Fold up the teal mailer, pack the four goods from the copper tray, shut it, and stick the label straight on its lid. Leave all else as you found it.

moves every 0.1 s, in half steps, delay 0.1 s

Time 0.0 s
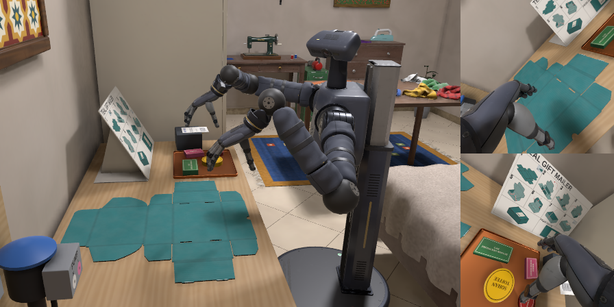C522 R474619636500600500401500511096t515488623i521606624m504606625r487607622l472604602e522593708 L502616522500600500599500489096t515512623i521394624m504394625r487393622l472396602e575625494

hold
R500496500 L500496500
R500486500e500486500 L500486500e500486500
R500474500e500474500 L500474500e500474500
R501462502e500462500 L501462502e500462500
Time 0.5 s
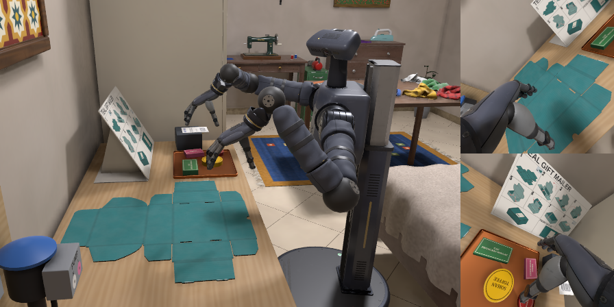C522 R473617636500600500401500511096t515488623i521606624m504606625r487607622l472604602e522592708 L502614522500600500599500489096t515512623i521394624m504394625r487393622l472396602e575624494

R501452502e500456500 L501452502e499454498
R500448500e500452500 L500448500e499448498
R500452500e500454500 L500452500e500452500
R500454500e500454500 L500454500e500454500
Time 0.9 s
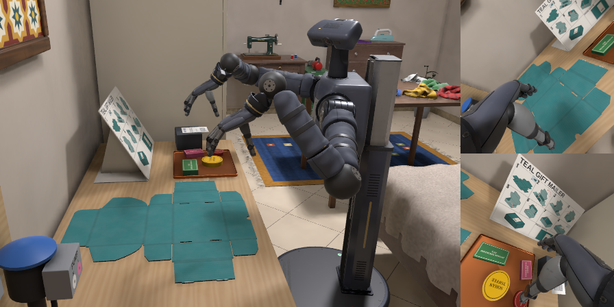C522 R474607636500600500401500511096t515488623i521606624m504606625r487607622l472604602e522583708 L502603522500600500599500489096t515512623i521394624m504394625r487393622l472396602e574614494

R500456500e500456500 L500456500e500456500
R500456500e500456500 L500456500e500458500
R500458500e500458500 L500458500e500458500
R501458502e500458500 L500458500e500460500
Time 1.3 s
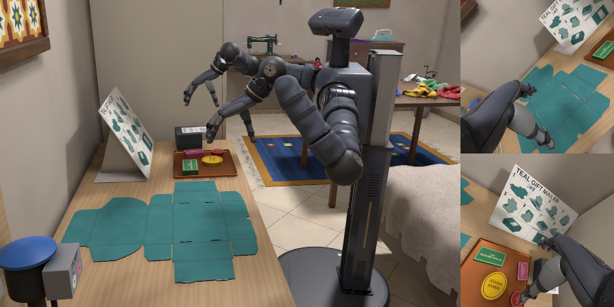C522 R473596636500600500401500511096t515488623i521606624m504606625r487607622l472604602e522571707 L502593522500600500599500489096t515512623i521394624m504394625r487393622l472396602e574602494

R501458502e500458500 L501458502e500458500
R500458500e500458500 L501460502e500460500
R500460500e500462500 L500460500e500462500
R500462500e500462500 L500460500e500462500
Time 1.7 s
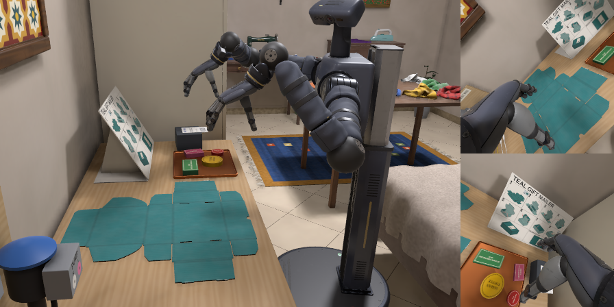C522 R474587636500600500401500511096t515488623i521606624m504606625r487607622l472604602e522562707 L502584522500600500599500489096t515512623i521394624m504394625r487393622l472396602e574593494

R500462500e500460500 L500460500e500460500
R500466500e501464502 L500466500e501466502
R501476502e500472503 L500478500e502478503
L501490502
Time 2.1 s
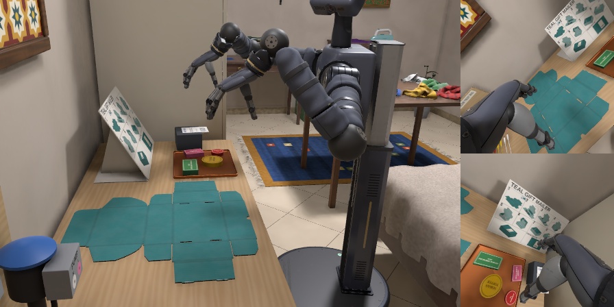C522 R474581636500600500401500511096t515488623i521606624m504606625r487607622l472604602e522556708 L502577522500600500599500489096t515512623i521394624m504394625r487393622l472396602e574587494

L501498502
hold
hold
hold
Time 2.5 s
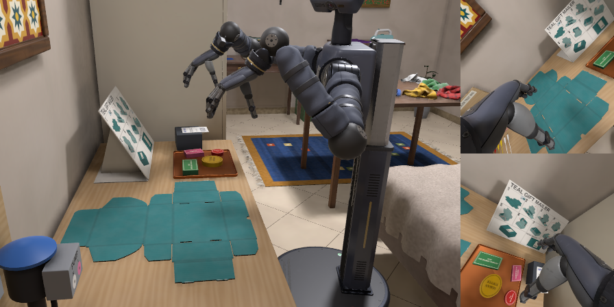C522 R474580636500600500401500511096t515488623i521606624m504606625r487607622l472604602e522555708 L502577522500600500599500489096t515512623i521394624m504394625r487393622l472396602e575586494

B500500499
B500500489
B500500472
B500500454
R499500508 L498498507 B500500444
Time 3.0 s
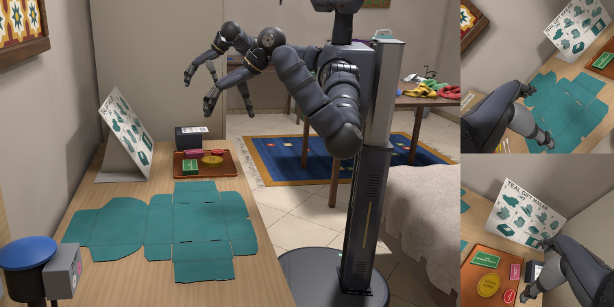C522 R474580640500600500401500514096t515488623i521606624m504606625r487607622l472604602e524554711 L499577526500600500599500486096t515512623i521394624m504394625r487393622l472396602e570586496

L498498507 B500500445
B500500456
B500500474
R501498492 L502500493
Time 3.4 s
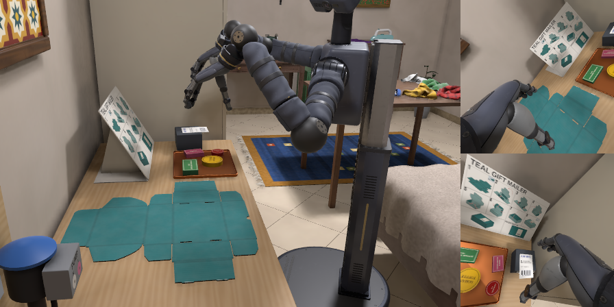C522 R478580663500600500404500529096t515488623i521606624m504606625r487607622l472604602e539555724 L484577546500600500596500470096t515512623i521394624m504394625r487393622l472396602e550586504

L502500493 B500500499
B500500499
B500500496
R500500503 B500500493
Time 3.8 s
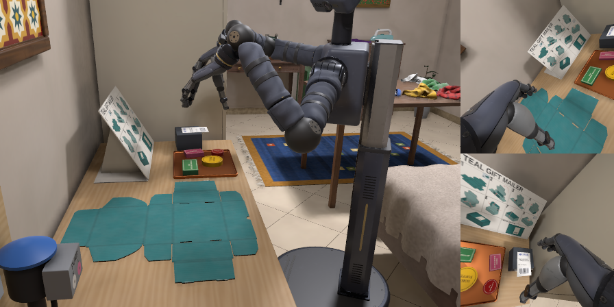C522 R479580664500600500405500531096t515488623i521606624m504606625r487607622l472604602e540554725 L483577547500600500595500469096t515512623i521394624m504394625r487393622l472396602e548586505

B500500491
B500500490
B500500489
B500500487
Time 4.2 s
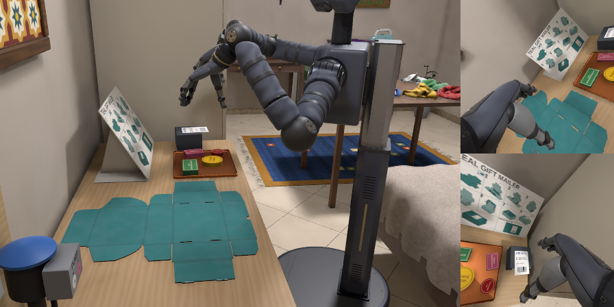C522 R479580667500600500406500533096t515488623i521606624m504606625r487607622l472604602e543554726 L481577550500600500594500466096t515512623i521394624m504394625r487393622l472396602e545586506

B500500486
B500500485
L500500500 B500500484
B500500484
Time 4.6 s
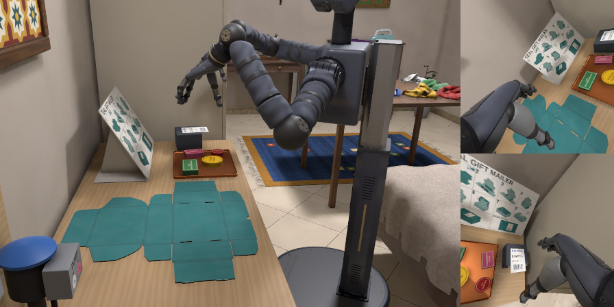C522 R481580673500600500407500538096t515488623i521606624m504606625r487607622l472604602e548554730 L478577556500600500593500462096t515512623i521394624m504394625r487393622l472396602e539586510

B500500483
B500500483
B500500482
B500500482
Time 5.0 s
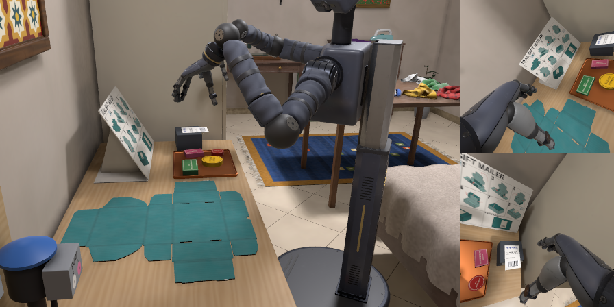C522 R484580679500600500409500542096t515488623i521606624m504606625r487607622l472604602e552554732 L475577562500600500591500458096t515512623i521394624m504394625r487393622l472396602e535586513

B500500482
B500500483
B500500483
B500500483
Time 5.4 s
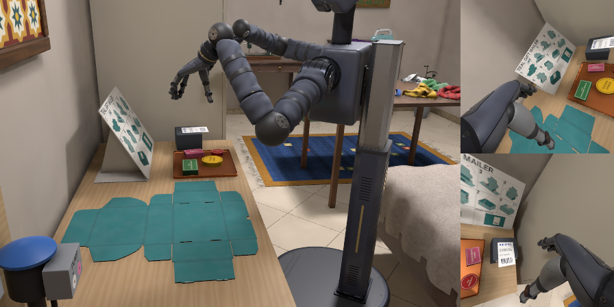C522 R487580687500600500412500547096t515488623i521606624m504606625r487607622l472604602e559554736 L471577571500600500588500453096t515512623i521394624m504394625r487393622l472396602e527586518

B500500484
B500500485
B500500486
B500500487
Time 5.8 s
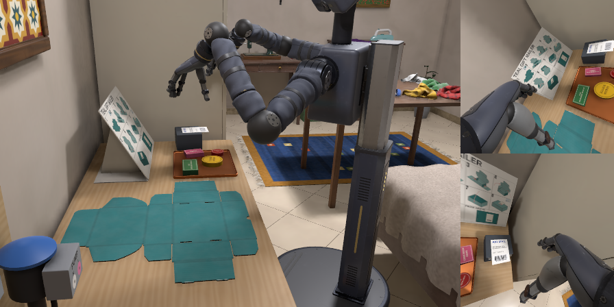C522 R490580692500600500414500551096t515488623i521606624m504606625r487607622l472604602e563554738 L469577577500600500586500449096t515512623i521394624m504394625r487393622l472396602e523586521

B500500489
B500500490
B500500492
B500500493
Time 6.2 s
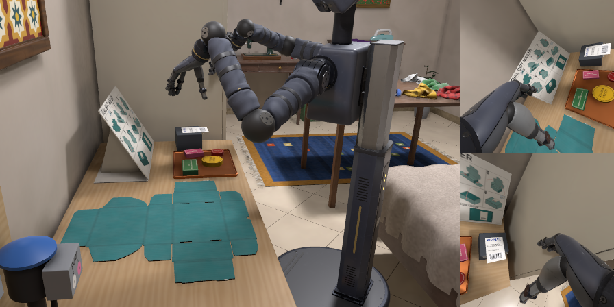C522 R492580696500600500416500554096t515488623i521606624m504606625r487607622l472604602e567554739 L467577582500600500584500446096t515512623i521394624m504394625r487393622l472396602e520586524

B500500495
B500500496
hold
hold
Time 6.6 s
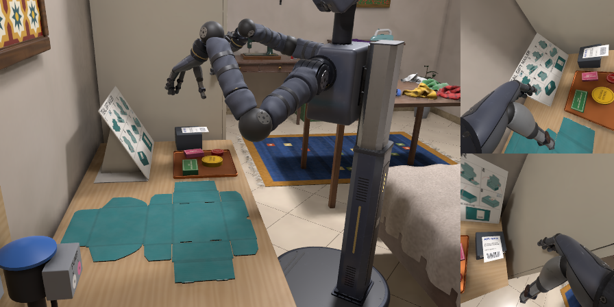C522 R493580698500600500417500555096t515488623i521606624m504606625r487607622l472604602e569554740 L467577584500600500583500445096t515512623i521394624m504394625r487393622l472396602e518586526

B500500499
B500500497
B500500495
B500500493
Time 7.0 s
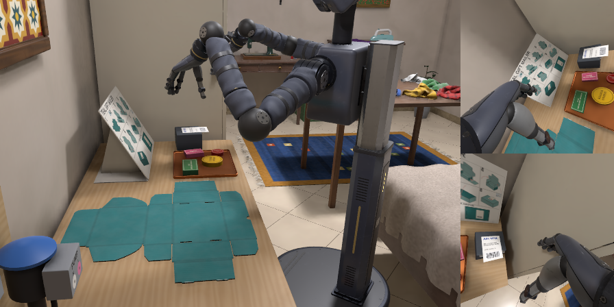C522 R494580699500600500417500556096t515488623i521606624m504606625r487607622l472604602e570554740 L466577585500600500583500444096t515512623i521394624m504394625r487393622l472396602e517586527

B500500492
B500500492
B500500492
B500500492
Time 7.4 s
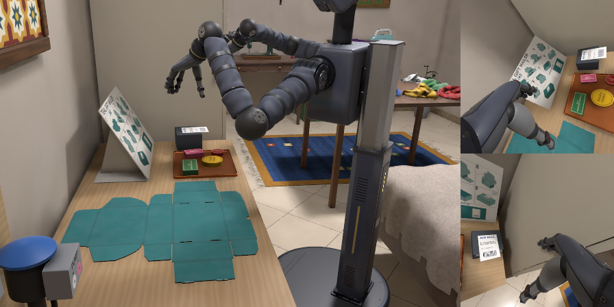C522 R495580702500600500418500558096t515488623i521606624m504606625r487607622l472604602e572554741 L465577588500600500582500442096t515512623i521394624m504394625r487393622l472396602e515586529

B500500492
B500500493
B500500495
B500500496
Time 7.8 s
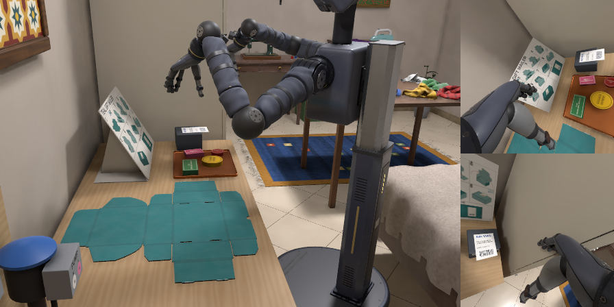C522 R497580704500600500419500559096t515488623i521606624m504606625r487607622l472604602e574554742 L465577591500600500580500441096t515512623i521394624m504394625r487393622l472396602e513586531

hold
B500500499
hold
hold
hold
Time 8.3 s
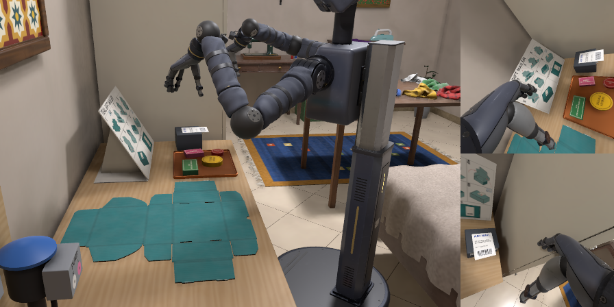C522 R497580705500600500420500560096t515488623i521606624m504606625r487607622l472604602e575554742 L464577592500600500580500440096t515512623i521394624m504394625r487393622l472396602e512586531

hold
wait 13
B496500498
B484500491
B468501482
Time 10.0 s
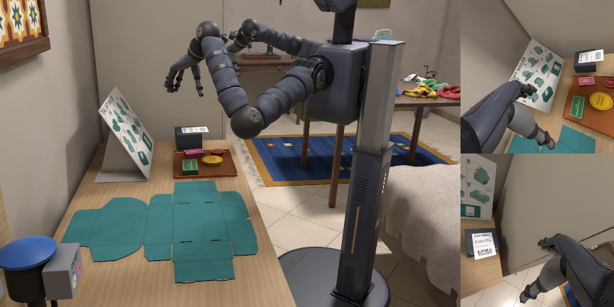C522 R499581705501600500420501561096t515488623i521606624m504606625r487607622l472604602e578554741 L465577593500600500580500439096t515512623i521394624m504394625r487393622l472396602e514586531

B455501475
L513492495 B448501473
B448501473
R498500501 L498502501 B456501475
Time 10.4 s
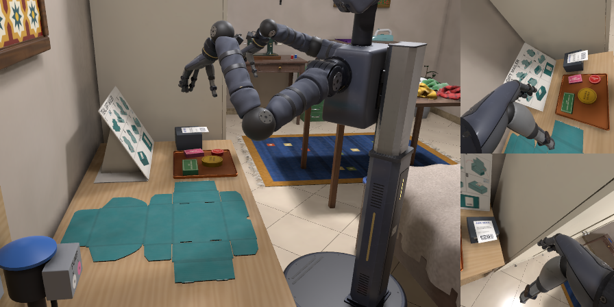C522 R520580700500600500425500566096t515488623i521606624m504606625r487607622l472604602e597554733 L479576590500600500575500434096t515512623i521394624m504394625r487393622l472396602e520586527

B470501483
L492504503 B486500493
hold
R494504502 B500500501
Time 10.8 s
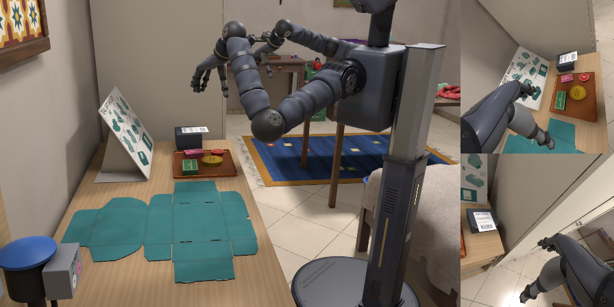C522 R532580697500600500428500569096t515488623i521606624m504606625r487607622l472604602e613554726 L486577589500600500572500431096t515512623i521394624m504394625r487393622l472396602e526586524

R497502500 L497502502 B499500500
B497500498
B496500497
B495500497
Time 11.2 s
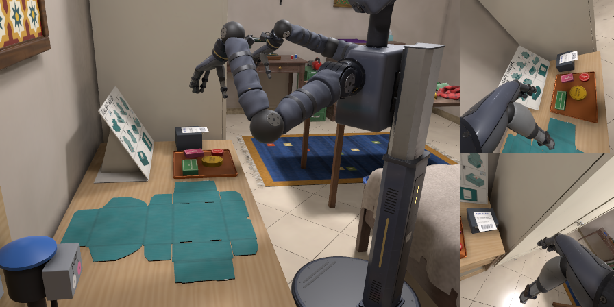C522 R532580697500600500428500569096t515488623i521606624m504606625r487607622l472604602e614554725 L486577589500600500572500431096t515512623i521394624m504394625r487393622l472396602e526586523

B494500497
B493500496
B492500495
B492500495
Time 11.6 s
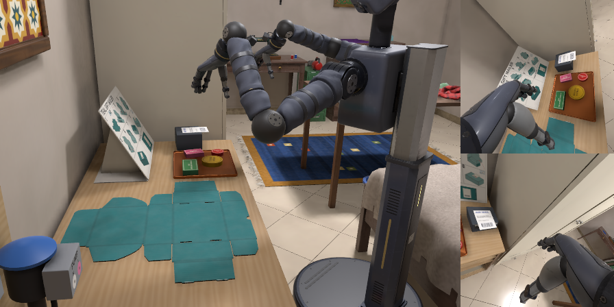C522 R535580696500600500428500570096t515488623i521606624m504606625r487607622l472604602e617554724 L487577589500600500572500430096t515512623i521394624m504394625r487393622l472396602e527586523

B492500495
B491500495
B490500495
B490500495
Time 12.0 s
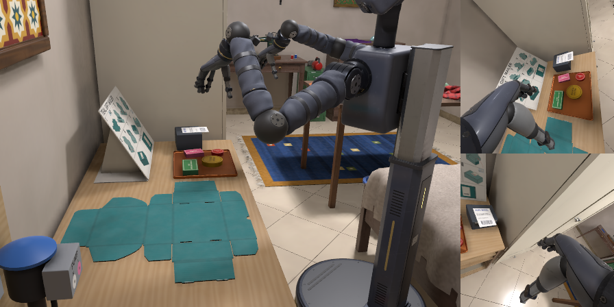C522 R540580695500600500430500571096t515488623i521606624m504606625r487607622l472604602e622554721 L490577589500600500570500429096t515512623i521394624m504394625r487393622l472396602e529586521

B490500495
B489500494
B489500494
B489500494
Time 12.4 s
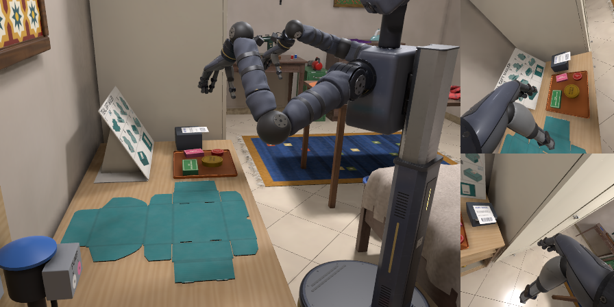C522 R545580693500600500431500572096t515488623i521606624m504606625r487607622l472604602e627554718 L494577588500600500569500428096t515512623i521394624m504394625r487393622l472396602e531586520

B489500494
B489500494
B489500494
B490500494
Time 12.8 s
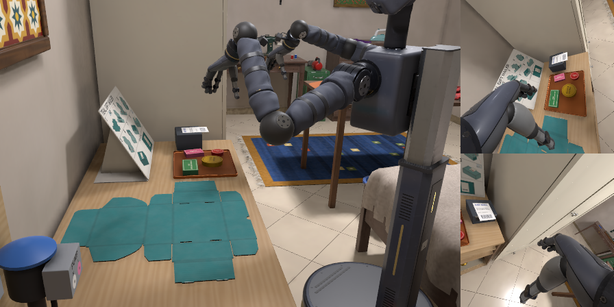C522 R549580692500600500432500573096t515488623i521606624m504606625r487607622l472604602e633554715 L497577587500600500568500427096t515512623i521394624m504394625r487393622l472396602e533586519

B490500494
B490500495
B491500495
B492500496
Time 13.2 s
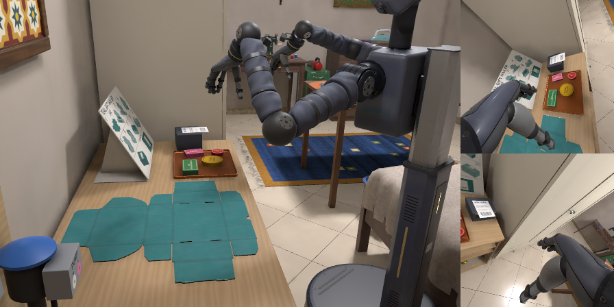C522 R554580690500600500433500574096t515488623i521606624m504606625r487607622l472604602e638554712 L499577586500600500567500426096t515512623i521394624m504394625r487393622l472396602e535586517

B492500496
B492500496
B493500496
B494500497
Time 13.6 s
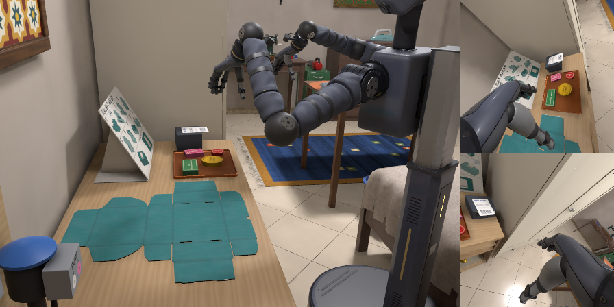C522 R557580689500600500434500575096t515488623i521606624m504606625r487607622l472604602e641554709 L502577586500600500566500425096t515512623i521394624m504394625r487393622l472396602e536586516

B495500497
B496500498
B497500498
hold
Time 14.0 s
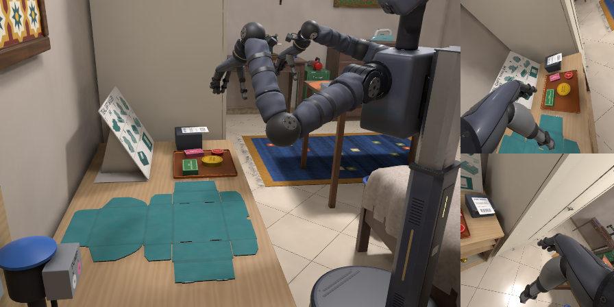C522 R559580688500600500435500576096t515488623i521606624m504606625r487607622l472604602e643554708 L503577586500600500565500424096t515512623i521394624m504394625r487393622l472396602e537586516

B499500500
hold
hold
hold
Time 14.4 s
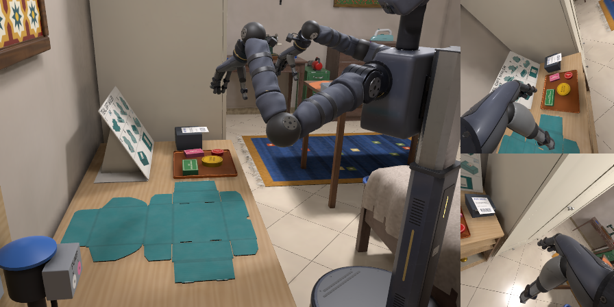C522 R559580688500600500435500576096t515488623i521606624m504606625r487607622l472604602e643554708 L503577585500600500565500424096t515512623i521394624m504394625r487393622l472396602e537586516

hold
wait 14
B500500502
B500500507
B500500513
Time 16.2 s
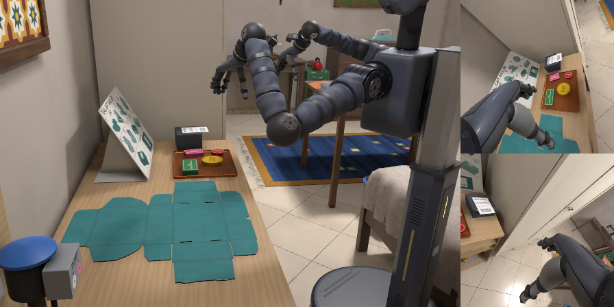C522 R559580688500600500434500575096t515488623i521606624m504606625r487607622l472604602e643554708 L503577584500600500566500425096t515512623i521394624m504394625r487393622l472396602e537586515

B500500519
B500500525
R499500498 L500500497 B500500530
B500500535
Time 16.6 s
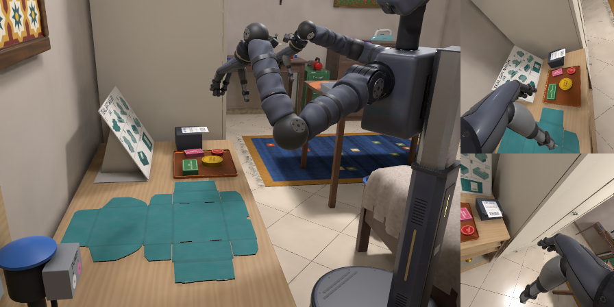C522 R553580682500600500430500571096t515488623i521606624m504606625r487607622l472604602e637554707 L503577576500600500570500429096t515512623i521394624m504394625r487393622l472396602e541586509

B500500540
B500500546
B500500550
R500498497 B500500555
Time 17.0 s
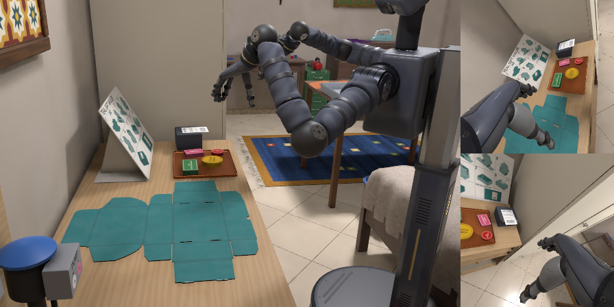C522 R542580668500600500421500562096t515488623i521606624m504606625r487607622l472604602e623554704 L506577557500600500578500438096t515512623i521394624m504394625r487393622l472396602e551586497

L500500497 B500500559
B500500564
B500500567
R500500500 B500500571
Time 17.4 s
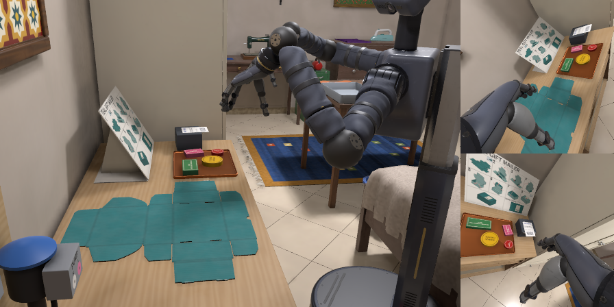C522 R529580646500600500412500547096t515488623i521606624m504606625r487607622l472604602e603554697 L514577530500600500588500453096t515512623i521394624m504394625r487393622l472396602e568587480

B500500574
B500500577
R502500499 B500500579
B500500581
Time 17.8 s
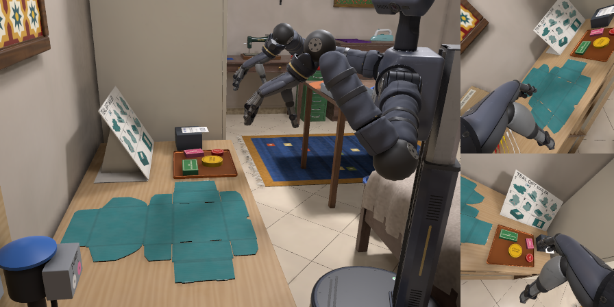C522 R519580617500600500403500526096t515488623i521606624m504606625r487607622l472604602e580554683 L530577500500600500597500474096t515512623i521394624m504394625r487393622l472396602e594587464

L503498500 B500500584
B500500586
B500500587
B500500587
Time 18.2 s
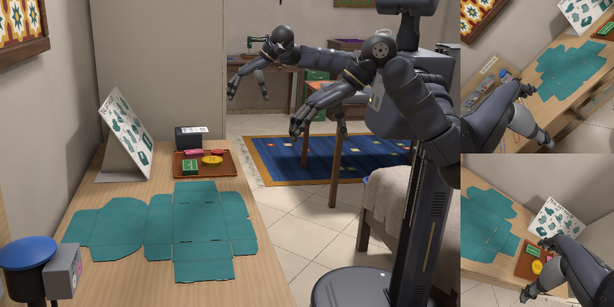C522 R516580578500600500400500498096t515488623i521606624m504606625r487607622l472604602e554554655 L560577469500600500600500502096t515512623i521394624m504394625r487393622l472396602e635587451

B500500587
B500500587
B500500587
B500500586
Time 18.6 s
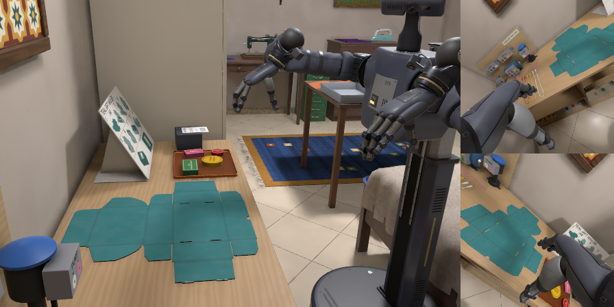C522 R523580543500600500404500472096t515488623i521606624m504606625r487607622l472604602e540554627 L593577449500600500596500528096t515512623i521394624m504394625r487393622l472396602e670587451

B500500585
B500500584
B500500582
B500500579
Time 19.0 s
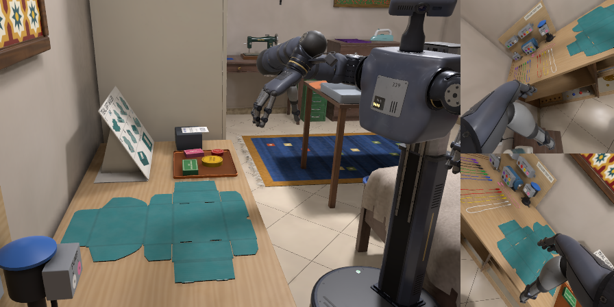C522 R538580511500600500414500449096t515488623i521606624m504606625r487607622l472604602e533554598 L630577438500600500586500551096t515512623i521394624m504394625r487393622l472396602e704587459

B500500576
B500500573
B500500570
B500500566
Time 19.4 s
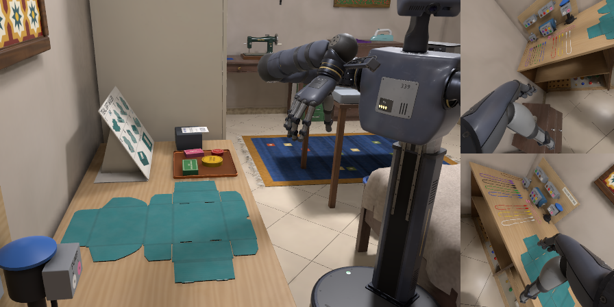C522 R555580490500600500425500433096t515488623i521606624m504606625r487607622l472604602e533554577 L659577436500600500575500567096t515512623i521394624m504394625r487393622l472396602e724587469

B500500562
L498500501 B500500558
B500500554
R498500501 B500500549
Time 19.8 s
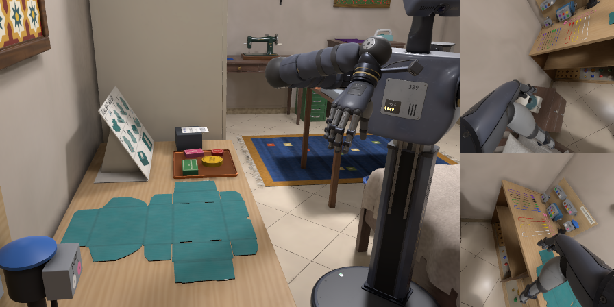C522 R577580472500600500440500420096t515488623i521606624m504606625r487607622l472604602e539554550 L689577440500600500560500580096t515512623i521394624m504394625r487393622l472396602e749587488

B500500544
B500500538
R498500501 L497498500 B500500533
B500500528
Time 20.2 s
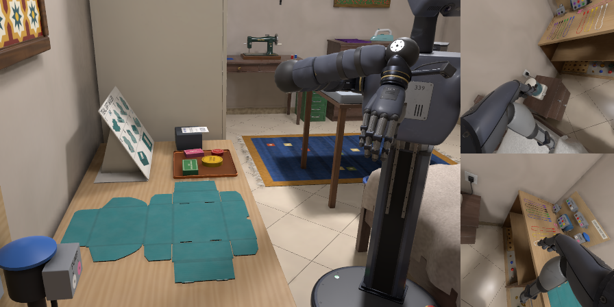C522 R591580464500600500450500413096t515488623i521606624m504606625r487607622l472604602e544554537 L706577445500600500550500587096t515512623i521394624m504394625r487393622l472396602e760587500

B500500523
R498500501 B500500517
R497500502 L497500500 B500500511
hold
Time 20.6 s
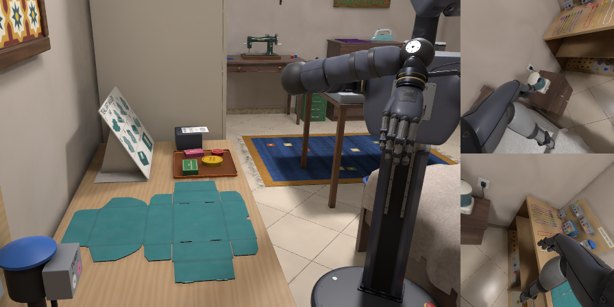C522 R597580461500600500455500411096t515488623i521606624m504606625r487607622l472604602e546554532 L714577448500600500545500589096t515512623i521394624m504394625r487393622l472396602e765586506

B505500501
B515500500
B529500500
R495504491 B542500499
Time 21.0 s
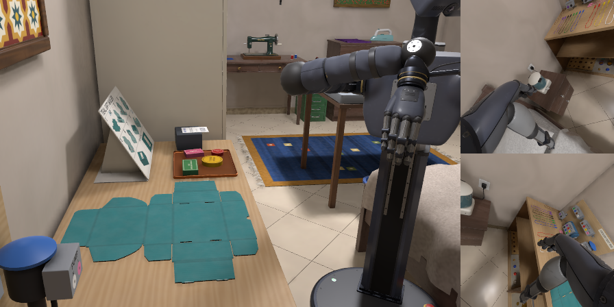C522 R595579457500600499455499410096t515488623i521606624m504606625r487607622l472604602e544554525 L712576444500600499545501589096t515512623i521394624m504394625r487393622l472396602e763586501

B553500499
B559500499
B562500499
B562500500
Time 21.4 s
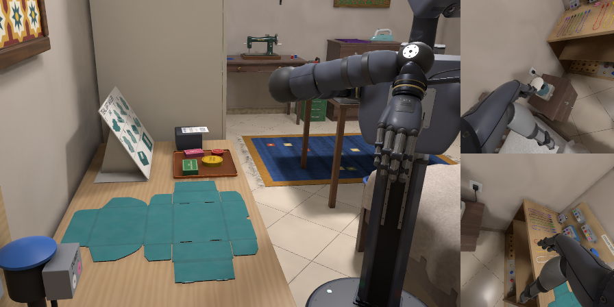C522 R584580434500600500455500411096t515488623i521606624m504606625r487607622l472604602e533554504 L700577421500600500545500589096t515512623i521394624m504394625r487393622l472396602e752586479

B559500500
B551500500
B541500499
B529500500
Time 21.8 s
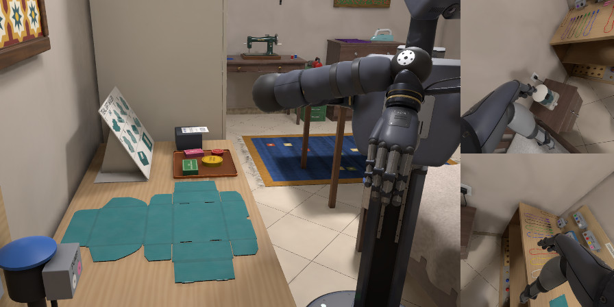C522 R574581415500600500455500411096t515488623i521606624m504606625r487607622l472604602e525554487 L691577402500600500545500589096t515512623i521394624m504394625r487393622l472396602e743586463

B515500500
B504500498
B499500490
B499500480
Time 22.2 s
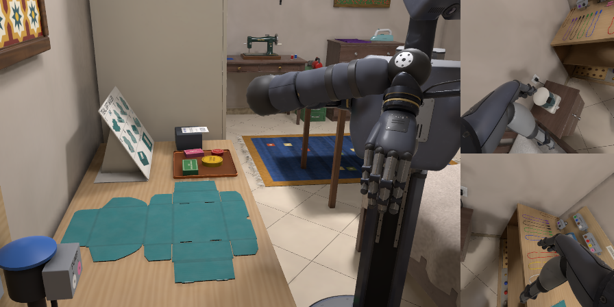C522 R571580410500600500455500411096t515488623i521606624m504606625r487607622l472604602e521554480 L688577397500600500545500589096t515512623i521394624m504394625r487393622l472396602e740586455

B500500470
B500500462
R494502499 L495500497 B500500453
B500500445
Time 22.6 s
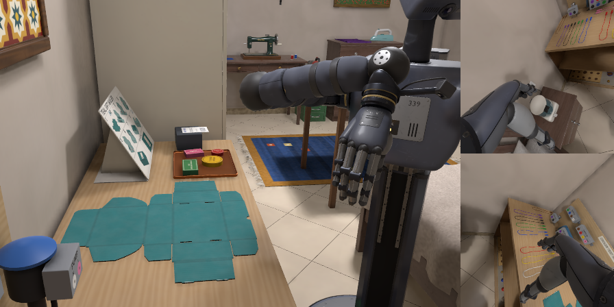C522 R557580418500600500445500417096t515488623i521606624m504606625r487607622l472604602e515554494 L671577391500600500555500583096t515512623i521394624m504394625r487393622l472396602e730586443

L498498504 B500500438
B500500433
B500500428
R498500501 B500500423
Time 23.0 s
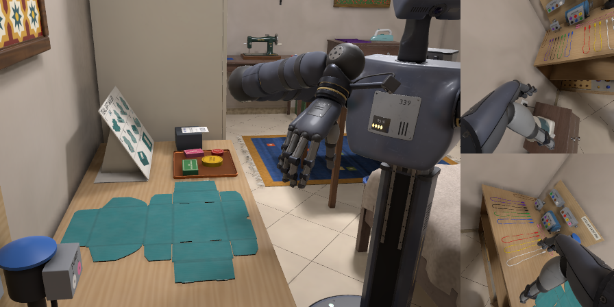C522 R538580432500600500432500427096t515488623i521606624m504606625r487607622l472604602e510554510 L646577386500600500568500573096t515512623i521394624m504394625r487393622l472396602e715586430

B500500420
B500500418
L498498501 B500500418
B500500418
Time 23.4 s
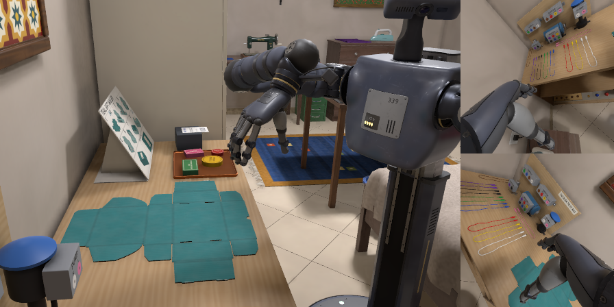C522 R513580460500600500415500448096t515488623i521606624m504606625r487607622l472604602e508554547 L605577387500600500586500552096t515512623i521394624m504394625r487393622l472396602e680586409

B500500420
B500500422
B500500426
B500500431
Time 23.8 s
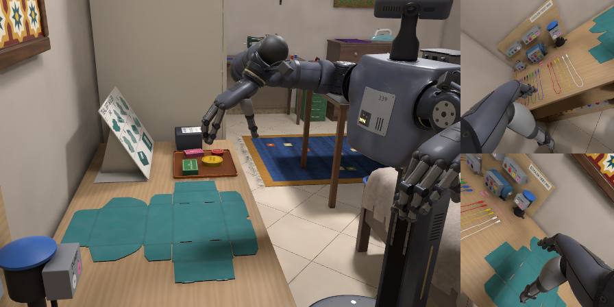C522 R500580486500600500406500467096t515488623i521606624m504606625r487607622l472604602e512554568 L575577395500600500594500533096t515512623i521394624m504394625r487393622l472396602e657585402

L503500500 B500500438
B500500445
B500500453
L502500499 B500500461
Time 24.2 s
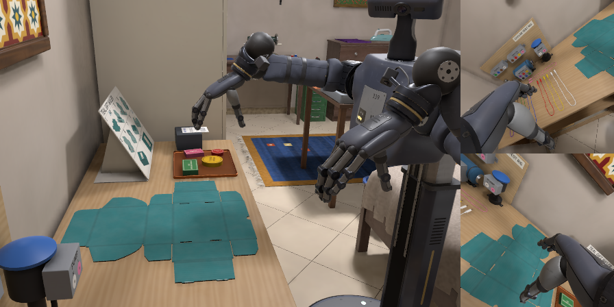C522 R493580510500600500401500484096t515488623i521606624m504606625r487607622l472604602e520554590 L550577407500600500599500516096t515512623i521394624m504394625r487393622l472396602e630586399

R502500499 L502500499 B500500470
B500500479
R500500497 L503500498 B500500489
hold
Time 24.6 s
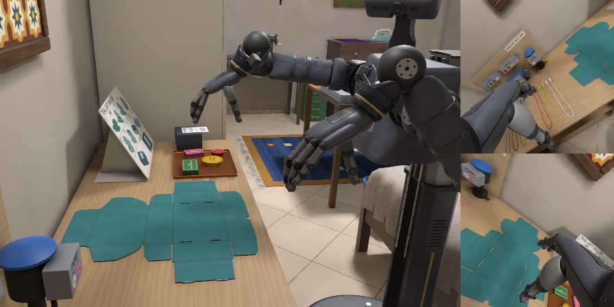C522 R491580521500600500400500493096t515488623i521606624m504606625r487607622l472604602e526554600 L540577414500600500600500507096t515512623i521394624m504394625r487393622l472396602e616586400

hold
R502498499
hold
hold
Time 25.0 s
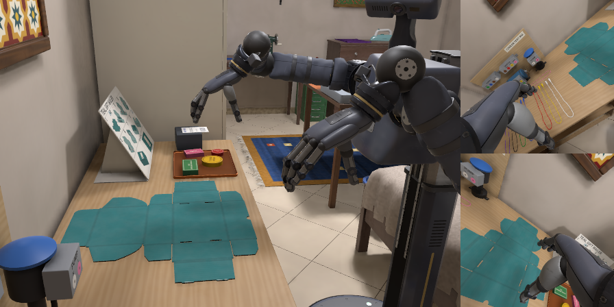C522 R492580521500600500400500492096t515488623i521606624m504606625r487607622l472604602e526554600 L540577414500600500600500507096t515512623i521394624m504394625r487393622l472396602e617586400

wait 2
R503502498496500498500
R508506491492500493500
R512510486487500490500e500506503
R518514478480500485500e501500512
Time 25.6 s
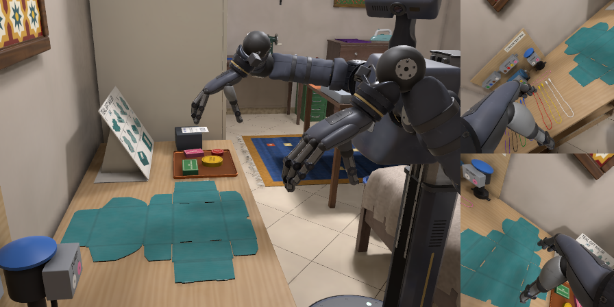C522 R493581519503600496400503492096t515488623i521606624m504606625r487607622l472604602e525555600 L540577414500600500600500507096t515512623i521394624m504394625r487393622l472396602e617586400

R526516475474502480500e501508514
R534514468470502475500e501510514
R540512464465504469500e501514514
R545510460460508462500e501518514
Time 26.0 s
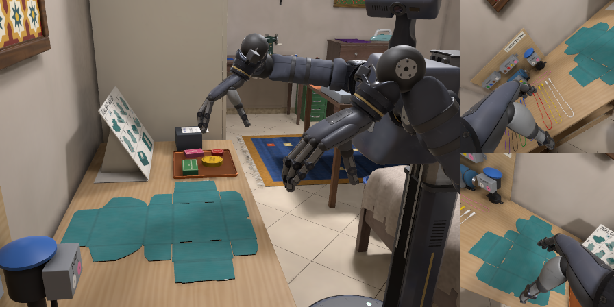C522 R499584512519595477402517492096t515488623i521606624m504606625r487607622l472604602e526557603 L540577414500600500600500507096t515512623i521394624m504394625r487393622l472396602e617586400

R549504456455510456500e502520519
R557492456452514449500e503522523
R558480457449518441500e504522525 Le498500501
R556466458447522432500e504522528
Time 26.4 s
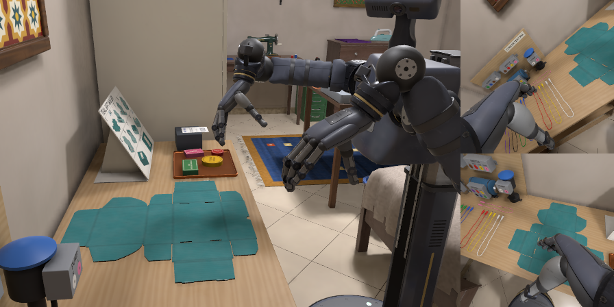C522 R512583501545571446413547489096t515488623i521606624m504606625r487607622l472604602e526562608 L540577414500600500600500507096t515512623i521394624m504394625r487393622l472396602e617586400

R550454463448526424500e507528528
R542436469447528417500e508528529
R528426478448532408500e509528531
R511418489449534400500e512530534
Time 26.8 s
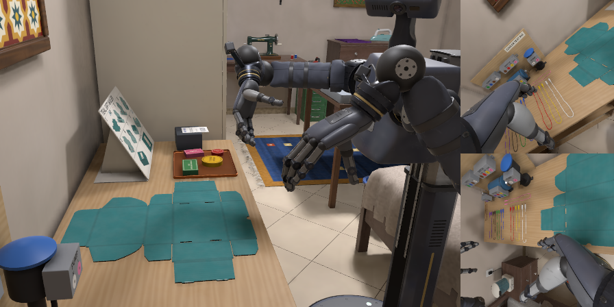C522 R522569493556513418448583478096t515488623i521606624m504606625r487607622l472604602e528567614 L540577414500600500600500507096t515512623i521394624m504394625r487393622l472396602e616587400

R490412500450534391500e512528531
R467412513453534385500e514530534
R444420526453536379500e516530533
R426434538454536373500e518530536
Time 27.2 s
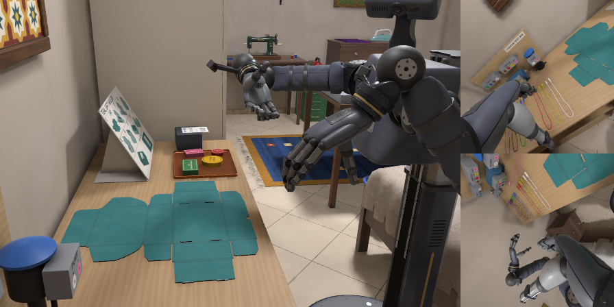C522 R517548493516450415513587452096t515488623i521606624m504606625r487607622l472604602e530573621 L540577414500600500600500507096t515512623i521394624m504394625r487393622l472396602e616586400

R411456552454534373500e519530534
R406478561455532375500
R405502567457532377500
R410526570457532381500
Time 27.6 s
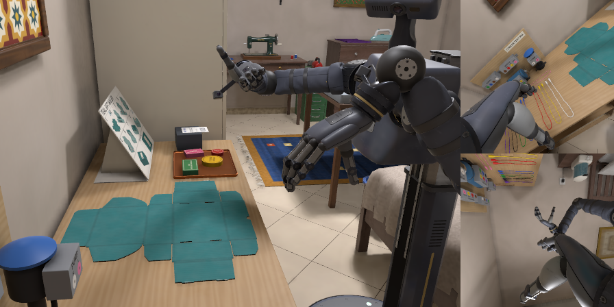C522 R498540503450443435554539425096t515488623i521606624m504606625r487607622l472604602e533577626 L540577414500600500600500507096t515512623i521394624m504394625r487393622l472396602e616586400

R422548572460532387500
R436566573462532393500
R453582573464532396500
R469592570468532401500
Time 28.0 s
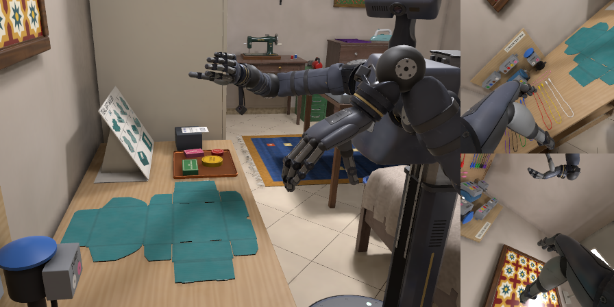C522 R478554522406500466532464412096t515488623i521606624m504606625r487607622l472604602e539582634 L540577414500600500600500507096t515512623i521394624m504394625r487393622l472396602e616586400

R485598568472534405500
R501602566474536411500e519510521
R517602560477536416500e519506524
R530598558482536422500e516506518
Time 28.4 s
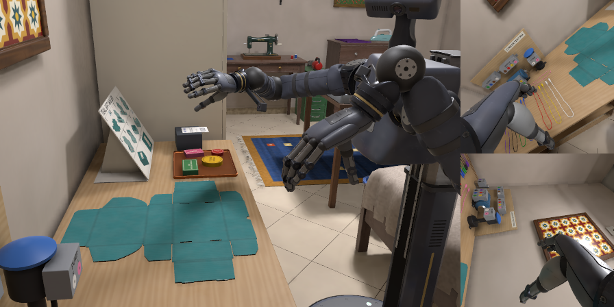C522 R475574535417552481483443420096t515488623i521606624m504606625r487607622l472604602e542584638 L540577414500600500600500507096t515512623i521394624m504394625r487393622l472396602e616586400

R539592556487536429500e516506518
R546582553492534435500
R551572549494532441500
R553564545496530447500
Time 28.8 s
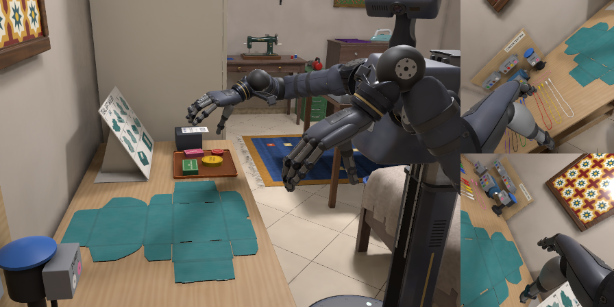C522 R485596547451587491436457437096t515488623i521606624m504606625r487607622l472604602e546585642 L540577414500600500600500507096t515512623i521394624m504394625r487393622l472396602e616586400

R552554540500528454500
R548544536502524460500
R543536532503520468500
R537528527503516475500
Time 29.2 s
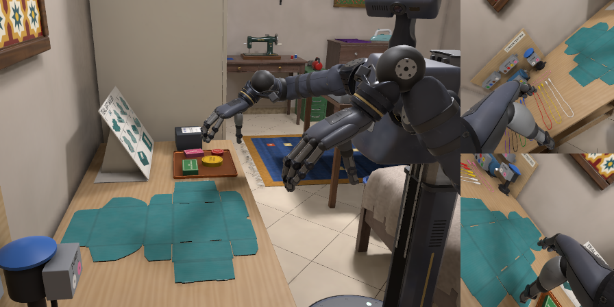C522 R497608557483598497413483453096t515488623i521606624m504606625r487607622l472604602e549586645 L540577414500600500600500507096t515512623i521394624m504394625r487393622l472396602e616586400

R529520521504514479500
R521514514503510485500
R513508507501504492500
hold
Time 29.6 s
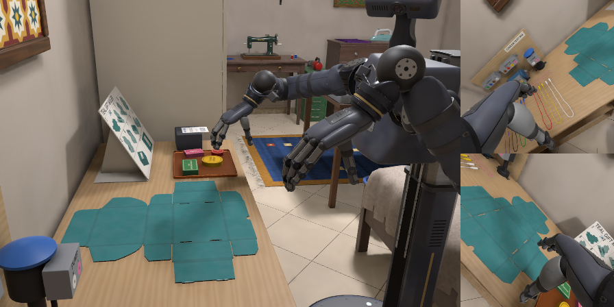C522 R505614562499600500407499463096t515488623i521606624m504606625r487607622l472604602e550586646 L540577414500600500600500507096t515512623i521394624m504394625r487393622l472396602e616586400

hold
hold
hold
L497502502
L492504506
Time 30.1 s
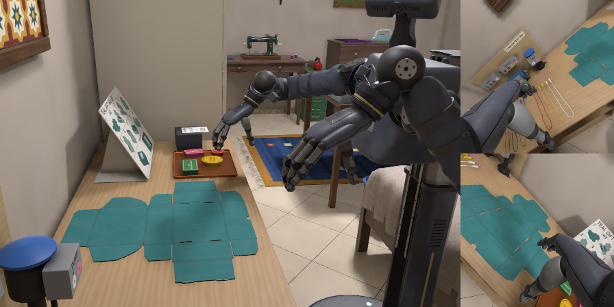C522 R505614562500600500407500463096t515488623i521606624m504606625r487607622l472604602e550586646 L540577414500600500600500507096t515512623i521394624m504394625r487393622l472396602e616586400

L487508510
L482512516500502500500e490504500
L476518521503504500500e484510502
L470522526e480508503
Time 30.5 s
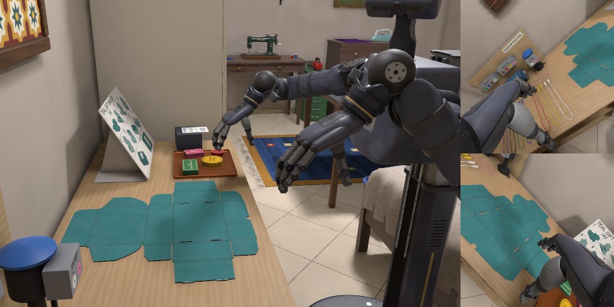C522 R505614562500600500407500463096t515488623i521606624m504606625r487607622l472604602e550587646 L536580418500600501600500506096t515512623i521394624m504394625r487393622l472396602e615587400

L468524530501502502500e480504503
L466526537500504500500e478502502
L463530544501506502500e477504503
L461532548501506502500e475506504
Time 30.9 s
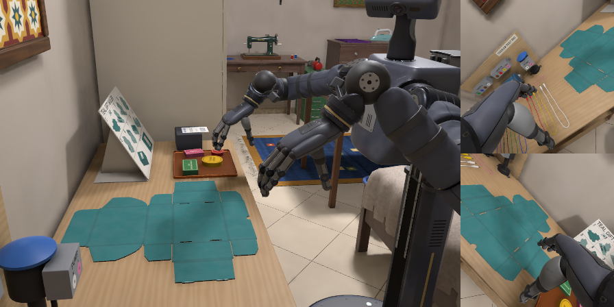C522 R505614562500600500407500463096t515488623i521606624m504606625r487607622l472604602e550587646 L529585425500600501600500503096t515512623i521394624m504394625r487393622l472396602e610587400

L462534552501508502500e471502505
L463534557501508502500e471502505
L466536560501508502500e471502505
L467536562501510502500e472500504
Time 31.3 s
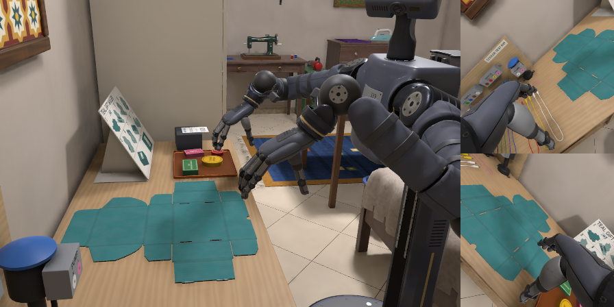C522 R505614562500600500407500463096t515488623i521606624m504606625r487607622l472604602e550587646 L522592435500600502600500498096t515512623i521394624m504394625r487393622l472396602e606587401

L471538563501510502500e472496504
L475538563500510500500e471490502
L481536560500510500500e474490503
L486536557498510501500e477492503
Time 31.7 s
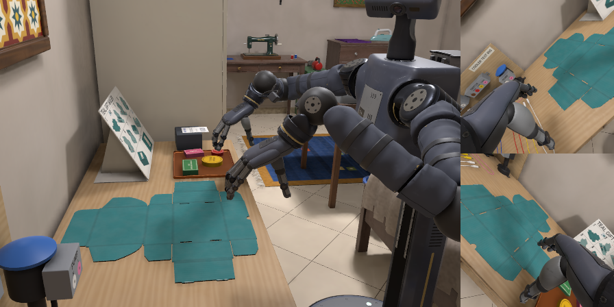C522 R505614562500600500407500463096t515488623i521606624m504606625r487607622l472604602e550587646 L516600449500600501600500490096t515512623i521394624m504394625r487393622l472396602e599586402

L489534554498510501500e478488502
L493532549500510500500e481490502
L496530544500508500500e484490502
L498528540500508500500e486490501
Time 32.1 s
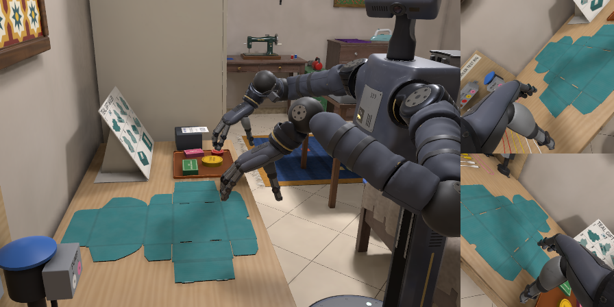C522 R505614562500600500407500462096t515488623i521606624m504606625r487607622l472604602e550586646 L513608461500600500598500483096t515512623i521394624m504394625r487393622l472396602e593584403

L500524533500506500500e486488501
L501520527500506500500e488492501
L502516522e491494502
L502512516500504500500e494496502
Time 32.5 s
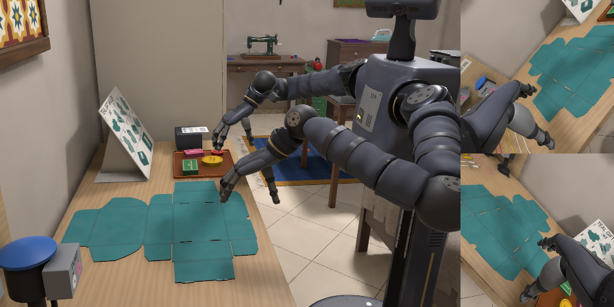C522 R505614562500600500407500463096t515488623i521606624m504606625r487607622l472604602e550587646 L513613467500600500598500478096t515512623i521394624m504394625r487393622l472396602e590582403

L502508509e499494498
Le500498500
L500500500
hold
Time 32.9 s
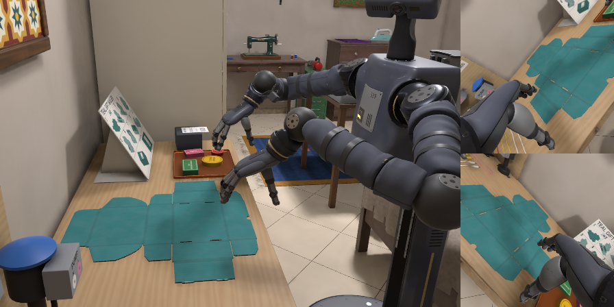C522 R505614562500600500407500462096t515488623i521606624m504606625r487607622l472604602e550587646 L513614468500600500597500477096t515512623i521394624m504394625r487393622l472396602e590581403

hold
R462514504499506506500t500508501i500492501m500492500r500492500l500494503 L460512491499494506500
R424528506499512511500t500512501i500488501m500488500r500488500l500491505 L420524482500488513500
R404536507497512512500t500512501i500487501m500488500r500488500 L400532479501484514500
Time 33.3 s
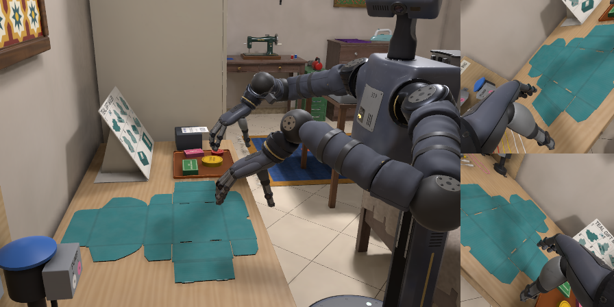C522 R497616562496600499406496467088t515495624i521597626m504599625r488599622l472599605e550588645 L505616467496600500598504481096t515512623i521394624m504394625r487393622l472396602e586584405

R401536507495512514500t500512500i500489500m500488500r500488500l501494503 L400532479501482514500
R405534508495512517500t500512500i500489500m500488500r500488500l501491503 L403530480500484516500
R408532509496512518500t500512500i500490500m500488500r500488500l500490502e487516477 L404530478501484517500
R407532507497512515500t500512500i500489500m500488500r500488500l500488501 L402530478501484517500e460526534
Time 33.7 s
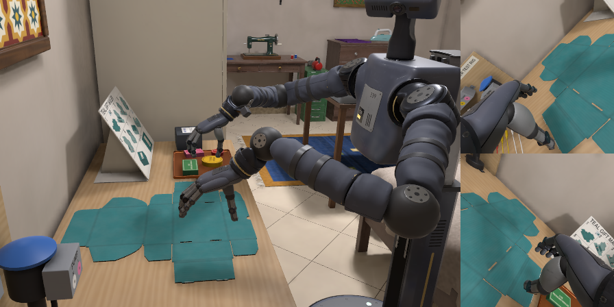C522 R476624564485599497404485475058t515510624i521583626m504584625r488584622l473586610e547593640 L484622462485599500599515493096t515512623i521394624m504394625r487393622l472396602e578591411

R405534506497514515500t500505500i500498500m500499500r500495500l499495499 L402530478501482517500e458526538
R405536506497514515500t501517498i500492499m500496499r500496500l500495498 L400530479501482517500e456524542
R407536507497512515500t500502500i500497500m500497500l500502499 L403532480500484516500
R417540507497510515500t501511498i500491499m500494499l500498500 L411536481500486516500
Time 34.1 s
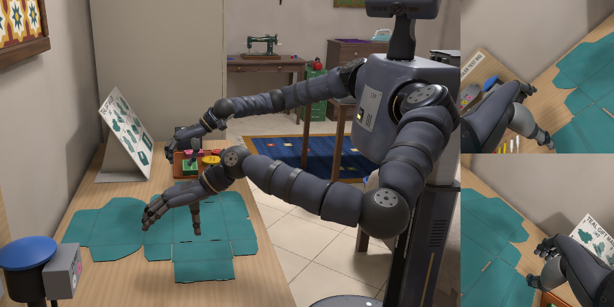C522 R456631565476597497404475484037t516524624i521575625m504577625r488577622l473579609e543596632 L462629457475597498597525505096t515512623i521394624m504394625r487393622l472396602e569596420

R430550504497508512500t499495500i500501500m500498500 L424546484500488513500
R450562501499506508500i500502500 L446562489501492507500
R468566497t499493501 L465570494
R486546498t500497501 L485548497
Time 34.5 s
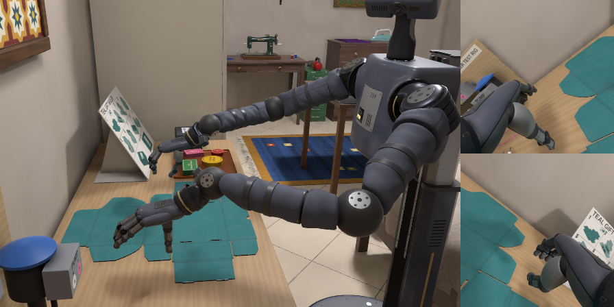C522 R444644565470595497405470489041t515519624i521575625m504575625r488576622l472578609e542602624 L450641455470595496595530511096t515512623i521394624m504394625r487393622l472396602e563602429

R494516499498500501500 L496516498
R501500502
L501498502
hold
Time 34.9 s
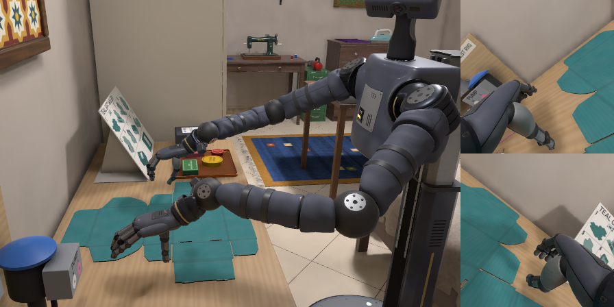C522 R443646565470595497405469489042t515518625i521575625m504575625r488576622l472578609e542603623 L449643455470595496595531511096t515512623i521394624m504394625r487393622l472396602e562603430

hold
hold
L498498501
hold
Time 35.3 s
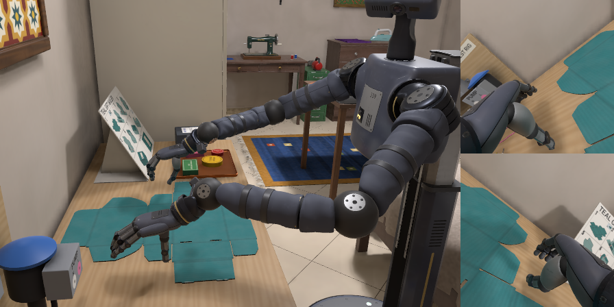C522 R443646565470595497405469489042t515518625i521575625m504575625r488576622l472578609e542603623 L449643455470595496595531511096t515512623i521394624m504394625r487393622l472396602e562603430

hold
hold
R499522498 L502524499
R499544498 L503546498
R499548498e504514489 L503550498500498500500
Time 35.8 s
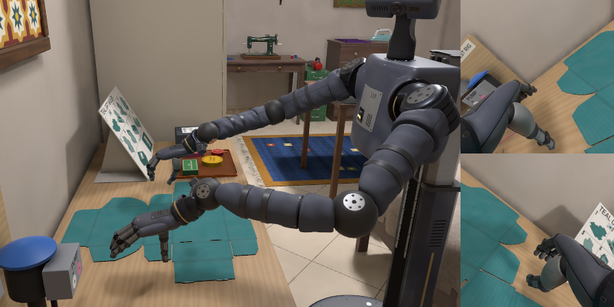C522 R443648565470595497405469489042t515518625i521575625m504575625r488576622l472578609e542604623 L449645455469595496595531511096t515512623i521394624m504394625r487393622l472396602e562603431

R499534498e502508493 L499534498
R500518500 L501518502
hold
L497512500
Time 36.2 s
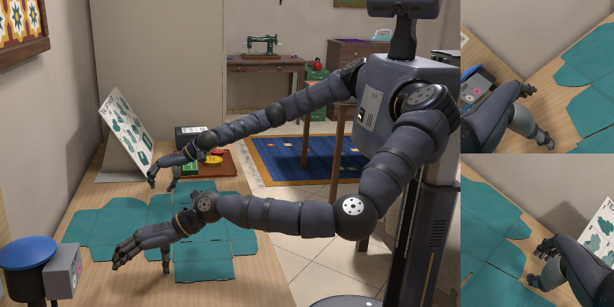C522 R443653565469595496406469489039t515521624i521575625m504575625r488576622l472578609e542605621 L450651455469595496594531512096t514511623i521394624m504394625r487393622l472396602e563606433

Rt501496500
Lt502502500
R502516499t501496501 L502510499
R517514492t501495501 L518508496
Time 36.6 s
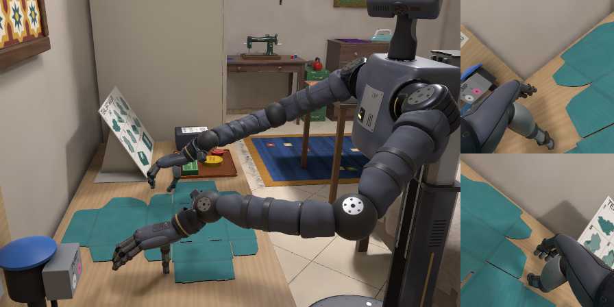C522 R443653565470595496405469489039t514521623i521575625m504575625r488576622l472578609e542605621 L449652455470595496595531512096t514511623i521394624m504394625r487393622l472396602e563606432

R536512484 L536506494
R547508479t503491501 L547506491t501503499e540504464
R551506478t503489502 L550504489t500504499e542500462
R551506481t502488502 L548504490
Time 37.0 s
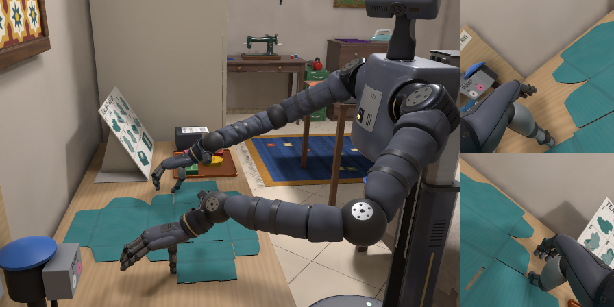C522 R450654562469595497406469489037t515523623i521575625m504575625r488576622l472578609e546608624 L456651453470595496594531512096t517511624i521394624m504394625r487393622l472396602e570607426

R552506485500500500500t502488502 L547504491498502501500t499504499
R554508488 L548504490t499504499
R553508489t502489501 L547504491t498503499
R533510494 L529504495
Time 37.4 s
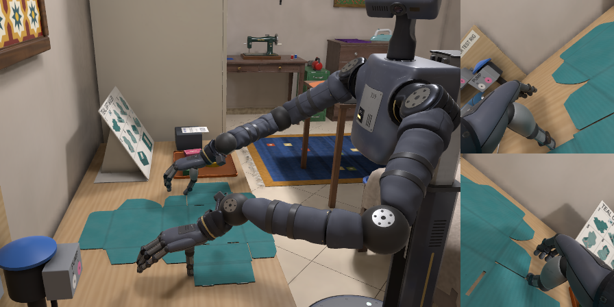C522 R461653559469595496406469489040t516520625i521575625m504575625r488576622l472578609e550611627 L466651452469595496594531511096t516513623i521394624m504394625r487393622l472396602e578607420

R513510497t501489500
Rt500489500
hold
R503506500 L501498502t499500500
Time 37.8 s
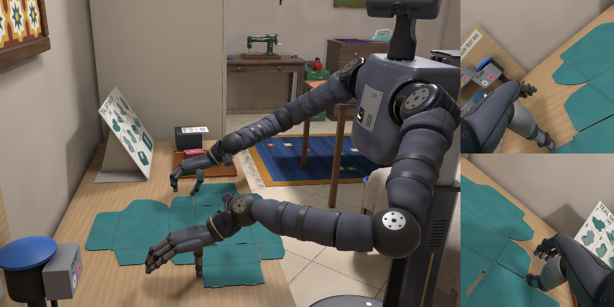C522 R463653558469595496406469489041t516519624i521575625m504575625r488576622l472578609e551611628 L469651451469595496594531511096t515514622i521394624m504394625r487393622l472396602e579607419

R503494500e497492505 L501474514500502500500
R506476498t499490500e493486508 L499452531500506500500t500499500
R527456486500498500500e496486511 L499460541498516497500
R553450474500494497500t499505500 L506486543497526492500t501499501
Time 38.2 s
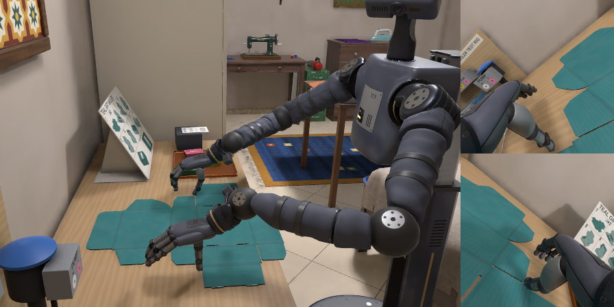C522 R464650558470595497405469489051t516509625i521575625m504575625r488576622l472578609e550609629 L469645456469595497595531508096t514513623i521394624m504394625r487393622l472396602e577604419

R575470459502484493500t500509500 L509500544495530491500
R586494451504476492500 L508504542495532491500
R592510448504474489500 L506506543498532491500
R590510450504474489500e505504503 L506504543498532491500
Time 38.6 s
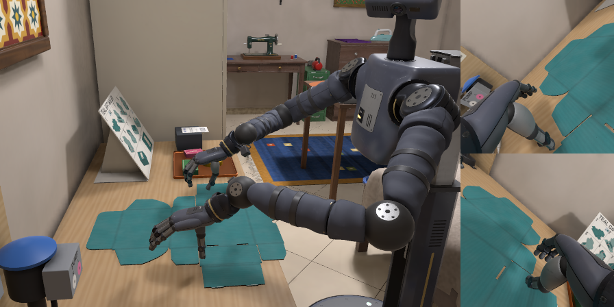C522 R479645550473596495406473478044t515516625i521575625m504575625r488576622l472578609e551609631 L470645464475597499596525488096t515513623i521394624m504394625r487393622l472396602e575602419

R592510448504474489500e502502499 L507506545495532491500
R590508450503474490500e502504496 L508506542495532491500
R588510454501474489500 L508506542498530491500
R582508459503474490500 L508506542498530491500
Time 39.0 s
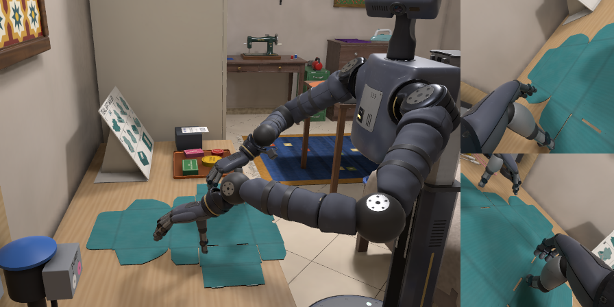C522 R501647538483598493411481458043t516517625i521575625m504575625r488576622l472578609e552611630 L472647474482598502591517462096t515512623i521394624m504394625r487393622l472396602e569598421

R575506466497482502500 L507506545495532491500
R570504473488492517500 L506506543495532491500
R565504482483498526500 L507504545497532492500
R561502487481498530500e556538517 L509506544495532491500e472490522
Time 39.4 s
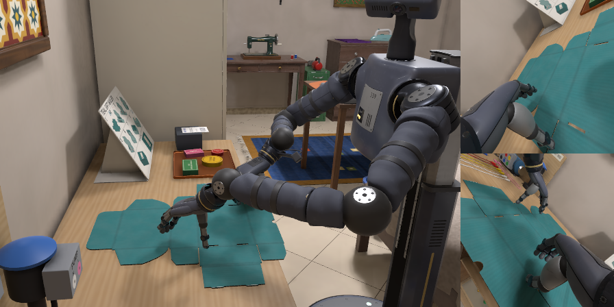C522 R517648531478597487418474450043t516517625i521575625m504575625r488576622l472578609e559618631 L474648484489599502581510442096t515512623i521394624m504394625r487393622l472396602e563597425

R557500491482500532500 L507506545495532491500
R554500491480500533500 L506506543495532491500
R554502491479500532500 L507510538495530491500
R552504492481500530500 L506512533497528492500
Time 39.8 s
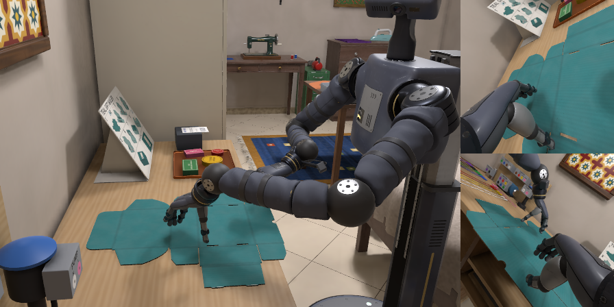C522 R528648529456586473427449455043t516517625i521575625m504575625r488576622l472578609e574626634 L475650493496600501565503424096t515512623i521394624m504394625r487393622l472396602e557596431

R546512494483500531500 L504516528498520494500
R536524494485500527500e552518502 L503520523
R511544494490500516500e526510497 L502524516500502500500
R481556495 L500528510
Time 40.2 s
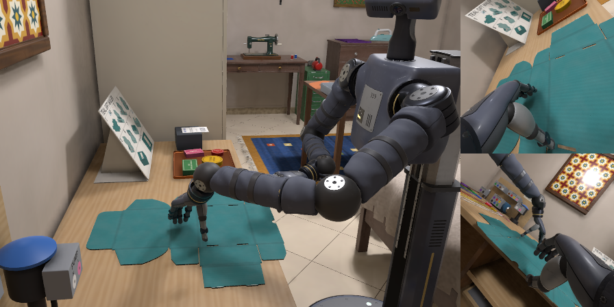C522 R537651527441572463439430462043t516517625i521575625m504575625r488576622l472578609e584630635 L477653499500600500556500417096t515512623i521394624m504394625r487393622l472396602e554597436

R455542495 L498528507
R442516494 L499534506
R456502496 L501534504m500496501
hold
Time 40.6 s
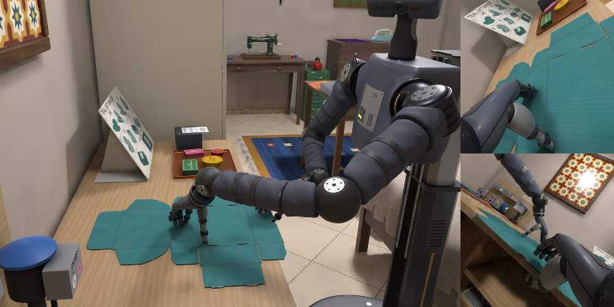C522 R528658526440571463440429463043t516517625i521575625m504575625r488576622l472578609e581630632 L476655501497600502556503417096t515514622i521394624m504398624r487393622l472396602e555599437

R494502502 L502532503t500497501m499493501
Lm499492501
R496498501 L503532500m499490501
R496480501502500499500 Lt501495502m499489501
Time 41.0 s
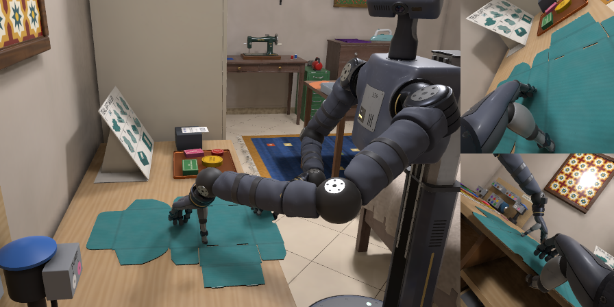C522 R528658526440571463440429463043t516517625i521575625m504575625r488576622l472578609e581630633 L476655501496600502556504417096t515515622i521394624m504399625r487393622l472396602e555599437

R493462501502500496500 Lm499488501
R486454498503500495500e472488504 Lt501495502m499487500
R479452496505500491500t499501500e463484498 Lt501495502m499486500
R469456496507500487500e454482493 Lt501494502m500489499
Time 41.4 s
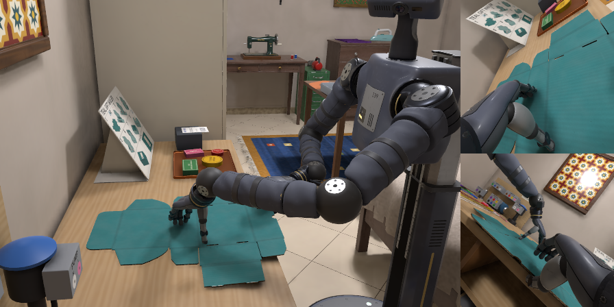C522 R527649525442573464438432462044t516516625i521575625m504575625r488576622l472578609e576628633 L476655501496600502556503417096t514515622i521394624m504393625r487393622l472396602e554599437

R459458494511500481500t499504499 L503532498
R451464490514500479500t499506499 Lt502492503
R446470489516500475500t499508499 Lt503491503m501500501
R442478487516500475500t499509500 Lt504490503m501502501
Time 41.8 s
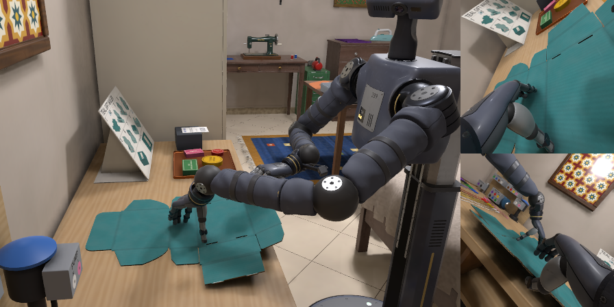C522 R520642525452583471429444457046t516514624i521575625m504575625r488576622l472578609e564623629 L476655502498600499556500417096t513516622i521394624m503384624r487393622l472396602e553598438

R437484488516500475500 Lt504490504m502506501
R436494489514500476500t499508500e438460473 Lt505489504m502508501
R436500489512500480500t499507500e447462478 Lm502510502
R437506491507500489500t498510499 Lt505488504m502511502
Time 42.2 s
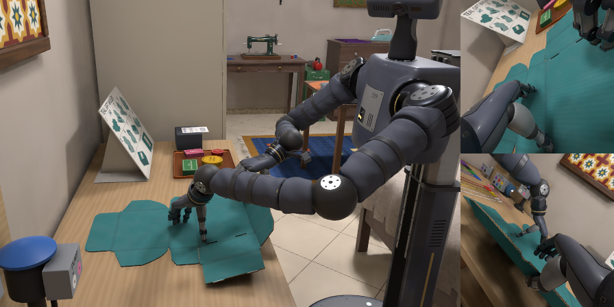C522 R511639523466592479422460452045t516515625i521575625m504575625r488576622l472578609e554617625 L475655501499600499556500417096t513515622i521394624m503384624r487393622l472396602e553598438

R440512491t499514499 Lm502512503
R445518492t499518498 Lm503513503
R451520493t499519498 Lt506489503m503514503
R461520495t499521498 Lm503515503
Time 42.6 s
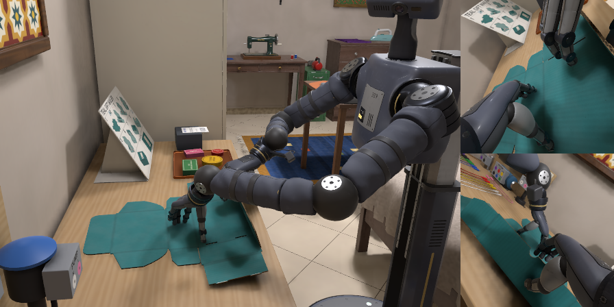C522 R501642522471594483420466450050t515511625i521575625m504575625r488576622l472578609e549614621 L475655501498600500556501417096t514513623i521394624m503387624r487393622l472396602e554598438

R468520497t499519497 Lm503516503
R473520498t499513498 Lt505490503m502517503
R477522500t500510498 Lm502517503
R479520499t499509498 Lt505491503m502517503
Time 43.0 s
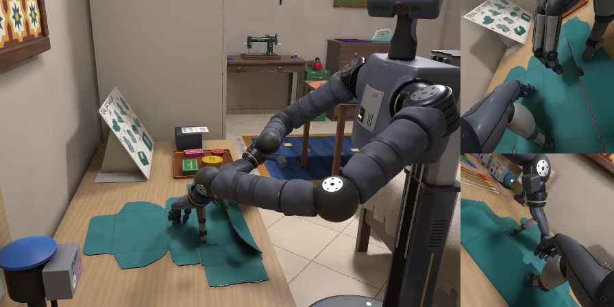C522 R497644521471594482420466450039t515521624i521575625m504575625r488576622l472578609e549614620 L475655501497600500556502417096t515512623i521394624m504389624r487393622l472396602e554599437

R482520499 Lm502517503
Rt499509499
Lt506492502m502516502
Rt499509499 Lm502515502
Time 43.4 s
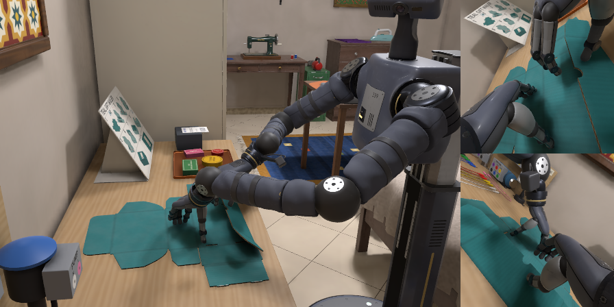C522 R496644521471594482420466450040t515520624i521575625m504575625r488576622l472578609e549614620 L476655501496600501555503417096t515511623i521394624m504393625r487393622l472396602e554599437

Lt506493502
Rt499508499 Lm501513503
Lm501511503
Lt505494502m501508503
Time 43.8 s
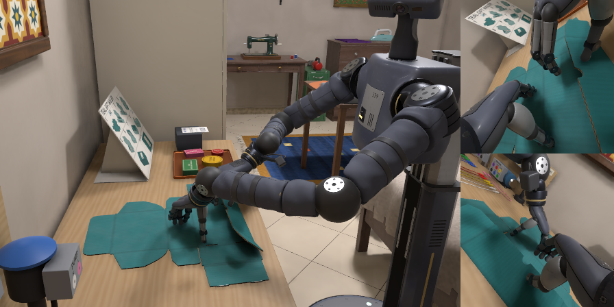C522 R496644521471594483420466450040t515520624i521575625m504575625r488576622l472578609e548614620 L476655501496600501555503417096t516510624i521394624m505398625r487393622l472396602e554599437

Lm501507502
Rt499507499 Lt504495501m501506502
Rt499507500 Lt504496501m500505502
Lm500504502
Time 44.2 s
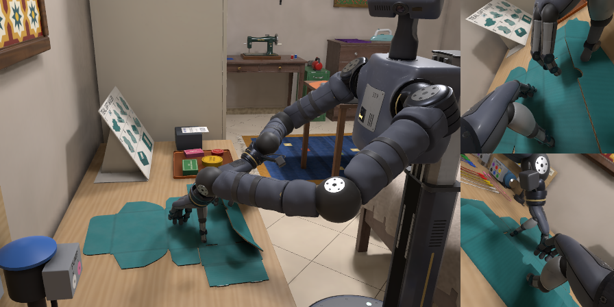C522 R496644521471594483420466450040t515520624i521575625m504575625r488576622l472578609e548614620 L476655501496600502556504417096t516510624i521394624m505398626r487393622l472396602e554599437

Lt503497501
Rt499506499 Lm500503501
Lt503498501m500502501
Lm501501501
Rt498506500 Lt504499500m501500501
Lm501499501
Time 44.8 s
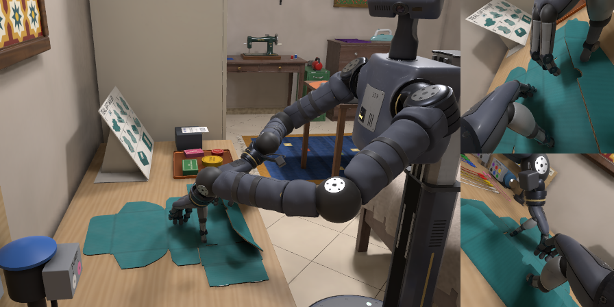C522 R496644521471594483420466450041t515519624i521575625m504575625r488576622l472578609e548614620 L476655501496600502555504417096t515510624i521394624m504398626r487393622l472396602e554599437

Lt503500500m501498501
hold
Rt498505499 Lm500497501
Lt503501500m500496501
hold
Lm500495500
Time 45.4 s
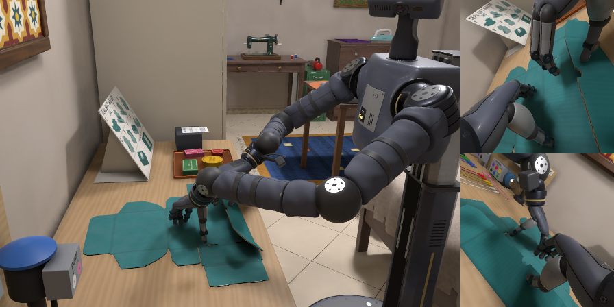C522 R496644521471594482420466450041t515519624i521575625m504575625r488576622l472578609e548614620 L476655501496600502556503417096t515510624i521394624m504397626r487393622l472396602e554599437

Lt503501499m500494500
Rt498505500 Lm500493500
Lt503502499
Lt505502499m500493500
Lm500492500
Lt505501500
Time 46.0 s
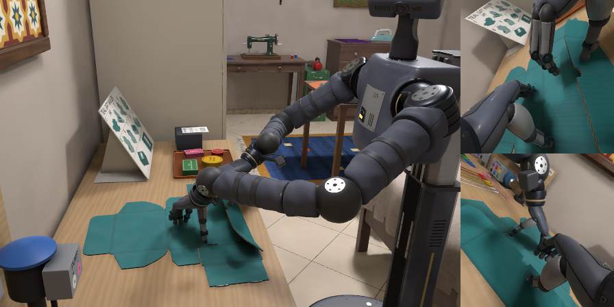C522 R496644521471594482420466450041t515519624i521575625m504575625r488576622l472578609e548614620 L476655501496600502556503417096t517511622i521394624m504396625r487393622l472396602e554599437

Lt503500500m500491500
Rt498504499 Lt502499500
Lt502498500m500491500
Lt501498500m500491500
Lt502498500m500490499
Rt499504500 Lt499498500
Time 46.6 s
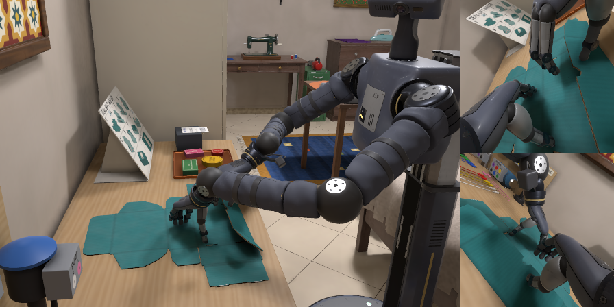C522 R496644520471594482420466450042t515519624i521575625m504575625r488576622l472578609e548614620 L476655501496600502556503417096t517510622i521394624m504391625r487393622l472396602e555599437

Lt500498501m500494500
Lt498497501m500497501
Lt503498501m500499501
Lt501498501m500502501
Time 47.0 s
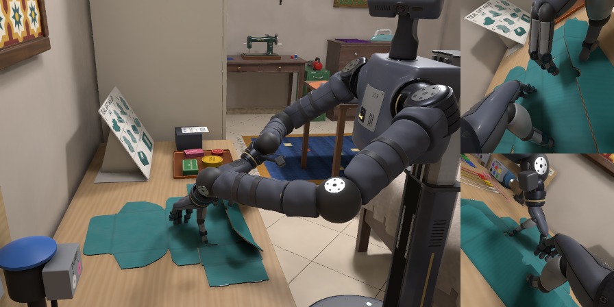C522 R496644521471594482420466450041t515519624i521575625m504575625r488576622l472578609e548614620 L476655501497600501556503417096t516511622i521394624m504386625r487393622l472396602e554599437

Rt498504500 Lt499497501m500503501
Rt498504501 Lt503497501m500505501
L500530497m500507502
Lm500508502
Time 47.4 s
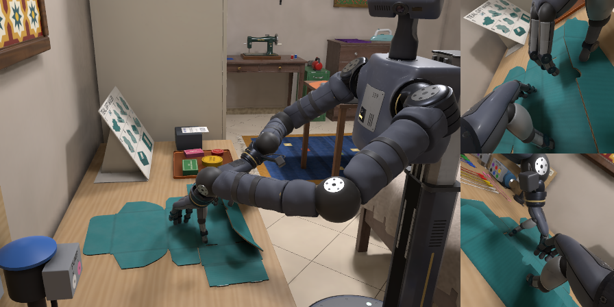C522 R496644521471594482420466450041t515519625i521575625m504575625r488576622l472578609e548614620 L476655501497600501556502417096t516512622i521394624m504386624r487393622l472396602e554599437

Lm500509502
Rt498503500 Lt505496501m501511502
Lm501512503
Lt502496500m501514503
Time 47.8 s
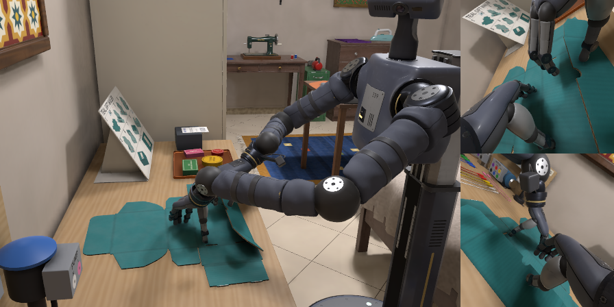C522 R496644521471594482420466450041t515519625i521575625m504575625r488576622l472578609e548614620 L476655501497600500555502417096t517513622i521394624m504387624r487393622l472396602e554599438

Rt498503499 Lm500515503
Lm500516503
Lt502496501m501517503
Lm501518503
Lm501518503
Lm501518503
Lm501518503
Lt501495501m501518503
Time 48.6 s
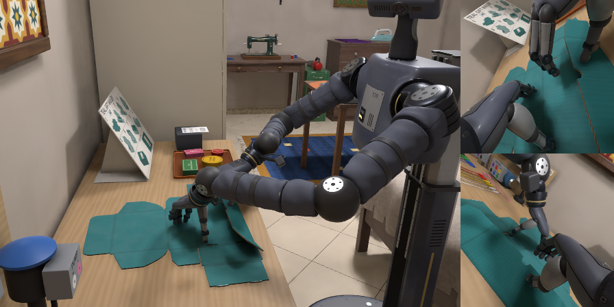C522 R496644521471594482420466450042t515518624i521575625m504575625r488576622l472578609e548614620 L476655502497600501555503417096t517513622i521394624m504392625r487393622l472396602e554599438

hold
hold
Rt497503500
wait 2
Lt500497500
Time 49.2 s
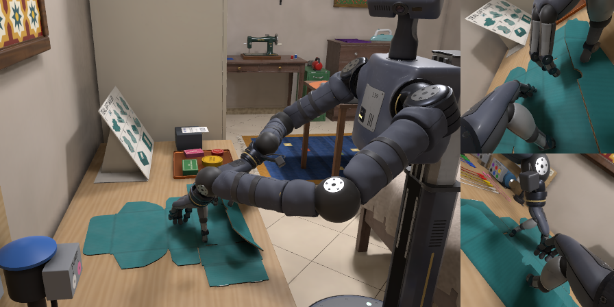C522 R496644521471594482420466450042t515518624i521575625m504575625r488576622l472578609e548614620 L476655502496600502556503417096t517511622i521394624m503398625r487393622l472396602e554599437

Lm502510502
Lt499497501
Lt499497501m502509503
Lm502508503
Lm502507503
Rt498502500 Lm502506502
Lm502505501
Lt498497500
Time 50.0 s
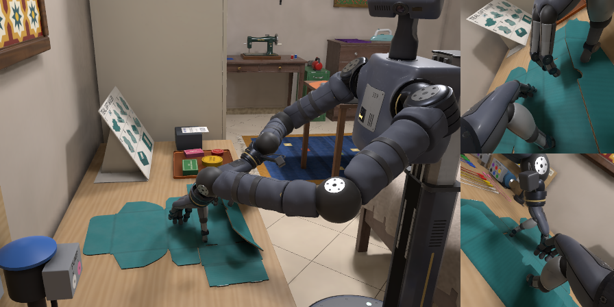C522 R496644521471594482420466450042t515518624i521575625m504575625r488576622l472578609e548614620 L476655501496600502556503417096t517511622i521394624m504397626r487393622l472396602e554599437

Lm502504501
Lm502503502
Lm502503502
Lm502503502
Lt497498500m502502501
hold
Lm502501501
hold
Lt497498501m502500502
hold
Lm502499501
Lt496498500
Lm501498501
Lt496498500m501498501
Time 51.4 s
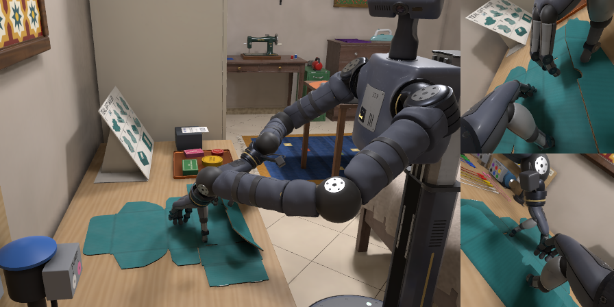C522 R496644520471594482420466450042t515518624i521575625m504575625r488576622l472578609e548614620 L476655501497600502556503417096t517510622i521394624m504396626r487393622l472396602e554599437

Lm501497501
R491518505 Lt496498500
R507504505 Lm502496500
R523490507e504498512
R535482506 Lt495498500
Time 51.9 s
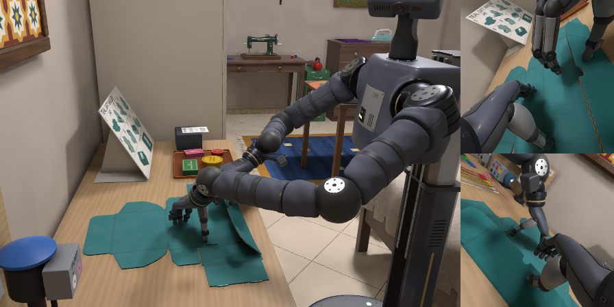C522 R498643521471594483420466450039t514521624i521575625m504575625r488576622l472578609e549614620 L476655501497600502556503418096t517510622i521394624m504396625r487393622l472396602e554599437

R539480505t499499500 Lm501495500
R539488505497500502500t500499500 Lm501495501
R538494506495500507500 Lt494498500m501494501
R535502506493500508500t501499500
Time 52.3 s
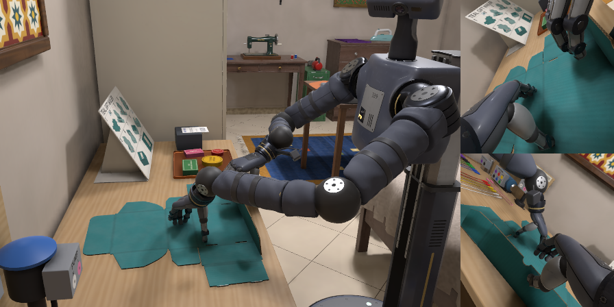C522 R509638523468593481421462451041t513519624i521575625m504575625r488576622l472578609e552616624 L476655501497600502556503418096t517510622i521394624m505396625r487393622l472396602e554599437

R533506507491500512500t502499500 Lm500494500
R533510507491500515500 Lt494498500m500493500
R529510505491500515500e535518518 Lt494498500
R515508503495500509500 Lm500492500
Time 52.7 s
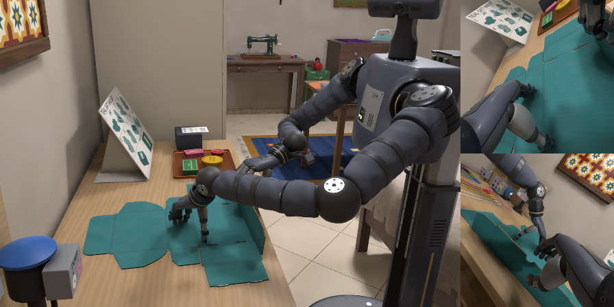C522 R516639524459588475426452454042t515518624i521575625m504575625r488576622l472578609e560620628 L476655501497600502556503417096t516509622i521394624m504395625r487393622l472396602e554599437

R500506500
hold
Lm500492500
hold
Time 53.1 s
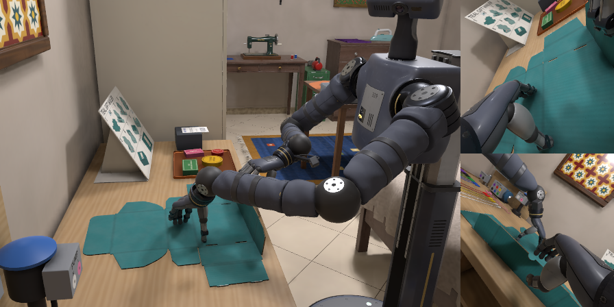C522 R517639524457587474426450454042t515518624i521575625m504575625r488576622l472578609e561621628 L476655501497600501556503417096t515509622i521394624m504392625r487393622l472396602e554599437

Lm500496500
R493504501 Lm500498500
R490506500 Lt497498500m500500501
Lm500502501
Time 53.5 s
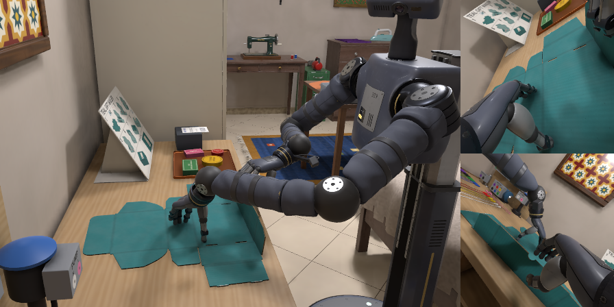C522 R517639524457587474426450454042t515518624i521575625m504575625r488576622l472578609e561621628 L476655501498600501556502417096t514510622i521394624m504387625r487393622l472396602e554599437

Lm500504501
R494504499 Lt498497500m500505501
Lm500507502
Lt498497501m500508502
Lm500509502
Lt499497501m500510502
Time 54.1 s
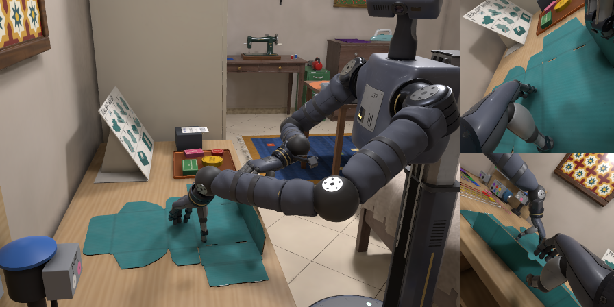C522 R516640524457587474426450454042t515518624i521575625m504575625r488576622l472578609e561621628 L476655502498600501556502417096t514511622i521394624m504388624r487393622l472396602e554599438

Lm501510503
Lm501511503
Lm501512503
Lm501513503
Lm501514503
Lt499496501m501515503
R496502498 Lm501516503
Lm500517503
Lm500517503
Lm500518503
Lt500495501m501519503
hold
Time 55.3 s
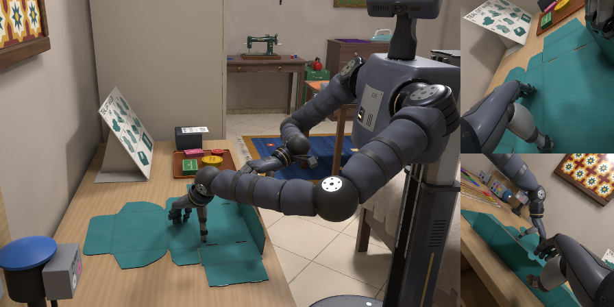C522 R516640524457587474426450454042t515518624i521575625m504575625r488576622l472578609e560621628 L475655502497600501555502417096t515512622i521394624m504390624r487393622l472396602e554599438

Lm501520503
hold
Lm500518503
hold
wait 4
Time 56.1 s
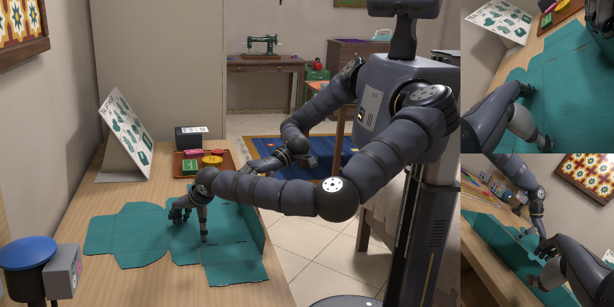C522 R516640524457587474426450454042t515518624i521575625m504575625r488576622l472578609e560621628 L475655502497600502555503417096t515512622i521394624m504394625r487393622l472396602e554599437

hold
Lt500496501
hold
hold
hold
hold
hold
Lm501515502
hold
hold
hold
Lm500515502
hold
hold
hold
hold
Lm500514502
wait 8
Lm501513502
hold
R494488502500498497500 L511520491495496494500t500484503i500507501m500511500r500508500l500505503
R493456511502492493500 L522492493495492494500t500480502i500512501m500513500r500512500l500509505
R493440523504488492500t500498500i500502500m500502500r500502500l500502500 L533474497495486494500i500513501r500512500l501509504
R501452540501488494500 L535474503498474497500t501488500i500512500m500512500r500512500l501510504
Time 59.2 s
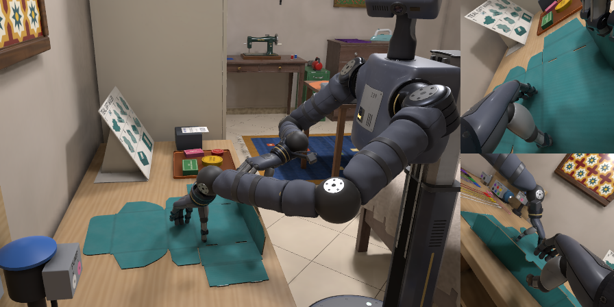C522 R515634525461588474427453451042t515518624i521575625m504575625r488576622l472578609e557615632 L478654501499600500558501419078t514497624i521404625m504404625r488403622l472402606e556597434

R510478558496492495500r500501500 L537484504499466498500t500490500i500511500m500512500r500512500l500508503e519490470
R515500574491496495500 L537492504500464500500t500491500i500511500m500512500r500512500l500510502e520496474
R516516582488496494500 L535494503500462500500t500497500i500505500m500506500r500510500e520502480
R517520583488496497500 L535496503502462499500t500498500i500505500m500505500r500505500
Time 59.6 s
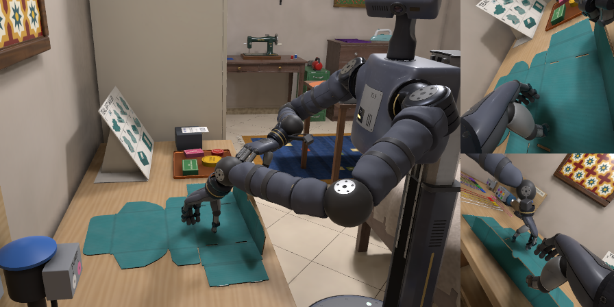C522 R517630538466588468427454449045t515517624i521577625m504577625r488578622l472580609e566606649 L486650502499600499576500435052t515485624i521418626m504418625r488418622l473415610e560597428

R517520583488496497500 L535496503502464499500t500497500m500502500r500503500l500504500
R517520580488496497500 L535496503500464500500t501481497i500511499m500506499
R514526573489498496500 L538500503500466500500t500498500i500502500m500502500
R510532561490498497500 L542506505500474500500t500504500i500499500
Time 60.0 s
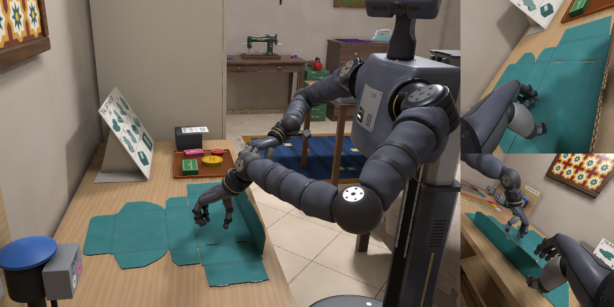C522 R521634556469586459428451451045t515517624i521577625m504577625r488578622l472580609e583595664 L494649503499600500591500458036t515475623i521426625m504423625r488422622l473420610e564600427

R507540545493498498500e539480520 L543518507500484500500
R504550528 L541528506
R500556513 L529532505
R495560504 L514532502499500498500
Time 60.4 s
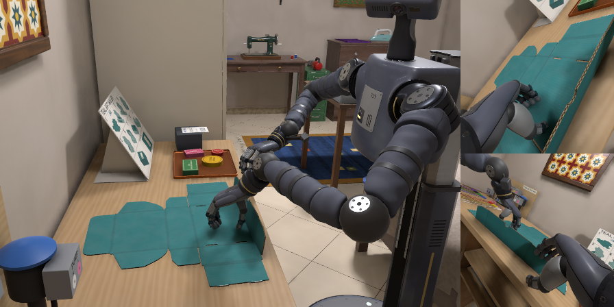C522 R522642564471585456428450453045t515517624i521577625m504577625r488578622l472580609e588593666 L502653504499600500595501468045t515483624i521423625m504423625r488422622l473420610e567604426

R496552501 L504526502
R497528500 L503526500
hold
Lt501500501
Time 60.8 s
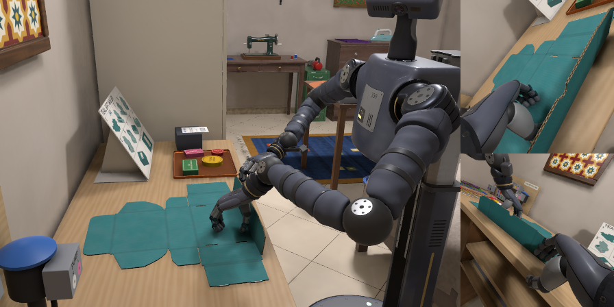C522 R522652564471585455428450453045t515517624i521577625m504577625r488578622l472580609e591600664 L503655504499600500595501468045t514484624i520423625m504423625r488422622l473420610e568605426

Lt502500501m500499500
R497502500 Li501499500
hold
R497500500 Lt502501501
hold
Li501500501m500499501
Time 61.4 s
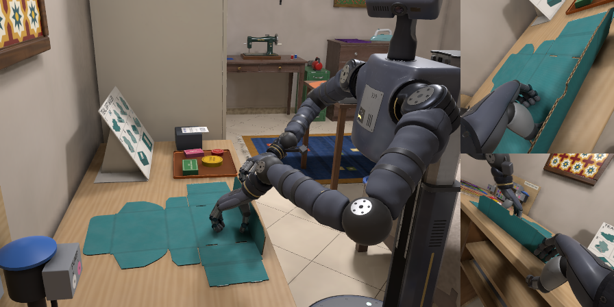C522 R522652564470585456428450453045t515517624i521577625m504577625r488578622l472580609e591599664 L503654504499600500595500468046t514483624i521423625m504423625r488422622l473420610e567605426

Lt503501502
hold
Lt503501501
R480502500499504498500 Li500499500
R458500502499508498500 Lt504502500
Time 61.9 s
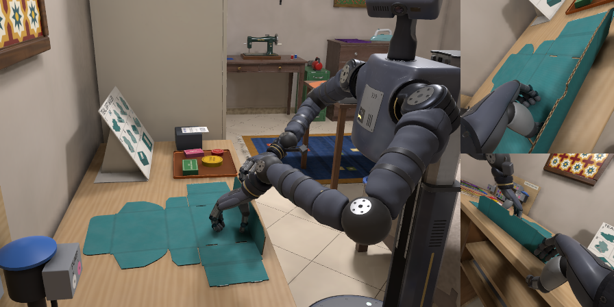C522 R522652564470585456427450453045t515517624i521577625m504577625r488578622l472580609e591599664 L503654504500600500595500468045t514483625i522423626m504423626r488422622l473420610e567605426

R448500502498510497500
R448500502499510496500
R452500497499514493500 Lm500499500
R454498490501518489500
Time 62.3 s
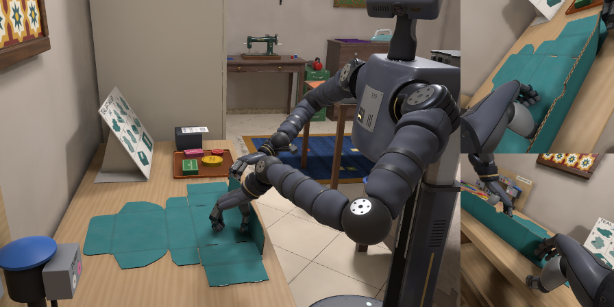C522 R511651565469585457422452460045t515517624i521577625m504576625r488578622l472580609e584602661 L503654504499600500595501468046t514483625i521423626m504423625r488422622l473420610e567605426

R461496480501522482500m500501501e447502478 Lt505502500
R467494470503524475500
R474494464503524472500m500502501
R480494462505524471500
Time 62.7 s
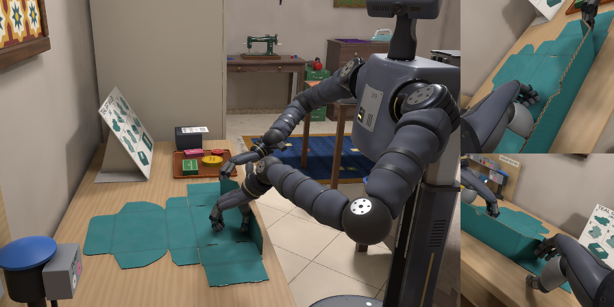C522 R505650560475589463411464472045t515516624i521576625m504577626r488578622l472580609e575602657 L503654504499600500595501468046t514484624i521423625m504423625r488422622l473420610e568605426

R485494461504520469500m500500499 Li499498500
R486494460502516470500 Lt506501501
R491494459502508473500m500499500
R495494461504500476500
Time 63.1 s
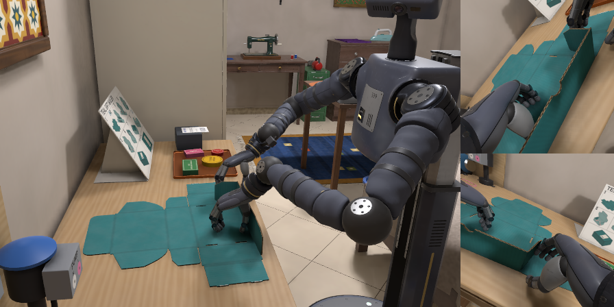C522 R503649551493594467402487485045t515516624i521577625m504577625r488578622l472580609e561605646 L503654504499600500595501467046t514484624i521423625m504422625r488422622l473420610e568605426

R498496468503496485500
R501500476502496493500t500504500i500497500m500497500r500496500l500497500 Lm501499500
R504502479t500505499i500498500m500498499r500495500l500495500 Lt507502500
R504502479t501515497i500493499m500496499r500494500l500494500
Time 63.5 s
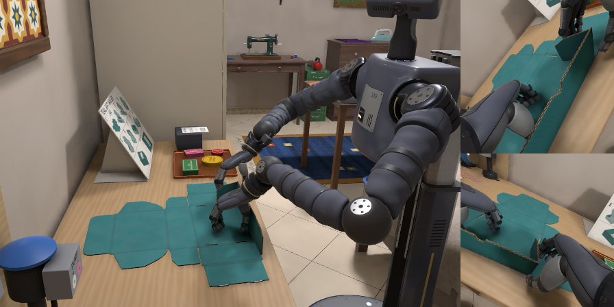C522 R504648546500595469402494483041t515519624i521575625m504575625r488575622l472577609e557606641 L503654504499600500595500467046t514484624i521423625m505422625r488422622l473420610e567605426

R505502481t502526493i500487497m500493498r500495500l500495500
R507502479t503529491i500484496m500491498l500496500 Lt507501501
R505500481499500498500t504527490i500484496m500492498r500498500 Lm499500500
R505498481t506524490i500488497m500495499
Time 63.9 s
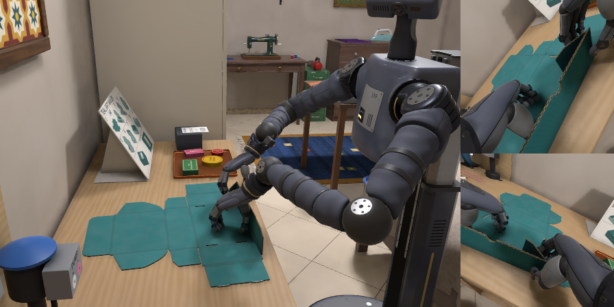C522 R506649542501595469402495483009t514539620i521562622m504566623r488570622l472571609e556608638 L502654504499600500595501468046t515483624i520422625m505422625r488422622l473420610e568605426

R503498485t505517492 Lt507502501
R502496486t506518492i500487496m500492499r500494500l500494500 Li501499500
R502496486i499485495r500492500l500492500
R503498485t507518492i499484495m500493499r500493500 Lt508502501i502500501
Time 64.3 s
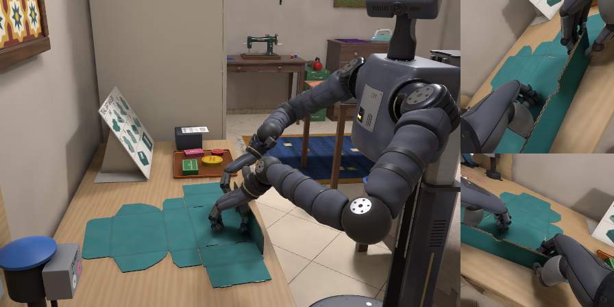C522 R507648541501595469401495484001t513544619i520560623m504560623r488564622l472566609e555608637 L502654504499600499595500468047t514484624i520422625m504422625r488422622l473420610e567604426

Rt507520490i500482493m500493498r500494500l500495500 Lm500501500
Rt508521490i501481493l500496500
R503500488t509522490m501493498r500497500
Rt507519492i498485494m500494498
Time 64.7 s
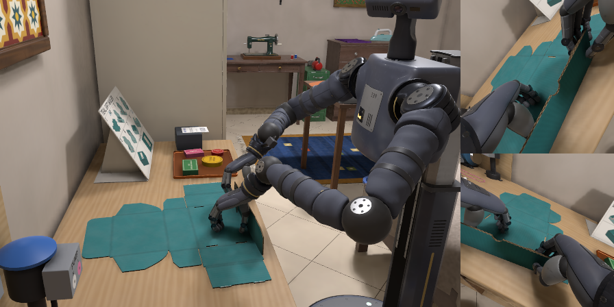C522 R507648541500595469401495484000t513544620i523559624m504558623r488559622l472561609e555609637 L502654504499600499595501468047t515485625i521423626m504423625r488422622l473420610e568604426

R500500487t502507497i498494498m500498499r500501500l500501500 Lt508500500
R499500488t499499499i499501499m500501499r500502500l500502500
R497502492t500498499i501502499m500502499r500504500l500504500
R493502498t501502499i501499500m500499500r500501500l500501500
R491502507t501502499i501500500m500501500r500501500l500501500e498490507
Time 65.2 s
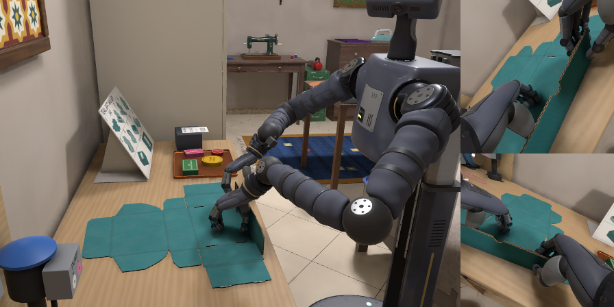C522 R507648540501595469402495483004t511540620i521561623m504560623r488560622l472562609e555609637 L502654504499600500595501468047t517484624i521422626m504423625r488422622l473420610e568605426

R487502515t501498500i500504501m500505501r500504500l500504500 Li500500499
R484504522t502483502i500516501m500515501r500516500l500512501
R485502527t502487503i499510501m500506501r500507500l500507500 L505526503t505500500
R488502527500502503500t502479503i499515500m500510501r500510500l501511499 L505526503t504501501
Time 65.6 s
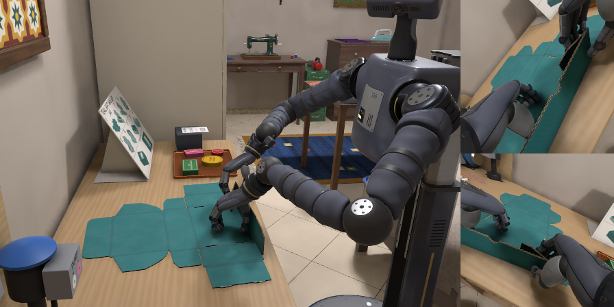C522 R505648543501595469402495483024t513530622i522571625m504569624r488570622l472571610e556606640 L503654504499600500595500468047t517484624i521421625m504423625r488422622l473420610e568605426

R490504526499502506500t501489502i499507500m500507501r500506500l501508499 Lt504500501
R493504526499502508500 Li500501501m500499501
R492504529499502508500i500499500
R493506531497500512500i500497500 L506526501t504500501
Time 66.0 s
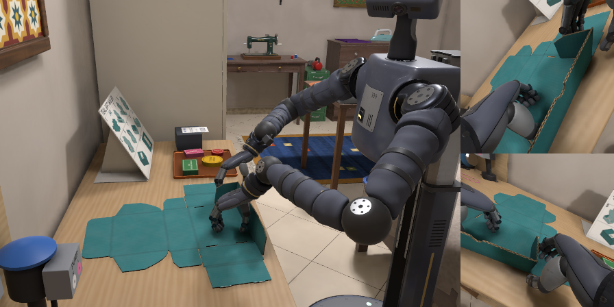C522 R503649549496595468402490484046t515516624i521580625m504576625r487577622l473579609e560605644 L503654504500600500595500468046t516484624i521422625m504423625r488422622l473420610e567605426

R496508534496500518500 Li500501500m501498500
R500506523498500514500m500501500
hold
R497502500 Lm499500500
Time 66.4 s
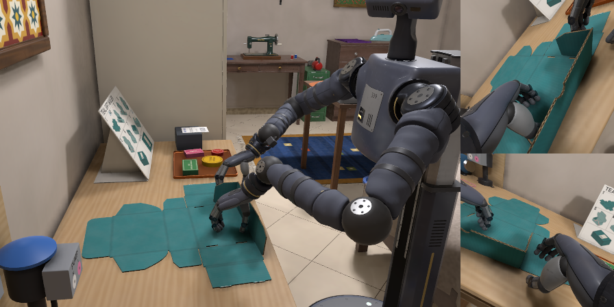C522 R503649554487593466403481484045t515516624i521577625m504577625r487578622l473580609e565605649 L503654504500600500595500468046t515483625i521422625m504422625r488422622l473420610e567605426

Lm499501500
Lt504501500i501502500
Lm500501500
R497498500 L502508499
R497486502 L498468497e492480493
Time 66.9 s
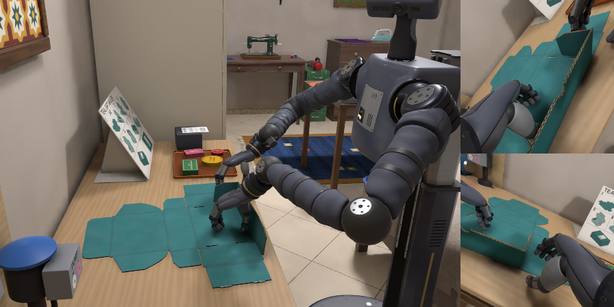C522 R503649554486593467403480484046t515516624i521577625m504578625r487578622l473580609e565605649 L503654504499600500595500468046t515484624i521422625m504423625r488422622l473420610e567605426

R498476504 L495428494t501500500i500503500e486462485
R500470503 L500402484t497500500i499500500
R500472503 L515410473501500502500
R500472503 L530428464505500506500i500499500
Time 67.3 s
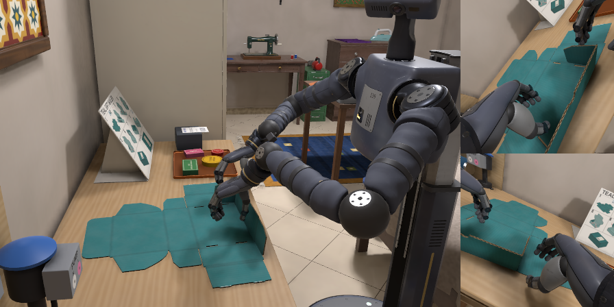C522 R502645555487593467403481484046t515516624i521577625m504578625r487578622l473580609e564604650 L503642502500600500595500468046t518484625i521424625m504423625r488422622l473420610e566598424

R498474501 L545456457510498513500i500499500
R499474498e490484503 L558482454515494519500t499499500
R499474496 L568498454520494525500
R498474494 L574506455519494528500
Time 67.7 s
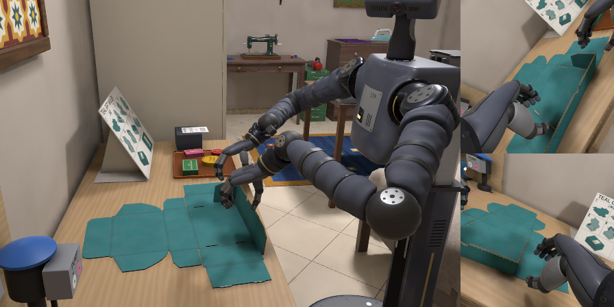C522 R502639555487593467403481484046t515516624i521577625m504578625r487578622l473580609e563601650 L511631494491599506595511470046t516484625i521423625m504423625r488422622l473420610e578593412

R497474490 L574508455519494528500
R496476488 L572508456521494527500
R496478488 L569508459521494527500
R497482490 L561508465517494525500
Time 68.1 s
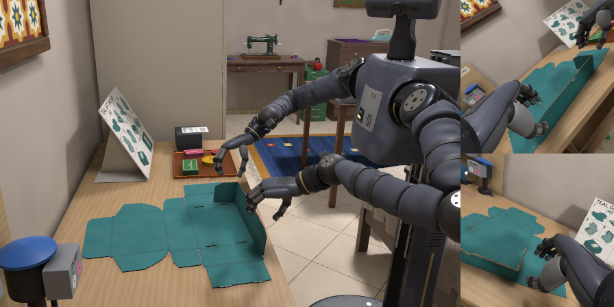C522 R501633553487593467403481484046t515516624i521577625m504578625r487578622l473580609e560599649 L528632484467592521591537480046t515483625i521423625m504423625r488422622l473420610e610583399

R495484491 L554508468514496522500
R492488483504492499500 L538510478511498514500
R488496469514480499500 L519516492
R486502460519472498500 L503520500
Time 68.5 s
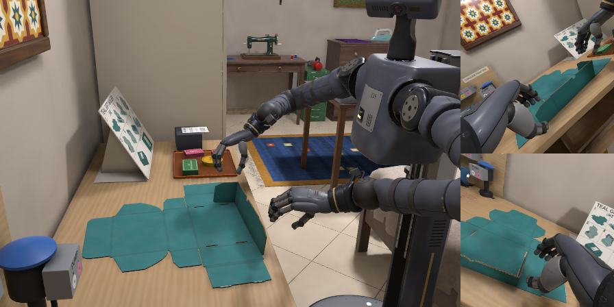C522 R500630550488594468404481480046t515516624i521577625m504578625r487578622l473580609e555598645 L538634479455585529585550486045t515483625i521423625m504423625r488422622l473420610e617574397

R484504457520470497500 L498520501
R485502458519472498500 L501518502
R487500457519472498500 L502520503
R487502457520470500500e455476456 L502520503
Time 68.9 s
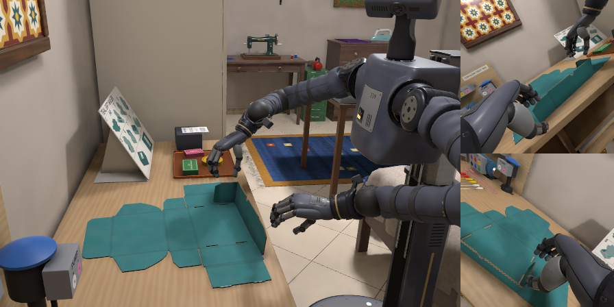C522 R497631542495598479409487460046t515516624i521577625m504578625r487578622l473580609e548596639 L538637479455585529585550486045t515483625i521423625m504423625r488422622l473420610e617577398

R487502457520470500500 L501520502
R488506459519472498500 L501518502
R489510460519472498500 L501518502
R494530467514478499500 L502520503
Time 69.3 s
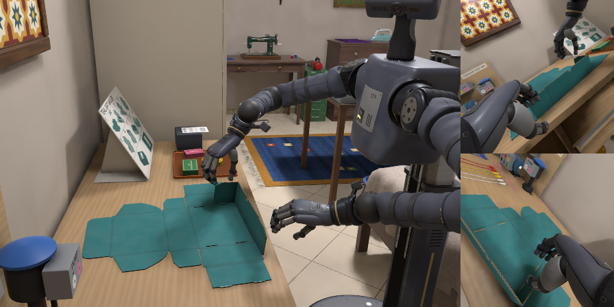C522 R495632533499600493420495440046t515516624i521577625m504578625r487578622l473580609e539591628 L538642480455584529585550486045t515483625i521423625m504423625r488422622l473420610e617580398

R500560474507490499500 L504520502
R509576485 L504520502
R512576496 L502518503
R513566500 L501518504
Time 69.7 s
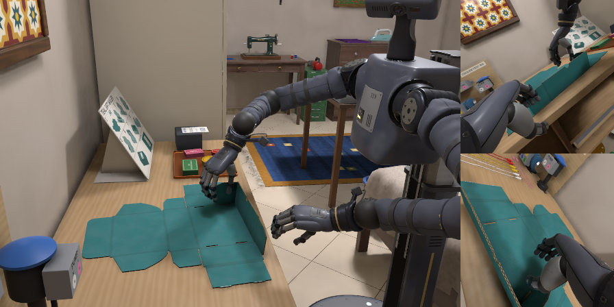C522 R495642528500600501427500432046t515516624i521577625m504578625r487578622l473580609e537595621 L539646480455585529585550486045t515483625i521423625m504423625r488422622l473420610e617583399

R511556501e513522500 L501520502
R507544502 L501520502
R503536500 L502520503
R503524500 L501514502
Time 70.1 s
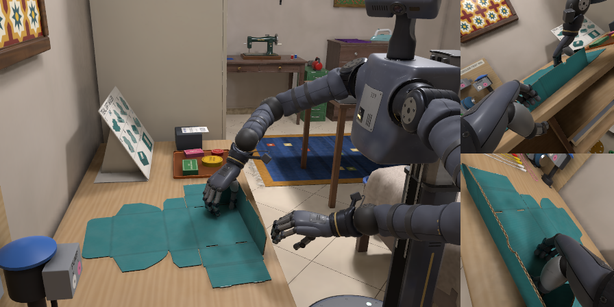C522 R497655528500600500427500432046t514516624i521577625m504578625r487578622l473580609e540600621 L539650481455584529585550486045t515483625i521423625m504423625r488422622l473420610e617588400

L500506500
R501524504t502501501 L497502500
Rt503501501i500500501
Rt503502501m500500501
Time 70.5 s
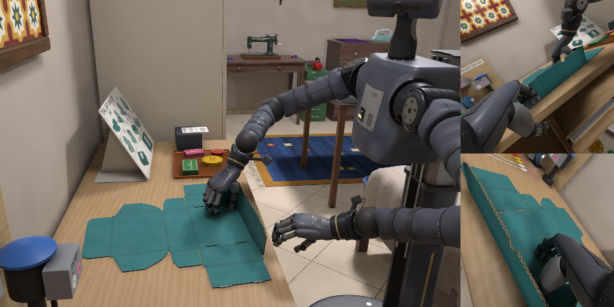C522 R497655527500600500427500432047t513515624i521577625m504577625r487578622l473580609e540600621 L540652481455584529585550486045t515483625i521423625m504423625r488422622l473420610e618588400

hold
Rt504502500
R501526504i500501500 L496502498
hold
Rt504503501i500502500 L496502498
Rt505503501
Rt505504501
L492500499
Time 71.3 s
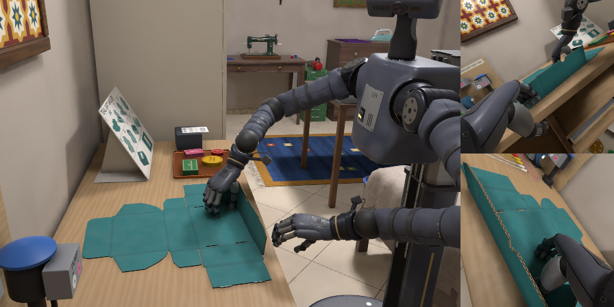C522 R497655527499600500427500432047t514515625i521577625m504577625r487578622l473580609e540600621 L540652481455584529585550486045t515483625i521423625m504423625r488422622l473420610e618588400

Rt505504500 L477500490502496499500
L460500481502492499500
Rt506504500m500500499 L451500477503490498500
L453500479503488498500
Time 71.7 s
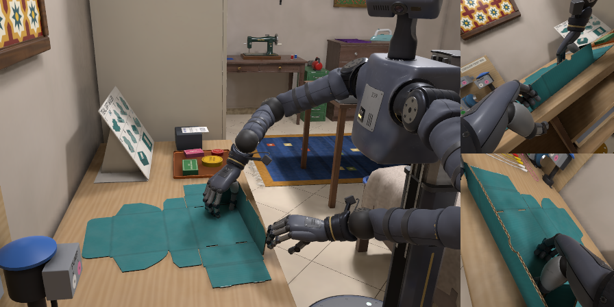C522 R497655527499600500427500432047t514515624i521577625m504578625r487578622l473580609e539600621 L533652477454584528586550491045t515483625i521423625m504423625r488422622l473420610e616589401

L453500486502484493500
Ri500501500 L455498495505480486500m500499500
Rm500500501 L455496505507478479500
Rt506505500 L458494515507476477500m500498500
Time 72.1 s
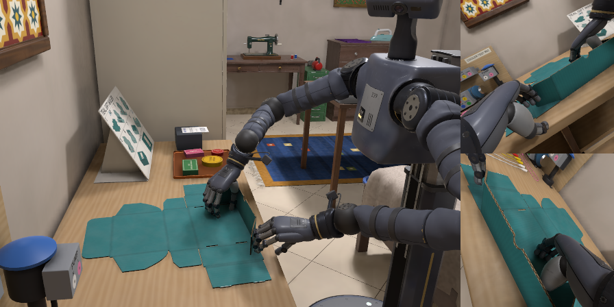C522 R497655528500600500427500432047t514516624i521578625m504578625r487578622l473580609e540600621 L525651475457587525590544502045t515483625i521423625m504424625r488422622l473420610e613592402

L464494523507476474500
Rt507505500 L468494527508476471500
L469494532509480470500
L472494535511484471500m500501500
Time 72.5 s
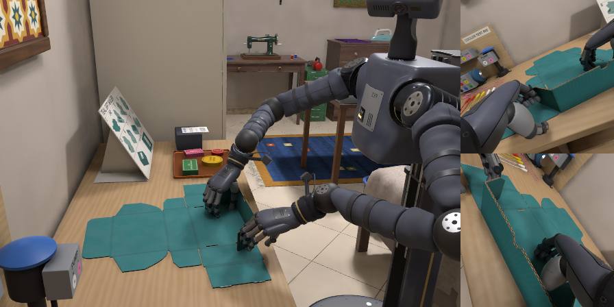C522 R497655528500600500427500432047t514516624i521578625m504578625r487578622l473580609e539600621 L518649481472593525595522522045t515483625i521424625m504422625r488422622l473420610e600602408

L476496534507494474500
L482496532506502478500
L489498529503504488500
Rt507506500 L493500523501502494500t500495500i500504500m500505500r500505500l500503500
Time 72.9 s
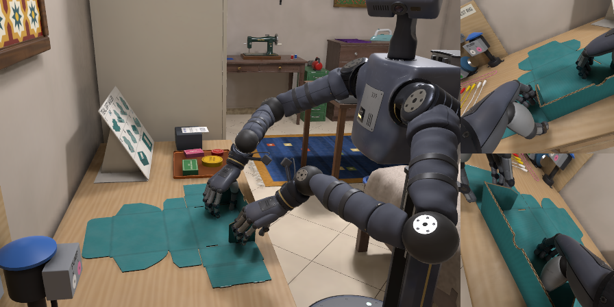C522 R497655528500600500427500432047t514516624i521578625m504578625r487578622l473580609e539600621 L515648488486595528597507524045t515483625i521423625m504423625r488422622l473420610e591605413

L496502521500502497500i500505500
Ri500500501 L496502518t500495500m500505500r500505500l500508500
L498502520502500499500t500495500i500505500m500505500r500505500l500509500
Rm499499500 L498502520t500491500i500509500m500509500r500510500
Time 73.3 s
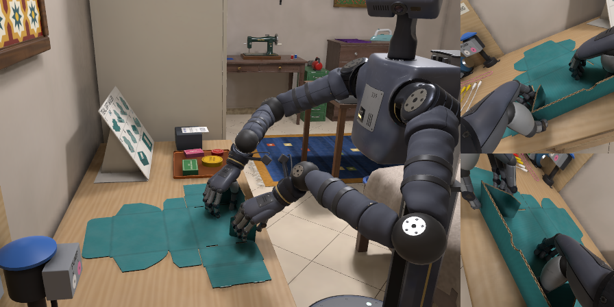C522 R497655528499600500427500432047t515516624i521577626m504577625r487578622l473580609e539600621 L515648492487595528597506524035t515478625i521427625m504428625r488428622l472426610e589607415

Ri499500500 L498502520t500488500i500499500m500512500r500512500l500511500
Rt507507500 L499502518t500496500i501500500m500502500r500505500l500504500
Rm501500500 L500502513t501490496i500506498m500498499
Ri499500500 L497502510t503481492i500516496m500500498
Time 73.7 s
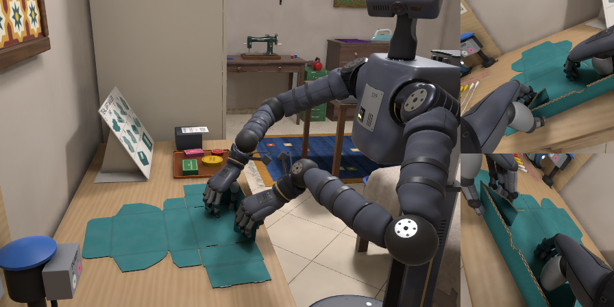C522 R497655528499600500427500431046t515516624i521577626m504577625r487578622l473580609e540600621 L516648496487595529597505524021t515470624i521431625m504436625r488437622l472435610e586610418

L498502507t504474488i499518494m500505497
L498500504t505476490
L497500502t504480490i500509496m500504498
Lt504481490i500511496
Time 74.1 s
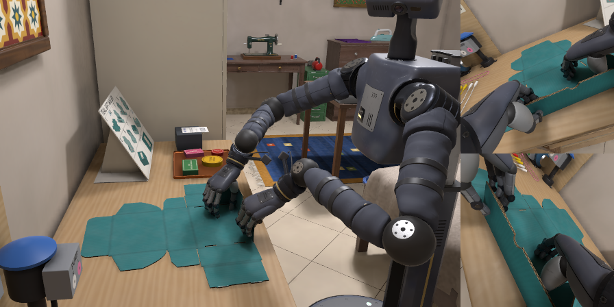C522 R497655528499600500427500432046t515516625i521578626m504577625r487578622l473580609e540600621 L516648497488595529597505524003t515458620i520441622m504440622r488436622l472434610e586611419

Rt508506499 Lt505477489i500516495m501506499r500503500l500503500
Ri500499500 Lt504484493i500512496m500504499
L493498498t501495498i500503499m500501500r500501500l500501500
Rt506505500 L492500496t500501499i500498499m500498499r500497500l500497500
Rt504504500i500499500m499501500 L491500492t500502500i500497500m500496500r500495500l500495500e495490494
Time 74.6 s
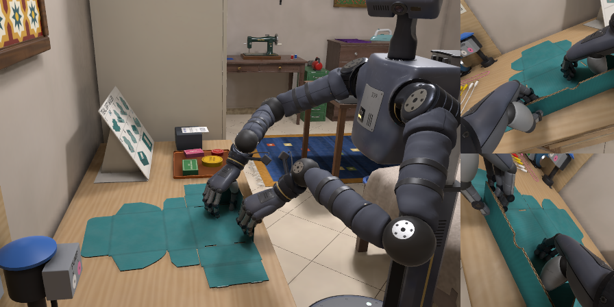C522 R497655528499600500427499432044t518518624i521577625m504577625r487578622l473580609e540600621 L516648497488595529597505524003t514459621i521441623m504442622r488439622l472437610e586611419

Rt503503500 L491500489t500497499i500501500m500499500r500499500l500499500
Rt502502500 L493502485t500497499i500501500m500499500r500499500l500499500
L494502479t499504500i500495500m500494501r500493500l500493500
Rt501501501 L495504474t499515501i500484501m500488502r500489500l501488500
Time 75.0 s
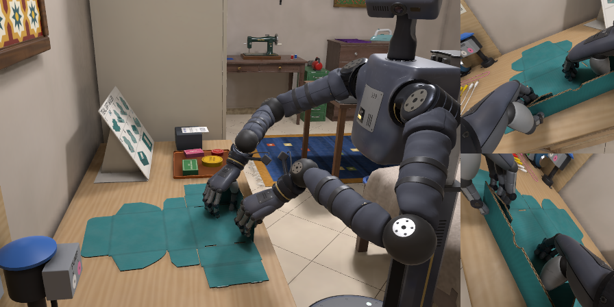C522 R497655528499600499427499432043t518519624i521578625m504577625r487578622l473580609e540601621 L515648496487595529597505524010t515464622i521439623m504439622r488435622l472433610e586609417

L495504471t499512501i500487501m500494502r500495500l500494500
Rt500500501 L498504471500500503500t500517502i500485501m500491502r500493500l500493499
Ri501498500m501500500 L501504472498498507500t501509501i500493501m500493501
Rt499499501 L502504473498496507500t501505501i500497501
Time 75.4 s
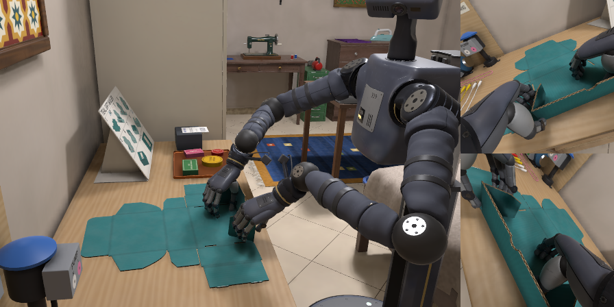C522 R497655528500600500427500432043t518519624i520578625m503577625r487578622l473580609e540601621 L515648490487595529597506524037t514478623i521423625m504429624r487427622l472424610e589606414

L503506472496498508500l500499500
Rt499498501 L508506468495500514500i500503500
Rt499498500 L512506470496500518500i500503500
Rt498497500 L508504481497500512500
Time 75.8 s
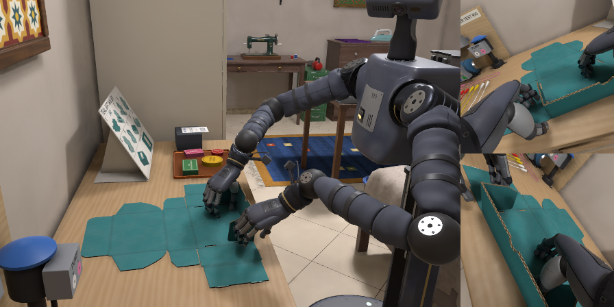C522 R497655527500600500427500432043t517519625i521576625m504577625r487578622l473580609e539601621 L517649483477594525595516525047t515484624i521421625m504423625r487422622l472420609e598603409

hold
Ri500501500
Rt498496501
hold
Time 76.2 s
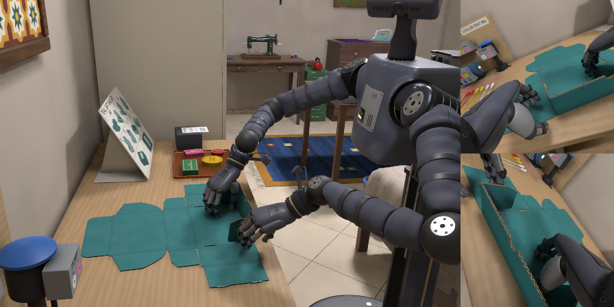C522 R497655527500600500427500432043t516518624i521576625m504577625r487578622l473580609e539601621 L518649482474593525595520525046t515484624i521422625m504423625r487422622l472420609e599603409

Rt497496501
Ri500501500 L497504502
Rt498495500
Rt498494500
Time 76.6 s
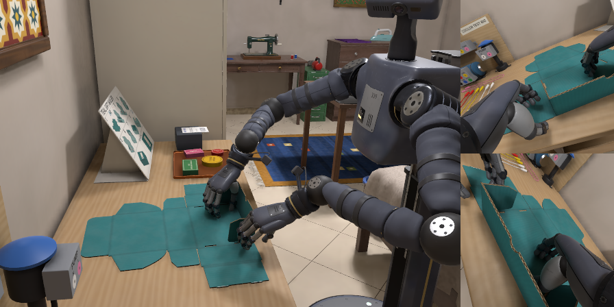C522 R497655527500600500427500432043t516518624i521576625m504577625r487578622l473580609e539601620 L518650482474593525595520525046t515484624i521422625m504423625r487422622l472420609e599603409

Ri500502500
Rt497494501
Ri500502501m499501501 Lt500501500i500499500m500498500r500499500l500499500
R499504508t497493501 L498478494500502500500t500510500i500491500m500490500r500490500l500491500
R495472507 L498442484t500512500i500489500m500488500r500488500l500489499
R488438507t499497500 L494432479496512501500
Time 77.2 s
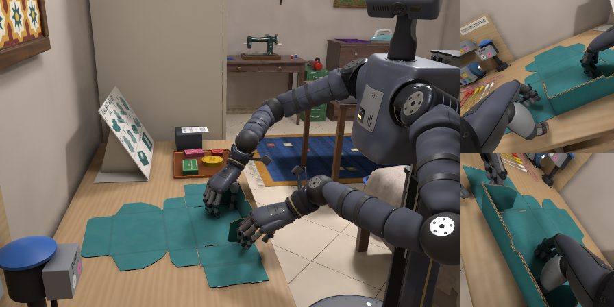C522 R497655527500600500427500432047t514515625i521578626m504578625r487578622l473580609e539601621 L518648481474593525595520525051t515486624i521420626m504420625r487420622l472417609e599602408

R488418507t501503500e485456510 L488448481491524502500
R488420517t502504500i500499500e487454515 L484466482488532501500
R484426525t502502500i500501500m501501500r500502500l500502500e492456522 L481474482488536501500
R480438536500496500500t501492500i500510500m501510500r500511500l500511500 L478478482488536501500
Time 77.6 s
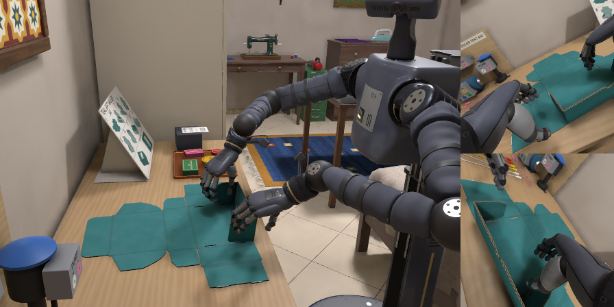C522 R494638530500600500426500432048t514515625i521578626m503578626r487578622l473580609e537591625 L515636477477595523597522505069t515495624i521411625m504411625r487410622l472409608e600589402

R481448543496492501500t501490499i500511499m500511499r500512500l500509500 L476476483490534503500
R481460550494484502500 L479474483490534503500
R479472554492478506500t500496500l500502499 L480474485490534503500
R476480557491476507500i500501500m500501500 L479476483487534503500
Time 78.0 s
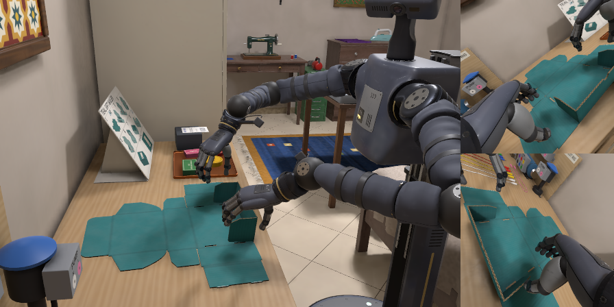C522 R490627540498600497433497426068t515505624i521588625m504589625r487590622l473587610e540586634 L510631473481596520595523478069t515496624i521411625m504411625r487410622l472409608e599582400

R476486557489474506500 L479476483487536503500
R476484557491474507500 L479476483490536503500
R476484557492474506500 L479476483490534503500
R477484559492474506500 L479476483487534503500e481488502
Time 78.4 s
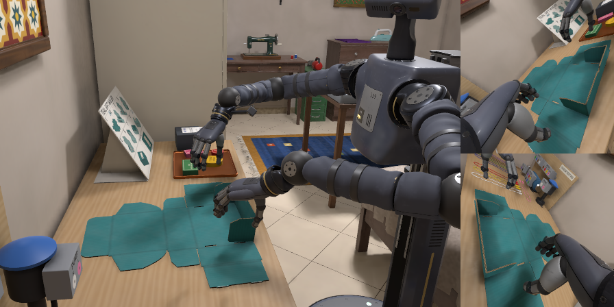C522 R484624551494599489448488415069t515504625i521589625m504589625r487590622l473588610e546584643 L506626469484597517585522453069t515496624i521411625m504411625r487410622l472409608e597579400

R477486559489474506500 L479476483487536503500e475486504
R483490544492480506500 L484482490491528502500e482494504
hold
R498498501500498500500
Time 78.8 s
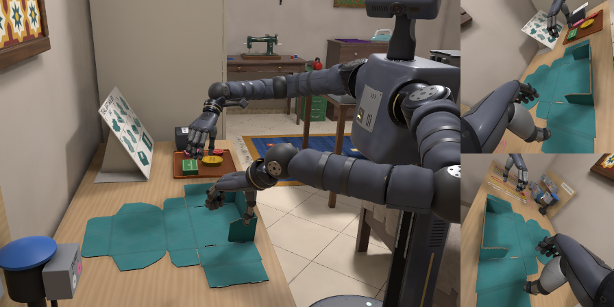C522 R480621561492598482462481410069t515504625i521589625m504589625r487590622l473588610e549584646 L502621466486598513574519435069t515496624i521411625m504411625r487410622l472409608e593577401

hold
R502500499
hold
L501498502
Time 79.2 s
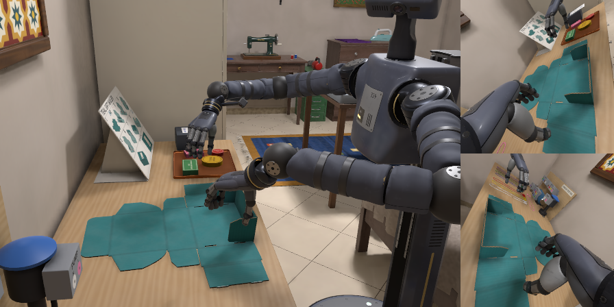C522 R480621561493598482463481409069t515504625i521589625m504589625r487590622l473588610e549584646 L502621466486598512573519434069t515496624i521411625m504411625r487410622l472409608e593577401

L503498500
L503498500
hold
hold
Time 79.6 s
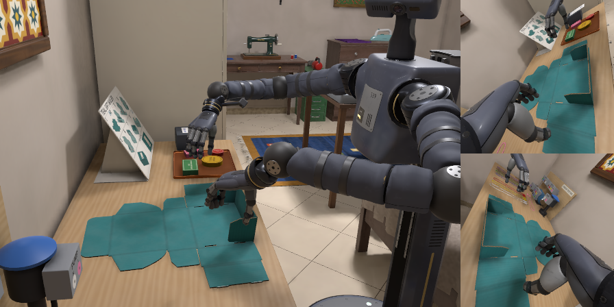C522 R480621561493598482463481409069t515504625i521589625m504589625r487590622l473588610e549584646 L503621466486598512573519434069t515496624i521411625m504411625r487410622l472409608e593577401

hold
R500506500e500504500 L500506500e500506500
R500520500e500518500 L500520500e500520500
R500536500e500534500 L500536500e500534500
R500546500e500542500 L500546500e500542500
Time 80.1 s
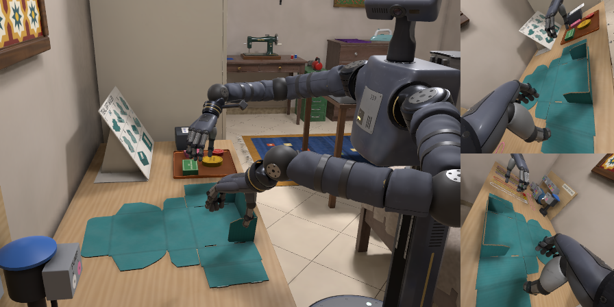C522 R480625561493598482463481409069t515504625i521589625m504589625r487590622l473588610e549588646 L503625466486598512573519434069t515496624i521411625m504411625r487410622l472409608e593581401

R500546500e500544500 L500546500e500542500
R500538500e500542500 L500540500e500542500
R500526500e498532501 L500526500e500534500
hold
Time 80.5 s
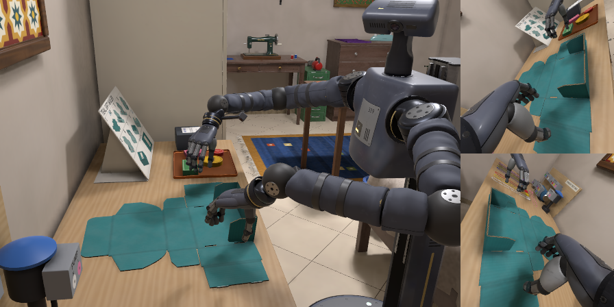C522 R480634561493598482463481409069t515504625i521589625m504589625r487590622l473588610e549597646 L502634466486598512573519434069t515496624i521411625m504411625r487410622l472409608e593590401

hold
hold
hold
hold
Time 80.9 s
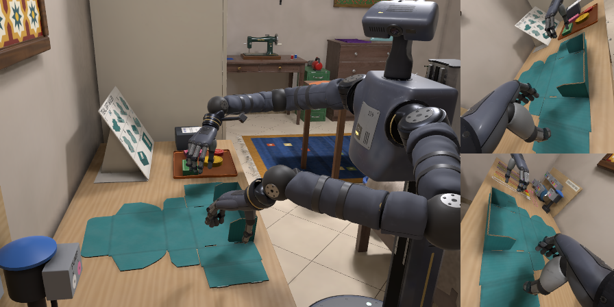C522 R480634561493598482463481409069t515504625i521589625m504589625r487590622l473588610e548597646 L502634466486598512573519434069t515496624i521411625m504411625r487410622l472409608e593590401

Li500499500
Lt500503500i499495500m500509498r500504499
Lt500509500i497490500m500530486r500521493l502513503
Lt500513500i495487499m501539467r501543474l506540495
Lt500513499i496489498m502533456r503543452l508552471
Lm502515467r500525455l504535452
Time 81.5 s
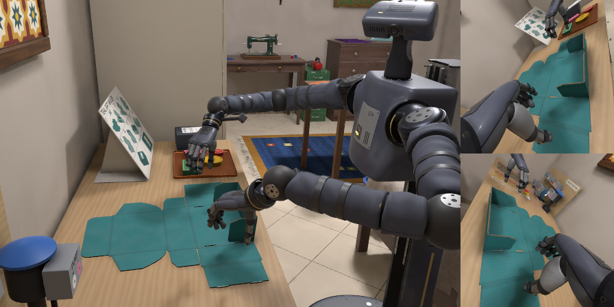C522 R480634561493598482463481409069t515504625i521589625m504589625r487590622l473588610e548597646 L502634466486598512573519434069t515507624i517398625m505448600r490446604l476439608e593590401

Lm501504484r501506476l500510461
Lm500501494r501500495l500499482
Lr500500498
Lm500500499l501500498
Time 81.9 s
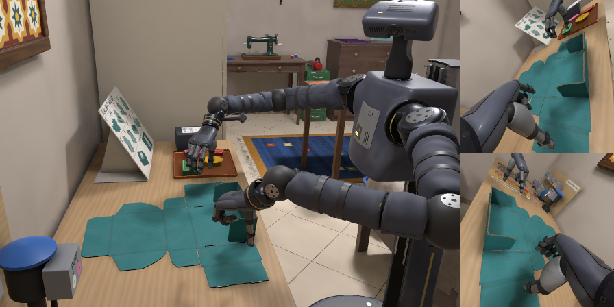C522 R480634561493598482463481409069t515504625i521589625m504589625r487590622l473588610e548597646 L502634466486598512573519434071t515512623i516395624m506456576r490460570l478461563e593590401

Ri500501501 Lr500500498
Rt500496500i499505501m500488497r500494499l499503499 Lr500500498l500500498
Rt500491500i496510500m501470485r500475492l501487502 Ll500500499
Rt500486499i495513498m501461466r502455470l505460491 Ll500500499
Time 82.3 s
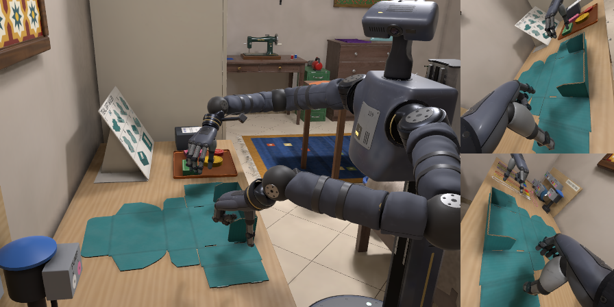C522 R480634561493598482463481409069t515500625i520595626m504574620r487580620l473584611e548597646 L502634466486598512573519434072t515512623i515395624m506456575r490460567l479462560e593590401

Rt500488498i495510497m502470457r503459455l506451466
Ri498506498m501485467r503479456l503470451
Rr501495478l501493463
Ri500501500m500499494l500502485 Lr500499499
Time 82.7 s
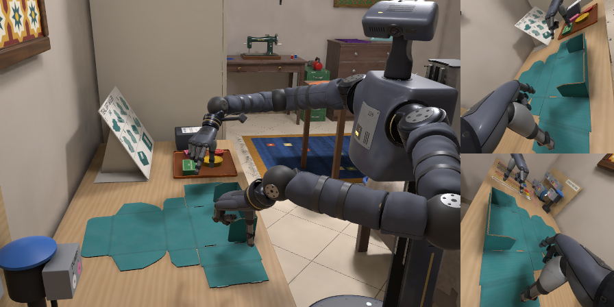C522 R480634561493598482463481409071t515489623i515605623m506544577r490540572l479537570e548597646 L502634466486598512573519434072t515512623i515395624m506456575r490460567l479461560e593590401

Rm500500498r500500498l500502495
Rl500501497
Rr500500498
R495504497500498500500t500513502i499486502r500500497 L494504499500502500500t500493502i499514502
R481512492500492500500t501516500i500482498l500500499 L479512499500508500500t500489501i499518497
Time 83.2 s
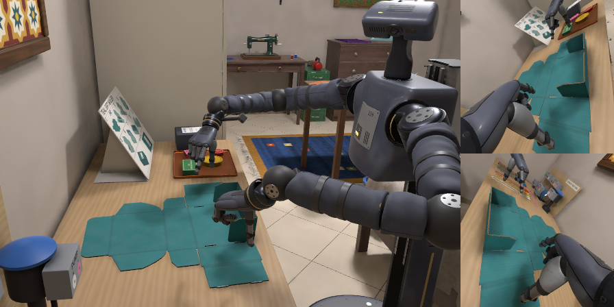C522 R480634561493598482463481409067t515491623i515602624m506544574r490540567l479539560e548597645 L502634466486598512573519434068t515511623i515398625m506456575r490460566l479461560e593590401

R470520488500490500500t500515497i500485496 L466520499500510500500t500489501i500515495
R465524484500488500500t500511490i500488485 L460524498500510500500t500490499i501512485
R466524486500488500500t501512484i501489485 L463522498500512500500t500491494i501511486
R467522487500488500500t501510486i501490489 L465520497500512500500t500489487i501511490
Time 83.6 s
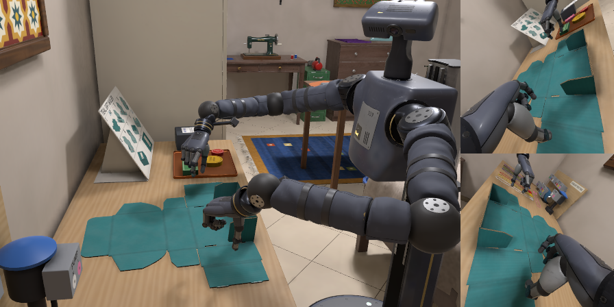C522 R473639558495598481471481406035t516511615i515579611m506544574r490540566l478539560e543600638 L494639466487598514567519428042t515496623i516421611m506456575r490460566l479461560e586594404

R467520487500490500500t500507495i500499499 L465522497500512500500t501489483i501503496
R466520486500490500500t500509497i501492497m500500498r500501499l501500499 L463522498500512500500t501489487i501503499
R465522484501488502500t500503499i500496499m501500500r500501500l501500500 L463522498501510502500t499498500i500503499
R466522486501488502500i500498499m500500501 L463522498501510502500t499494502i501511497m500500498r500500498l500499498
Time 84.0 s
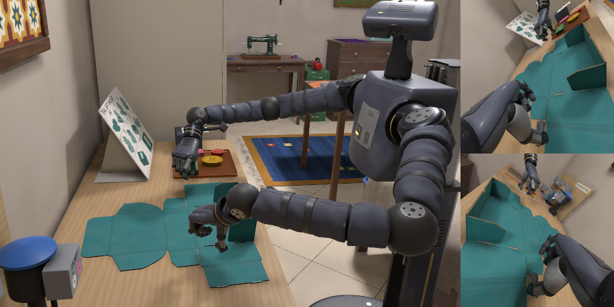C522 R466643555496598481479481404021t516521607i517571607m506544573r490540565l479539559e537602627 L487643465488598515560519423026t516483608i517427607m506456575r490460566l479461560e578599409

R466522486500490500500t500501499i500497500m500500501 L463522498500512500500t500496498i499499500m500500499r500501500l500499500
R466520486500490500500t501509497i502490496m500500497r500500498l500500498 L463522498500512500500t501491494i500504499m500500498r500500499l500500499
R466522486500488500500t500500499i500499500m500500499r500499500l499500500 L463522498500510500500t502485492i502509496m500500497r500500497l501500497
R466522486500488500500t500498500i499504501m500500501l500500501 L463522498500510500500t501501500i500498501m500500501r500500501l501500501
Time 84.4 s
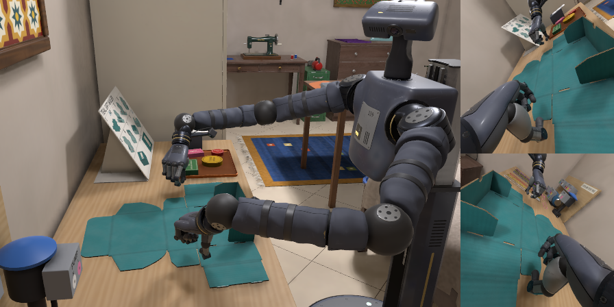C522 R459648552498598481487481403014t517525605i518566605m506544572r490540565l479539558e532602614 L479648465490598517554519418013t516473605i518434605m506456572r490460564l478461558e570602415

R475518487501492502500l500500501 L470516498498510501500r500500502
R488508494501496502500 L484508500r500500502l500500502
hold
hold
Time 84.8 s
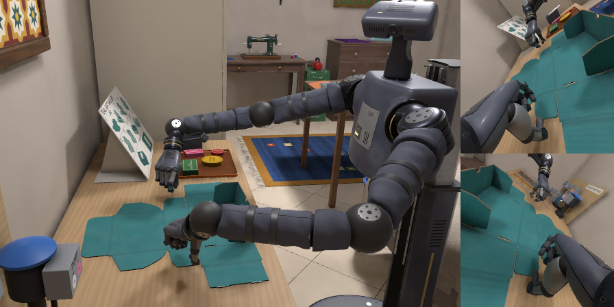C522 R455651550499598481492481402021t516521606i517572607m506544574r490540566l479539560e529600605 L475651465490598517550519415021t517478607i517428607m506456574r490460566l479461560e566604419

hold
hold
hold
R501498502 L500500497
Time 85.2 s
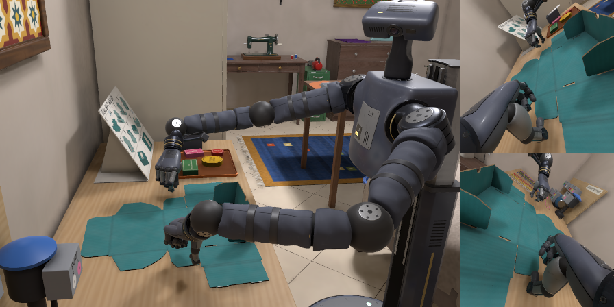C522 R455650550498598481492481402021t516521606i517572607m506544574r490540566l479539560e529600605 L475650465490598516550519416022t517479607i517428608m506456574r490460566l479461560e566604419

hold
hold
hold
R500516500 L496514501
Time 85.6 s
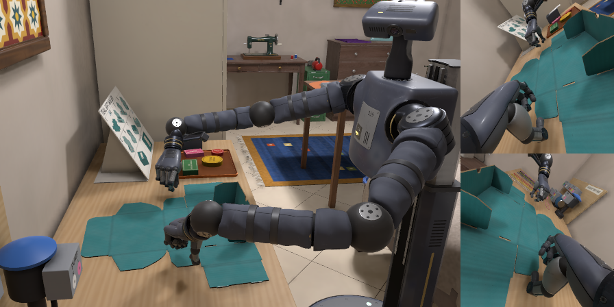C522 R455650550498598481492481402021t516521606i517572607m506544574r490540566l479539560e529600605 L475650464490598516550519416022t517479607i517428608m506456574r490460566l479461560e566604419

R500530503500502500500 L494528502500502500500
R498534504 L494532505
R497530502500502500500 L494530502
R500524500500502500500 L497526502e493504508
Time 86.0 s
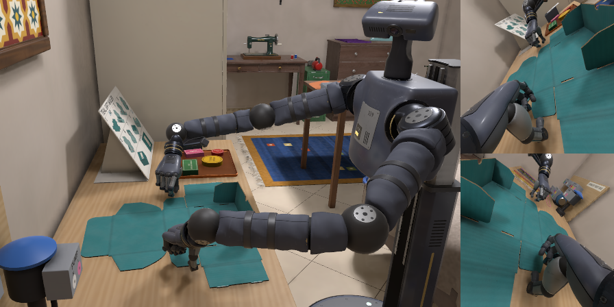C522 R455656551498598481491481402021t516521606i517572607m506544574r490540566l479539560e530602604 L473656465490598516549519415022t517479607i517428608m506456574r490460566l479461560e565606421

R502518499 L498518501
R502510496 L499508506500500500500
R503504490 L499504511
R503504485t500500501 L498504514
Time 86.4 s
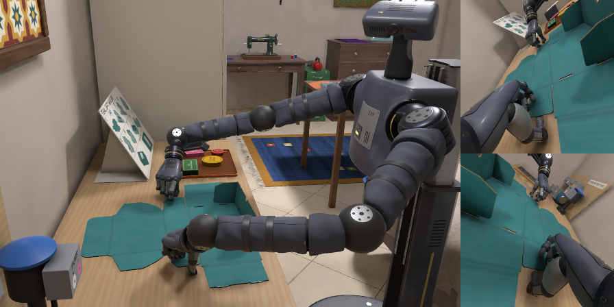C522 R455659551498598481490481402021t516521606i517572607m506544574r490540566l479539560e530603602 L473659466490598517549519415022t517479607i517428608m506456574r490460566l479461560e564607423

R503500485 L497502512
R503488490493504501500 L497488510505496503500
R501474492486506501500t501501500 L497474510512494506500t500500499
R501464492484506502500 L499464511515496509500t500498498
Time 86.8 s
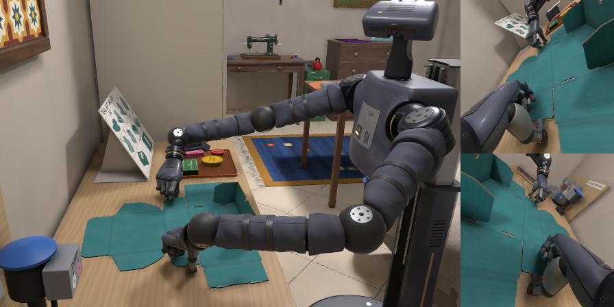C522 R456658549498598479488479403023t515520608i517572607m506544574r490540566l479539560e530604603 L472657467489598518551522417023t516480608i517428608m506456574r490460566l479461560e564607423

R502460486482504504500e505500526 L498462514515498509500
R505464481481506502500t502503498 L499464518515494509500
R506468478483510501500 L497468522515490509500t502497499
R506472472484512502500 L495472527515488509500
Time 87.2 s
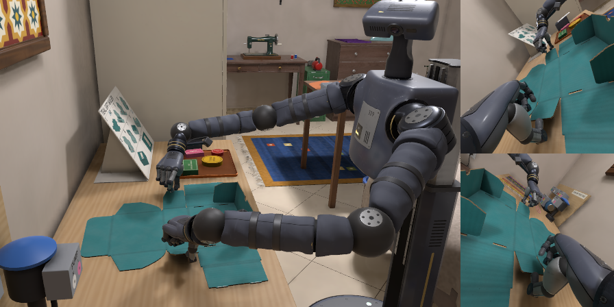C522 R456649546494594466483466408022t515520606i517572607m506544574r490540566l479539560e533606612 L472648470480594528553534422022t515479606i517428608m506456574r490460566l479461560e568607419

R507476469484512502500t503503499 L493478531513486507500
R507482467487514503500t503502500 L493482533513486507500t503498500
R506488465487514503500 L493488536511486507500t503499501
R507492464487514503500t503500502 L493492536509486508500
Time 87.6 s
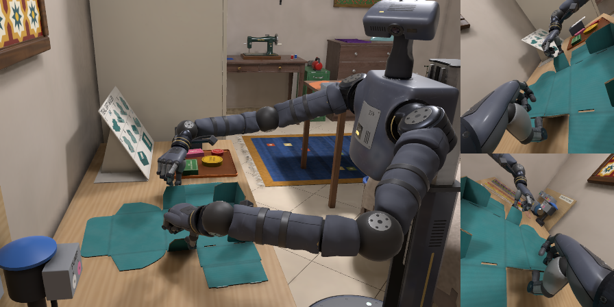C522 R457642540488590458476457413019t516524604i517572607m506544574r490540566l479539560e536609616 L470642476472590533558544431020t516477604i517428608m506456574r490460566l479461560e571608418

R507498464487514503500t503499503 L494498538509486508500t502501502
R508502461488514504500 L493504536511486507500t502502503e504506499
R509508463488516504500t502496504 L491508537509486508500t502504504e504504499
R507508464487516505500t500496502 L490508536510484510500t501503503
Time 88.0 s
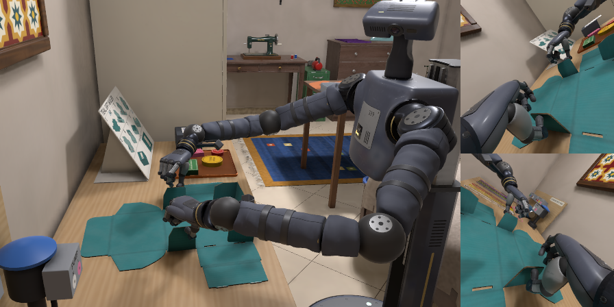C522 R458642532481586453468449420020t519523607i517572607m506544574r490540566l479539560e538613618 L468642483463586536562551440021t518478607i517428608m506456574r490460566l479461560e571609418

R508508468487516505500 L494506535509484511500t500502501
R508512471489514506500 L497512532507486509500
R506516472492512503500t499499500e506512498 L497516528505488506500t499501500
R504520476496508501500 L494520522502490503500
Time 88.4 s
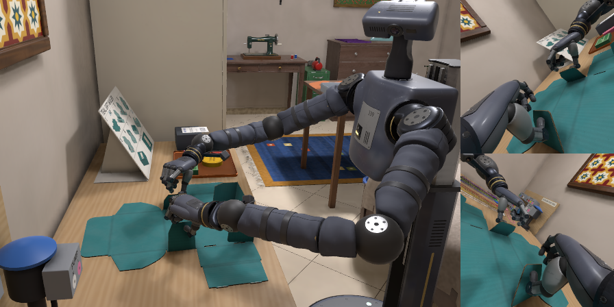C522 R459644526473581449462442428022t518520607i517572607m506544574r490540566l479539560e541618618 L467644490454581536564558450022t518479607i517428608m506456574r490460566l479461560e571609419

R504522482498506501500t499500500 L495520519501494502500t499500500
R503524485t499500500 L498524517
R503524485500504500500 L498526514500498500500t499499499e497516512
R503526488t499500500 L497526510500498500500e497514512
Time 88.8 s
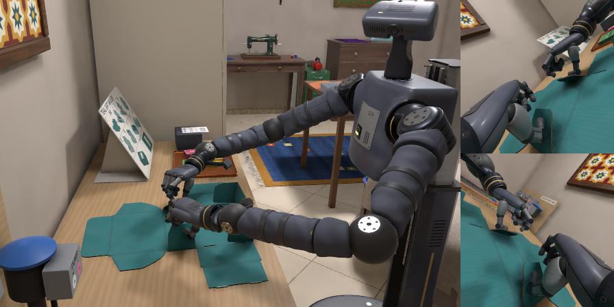C522 R460649522471581449460441430022t517521607i517572607m506544574r490540566l479539560e541620616 L466649493453581535565559452022t517479607i517428608m506456574r490460566l479461560e569612421

R501526492 L496524508e496512511
R500516497 L498516504e498508507
Rt500500499 Le500504503
R500504500
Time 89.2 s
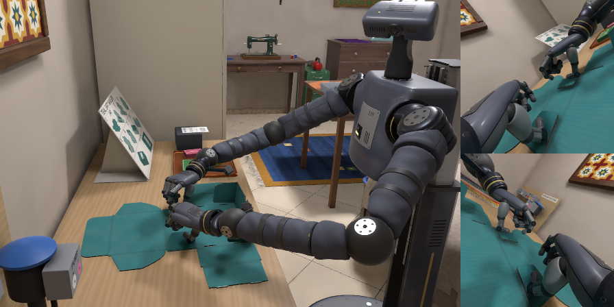C522 R460652521471581449459442430021t516521607i517572607m506544574r490540566l479539560e542621615 L466652494453581535565559452021t516479606i517428608m506456574r490460566l479461560e569613422

hold
R500500500 L500500500
R499488506 L501488494t501501500
R497474512 L501474489
R495466517500498500500 L502466483500502500500
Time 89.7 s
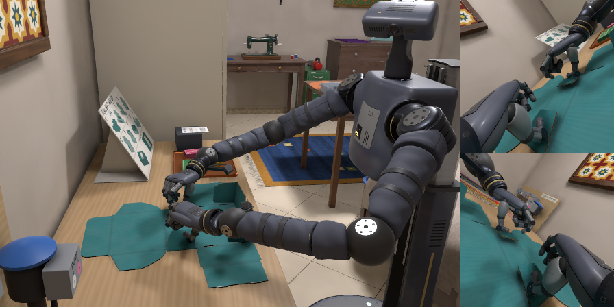C522 R460650522471581449459442430021t516521606i517572607m506544574r490540566l479539560e542621615 L466650494453581535566558452021t517479606i517428608m506456574r490460566l479461560e569613422

R496466521502494499500 L504468479499504498500
R496470524503490498500 L504472476498508497500
R494476525504488499500 L507476474496512495500
R492482529506486498500 L507480469495514494500
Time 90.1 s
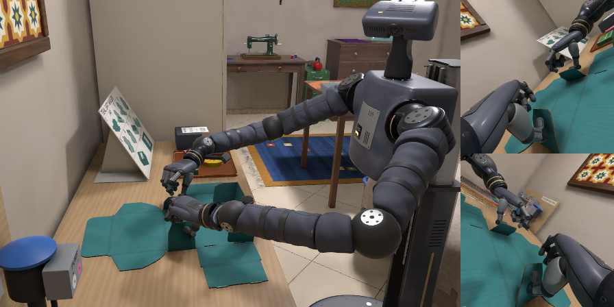C522 R459644526474582449462443427021t516521606i517572607m506544574r490540566l479539560e541617618 L467644489456582535565557449022t517479606i517428608m506456574r490460566l479461560e569606418

R493486533509486495500 L507486467494516492500
R494490541511486494500 L509490463494516492500
R494494548512486496500 L514494456494514492500
R498496565508490497500e501480527 L524494440493508495500
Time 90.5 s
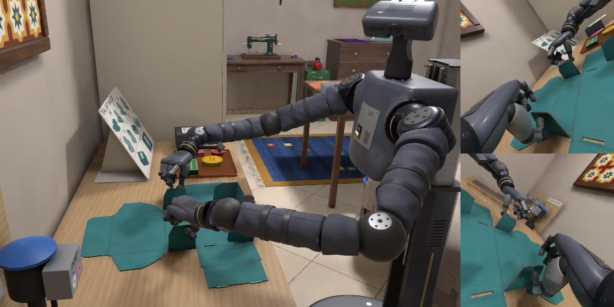C522 R458642534482586453469450420021t516521606i517572607m506544574r490540566l479539560e539613619 L469641481464586536561551439022t517479606i517428608m506456574r490460566l479461560e571607417

R505492580 L538494429496504498500
R517500583504490499500 L548500432495510497500
R527508573510482500500 L552506444491520495500
R532516564516474498500 L553516454487526493500
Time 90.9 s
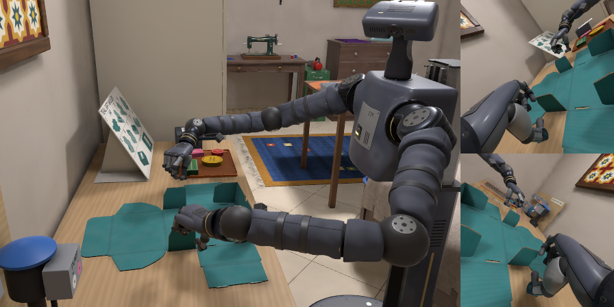C522 R461641553487589456476454414021t516521606i517572607m506544574r490540566l479539560e541610628 L479641466470589534557545431022t517479606i517428608m506456574r490460566l479461560e581605410

R536520556519470498500 L556522461485528491500e519484485
R539522553519470498500 L557522466485530491500e513482487
R540522555519470498500 L558520467485532491500
R540522555519468498500 L560522466483532491500
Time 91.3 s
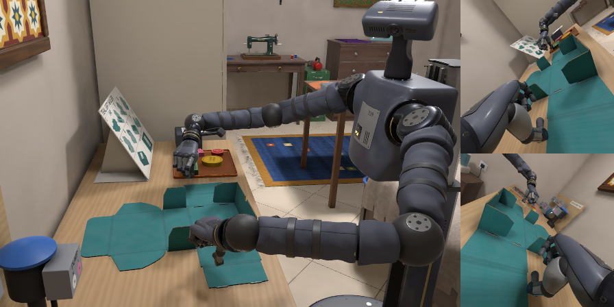C522 R468646563495594465493465407021t516521606i517572607m506544574r490540566l479539560e542608631 L490645459481593530544536418022t517479606i517428608m506456574r490460566l479461560e584603408

R539520553519468498500 L558522467483530491500
R539522553518468496500 L557522466484530490500
R538522552516470498500 L555522470485530491500
R526514533512482499500 L535514480491520495500
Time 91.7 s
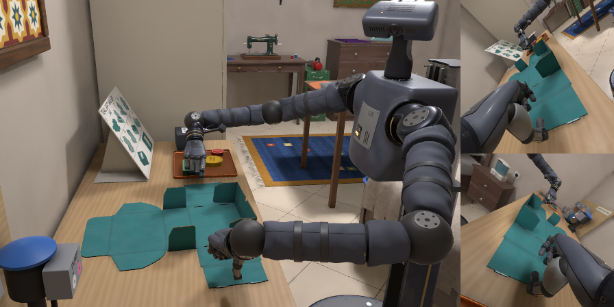C522 R478651577503598479518479404021t516521606i517572607m506544574r490540566l479539560e543606634 L505651451494598520523521405022t517479606i517428608m506456574r490460566l479461560e587600406

R510504513 L514506492
L502500499t499500500
hold
hold
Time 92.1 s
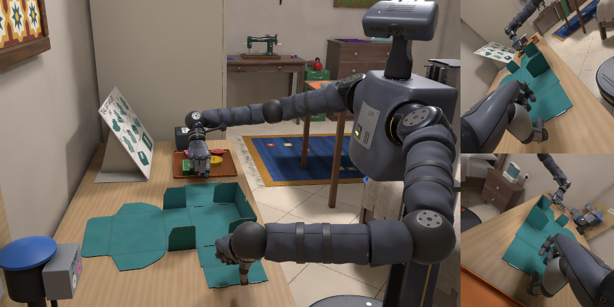C522 R479652579504598482520481404021t516521606i517572607m506544574r490540566l479539560e543605634 L506652450496598519521520404022t517479606i517428608m506456574r490460566l479461560e587600406

hold
hold
R502498499
L501500502
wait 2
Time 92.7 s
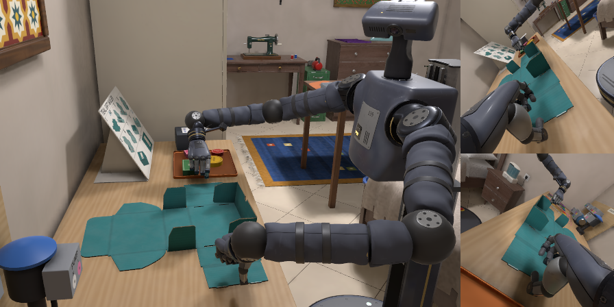C522 R479651579504598482520481404021t516521606i517572607m506544574r490540566l479539560e543605634 L507652450496598519521520404022t516479606i517428608m506456574r490460566l479461560e587600406

R500500500500498500500
R500506500e496496498 L500504500
R500518500500500500500e499500498 L497516500
R498526501 L497526500500502500500
R500530500 L499528498
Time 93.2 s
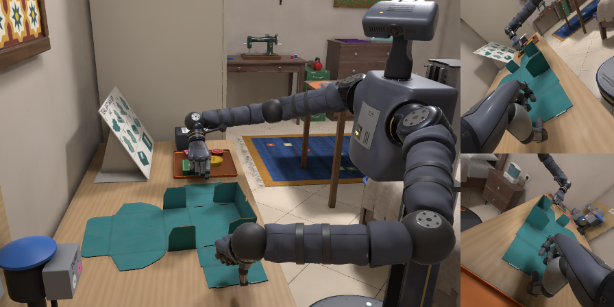C522 R479653579504598482520481404021t516521606i517572607m506544574r490540566l479539560e542605634 L506653450496598519521520404022t516479606i517428608m506456574r490460566l479461560e587601406

R500524500 L500524500
R501520502 L500518500
R502514499 L500512503
R502506493 L498506507
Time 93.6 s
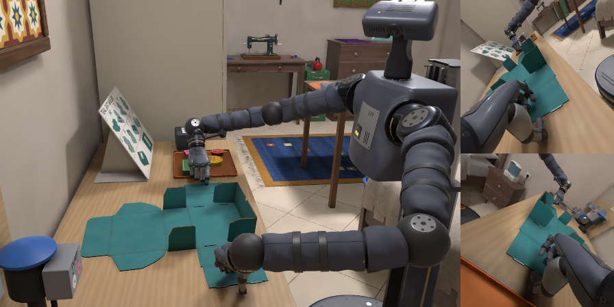C522 R479659579504598482520481404021t516521606i517572607m506544574r490540566l479539560e543607632 L506659450496598519520520404022t516479606i517428608m506456574r490460566l479461560e586603407

R503502490t500500501 L497502510
R503502488 L499502511
R501502489 L497502510t501499500
L498502507500500500500
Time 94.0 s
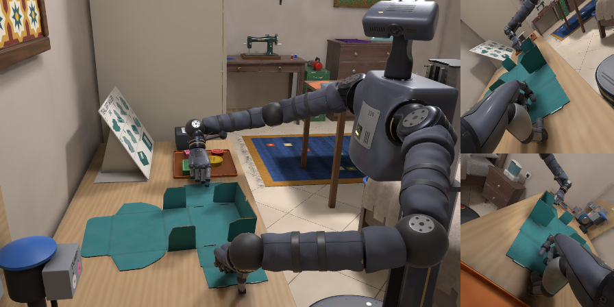C522 R480659577504598482520482404022t516520607i517572607m506544574r490540566l479539560e543608632 L506659451496598519520519404023t516480606i517428608m506456574r490460566l479461560e585603407

R501500494496500498500 L499498506503500500500
R500492497490500497500t501502500 L501490504508500501500
R500482497483500498500 L500480503515500503500
R500472497476500496500t500503499 L498472504524500504500
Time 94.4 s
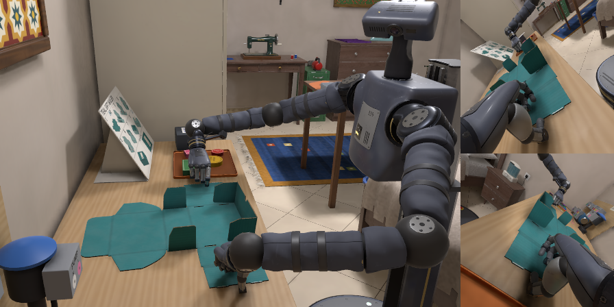C522 R480658577505597478520477405023t517519608i517572607m506544574r490540566l479539560e543608632 L506658452496597522520523405023t517480607i517428608m506456574r490460566l479461560e586604407

R502464493471500495500 L499466506528500506500t499497499e506502498
R503464490468500495500t499504498 L499464508532500508500e504504499
R503464485468498495500t499505498 L497462512533500507500e504508502
R504466479472498494500 L496466518529502505500t499496498
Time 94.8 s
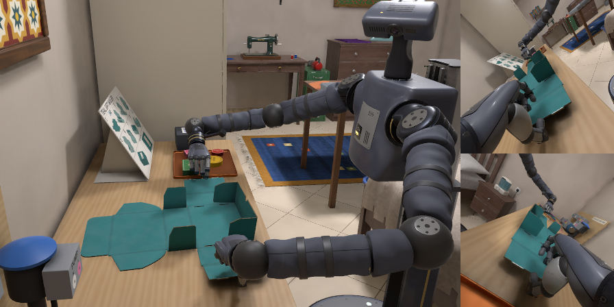C522 R480651576508592461518461410024t517519607i517572607m506544574r490540566l479539560e544609632 L505651452492592538519539410023t517480607i517428608m506456574r490460566l479461560e588604407

R505468473478498494500t500505498 L494468525522502503500
R505472468486498495500t500505499 L493472531514500502500t499496499
R506476465493500498500 L492476535507500502500
R508480461 L491480537t500498501
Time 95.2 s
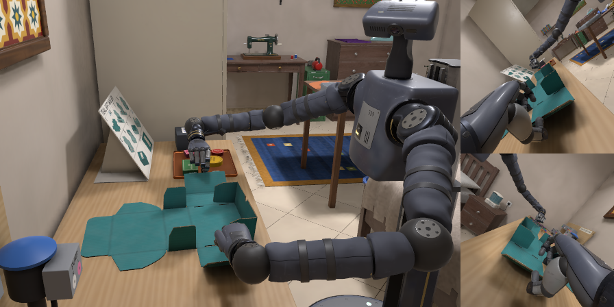C522 R481644572511585448517447417020t517522605i517572607m506544574r490540566l479539560e543610631 L505643457489585552518553417021t517478605i517428608m506456574r490460566l479461560e588605407

R508486461t500501501 L491484540t500499502
R506490459t500500502e499500498 L491488540
R503494472t500499503 L493494526t500501503
R498504501t500497503 L499504498t500502503
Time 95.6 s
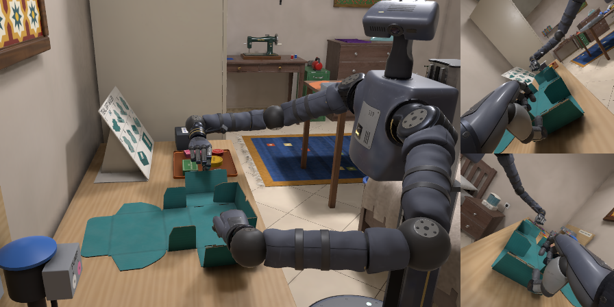C522 R482639565511584447517446418017t517526604i517572607m506544574r490540566l479539560e544610631 L503639464489584553517554418018t516475605i517428608m506456574r490460566l479461560e586605408

R493514526t500496503 L505514473t500503502
R493520536t500495503 L506520465t500504502
R493522533 L506522465
R492524532t500496502 L504524466t500504502
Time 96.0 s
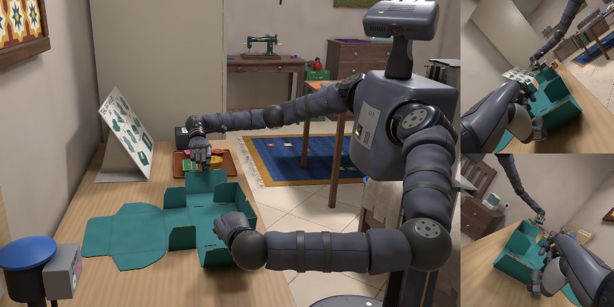C522 R481641569511584447517446418020t517523606i517572607m506544574r490540566l479539560e544610632 L504641459489584553517554418020t516477606i517428608m506456574r490460566l479461560e588606407

R492514532t500497502 L504514466
R493492531 L507490467e504486492
R493468533t500501499 L508468465t500499499e506476488
R494454535 L508454465
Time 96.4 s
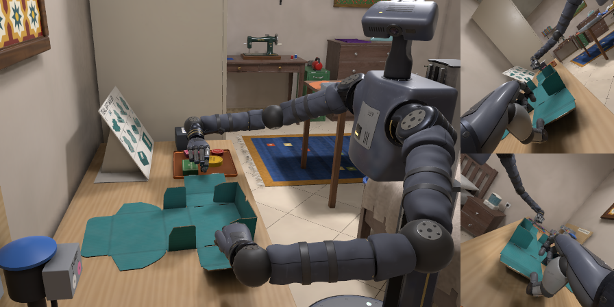C522 R480643575511584447517446418023t517519608i517572607m506544574r490540566l479539560e543610632 L505642453489584553517555418023t516480608i517428608m506456574r490460566l479461560e589605407

R497458528 L505458473
R498478514t500501499 L502478486
hold
hold
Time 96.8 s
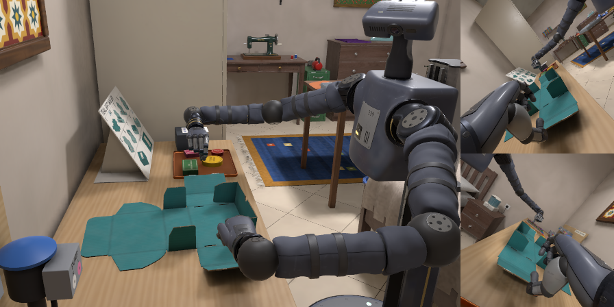C522 R479635581511584447517446418022t517521607i517572607m506544574r490540566l479539560e543606634 L506635448489584553517554418022t516479607i517428608m506456574r490460566l479461560e590601405

hold
Li499499502m500500501
Lt501504507i499493510m500500510r500500503l500500501
Lt503514515i501481516m499492529r499499523l502504511
Lt501525516i502476514m498464546r497476549l500493535
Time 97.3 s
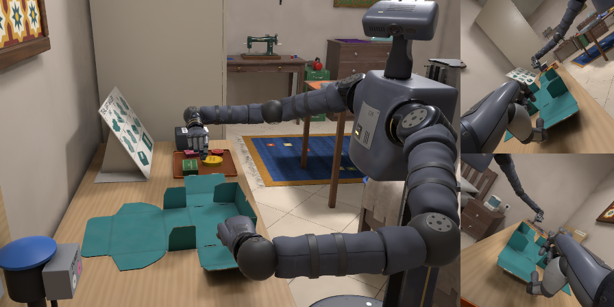C522 R479635581511584447517446418021t517521606i517572607m506544574r490540566l479539560e543606634 L506635448489584553517554418027t517482611i516422615m506457581r490460568l479461561e590601405

Lt499526509i504477505m498442538r496446551l495462546
R500500500 Lt498518502i502487500m499448519r498436529l491435529
Lt497508499i503494499m500472503r500461507l494449508
Lt498503499m500489499r501481498l498471494
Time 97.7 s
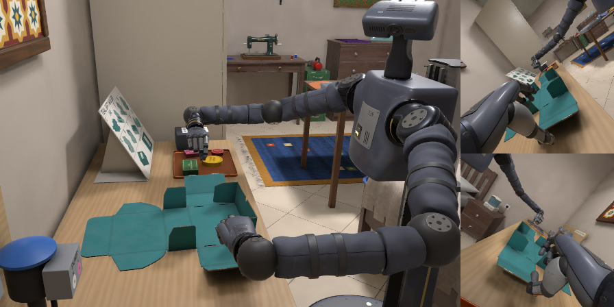C522 R479635580511584447517446418021t517521606i517572607m506544574r490540566l479539560e543606634 L506635448489584553517554418096t517510624i519395624m504400626r487404624l473413609e590601405

Ll500490496
Rt500500501i500501502 Lm500498500l500494497
Rt501496508i499507510m500500510r500500503l500500501
Rt502485516i501519517m498512532r499500521l502496511
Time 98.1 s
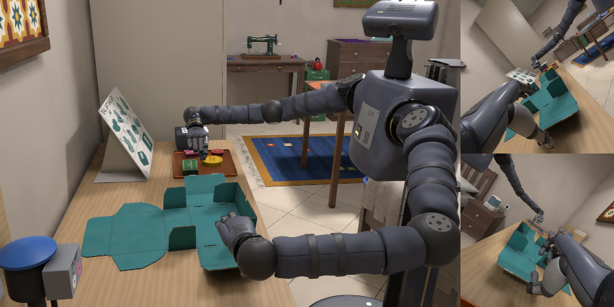C522 R479635580511584447517446418022t517521607i516573609m506544575r490540566l479539560e543606634 L506635448489584553517554418096t515512623i521394624m504393625r487393622l472396602e590601405

Rt500474515i502528513m498541546r497522548l500507535
Rt500472508i504523505m498554537r497553551l495538546
Rt498483501i504512500m500547517r498564531l491566529
Rt498493499i503504500m500526503r500540508l493551509
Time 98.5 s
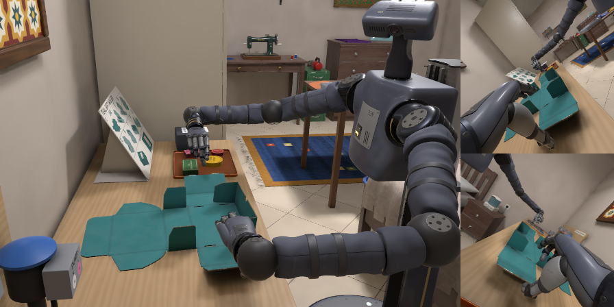C522 R479635580511584447517446418079t518496624i518601625m504579622r488560615l478547597e543606634 L506635448489584553517554418096t515512623i521394624m504394625r487393622l472395602e590601405

Rt498497499m500512500r500520498l498528494
Rr500508498l500510495
hold
hold
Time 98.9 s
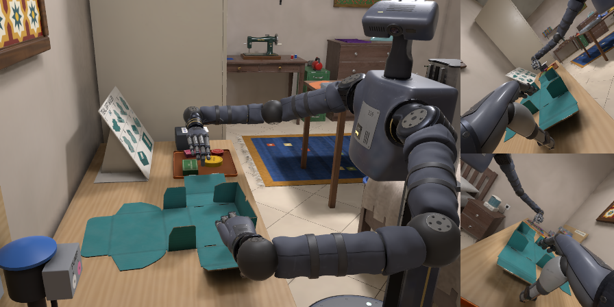C522 R479635580511584447517446418096t516488623i521605624m504606626r487606622l472603603e543606634 L506635448489584553517554418096t515512623i521394624m504394625r487393622l472395602e590601405

R507486469518510501500i500501500e513490526 L479492519488500497500t500493501i500512501m500508500r500507500l500505503
R515474438537520502500e519480541 L457484536476500496500t500489501i500516501m500512500r500512500l500509505
R521466423544526501500e513468536 L446480545471500495500t500486501i500514501m500512500l500509504
R520466418547528501500e495456517 L446480545469500493500t500488500i500512500m500512500r500511500l501510504
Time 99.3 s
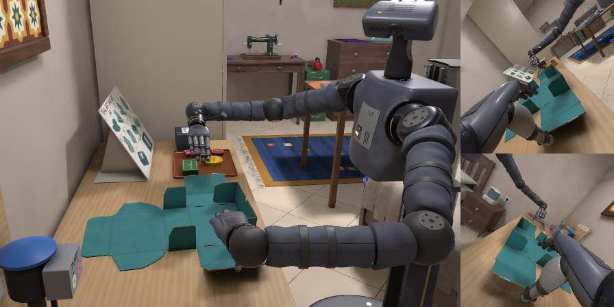C522 R481632573507592462509461408096t515488623i521605625m504607626r487607621l472604602e545602639 L500633452491590544518545412083t515503624i521408625m504403625r487403622l472402606e582600408

R521470413548528503500e480450498 L445480546468500495500t500488500i500512500m500512500r500511500l501508503
R522476409545528503500e466450476 L445480546468500495500t500488500i500511500m500512500r500511500l500513502
R524484407534522501500 L445482546468500495500t500488500i500512500m500512500r500511500l500514501
R526494406518512501500 L445482546468500495500t500489500i500507500m500512500r500512500l500511500
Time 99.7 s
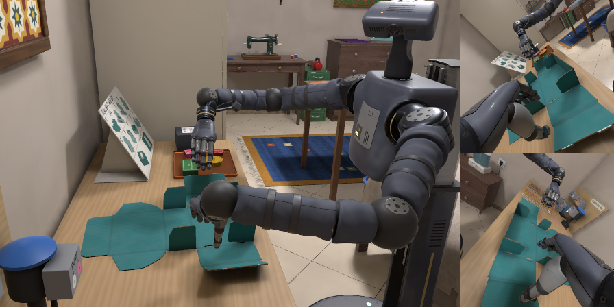C522 R485627555500600494490494401096t515488623i521605625m504607626r487607621l472604602e539592635 L489629461496598521520522404053t515488624i521422626m504418625r487416622l473417610e567595415

R526506403507506499500 L446488548471500495500t500491500i500506500m500511500r500512500l500509499
R528514402 L447496549475500494500t500497500i500503500m500505500r500506500l500503500
R527526408500500500500 L451508548482500496500t500497500m500503500r500505499l500503500
R524538417e482512451 L455516546t500500499i500502500
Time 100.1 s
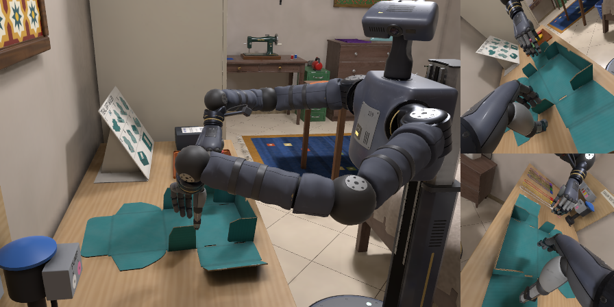C522 R490628537500600500486500401096t515488623i521605625m504607626r487607621l472604602e534592626 L479628469500600503520503402034t515479625i521430626m504429625r487428622l473427609e555591425

R519552437 L461524541t500493499i500505499m500503499r500502500
R514564453 L467528536t500499500i500501500m500501500
R508576471 L477532526t500494499i500503499m500502499
R504580482 L487534515t500501500i500497500m500499500
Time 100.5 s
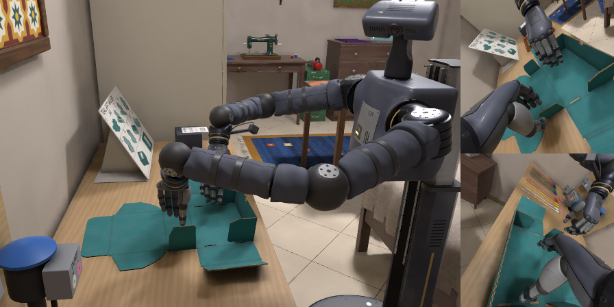C522 R495641522500600500486500401096t515488623i521605625m504607626r487607621l472604602e532599616 L469633479501600500520500402028t515475624i521433625m504431625r487430622l473428609e546591438

R503570490 L495536507i500498500
R502558493 L498536501t500502501e502512503
R500546497 L502534499e503510500
R502538499 L500532500e504512502
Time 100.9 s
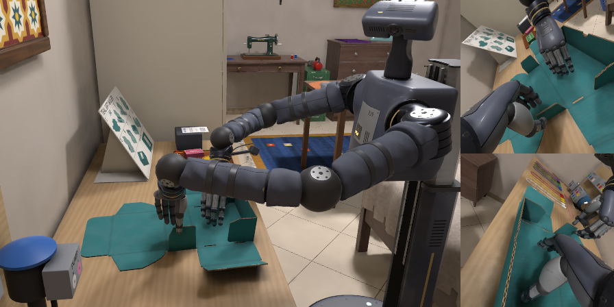C522 R495655520500600500486500401096t515488623i521605625m504606625r487607621l472604602e533605614 L468641480500600500520499402030t515476624i521431625m504431625r487430622l473428609e546594439

R502530503 L500524500
R502528503
R500528503
Rm500502501
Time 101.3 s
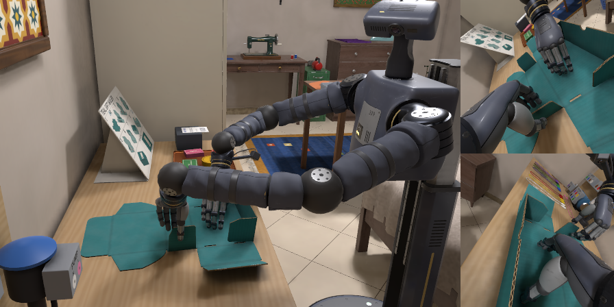C522 R495655519499600497486497401096t515487622i521605625m504605624r487607621l472604602e534606614 L468644480500600499520500402030t515476624i521431625m504431625r487430622l473428609e546595440

Rt500502501
Rm499503502
L493504498
Rm499504502 L492506496
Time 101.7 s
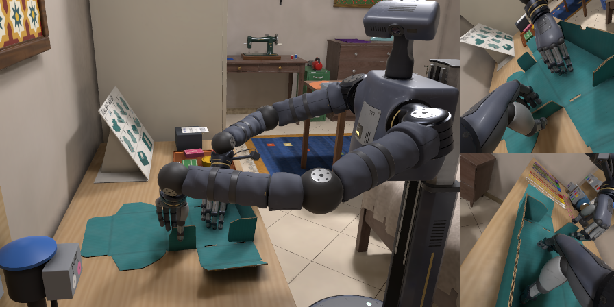C522 R495655519499600497486497401096t515487623i521605625m504605625r487607621l472604602e534606614 L468644480500600499520500402030t515476624i521431625m504431625r487430622l473428609e546595440

Rt500502500
Rm499505501
hold
hold
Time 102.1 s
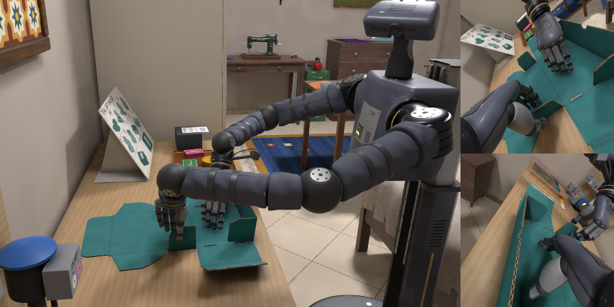C522 R495655520498600497486496401096t515487622i521605625m504605625r487607621l472604602e534606614 L468645480500600499520500402030t515476624i521431625m504431625r487430622l473428609e546595440

Rt500503501
Rm499505500
Lt500495500i500504500m500504500r500505500l500505500
Rt500504500m499506500
Rt500505501 Lt500495500i500504500m500504500r500506500l500505500
Lt500495500i500504500m500504500r500506500l500505500
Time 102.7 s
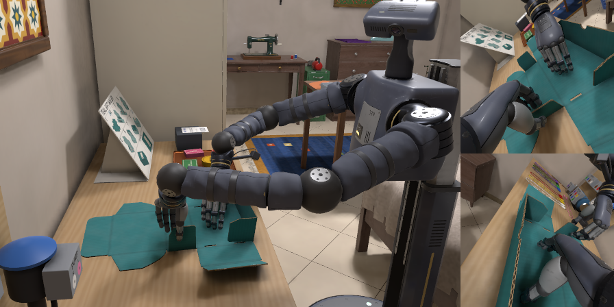C522 R495655520499600497486497401096t515487622i521605625m504606625r487607621l472604602e534606614 L468645480500600499520500402021t515471624i521435625m504435625r487435622l472433609e546595440

Li500504500m500504500r500506500l500506500
Rm498506501 Lt500496500i500504500m500504500r500506500l500506500
Rt501505501 Lt500495500i500504500m500504500r500506500l500506500
Li500504500m500504500r500506500l500506500
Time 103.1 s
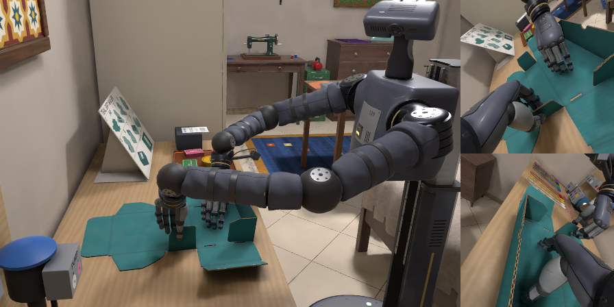C522 R495655520499600497486497401096t515488622i521605625m504606625r487607621l472604602e534606614 L468645480500600499520500402012t515467625i521439625m504439625r487442622l472439609e546595440

Rm498506500 Lt500495500i500504500m500504500r500506500l500506500
Lt500495500i500505500m500504500l500505500
Lt500495500i500505500m500505500
Lt500500499i500505500m500505500
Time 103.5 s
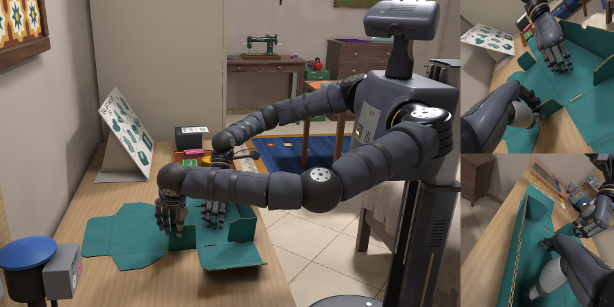C522 R495655520499600497486497401096t515489622i521605625m504607626r487607621l472604602e534606615 L468644480500600499520500402001t515461625i521445626m504445625r487448622l472447610e546595440

Lm500505500
Lt500493498i500502499m500499500r500502499l501502500
Rm498505499 Lt501486496i500502498m500499499r500502499
Lt501484496i500503498
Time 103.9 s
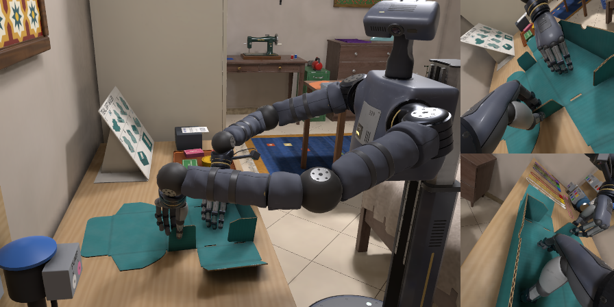C522 R495655520499600497486497401096t515488622i521605625m504607625r487607621l472604602e534606615 L468644480500600499520499402000t515461624i521446625m504446625r487449622l473448610e546595440

L499502498501498502500t501488496i499505498m500502498r501502499
L508496501499498511500t500490497r501503499
L520488502494500522500i499507498m500504499
L529486505494500528500
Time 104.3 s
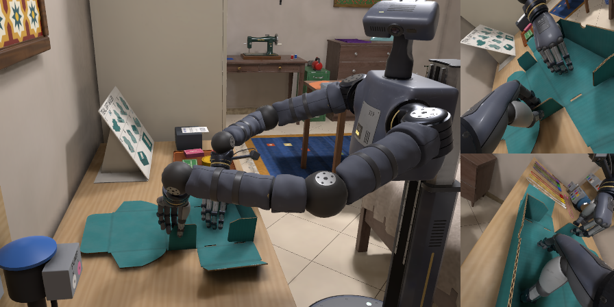C522 R495655520499600498486498401096t516488622i521605625m504607624r487607621l472604602e534606614 L469643480494600498521500402000t515459624i521446625m504445625r487449622l473449610e548596437

Rt500505501m497505501 L532488505495500529500
L536494507497500528500
Rm497503501 L536498507495500527500
L537502509495500527500t502488496i500505498m500502499e548500455
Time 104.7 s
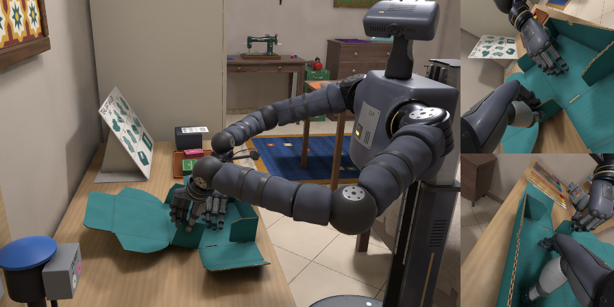C522 R495655520499600498487498401096t516488622i521605625m504610625r487607621l472604602e534606614 L475641481472596494521500402000t514460625i521447625m504446625r487449622l473449610e558597424

Rm498499501 L539508510495502527500e546498459
Rm498498502 L540512509495502527500
Rm498497502 L540518509494500525500
Rt499505501m498496502 L537520509494500525500
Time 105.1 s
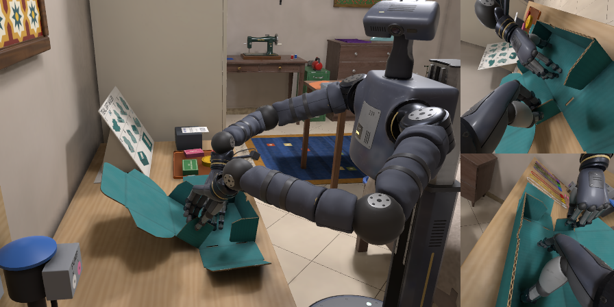C522 R495655520499600498487498401096t516488622i521605625m504611625r487607621l472604602e534606614 L483640483450586489521500402000t512461625i521447625m504447625r487448622l473449610e570598414

Rm498495502 L535522508494500525500t506487496i500504498m501501499
Rm499494502 L528524506496500521500
Rm499493502 L524524504498500517500t508487496
L520526502498500514500
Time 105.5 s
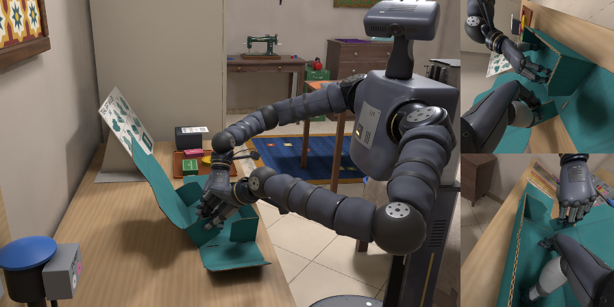C522 R495655519499600498487498401096t515488622i521605625m503611625r487607621l472604602e534606614 L488642485436576487520500402000t512461625i521446625m504446625r487448622l473449610e576600411

Rm499492502 L518526504497500512500
Rm500491502 L517526502495500514500
Rm500490502 L515528503497500515500
L514528502497500515500
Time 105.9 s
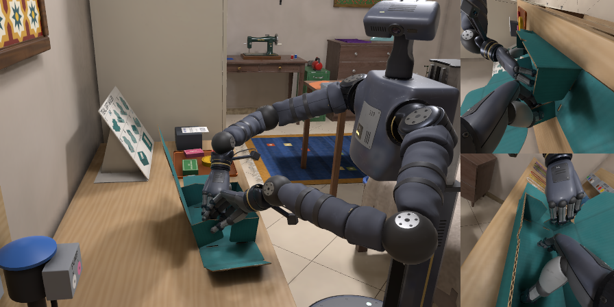C522 R495655519499600498486498401096t515488622i521605625m503610624r487607621l472604602e534606614 L492645486426566485520500402000t514460625i521446625m505446624r487448622l473449610e582605409

Rm500489503 L511526501497500512500
Rm500488503 L506520501
hold
Rm500487503
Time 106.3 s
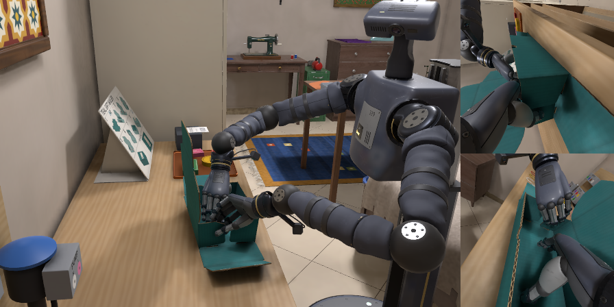C522 R495655519499600498486498401096t515488622i521605625m503610625r487607621l472604602e534606614 L494647486422561484520500402000t515460625i521446625m505446624r487448622l473449610e585608409

Rm500486503
hold
Rm500485503
R499520506t500515504i500495501m500486502r500494500l500497502 Lt506488496i499506498m499500500r501504498
R499492506t500521503i500488501m500483501r500487500l501491505
R501460507t500519502m501484501r500487500
R499430508t500511500i500493499m501489500r500487500l501491504e487458510
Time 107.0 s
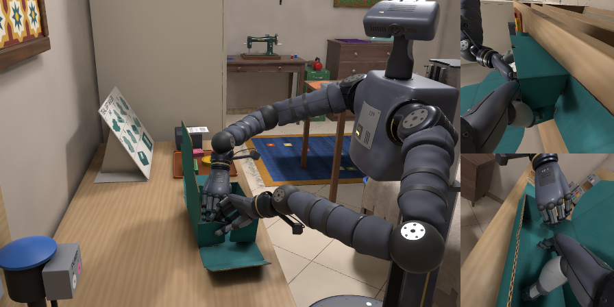C522 R495654520500600499486499401078t515502625i521595627m504597626r487597621l472599605e533604614 L494647486422561484520500402000t516460625i521446625m504446625r488449622l473449610e585608409

R498414514t500501499i500493499m500490499r500494500l500491503e490452516 L499508496500498500500
R497412525t500502500i500497500m500495500r500494500l500492502e496456524
R495414539500500500500t500507500i500493500m500492500r500491500l500494501e500458533
R490422556496496501500t500511500i500489500m500488500r500488500l500489500
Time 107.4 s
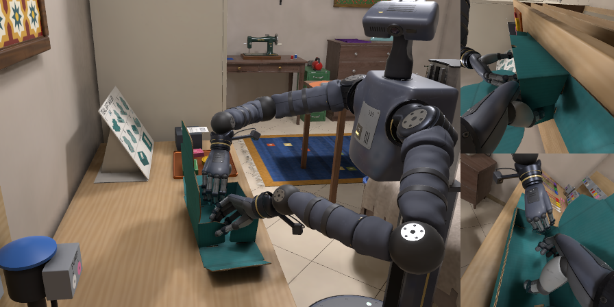C522 R495638523500600500486500401065t515507624i521588626m504587625r487588621l473588609e532597617 L494647486422561484520500402000t516460625i521446625m504446625r488448622l473449610e586608409

R487436571491492502500t500510500m500488500r500488500l500488500
R482458588482484506500t500510500i500489500m500488500r500488500l500489500
R479478600472474509500t500509500i500487500m500488500r500488500l500488500
R476488608466470512500t500510500i500487500m500488500r500488500l500488500 Lt504489496
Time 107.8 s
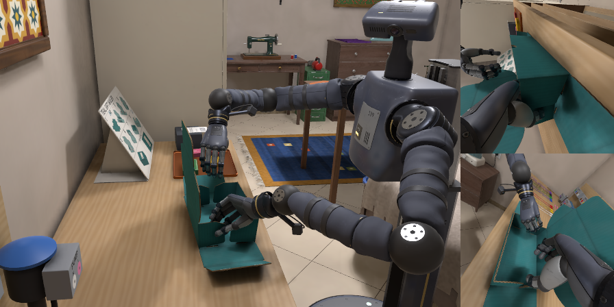C522 R492623540496599490495489401037t515521625i521574626m504572626r487571621l472574609e539595634 L494647486422561484520500402000t516460625i521446625m504446625r488448622l473449610e586608409

R472494611466472512500t500510500i500486500m500487500r500489500l500488500
R471500609467472510500t500511500i500493500m500494500r500495500l500494500e537522537
R470506605469472512500t500504500i500494500m500495500r500496500l500496500
R467520600466476514500t500505500l500499500
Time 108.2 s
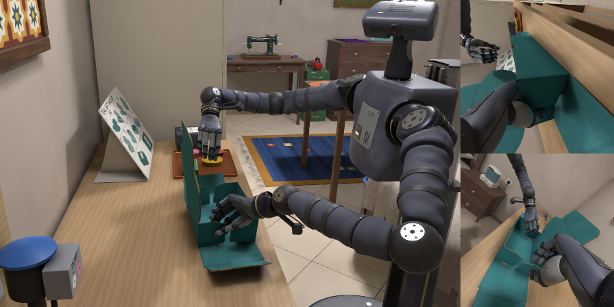C522 R487622560494594467515468406013t515531625i521560626m504559626r487560622l472561609e546600642 L494647486422561484520500402000t516460624i521446625m504446625r488448622l473449610e586608409

R464540594464482513500t500503499i500496499m500497499
R461556586465488510500t500509497i500495498m500497499
R463560572467492510500t500501500i500500499m500501500
R476540541481496508500
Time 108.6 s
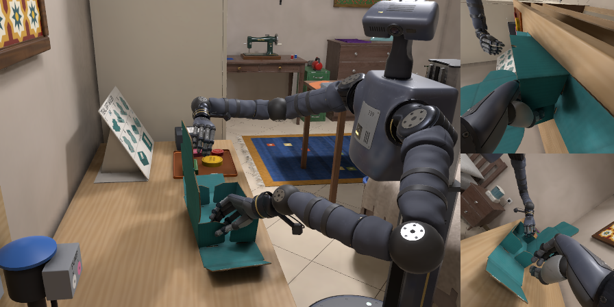C522 R479628580491581442531447421003t515537624i521555625m504556625r487558622l472560609e548606641 L494647486422561484520500402000t516460624i521446625m504446625r488448622l473449610e586608409

Ri500503501m500502500
R498502497
Lt503489497
hold
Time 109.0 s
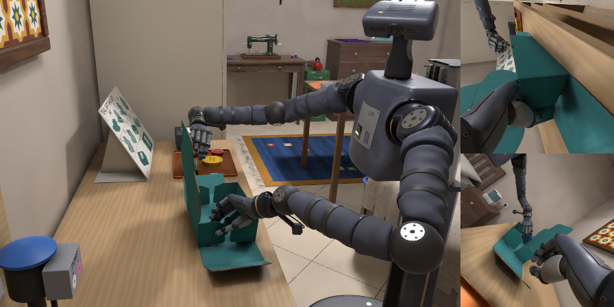C522 R476632585490575435534441427006t515536625i521558625m504558625r487558622l472560609e546608637 L494647486422561484520500402000t516460624i521446625m504446625r488448622l473449610e586608409

hold
hold
R499502498
hold
R499502498
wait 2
R499506498
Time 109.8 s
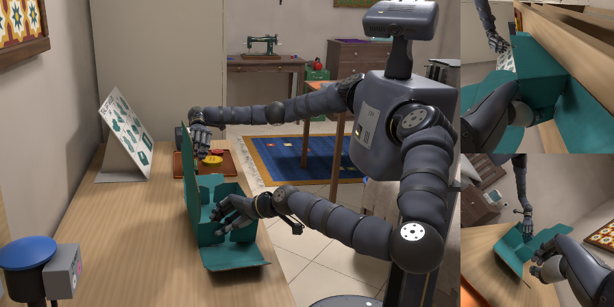C522 R476633585490575435534441427006t515536625i521558625m504558625r487558622l472560609e546608637 L494647486422561484520500402000t516460625i521446625m504446625r488448622l473449610e586608409

R495532504500498500500
R491558507500496500500
R489566506500496500500
R492560503502496499500
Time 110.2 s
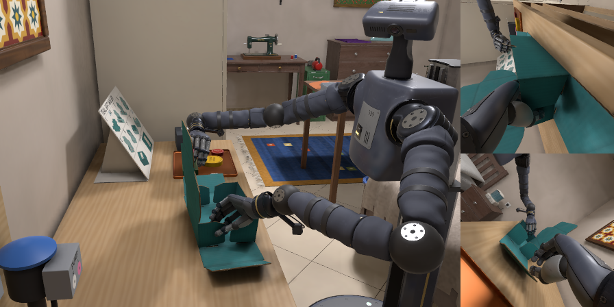C522 R475641586491575435535441427006t515536625i521558625m504558625r487558622l472560609e544609634 L494647486422561484520500402000t516460625i521446625m504446625r488448622l473449610e586608409

R497554500502498499500
R499542493t500496500i500504500m500504500r500504500l500504500
R501516479t500487500i500512500m500512500r500513500l500511500e503506500
R503490465t500496500i500503500m500503500r500503500l500503500
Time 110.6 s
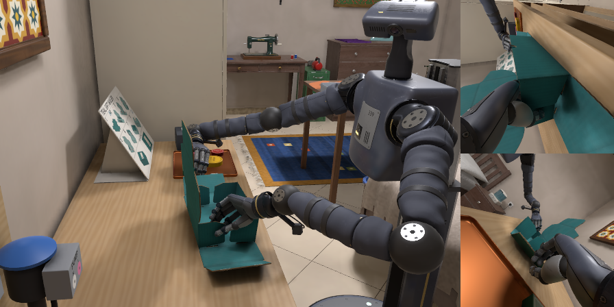C522 R475651585492575435536441428011t515534625i521560625m504560625r487560622l472562609e541611626 L494647486422561484520500402000t516460625i521446625m504446625r488448622l473449610e586608409

R506474459500500497500t500492500i500508500m500508501r500508500l500508500
R507470457501500494500t500487500i500516500m500517501r500514500l500513500 Lt502489496m501502499r500503498
R507470457501500494500t500486500i500521500m500521501r500517500
R508470455501500494500m500519500l501509499
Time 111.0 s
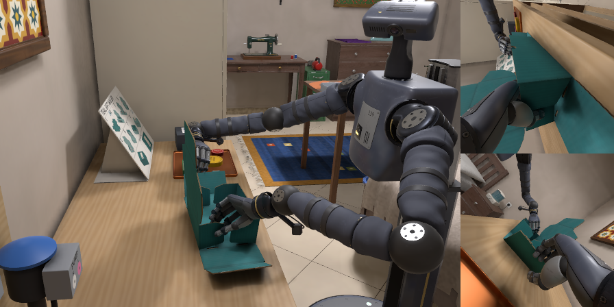C522 R476645577494576435534441427038t515521625i521574626m504573625r487575622l472576610e543612629 L494647486422561484520500402000t516459625i521445626m504446625r488450621l473449610e586608409

R510470454501500494500i500503500m500512500r500503500 Lr500501499
R510470451501500494500i500497500r500499500
R510472449502500496500m501503500e500496503
R511474446502500496500m501500500e498496501
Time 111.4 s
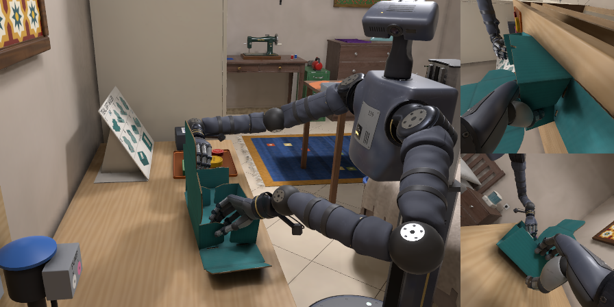C522 R479638566497577436532440427054t515514625i521580625m504586625r487580622l473582609e544612631 L494647486422561484520500402000t516459625i521445626m504446624r487449621l473449610e586608409

R512476445i500499500m500499500e498500497
R513480442m500498501e497504492
R513486442m499497501e497506490
R514492440m500495500e496508488
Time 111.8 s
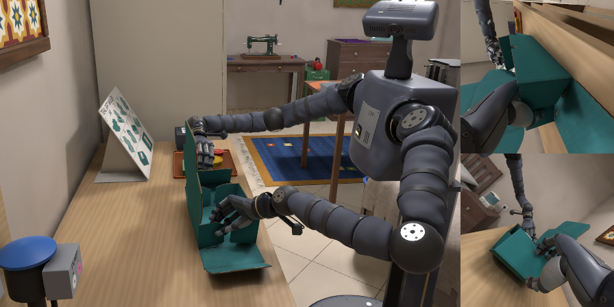C522 R481634554498577436531440426051t515514625i521578625m504584625r487580622l473582609e544613629 L494647486422561484520500402000t515459625i521445626m504446624r487449621l473449610e586608409

R514502440500500503500e497512487
R512508445499500506500i500502500m500497500e499514486
R507506464498500504500e500510490
Ri501500500
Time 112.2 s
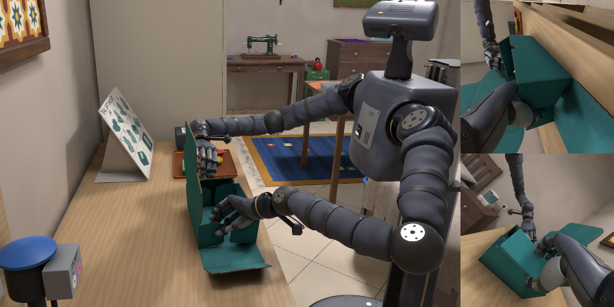C522 R484634543496577436533440427051t515514625i521581625m504580625r487580622l473582609e543615627 L494647486422561484520500402000t515459625i521445626m504446624r487449621l473449610e586609409

hold
R498502501 Lt503490497i500508498r501500500
R500504497i500498501
R505506486502502506500
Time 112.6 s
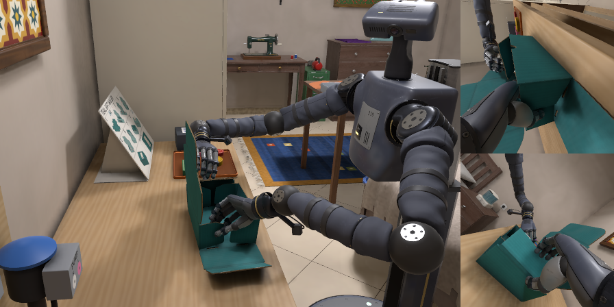C522 R484634543496576435533440427051t515514625i521581625m504579625r487580622l473582609e543615627 L494647486422561484520500402000t516459625i521445626m504446624r488449621l473449610e586609409

R507510474505502509500t500501499i500497500
R508512471506502511500
R508514471508504514500i500496499m500499500r500498500l500499500
R508516481514506517500t500507500m500498500r500495500l500495500
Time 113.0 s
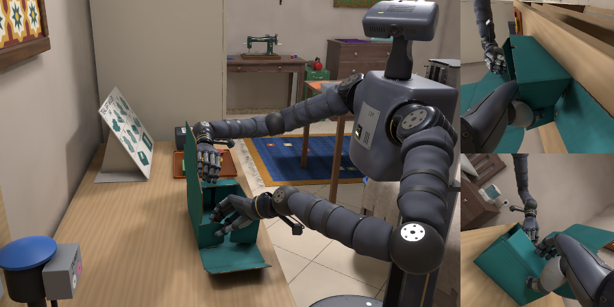C522 R485636538490578438535445425050t515514624i521580626m504579625r487580622l473582609e544616627 L494647486422561484520500402000t516460625i521445626m504446624r488448621l473449610e586609409

R505516491520510520500t500508500
R505516496524512521500i500496500m500498500r500496500l500496500
R505518496524512521500t501506500i500495500m500498500r500497500l500497500
R506520495524512521500i500494500m500497500r500497500l500497500
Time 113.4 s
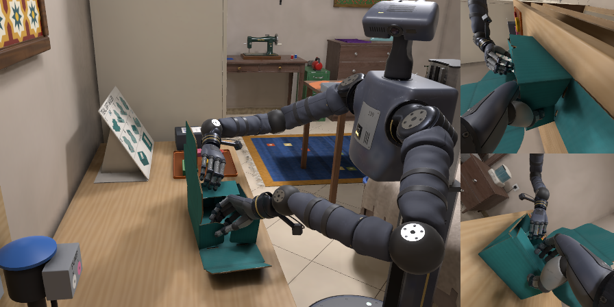C522 R486639536473583452536462415043t514520624i521579625m504577625r487575622l473576609e545614630 L494647486422561484520500402000t516460625i521445626m504446624r488448621l473449610e586609409

R508520497523514523500t501505500r500497500l500497500e502476522
R508522497521514524500t501505499i500496499m500497499r500497500l500497500
R508522497519514524500t501506499i500497500m500497500r500497500l500497500
R508524497519514524500m500497500r500497500
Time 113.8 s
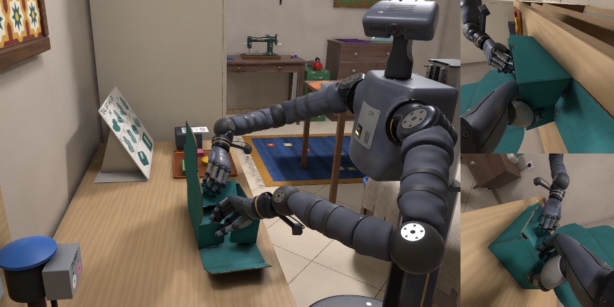C522 R487644536452583471531485406035t514523624i521573625m504573625r487570622l473572609e546609636 L494647486422561484520500402000t516460625i521445626m504446624r488448621l473449610e586608409

R508526497519516524500t502506499i500497500l500498500
R508528497517516525500t501504500i500498500m500498500r500498500
R508530497516516523500t502507499i500497499l500498500 Li499508496r499500500
R504522502507508512500t502510498i500495499m500498499
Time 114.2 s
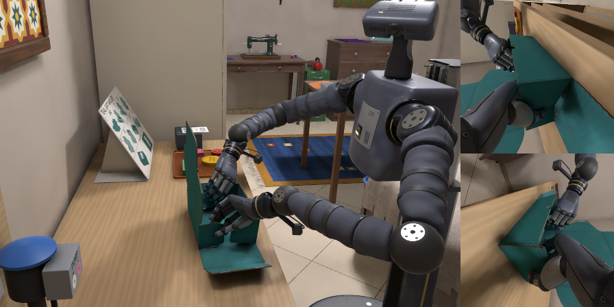C522 R488648536435575487521502402032t514524624i520572625m504570625r487568622l472570609e547611636 L494647486422561484520500402000t516460625i521445626m504446624r488448621l473449610e586608409

R499512506498498501500t502513497i500494499m500497499r500499500
R498508507493494498500t503513497
R496506508493494498500t503513498i500492499m500498500r500499500l500499500
R496506508493494498500t504513498i500490499m500497500r500499500
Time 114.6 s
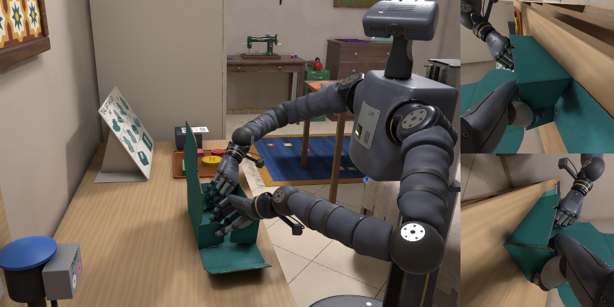C522 R488649537435574483523498403028t513528623i520573625m504568624r487567622l472569609e548610638 L494647486422561484520500402000t516459625i521445625m504446624r487448621l473449610e586608409

R496506508495492497500t504512497i500489498m500496499l500499500
R495506509495492497500t504514496i500487497m500494498r500498500l500498500
R495506509493494498500t504514496i500486497m500494498r500498500
R495506509492494496500t504514496i500485496m500493498l500498500
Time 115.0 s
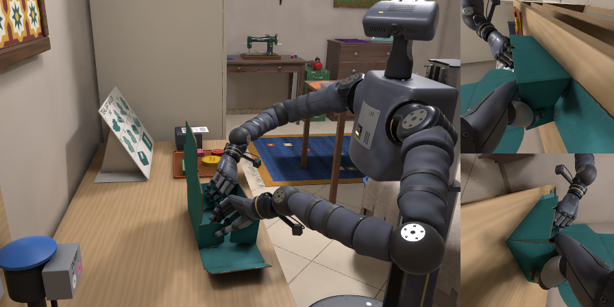C522 R488649538437574476528494404023t513531622i520572625m504568625r487565622l472567609e549609640 L494648486422561484520500402000t516459625i521445625m504446624r487448621l473449610e586608409

R493506511492492496500e503494508
R493504511493492498500t505514496i500484496m500493498
R493504511493494498500
Rt504515496i500484496m500492497r500499500
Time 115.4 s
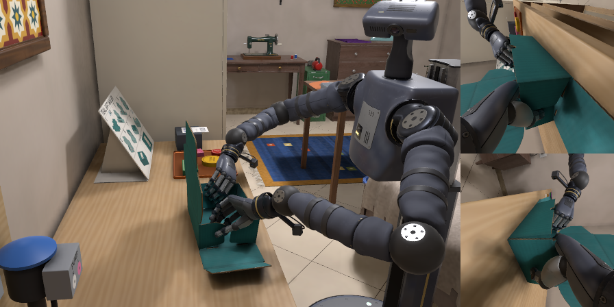C522 R487649539439573469533488406020t514533622i521570625m504567625r487564622l472566609e550609641 L494648486422561484520500402000t516459625i521445625m504446624r487448621l473449610e586608409

R495504507t504516495i499483496m500492497l500499500
Rt505517495m501491497r500499500
Rt505518494i499482495m501490497r500499500l500498500
Rt505520493i500481494m501490496r500498500
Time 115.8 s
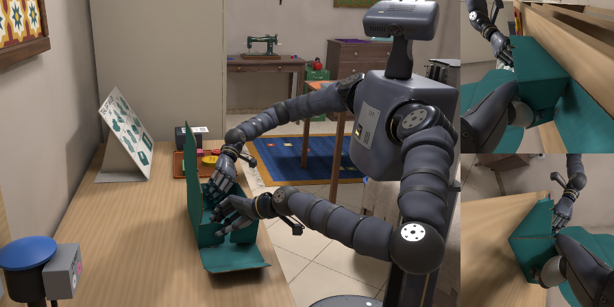C522 R487649540439573469533488407018t514534622i521569625m504566625r487563622l472565609e550609641 L494648486422561484520500402000t516459625i521445625m504446624r487448621l473449610e586608409

hold
Rt506522492i499480494m500489496r500498500l500499500
R497504502t506523491i499480493m500488495r500495498
hold
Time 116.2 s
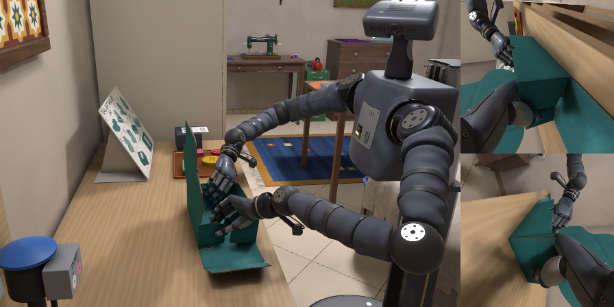C522 R487649540439573469533488406015t514535622i521567625m504564625r487562622l472563609e550609641 L494647486422561484520500402000t516459625i521445625m504446624r487448621l473449610e586608409

R497510500508508501500t506524490i499480493r501495498
R499516498517516502500t506522492i498482494r501497499
R499518496517516502500t507518493i499488496m500493497 Lt502490497r501501500
R498522494512512503500t508516494i499491497r500498499
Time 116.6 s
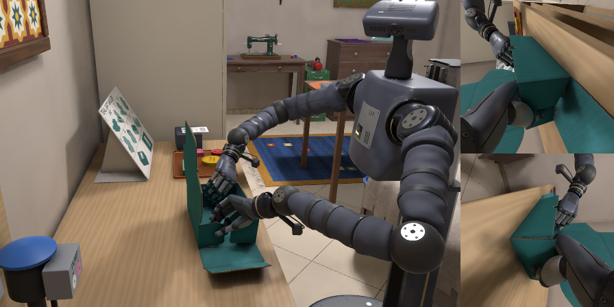C522 R487650540436574479526496404005t512539621i521559623m504559623r488560621l472563609e549607641 L494647486422561484520500402000t516459625i521445625m504446624r487448621l473449610e586608409

R496526495t508514495i500494498r500498499
R496528498i500496499m500497499
R494534499t505519493i500493498m500498501r500500501l500499500
R494538502t504519493l500497500
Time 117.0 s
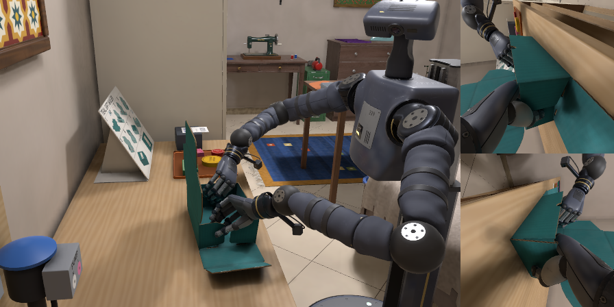C522 R487651540434574484522499403004t513538622i521557623m504558622r488559620l472563609e548608639 L494647486422561484521500402000t516460625i521445625m504446624r488448622l473449610e586608410

R494538502
Rt505517493i500494498r500498500
R493540501t505514495i500496499
R493542501t505512496i500497499m500499499e500508497
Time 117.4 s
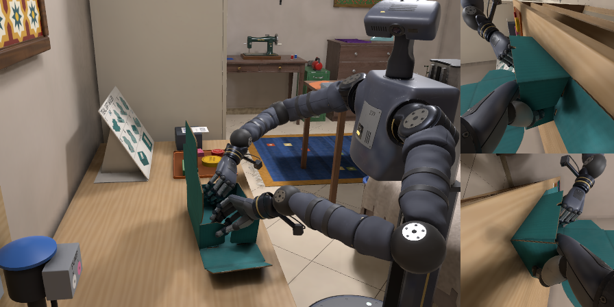C522 R487651540435574484522499402004t512538622i521557623m504558624r488559621l472560609e548608639 L494647486422561484521500402000t516460625i521445625m504446624r488448622l473449610e586608410

R494546502t505511497m500499500
R492546503t505511497i500498500
R492548503t505511497i500499500
R492548503t505513496i500498500
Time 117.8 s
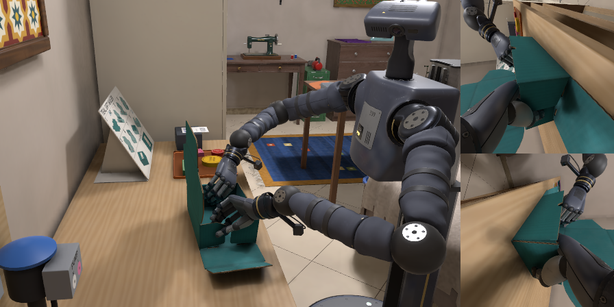C522 R487652540436575485522499402006t511536622i521557623m504558624r488558621l472560609e547608639 L495647486422561484521500402000t516460625i521445625m504446624r488448622l473449610e586609409

R492548503t506519493i500495498m500498499r500498499
hold
Rt506521492i499493498m500496499l500498500
hold
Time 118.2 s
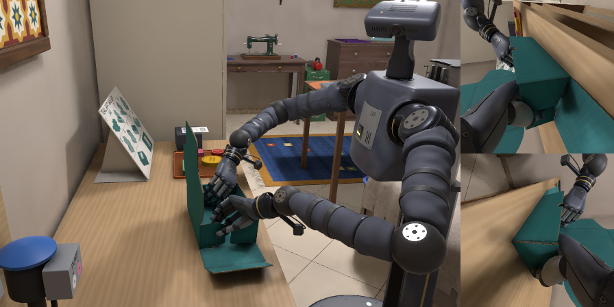C522 R487653540436576485522499402005t511537622i521556623m504557624r488557621l472560609e547608639 L495648486422561484521500402000t516460625i521445625m504446624r488448622l473449610e586609409

Rt507521492
Rt506517494i500495498m500497499r500499500
Rt502507498i500498499m500499499
Rt500501500i501500500m500499500r500499500
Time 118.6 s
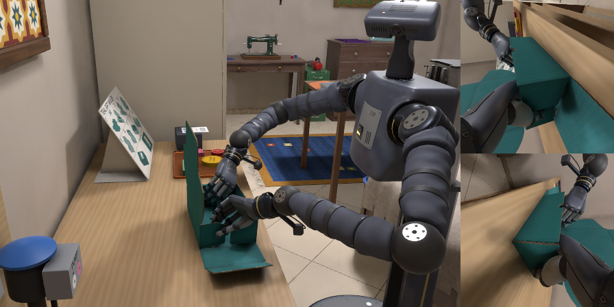C522 R487653540436576485522499402004t510537622i520556624m504557624r488558621l472558609e547608639 L495648486422561484521500402000t516460625i521445625m504446624r488448622l473449610e586609409

Rt500501500i500499500m500499500
R492544506m500499500
Rm500501500
Rm500501500r500501500
Rt502505499
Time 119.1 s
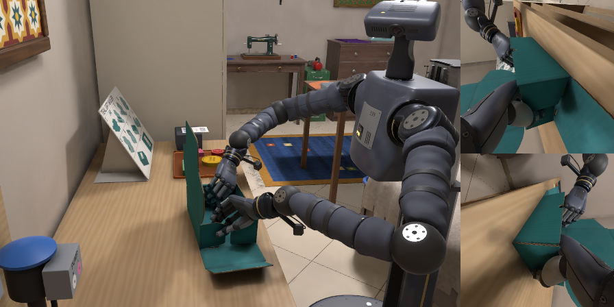C522 R487653539437576485522499403007t509534623i520556624m504557624r488557621l472558609e547608638 L495648486422561484521500402000t516459625i521445625m504446624r488448621l473449610e586609409

hold
Rt507500501i501501502m500499502r500498501l501497500 Lt502492497i500506498m500501500
R492536506t506499501i501500501m500497501r500496501l501496500 L493504501t501497499i500502499
R492530506i500498501m500496501l500496500 L493502501t500501500i500499500m500499500r500499500l500499500
R495524507i500495500m500494500r500495500l500497500 Lt500502500i500498500m500498500r500498500l500498500
R495516507m500498500r500499499 L496500501t500503500i500497500m500496500r500496500l500496500
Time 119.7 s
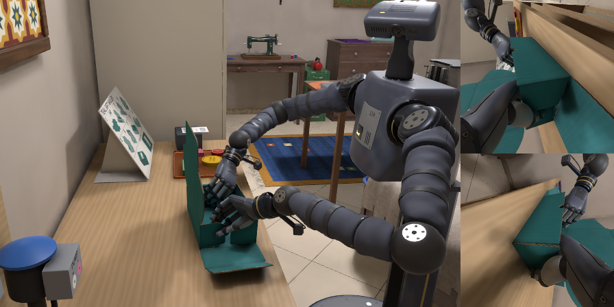C522 R487653539438577485523499403008t514532624i521556625m504555626r487555622l473555609e547608638 L495647486422561484521500402000t516460625i521444625m504446625r488448622l473449610e586609409

R497512505t501505499i500499499r500498499l500497500 L497494500t500504500i500496500m500495500r500495500l500495500
R497506505t502512497i499497498m501498498r500498499 L498488501t500512500i500490500m500489500r500488500l500487500
Rt502519494i499493496m501495497 L500478500r500488500l500489500
R497506502t502520493i499492497r501497499l501499500 L503466500
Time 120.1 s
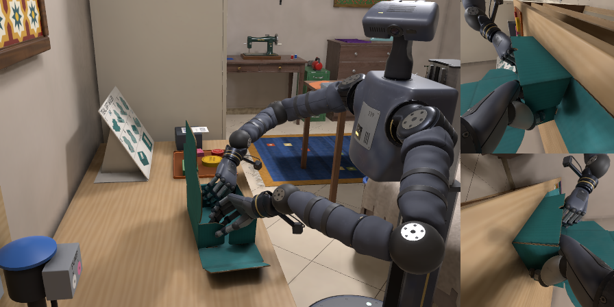C522 R487653539437576485523500403006t515532624i521553625m504553626r487553622l472552609e547608639 L494646486423561484520500402017t516469625i521436625m504437625r488438621l473439610e585607409

Ri500492497m500494497l501498499 L506454498l500494500
L509448493502500499500t500492500i500504500m500502501r500503500l500504500
L514450482507504492500i500505500m500509501r500505500
Rm500495498l500499500 L518458468512508486500i500506500m500504500
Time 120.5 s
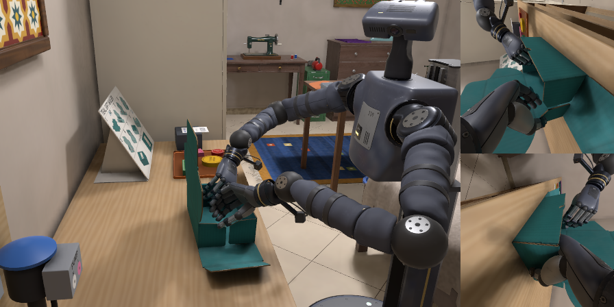C522 R487653539436575485523500403004t515533624i521553625m504553625r488553622l473552609e547608639 L495637485423561484520500402023t516472625i521434626m504434625r488433621l473433610e586603407

L522466457515510480500t500496500i500506500m500506500r500505500l500503500
L523472449517510476500t500498499i500501499m500501499r500505500
L525476445520508474500i500501500m500501500r500501500
Rl501498499 L525478445521508476500i500502500m500502500r500502500
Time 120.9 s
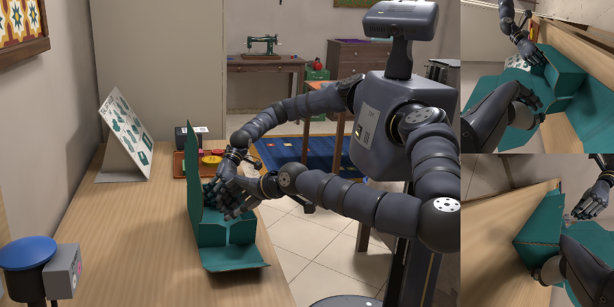C522 R487653539436575485523500403004t515533624i521553625m503553626r488553622l472552610e548608639 L501629476432574497514509401008t516464624i521440625m504441625r488441622l473440610e596588400

L524484446521512476500t499500500
L520488441522512473500
L517496438524514479500
L511504436529516488500
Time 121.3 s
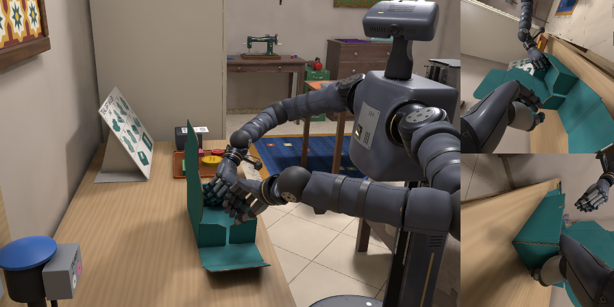C522 R487653539436575485523500403004t515533624i521553625m503553626r488553622l473552609e548608639 L507626464447584514509522403006t515464624i521442625m504443625r488442622l473440610e603585398

L505514432532516495500
L498522430533516500500
L496528430531516501500
L493530429531514501500
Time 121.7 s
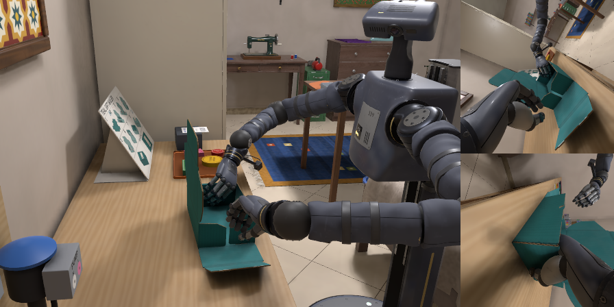C522 R487653539436575485523500403004t515533624i521553625m503553626r488553622l473552609e548608639 L508628451452580536500541409006t515464624i521443625m504443625r488442622l473440610e604587398

L494526447524510501500
L497514474513506500500
Rt500519493i499493497 L499504496
hold
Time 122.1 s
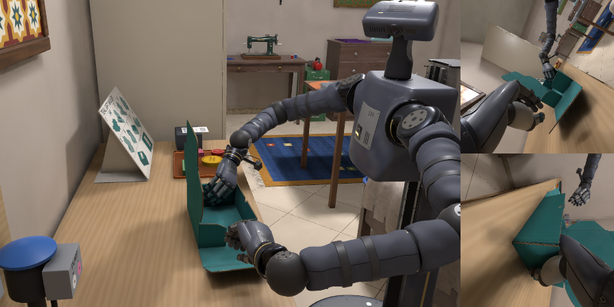C522 R487653539436575485523500403004t515533624i521552625m503553626r488553622l473552609e548608639 L508633441455572553493557418006t515464624i521443625m504443625r488442622l473440610e600594400

hold
hold
hold
L501500502
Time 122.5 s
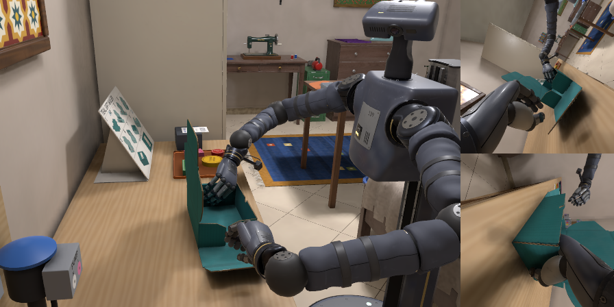C522 R487653539436575485523500403004t514533624i521553625m503553626r488553622l473552609e548608639 L508633441455572553493556418006t515464624i521443625m504443625r488442622l473440610e600594400

hold
hold
hold
L498530494e498526507
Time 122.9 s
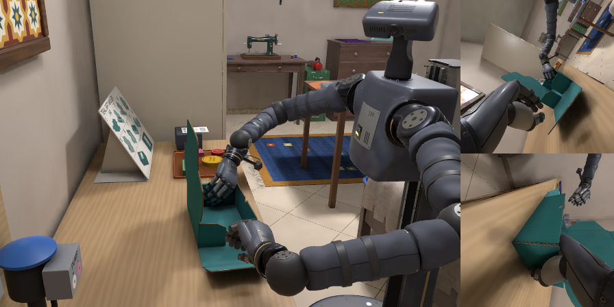C522 R487653539436575485523500403004t514533624i521553625m503553626r488553622l473552609e547608639 L508633441455572553493556418006t515464624i521443625m504443625r488442622l473440610e600594400

L495558491e494548515
L497570492e492556519
L496562495e492550519
L498554501e494544518
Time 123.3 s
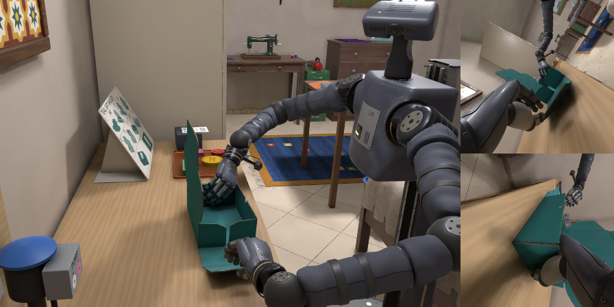C522 R487653539436575485523500403004t514533624i521552625m503553626r488553622l473552609e548608639 L507644440455572553493557418006t515464624i521443625m504443625r488442622l473440610e599601402

Ri500494498r500498499 L498542507t500505500i500495500m500495500r500495500l500496500e495538517
L493516521t500513500i500487500m500487500r500491500l500489500e497528512
L487490533499500498500t500504500i500496500m500496500r500496500l500496500e496516508
L485474540501500494500t500508500i500491500m500490500r500491500l500492499
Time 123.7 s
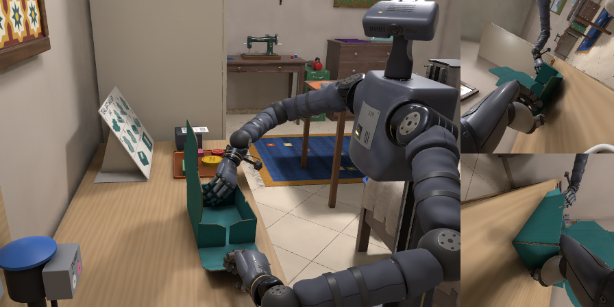C522 R487653539436575485523500403004t515533624i522552625m503553625r488553622l473552609e548608639 L506649443455572553493556418021t515472624i521436625m504437624r488435622l472432610e598610406

R497506502 L486472544501500492500t500513500i500482500m500482501r500489500l500487500
L486472547501502489500t500514500i500479500m500479501r500489500l500487500
L487472545501502489500i500487500m500481501r500491500l500491500
L487470545501500489500i500499500m500488500
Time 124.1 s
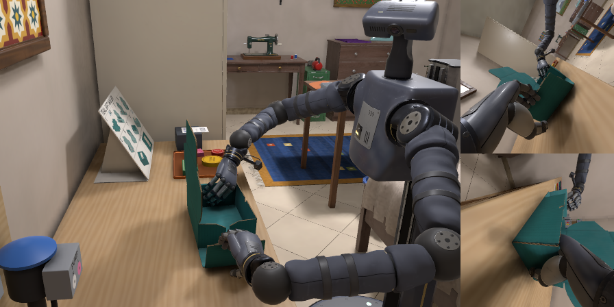C522 R487653540436575485523500403004t515533624i522552625m503553625r488553622l473552609e547608639 L504643451460574554496558418049t515484624i521418625m504420625r488424622l472420610e596610406

L488470550501500489500i500503500
L488474553503500490500i500504500m500497500
L486474554503500490500m500500501r500499500
L488476555503500490500m500501501
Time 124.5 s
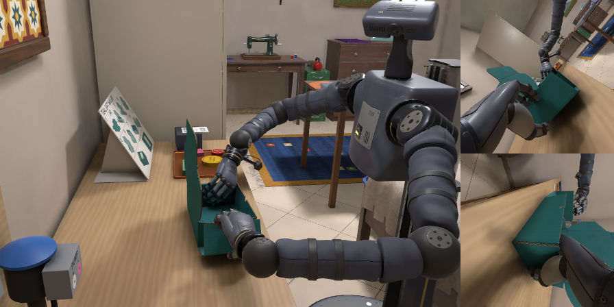C522 R487653540436575485523500403004t515533624i522553625m503553625r488553622l473552609e548608639 L502638461466576555501559419054t515486624i521421625m504414625r488421622l472418610e593609407

L487480558502500493500m500502501e478498507
L486488560502500496500m500503500
L486492560i500498501m500505500
R496508501500500503500 L487500561498500501500i500497501m500505500
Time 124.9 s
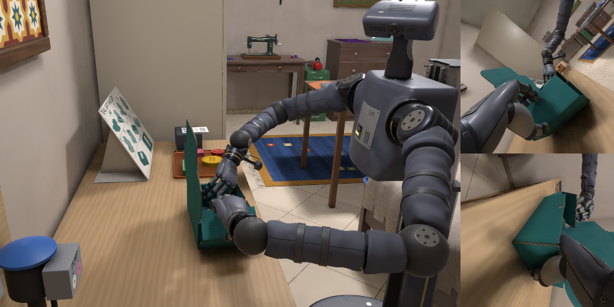C522 R487653540436575485523500403004t515533624i522552625m503553625r488553622l473552609e548608639 L499634474470577557503560420052t515486624i521422625m504417625r488420622l472418609e588610409

L488506555498500504500
L493510536
L495508514
R498506501 Lt501500500i501501499
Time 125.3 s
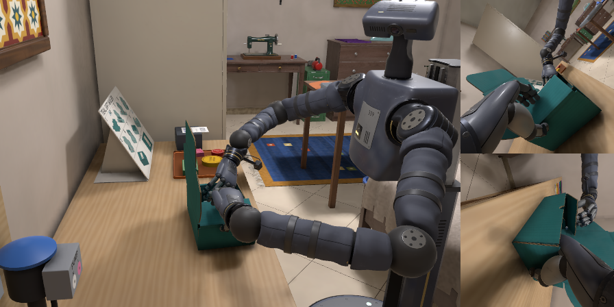C522 R487653540436576485523500403004t515533624i522552625m503553625r488553622l473552609e547608639 L497634483468577556502560420052t514486624i521418626m504421625r488420622l472418609e584612412

Lt501499500i501499499m500501500r500503500l500502500
L498502501498498501500t501494500i500502500m500502500r500504500l500504500
L497506515494498505500t500492499i500504500r500504500
L494512528489498509500m500502499r500503500l500503500
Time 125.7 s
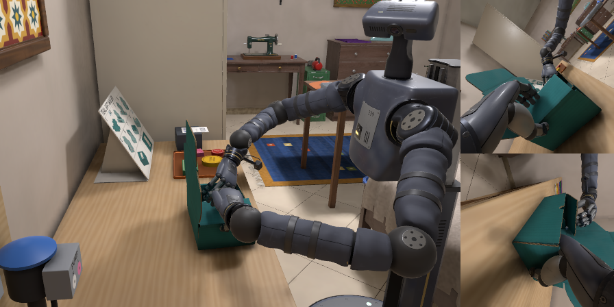C522 R487653540436575485523500403004t515533624i522552625m503553625r488553622l473552609e548608639 L497635484467577554502558419047t515482624i521418626m504422625r488424622l472422609e584613412

Rt499520493i499495498m501496498l501498499 L495516529483496511500t500495500i500505500m500503500r500503500l500503500
L499518521476494511500m500502500e498482491
L503520513470492511500t501499500i500502500r500501500l500501500e500472484
L503522510467490510500t501502500i500503500m500499500r500498500l500498500e499470486
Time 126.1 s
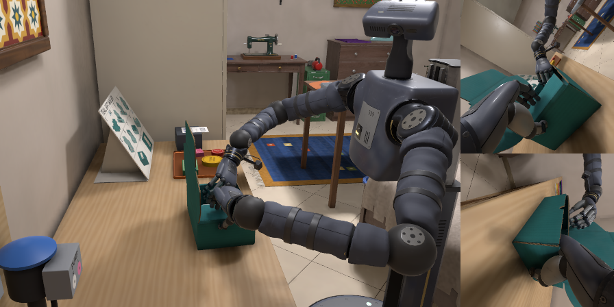C522 R487653540436576486522500403004t515533624i521553625m504553625r488553622l473552609e547608639 L496637487459581542501547412043t514481624i521422625m504425625r488426622l472424609e583611412

Rm500497498 L505524509467486510500r500497500e500472487
L503522508467486510500t501500500i500501500m500501500r500501500l500501500e499472488
L507522505467486513500t501493500i500501500m500502500r500504500l500504500
L507522505468484515500t501492500i500503500m500503500
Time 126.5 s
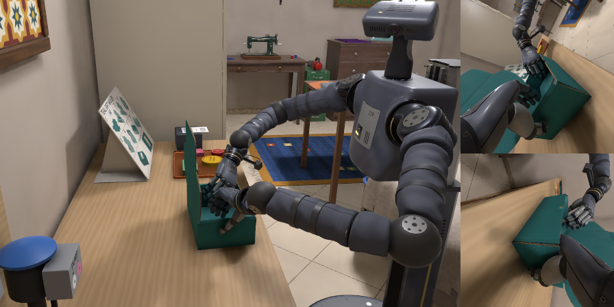C522 R487653540436576486522500403005t514533624i521553625m504553625r488553622l473552609e547608639 L497642488449585514508522403042t515481624i521423625m504425625r488426622l472425609e583603408

L507524505470484516500r500503500l501503500
L506526508471484518500t501494499i500505499m500503499r500503500l501503500
L506532508472482517500t501492498i500505499m500503499r500503500l500503500
L507532505474482515500t502490498i500505499
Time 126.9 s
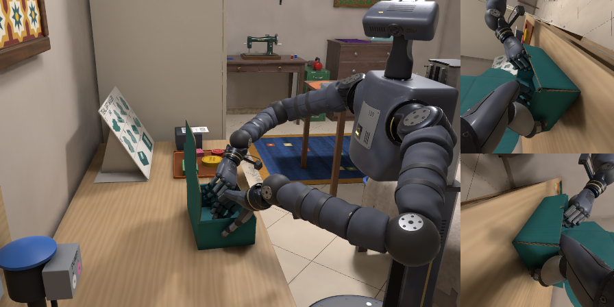C522 R487653540436576486522500403005t514533624i521553625m504553625r488553622l473552609e547608639 L498646488439579493518504402036t514478624i520427625m504428625r488430622l473428610e582604409

Rr500499500 L503522500487490510500t503489498m500502500
Rl500498499 L500510497501500504500t503489498i500503500m500502500r500501500l500501500
L501506494506506501500t504488498i500503500m500502500
Rr500498499 L499506493506508501500t504488498i500505500m500502500r500502500l500502500
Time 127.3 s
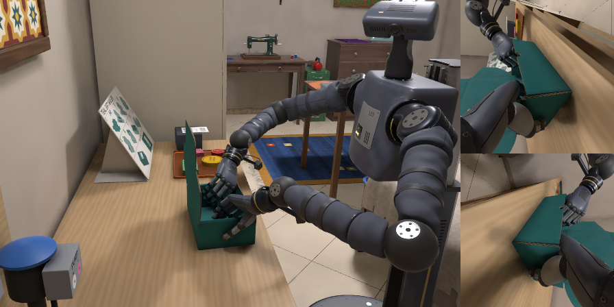C522 R487653540436576486522500403005t514533624i521553625m504553625r487553622l473552609e547608639 L498649488435574485522499403029t513475623i520430625m504431624r488432622l472430610e583608410

Rm500497499 L499506493508508501500t504487498i500506499m500503500
L499506493508506501500t504487497i500508498m500503499r500502500l500502500
Rl501498499 L498506491507506499500t504487497i500510498m500503499r500502500l500502500
L498504491507506499500t504486496i500512497m500504499r500502500l500502500
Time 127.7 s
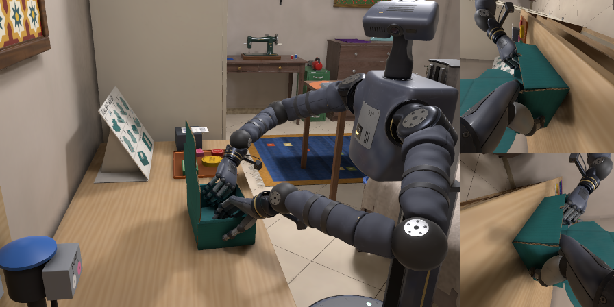C522 R487653540436576486522500403005t514533624i521553625m504553626r487553622l472552609e547608639 L499649486433574493516505402023t514470623i521430625m504433624r488434622l472432610e586605408

L498504491508508501500t504486496m500504499
L497504490507508502500t504486496i500513497m500505499
L497504490506506501500t504486496i500514497r500501500l501501500
Rt499520493 L497504490507506499500t504486496i499515496m500507498
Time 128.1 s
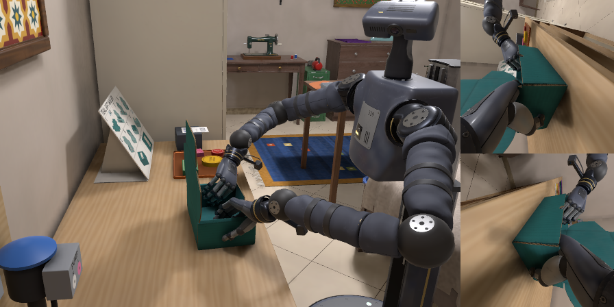C522 R487653540436576486522500403005t514533624i521553625m504553626r487553622l473552609e547608639 L499649486432573500511511401020t514467622i521430625m504434625r488436622l472434610e587602406

Lt504485496i499516496m500508498r500501500l500501500
R496506501 Lt504484495i499517495m500508497r500501500l500501500
L498504494500500500500t504483495i499518495m500509497r500502500l500502500
Lt504482494i499519495m500510497
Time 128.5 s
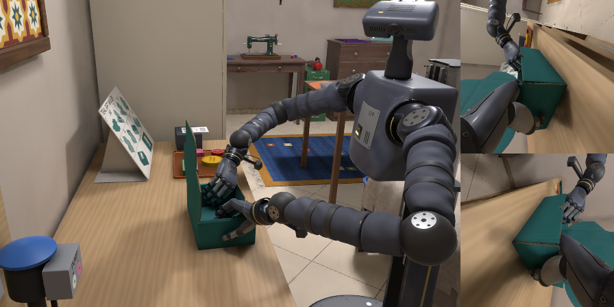C522 R487653540436576486522500403004t514533624i521553625m504553626r487553622l473552609e547608639 L499649485432573503510512401018t514466622i521431625m504434625r488437622l472435610e588601406

Lt504481493i499519494m501510496r500502500
Lt505479492i500520494m501511496r500502500l500501500
Lt505478491i500520493r500505498l500502500
Lt505477491m500511495r500505498
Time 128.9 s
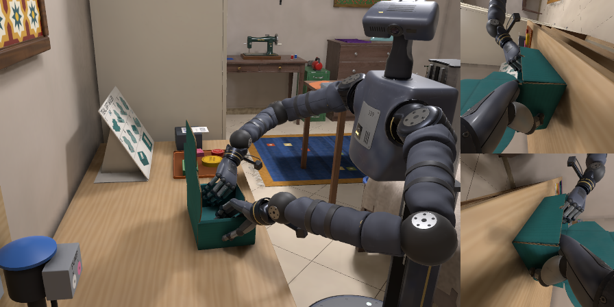C522 R487653540436576486522500403004t514533624i521553625m504553626r487553622l473552609e547608639 L499649485432573503510512401015t514465622i521434625m505436625r488438622l472437610e588601406

Lt506476491i499520493
L499510498493494498500t506475490m500511495
L497516500483486498500t506478491i499519493
L496520501482484496500t506480492i499517494m500509496
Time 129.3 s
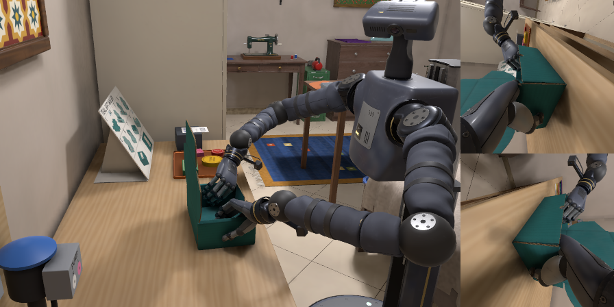C522 R487653540436576486522501403005t514533624i521553625m504553626r487553622l473552609e547608639 L499650485433574495515506401010t513463622i521437625m504438624r487440621l472438610e587603407

L496522501488486497500t507482493i499514495m500508497
L495526497493492498500t507483494i499512496m500506498
L493530495496496498500t508484494i499510497
R496506501 L493532495t505482493i500507498m500502500r500501500
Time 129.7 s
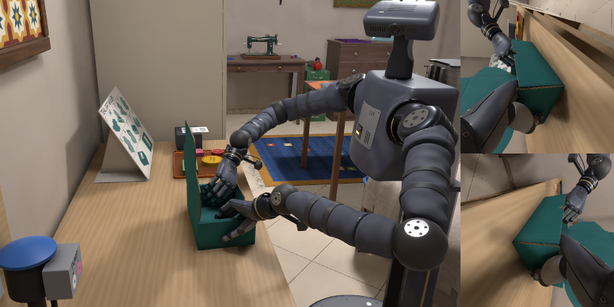C522 R487653540436576486522500403005t514533624i521553625m504553626r487553622l473552609e547608639 L499651485434574487521501402007t513463622i521441623m504441623r488441620l472438610e586606408

L492536493m500501500
R496506501 L492538493i500504498
Rt498520493 Lt505484494
L492538493t505485495i500503499
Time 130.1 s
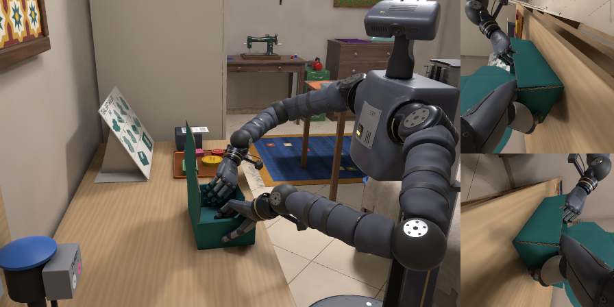C522 R488653540436576486522501402005t514533624i521553625m504553626r487553622l473552608e547608639 L498651485435574486522500402005t512462621i521443623m504442623r487441621l472438610e585607409

R493506498 L494540492
L494544492
L493546491t506486495i500503499
L493546491i500502499
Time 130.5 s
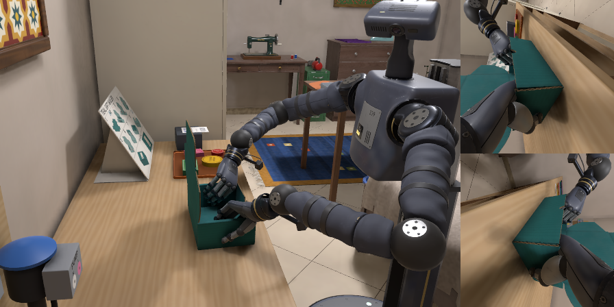C522 R488653540436576486522501402005t514533624i521553625m504553626r487553622l473552608e547608639 L499652485435575486522500402005t511463622i521443623m504442623r487442621l472438610e585607409

L493548491t506485494
Lt506484494i500503499
Lt506481493i500506498m500503499l500502500
hold
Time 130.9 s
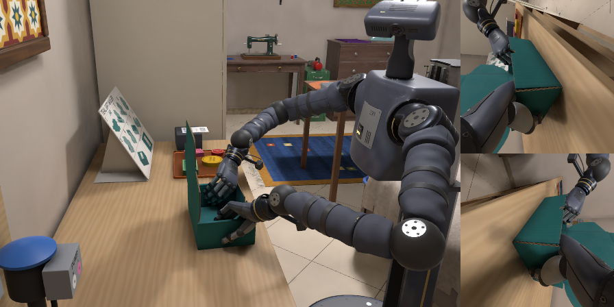C522 R488653540436576486522501402005t514533624i521553625m504553626r487553622l473552608e547608639 L499653485436575485522500402005t511463622i521443623m504442623r487442621l472438610e585607409

hold
Li499505499
L493544491t507482494m500502500
Lt507483495i500504499
Rl500498500 Lt506485496i500503499m500501500
Lt506488497i500501500
Lt506491497i500499500m500499500
Ri499495498l501497499 Lt506493498r500499501
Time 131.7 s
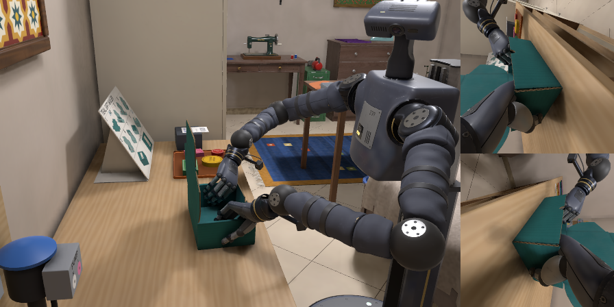C522 R488653540436576486522501402005t514533624i521553625m504553626r487553622l472551609e547608639 L499653485436576486522500402006t511464623i520443623m504442624r488442621l472440610e585607409

Lt505494499i500498501m500499501
Lt505493498i500499500
Lt505491498i500501500r500501500
Rt498518494i500496499 Lt503506502i500495502m500495501r500495500l500494500
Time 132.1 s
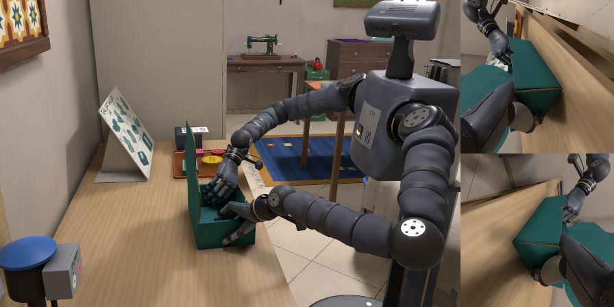C522 R488653540436576486522501402005t514533624i520553625m504553626r487553622l472551609e547608639 L499653485437576486522500402008t512465623i521442624m504441625r487441621l472440610e584607409

R490504500t499508498i500498500m500499500r500499500l500499500 L491538489t504511502i500491502m500491501r500491500l500490500
R490500500t500499500i500501500m500501500r500501500l500501500 L491532489t504512501l500492500
R490498503498500504500t500498500i500502500m500502500r500502500l500502500 L493524488t501506500m500496500
R491494505t499497500i500503500m500503500r500504500l500503500 L493518488t500500499l500499500
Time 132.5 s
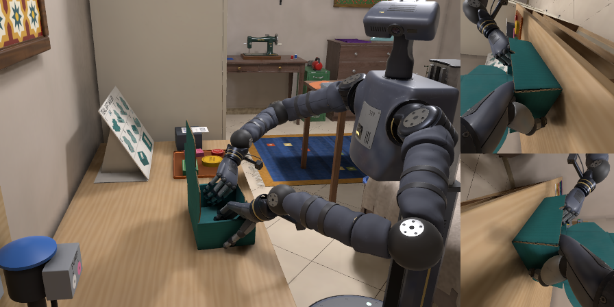C522 R488652540436575486522501403007t515531625i521554625m504554626r487553622l473552609e547608639 L499653486437577487521500402027t516475625i521434626m504433626r487433621l472431610e584607409

R492492506t500496500i500504500m500504500r500504500l499504500 L494514489t499498500
R492488506498502501500t500499500i500504500m500505500r500506500l499506500 L495508491
R494478502t500493500i500513499m500513500r500512500l499516500 L495504491
R496466501t501500500i500510499m500505499r500504500l500515499 L495500494
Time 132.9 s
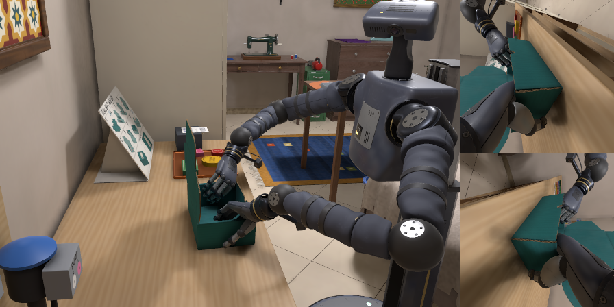C522 R487650541435575486521500402016t514528625i521559626m504560626r487560622l472559609e548607640 L499653485436576486521500402026t515474625i521433626m504433625r487432621l472431610e585607409

R498448501t500493499i500511499m500509499r500509500l501512499 L498494497
R498432501t500499500i500502501m500502500r500503500l501502500 L499488498t500502500i500498500m500498500r500498500l500498500
R501426507498506497500t500491500i500507501m500510500r500510500l500507500 L500482497t500505500i500495500m500495500r500495500l500494500
R502428516495514494500t500484500i500514500m500516500r500515500l500515500 L500476500
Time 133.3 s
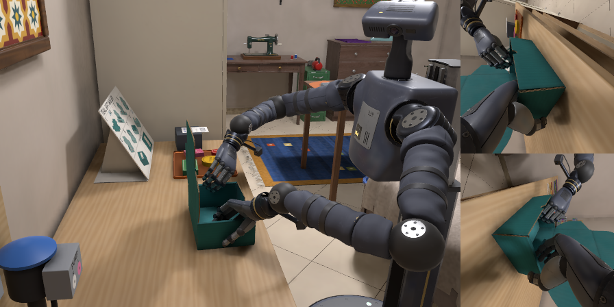C522 R486638541435575486521500402031t515523624i521570625m504569626r487569622l473572609e547603641 L498651485435574486521500402028t515475625i521432626m504432625r487431622l472430610e585606409

R505448532490528487500t500479500i500520500m501518500r500522500l500518499 L500474500
R506474546486544483500t500485500m500515500 L500470500
R506488556486552478500 L500464500t500502500i500497500m500498500r500498500l500498500e495478494
R506490559484552477500l500501500 L500456500
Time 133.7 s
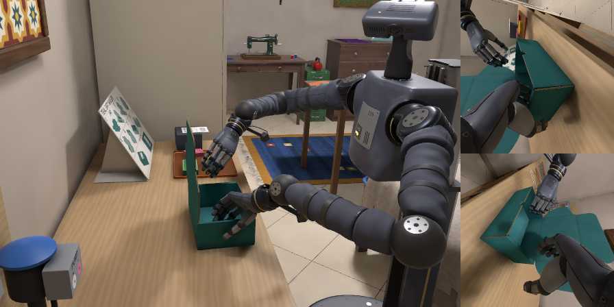C522 R487629549441580496496491400071t515503625i521590626m504589626r487591622l473591608e549599645 L498645485434574486521500402036t515479625i521428626m504428625r487427622l472425610e585604408

R501492563484552477500 L499450498
R495498565486552478500 L502446496
R486504570486552478500l500501500 L507448487503496498500
R477510574486552478500 L513456475506492495500
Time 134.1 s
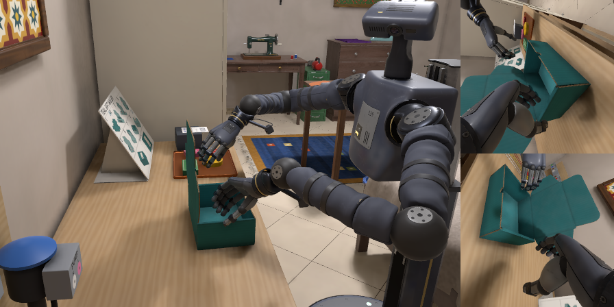C522 R487628565458590507452484414074t515502625i521591626m504591626r487592622l473592608e556600652 L499632483435575485522500403040t515480625i521425626m504426625r487425622l472423610e585598406

R466514580484550480500l500502500 L519468462512488493500
R458520586484550480500 L524474453514486492500
R452524591487550480500e511492511 L529480447514484492500
R448524592487550480500 L530480444514484492500
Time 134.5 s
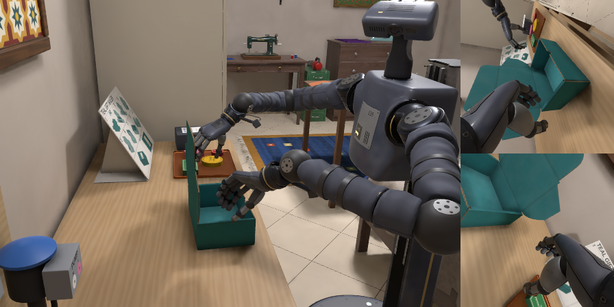C522 R479632584476597509422486439074t515502625i521591626m504591626r487592622l473592608e560599656 L504626474441579486532508406040t515480625i521425626m504426625r487425622l472423610e594591401

R446526593487548480500 L527482443514484489500
R447526595486548478500 L528482445514484489500
R447528595486550478500 L528482445514484492500
R449526591487548480500 L528482445514484492500
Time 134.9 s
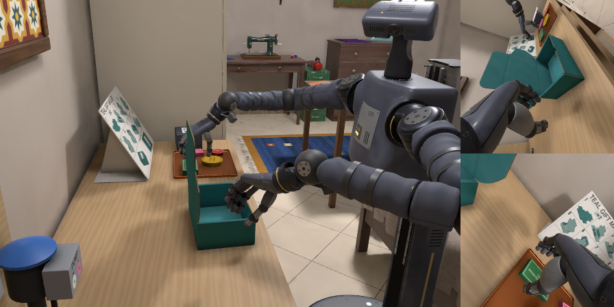C522 R469637601492600504405494468074t515502625i521591626m504591626r487592622l473592608e560599656 L510623464447584488542514410040t515480625i521425626m504426625r487425622l472423610e604585398

R466516560491532489500 L519488462509488493500
R486506524498514497500 L506496485
hold
hold
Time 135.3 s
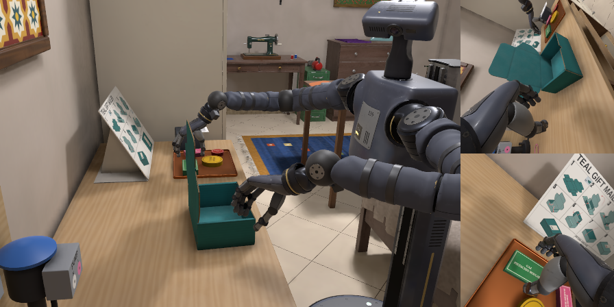C522 R464640612500600500401500488074t515502625i521591626m504591626r487592622l473592608e558599653 L513621457451587490549517414040t515480625i521425626m504426625r487425622l472423610e613579397

L500500500
hold
hold
R501498502 L502500499
hold
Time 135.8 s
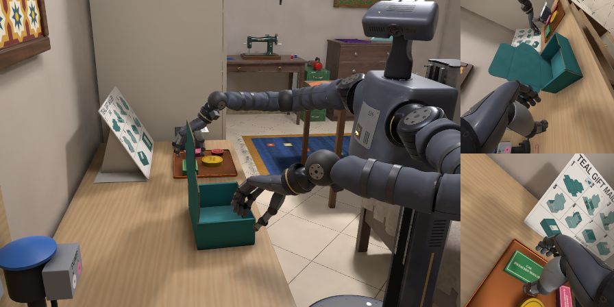C522 R464640612500600500401500488074t515502625i521591626m504591626r487592622l473592608e558599653 L513621457451587489549517414040t515480625i521425626m504426625r487425622l472423610e613579397

hold
L501500502
hold
R500510500
R500536503
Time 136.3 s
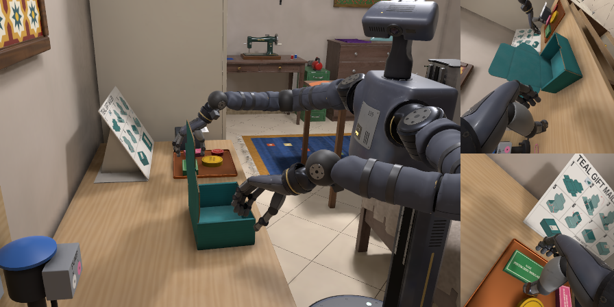C522 R464640612500600500401500488074t515502625i521591626m504591626r487592622l473592608e558599654 L513621457451587489549517414040t515480625i521425626m504426625r487425622l472423610e613579397

R498556504
R498556504
R498544501t500504500i500496500m500495500r500496499l499496501
R501532502
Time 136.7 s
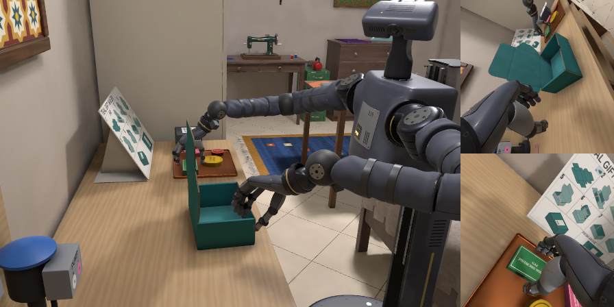C522 R463651612500600500401500488072t515503625i521590626m504590626r487591622l473590609e559603653 L513621457451587489549517414040t515480625i521425626m504426625r487425622l472423610e613579397

R500520500t500504500i500496500r500496500
Rt500501500i500501500m501500500r500497500
Rt500504500i500498500m500499500
Rt500501500i500499500m500498500l499504499
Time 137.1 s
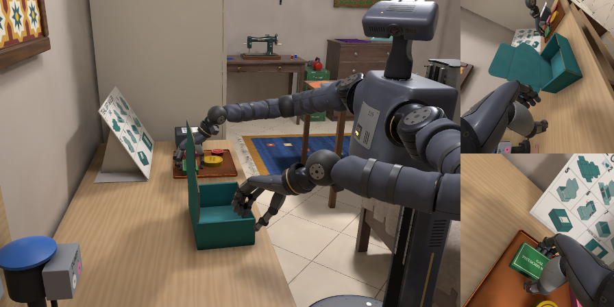C522 R463654612500600500401500488065t515506625i521587626m504586626r487586621l473584611e559604652 L513621457451587489549517414040t515480625i521425626m504426625r487425622l472423610e613579397

Rt500504500i500496500m500495500r500495500l499502499
Rt500504500i500496500m500495500l500501499
Ri500496500m500495500r500495500l500501499
Rt500504500i500496500m500495500r500495500
Rt500499500i500495500m500500499r500495500l499503498
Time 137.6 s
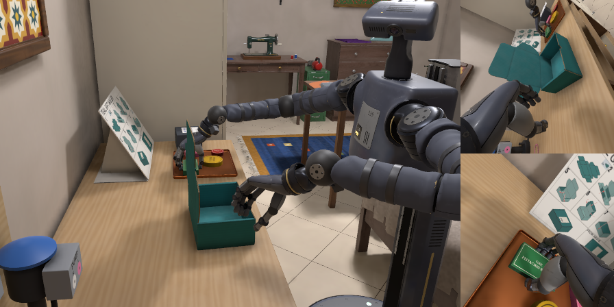C522 R463654612500600500401500488057t515510625i521583626m504581626r487581621l474583611e559604652 L513621457451587489549517414040t515480625i521425626m504426625r487425622l472423610e613579397

Ri500495500r501500500l499508498
Rt500501500i501500500m500499500r501500500
Rt500508500i500499500m500497500
Rt501513499i500497499m500496500r500499500
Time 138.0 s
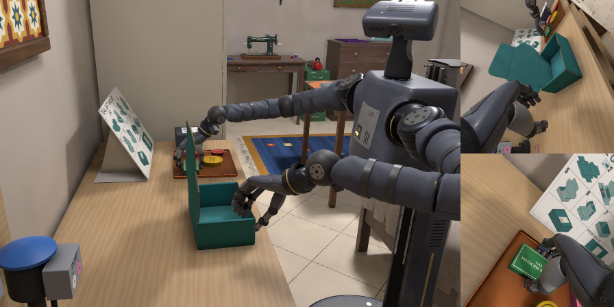C522 R463654612500600500401500488056t515508625i521579626m504581625r488579621l473588609e559604652 L513621457451587489549517414040t515480625i521425626m504426625r487425622l472423610e613579397

Rt501515498i500494499m500496499
Rr500498500
Rt500513499i500492499m500494499
hold
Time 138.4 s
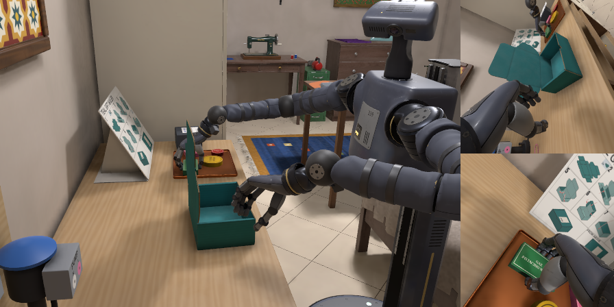C522 R463654612500600500401500488052t516512624i521580625m504580625r488580622l473591609e559604652 L513621457451587489549517414040t515480625i521425626m504426625r487425622l472423610e613579397

Rr500497500
R500498500
R500480500
R502456499500498500500e499478508
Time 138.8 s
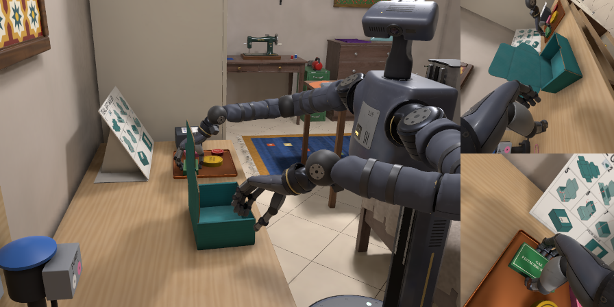C522 R463653612500600500401500488052t516512624i521579625m504579625r488578622l473591609e559604652 L513621457451587489549517414040t515480625i521425626m504426625r487425622l472423610e613579397

R507444489500496500500
R516444478500490500500
R527452453500476500500
R538458435500460500500
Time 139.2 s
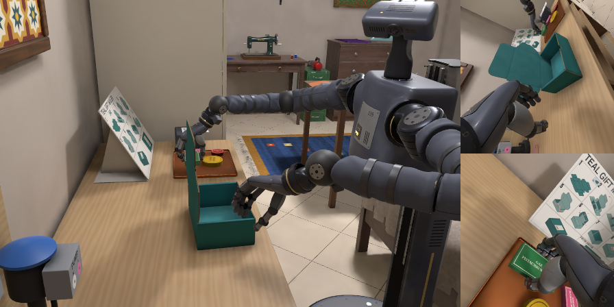C522 R466643609500600500402500482052t516511624i521579625m504579625r488578622l473591609e559600654 L513621457451587489549517414040t515480625i521425626m504426625r487425622l472423610e613579397

R545464419500450500500
R549466413499448498500t499514499
R551468409499448498500
R551468409500450500500
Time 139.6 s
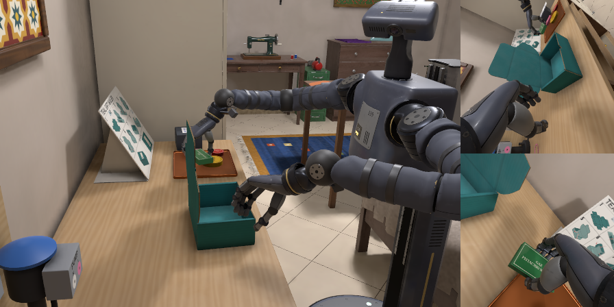C522 R477634589500600500417500444052t515512625i521579625m504579625r488578622l473591609e557599653 L513621457451587489549517414040t515480625i521425626m504426625r487425622l472423610e613579397

R550468408500450500500
R547470407499450498500e470498475
R543478405499452498500e463498466
R536484403500454500500e457502455
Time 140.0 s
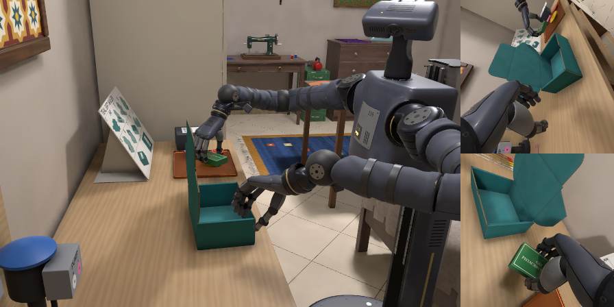C522 R487628569500600500443500418052t515512625i521579625m504579625r488578622l473591609e551599647 L513621457451587489549517414040t515480625i521425626m504426625r487425622l472423610e613579397

R529492398500458500500e454510445
R524498397499462498500e451512434
R520504396499464498500e453510430
R516504394498466501500
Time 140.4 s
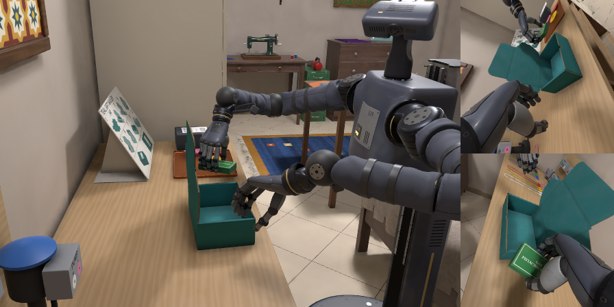C522 R493628547500600500469500405052t515512625i521579625m504579625r488578622l473591609e541601634 L513621457451587489549517414040t515480625i521425626m504426625r487425622l472423610e613579397

R516506394500466500500
R516508394500464500500
R514508392498464501500
R516508394498466501500
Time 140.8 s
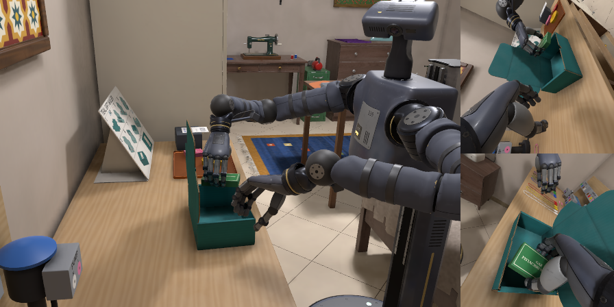C522 R496630524500600500495500400052t515512625i521579625m504579625r488578622l473591609e532602614 L513621457451587489549517414040t515480625i521425626m504426625r487425622l472423610e613579397

R516506394500466500500
R515506396500466500500
R512504427498476501500
R506502472498490501500t498513499i499494500r500497499
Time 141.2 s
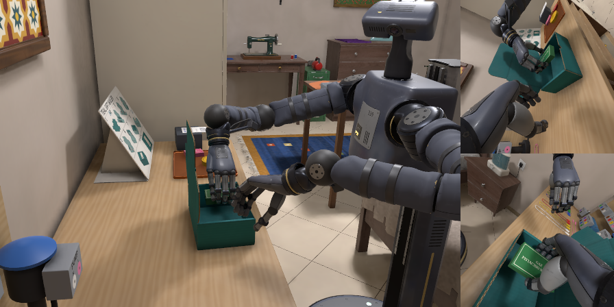C522 R499631505501600500517500401052t515512625i521579625m504579625r488579622l473591609e529601597 L513621457451587489549517414040t515480625i521425626m504426625r487425622l472423610e613579397

hold
hold
hold
hold
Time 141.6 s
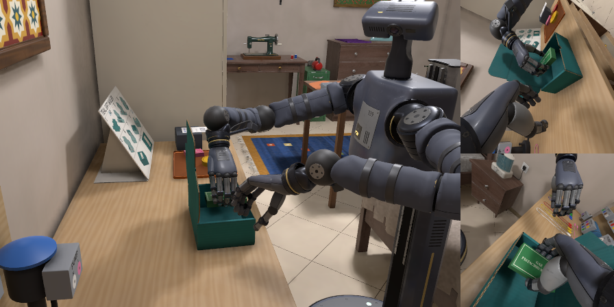C522 R499631504500600500519500402052t514511625i520579625m504579625r488578621l473591609e528601594 L513621458451587489549517414040t515480625i521425626m504426625r487425622l472423610e613579397

R496526498e503508500
R493554498e506518498
R490568497
R490564497
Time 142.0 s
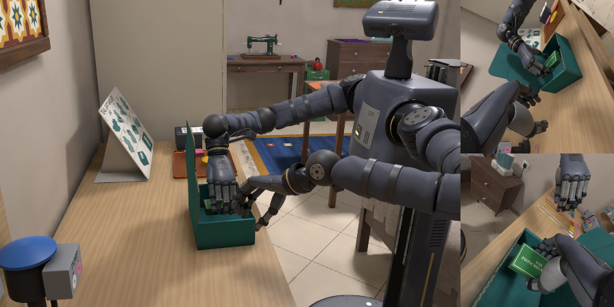C522 R498639503500600500519500402052t514511625i520579625m504579625r488578621l473591609e529603594 L513621457451587489549517414040t515480625i521425626m504426625r487425622l472423610e613579397

R495558497t500514498m501496499r501498500
R496548498
R497538500
R498528501t500510499i500495499m500497499r500498500
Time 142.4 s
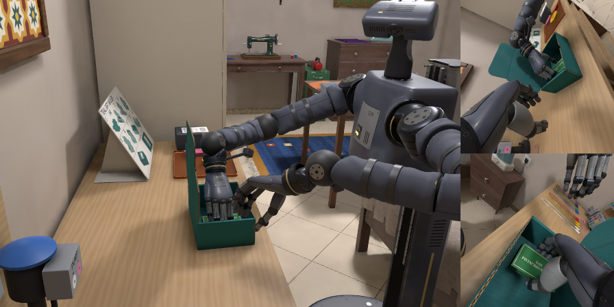C522 R497651502500600500519500402052t514512624i520579625m504579625r488579621l473591609e532609592 L513621457451587489549517414040t515480625i521425626m504426625r487425622l472423610e613579397

R500518500t500503500i500498500m500499500r500499500
R502508499t500499500i500501500m500501500r500501500l500501500
Rt500498500i500502500m500502500r500502500l500502499
Rt500497500i500503500m500503500r500504500l500504499
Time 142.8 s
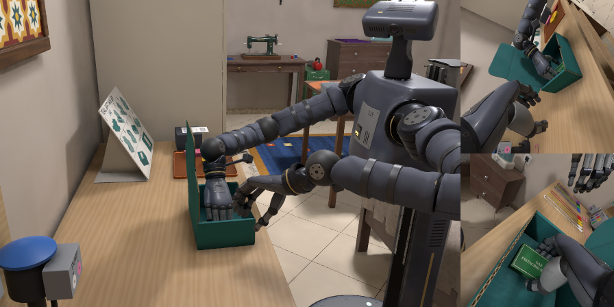C522 R497654502500600500519500402055t515509624i520580625m504580625r488580622l473591609e532611591 L513621457451587489549517414040t515480625i521425626m504426625r487425622l472423610e613579397

Rt500496500i500504500m500504500r500505500l500505498
Rt500494500i500508500m500508500r500509500l499506497
Rt500497500l499502499
Rl500499501
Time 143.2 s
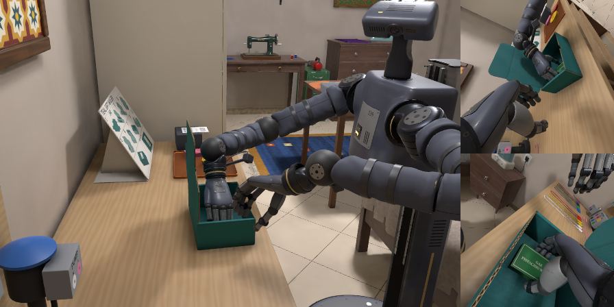C522 R497654502500600500519500402069t514504624i521588626m504588625r488589622l472596606e532611591 L513621457451587489549517414040t515480625i521425626m504426625r487425622l472423610e613579397

R501488502l500496502
R501456502l500496502
R502426503
R507416509e484460515
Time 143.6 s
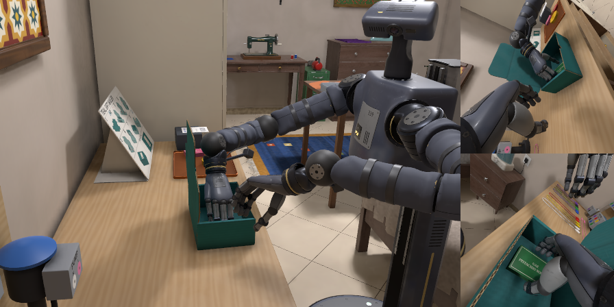C522 R497648502500600499519500402070t514504624i521589625m504589625r488590622l472592608e531609592 L513621457451587489549517414040t515480625i521425626m504426625r487425622l472423610e613579397

R511418524502502499500t501494500i500507500m500507500r500507500l500505498
R514424547502504499500t501485499i500513500m500515500r500515500l500508496
R510438568500512500500m500514500l500508496
R499464590500528500500t500492499i500506499l500507496
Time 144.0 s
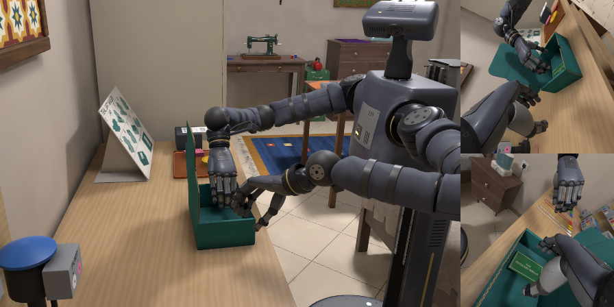C522 R500631509500600500517500401091t515494624i521600626m504600625r488601622l473596606e529602598 L513621457451587490549517414040t515480625i521425626m504426625r487425622l472423610e613579397

R487484604500540500500i500503499
R482494610500544500500l499506497
R481496609499544498500e538494600
R483498608500544497500
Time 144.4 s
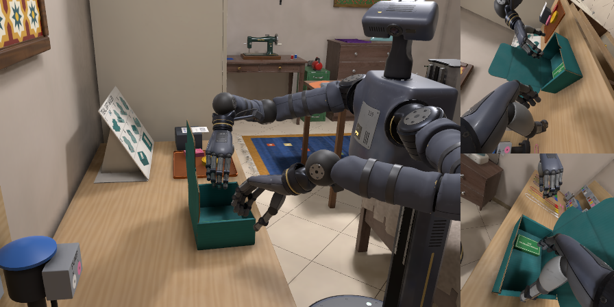C522 R497627532499600500488500401096t515489623i521604625m504604625r488605622l473601604e534602619 L513621457451587489549517414040t515480625i521425626m504426625r487425622l472423610e613579397

R483498608502546499500
R484498609502546499500
R482500610500544500500
R484506609500544500500
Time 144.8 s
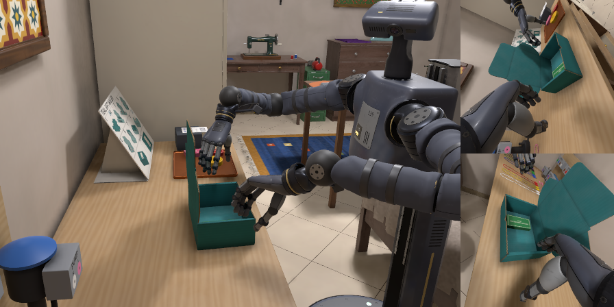C522 R493627555500600500455500411096t515489623i521604625m504604625r488605622l472603603e544600638 L513621457451587489549517414040t515480625i521425626m504426625r487425622l472423610e613579397

R486510608500546500500
R487514607502546499500
R487518607502546499500
R488522608501546502500
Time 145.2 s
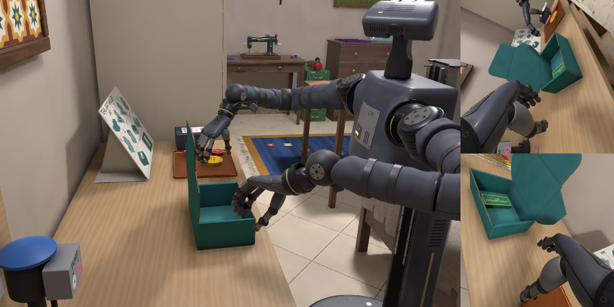C522 R490629578500600500428500431096t515489623i521604625m504604625r488605622l472603603e556598653 L513621457451587489549517414040t515480625i521425626m504426625r487425622l472423610e613579397

R490522607501546502500e557476544
R490522607500546500500
R490522607500546500500
R490524607502546499500
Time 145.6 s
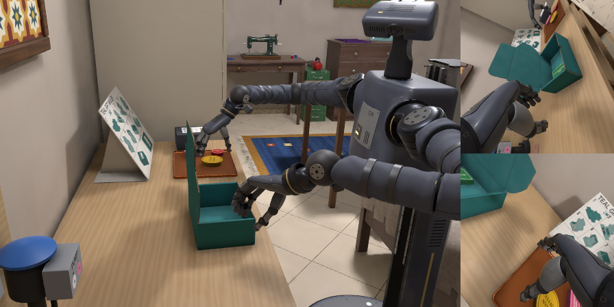C522 R487635604500600499407500464096t515489623i521604625m504604625r488605622l472603603e572593664 L513621457451587489549517414040t515480625i521425626m504426625r487425622l472423610e613579397

R488524608502546499500
R488522608500548500500
R492518590500540500500
R497510548501522502500
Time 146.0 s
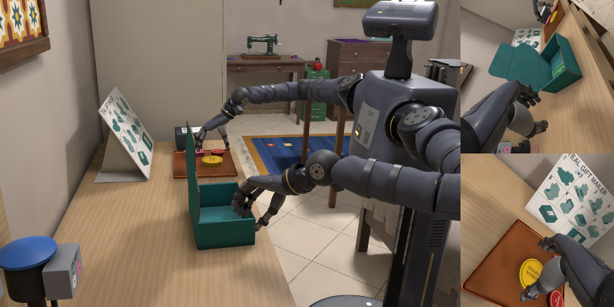C522 R485639626500600499400500496096t515489623i521604625m504604625r488605622l472603603e579590668 L513621457451587489549517414040t515480625i521425626m504426625r487425622l472423610e613579397

R498504514
hold
hold
R500520500
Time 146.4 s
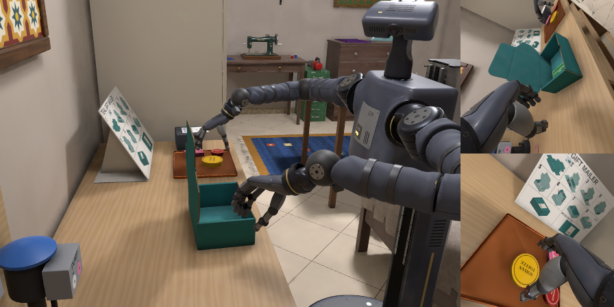C522 R484640628499600500400499499096t515489623i521604625m504604625r488605622l472603603e579590668 L513621457451587489549517414040t515480625i521425626m504426625r487425622l472423610e613579397

R500538503502498499500
R498544504
R497538502
R500532500
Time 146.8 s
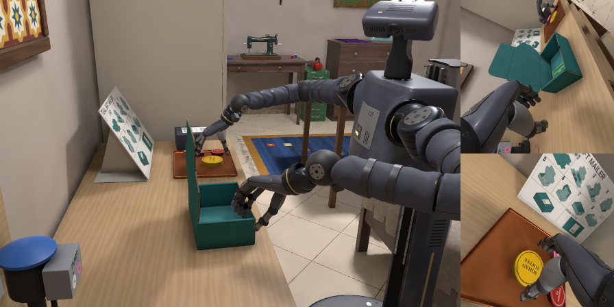C522 R484647629500600501400500498096t515489623i521604625m504604625r488605622l472603603e579592668 L513621457451587489549517414040t515480625i521425626m504426625r487425622l472423610e613579397

R500526500t500506501i500494501m500496500r500496500l500497502
R501524502m500495500r500495500
R501522502m500495500r500495500l500497502
R500512500t500505501i500498500m500499500l500498501
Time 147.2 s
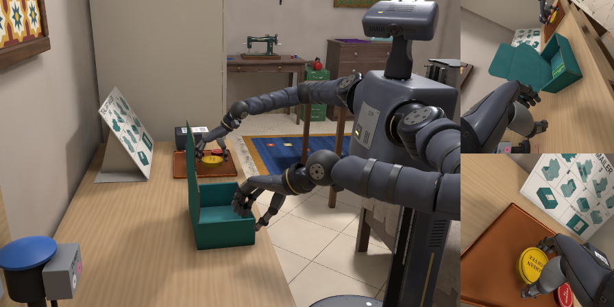C522 R484653629500600501400500498089t515495624i521598626m504600625r488600622l472600604e579594667 L513621457451587489549517414040t515480625i521425626m504426625r487425622l472423610e613579397

Rt500501500i501500500m500499500
Rt500499500m500499500
Rt500503500i500496500m500495500r499495500l500495502
Rm500495500
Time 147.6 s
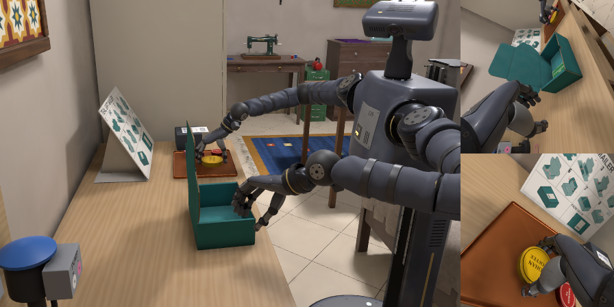C522 R484654629500600501400500498087t515496625i521598626m504599625r488599622l473598606e579594667 L513621457451587489549517414040t515480625i521425626m504426625r487425622l472423610e613579397

Rt500504500i500496500m500495500r500495500l500495502
Rt500498500i500502500m500495500r500495500l499494501
Rt499500500i500501500m500499500r500495500l499498501
Rt500506501i500497500l499503499
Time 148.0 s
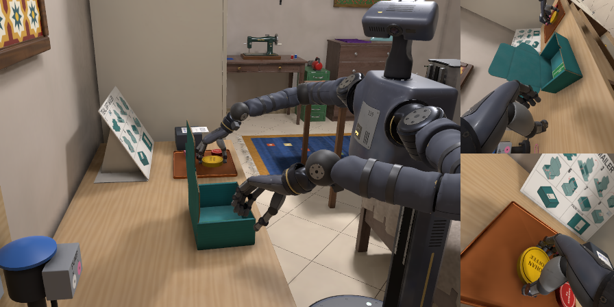C522 R484654629500600501400500498082t515497625i521596626m504593625r487591622l473586610e579594667 L513621457451587489549517414040t515480625i521425626m504426625r487425622l472423610e613579397

Rt500513501i500493501m500499500
Rt501515501i500493501m500497500
Rt501512501m500496500
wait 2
R500476500
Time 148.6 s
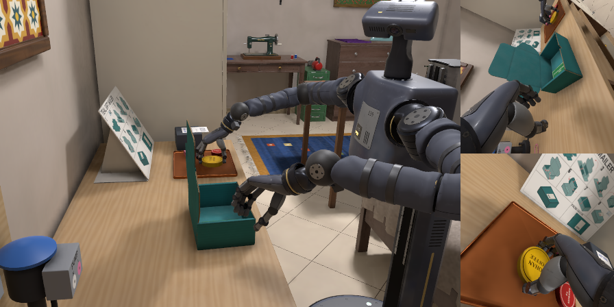C522 R484654629500600501400500498078t515501625i521594626m504594625r487589622l473589609e579594667 L513621457451587489549517414040t515480625i521425626m504426625r487425622l472423610e613579397

R500452497
R502440483
R507446467
R510456439499498498500
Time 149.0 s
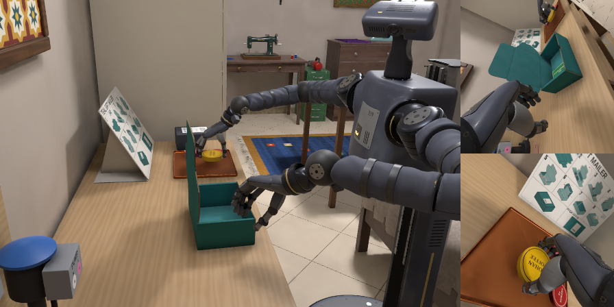C522 R484646628500600501400500498078t516501625i521594626m504594625r487589622l473590609e579592667 L513621457451587489549517414040t515480625i521425626m504426625r487425622l472423610e613579397

R514464418499496498500e469504486
R518470402500494500500
R518470397500494500500
R521472394500496500500
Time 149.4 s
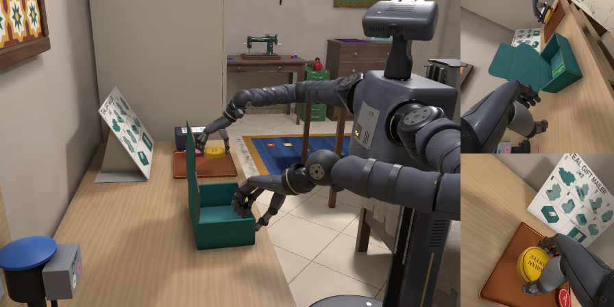C522 R488637609500600500400500495078t516501625i521594626m504594625r487589622l473590609e571595663 L513621457451587489549517414040t515480625i521425626m504426625r487425622l472423610e613579397

R520472396500496500500
R520472396500494500500
R519472394500494500500
R516476394500494500500e431516437
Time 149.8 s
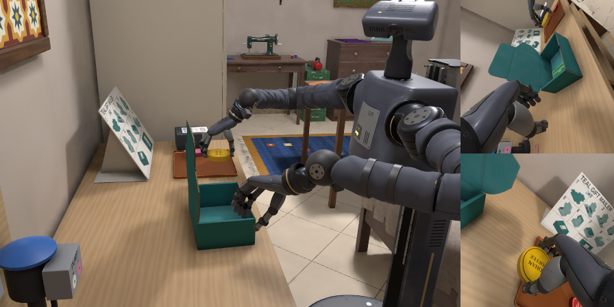C522 R492631586500600500400500492078t516501625i521594626m504594625r487589622l472590609e558600653 L513621457451587489549517414040t515480625i521425626m504426625r487425622l472423610e613579397

R513482393e430514430
R511488395499496498500e434512425
R507494393499494498500e438512421
R504500392500494500500t499511500e443512415
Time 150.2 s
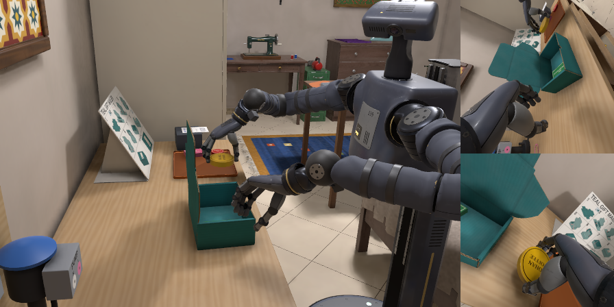C522 R495628563501600500401501488078t516501625i521594626m504594625r487589622l472590609e544603637 L513621457451587489549517414040t515480625i521425626m504426625r487425622l472423610e613579397

R502506392500494500500e450512410
R499510392500494500500e456510408
R499512392500494500500e462508406
R498510390498494501500e469506405
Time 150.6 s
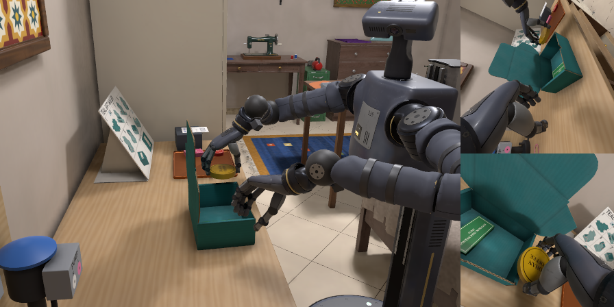C522 R495630540501600501401501484078t515501625i521594626m504594625r487589622l472590609e534605617 L513621457451587489549517414040t515480625i521425626m504426625r487425622l472423610e613579397

R498510397498494501500e476504412
R501506436
R501502479
hold
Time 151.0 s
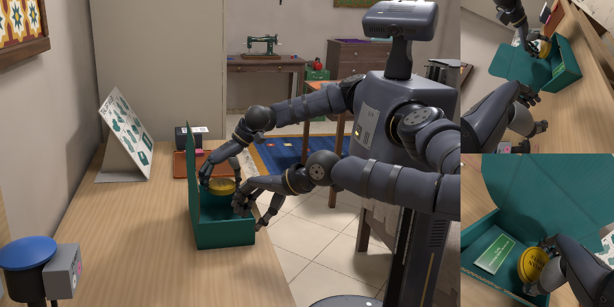C522 R495632523501600501402501481078t515501625i521594626m504594625r487589622l472590609e531605605 L513621457451587489549517414040t515480625i521425626m504426625r487425622l472423610e613580397

hold
hold
hold
R497526500t501511501i499493500
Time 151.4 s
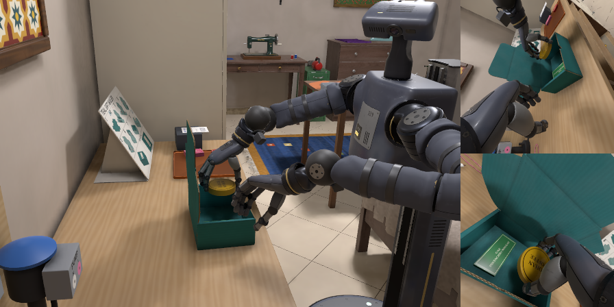C522 R495632523500600500402500481078t515501625i521594626m504594625r487589622l472590609e531605605 L513621457451587489549517414040t515480625i521425626m504426625r487425622l472423610e613579397

R493554501
R491568502
R493564501
R494556499
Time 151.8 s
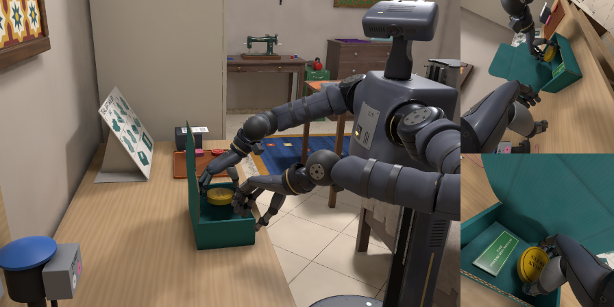C522 R494643523501600500402501481078t515501625i521594625m504594625r487589622l472590609e534611606 L513621457451587489549517414040t515480625i521425626m504426625r487425622l472423610e613579397

R497546500
R498536501e507510502
R498530501t500508501i500495501m500497500l500501500e505506503
R500518500t500503500i500498500m500499500
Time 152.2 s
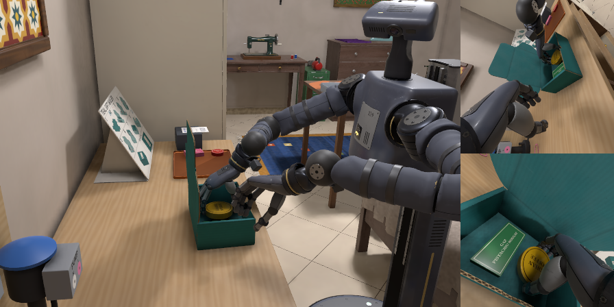C522 R493652523501600500402501481078t515501625i521594625m504594625r487589622l472590609e535614606 L513621457451587489549517414040t515480625i521425626m504426625r487425622l472423610e613579397

R502510499t500499500i500501500m500501500r500501500
Rt500498500i500502500m500502500r500503500l500502499
Rt500497500i500503500m500504500r500504500l500503499
Rt500496500i500504500m500505500r500505500l500504499
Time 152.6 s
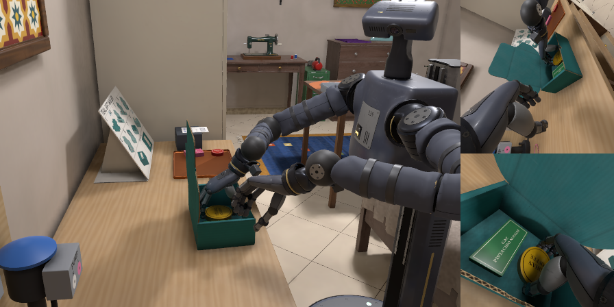C522 R493654523500600500402500481082t515499625i521596625m504596625r487591622l473591608e536615606 L513621457451587489549517414040t515480625i521425626m504426625r487425622l472423610e613579397

Rt500496500i500505500r500510500l500508496
Rt500497500r500508500
R501494502t500498500i500501500
R501466502
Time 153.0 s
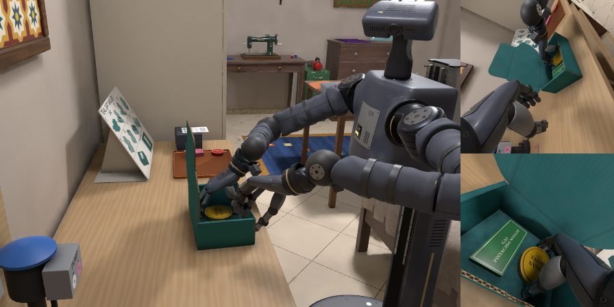C522 R493654523500600500402500481092t515494625i521601625m504600625r487601622l473596606e536615606 L513621457451587489549517414040t515480625i521425626m504426625r487425622l472423610e613579397

R504436502l499504498
R507422505
R508420514r500499500l499503499
R512422534t500503501i500497501m500498500e490464526
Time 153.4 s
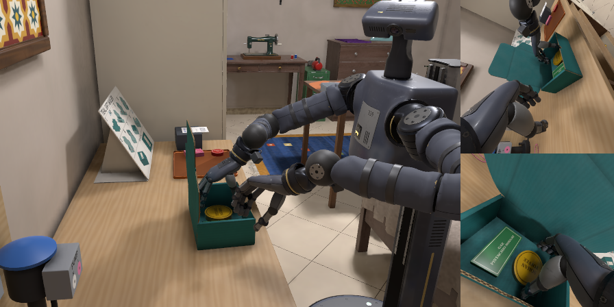C522 R494641523500600500402500481092t515493625i521601625m504600625r487601622l473598606e533609607 L513621457451587489549517414040t515480625i521425626m504426625r487425622l472423610e613579397

R514430553t500501500i500499500m500499500e496464547
R505452578500498500500t500503500i500498500
R494474593500496500500t500507501i500496500m500498500
R488488601500494500500t500510502i500495501m500497500
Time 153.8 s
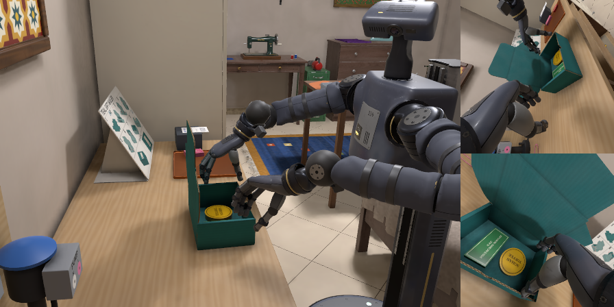C522 R496629534500600500402500480089t515495625i521599626m504599625r487600622l472600605e533604615 L513621457451587490549517414040t515480625i521425626m504426625r487425622l472423610e613579397

R483494602502494499500t499496499i500503500m500501500
R482498603502494499500t500493498
R481500602500494500500
R479504603e556480581
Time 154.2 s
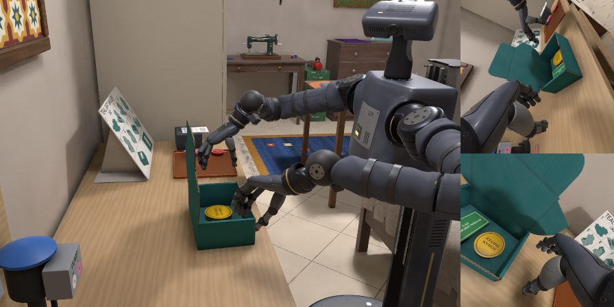C522 R492627556500600500403500476087t515497625i521599626m504599625r487600622l472600605e542603635 L513621457451587489549517414040t515480625i521425626m504426625r487425622l472423610e613579397

R476506603500496500500
R472510601
R471514599500498500500
R471516599500498500500
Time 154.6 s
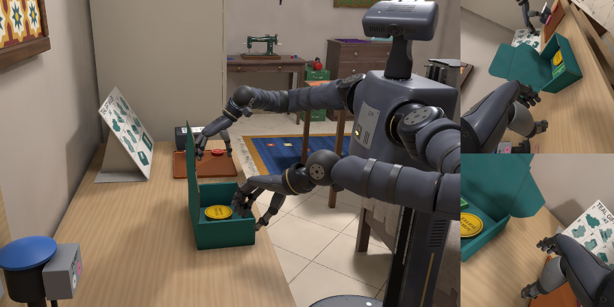C522 R486629580500600500404500473091t515494624i521600626m504600625r487600622l472600605e556598653 L513621457451587489549517414040t515480625i521425626m504426625r487425622l472423610e613579397

R471516599500496500500
R469516600
R469516600500498500500
R471516599500498500500
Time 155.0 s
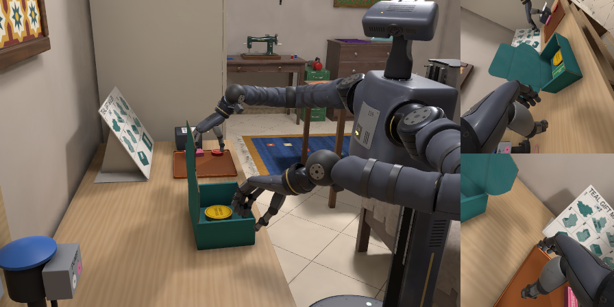C522 R480632599500600500404500471091t515494624i521600626m504600625r487600622l472600605e563596658 L513621457451587489549517414040t515480625i521425626m504426625r487425622l472423610e613579397

R471516599500498500500
R469516600500498500500
R469516600500498500500
R471516599501496502500
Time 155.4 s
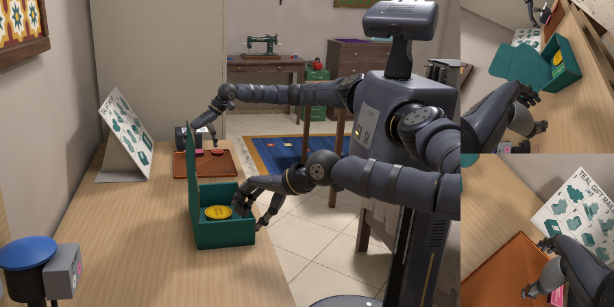C522 R474635620500600500405500469091t515494624i521600626m504600625r487600622l472600605e568595662 L513621457451587489549517414040t515480625i521425626m504426625r487425622l472423610e613579397

R471516599e498492501
R471516599500498500500e488496494
R472514593500498500500
R483510556
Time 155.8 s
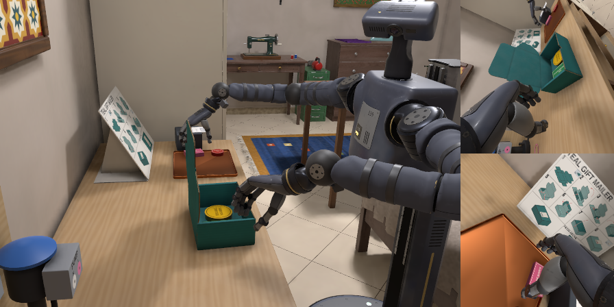C522 R467639642500600499405500468091t515494624i521600626m504600625r487600622l472600605e568594662 L513621457451587489549517414040t515480625i521425626m504426625r487425622l472423610e613579397

R495502519
hold
hold
R498528504503498500500
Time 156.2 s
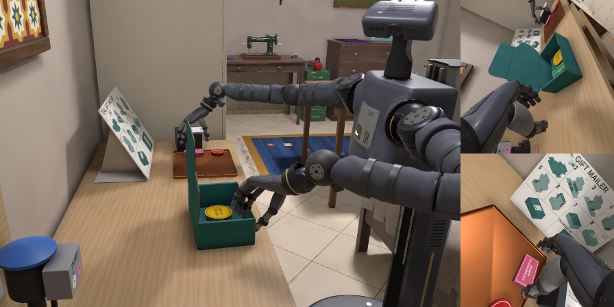C522 R465640649500600499406500467091t515494624i521600626m504600625r487600622l472600605e566595660 L513621457451587489549517414040t515480625i521425626m504426625r487425622l472423610e613579397

R495554509
R495560507
R498546504t500505500i500497500m500496500r500496500l500498501
R501534502t500506500i500496500m500495500r500495500l500497501
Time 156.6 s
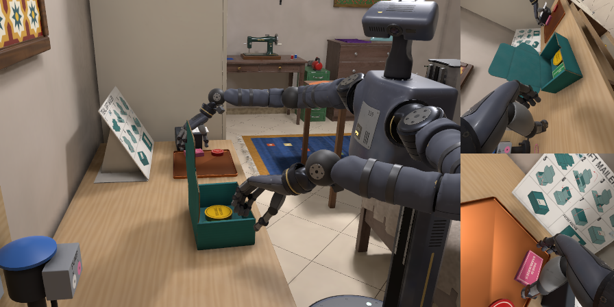C522 R464650650500600501406500466090t515494624i521600626m504600625r487600622l472600605e565599659 L513621457451587489549517414040t515480625i521425626m504426625r487425622l472423610e613579397

R502522499m500495500r500495500l500497501
R502512499i500497499
R500504500t500505501i500499500l500499501
Rt500499500i500499500l500497502
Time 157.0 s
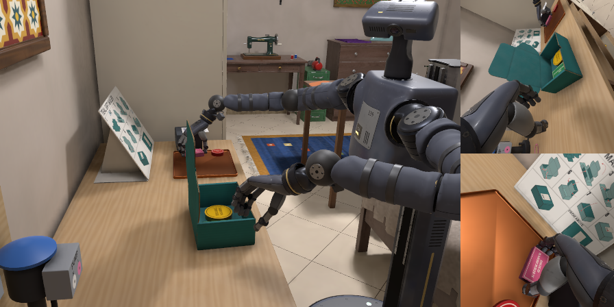C522 R464654650500600501406500466080t515500624i521595626m504594625r487595622l472597606e565600658 L513621457451587489549517414040t515480625i521425626m504426625r487425622l472423610e613579397

Rt500504500i500496500m500496500r500496500l500489503
Rm500495500r500495500l500497501
Rt500504500i500496500m500495500r500495500l500496501
Rt500499500i500495500m501500500r500495500l500493500
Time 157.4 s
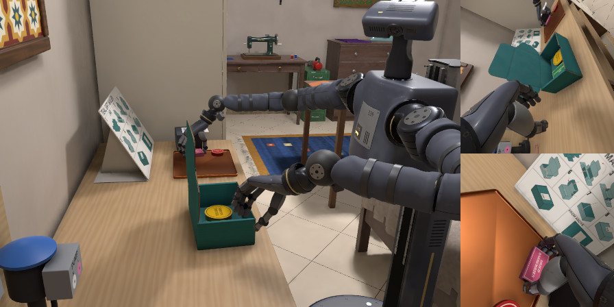C522 R464654650500600501406500466073t515503624i521591625m504591625r487591622l473589609e565600658 L513621457451587489549517414040t515480625i521425626m504426625r487425622l472423610e613579397

Ri500495500m500501500r501500500l500492501
Rt500504500i500499500m500499500r501500500l500500501
Rt500512500i500499500m500497500r500499500l500504500
Rt501516500i500496500m500496500
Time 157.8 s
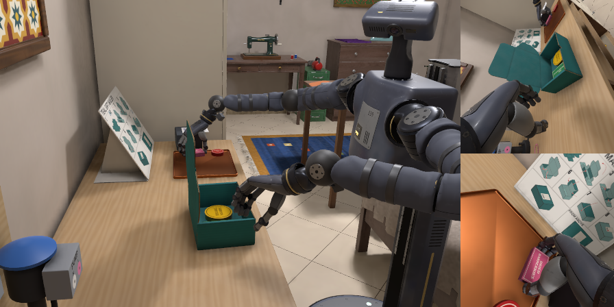C522 R464654650500600501406500466072t515502624i521590625m504590625r488590622l472586610e565600658 L513621457451587489549517414040t515480625i521425626m504426625r487425622l472423610e613579397

Ri500494500
Rt500514500i500492501m500494500l499500499
Rl499501499
Rl499502498
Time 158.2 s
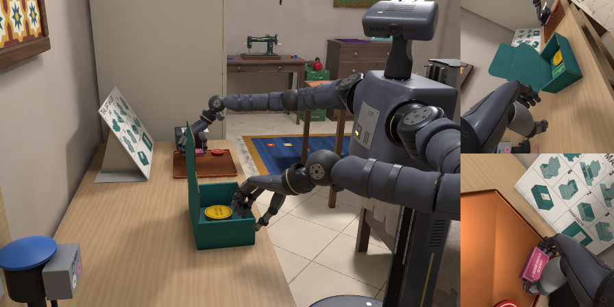C522 R464654650500600501406500466070t516505624i521590625m504590625r487590622l473583611e565600658 L513621457451587489549517414040t515480625i521425626m504426625r487425622l472423610e613579397

Ri500492500r500497500
R500496500
R500474500
R500452497
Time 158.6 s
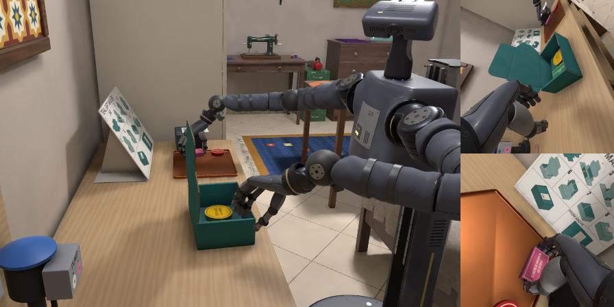C522 R464653650500600501406500466069t516504624i521589626m504589626r487589622l473585609e565599659 L513621457451587489549517414040t515480625i521425626m504426625r487425622l472423610e613579397

R505446483
R510452464
R519460440500502500500
R524470417t499515500i500493500r501498500
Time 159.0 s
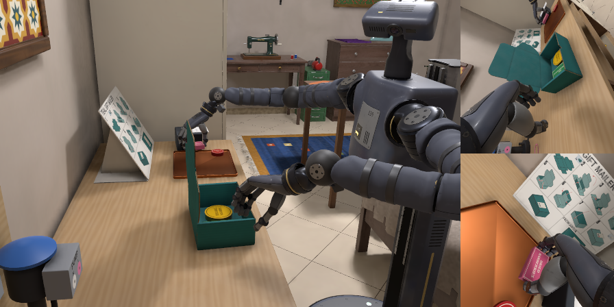C522 R466642645500600501406500466069t516504624i521589626m504589626r487589622l472585609e567596661 L513621457451587489549517414040t515480625i521425626m504426625r487425622l472423610e613579397

R530478403499504498500
R531480397e504490505
R533480396500502500500
R531480397500502500500
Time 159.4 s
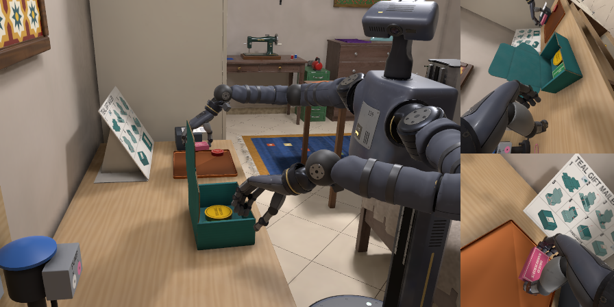C522 R472638624500600501405500468069t515504624i521589625m504589626r488589622l472585609e568594662 L513621457451587489549517414040t515480625i521425626m504426625r487425622l472423610e613579397

R531480394499504498500
R530480395
R530480395500502500500
R533480396500504500500
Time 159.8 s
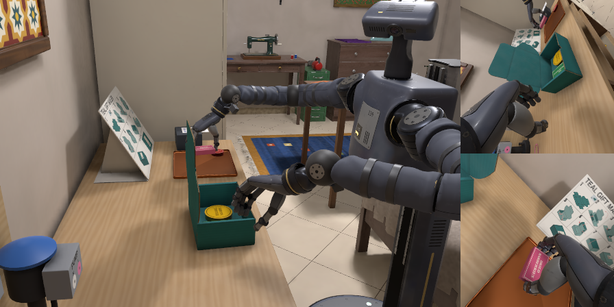C522 R478634605500600501405500470069t515504624i521589625m504589626r488589622l472585609e565596660 L513621457451587489549517414040t515480625i521425626m504426625r487425622l472423610e613579397

R533480396
R530480395e451508460
R529484394499502498500
R527486395500504500500
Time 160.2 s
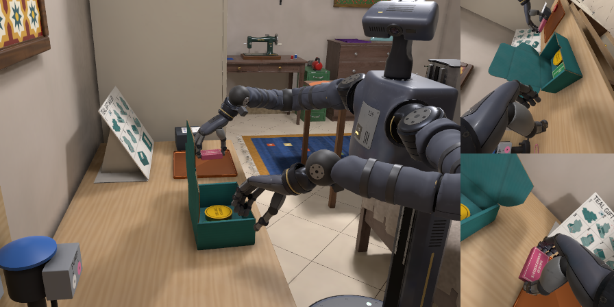C522 R486629580500600501404500472069t515504624i521589625m504589626r488589622l472585609e553599649 L513621457451587489549517414040t515480625i521425626m504426625r487425622l472423610e613579397

R524492395500504500500
R520498393500504500500
R517504392500504500500
R514506392500504500500
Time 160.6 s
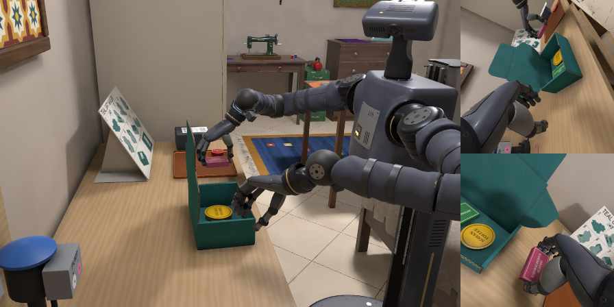C522 R491628557500600501403500476069t515504624i521589625m504589626r488589622l472585609e541603633 L513621457451587489549517414040t515480625i521425626m504426625r487425622l472423610e613579397

R513510390500504500500e454510406
R513512390500506500500e460506404
R512512392500506500500e468508401
R512512399498504501500e476506404
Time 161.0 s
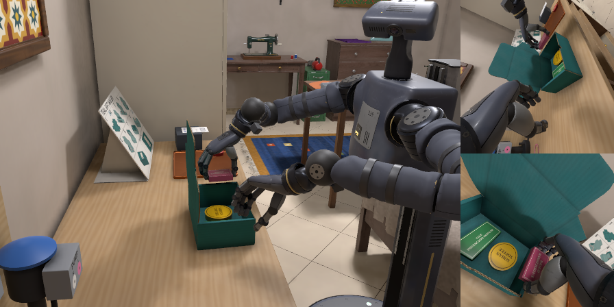C522 R493630536500600501402500479069t515504624i521589625m504589626r488589622l472585609e534604617 L513621457451587489549517414040t515480625i521425626m504426625r487425622l472423610e613579397

R509508437498502501500
R504502479
hold
hold
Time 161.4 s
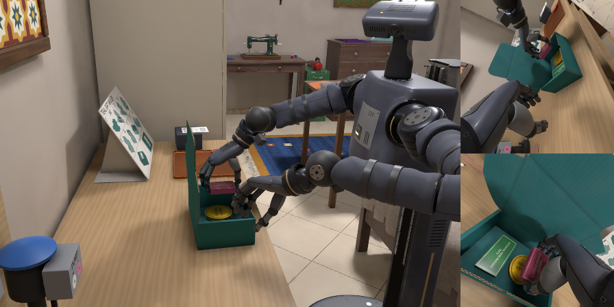C522 R495632522500600501402500481069t515504624i521589625m504589626r488589622l473585609e531605604 L513621457451587489549517414040t515480625i521425626m504426625r487425622l472423610e613579397

hold
hold
R494530499
R489560499
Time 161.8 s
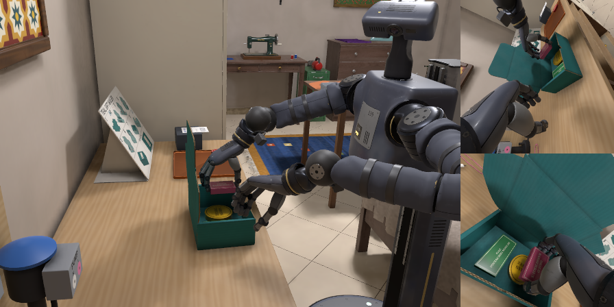C522 R495632522500600500402500481069t515504624i521589625m504589626r488589622l473585609e531605604 L513621457451587489549517414040t515480625i521425626m504426625r487425622l472423610e613579397

R487568500
R490558500
R496546501
R500534500t500511500i500495500m500497499r500498500
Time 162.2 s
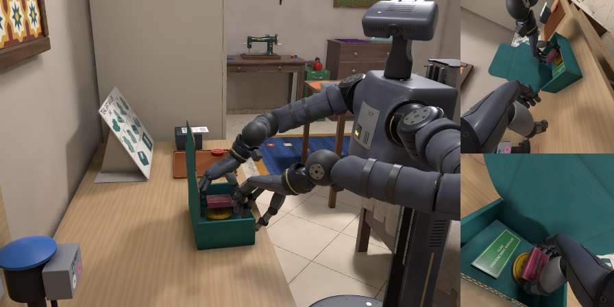C522 R493644522500600500402500481069t515504624i521589625m504589626r488589622l473585609e534611605 L513621457451587489549517414040t515480625i521425626m504426625r487425622l472423610e613579397

R500520500500502500500t500504500i500498500m500499500r500499500
R500510500t500499500i500501500m500501500r500501500l500501500
R500504500t500498500i500502500m500502500r500502500l500503500
Rt500497500i500503500m500503500r500504500l501502500
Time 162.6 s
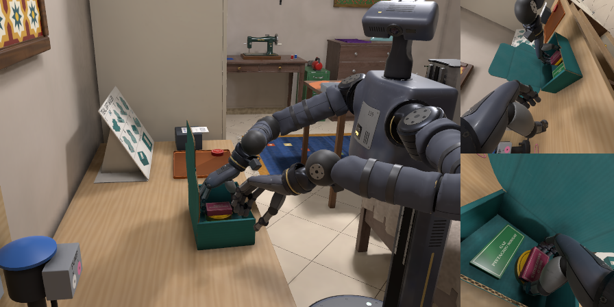C522 R493650522500600500402500482072t515503624i521590625m504590625r488590622l472586609e535614605 L513621457451587489549517414040t515480625i521425626m504426625r487425622l472423610e613579397

Rt500496500i500504500m500504500r500505500l500504500
Rt500494500i500506500m500506500r500507500l500508498
Rm500505500
Ri500503500l500507497
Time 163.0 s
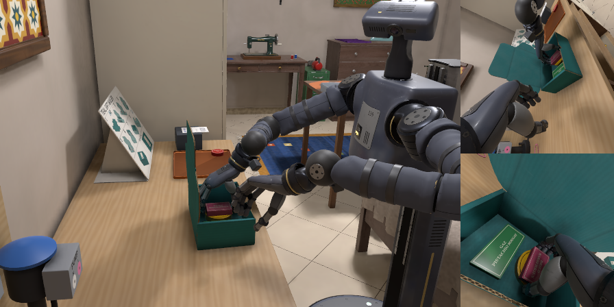C522 R493650522500600500402500482082t515498624i521595625m504595625r488595622l473592608e535614605 L513621457451587489549517414040t515480625i521425626m504426625r487425622l472423610e613579397

R503480500
R504448502e487472503
R509424511
R514416527
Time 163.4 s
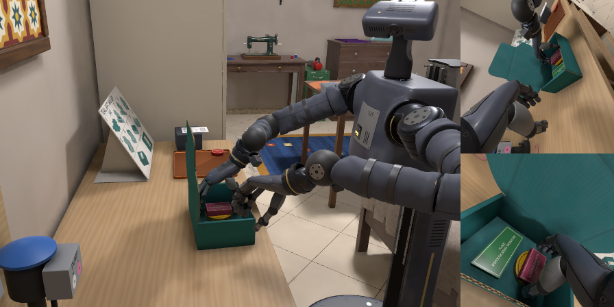C522 R493645522500600500402500482087t515495624i521598625m504598625r488598622l473599605e534611605 L513621457451587489549517414040t515480625i521425626m504426625r487425622l472423610e613579397

R514426550500496500500t500509500i500492500m500492500r500492500l500493503
R507444573500490500500t500503500i500499500m500499500r500494500l500495502
R497466594500486497500t500507501i500497501m500499500r499495500l500495502
R490484604500482497500t500505500i500496500m500495500r499495500l500497501e536482604
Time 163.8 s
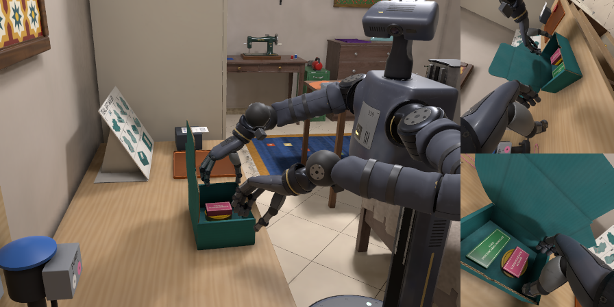C522 R495629534499600500403500477079t515500624i521595626m504594626r488592622l473593608e535604619 L513621457451587490549517414040t515480625i521425626m504426625r487425622l472423610e613579397

R486494608500480500500t500504500i500497500m500495500r500495500l500496502e547482608
R486496608500480500500i500498499m500495499
R488500608500480500500t500502500i500497500m500496500
R491502609500484500500i500496500m500497500
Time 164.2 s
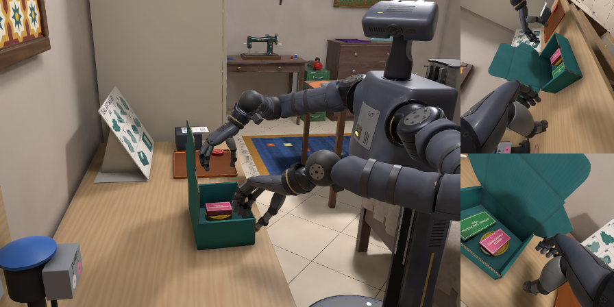C522 R492627557500600500407500463070t515505625i521591625m504589625r488587622l473590609e546601641 L513621457451587489549517414040t515480625i521425626m504426625r487425622l472423610e613579397

R494506609500486500500t500502500i500499500m500499500
R494510609500488500500t500507500i500497500m500498500
R497514609500490500500t500501500i500499500m500499500
R498516608500490500500t500505500i500496500m500498500
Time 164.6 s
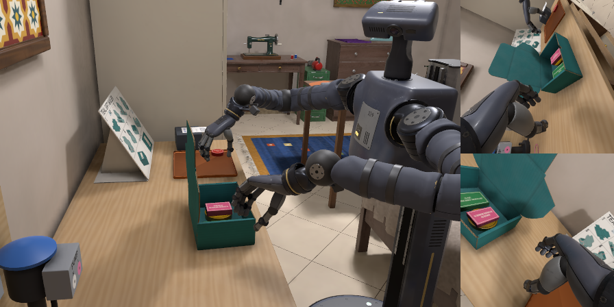C522 R491628578500600500411500455064t515508625i521588626m504587625r488587622l473589609e557598654 L513621457451587489549517414040t515480625i521425626m504426625r487425622l472423610e613579397

R498516608500490500500t500497500i500500499m500501500
R498518608502490499500i500501500
R498516608502490499500
R498518608500490500500e552468528
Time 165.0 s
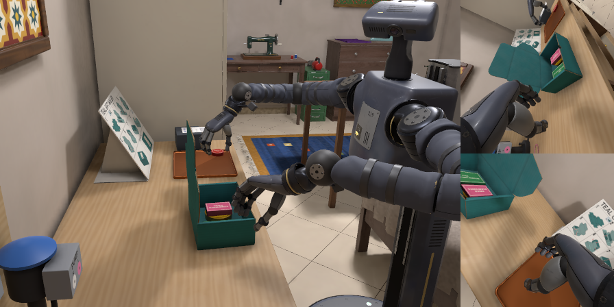C522 R490632604500600501415500447063t515508625i521587625m504586625r488587622l473589609e575592666 L513621457451587489549517414040t515480625i521425626m504426625r487425622l472423610e613579397

R500518610500490500500
R500516610500490500500i500499500
R498516608500490500500
R498516608500490500500
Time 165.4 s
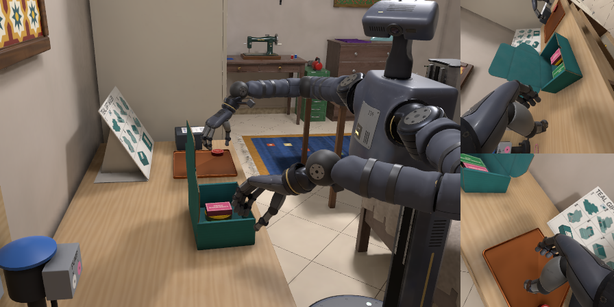C522 R490636625500600500419500442064t515507625i521587626m504587625r488587622l473589609e582588669 L514621457451587489549517414040t515480625i521425626m504426625r487425622l472423610e613579397

R498518608502490499500
R500518610502490499500
R499512582500492500500
R500506538
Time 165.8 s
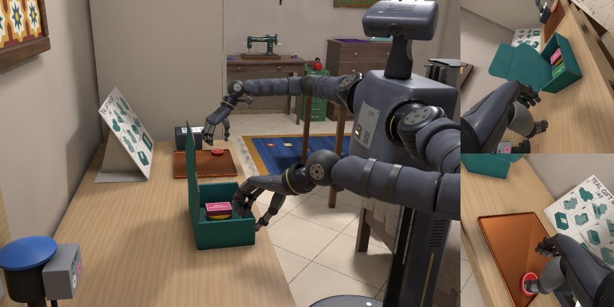C522 R489639651500600500423500436064t515507625i521586626m504587625r488587622l473589609e584587670 L513621457451587489549517414040t515480625i521425626m504426625r487425622l472423610e613579397

R501502507
hold
hold
R498518504501508502500
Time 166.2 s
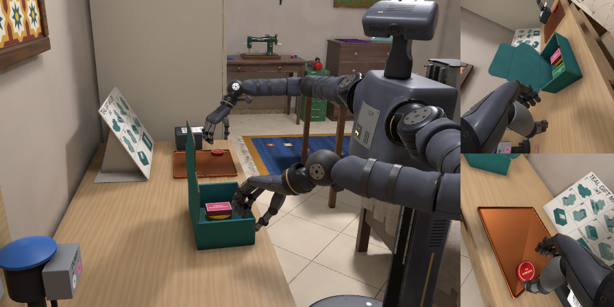C522 R489640653500600500424500435064t515507625i521586626m504587625r488587622l473589609e584587670 L513621457451587489549517414040t515480625i521425626m504426625r487425622l472423610e613579397

R497538510501516502500
R499544508500516500500
R499538506500512500500
R498532501500508500500
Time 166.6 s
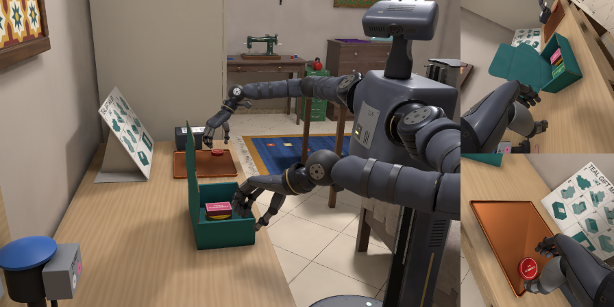C522 R489646655500600500419500441064t515507625i521586626m504587625r488587622l473589609e585588670 L513621457451587489549517414040t515480625i521425626m504426625r487425622l472423610e613579397

R500528500t500503500i500497500m500497500r500497500l500497500
R500524500i500498500m500499500
R500522500t500502500i500498500m500497500
Rt500502500i500498500m500499500
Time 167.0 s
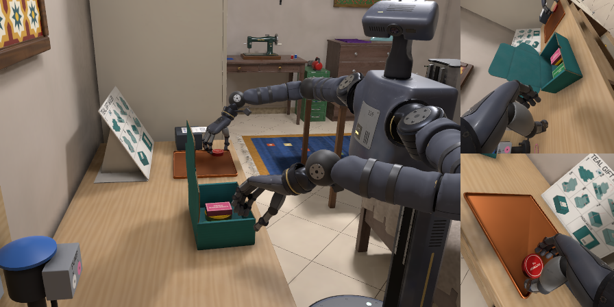C522 R489653655500600500417500445060t515509625i521584626m504585625r488585622l473586609e585590670 L513621457451587489549517414040t515480625i521425626m504426625r487425622l472423610e613579397

R500504500t500507500i500495500m500497500
Rt500501500i500499500m500499500
Rt500505500i500497500m500497500r500493500l500493500
Ri500495500m500495500r500495500l500495500
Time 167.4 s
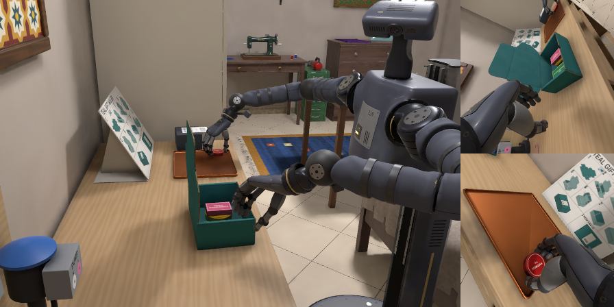C522 R489654655500600500417500444053t515513625i521581626m504583625r488584622l473586609e584590670 L513621457451587489549517414040t515480625i521425626m504426625r487425622l472423610e613579397

Rm500495500r500495500l500496500
Rt500498500i500501500m500495500r500495500l500496500
Rt500501500i500499500m500500499r500495500l500495500
Rt500507499i500496500m500500499
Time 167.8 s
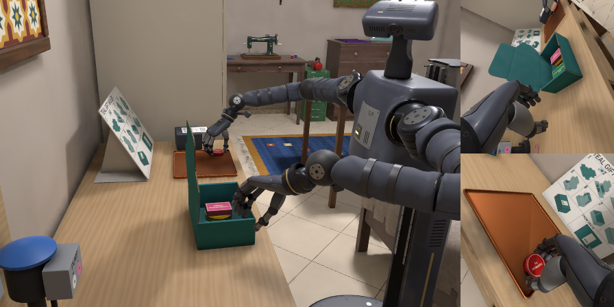C522 R489654655500600500417500444051t515513625i521580626m504578625r488576622l473578609e584590670 L513621457451587489549517414040t515480625i521425626m504426625r487425622l472423610e613579397

Rt500513498i500493499m500499500
Rt501514498i500493499m500497500
Rt501513498i500491499m500495500r500499500l500499500
Rm500494499r500498500l500498500
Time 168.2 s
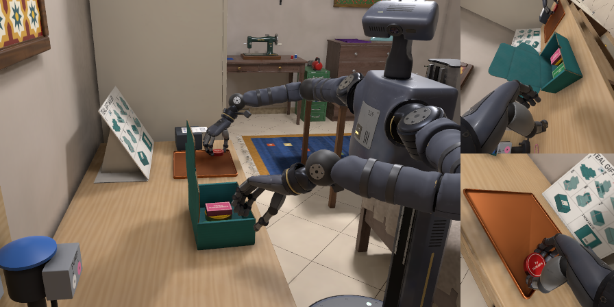C522 R489654655500600500417500444048t515516624i522579626m504579625r488573622l473575609e584590670 L513621457451587489549517414040t515480625i521425626m504426625r487425622l472423610e613579397

hold
Ri499491499
hold
R500486500
R500462500
R503448490
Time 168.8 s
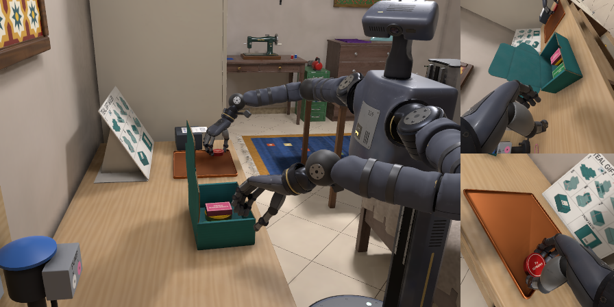C522 R489653655500600500417500444048t515516624i521578626m504579625r488572622l473574609e585590670 L513621457451587489549517414040t515480625i521425626m504426625r487425622l472423610e613579397

R504448476
R509456453500502500500
R514466428500504500500
R518474410500504500500
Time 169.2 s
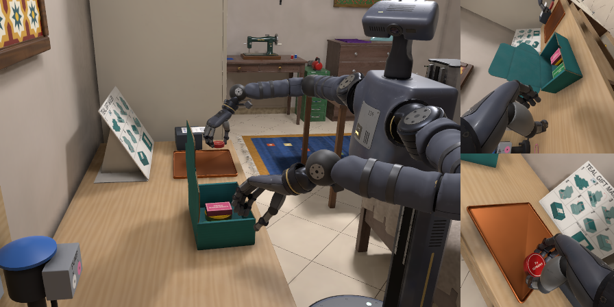C522 R490643650500600500417500445048t515515624i521578626m504579625r488572622l473574609e587586671 L513621457451587489549517414040t515480625i521425626m504426625r487425622l472423610e613579397

R519478398500504500500
R519480394500504500500
R519480394500504500500
R519480394499504498500e478506494
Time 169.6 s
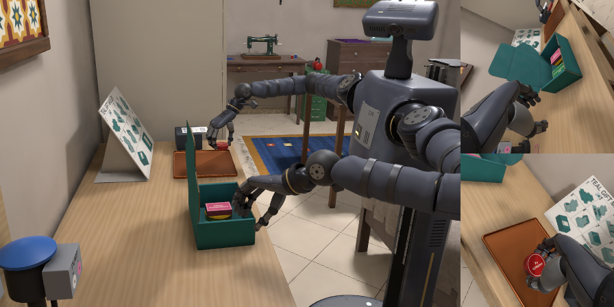C522 R494637626500600501415500448048t515516624i521578626m504579625r488572622l473574609e586586671 L513621457451587489549517414040t515480625i521425626m504426625r487425622l472423610e613579397

R520480393497504500500e469512489
R519478394498504501500
R520482393500506500500
R519480394
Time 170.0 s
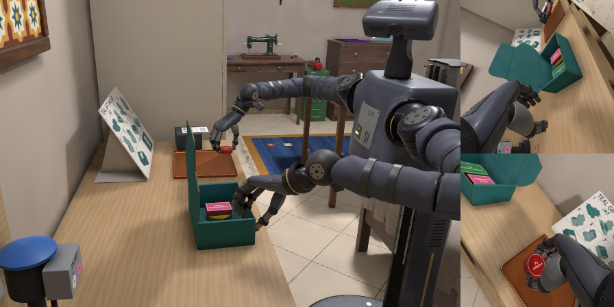C522 R499633603500600501413500450048t515516624i521578626m504579625r488572622l473574609e578590667 L513621457451587489549517414040t515480625i521425626m504426625r487425622l472423610e613579397

R519480394499504498500
R519482394499504498500
R516484394500504500500e421530445
R510488393500504500500e417528436
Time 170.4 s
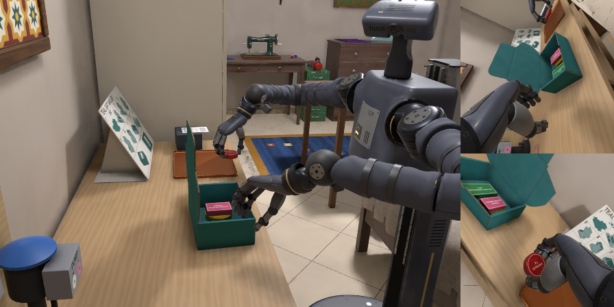C522 R502629583500600500412500453048t515516624i521578626m504579625r488572622l473574609e567596661 L513621457451587489549517414040t515480625i521425626m504426625r487425622l472423610e613579397

R504494392500506500500e415528424
R499498392
R494502392500504500500
R492506392500504500500
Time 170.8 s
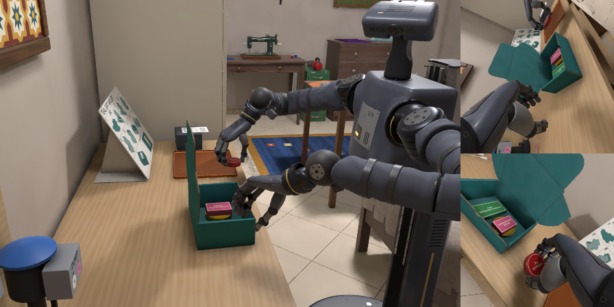C522 R504628560500600501410500456048t515516624i521578626m504579625r488572622l473574609e550602645 L513621457451587489549517414040t515480625i521425626m504426625r487425622l472423610e613580397

R489508392500506500500
R489508392
R489508392498504501500
R489508392498506501500e465500398
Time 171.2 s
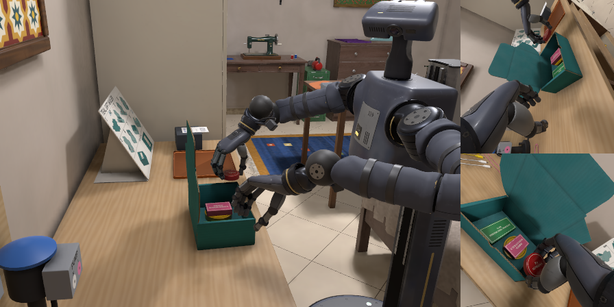C522 R502629537501600501409501459048t515516624i521578626m504579625r488572622l473574609e537606623 L513621457451587489549517414040t515480625i521425626m504426625r487425622l472423610e613579397

R490508393
R489506392498504501500
R489510392500504500500
R491508418500504500500
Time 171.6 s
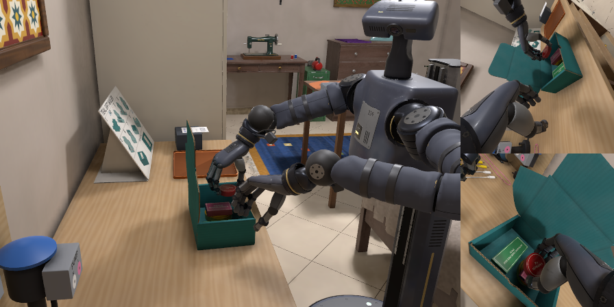C522 R499631510501600500407501463048t515516624i521578626m504579625r488572622l473574609e530606594 L513621457451587489549517414040t515480625i521425626m504426625r487425622l472423610e613579397

R496502460
hold
hold
R500500503498500501500
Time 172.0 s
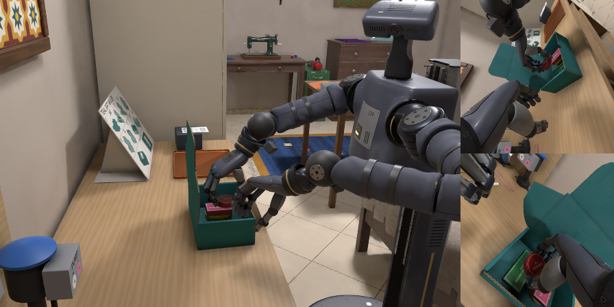C522 R498632502501600501407501464048t515516624i521578626m504579625r488572622l473574609e530605589 L513621457451587489549517414040t515480625i521425626m504426625r487425622l472423610e613579397

R500500500
hold
R497516502
R491544502
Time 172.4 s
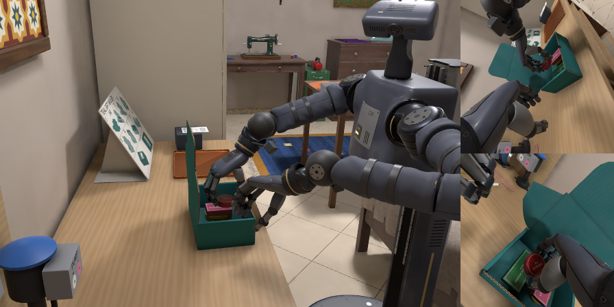C522 R498632502500600500407500464048t515516624i521578626m504579625r488572622l473574609e530606589 L513621457451587489549517414040t515480625i521425626m504426625r487425622l472423610e613579397

R489562499e508522504
R489562499
R493550501
R498538501
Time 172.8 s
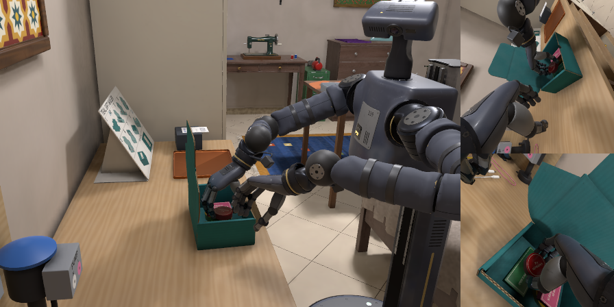C522 R496644502500600500407500464048t515516624i521578626m504579625r488572622l473574609e532611590 L513621457451587489549517414040t515480625i521425626m504426625r487425622l472423610e613579397

R500526500t501506500i500496500m500498500
R500516500t500501500i500499500m500499500
Rt500499500i500501500m500502500r500502500l500502500
Rt500498500i500503500m500503500r500503500l500503500
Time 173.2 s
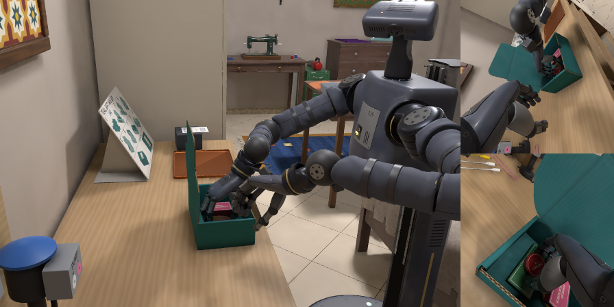C522 R496649502500600500407500464049t515515625i521579626m504579625r488572622l473574609e533613590 L513621457451587489549517414040t515480625i521425626m504426625r487425622l472423610e613579397

Rt500497500i500504500m500504500r500505500l500505500
R498500501t500492500i500508500m500507500r500512500l500511500
Ri500506500r500513500l500510500
Rr500509500l500507500
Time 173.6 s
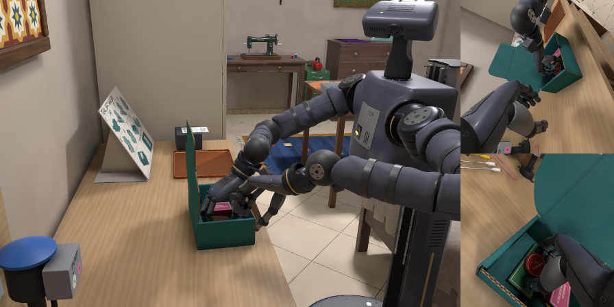C522 R496650502500600500407500464061t515509625i521586626m504585625r488582622l473584610e533613590 L513621457451587489549517414040t515480625i521425626m504426625r487425622l472423610e613579397

Rm500502500
R500494500l500502500 L500494500
R500482500e499478498 L500480500e500480500
R502464499e499460498 L500464500e500462500
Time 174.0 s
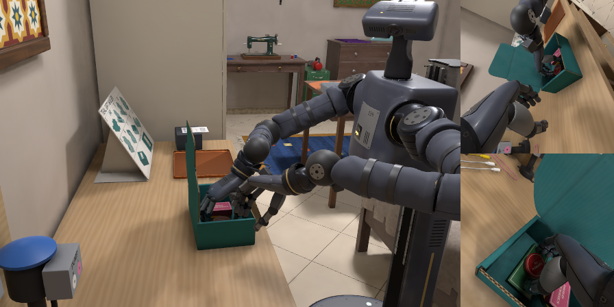C522 R496649502500600500407500464067t515506624i521587626m504587625r488588622l473589609e533613590 L513621457451587489549517414040t515480625i521425626m504426625r487425622l472423610e613579397

R501450502t500501500l500501500e499452498 L501452502e500454500
R501448502e499454498 L501446502e500456500
R500452500e499454498 L500450500e500456500
R500456500e499456498 L500458500e500456500
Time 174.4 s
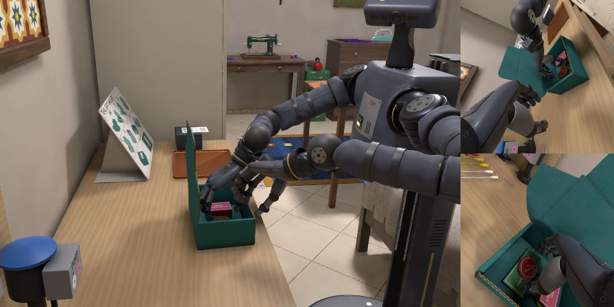C522 R496638502500600500407500464066t515506624i521587626m504588625r488588622l473590609e533601590 L513609457451587489549517414040t515480625i521425626m504426625r487425622l472423610e613568397

R500466500e502462499 L500466500e500458500
R501480502e503474500 L500480500e500470500
hold
hold
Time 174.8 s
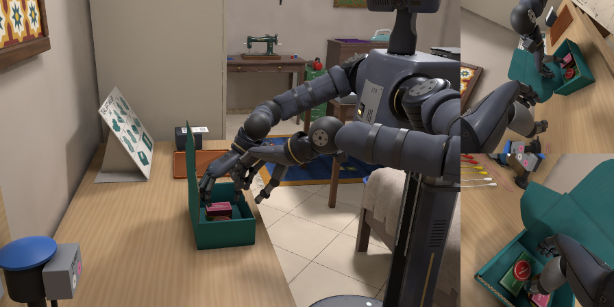C522 R496632502500600500407500464066t515506624i521587626m504588625r488588622l473590609e533595590 L514604457451587489549517414040t515480625i521425626m504426625r487425622l472423610e613562397

hold
hold
R502474532498500501500t500501500m500498500r500499500l500498500 L486498501511484494500t500497500i500503500m500502500r500502500
R504454563496502501500t500510500i500492500m500490500r500490500l500490500 L471500502520466487500t500494500i500506500m500505500r500505500l500504500
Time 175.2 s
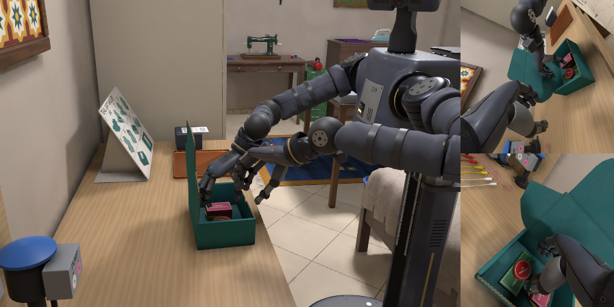C522 R496632503500600500407500464066t515506624i521587626m504588625r488588622l473590609e533595593 L513604457452587490550517415040t515480625i521425626m504426625r487425622l472423610e612563397

R495458588490502503500t500512500i500490500m500488500r500488500l500488500 L464502503525460483500m500505500r500505500
R485476598487500503500t500511500i500490500m500488500r500488500l499489500 L462502504526460485500t500492498i500504499m500502499r500504500l500505500
R482484603486500501500t500510500i500488500m500489500r500489500e526496611 L464502503526460485500t500499500i500501500m500501500l500502500
R481482602486500501500t500508500i500494500m500495500r500495500l500495500 L466502499526458485500t500501500m500501500l500502500
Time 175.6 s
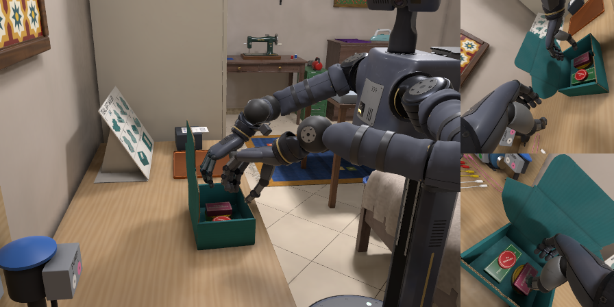C522 R495625519498600494406496465045t515517625i521578626m504576625r488576622l473578609e535595608 L507605458463593494571524434028t515474624i521431625m504431625r487430622l472427610e606567398

R482482600484500502500t500503500i500493500m500496500r500496500l500495500 L466502499526458485500
R482484600484500502500i500498500m500499500 L466504499526460485500
R479484600485502504500t500503499i500495499m500497499 L466504502525460483500
R476482595487502503500t500502500i500499500m500499500 L466504499525460483500
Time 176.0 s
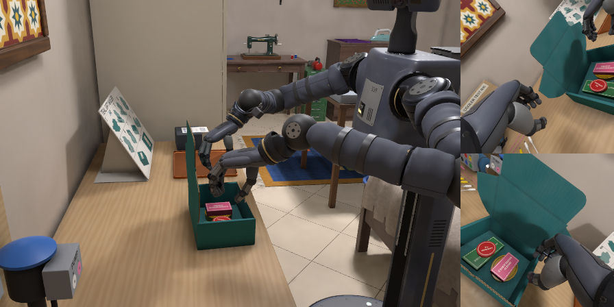C522 R490621540496598482406491466031t515523625i521569626m504569625r488569622l472571609e544594631 L500605458475597503590524464028t515475624i521431626m504432625r487431622l472429610e598571399

R467476582487504500500t500504499i500497499e535470561 L466504499526460485500
R452470565489508496500t500501500i500501500 L465504497526460485500
R435460543492514493500 L466504499526460485500e464512516
R424456524494518489500 L466506502525462483500e462510517
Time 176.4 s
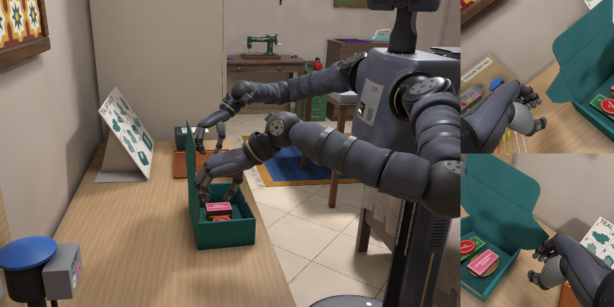C522 R481615559496596473405488472026t515526624i521567625m504568625r488569622l472571609e550587644 L492606458485597518599515500028t515475624i521431626m504432625r487431622l472429610e588576403

R428464503497518490500t500499500 L466510512519472488500
R442480487498514491500 L467514523511482494500
R465496469 L475514533
R485508456 L481512540502498499500
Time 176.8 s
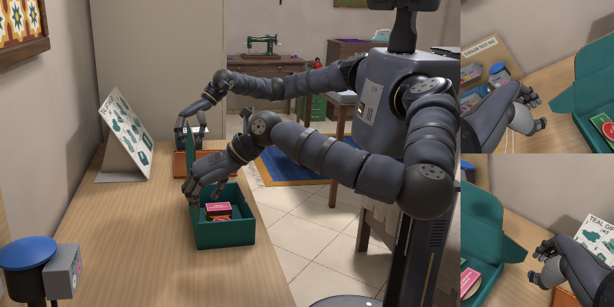C522 R467609558500595470402494483028t515525624i521568625m504568625r488569622l472571609e542585635 L485609462488595527598506520028t515475624i521431626m504432625r487431622l472429610e579580408

R500510452 L488508543500500500500
R505508455 L492506539
R506504472 L496502524
L499500508
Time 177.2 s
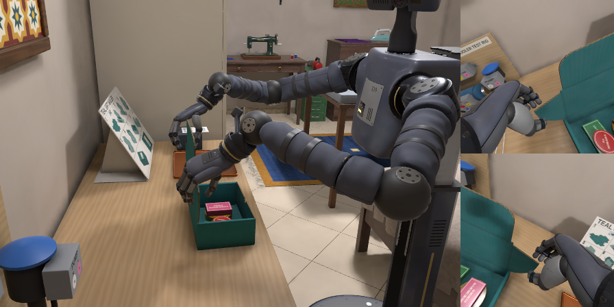C522 R467611548499596471402494483028t515525624i521568625m504568625r488569622l472571609e539587629 L482611470488595528598506520028t515475624i521431626m504432625r487431622l472429610e574582412

hold
hold
Rt500503500i500496500m500495500r500495500l500496500 Lt500496500i500505500m500504500r500504500l500505500
Rt500504500i500495500r500494500l500495500 Lt500495500i500506500m500505500r500505500
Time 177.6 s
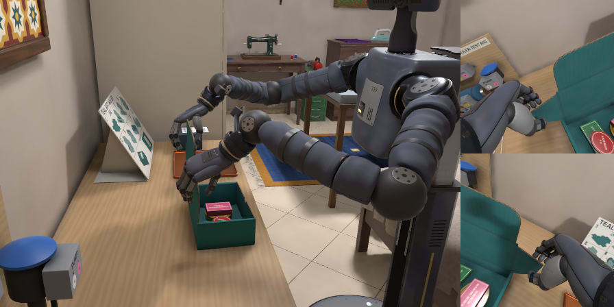C522 R467611548499596471402494483028t515525624i521568625m504568625r488569622l472571609e539587629 L482611470488595528598506520028t515475624i521431626m504432625r487431622l472429610e574582412

Ri500495500m500494500r500494500l500495500 Li500506500m500505500r500505500l501506500
Rt500503500i500495500m500494500r500494500l500495500 Lt500496500i500506500m500505500r500505500l501506500
Rt500503500i500495500m500494500r500494500l500495500 Lt500496500i500506500m500505500r500505500l500506500
Rt500503500i500495500m500494500r500494500l500495500 Lt500496500i500506500m500505500r500505500l500506499
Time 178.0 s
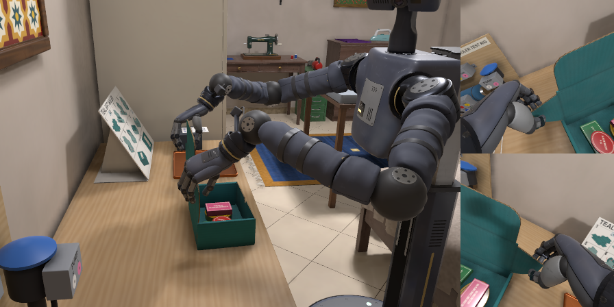C522 R467611548499596471402494483018t515529624i521562625m504561626r488562622l472565609e539587630 L482611470488595528598506520017t515470624i521438626m504438625r487437622l473436610e574582412

Rt500504500i500495500m500494500r500494500l500494500 Lt500496500i500507500m500505500r500505500l500506499
Rt500504500i500495500m500494500r500494500l500495500 Lt500496500i500507500m500505500r500505500l500506500
Rt500504501i500494500m500494500r500495499l500494500 Lt500495500m500505500r500505500
Rt499504500i500494499l500495500 Lt500495500m500505500r500505500l500503500
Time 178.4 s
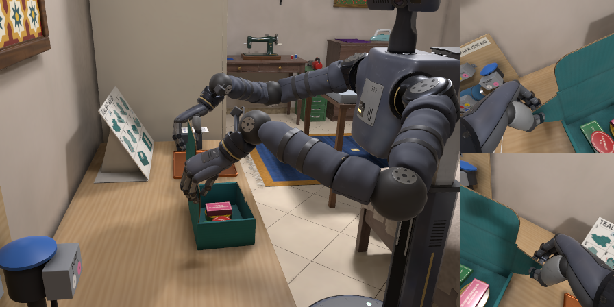C522 R467611548499596471402494483005t516534624i521555626m504553626r488553622l472557609e539587630 L482611470488595528598506520003t515464624i521447626m504445625r487445622l472445609e574582412

Rt499505500i500496500m500499499 Lt500499500i500504499m501500500r500506500l500504500
Lt500494498i500507498m500500499r500506500l500505500
Rt501507498i499497499m501497499r500496500l500496500 Lt501487495i499510496m500502498
Rt501511496i499493497m501494498 Lt502484494i499511496m500503498
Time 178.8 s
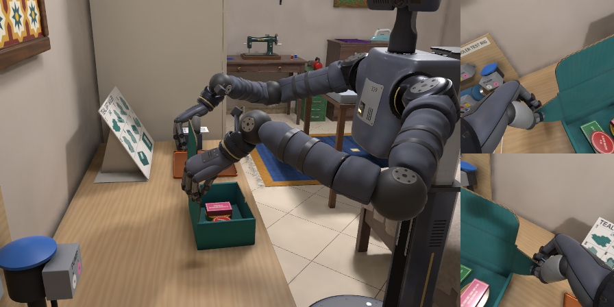C522 R467611548499596471402494483000t515537625i521552626m503552626r488551621l472553609e539587630 L482611470488595528598506520000t515463625i521449626m504447625r487452622l472450610e574582412

R500500500t502516494i499491496m501493497
L500500500i499512496m500504499
Ri499491496m500493497
hold
hold
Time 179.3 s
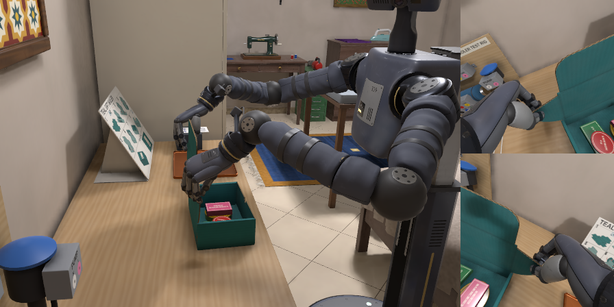C522 R467611548499596471402494483000t515538624i520551625m503550626r488547621l472549609e539587629 L482611470488595528598506520000t515462624i521449626m504448625r487453622l472451609e574582412

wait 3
R500500500498504501500 L503502500500498500500
R503500500497514505500 L506502501499486506500
R508500501496526511500 L510502503499474511500
R513502500495532514500 L512502503498468514500
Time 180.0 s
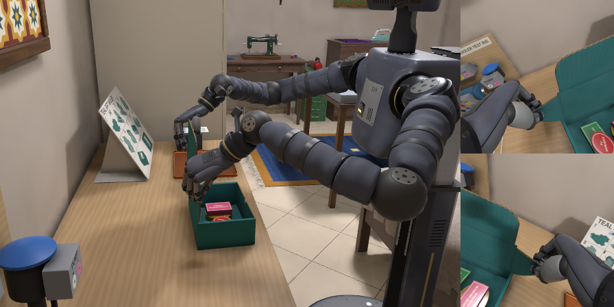C522 R468611548494595469401491490000t515538624i520551625m503551626r488547621l472549609e540589630 L482611470484595526596509527000t515462624i521449626m504448625r487453622l472451609e575584412

R514502502495534514500 L514504505500466516500
R516502500493534513500 L514504505504466518500
R516502500488532514500e510524497 L515504506506468518500m501505497e501518507
R519502498485530514500e512526496 L517504509508470517500
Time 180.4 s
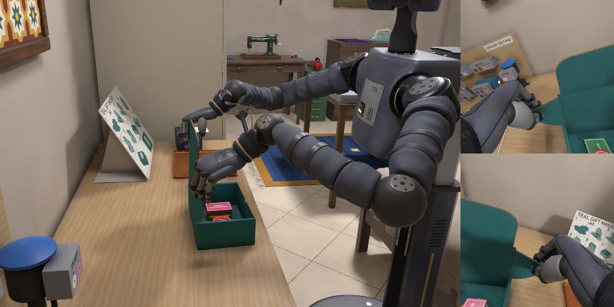C522 R470611549477592468403481515000t514538624i520550625m503552627r488547621l472549609e543594630 L485611471466592521585520549000t514462624i521449626m503446626r487453622l472451609e575588413

R522502496485528514500i500492497m502490495e511528491 L520504512508472517500
R527502492484526512500 L522502518509474518500
R530502487486522511500 L523502523509478518500
R531500481487516510500 L523502530508484514500
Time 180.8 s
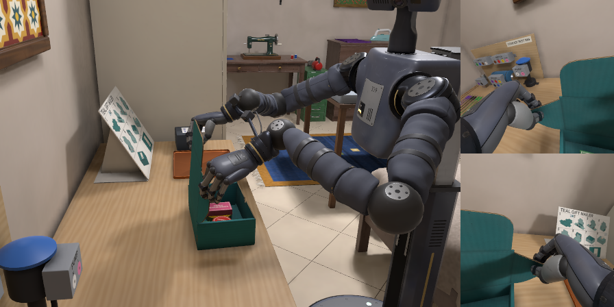C522 R473611549463586466410474534000t513538624i520551625m504553627r488547621l472549609e545598629 L488611472453586518572525565000t513461624i521449626m504445625r487453622l472451609e575592415

R531500475489510509500t505514495 L522502534507488512500m500508496
R529502472492506506500 L517502535505494509500
R526502475497504505500i499487495m500494497 L517504535502498506500i499515494m501506497r499495503
R525504473498500504500i499488496m499497499 L514504534502500506500i499514495r498493503
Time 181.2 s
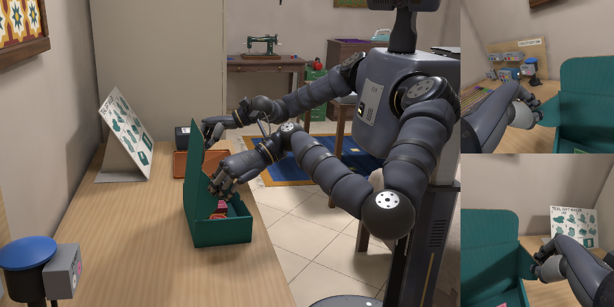C522 R479611545453581464415472545000t516538624i521554626m505548625r488547621l472549609e547604625 L492611477444581516562528573000t515460624i521446627m503447624r488457619l472451609e574597419

R523504471498498504500 L513506536501502507500
R525506473498496507500t497513495m500499499 L514508534499502508500m500503499r500498501
R526508475500496510500e504510492 L516512533497502510500m500500501
R527514476499496511500t493511496i501483494 L518514529497504512500t498488496
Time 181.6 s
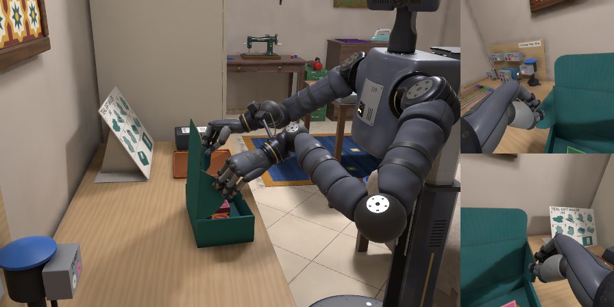C522 R484612541449578463418468547000t521539624i519558628m504544623r488547621l472549609e548607622 L495612483439578515559532574000t519461624i521444627m505451623r487452622l472451609e572602424

R527518479497496512500 L517518525498504514500
R529522482497494515500t491510497 L520522520498504514500t494486495
R529524485498492517500t489510496 L522526518497504515500e514514499
R529528488497492515500 L522530516495506517500t492486494
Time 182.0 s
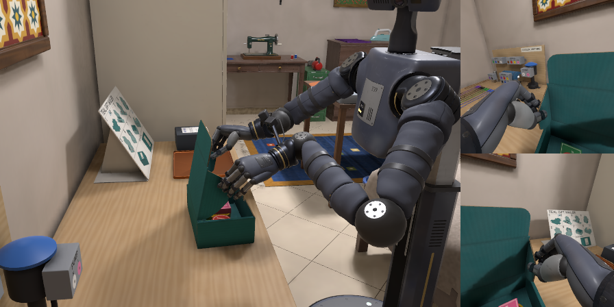C522 R489615540439571463423460549000t523539624i520560628m505544623r488547621l472549609e552612623 L499615487431571513555540573000t521462624i520444627m505450624r488453622l472451609e575605424

R527528489497492515500 L521532514497506515500
R526530487498492517500t488510496 L520534512497506515500
R524532489500492516500e521512511 L517534512497506515500t491486495
R521534488500492516500 L516536510497506515500
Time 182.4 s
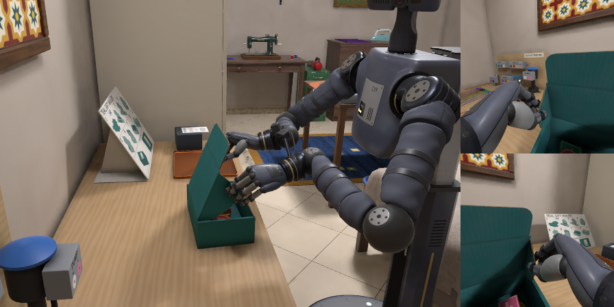C522 R493620541431561462429451551000t522540624i520560628m505544623r488547621l472549609e558616625 L504620488422561511549549572001t521463624i520444627m505450624r488453622l472451609e580609424

R520534490498492514500 L513536510495506514500
R517534492498492514500 L512536509496504511500
R512530493500492513500 L511534504496504511500t490485494
R509528495500492510500 L508532501497506510500
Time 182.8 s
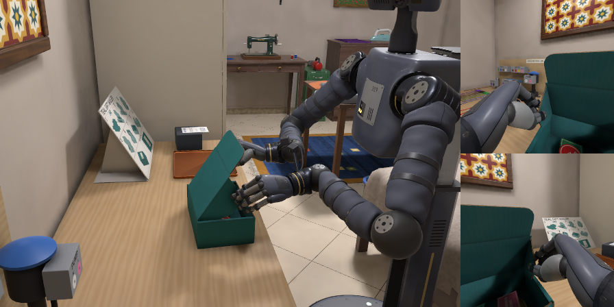C522 R497625542424551460436444552000t522539624i520559628m505544623r488547621l472549609e562619627 L507624488415551510542556571001t520463625i520444627m505450624r488453622l472451609e584612425

R507524499501492507500 L509528498498506507500
R505518496 L504522499
hold
L498510501
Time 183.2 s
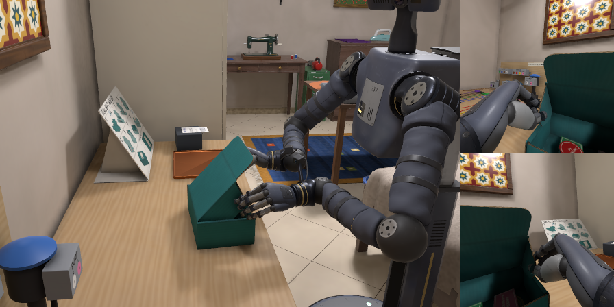C522 R498628543421546459438441552000t520538625i521559628m505544623r488547621l472549609e565619628 L508627487412546510539559571002t520464625i520444627m505450624r488453622l472451609e586613425

hold
Rt493509497i500487496
R501506492t497503499i500496499
R502508493t500499500i500501500m500501500r500501500l500501500
R505508496t500498500i500502500m500503500r500503500l500503500
R507508499t499496500i500502499m500504500r500504500l500504500
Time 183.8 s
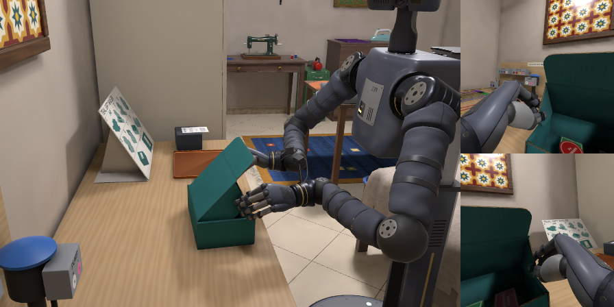C522 R499628543422546458438441551000t521537625i520561628m505544623r488547621l472550609e565619629 L509627487412546510539559571002t520464625i521444627m505450624r488453622l472451609e586613425

R511508504t499496500i500502499m500505500r500505500l500505500
R516508510t496489500i500508498m500516502r500517501l500514500e505496513
R519498524t496493500i500506498m500514502r500514500l500512500e508488527
R515484539t496500500i500498498m500508502r500506500l500507500e511480540
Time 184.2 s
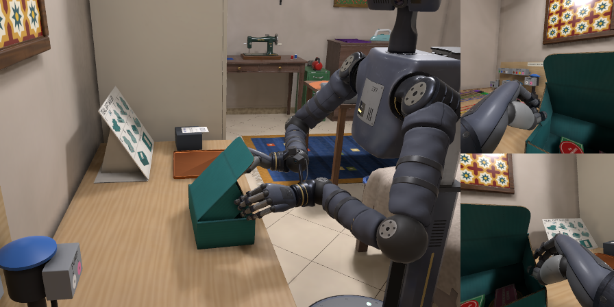C522 R502629544423547458436441550018t519529625i521568627m504556624r488560622l472561609e566618632 L509628487412546510539559571002t520464625i521444627m505450624r488453622l472451609e586613425

R504468553505498493500t498496499i500502499m500510501r500508500l500509500e508462555
R490452556509496483500t499487500i500510500m500516501r500511500l499516500e497444561
R478442540518492468500t499478500i500520500m500524500r500519501l498522500
R474440518525486455500l501514500
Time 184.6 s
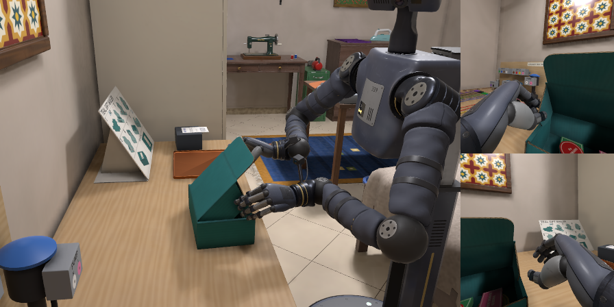C522 R502622555428556459430444545038t516520625i521575626m504573625r488572622l472576610e565608644 L508627487412546510539559571002t520464625i521444627m505450624r488453622l472451609e586613425

R472440507528484448500m500511500r500513500l502506500
R472444507528484448500l502502500
R473444501529484447500l500503499
R473442495529484447500
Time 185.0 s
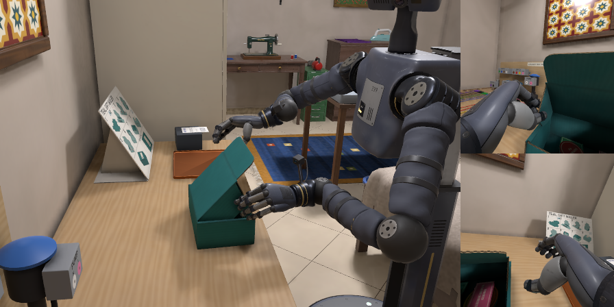C522 R498611557454582465412463529065t515507625i521587625m504587625r488587622l473587610e556596645 L508627487412546510539559571002t520464625i521444627m505450624r488453622l472451609e586613425

R478438479531480458500
R486436463530474477500
R493434442531468494500
R496434427529464505500
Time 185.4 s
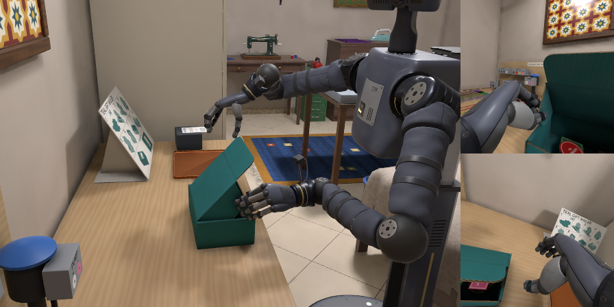C522 R494597552485597484401486506066t515507625i521587625m504588626r488588622l473587610e538580632 L508627487412546510539559571002t520464625i521444627m505450624r488453622l472451609e586613425

R502446415523468510500
R507462408517476509500e457460419
R510486403511486504500e464474412
R513506400e472488405
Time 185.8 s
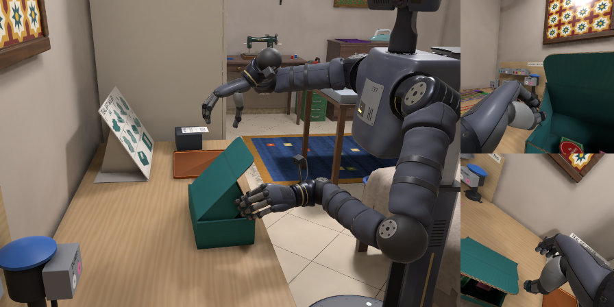C522 R495586534481598496403481483066t515507625i521587625m504588626r488588622l473587610e529571614 L508627487412546510539559571002t520464625i521444627m505450624r488453622l472451609e586613425

R510532403
R505550412
R501540443
R500518477498500501500
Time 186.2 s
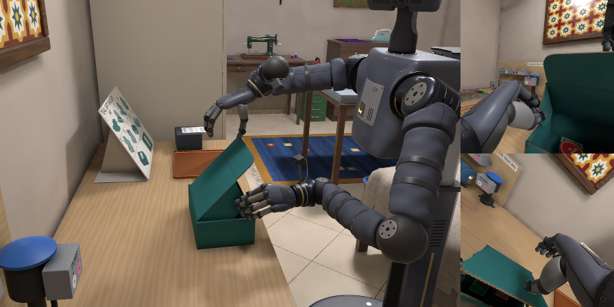C522 R497592516481598497403481482066t515507625i521587625m504588626r488588622l473587610e526573600 L508628487412546510539559571002t520464625i521444627m505450624r488453622l472451609e586613425

hold
hold
hold
hold
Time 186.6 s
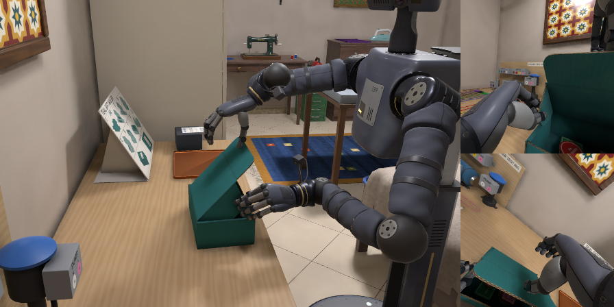C522 R497594513481598497404481482066t515507625i521587625m504588626r488588622l473586610e526575597 L508628487412546510539559571002t520464625i521444627m505450624r488453622l472451609e586613425

R498500501
R497500502
hold
hold
hold
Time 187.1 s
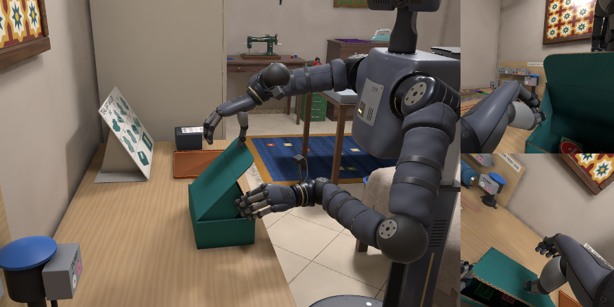C522 R497594513481598496404481482066t515507625i521587625m504588626r488588622l473586610e526575598 L508628487412546510539559571002t520464625i521444627m505450624r488453622l472451609e586613425

R510510503500500503500
R521518504498500507500
R524524504
R521524504
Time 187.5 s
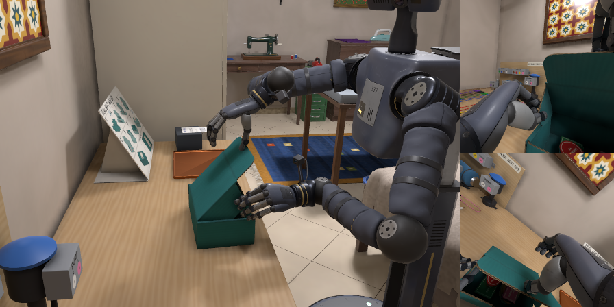C522 R500597514478597495404477482065t515507625i521587625m504588626r488588622l473586610e527576598 L508628487412546510539559571002t520464625i521444627m505450624r488453622l472451609e586613425

R518528504500500497500
R515532503502500496500t500497500
R510534503502500496500 Lt490481493
R508536501502500496500t500496499e504512505
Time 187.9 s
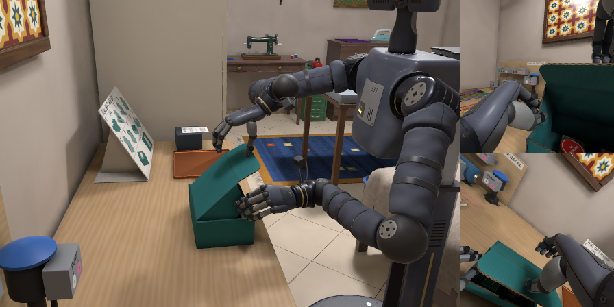C522 R503603515480598496404479482063t515509625i521587625m504588626r488588622l473586610e528580599 L508629487412547510540559570003t519467625i520446627m505450624r488453622l472451609e586614425

R506538501502500496500t500495499
R501538502502500496500t500496500i500499500m500499500r500499500l499502499
R498538501500500497500
R496538501500500497500t501498500i500498500m500498500r500498500
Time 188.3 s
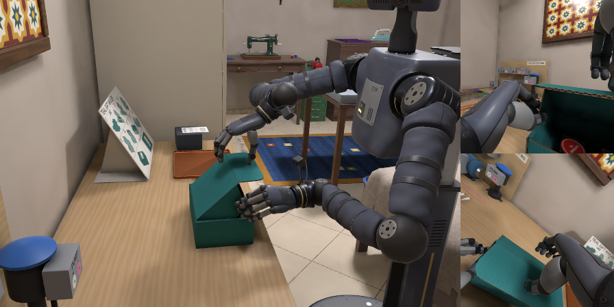C522 R504608515483598497403482482064t515507624i521587625m504587626r488588622l473586610e528582600 L508629487412547510540559570004t519467625i520446627m505450624r488453622l472451609e586613425

R493538501500500500500
R489536499500500503500t501503500i500496500m500496500r500496500l499502499
R486534498t500506500i500497500m500499499r500496500l499499499
R483534498501500504500t501517499i500493500m500496499r500494500l499497499
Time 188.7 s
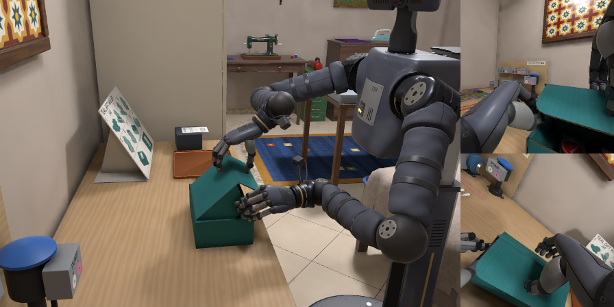C522 R502616514483598496403483482060t514508624i520583625m504584625r488584622l473583611e530586601 L508629487412547510540559570004t519467625i520446627m505450624r488453622l472451609e586613425

R482530499499500506500t502529496i500486499m500493499r500495500l499497498
R484526500i500488499
Rt502519497i500491499m500493500r500497500l500499499
R493510501t501509499i500494500r500493500l500494500
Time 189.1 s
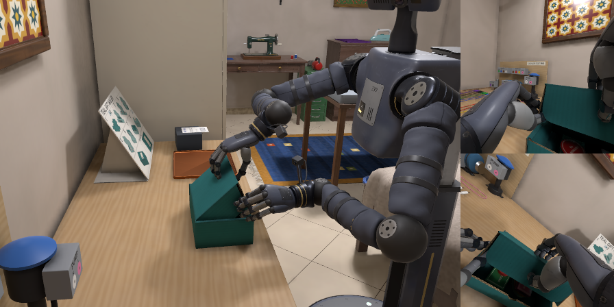C522 R500620514480598496404480482038t515523623i521574624m504577624r488579622l473580609e531588601 L508629487412547510540559570003t519467625i520446627m505450624r488453622l472451609e586613425

Rt500501500i500498500m500499500
R496510501i500500501l500496500
Rm500501500 Lt494485496i500510497
Ri500499500 L504500499t497495499i500503499
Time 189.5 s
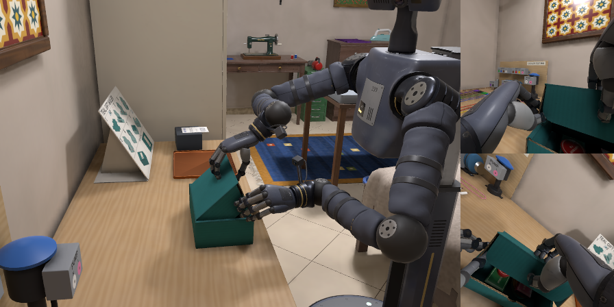C522 R500620514480598496404480482040t515520624i521575625m504576624r488573622l473574609e531589601 L508629487412547510540559570004t519467625i521446627m505450624r488453622l472451609e586613425

L506502501t500501500i500499500m500499500r500499500l500499500
L507502499t500501499i500498500m500497500r500497500l500497500
Rt501504500 L510502500t499502499i500493501m500496500r500496500l500496500
L514504499t499503499i500492501m500495500r500495500l500495500
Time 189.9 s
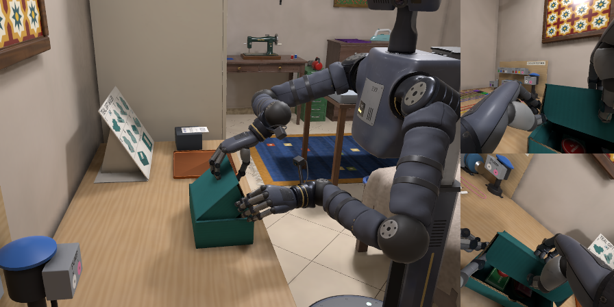C522 R500620514480598496404480482041t514519624i521574625m504576625r488573622l473574609e531589601 L509629487412547511540559570008t521470626i520446627m505448624r488451621l472449609e586613424

L520504500t496508499i500484499m500488501r500485500l499486500e504496492
Re497494500 L525506496t495507499i500488498r500486501l500488500
L524504491t494505499i501492498m500492501r500489500l500492500
L524502481t498498500i501500499m499497501l501494500
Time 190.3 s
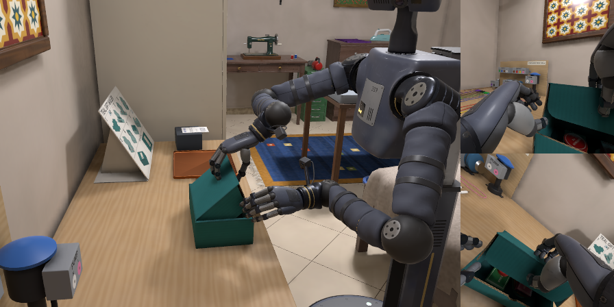C522 R500620514480598496404480482041t515519624i521574625m504576625r488573622l473574609e531588601 L514630487413548511541559569027t516477624i520433626m505437625r488437622l472437609e588613423

Rt500507499i500497500m500498500r500499500l500498500 L522494467t500495500
L522482447
R497506500501500502500 L519470434497504500500t500502500i500496500m500494500r500494500l500494500
R501512502501500507500r500498500 L510474444489518489500t500505500i500494500m500493500r500493500l500493500
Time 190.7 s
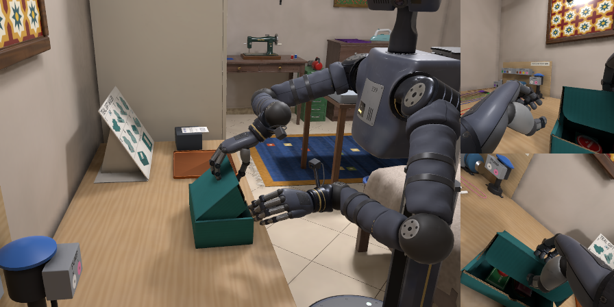C522 R500620514480598496404480482040t515520624i521574625m504575625r488572622l473573609e530588601 L519626476413548512542560569025t515473624i521433626m504434625r488433622l472431609e596604413

R507518502497502512500t500505499i500498500 L499484463480532478500
R508522504497502515500t500504500i500499500 L493488475476538473500t500503500
R508522504498500517500t500503500m499500500 L494490477476540473500
R508522504498500517500t500502500 L496490475476542473500
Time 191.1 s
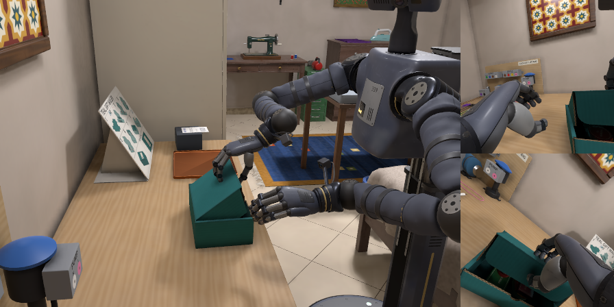C522 R501623514471596494406470482040t514519624i521574625m504575625r488571622l473572609e531590602 L519624471425563522564559548035t515478624i521428626m504428625r488428622l472425609e602589403

R508522504497500515500i500501500 L496490475476542473500
R507522502497500515500t500502500 L494490477475542471500
R507522502498500517500 L493490478476540473500
R504520502498502514500t501505499i500498500 L494490482479536476500
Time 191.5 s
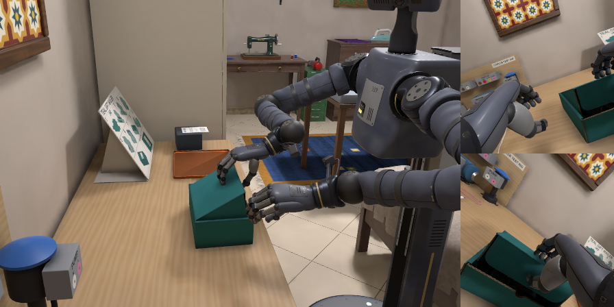C522 R503626514460591492410459483042t514518624i521575625m504575625r488571622l473572609e533594603 L520623466449581528586549514036t515479624i521428626m504428625r488428622l472425609e612569397

R501518502499502511500t501507499 L496494485482532481500
R501516502499500511500i500497500e504506502 L496494488484528482500
R502516503499500511500m501499500e504506502 L495494487484526482500
R502514503497500510500e504508502 L496494488485526484500
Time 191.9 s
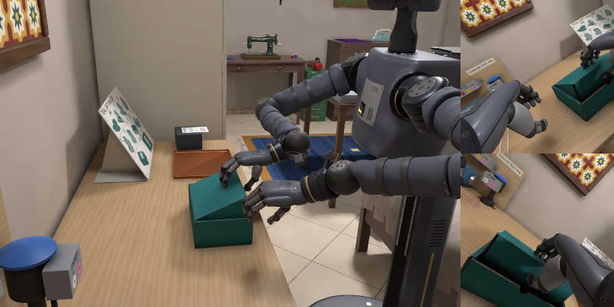C522 R504629515451587491415450484041t515519624i521575625m504575625r488572622l473572609e535597603 L519621462469592526593535486036t515479624i521428626m504428625r488428622l472425609e616562397

R502516503497500510500m500499500e506510501 L497496490486524483500
R501510502t500503500i500499500r500499500 L498496494490518487500
R498504501502500499500t500499500i500501500m499500500r500501500 L499498498495510494500
R498500501501500492500t500498500i500502500m500502500r500502500l500502500
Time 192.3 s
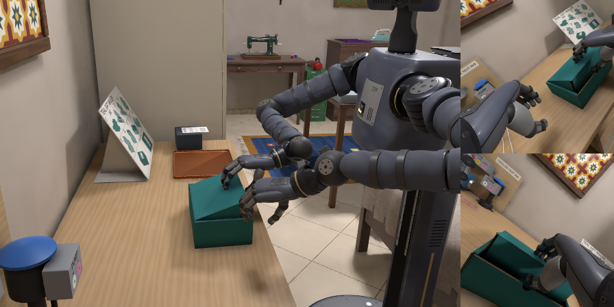C522 R505631515447584490417446484042t515518624i521575625m504576625r488572622l473572609e535598603 L519621460480595522592526472036t515479624i521428626m504428625r488428622l472425609e614562397

R501500502501502489500t500498500i500503500m500503500r500503500l500504500
R501502502503502488500t500498500i500504500m500504500r500504500l500505500
R503502500503500488500t500493500i500508500m500509500r500509500l500513500
R504504502502500483500t500490500i500511500m500511500r500514499
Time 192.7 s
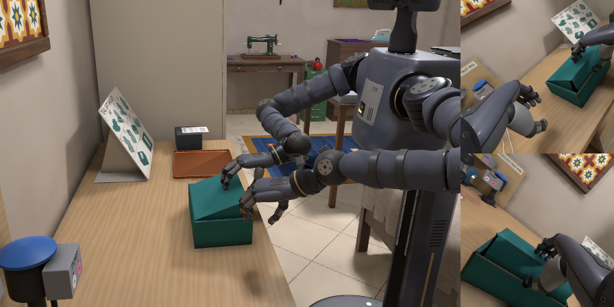C522 R506631515455589492412455484053t515513624i521581625m504581625r488578622l473580610e535597603 L519621460480596522592526471036t515479624i521428626m504428625r488428622l472425609e614562397

R507506502504500476500t500492500i500510500m500509500r500510499
R510508503507500467500t500497500m500503500 L501500502
R510514503509500460500i500501499m500499500e493488498
R506518501506500462500i500498499m500496500l500501500e495492497
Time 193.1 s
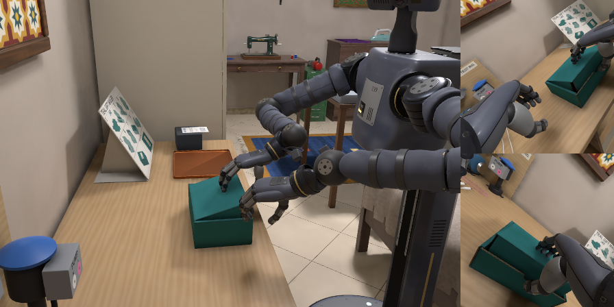C522 R508633516476597496405476482071t515506624i521592625m504592625r488588621l473587609e534596603 L519621460480596522592526471036t515479624i521428626m504428625r488428622l472425609e614562397

R503518500503500472500i500497500m500494500e498496497
R503518500504500482500i500497500l500501500
R501516502503500488500i500498501m501494501l500501500
R501512502501500492500m501495500l500501500
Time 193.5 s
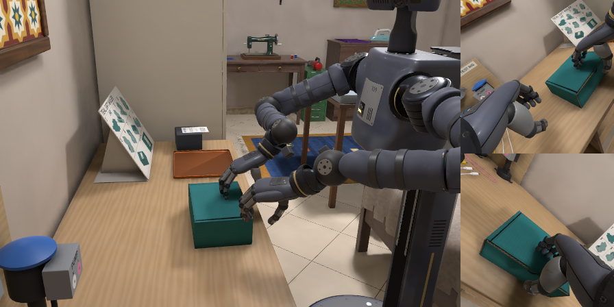C522 R509637516492600499402492482067t515506624i521588625m504589625r488588621l473589609e534596602 L519621460480596522592526471036t515479624i521428626m504428625r488428622l472425609e614562397

R500506500m501495500
hold
hold
Rm500496501e504510499
Re519536498
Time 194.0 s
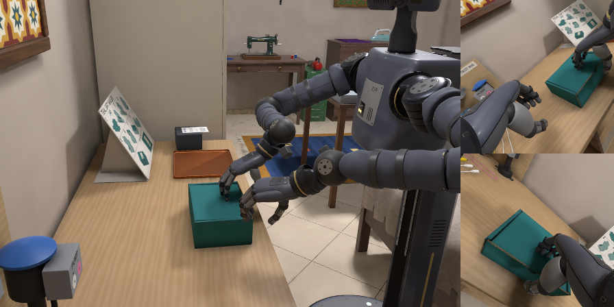C522 R509637516493600499402492482066t515506624i521587626m504588625r488588621l473590609e534596602 L519621460481596522592526471036t515479624i521428626m504428625r488428622l472425609e614562397

Re535562493
Re544574488
Re550574483
Re554570478
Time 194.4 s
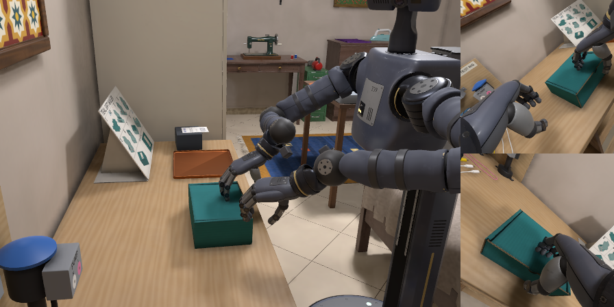C522 R509637516493600498402492482066t515506624i521587626m504588625r488588621l473590609e542610600 L519621460481596522592525471036t515479624i521428626m504428625r488428622l472425609e614562397

Re556566474
Re558562470
Re561558465
Rt500501500m500496500r500499500e563552461
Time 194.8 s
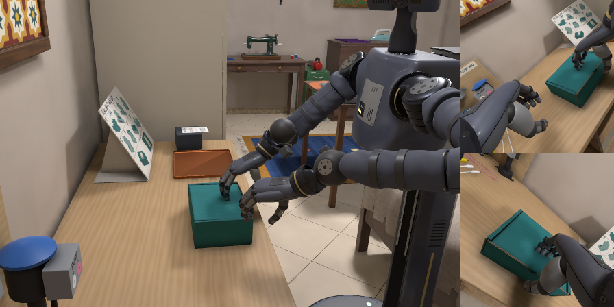C522 R509637516493600498402492482066t515506624i521587626m504588625r488588621l473590609e554622594 L519621460481596522592525471036t515479624i521428626m504428625r488428622l472425609e614562397

R500484516t500510500i500492500m500490500r500490500l500492500
R500448538t500512500i500489500m500488500r500488500l500489500
R495436565500500503500t500512500i500489500m500489500r500488500l500490499
R494454586499502508500t500503500i500495500m500494500r500495500l500497500e509504554
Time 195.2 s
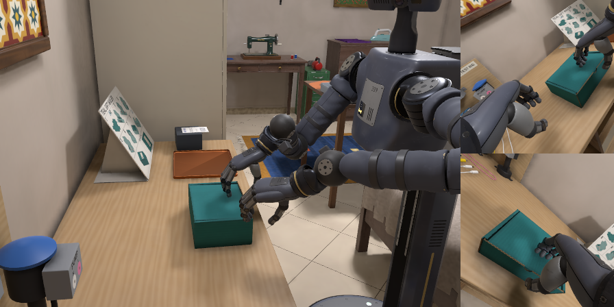C522 R509632519493600499402493481051t515514624i521581626m504579626r488580621l473582610e557625592 L519621460481596522592526471036t515479624i521428626m504428625r488428622l472425609e614562397

R492474600500504513500t500502500i500495500r500496500l500496500
R491486606498502514500t500503500m500499500
R490490607498502514500t500502500m500498500
R490492607500502513500t501510498i500494499m500496499
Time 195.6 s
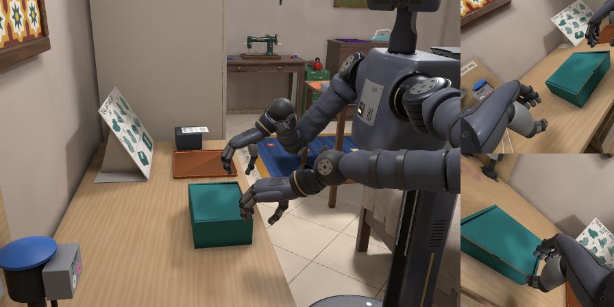C522 R507625539485599497403485483039t515519624i521573626m504573626r488573621l473575609e561626608 L519621460481596522592526471036t515479624i521428626m504428625r488428622l472425609e614562397

R490492607500504513500t500501500i500500499m500500499
R491492609498504514500i500501500m500501500
R491490609498502514500e563466606
R491490606498502514500e567456605
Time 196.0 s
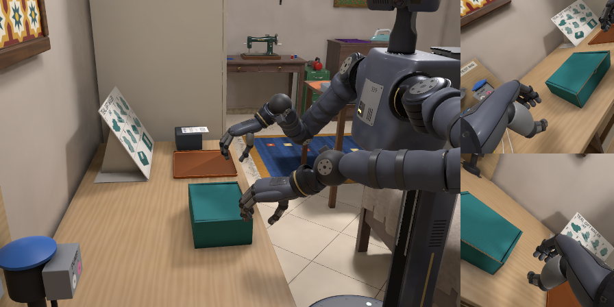C522 R504623565474596497405474485035t515522624i521572625m504572625r488573621l473575609e575621635 L519621460481596522592526471036t515479624i521428626m504428625r488428622l472425609e614562397

R490492607498504514500e572448598
R490494607498504514500
R490494607498502514500
R491494609500502513500
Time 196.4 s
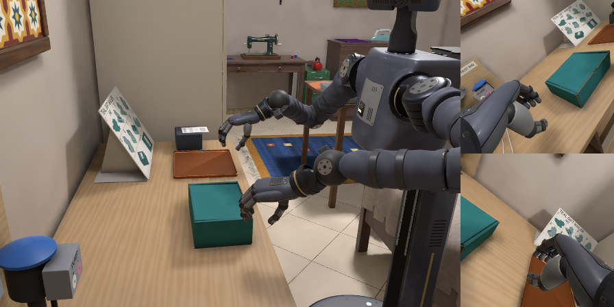C522 R502621585465594496407465488036t515521624i521572625m504572625r488573621l473575609e587612651 L519621460481596522592525471036t515479624i521428626m504428625r488428622l472425609e614562397

R493496607498504514500
R491500606500504516500
R491504606500502516500e571436536
R490506607500502516500e566456519
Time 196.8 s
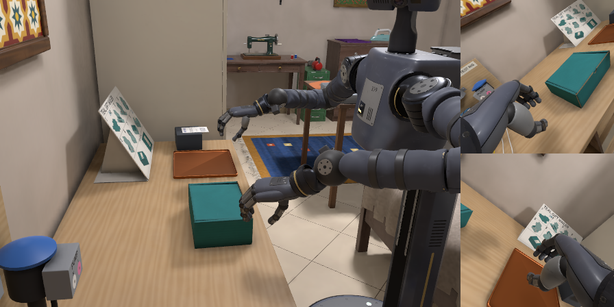C522 R499620611454589496412454490036t515521624i521572625m504572625r488573621l473575609e608593667 L519621460481596522592526471036t515479624i521428626m504428625r488428622l472425609e614562397

R490510607500504516500e562482505
R491512609500504516500
R493512607498504517500
R493512607498504517500
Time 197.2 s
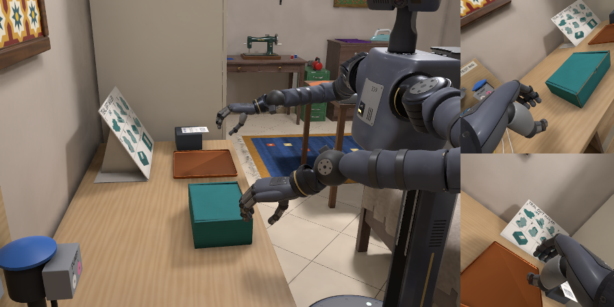C522 R496622634444583496417444492036t515521624i521572625m504572625r488573621l473575609e619590667 L519621460481596522592526471036t515479624i521428626m504428625r488428622l472425609e614562397

R491514609500504516500
R490512607498502514500
R491512606500502516500
R491512606498504517500
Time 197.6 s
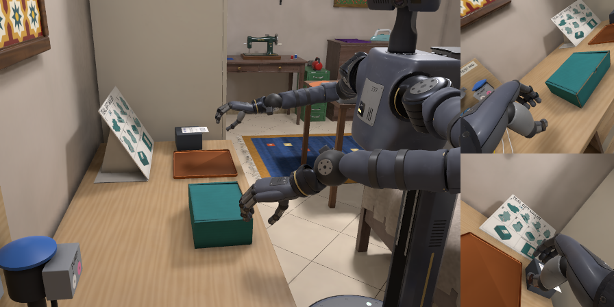C522 R494624657435576496424435494036t515521624i521572625m504572625r488573621l473575609e621587668 L519621460481596522592526471036t515479624i521428626m504428625r488428622l472425609e614562397

R491512606498504517500
R489512605500504516500
R492508577499502511500
R497504535
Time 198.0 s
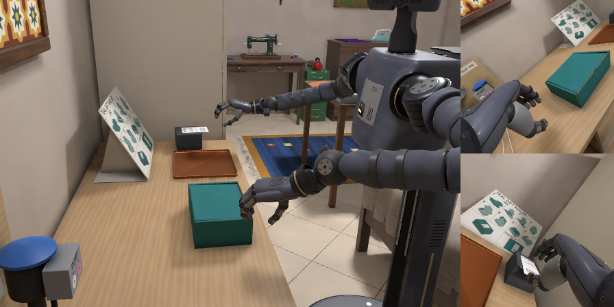C522 R491626680427568497432426497036t515521624i521572625m504572625r488573621l473575609e616588668 L519621460480596522592526471036t515479624i521428626m504428625r488428622l472425609e614562397

hold
hold
hold
hold
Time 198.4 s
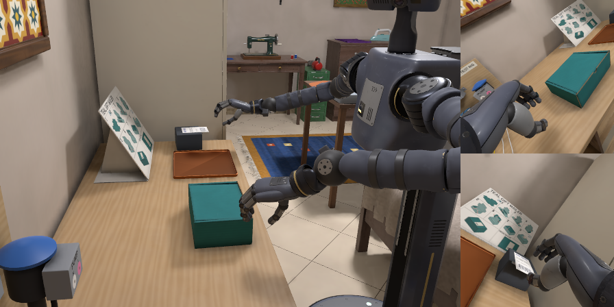C522 R491626682426567496433426497036t515521624i521572625m504572625r488573621l473575609e615588668 L519621460481596522592526471036t515479624i521428626m504428625r488428622l472425609e614562397

R492520509500502516500
R485540517499502531500
R481552515500500538500
R478550514498500537500
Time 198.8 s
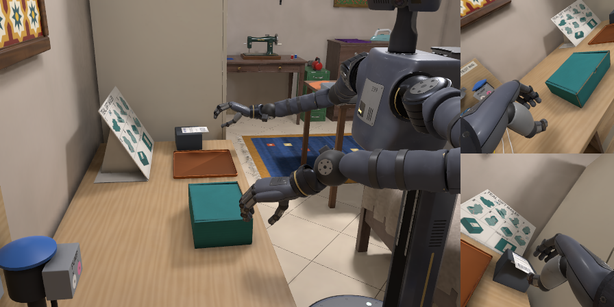C522 R490630684419558497442419498036t515521624i521572625m504572625r488573621l473575609e613597665 L519621460480596522592526471036t515479624i521428626m504428625r488428622l472425609e614562397

R472542509498500530500
R465532504500500520500t500504500i500495500m500496500r500496500l500496500
R460518501501500512500t500505500m500495500r500495500l500495500
R462510500t500505500i500495500m500495500r500495500l500495500
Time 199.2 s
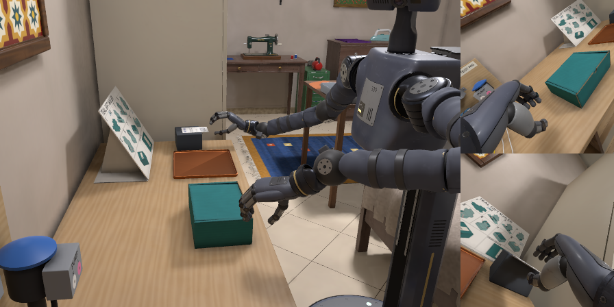C522 R482639686408538496462408498031t515523624i521570626m504570625r488571621l473573609e594611654 L519621460480596522592525471036t515479624i521428626m504428625r488428622l472425609e614562397

R464504500t500504499m500499499
R473502501t501511497i500494498m500497499
R484500500t500502500i500498500m500499500
Rt500505499i500496499m500498500
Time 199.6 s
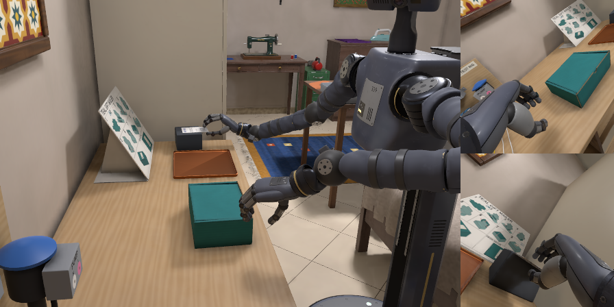C522 R476640685407537496463407498021t515530623i521565625m504567625r488567621l473569609e587611652 L519621460481596522592525471036t515479624i521428626m504428625r488428622l472425609e614562397

Rt499495502i500503501m500501501
Rt500500501i500498500m500497500r500496500l500496500
Rt500501501i500497501m500496500l500495500
Rt500504500m500495500r500495500l500495500
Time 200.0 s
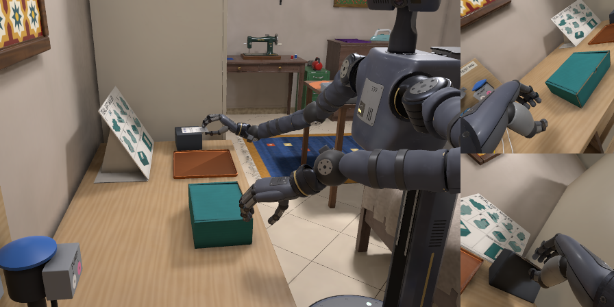C522 R475640685407537496463407498018t515530624i521563625m504564625r488565621l473567609e587611652 L519621460481596522592525471036t515479624i521428626m504428625r488428622l472425609e614562397

Rt500504500i500495500m500496500r500495500l500495500
Rt500504500i500494500m500495500r500495500l500495500
Rt500504500i500494500m500495500r500495500l500495500
Rt500504500i500494500m500495500r500495500l500495500
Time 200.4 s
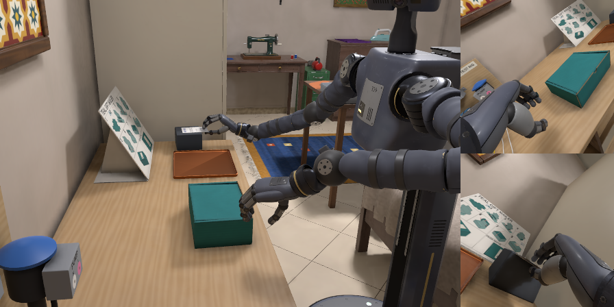C522 R475640685407537496463407498007t515535624i521557626m504558625r488559622l473560609e587611652 L519621460481596522592525471036t515479624i521428626m504428625r488428622l472425609e614562397

Rt500504500i500494499m500495500r500495500l500495500
Rt500504500i500499499m500495500r500495500l500495500
Rt500504500m500496500r500496500
Rt501510496i499492497m500498498r500494500l500494500
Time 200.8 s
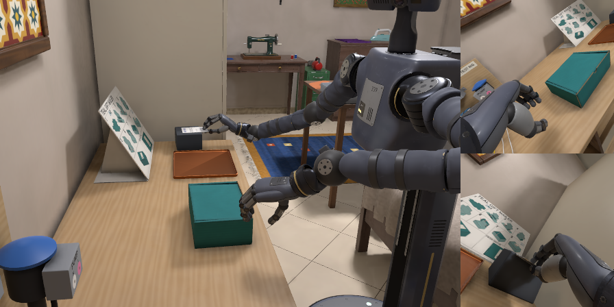C522 R475639685407537496463407498001t515538625i521554626m504554626r488553622l473555609e587611652 L519621460481596522592526471036t515479624i521428626m504428625r488428622l472425609e614562397

Rt502521490i499485495m501495496
Rt504530485i499481493m501492495r501495498l500497500
Rr501494497
hold
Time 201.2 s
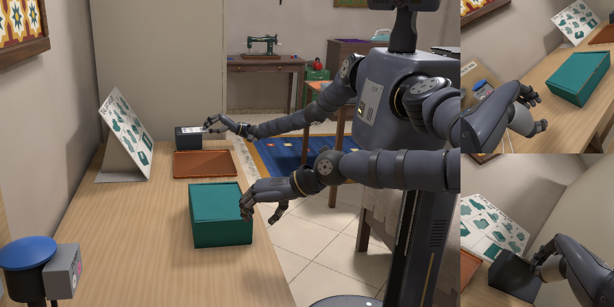C522 R475639685407537496463407498000t515540624i520552626m504552624r487551622l473549609e587611652 L519621460481596522592526471036t515479624i521428626m504428625r488428622l472425609e614562397

Ri502483492
R500504503
Rt504528486
Ri497484493m500495498
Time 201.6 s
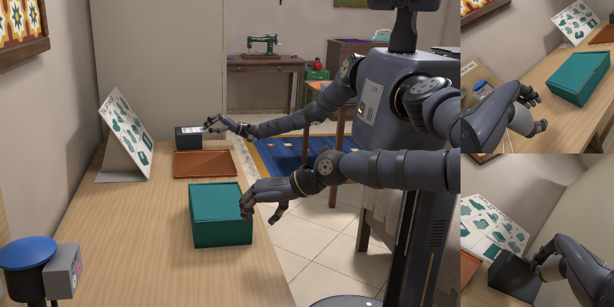C522 R475639686407537496463407498000t516540624i522551626m504552624r487550622l473549609e587611652 L519621460480596522592526471036t515479624i521428626m504428625r488428622l472425609e614562397

hold
hold
hold
Re502492509
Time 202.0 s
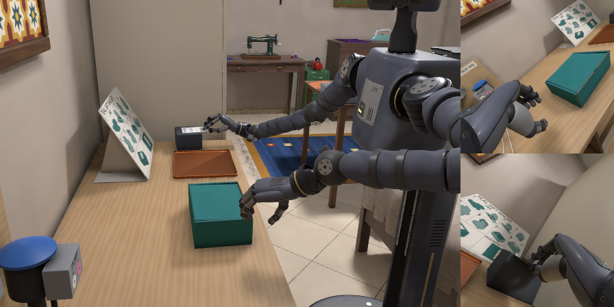C522 R475639686407537496463407498000t517540624i527550626m504551624r487550622l473549609e587611652 L519621460480596522592526471036t515479624i521428626m504428625r488428622l472425609e614562397

Re500482516
Ri493484492r502494497e498480517
Re497480515
Re495480514
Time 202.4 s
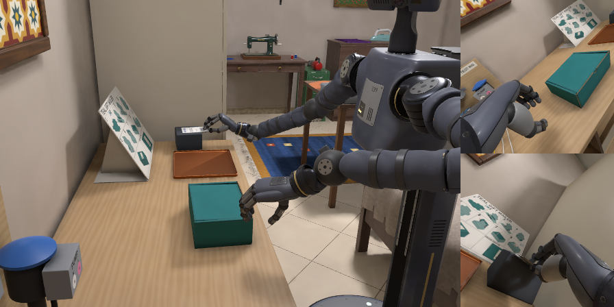C522 R475639685407537496464407498000t516540624i522551626m504552624r488550622l473549609e587609654 L519621460480596522592526471036t515479624i521428626m504428625r488428622l472425609e614562397

Re494478512
Re493480513
R498504501e493480513
R498500501499500493500e501476517 L497500502500502500500
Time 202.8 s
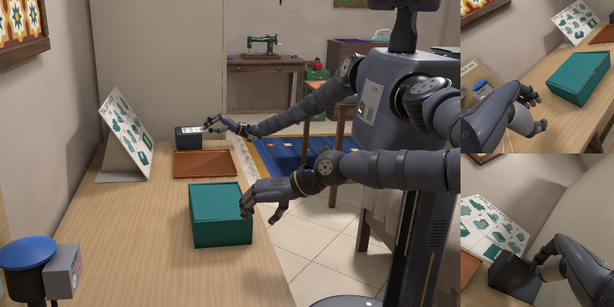C522 R475639685407537496463407498000t515540624i519551625m504552624r488550622l473549609e585604657 L519621460481596522592526471036t515479624i521428626m504428625r488428622l472425609e614562397

R496488501502500483500 L489498506497506500500
R490476500503500475500 L483500508496510498500
R487468500503500472500 L482500509496510498500
R486466498503500472500 L482498509497510500500
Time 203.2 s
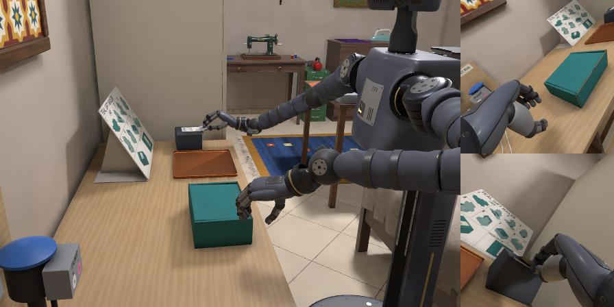C522 R474636685412548497452412496000t515541624i519551625m504551624r488549621l473549609e588597662 L517621461482596521591524466036t515479624i521428626m504428625r488428622l472425609e612564397

R488464497503500475500m500497498r500497498 L482498509496512498500
R490458497503500478500 L482500509496512498500
R495452497504500482500 L482500509496510498500
R498446491503500488500m501494498r500501501 L483498508496510501500
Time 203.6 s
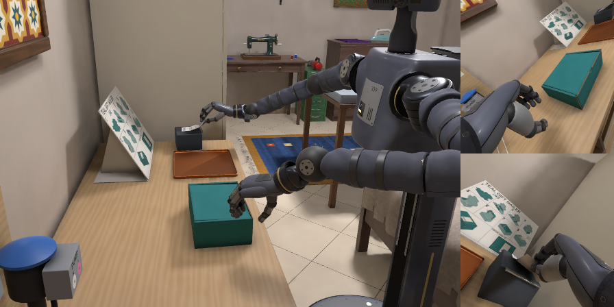C522 R472628685422563499437423494000t515543623i518552626m504552624r488545619l473549609e591584668 L513621463485597520588522458036t515479624i521428626m504428625r488428622l472425609e607566397

R505444481t503525488 L483498508496512501500
R513450462500500503500 L483500508496510498500
R517470434499500508500 L482500509496510498500e472500504
R519486414500500513500 L483498508496510498500e474500505
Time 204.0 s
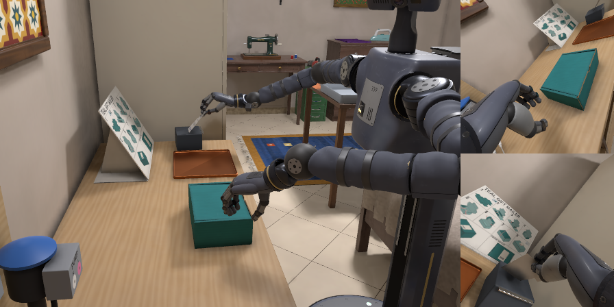C522 R474618679424565499435424493000t515543623i518552626m505552625r488547620l473549609e596573672 L510621465488598518585520451036t515479624i521428626m504428625r488428622l472425609e601568398

R520492403500502516500e508482504 L483498508497510500500
R521492397499504518500e506498501 L483500508496510498500
R523496396499504518500e506520498 L483500508496510498500
R523496396499502518500 L482498509496510498500
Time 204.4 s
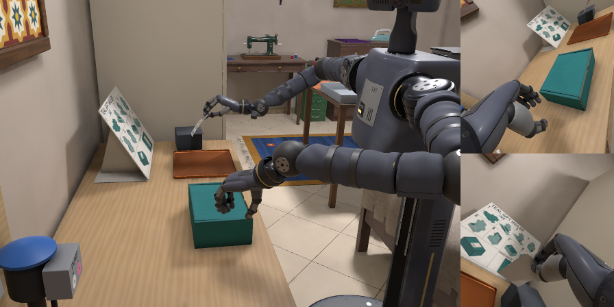C522 R479615655416554501446416495000t515543623i518552626m505552625r488547620l473549609e599571673 L506620467490598516580517443036t515479624i521428626m504428625r488428622l472425609e594569400

R521496394501502517500 L483500511496512498500
R520496393500502516500 L483500511496512501500
R520496393498502517500 L483500508496510501500
R523494393499500518500 L483498508496510498500
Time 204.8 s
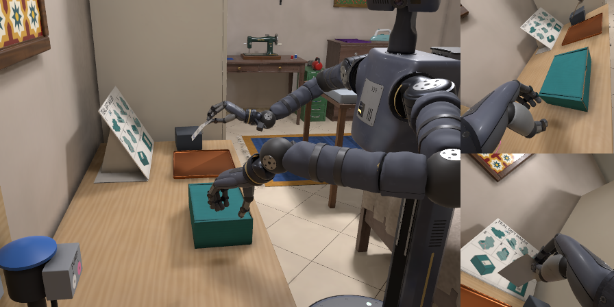C522 R483614632410543502457410497000t515543623i518552626m505552625r488547620l473549609e601586669 L502620469492599513575515436036t515479624i521428626m504428625r488428622l472425609e589570402

R523496393501500517500 L482498509496510498500
R520498393501502517500 L482500509496510498500
R520500393500502516500 L482500509496512498500
R520502393498500514500 L483498508497512500500
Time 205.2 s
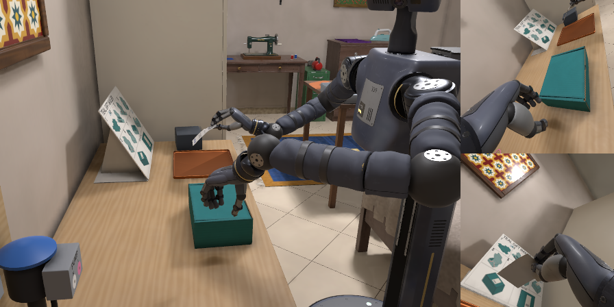C522 R488613609405532504468405497000t515543623i518552626m505552625r488547620l473549609e601606659 L498620471495599511570511430036t515479624i521428626m504428625r488428622l472425609e583572404

R519504394499498511500e487572441 L483498508496510501500
R519506394499498508500t503524488i501481491m500493496r500499500e483566437 L482500509494510499500
R519506394499498508500e486564430 L482500509496510498500
R520508393499498508500e488564423 L483500511496512498500
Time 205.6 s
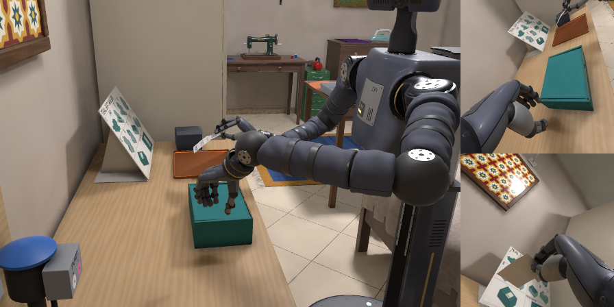C522 R491614589403526503474403498000t515543623i519552626m504552625r488546620l473549609e599617649 L495620472496600508565509424036t515479624i521428626m504428625r488428622l472425609e579572406

R520510393499500508500i499482492e487558421 L485498510496512498500
R519510394499500508500e484550418 L485498510496510498500
R519508394499498508500t502524488i498483492r500499499e486544417 L482500509497510500500
R517508392499498508500i497485493e485538416 L482502509497510500500
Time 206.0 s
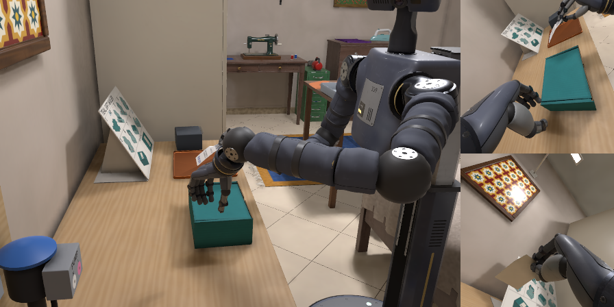C522 R496616563402519503481402499000t516542623i523551626m504553625r488546620l473549609e596632627 L491620474498600506558506419036t515479624i521428626m504428625r488428622l472425609e572573410

R519508394499500508500e483532414 L482500509496510498500
R519508394499500508500i495488494e483526414 L483498508494512499500
R519510394498498507500i493491496m501490495e485520413 L485498510494512499500
R519508394499498508500t505524489i494489495e475512416 L483498511496510498500
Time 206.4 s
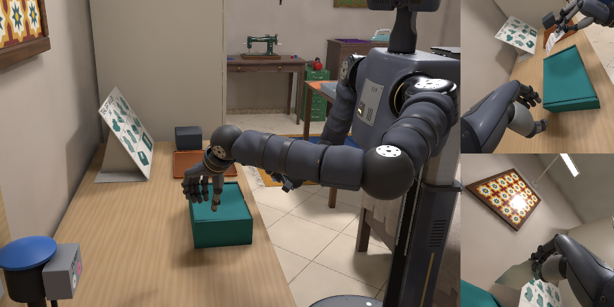C522 R500617540401512503488401500000t513543623i523551625m504555626r488545619l473549609e593638608 L487620476499600502551503414036t515479624i521428626m504428625r488428622l472425609e567573414

R519508394499500508500t506523489i496485493e470506417 L482500509496510498500
R516508404498500507500i496483492m500488494 L485500510497510500500
R510504441498498504500 L492500506497506500500
R505502481
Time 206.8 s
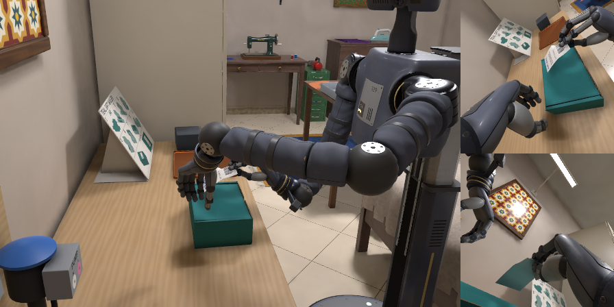C522 R504618521400507503493400501000t513544623i524551626m504555626r488545619l473549609e589639595 L484620478500600500545500411036t515479624i521428626m504428625r488428622l472425609e563573418

hold
Rt507523489
hold
L499500498
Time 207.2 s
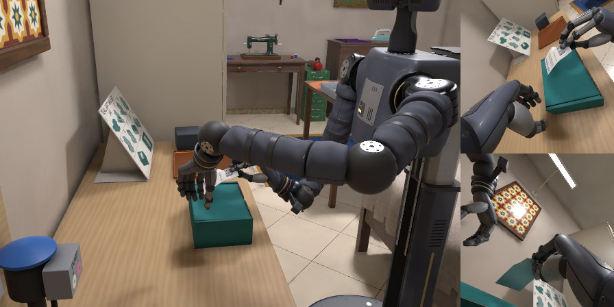C522 R504619521400507502493400501000t513543623i524551626m504555626r488545619l473549609e589639593 L484620478500600500545500411036t515479624i521428626m504428625r488428622l472425609e562573418

L499500498
Rt508523489 L499500498
hold
hold
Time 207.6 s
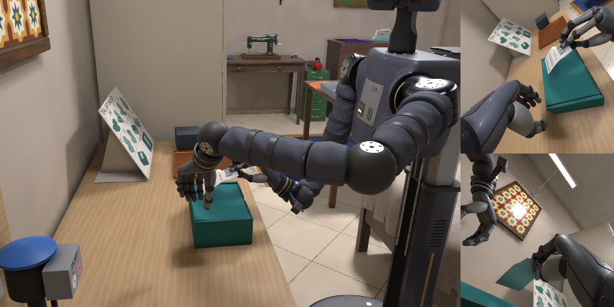C522 R504619521400507502493400501000t514543623i524551626m504555626r488545619l473549609e589639593 L484620477500600500545500411036t515479624i521428626m504428625r488428622l472425609e562573418

R497498500499502498500 L500500503
R485494494492504486500 L501502517
R473494488484504477500t509523489i496483492m501487493 L502506532
R474502490487504480500 L504508538
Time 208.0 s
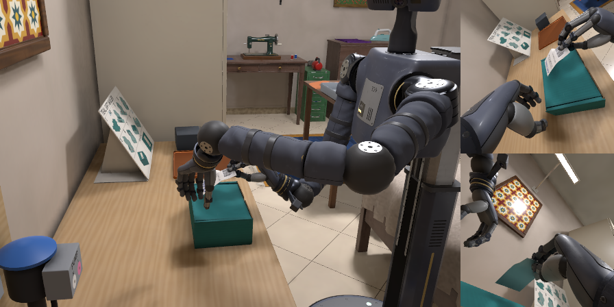C522 R502618520401514503486401505000t514543623i523551626m504555626r488545619l473549609e589639591 L484620480500600500545500411036t515479624i521428626m504428625r488428622l472425609e562573419

R485514494493504488500 L504508538e487496510
R493522498 L504506540
R500524500500500497500i500480491m501491495 L504504540
R507522502503498490500 L504506538
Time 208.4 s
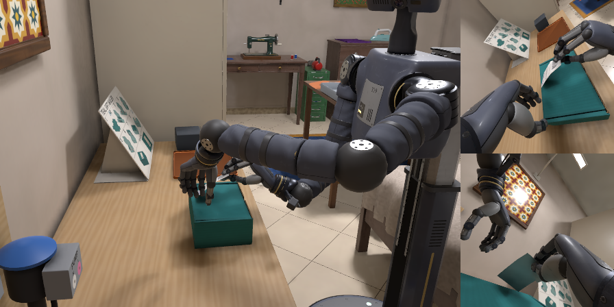C522 R499622519403522505478403510000t515543623i520552626m504552625r488545619l473549609e590640585 L485622489500600500545500411036t515479624i521428626m504428625r488428622l472425609e558573422

R511522501502496480500e522502508 L504508538
R514520502503496472500e529502505 L504508538
R512522503505496471500 L502508539
R510524503505498471500 L504508540
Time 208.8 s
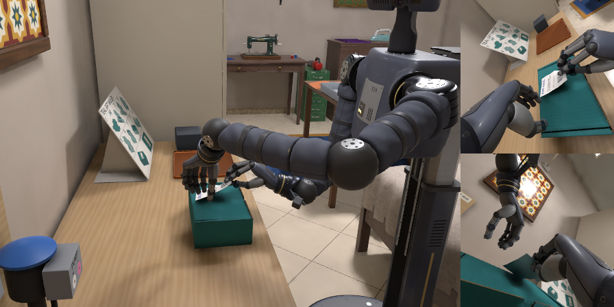C522 R501627519407537503463407507000t517543623i522552626m505552625r488545619l473549609e594640586 L485624496500600500545500411036t515479624i521428626m504428625r488428622l472425609e556574424

R508522501505498473500 L502508539
R507520502503498475500 L504506538
R504522502506498478500e504502502 L504506535
R501520504503498485500m500488494e493500508 L501504524
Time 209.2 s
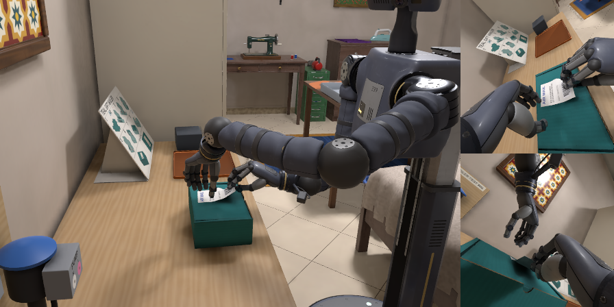C522 R504632519416555503445416502000t517543623i522552626m505554625r488546620l473549609e600641585 L486625505500600500545500411036t515479624i521428626m504428625r488428622l472425609e552575429

hold
Rt505525488i497481491m500491496
Rm501495497
Rm501496498r500497499
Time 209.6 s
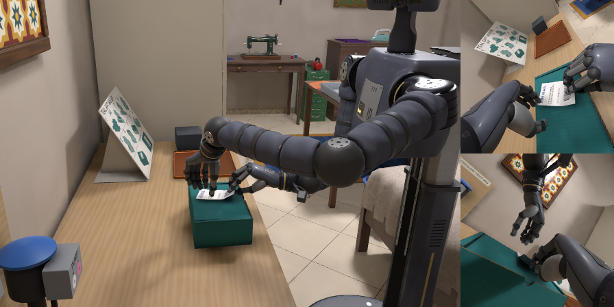C522 R503634519418557503443418502000t518541624i521552626m503550624r488547620l473549609e600641586 L486626506500600500545500411036t515479624i521428626m504428625r488428622l472425609e552575429

Rt504525488 L500500500
Rr501497498
L501500502
L501500502
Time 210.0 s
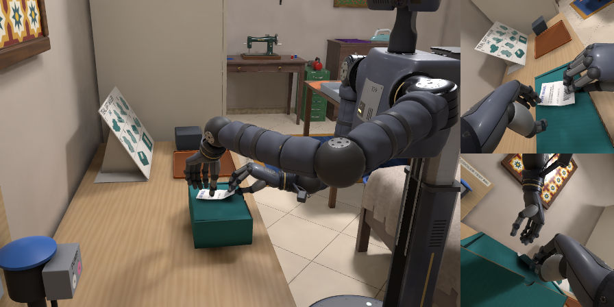C522 R503634520418557503443418502000t518541624i521552626m504550624r488546620l473549609e600641586 L486625506500600500545500411036t515479624i521428626m504428625r488428622l472425609e552575429

hold
Rt502525488
hold
R500500503500498500500
R499500508500492500500
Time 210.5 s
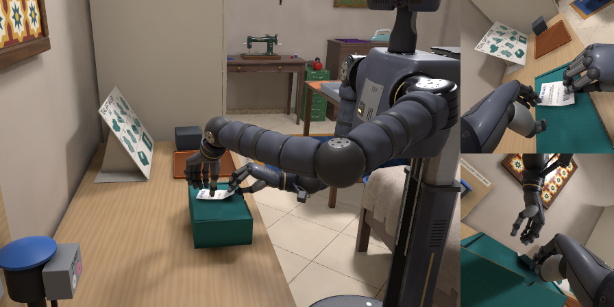C522 R503634519418557503443418502000t517541624i521552626m504550624r488547620l473549609e600641586 L486626506500600500545500411036t515479624i521428626m504428625r488428622l472425609e552575429

R498500514500486500500
R498502514500482500500
R498502514500484500500
R497500512499484498500
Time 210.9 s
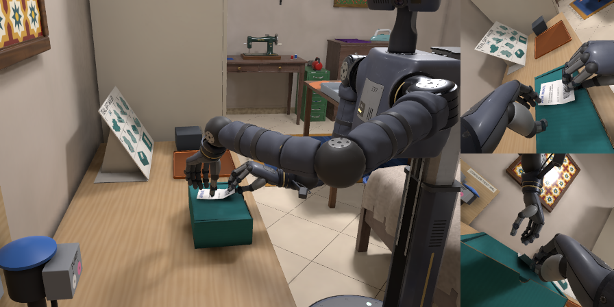C522 R503634522418557493443418495000t517542624i521552626m504550624r488546620l473549609e599641594 L486625507500600500545500411036t515479624i521428626m504428625r488428622l472425609e552575429

R499500511499484498500
R498500514500484500500t501525488m501497498
R499502511500486500500
hold
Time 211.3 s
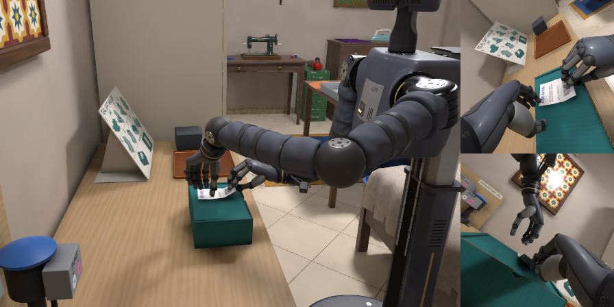C522 R503634524420557484444418488000t517542624i521552626m504551624r488546620l473549609e598640603 L486626506500600500545500411036t515479624i521428626m504428625r488428622l472425609e552575429

hold
hold
L501506517
R500500503 L502512534
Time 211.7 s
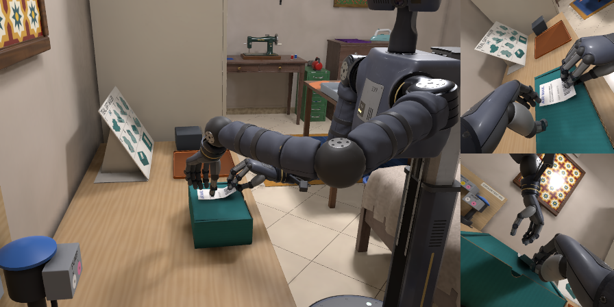C522 R503634524420557483444418488000t517542624i521552626m505551624r488546620l473549609e598640603 L486626507500600500545500411036t515479624i521428626m504428625r488428622l472425609e552575430

R500500503498498501500 L503516543
L502514539
R498502501500498500500t500524489m500496499r501496498 L504516535
L502516529
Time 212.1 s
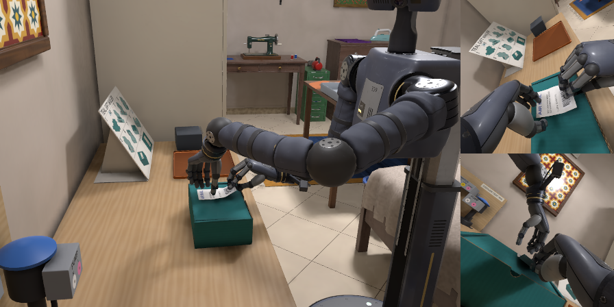C522 R503634524420557482445418488000t517542624i521552626m505551624r488546620l473549609e597640604 L487629516500600500545500411036t515479624i521428626m504428625r488428622l472425609e549577435

R500500503500498500500 L502518519
L502520509
R498502501499498498500 L501522502
L500518500
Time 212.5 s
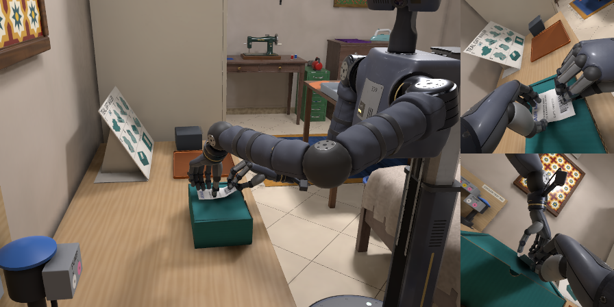C522 R503634525420557481445418487000t516541624i521552626m504550624r489546620l473549609e597640605 L487633519500600500545500411036t515479624i521428626m504428625r488428622l472425609e548580436

L499516498
L499516498
L500518497e502502499
L502522496m500498501
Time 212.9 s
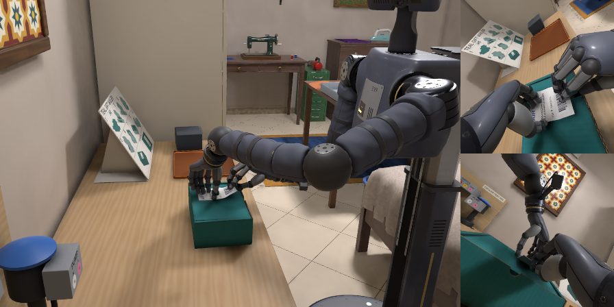C522 R503634525420557481445418487000t516541624i521552626m504551624r489546619l473549609e597640605 L487635519499600501545501411035t515479624i521428625m504430624r488428622l472425609e548580437

L501522494499500498500
L501522494
Lm500497501
Li499499500
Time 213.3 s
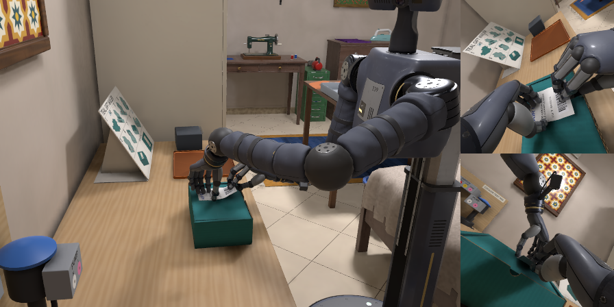C522 R503634525420557481445418487000t516541624i521552626m504551624r489546619l473549609e597640605 L487635519499600501545502411035t515479624i521428625m504429624r488428622l472425609e548580436

Rt500519492i499485494m500498499r500498498 Lm500496502
R497498500t500507498i500495498m500499500r500499499 L502522496
R494496499t500499500i499501500m500501500r500501500l500501500 Lm500496502
R492494499t500498500i499503500m500502500r500502501l500503500 Lm500495502
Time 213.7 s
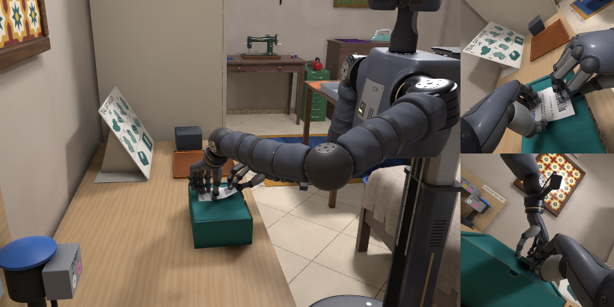C522 R503633525420557481445418487000t516540624i522552626m504552625r489546619l473549609e597640605 L487635519499600501545502411035t515478624i521428625m504429625r488428622l472425609e548580436

R492494499t500497500i500504500m500503500r500504501l500504500
R492494499t500496500i500505500m500504500r500505500l500505500 Li500499501
R493494501t500496500i500506500m500504500r500507501l500505500 Lt500501501
R494498499t499489500i500510500m500510501r500509501l500510500 Lm501494503
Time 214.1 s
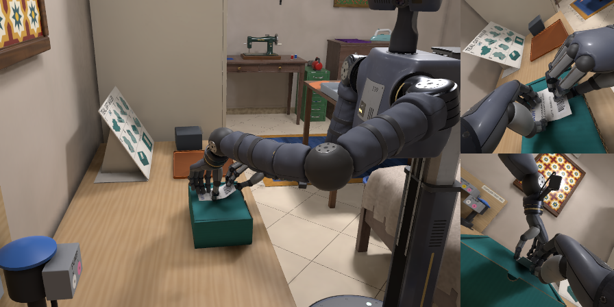C522 R502632524420557481444418487004t516536624i521556626m504555625r489551620l473554609e596640605 L487635519499600501545502411035t515478624i521428625m504429625r488428622l472425609e548580436

Rt499488500r499510501 Lm501494502
Rt499489500i500505500r499510501l500507500 Lt500502500
Rt499493499l500506500 Lm500494502
Rt498496499
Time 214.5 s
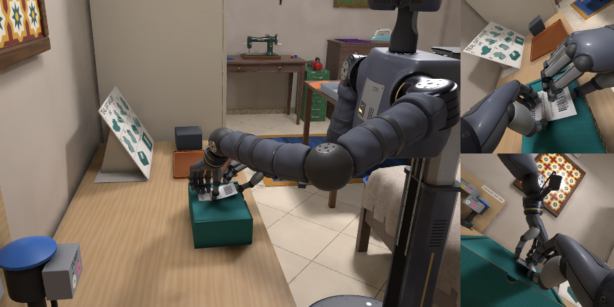C522 R502632524420557481445418487025t516524624i521565626m504564626r488564621l473565609e596640605 L487635518499600501545502411035t515478624i521428626m504428625r488428622l472425609e549580436

R498500501t498498500 Lt500502500
R505496503t498500500
R511490504t498501500 Lt500503501i500499500
R515488503t498501500
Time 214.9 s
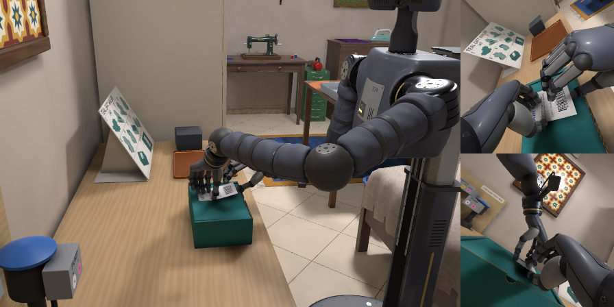C522 R502631524420557481445418487025t515524624i521565626m504564626r488565621l473568609e596640605 L487635519499600502545502411035t515478624i521428626m504429625r488428622l472425609e549580436

R521486504t498502500 Lm499493502
R518488504t501504501 Lt499503500
R517488502
R520486502t501503500 Li500499500
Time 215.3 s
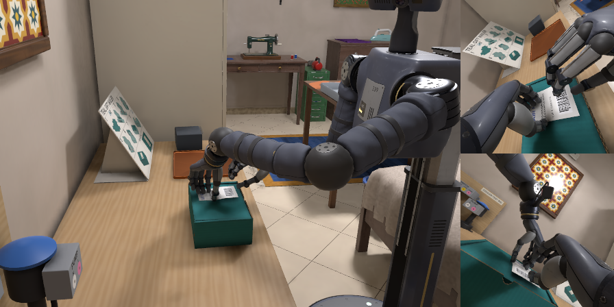C522 R507627525420557481444418487022t515527625i521565626m504564626r488565621l473568609e598640606 L487635519499600501545502411035t515478624i521428625m504428625r488428622l472425609e548580436

R524482504
R527482505
R524486504 Lm500493502
R512492503
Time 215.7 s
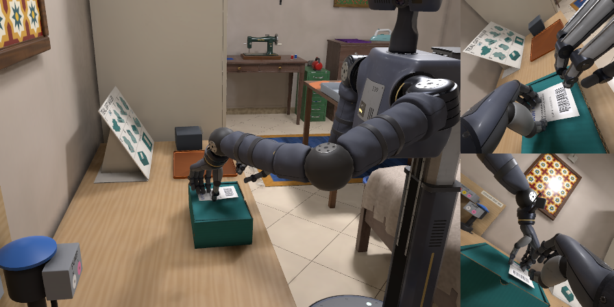C522 R513624526420557481444418487021t515529624i521565626m504564626r488565621l473568609e602640607 L487635519498600501545502411035t515478624i521428625m504428625r488428622l472425609e549580436

Lt500504501
R497502500 Li500499500m500493503
hold
hold
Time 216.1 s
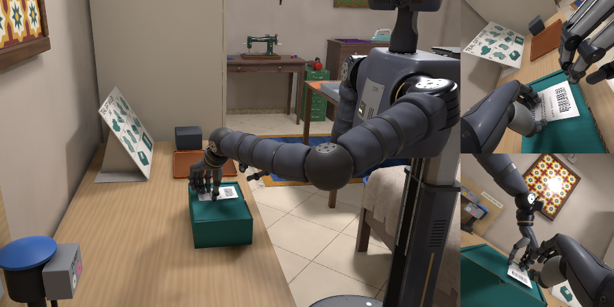C522 R514623526420557481444418487021t515529624i521565626m504564626r488565621l473568609e602640607 L487635519499600501545502411035t515478624i521427625m504428625r488428622l472425609e548580436

hold
R496502498 Lm499492502
R493502498 Lm499492502
Lm499492503
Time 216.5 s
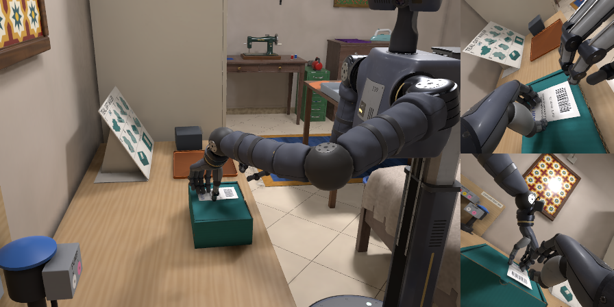C522 R514623526420557481444418487021t515529624i521565626m504564626r488565621l473568609e602640607 L487635519499600501545501411036t515478624i521427625m504428625r488428622l472425609e548580436

Lt500505500
hold
R497502500 Li500500501m500492503
R496500518500502500500t500492500i500508500m500508500r500509500l500508500 L499514496
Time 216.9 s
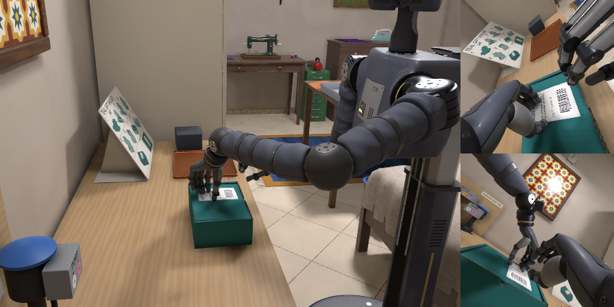C522 R513623526420557481445418487021t515529624i521565626m504564626r488565621l473568609e602640607 L487635519498600501545502411037t515480624i521427625m504428625r488428622l472425609e548580436

R494496553500504500500t500485500i500514500m500515500r500512500l500513500 L499498496
R489494580500506500500t500487500r500512500l500512500 L492488503t500499500
R487492587500508500500r500508500 L481484512t500497500
R487490584500508497500r500504500 L475486520i500501499m500503499
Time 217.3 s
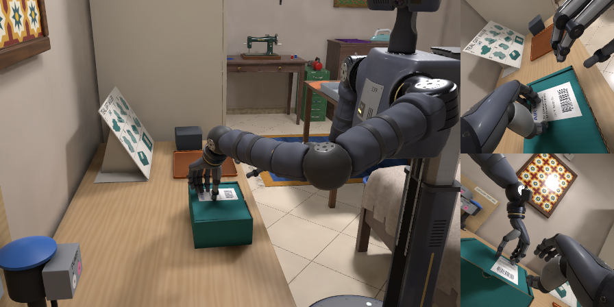C522 R511622540419557484444418489048t515515624i521579626m504579626r488578622l473581609e603637618 L485634519500600500545500411043t515481624i521427626m504420628r488428622l472425609e547579438

R483492582501508494500 L474496518t500497500m500506498
R473494579501508492500 L481508512m500506498
R466494577501508489500 L491518505t500499500m500504499
R464494577502508486500 L498520501m500502499
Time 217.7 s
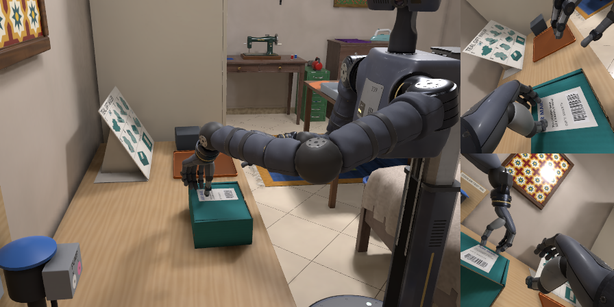C522 R506620558422562489439421492050t515514624i521579626m504579626r488580622l473581609e601631631 L481634522500600500545500411036t515479624i521428625m504427626r488428622l472425609e545580442

R461494576502508486500e480468549 L500518500
R468496560501506489500e484476535 L504506499
R485500530501504494500e492488516 L512490499
L524480501
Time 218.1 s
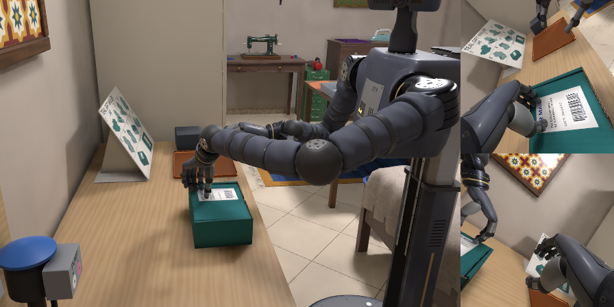C522 R500620570427568492432427494050t515514624i521579626m504579626r488580622l473581609e598626639 L482635522500600500545500411036t515478624i521428625m504428625r488428622l472425609e545580442

L539482505
L553494506e510492477
L556500510e511492476
L553500509
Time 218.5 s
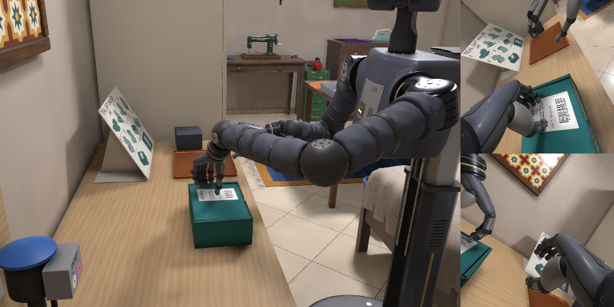C522 R500620570427568492432427494050t515514624i521579626m504579626r488580622l473581609e598626639 L492632524500600500545500411036t515479624i521428625m504428625r488428622l472425609e547578437

L549502507
L539508505
L524516501
L510520503
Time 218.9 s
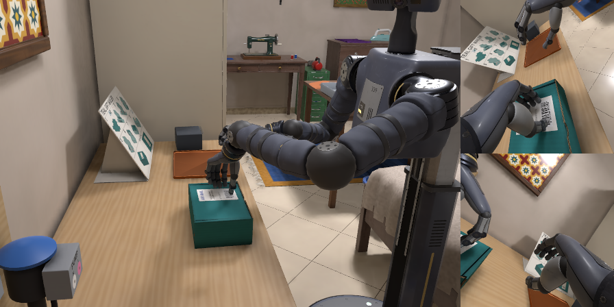C522 R500620570427568492432427494050t515514624i521579626m504579626r488580622l473581609e598626639 L500634525500600500545500411036t515479624i521428625m504428625r488428622l472425609e550579434

L501520502
L498514501
hold
Lm500499501
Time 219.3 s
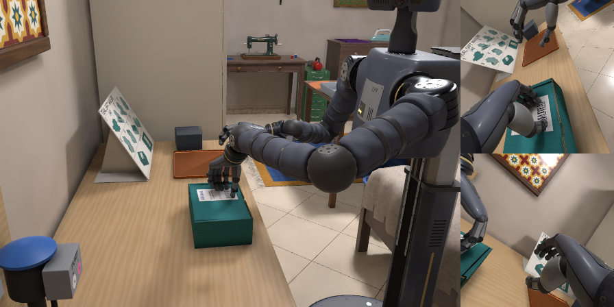C522 R500620570427568492432426494050t515514624i521579626m504579626r488580622l473581609e598626639 L500636525499600500545500411036t515479624i521428625m504428625r488428622l472425609e550580434

hold
Li500499501
hold
Lm500498501
R500500500
Li501498500
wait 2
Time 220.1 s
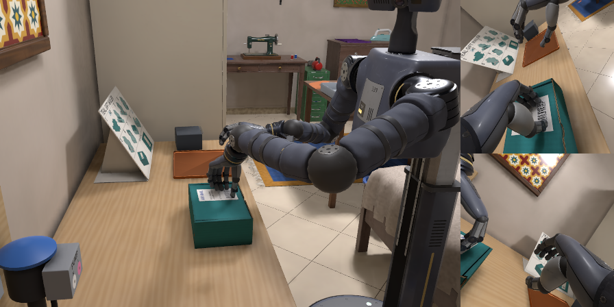C522 R501620570427568492432426494050t515514624i521579626m504579626r488580622l473581609e598626639 L500636525499600501545501411036t515479624i521428625m504428625r488428622l472425609e550580434

L502490499t500499500i500498500m500497501
L500468497t500503500i500494500m500493501r500496500l500496500
L500454487t500507500i499492500m500492500r500493500l500493500
L502456470501498502500i500495500m500495500
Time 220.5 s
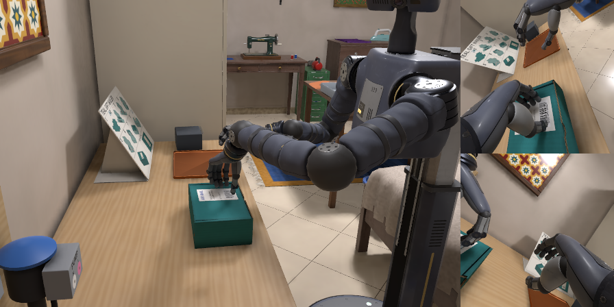C522 R500620570427568492432427494050t515514624i521579626m504579626r488580622l473581609e598626639 L500632525500600500545500411041t515480624i522424625m504424626r488425622l472423609e550579434

L505466445504494502500i500498500r500496500
L505474422505490503500e546480439
L506480407505490503500
R500500500 L506480401507490502500
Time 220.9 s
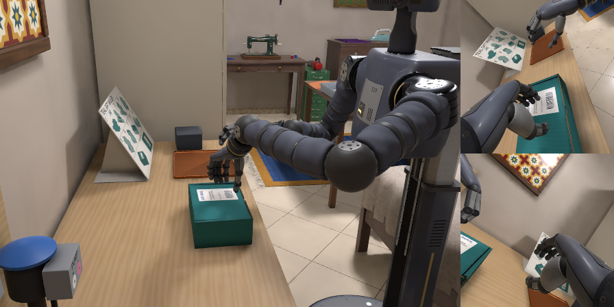C522 R500620570427568492432427494050t515514624i521579626m504579626r488580622l473581609e598626639 L501625512497600503550504413050t515485624i521420625m504420626r488420622l472419609e556575424

L508482400507490502500
L508482400505488503500
L508482400505488503500
L508484400505490503500
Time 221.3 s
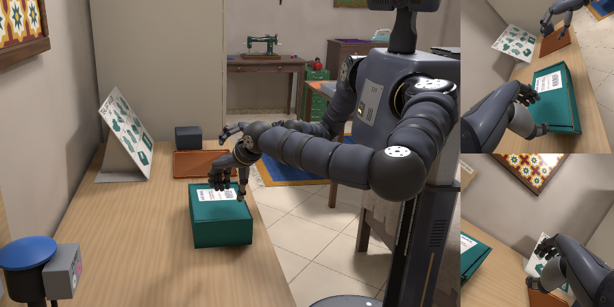C522 R500620570427568492432427494050t515514624i521579626m504579626r488580622l473581609e598626639 L503621490494600507557509418050t515485624i521420625m504420626r488420622l472419609e571572411

L507482398505490503500e572480462
L507484405505490503500e565478469
L503488442504494502500
L501498482
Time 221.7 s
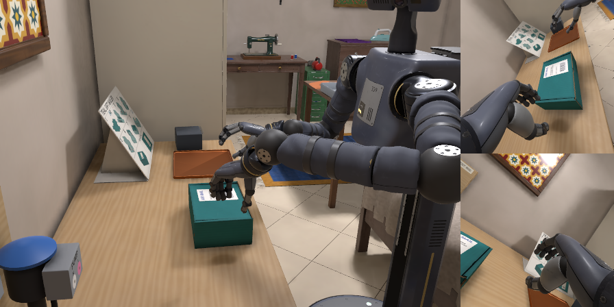C522 R500620570427568492432426494050t515514624i521579626m504579626r488580622l473581609e598626639 L505617469491599511562515423050t515485624i521420625m504420626r488420622l472419609e589568402

L500502500
hold
hold
hold
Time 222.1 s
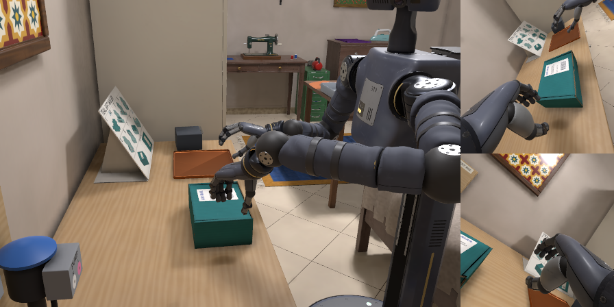C522 R500620570427568492432427494050t515514624i521579626m504579626r488580622l473581609e598626639 L504617469491599511562514423050t515485624i521420625m504420626r488420622l472419609e589568402

hold
hold
hold
hold
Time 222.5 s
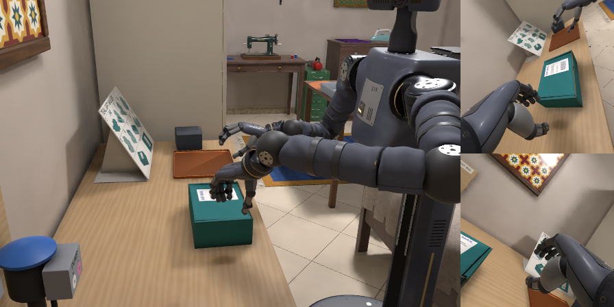C522 R500620570427568492432427494050t515514624i521579626m504579626r488580622l473581609e598626639 L505617469491599511562514423050t515485624i521420625m504420626r488420622l472419609e589568402

hold
hold
hold
hold
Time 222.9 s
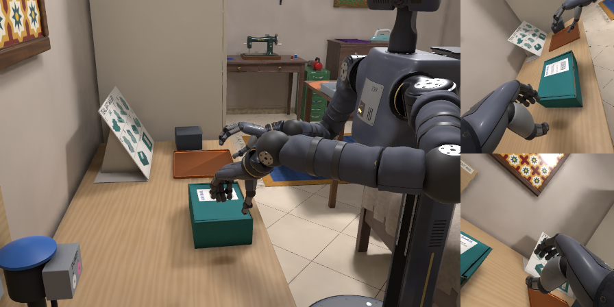C522 R500620570427568492432427494050t515514624i521579626m504579626r488580622l473581609e598626639 L505617469491599511562514423050t515485624i521420625m504420626r488420622l472419609e589568402

done
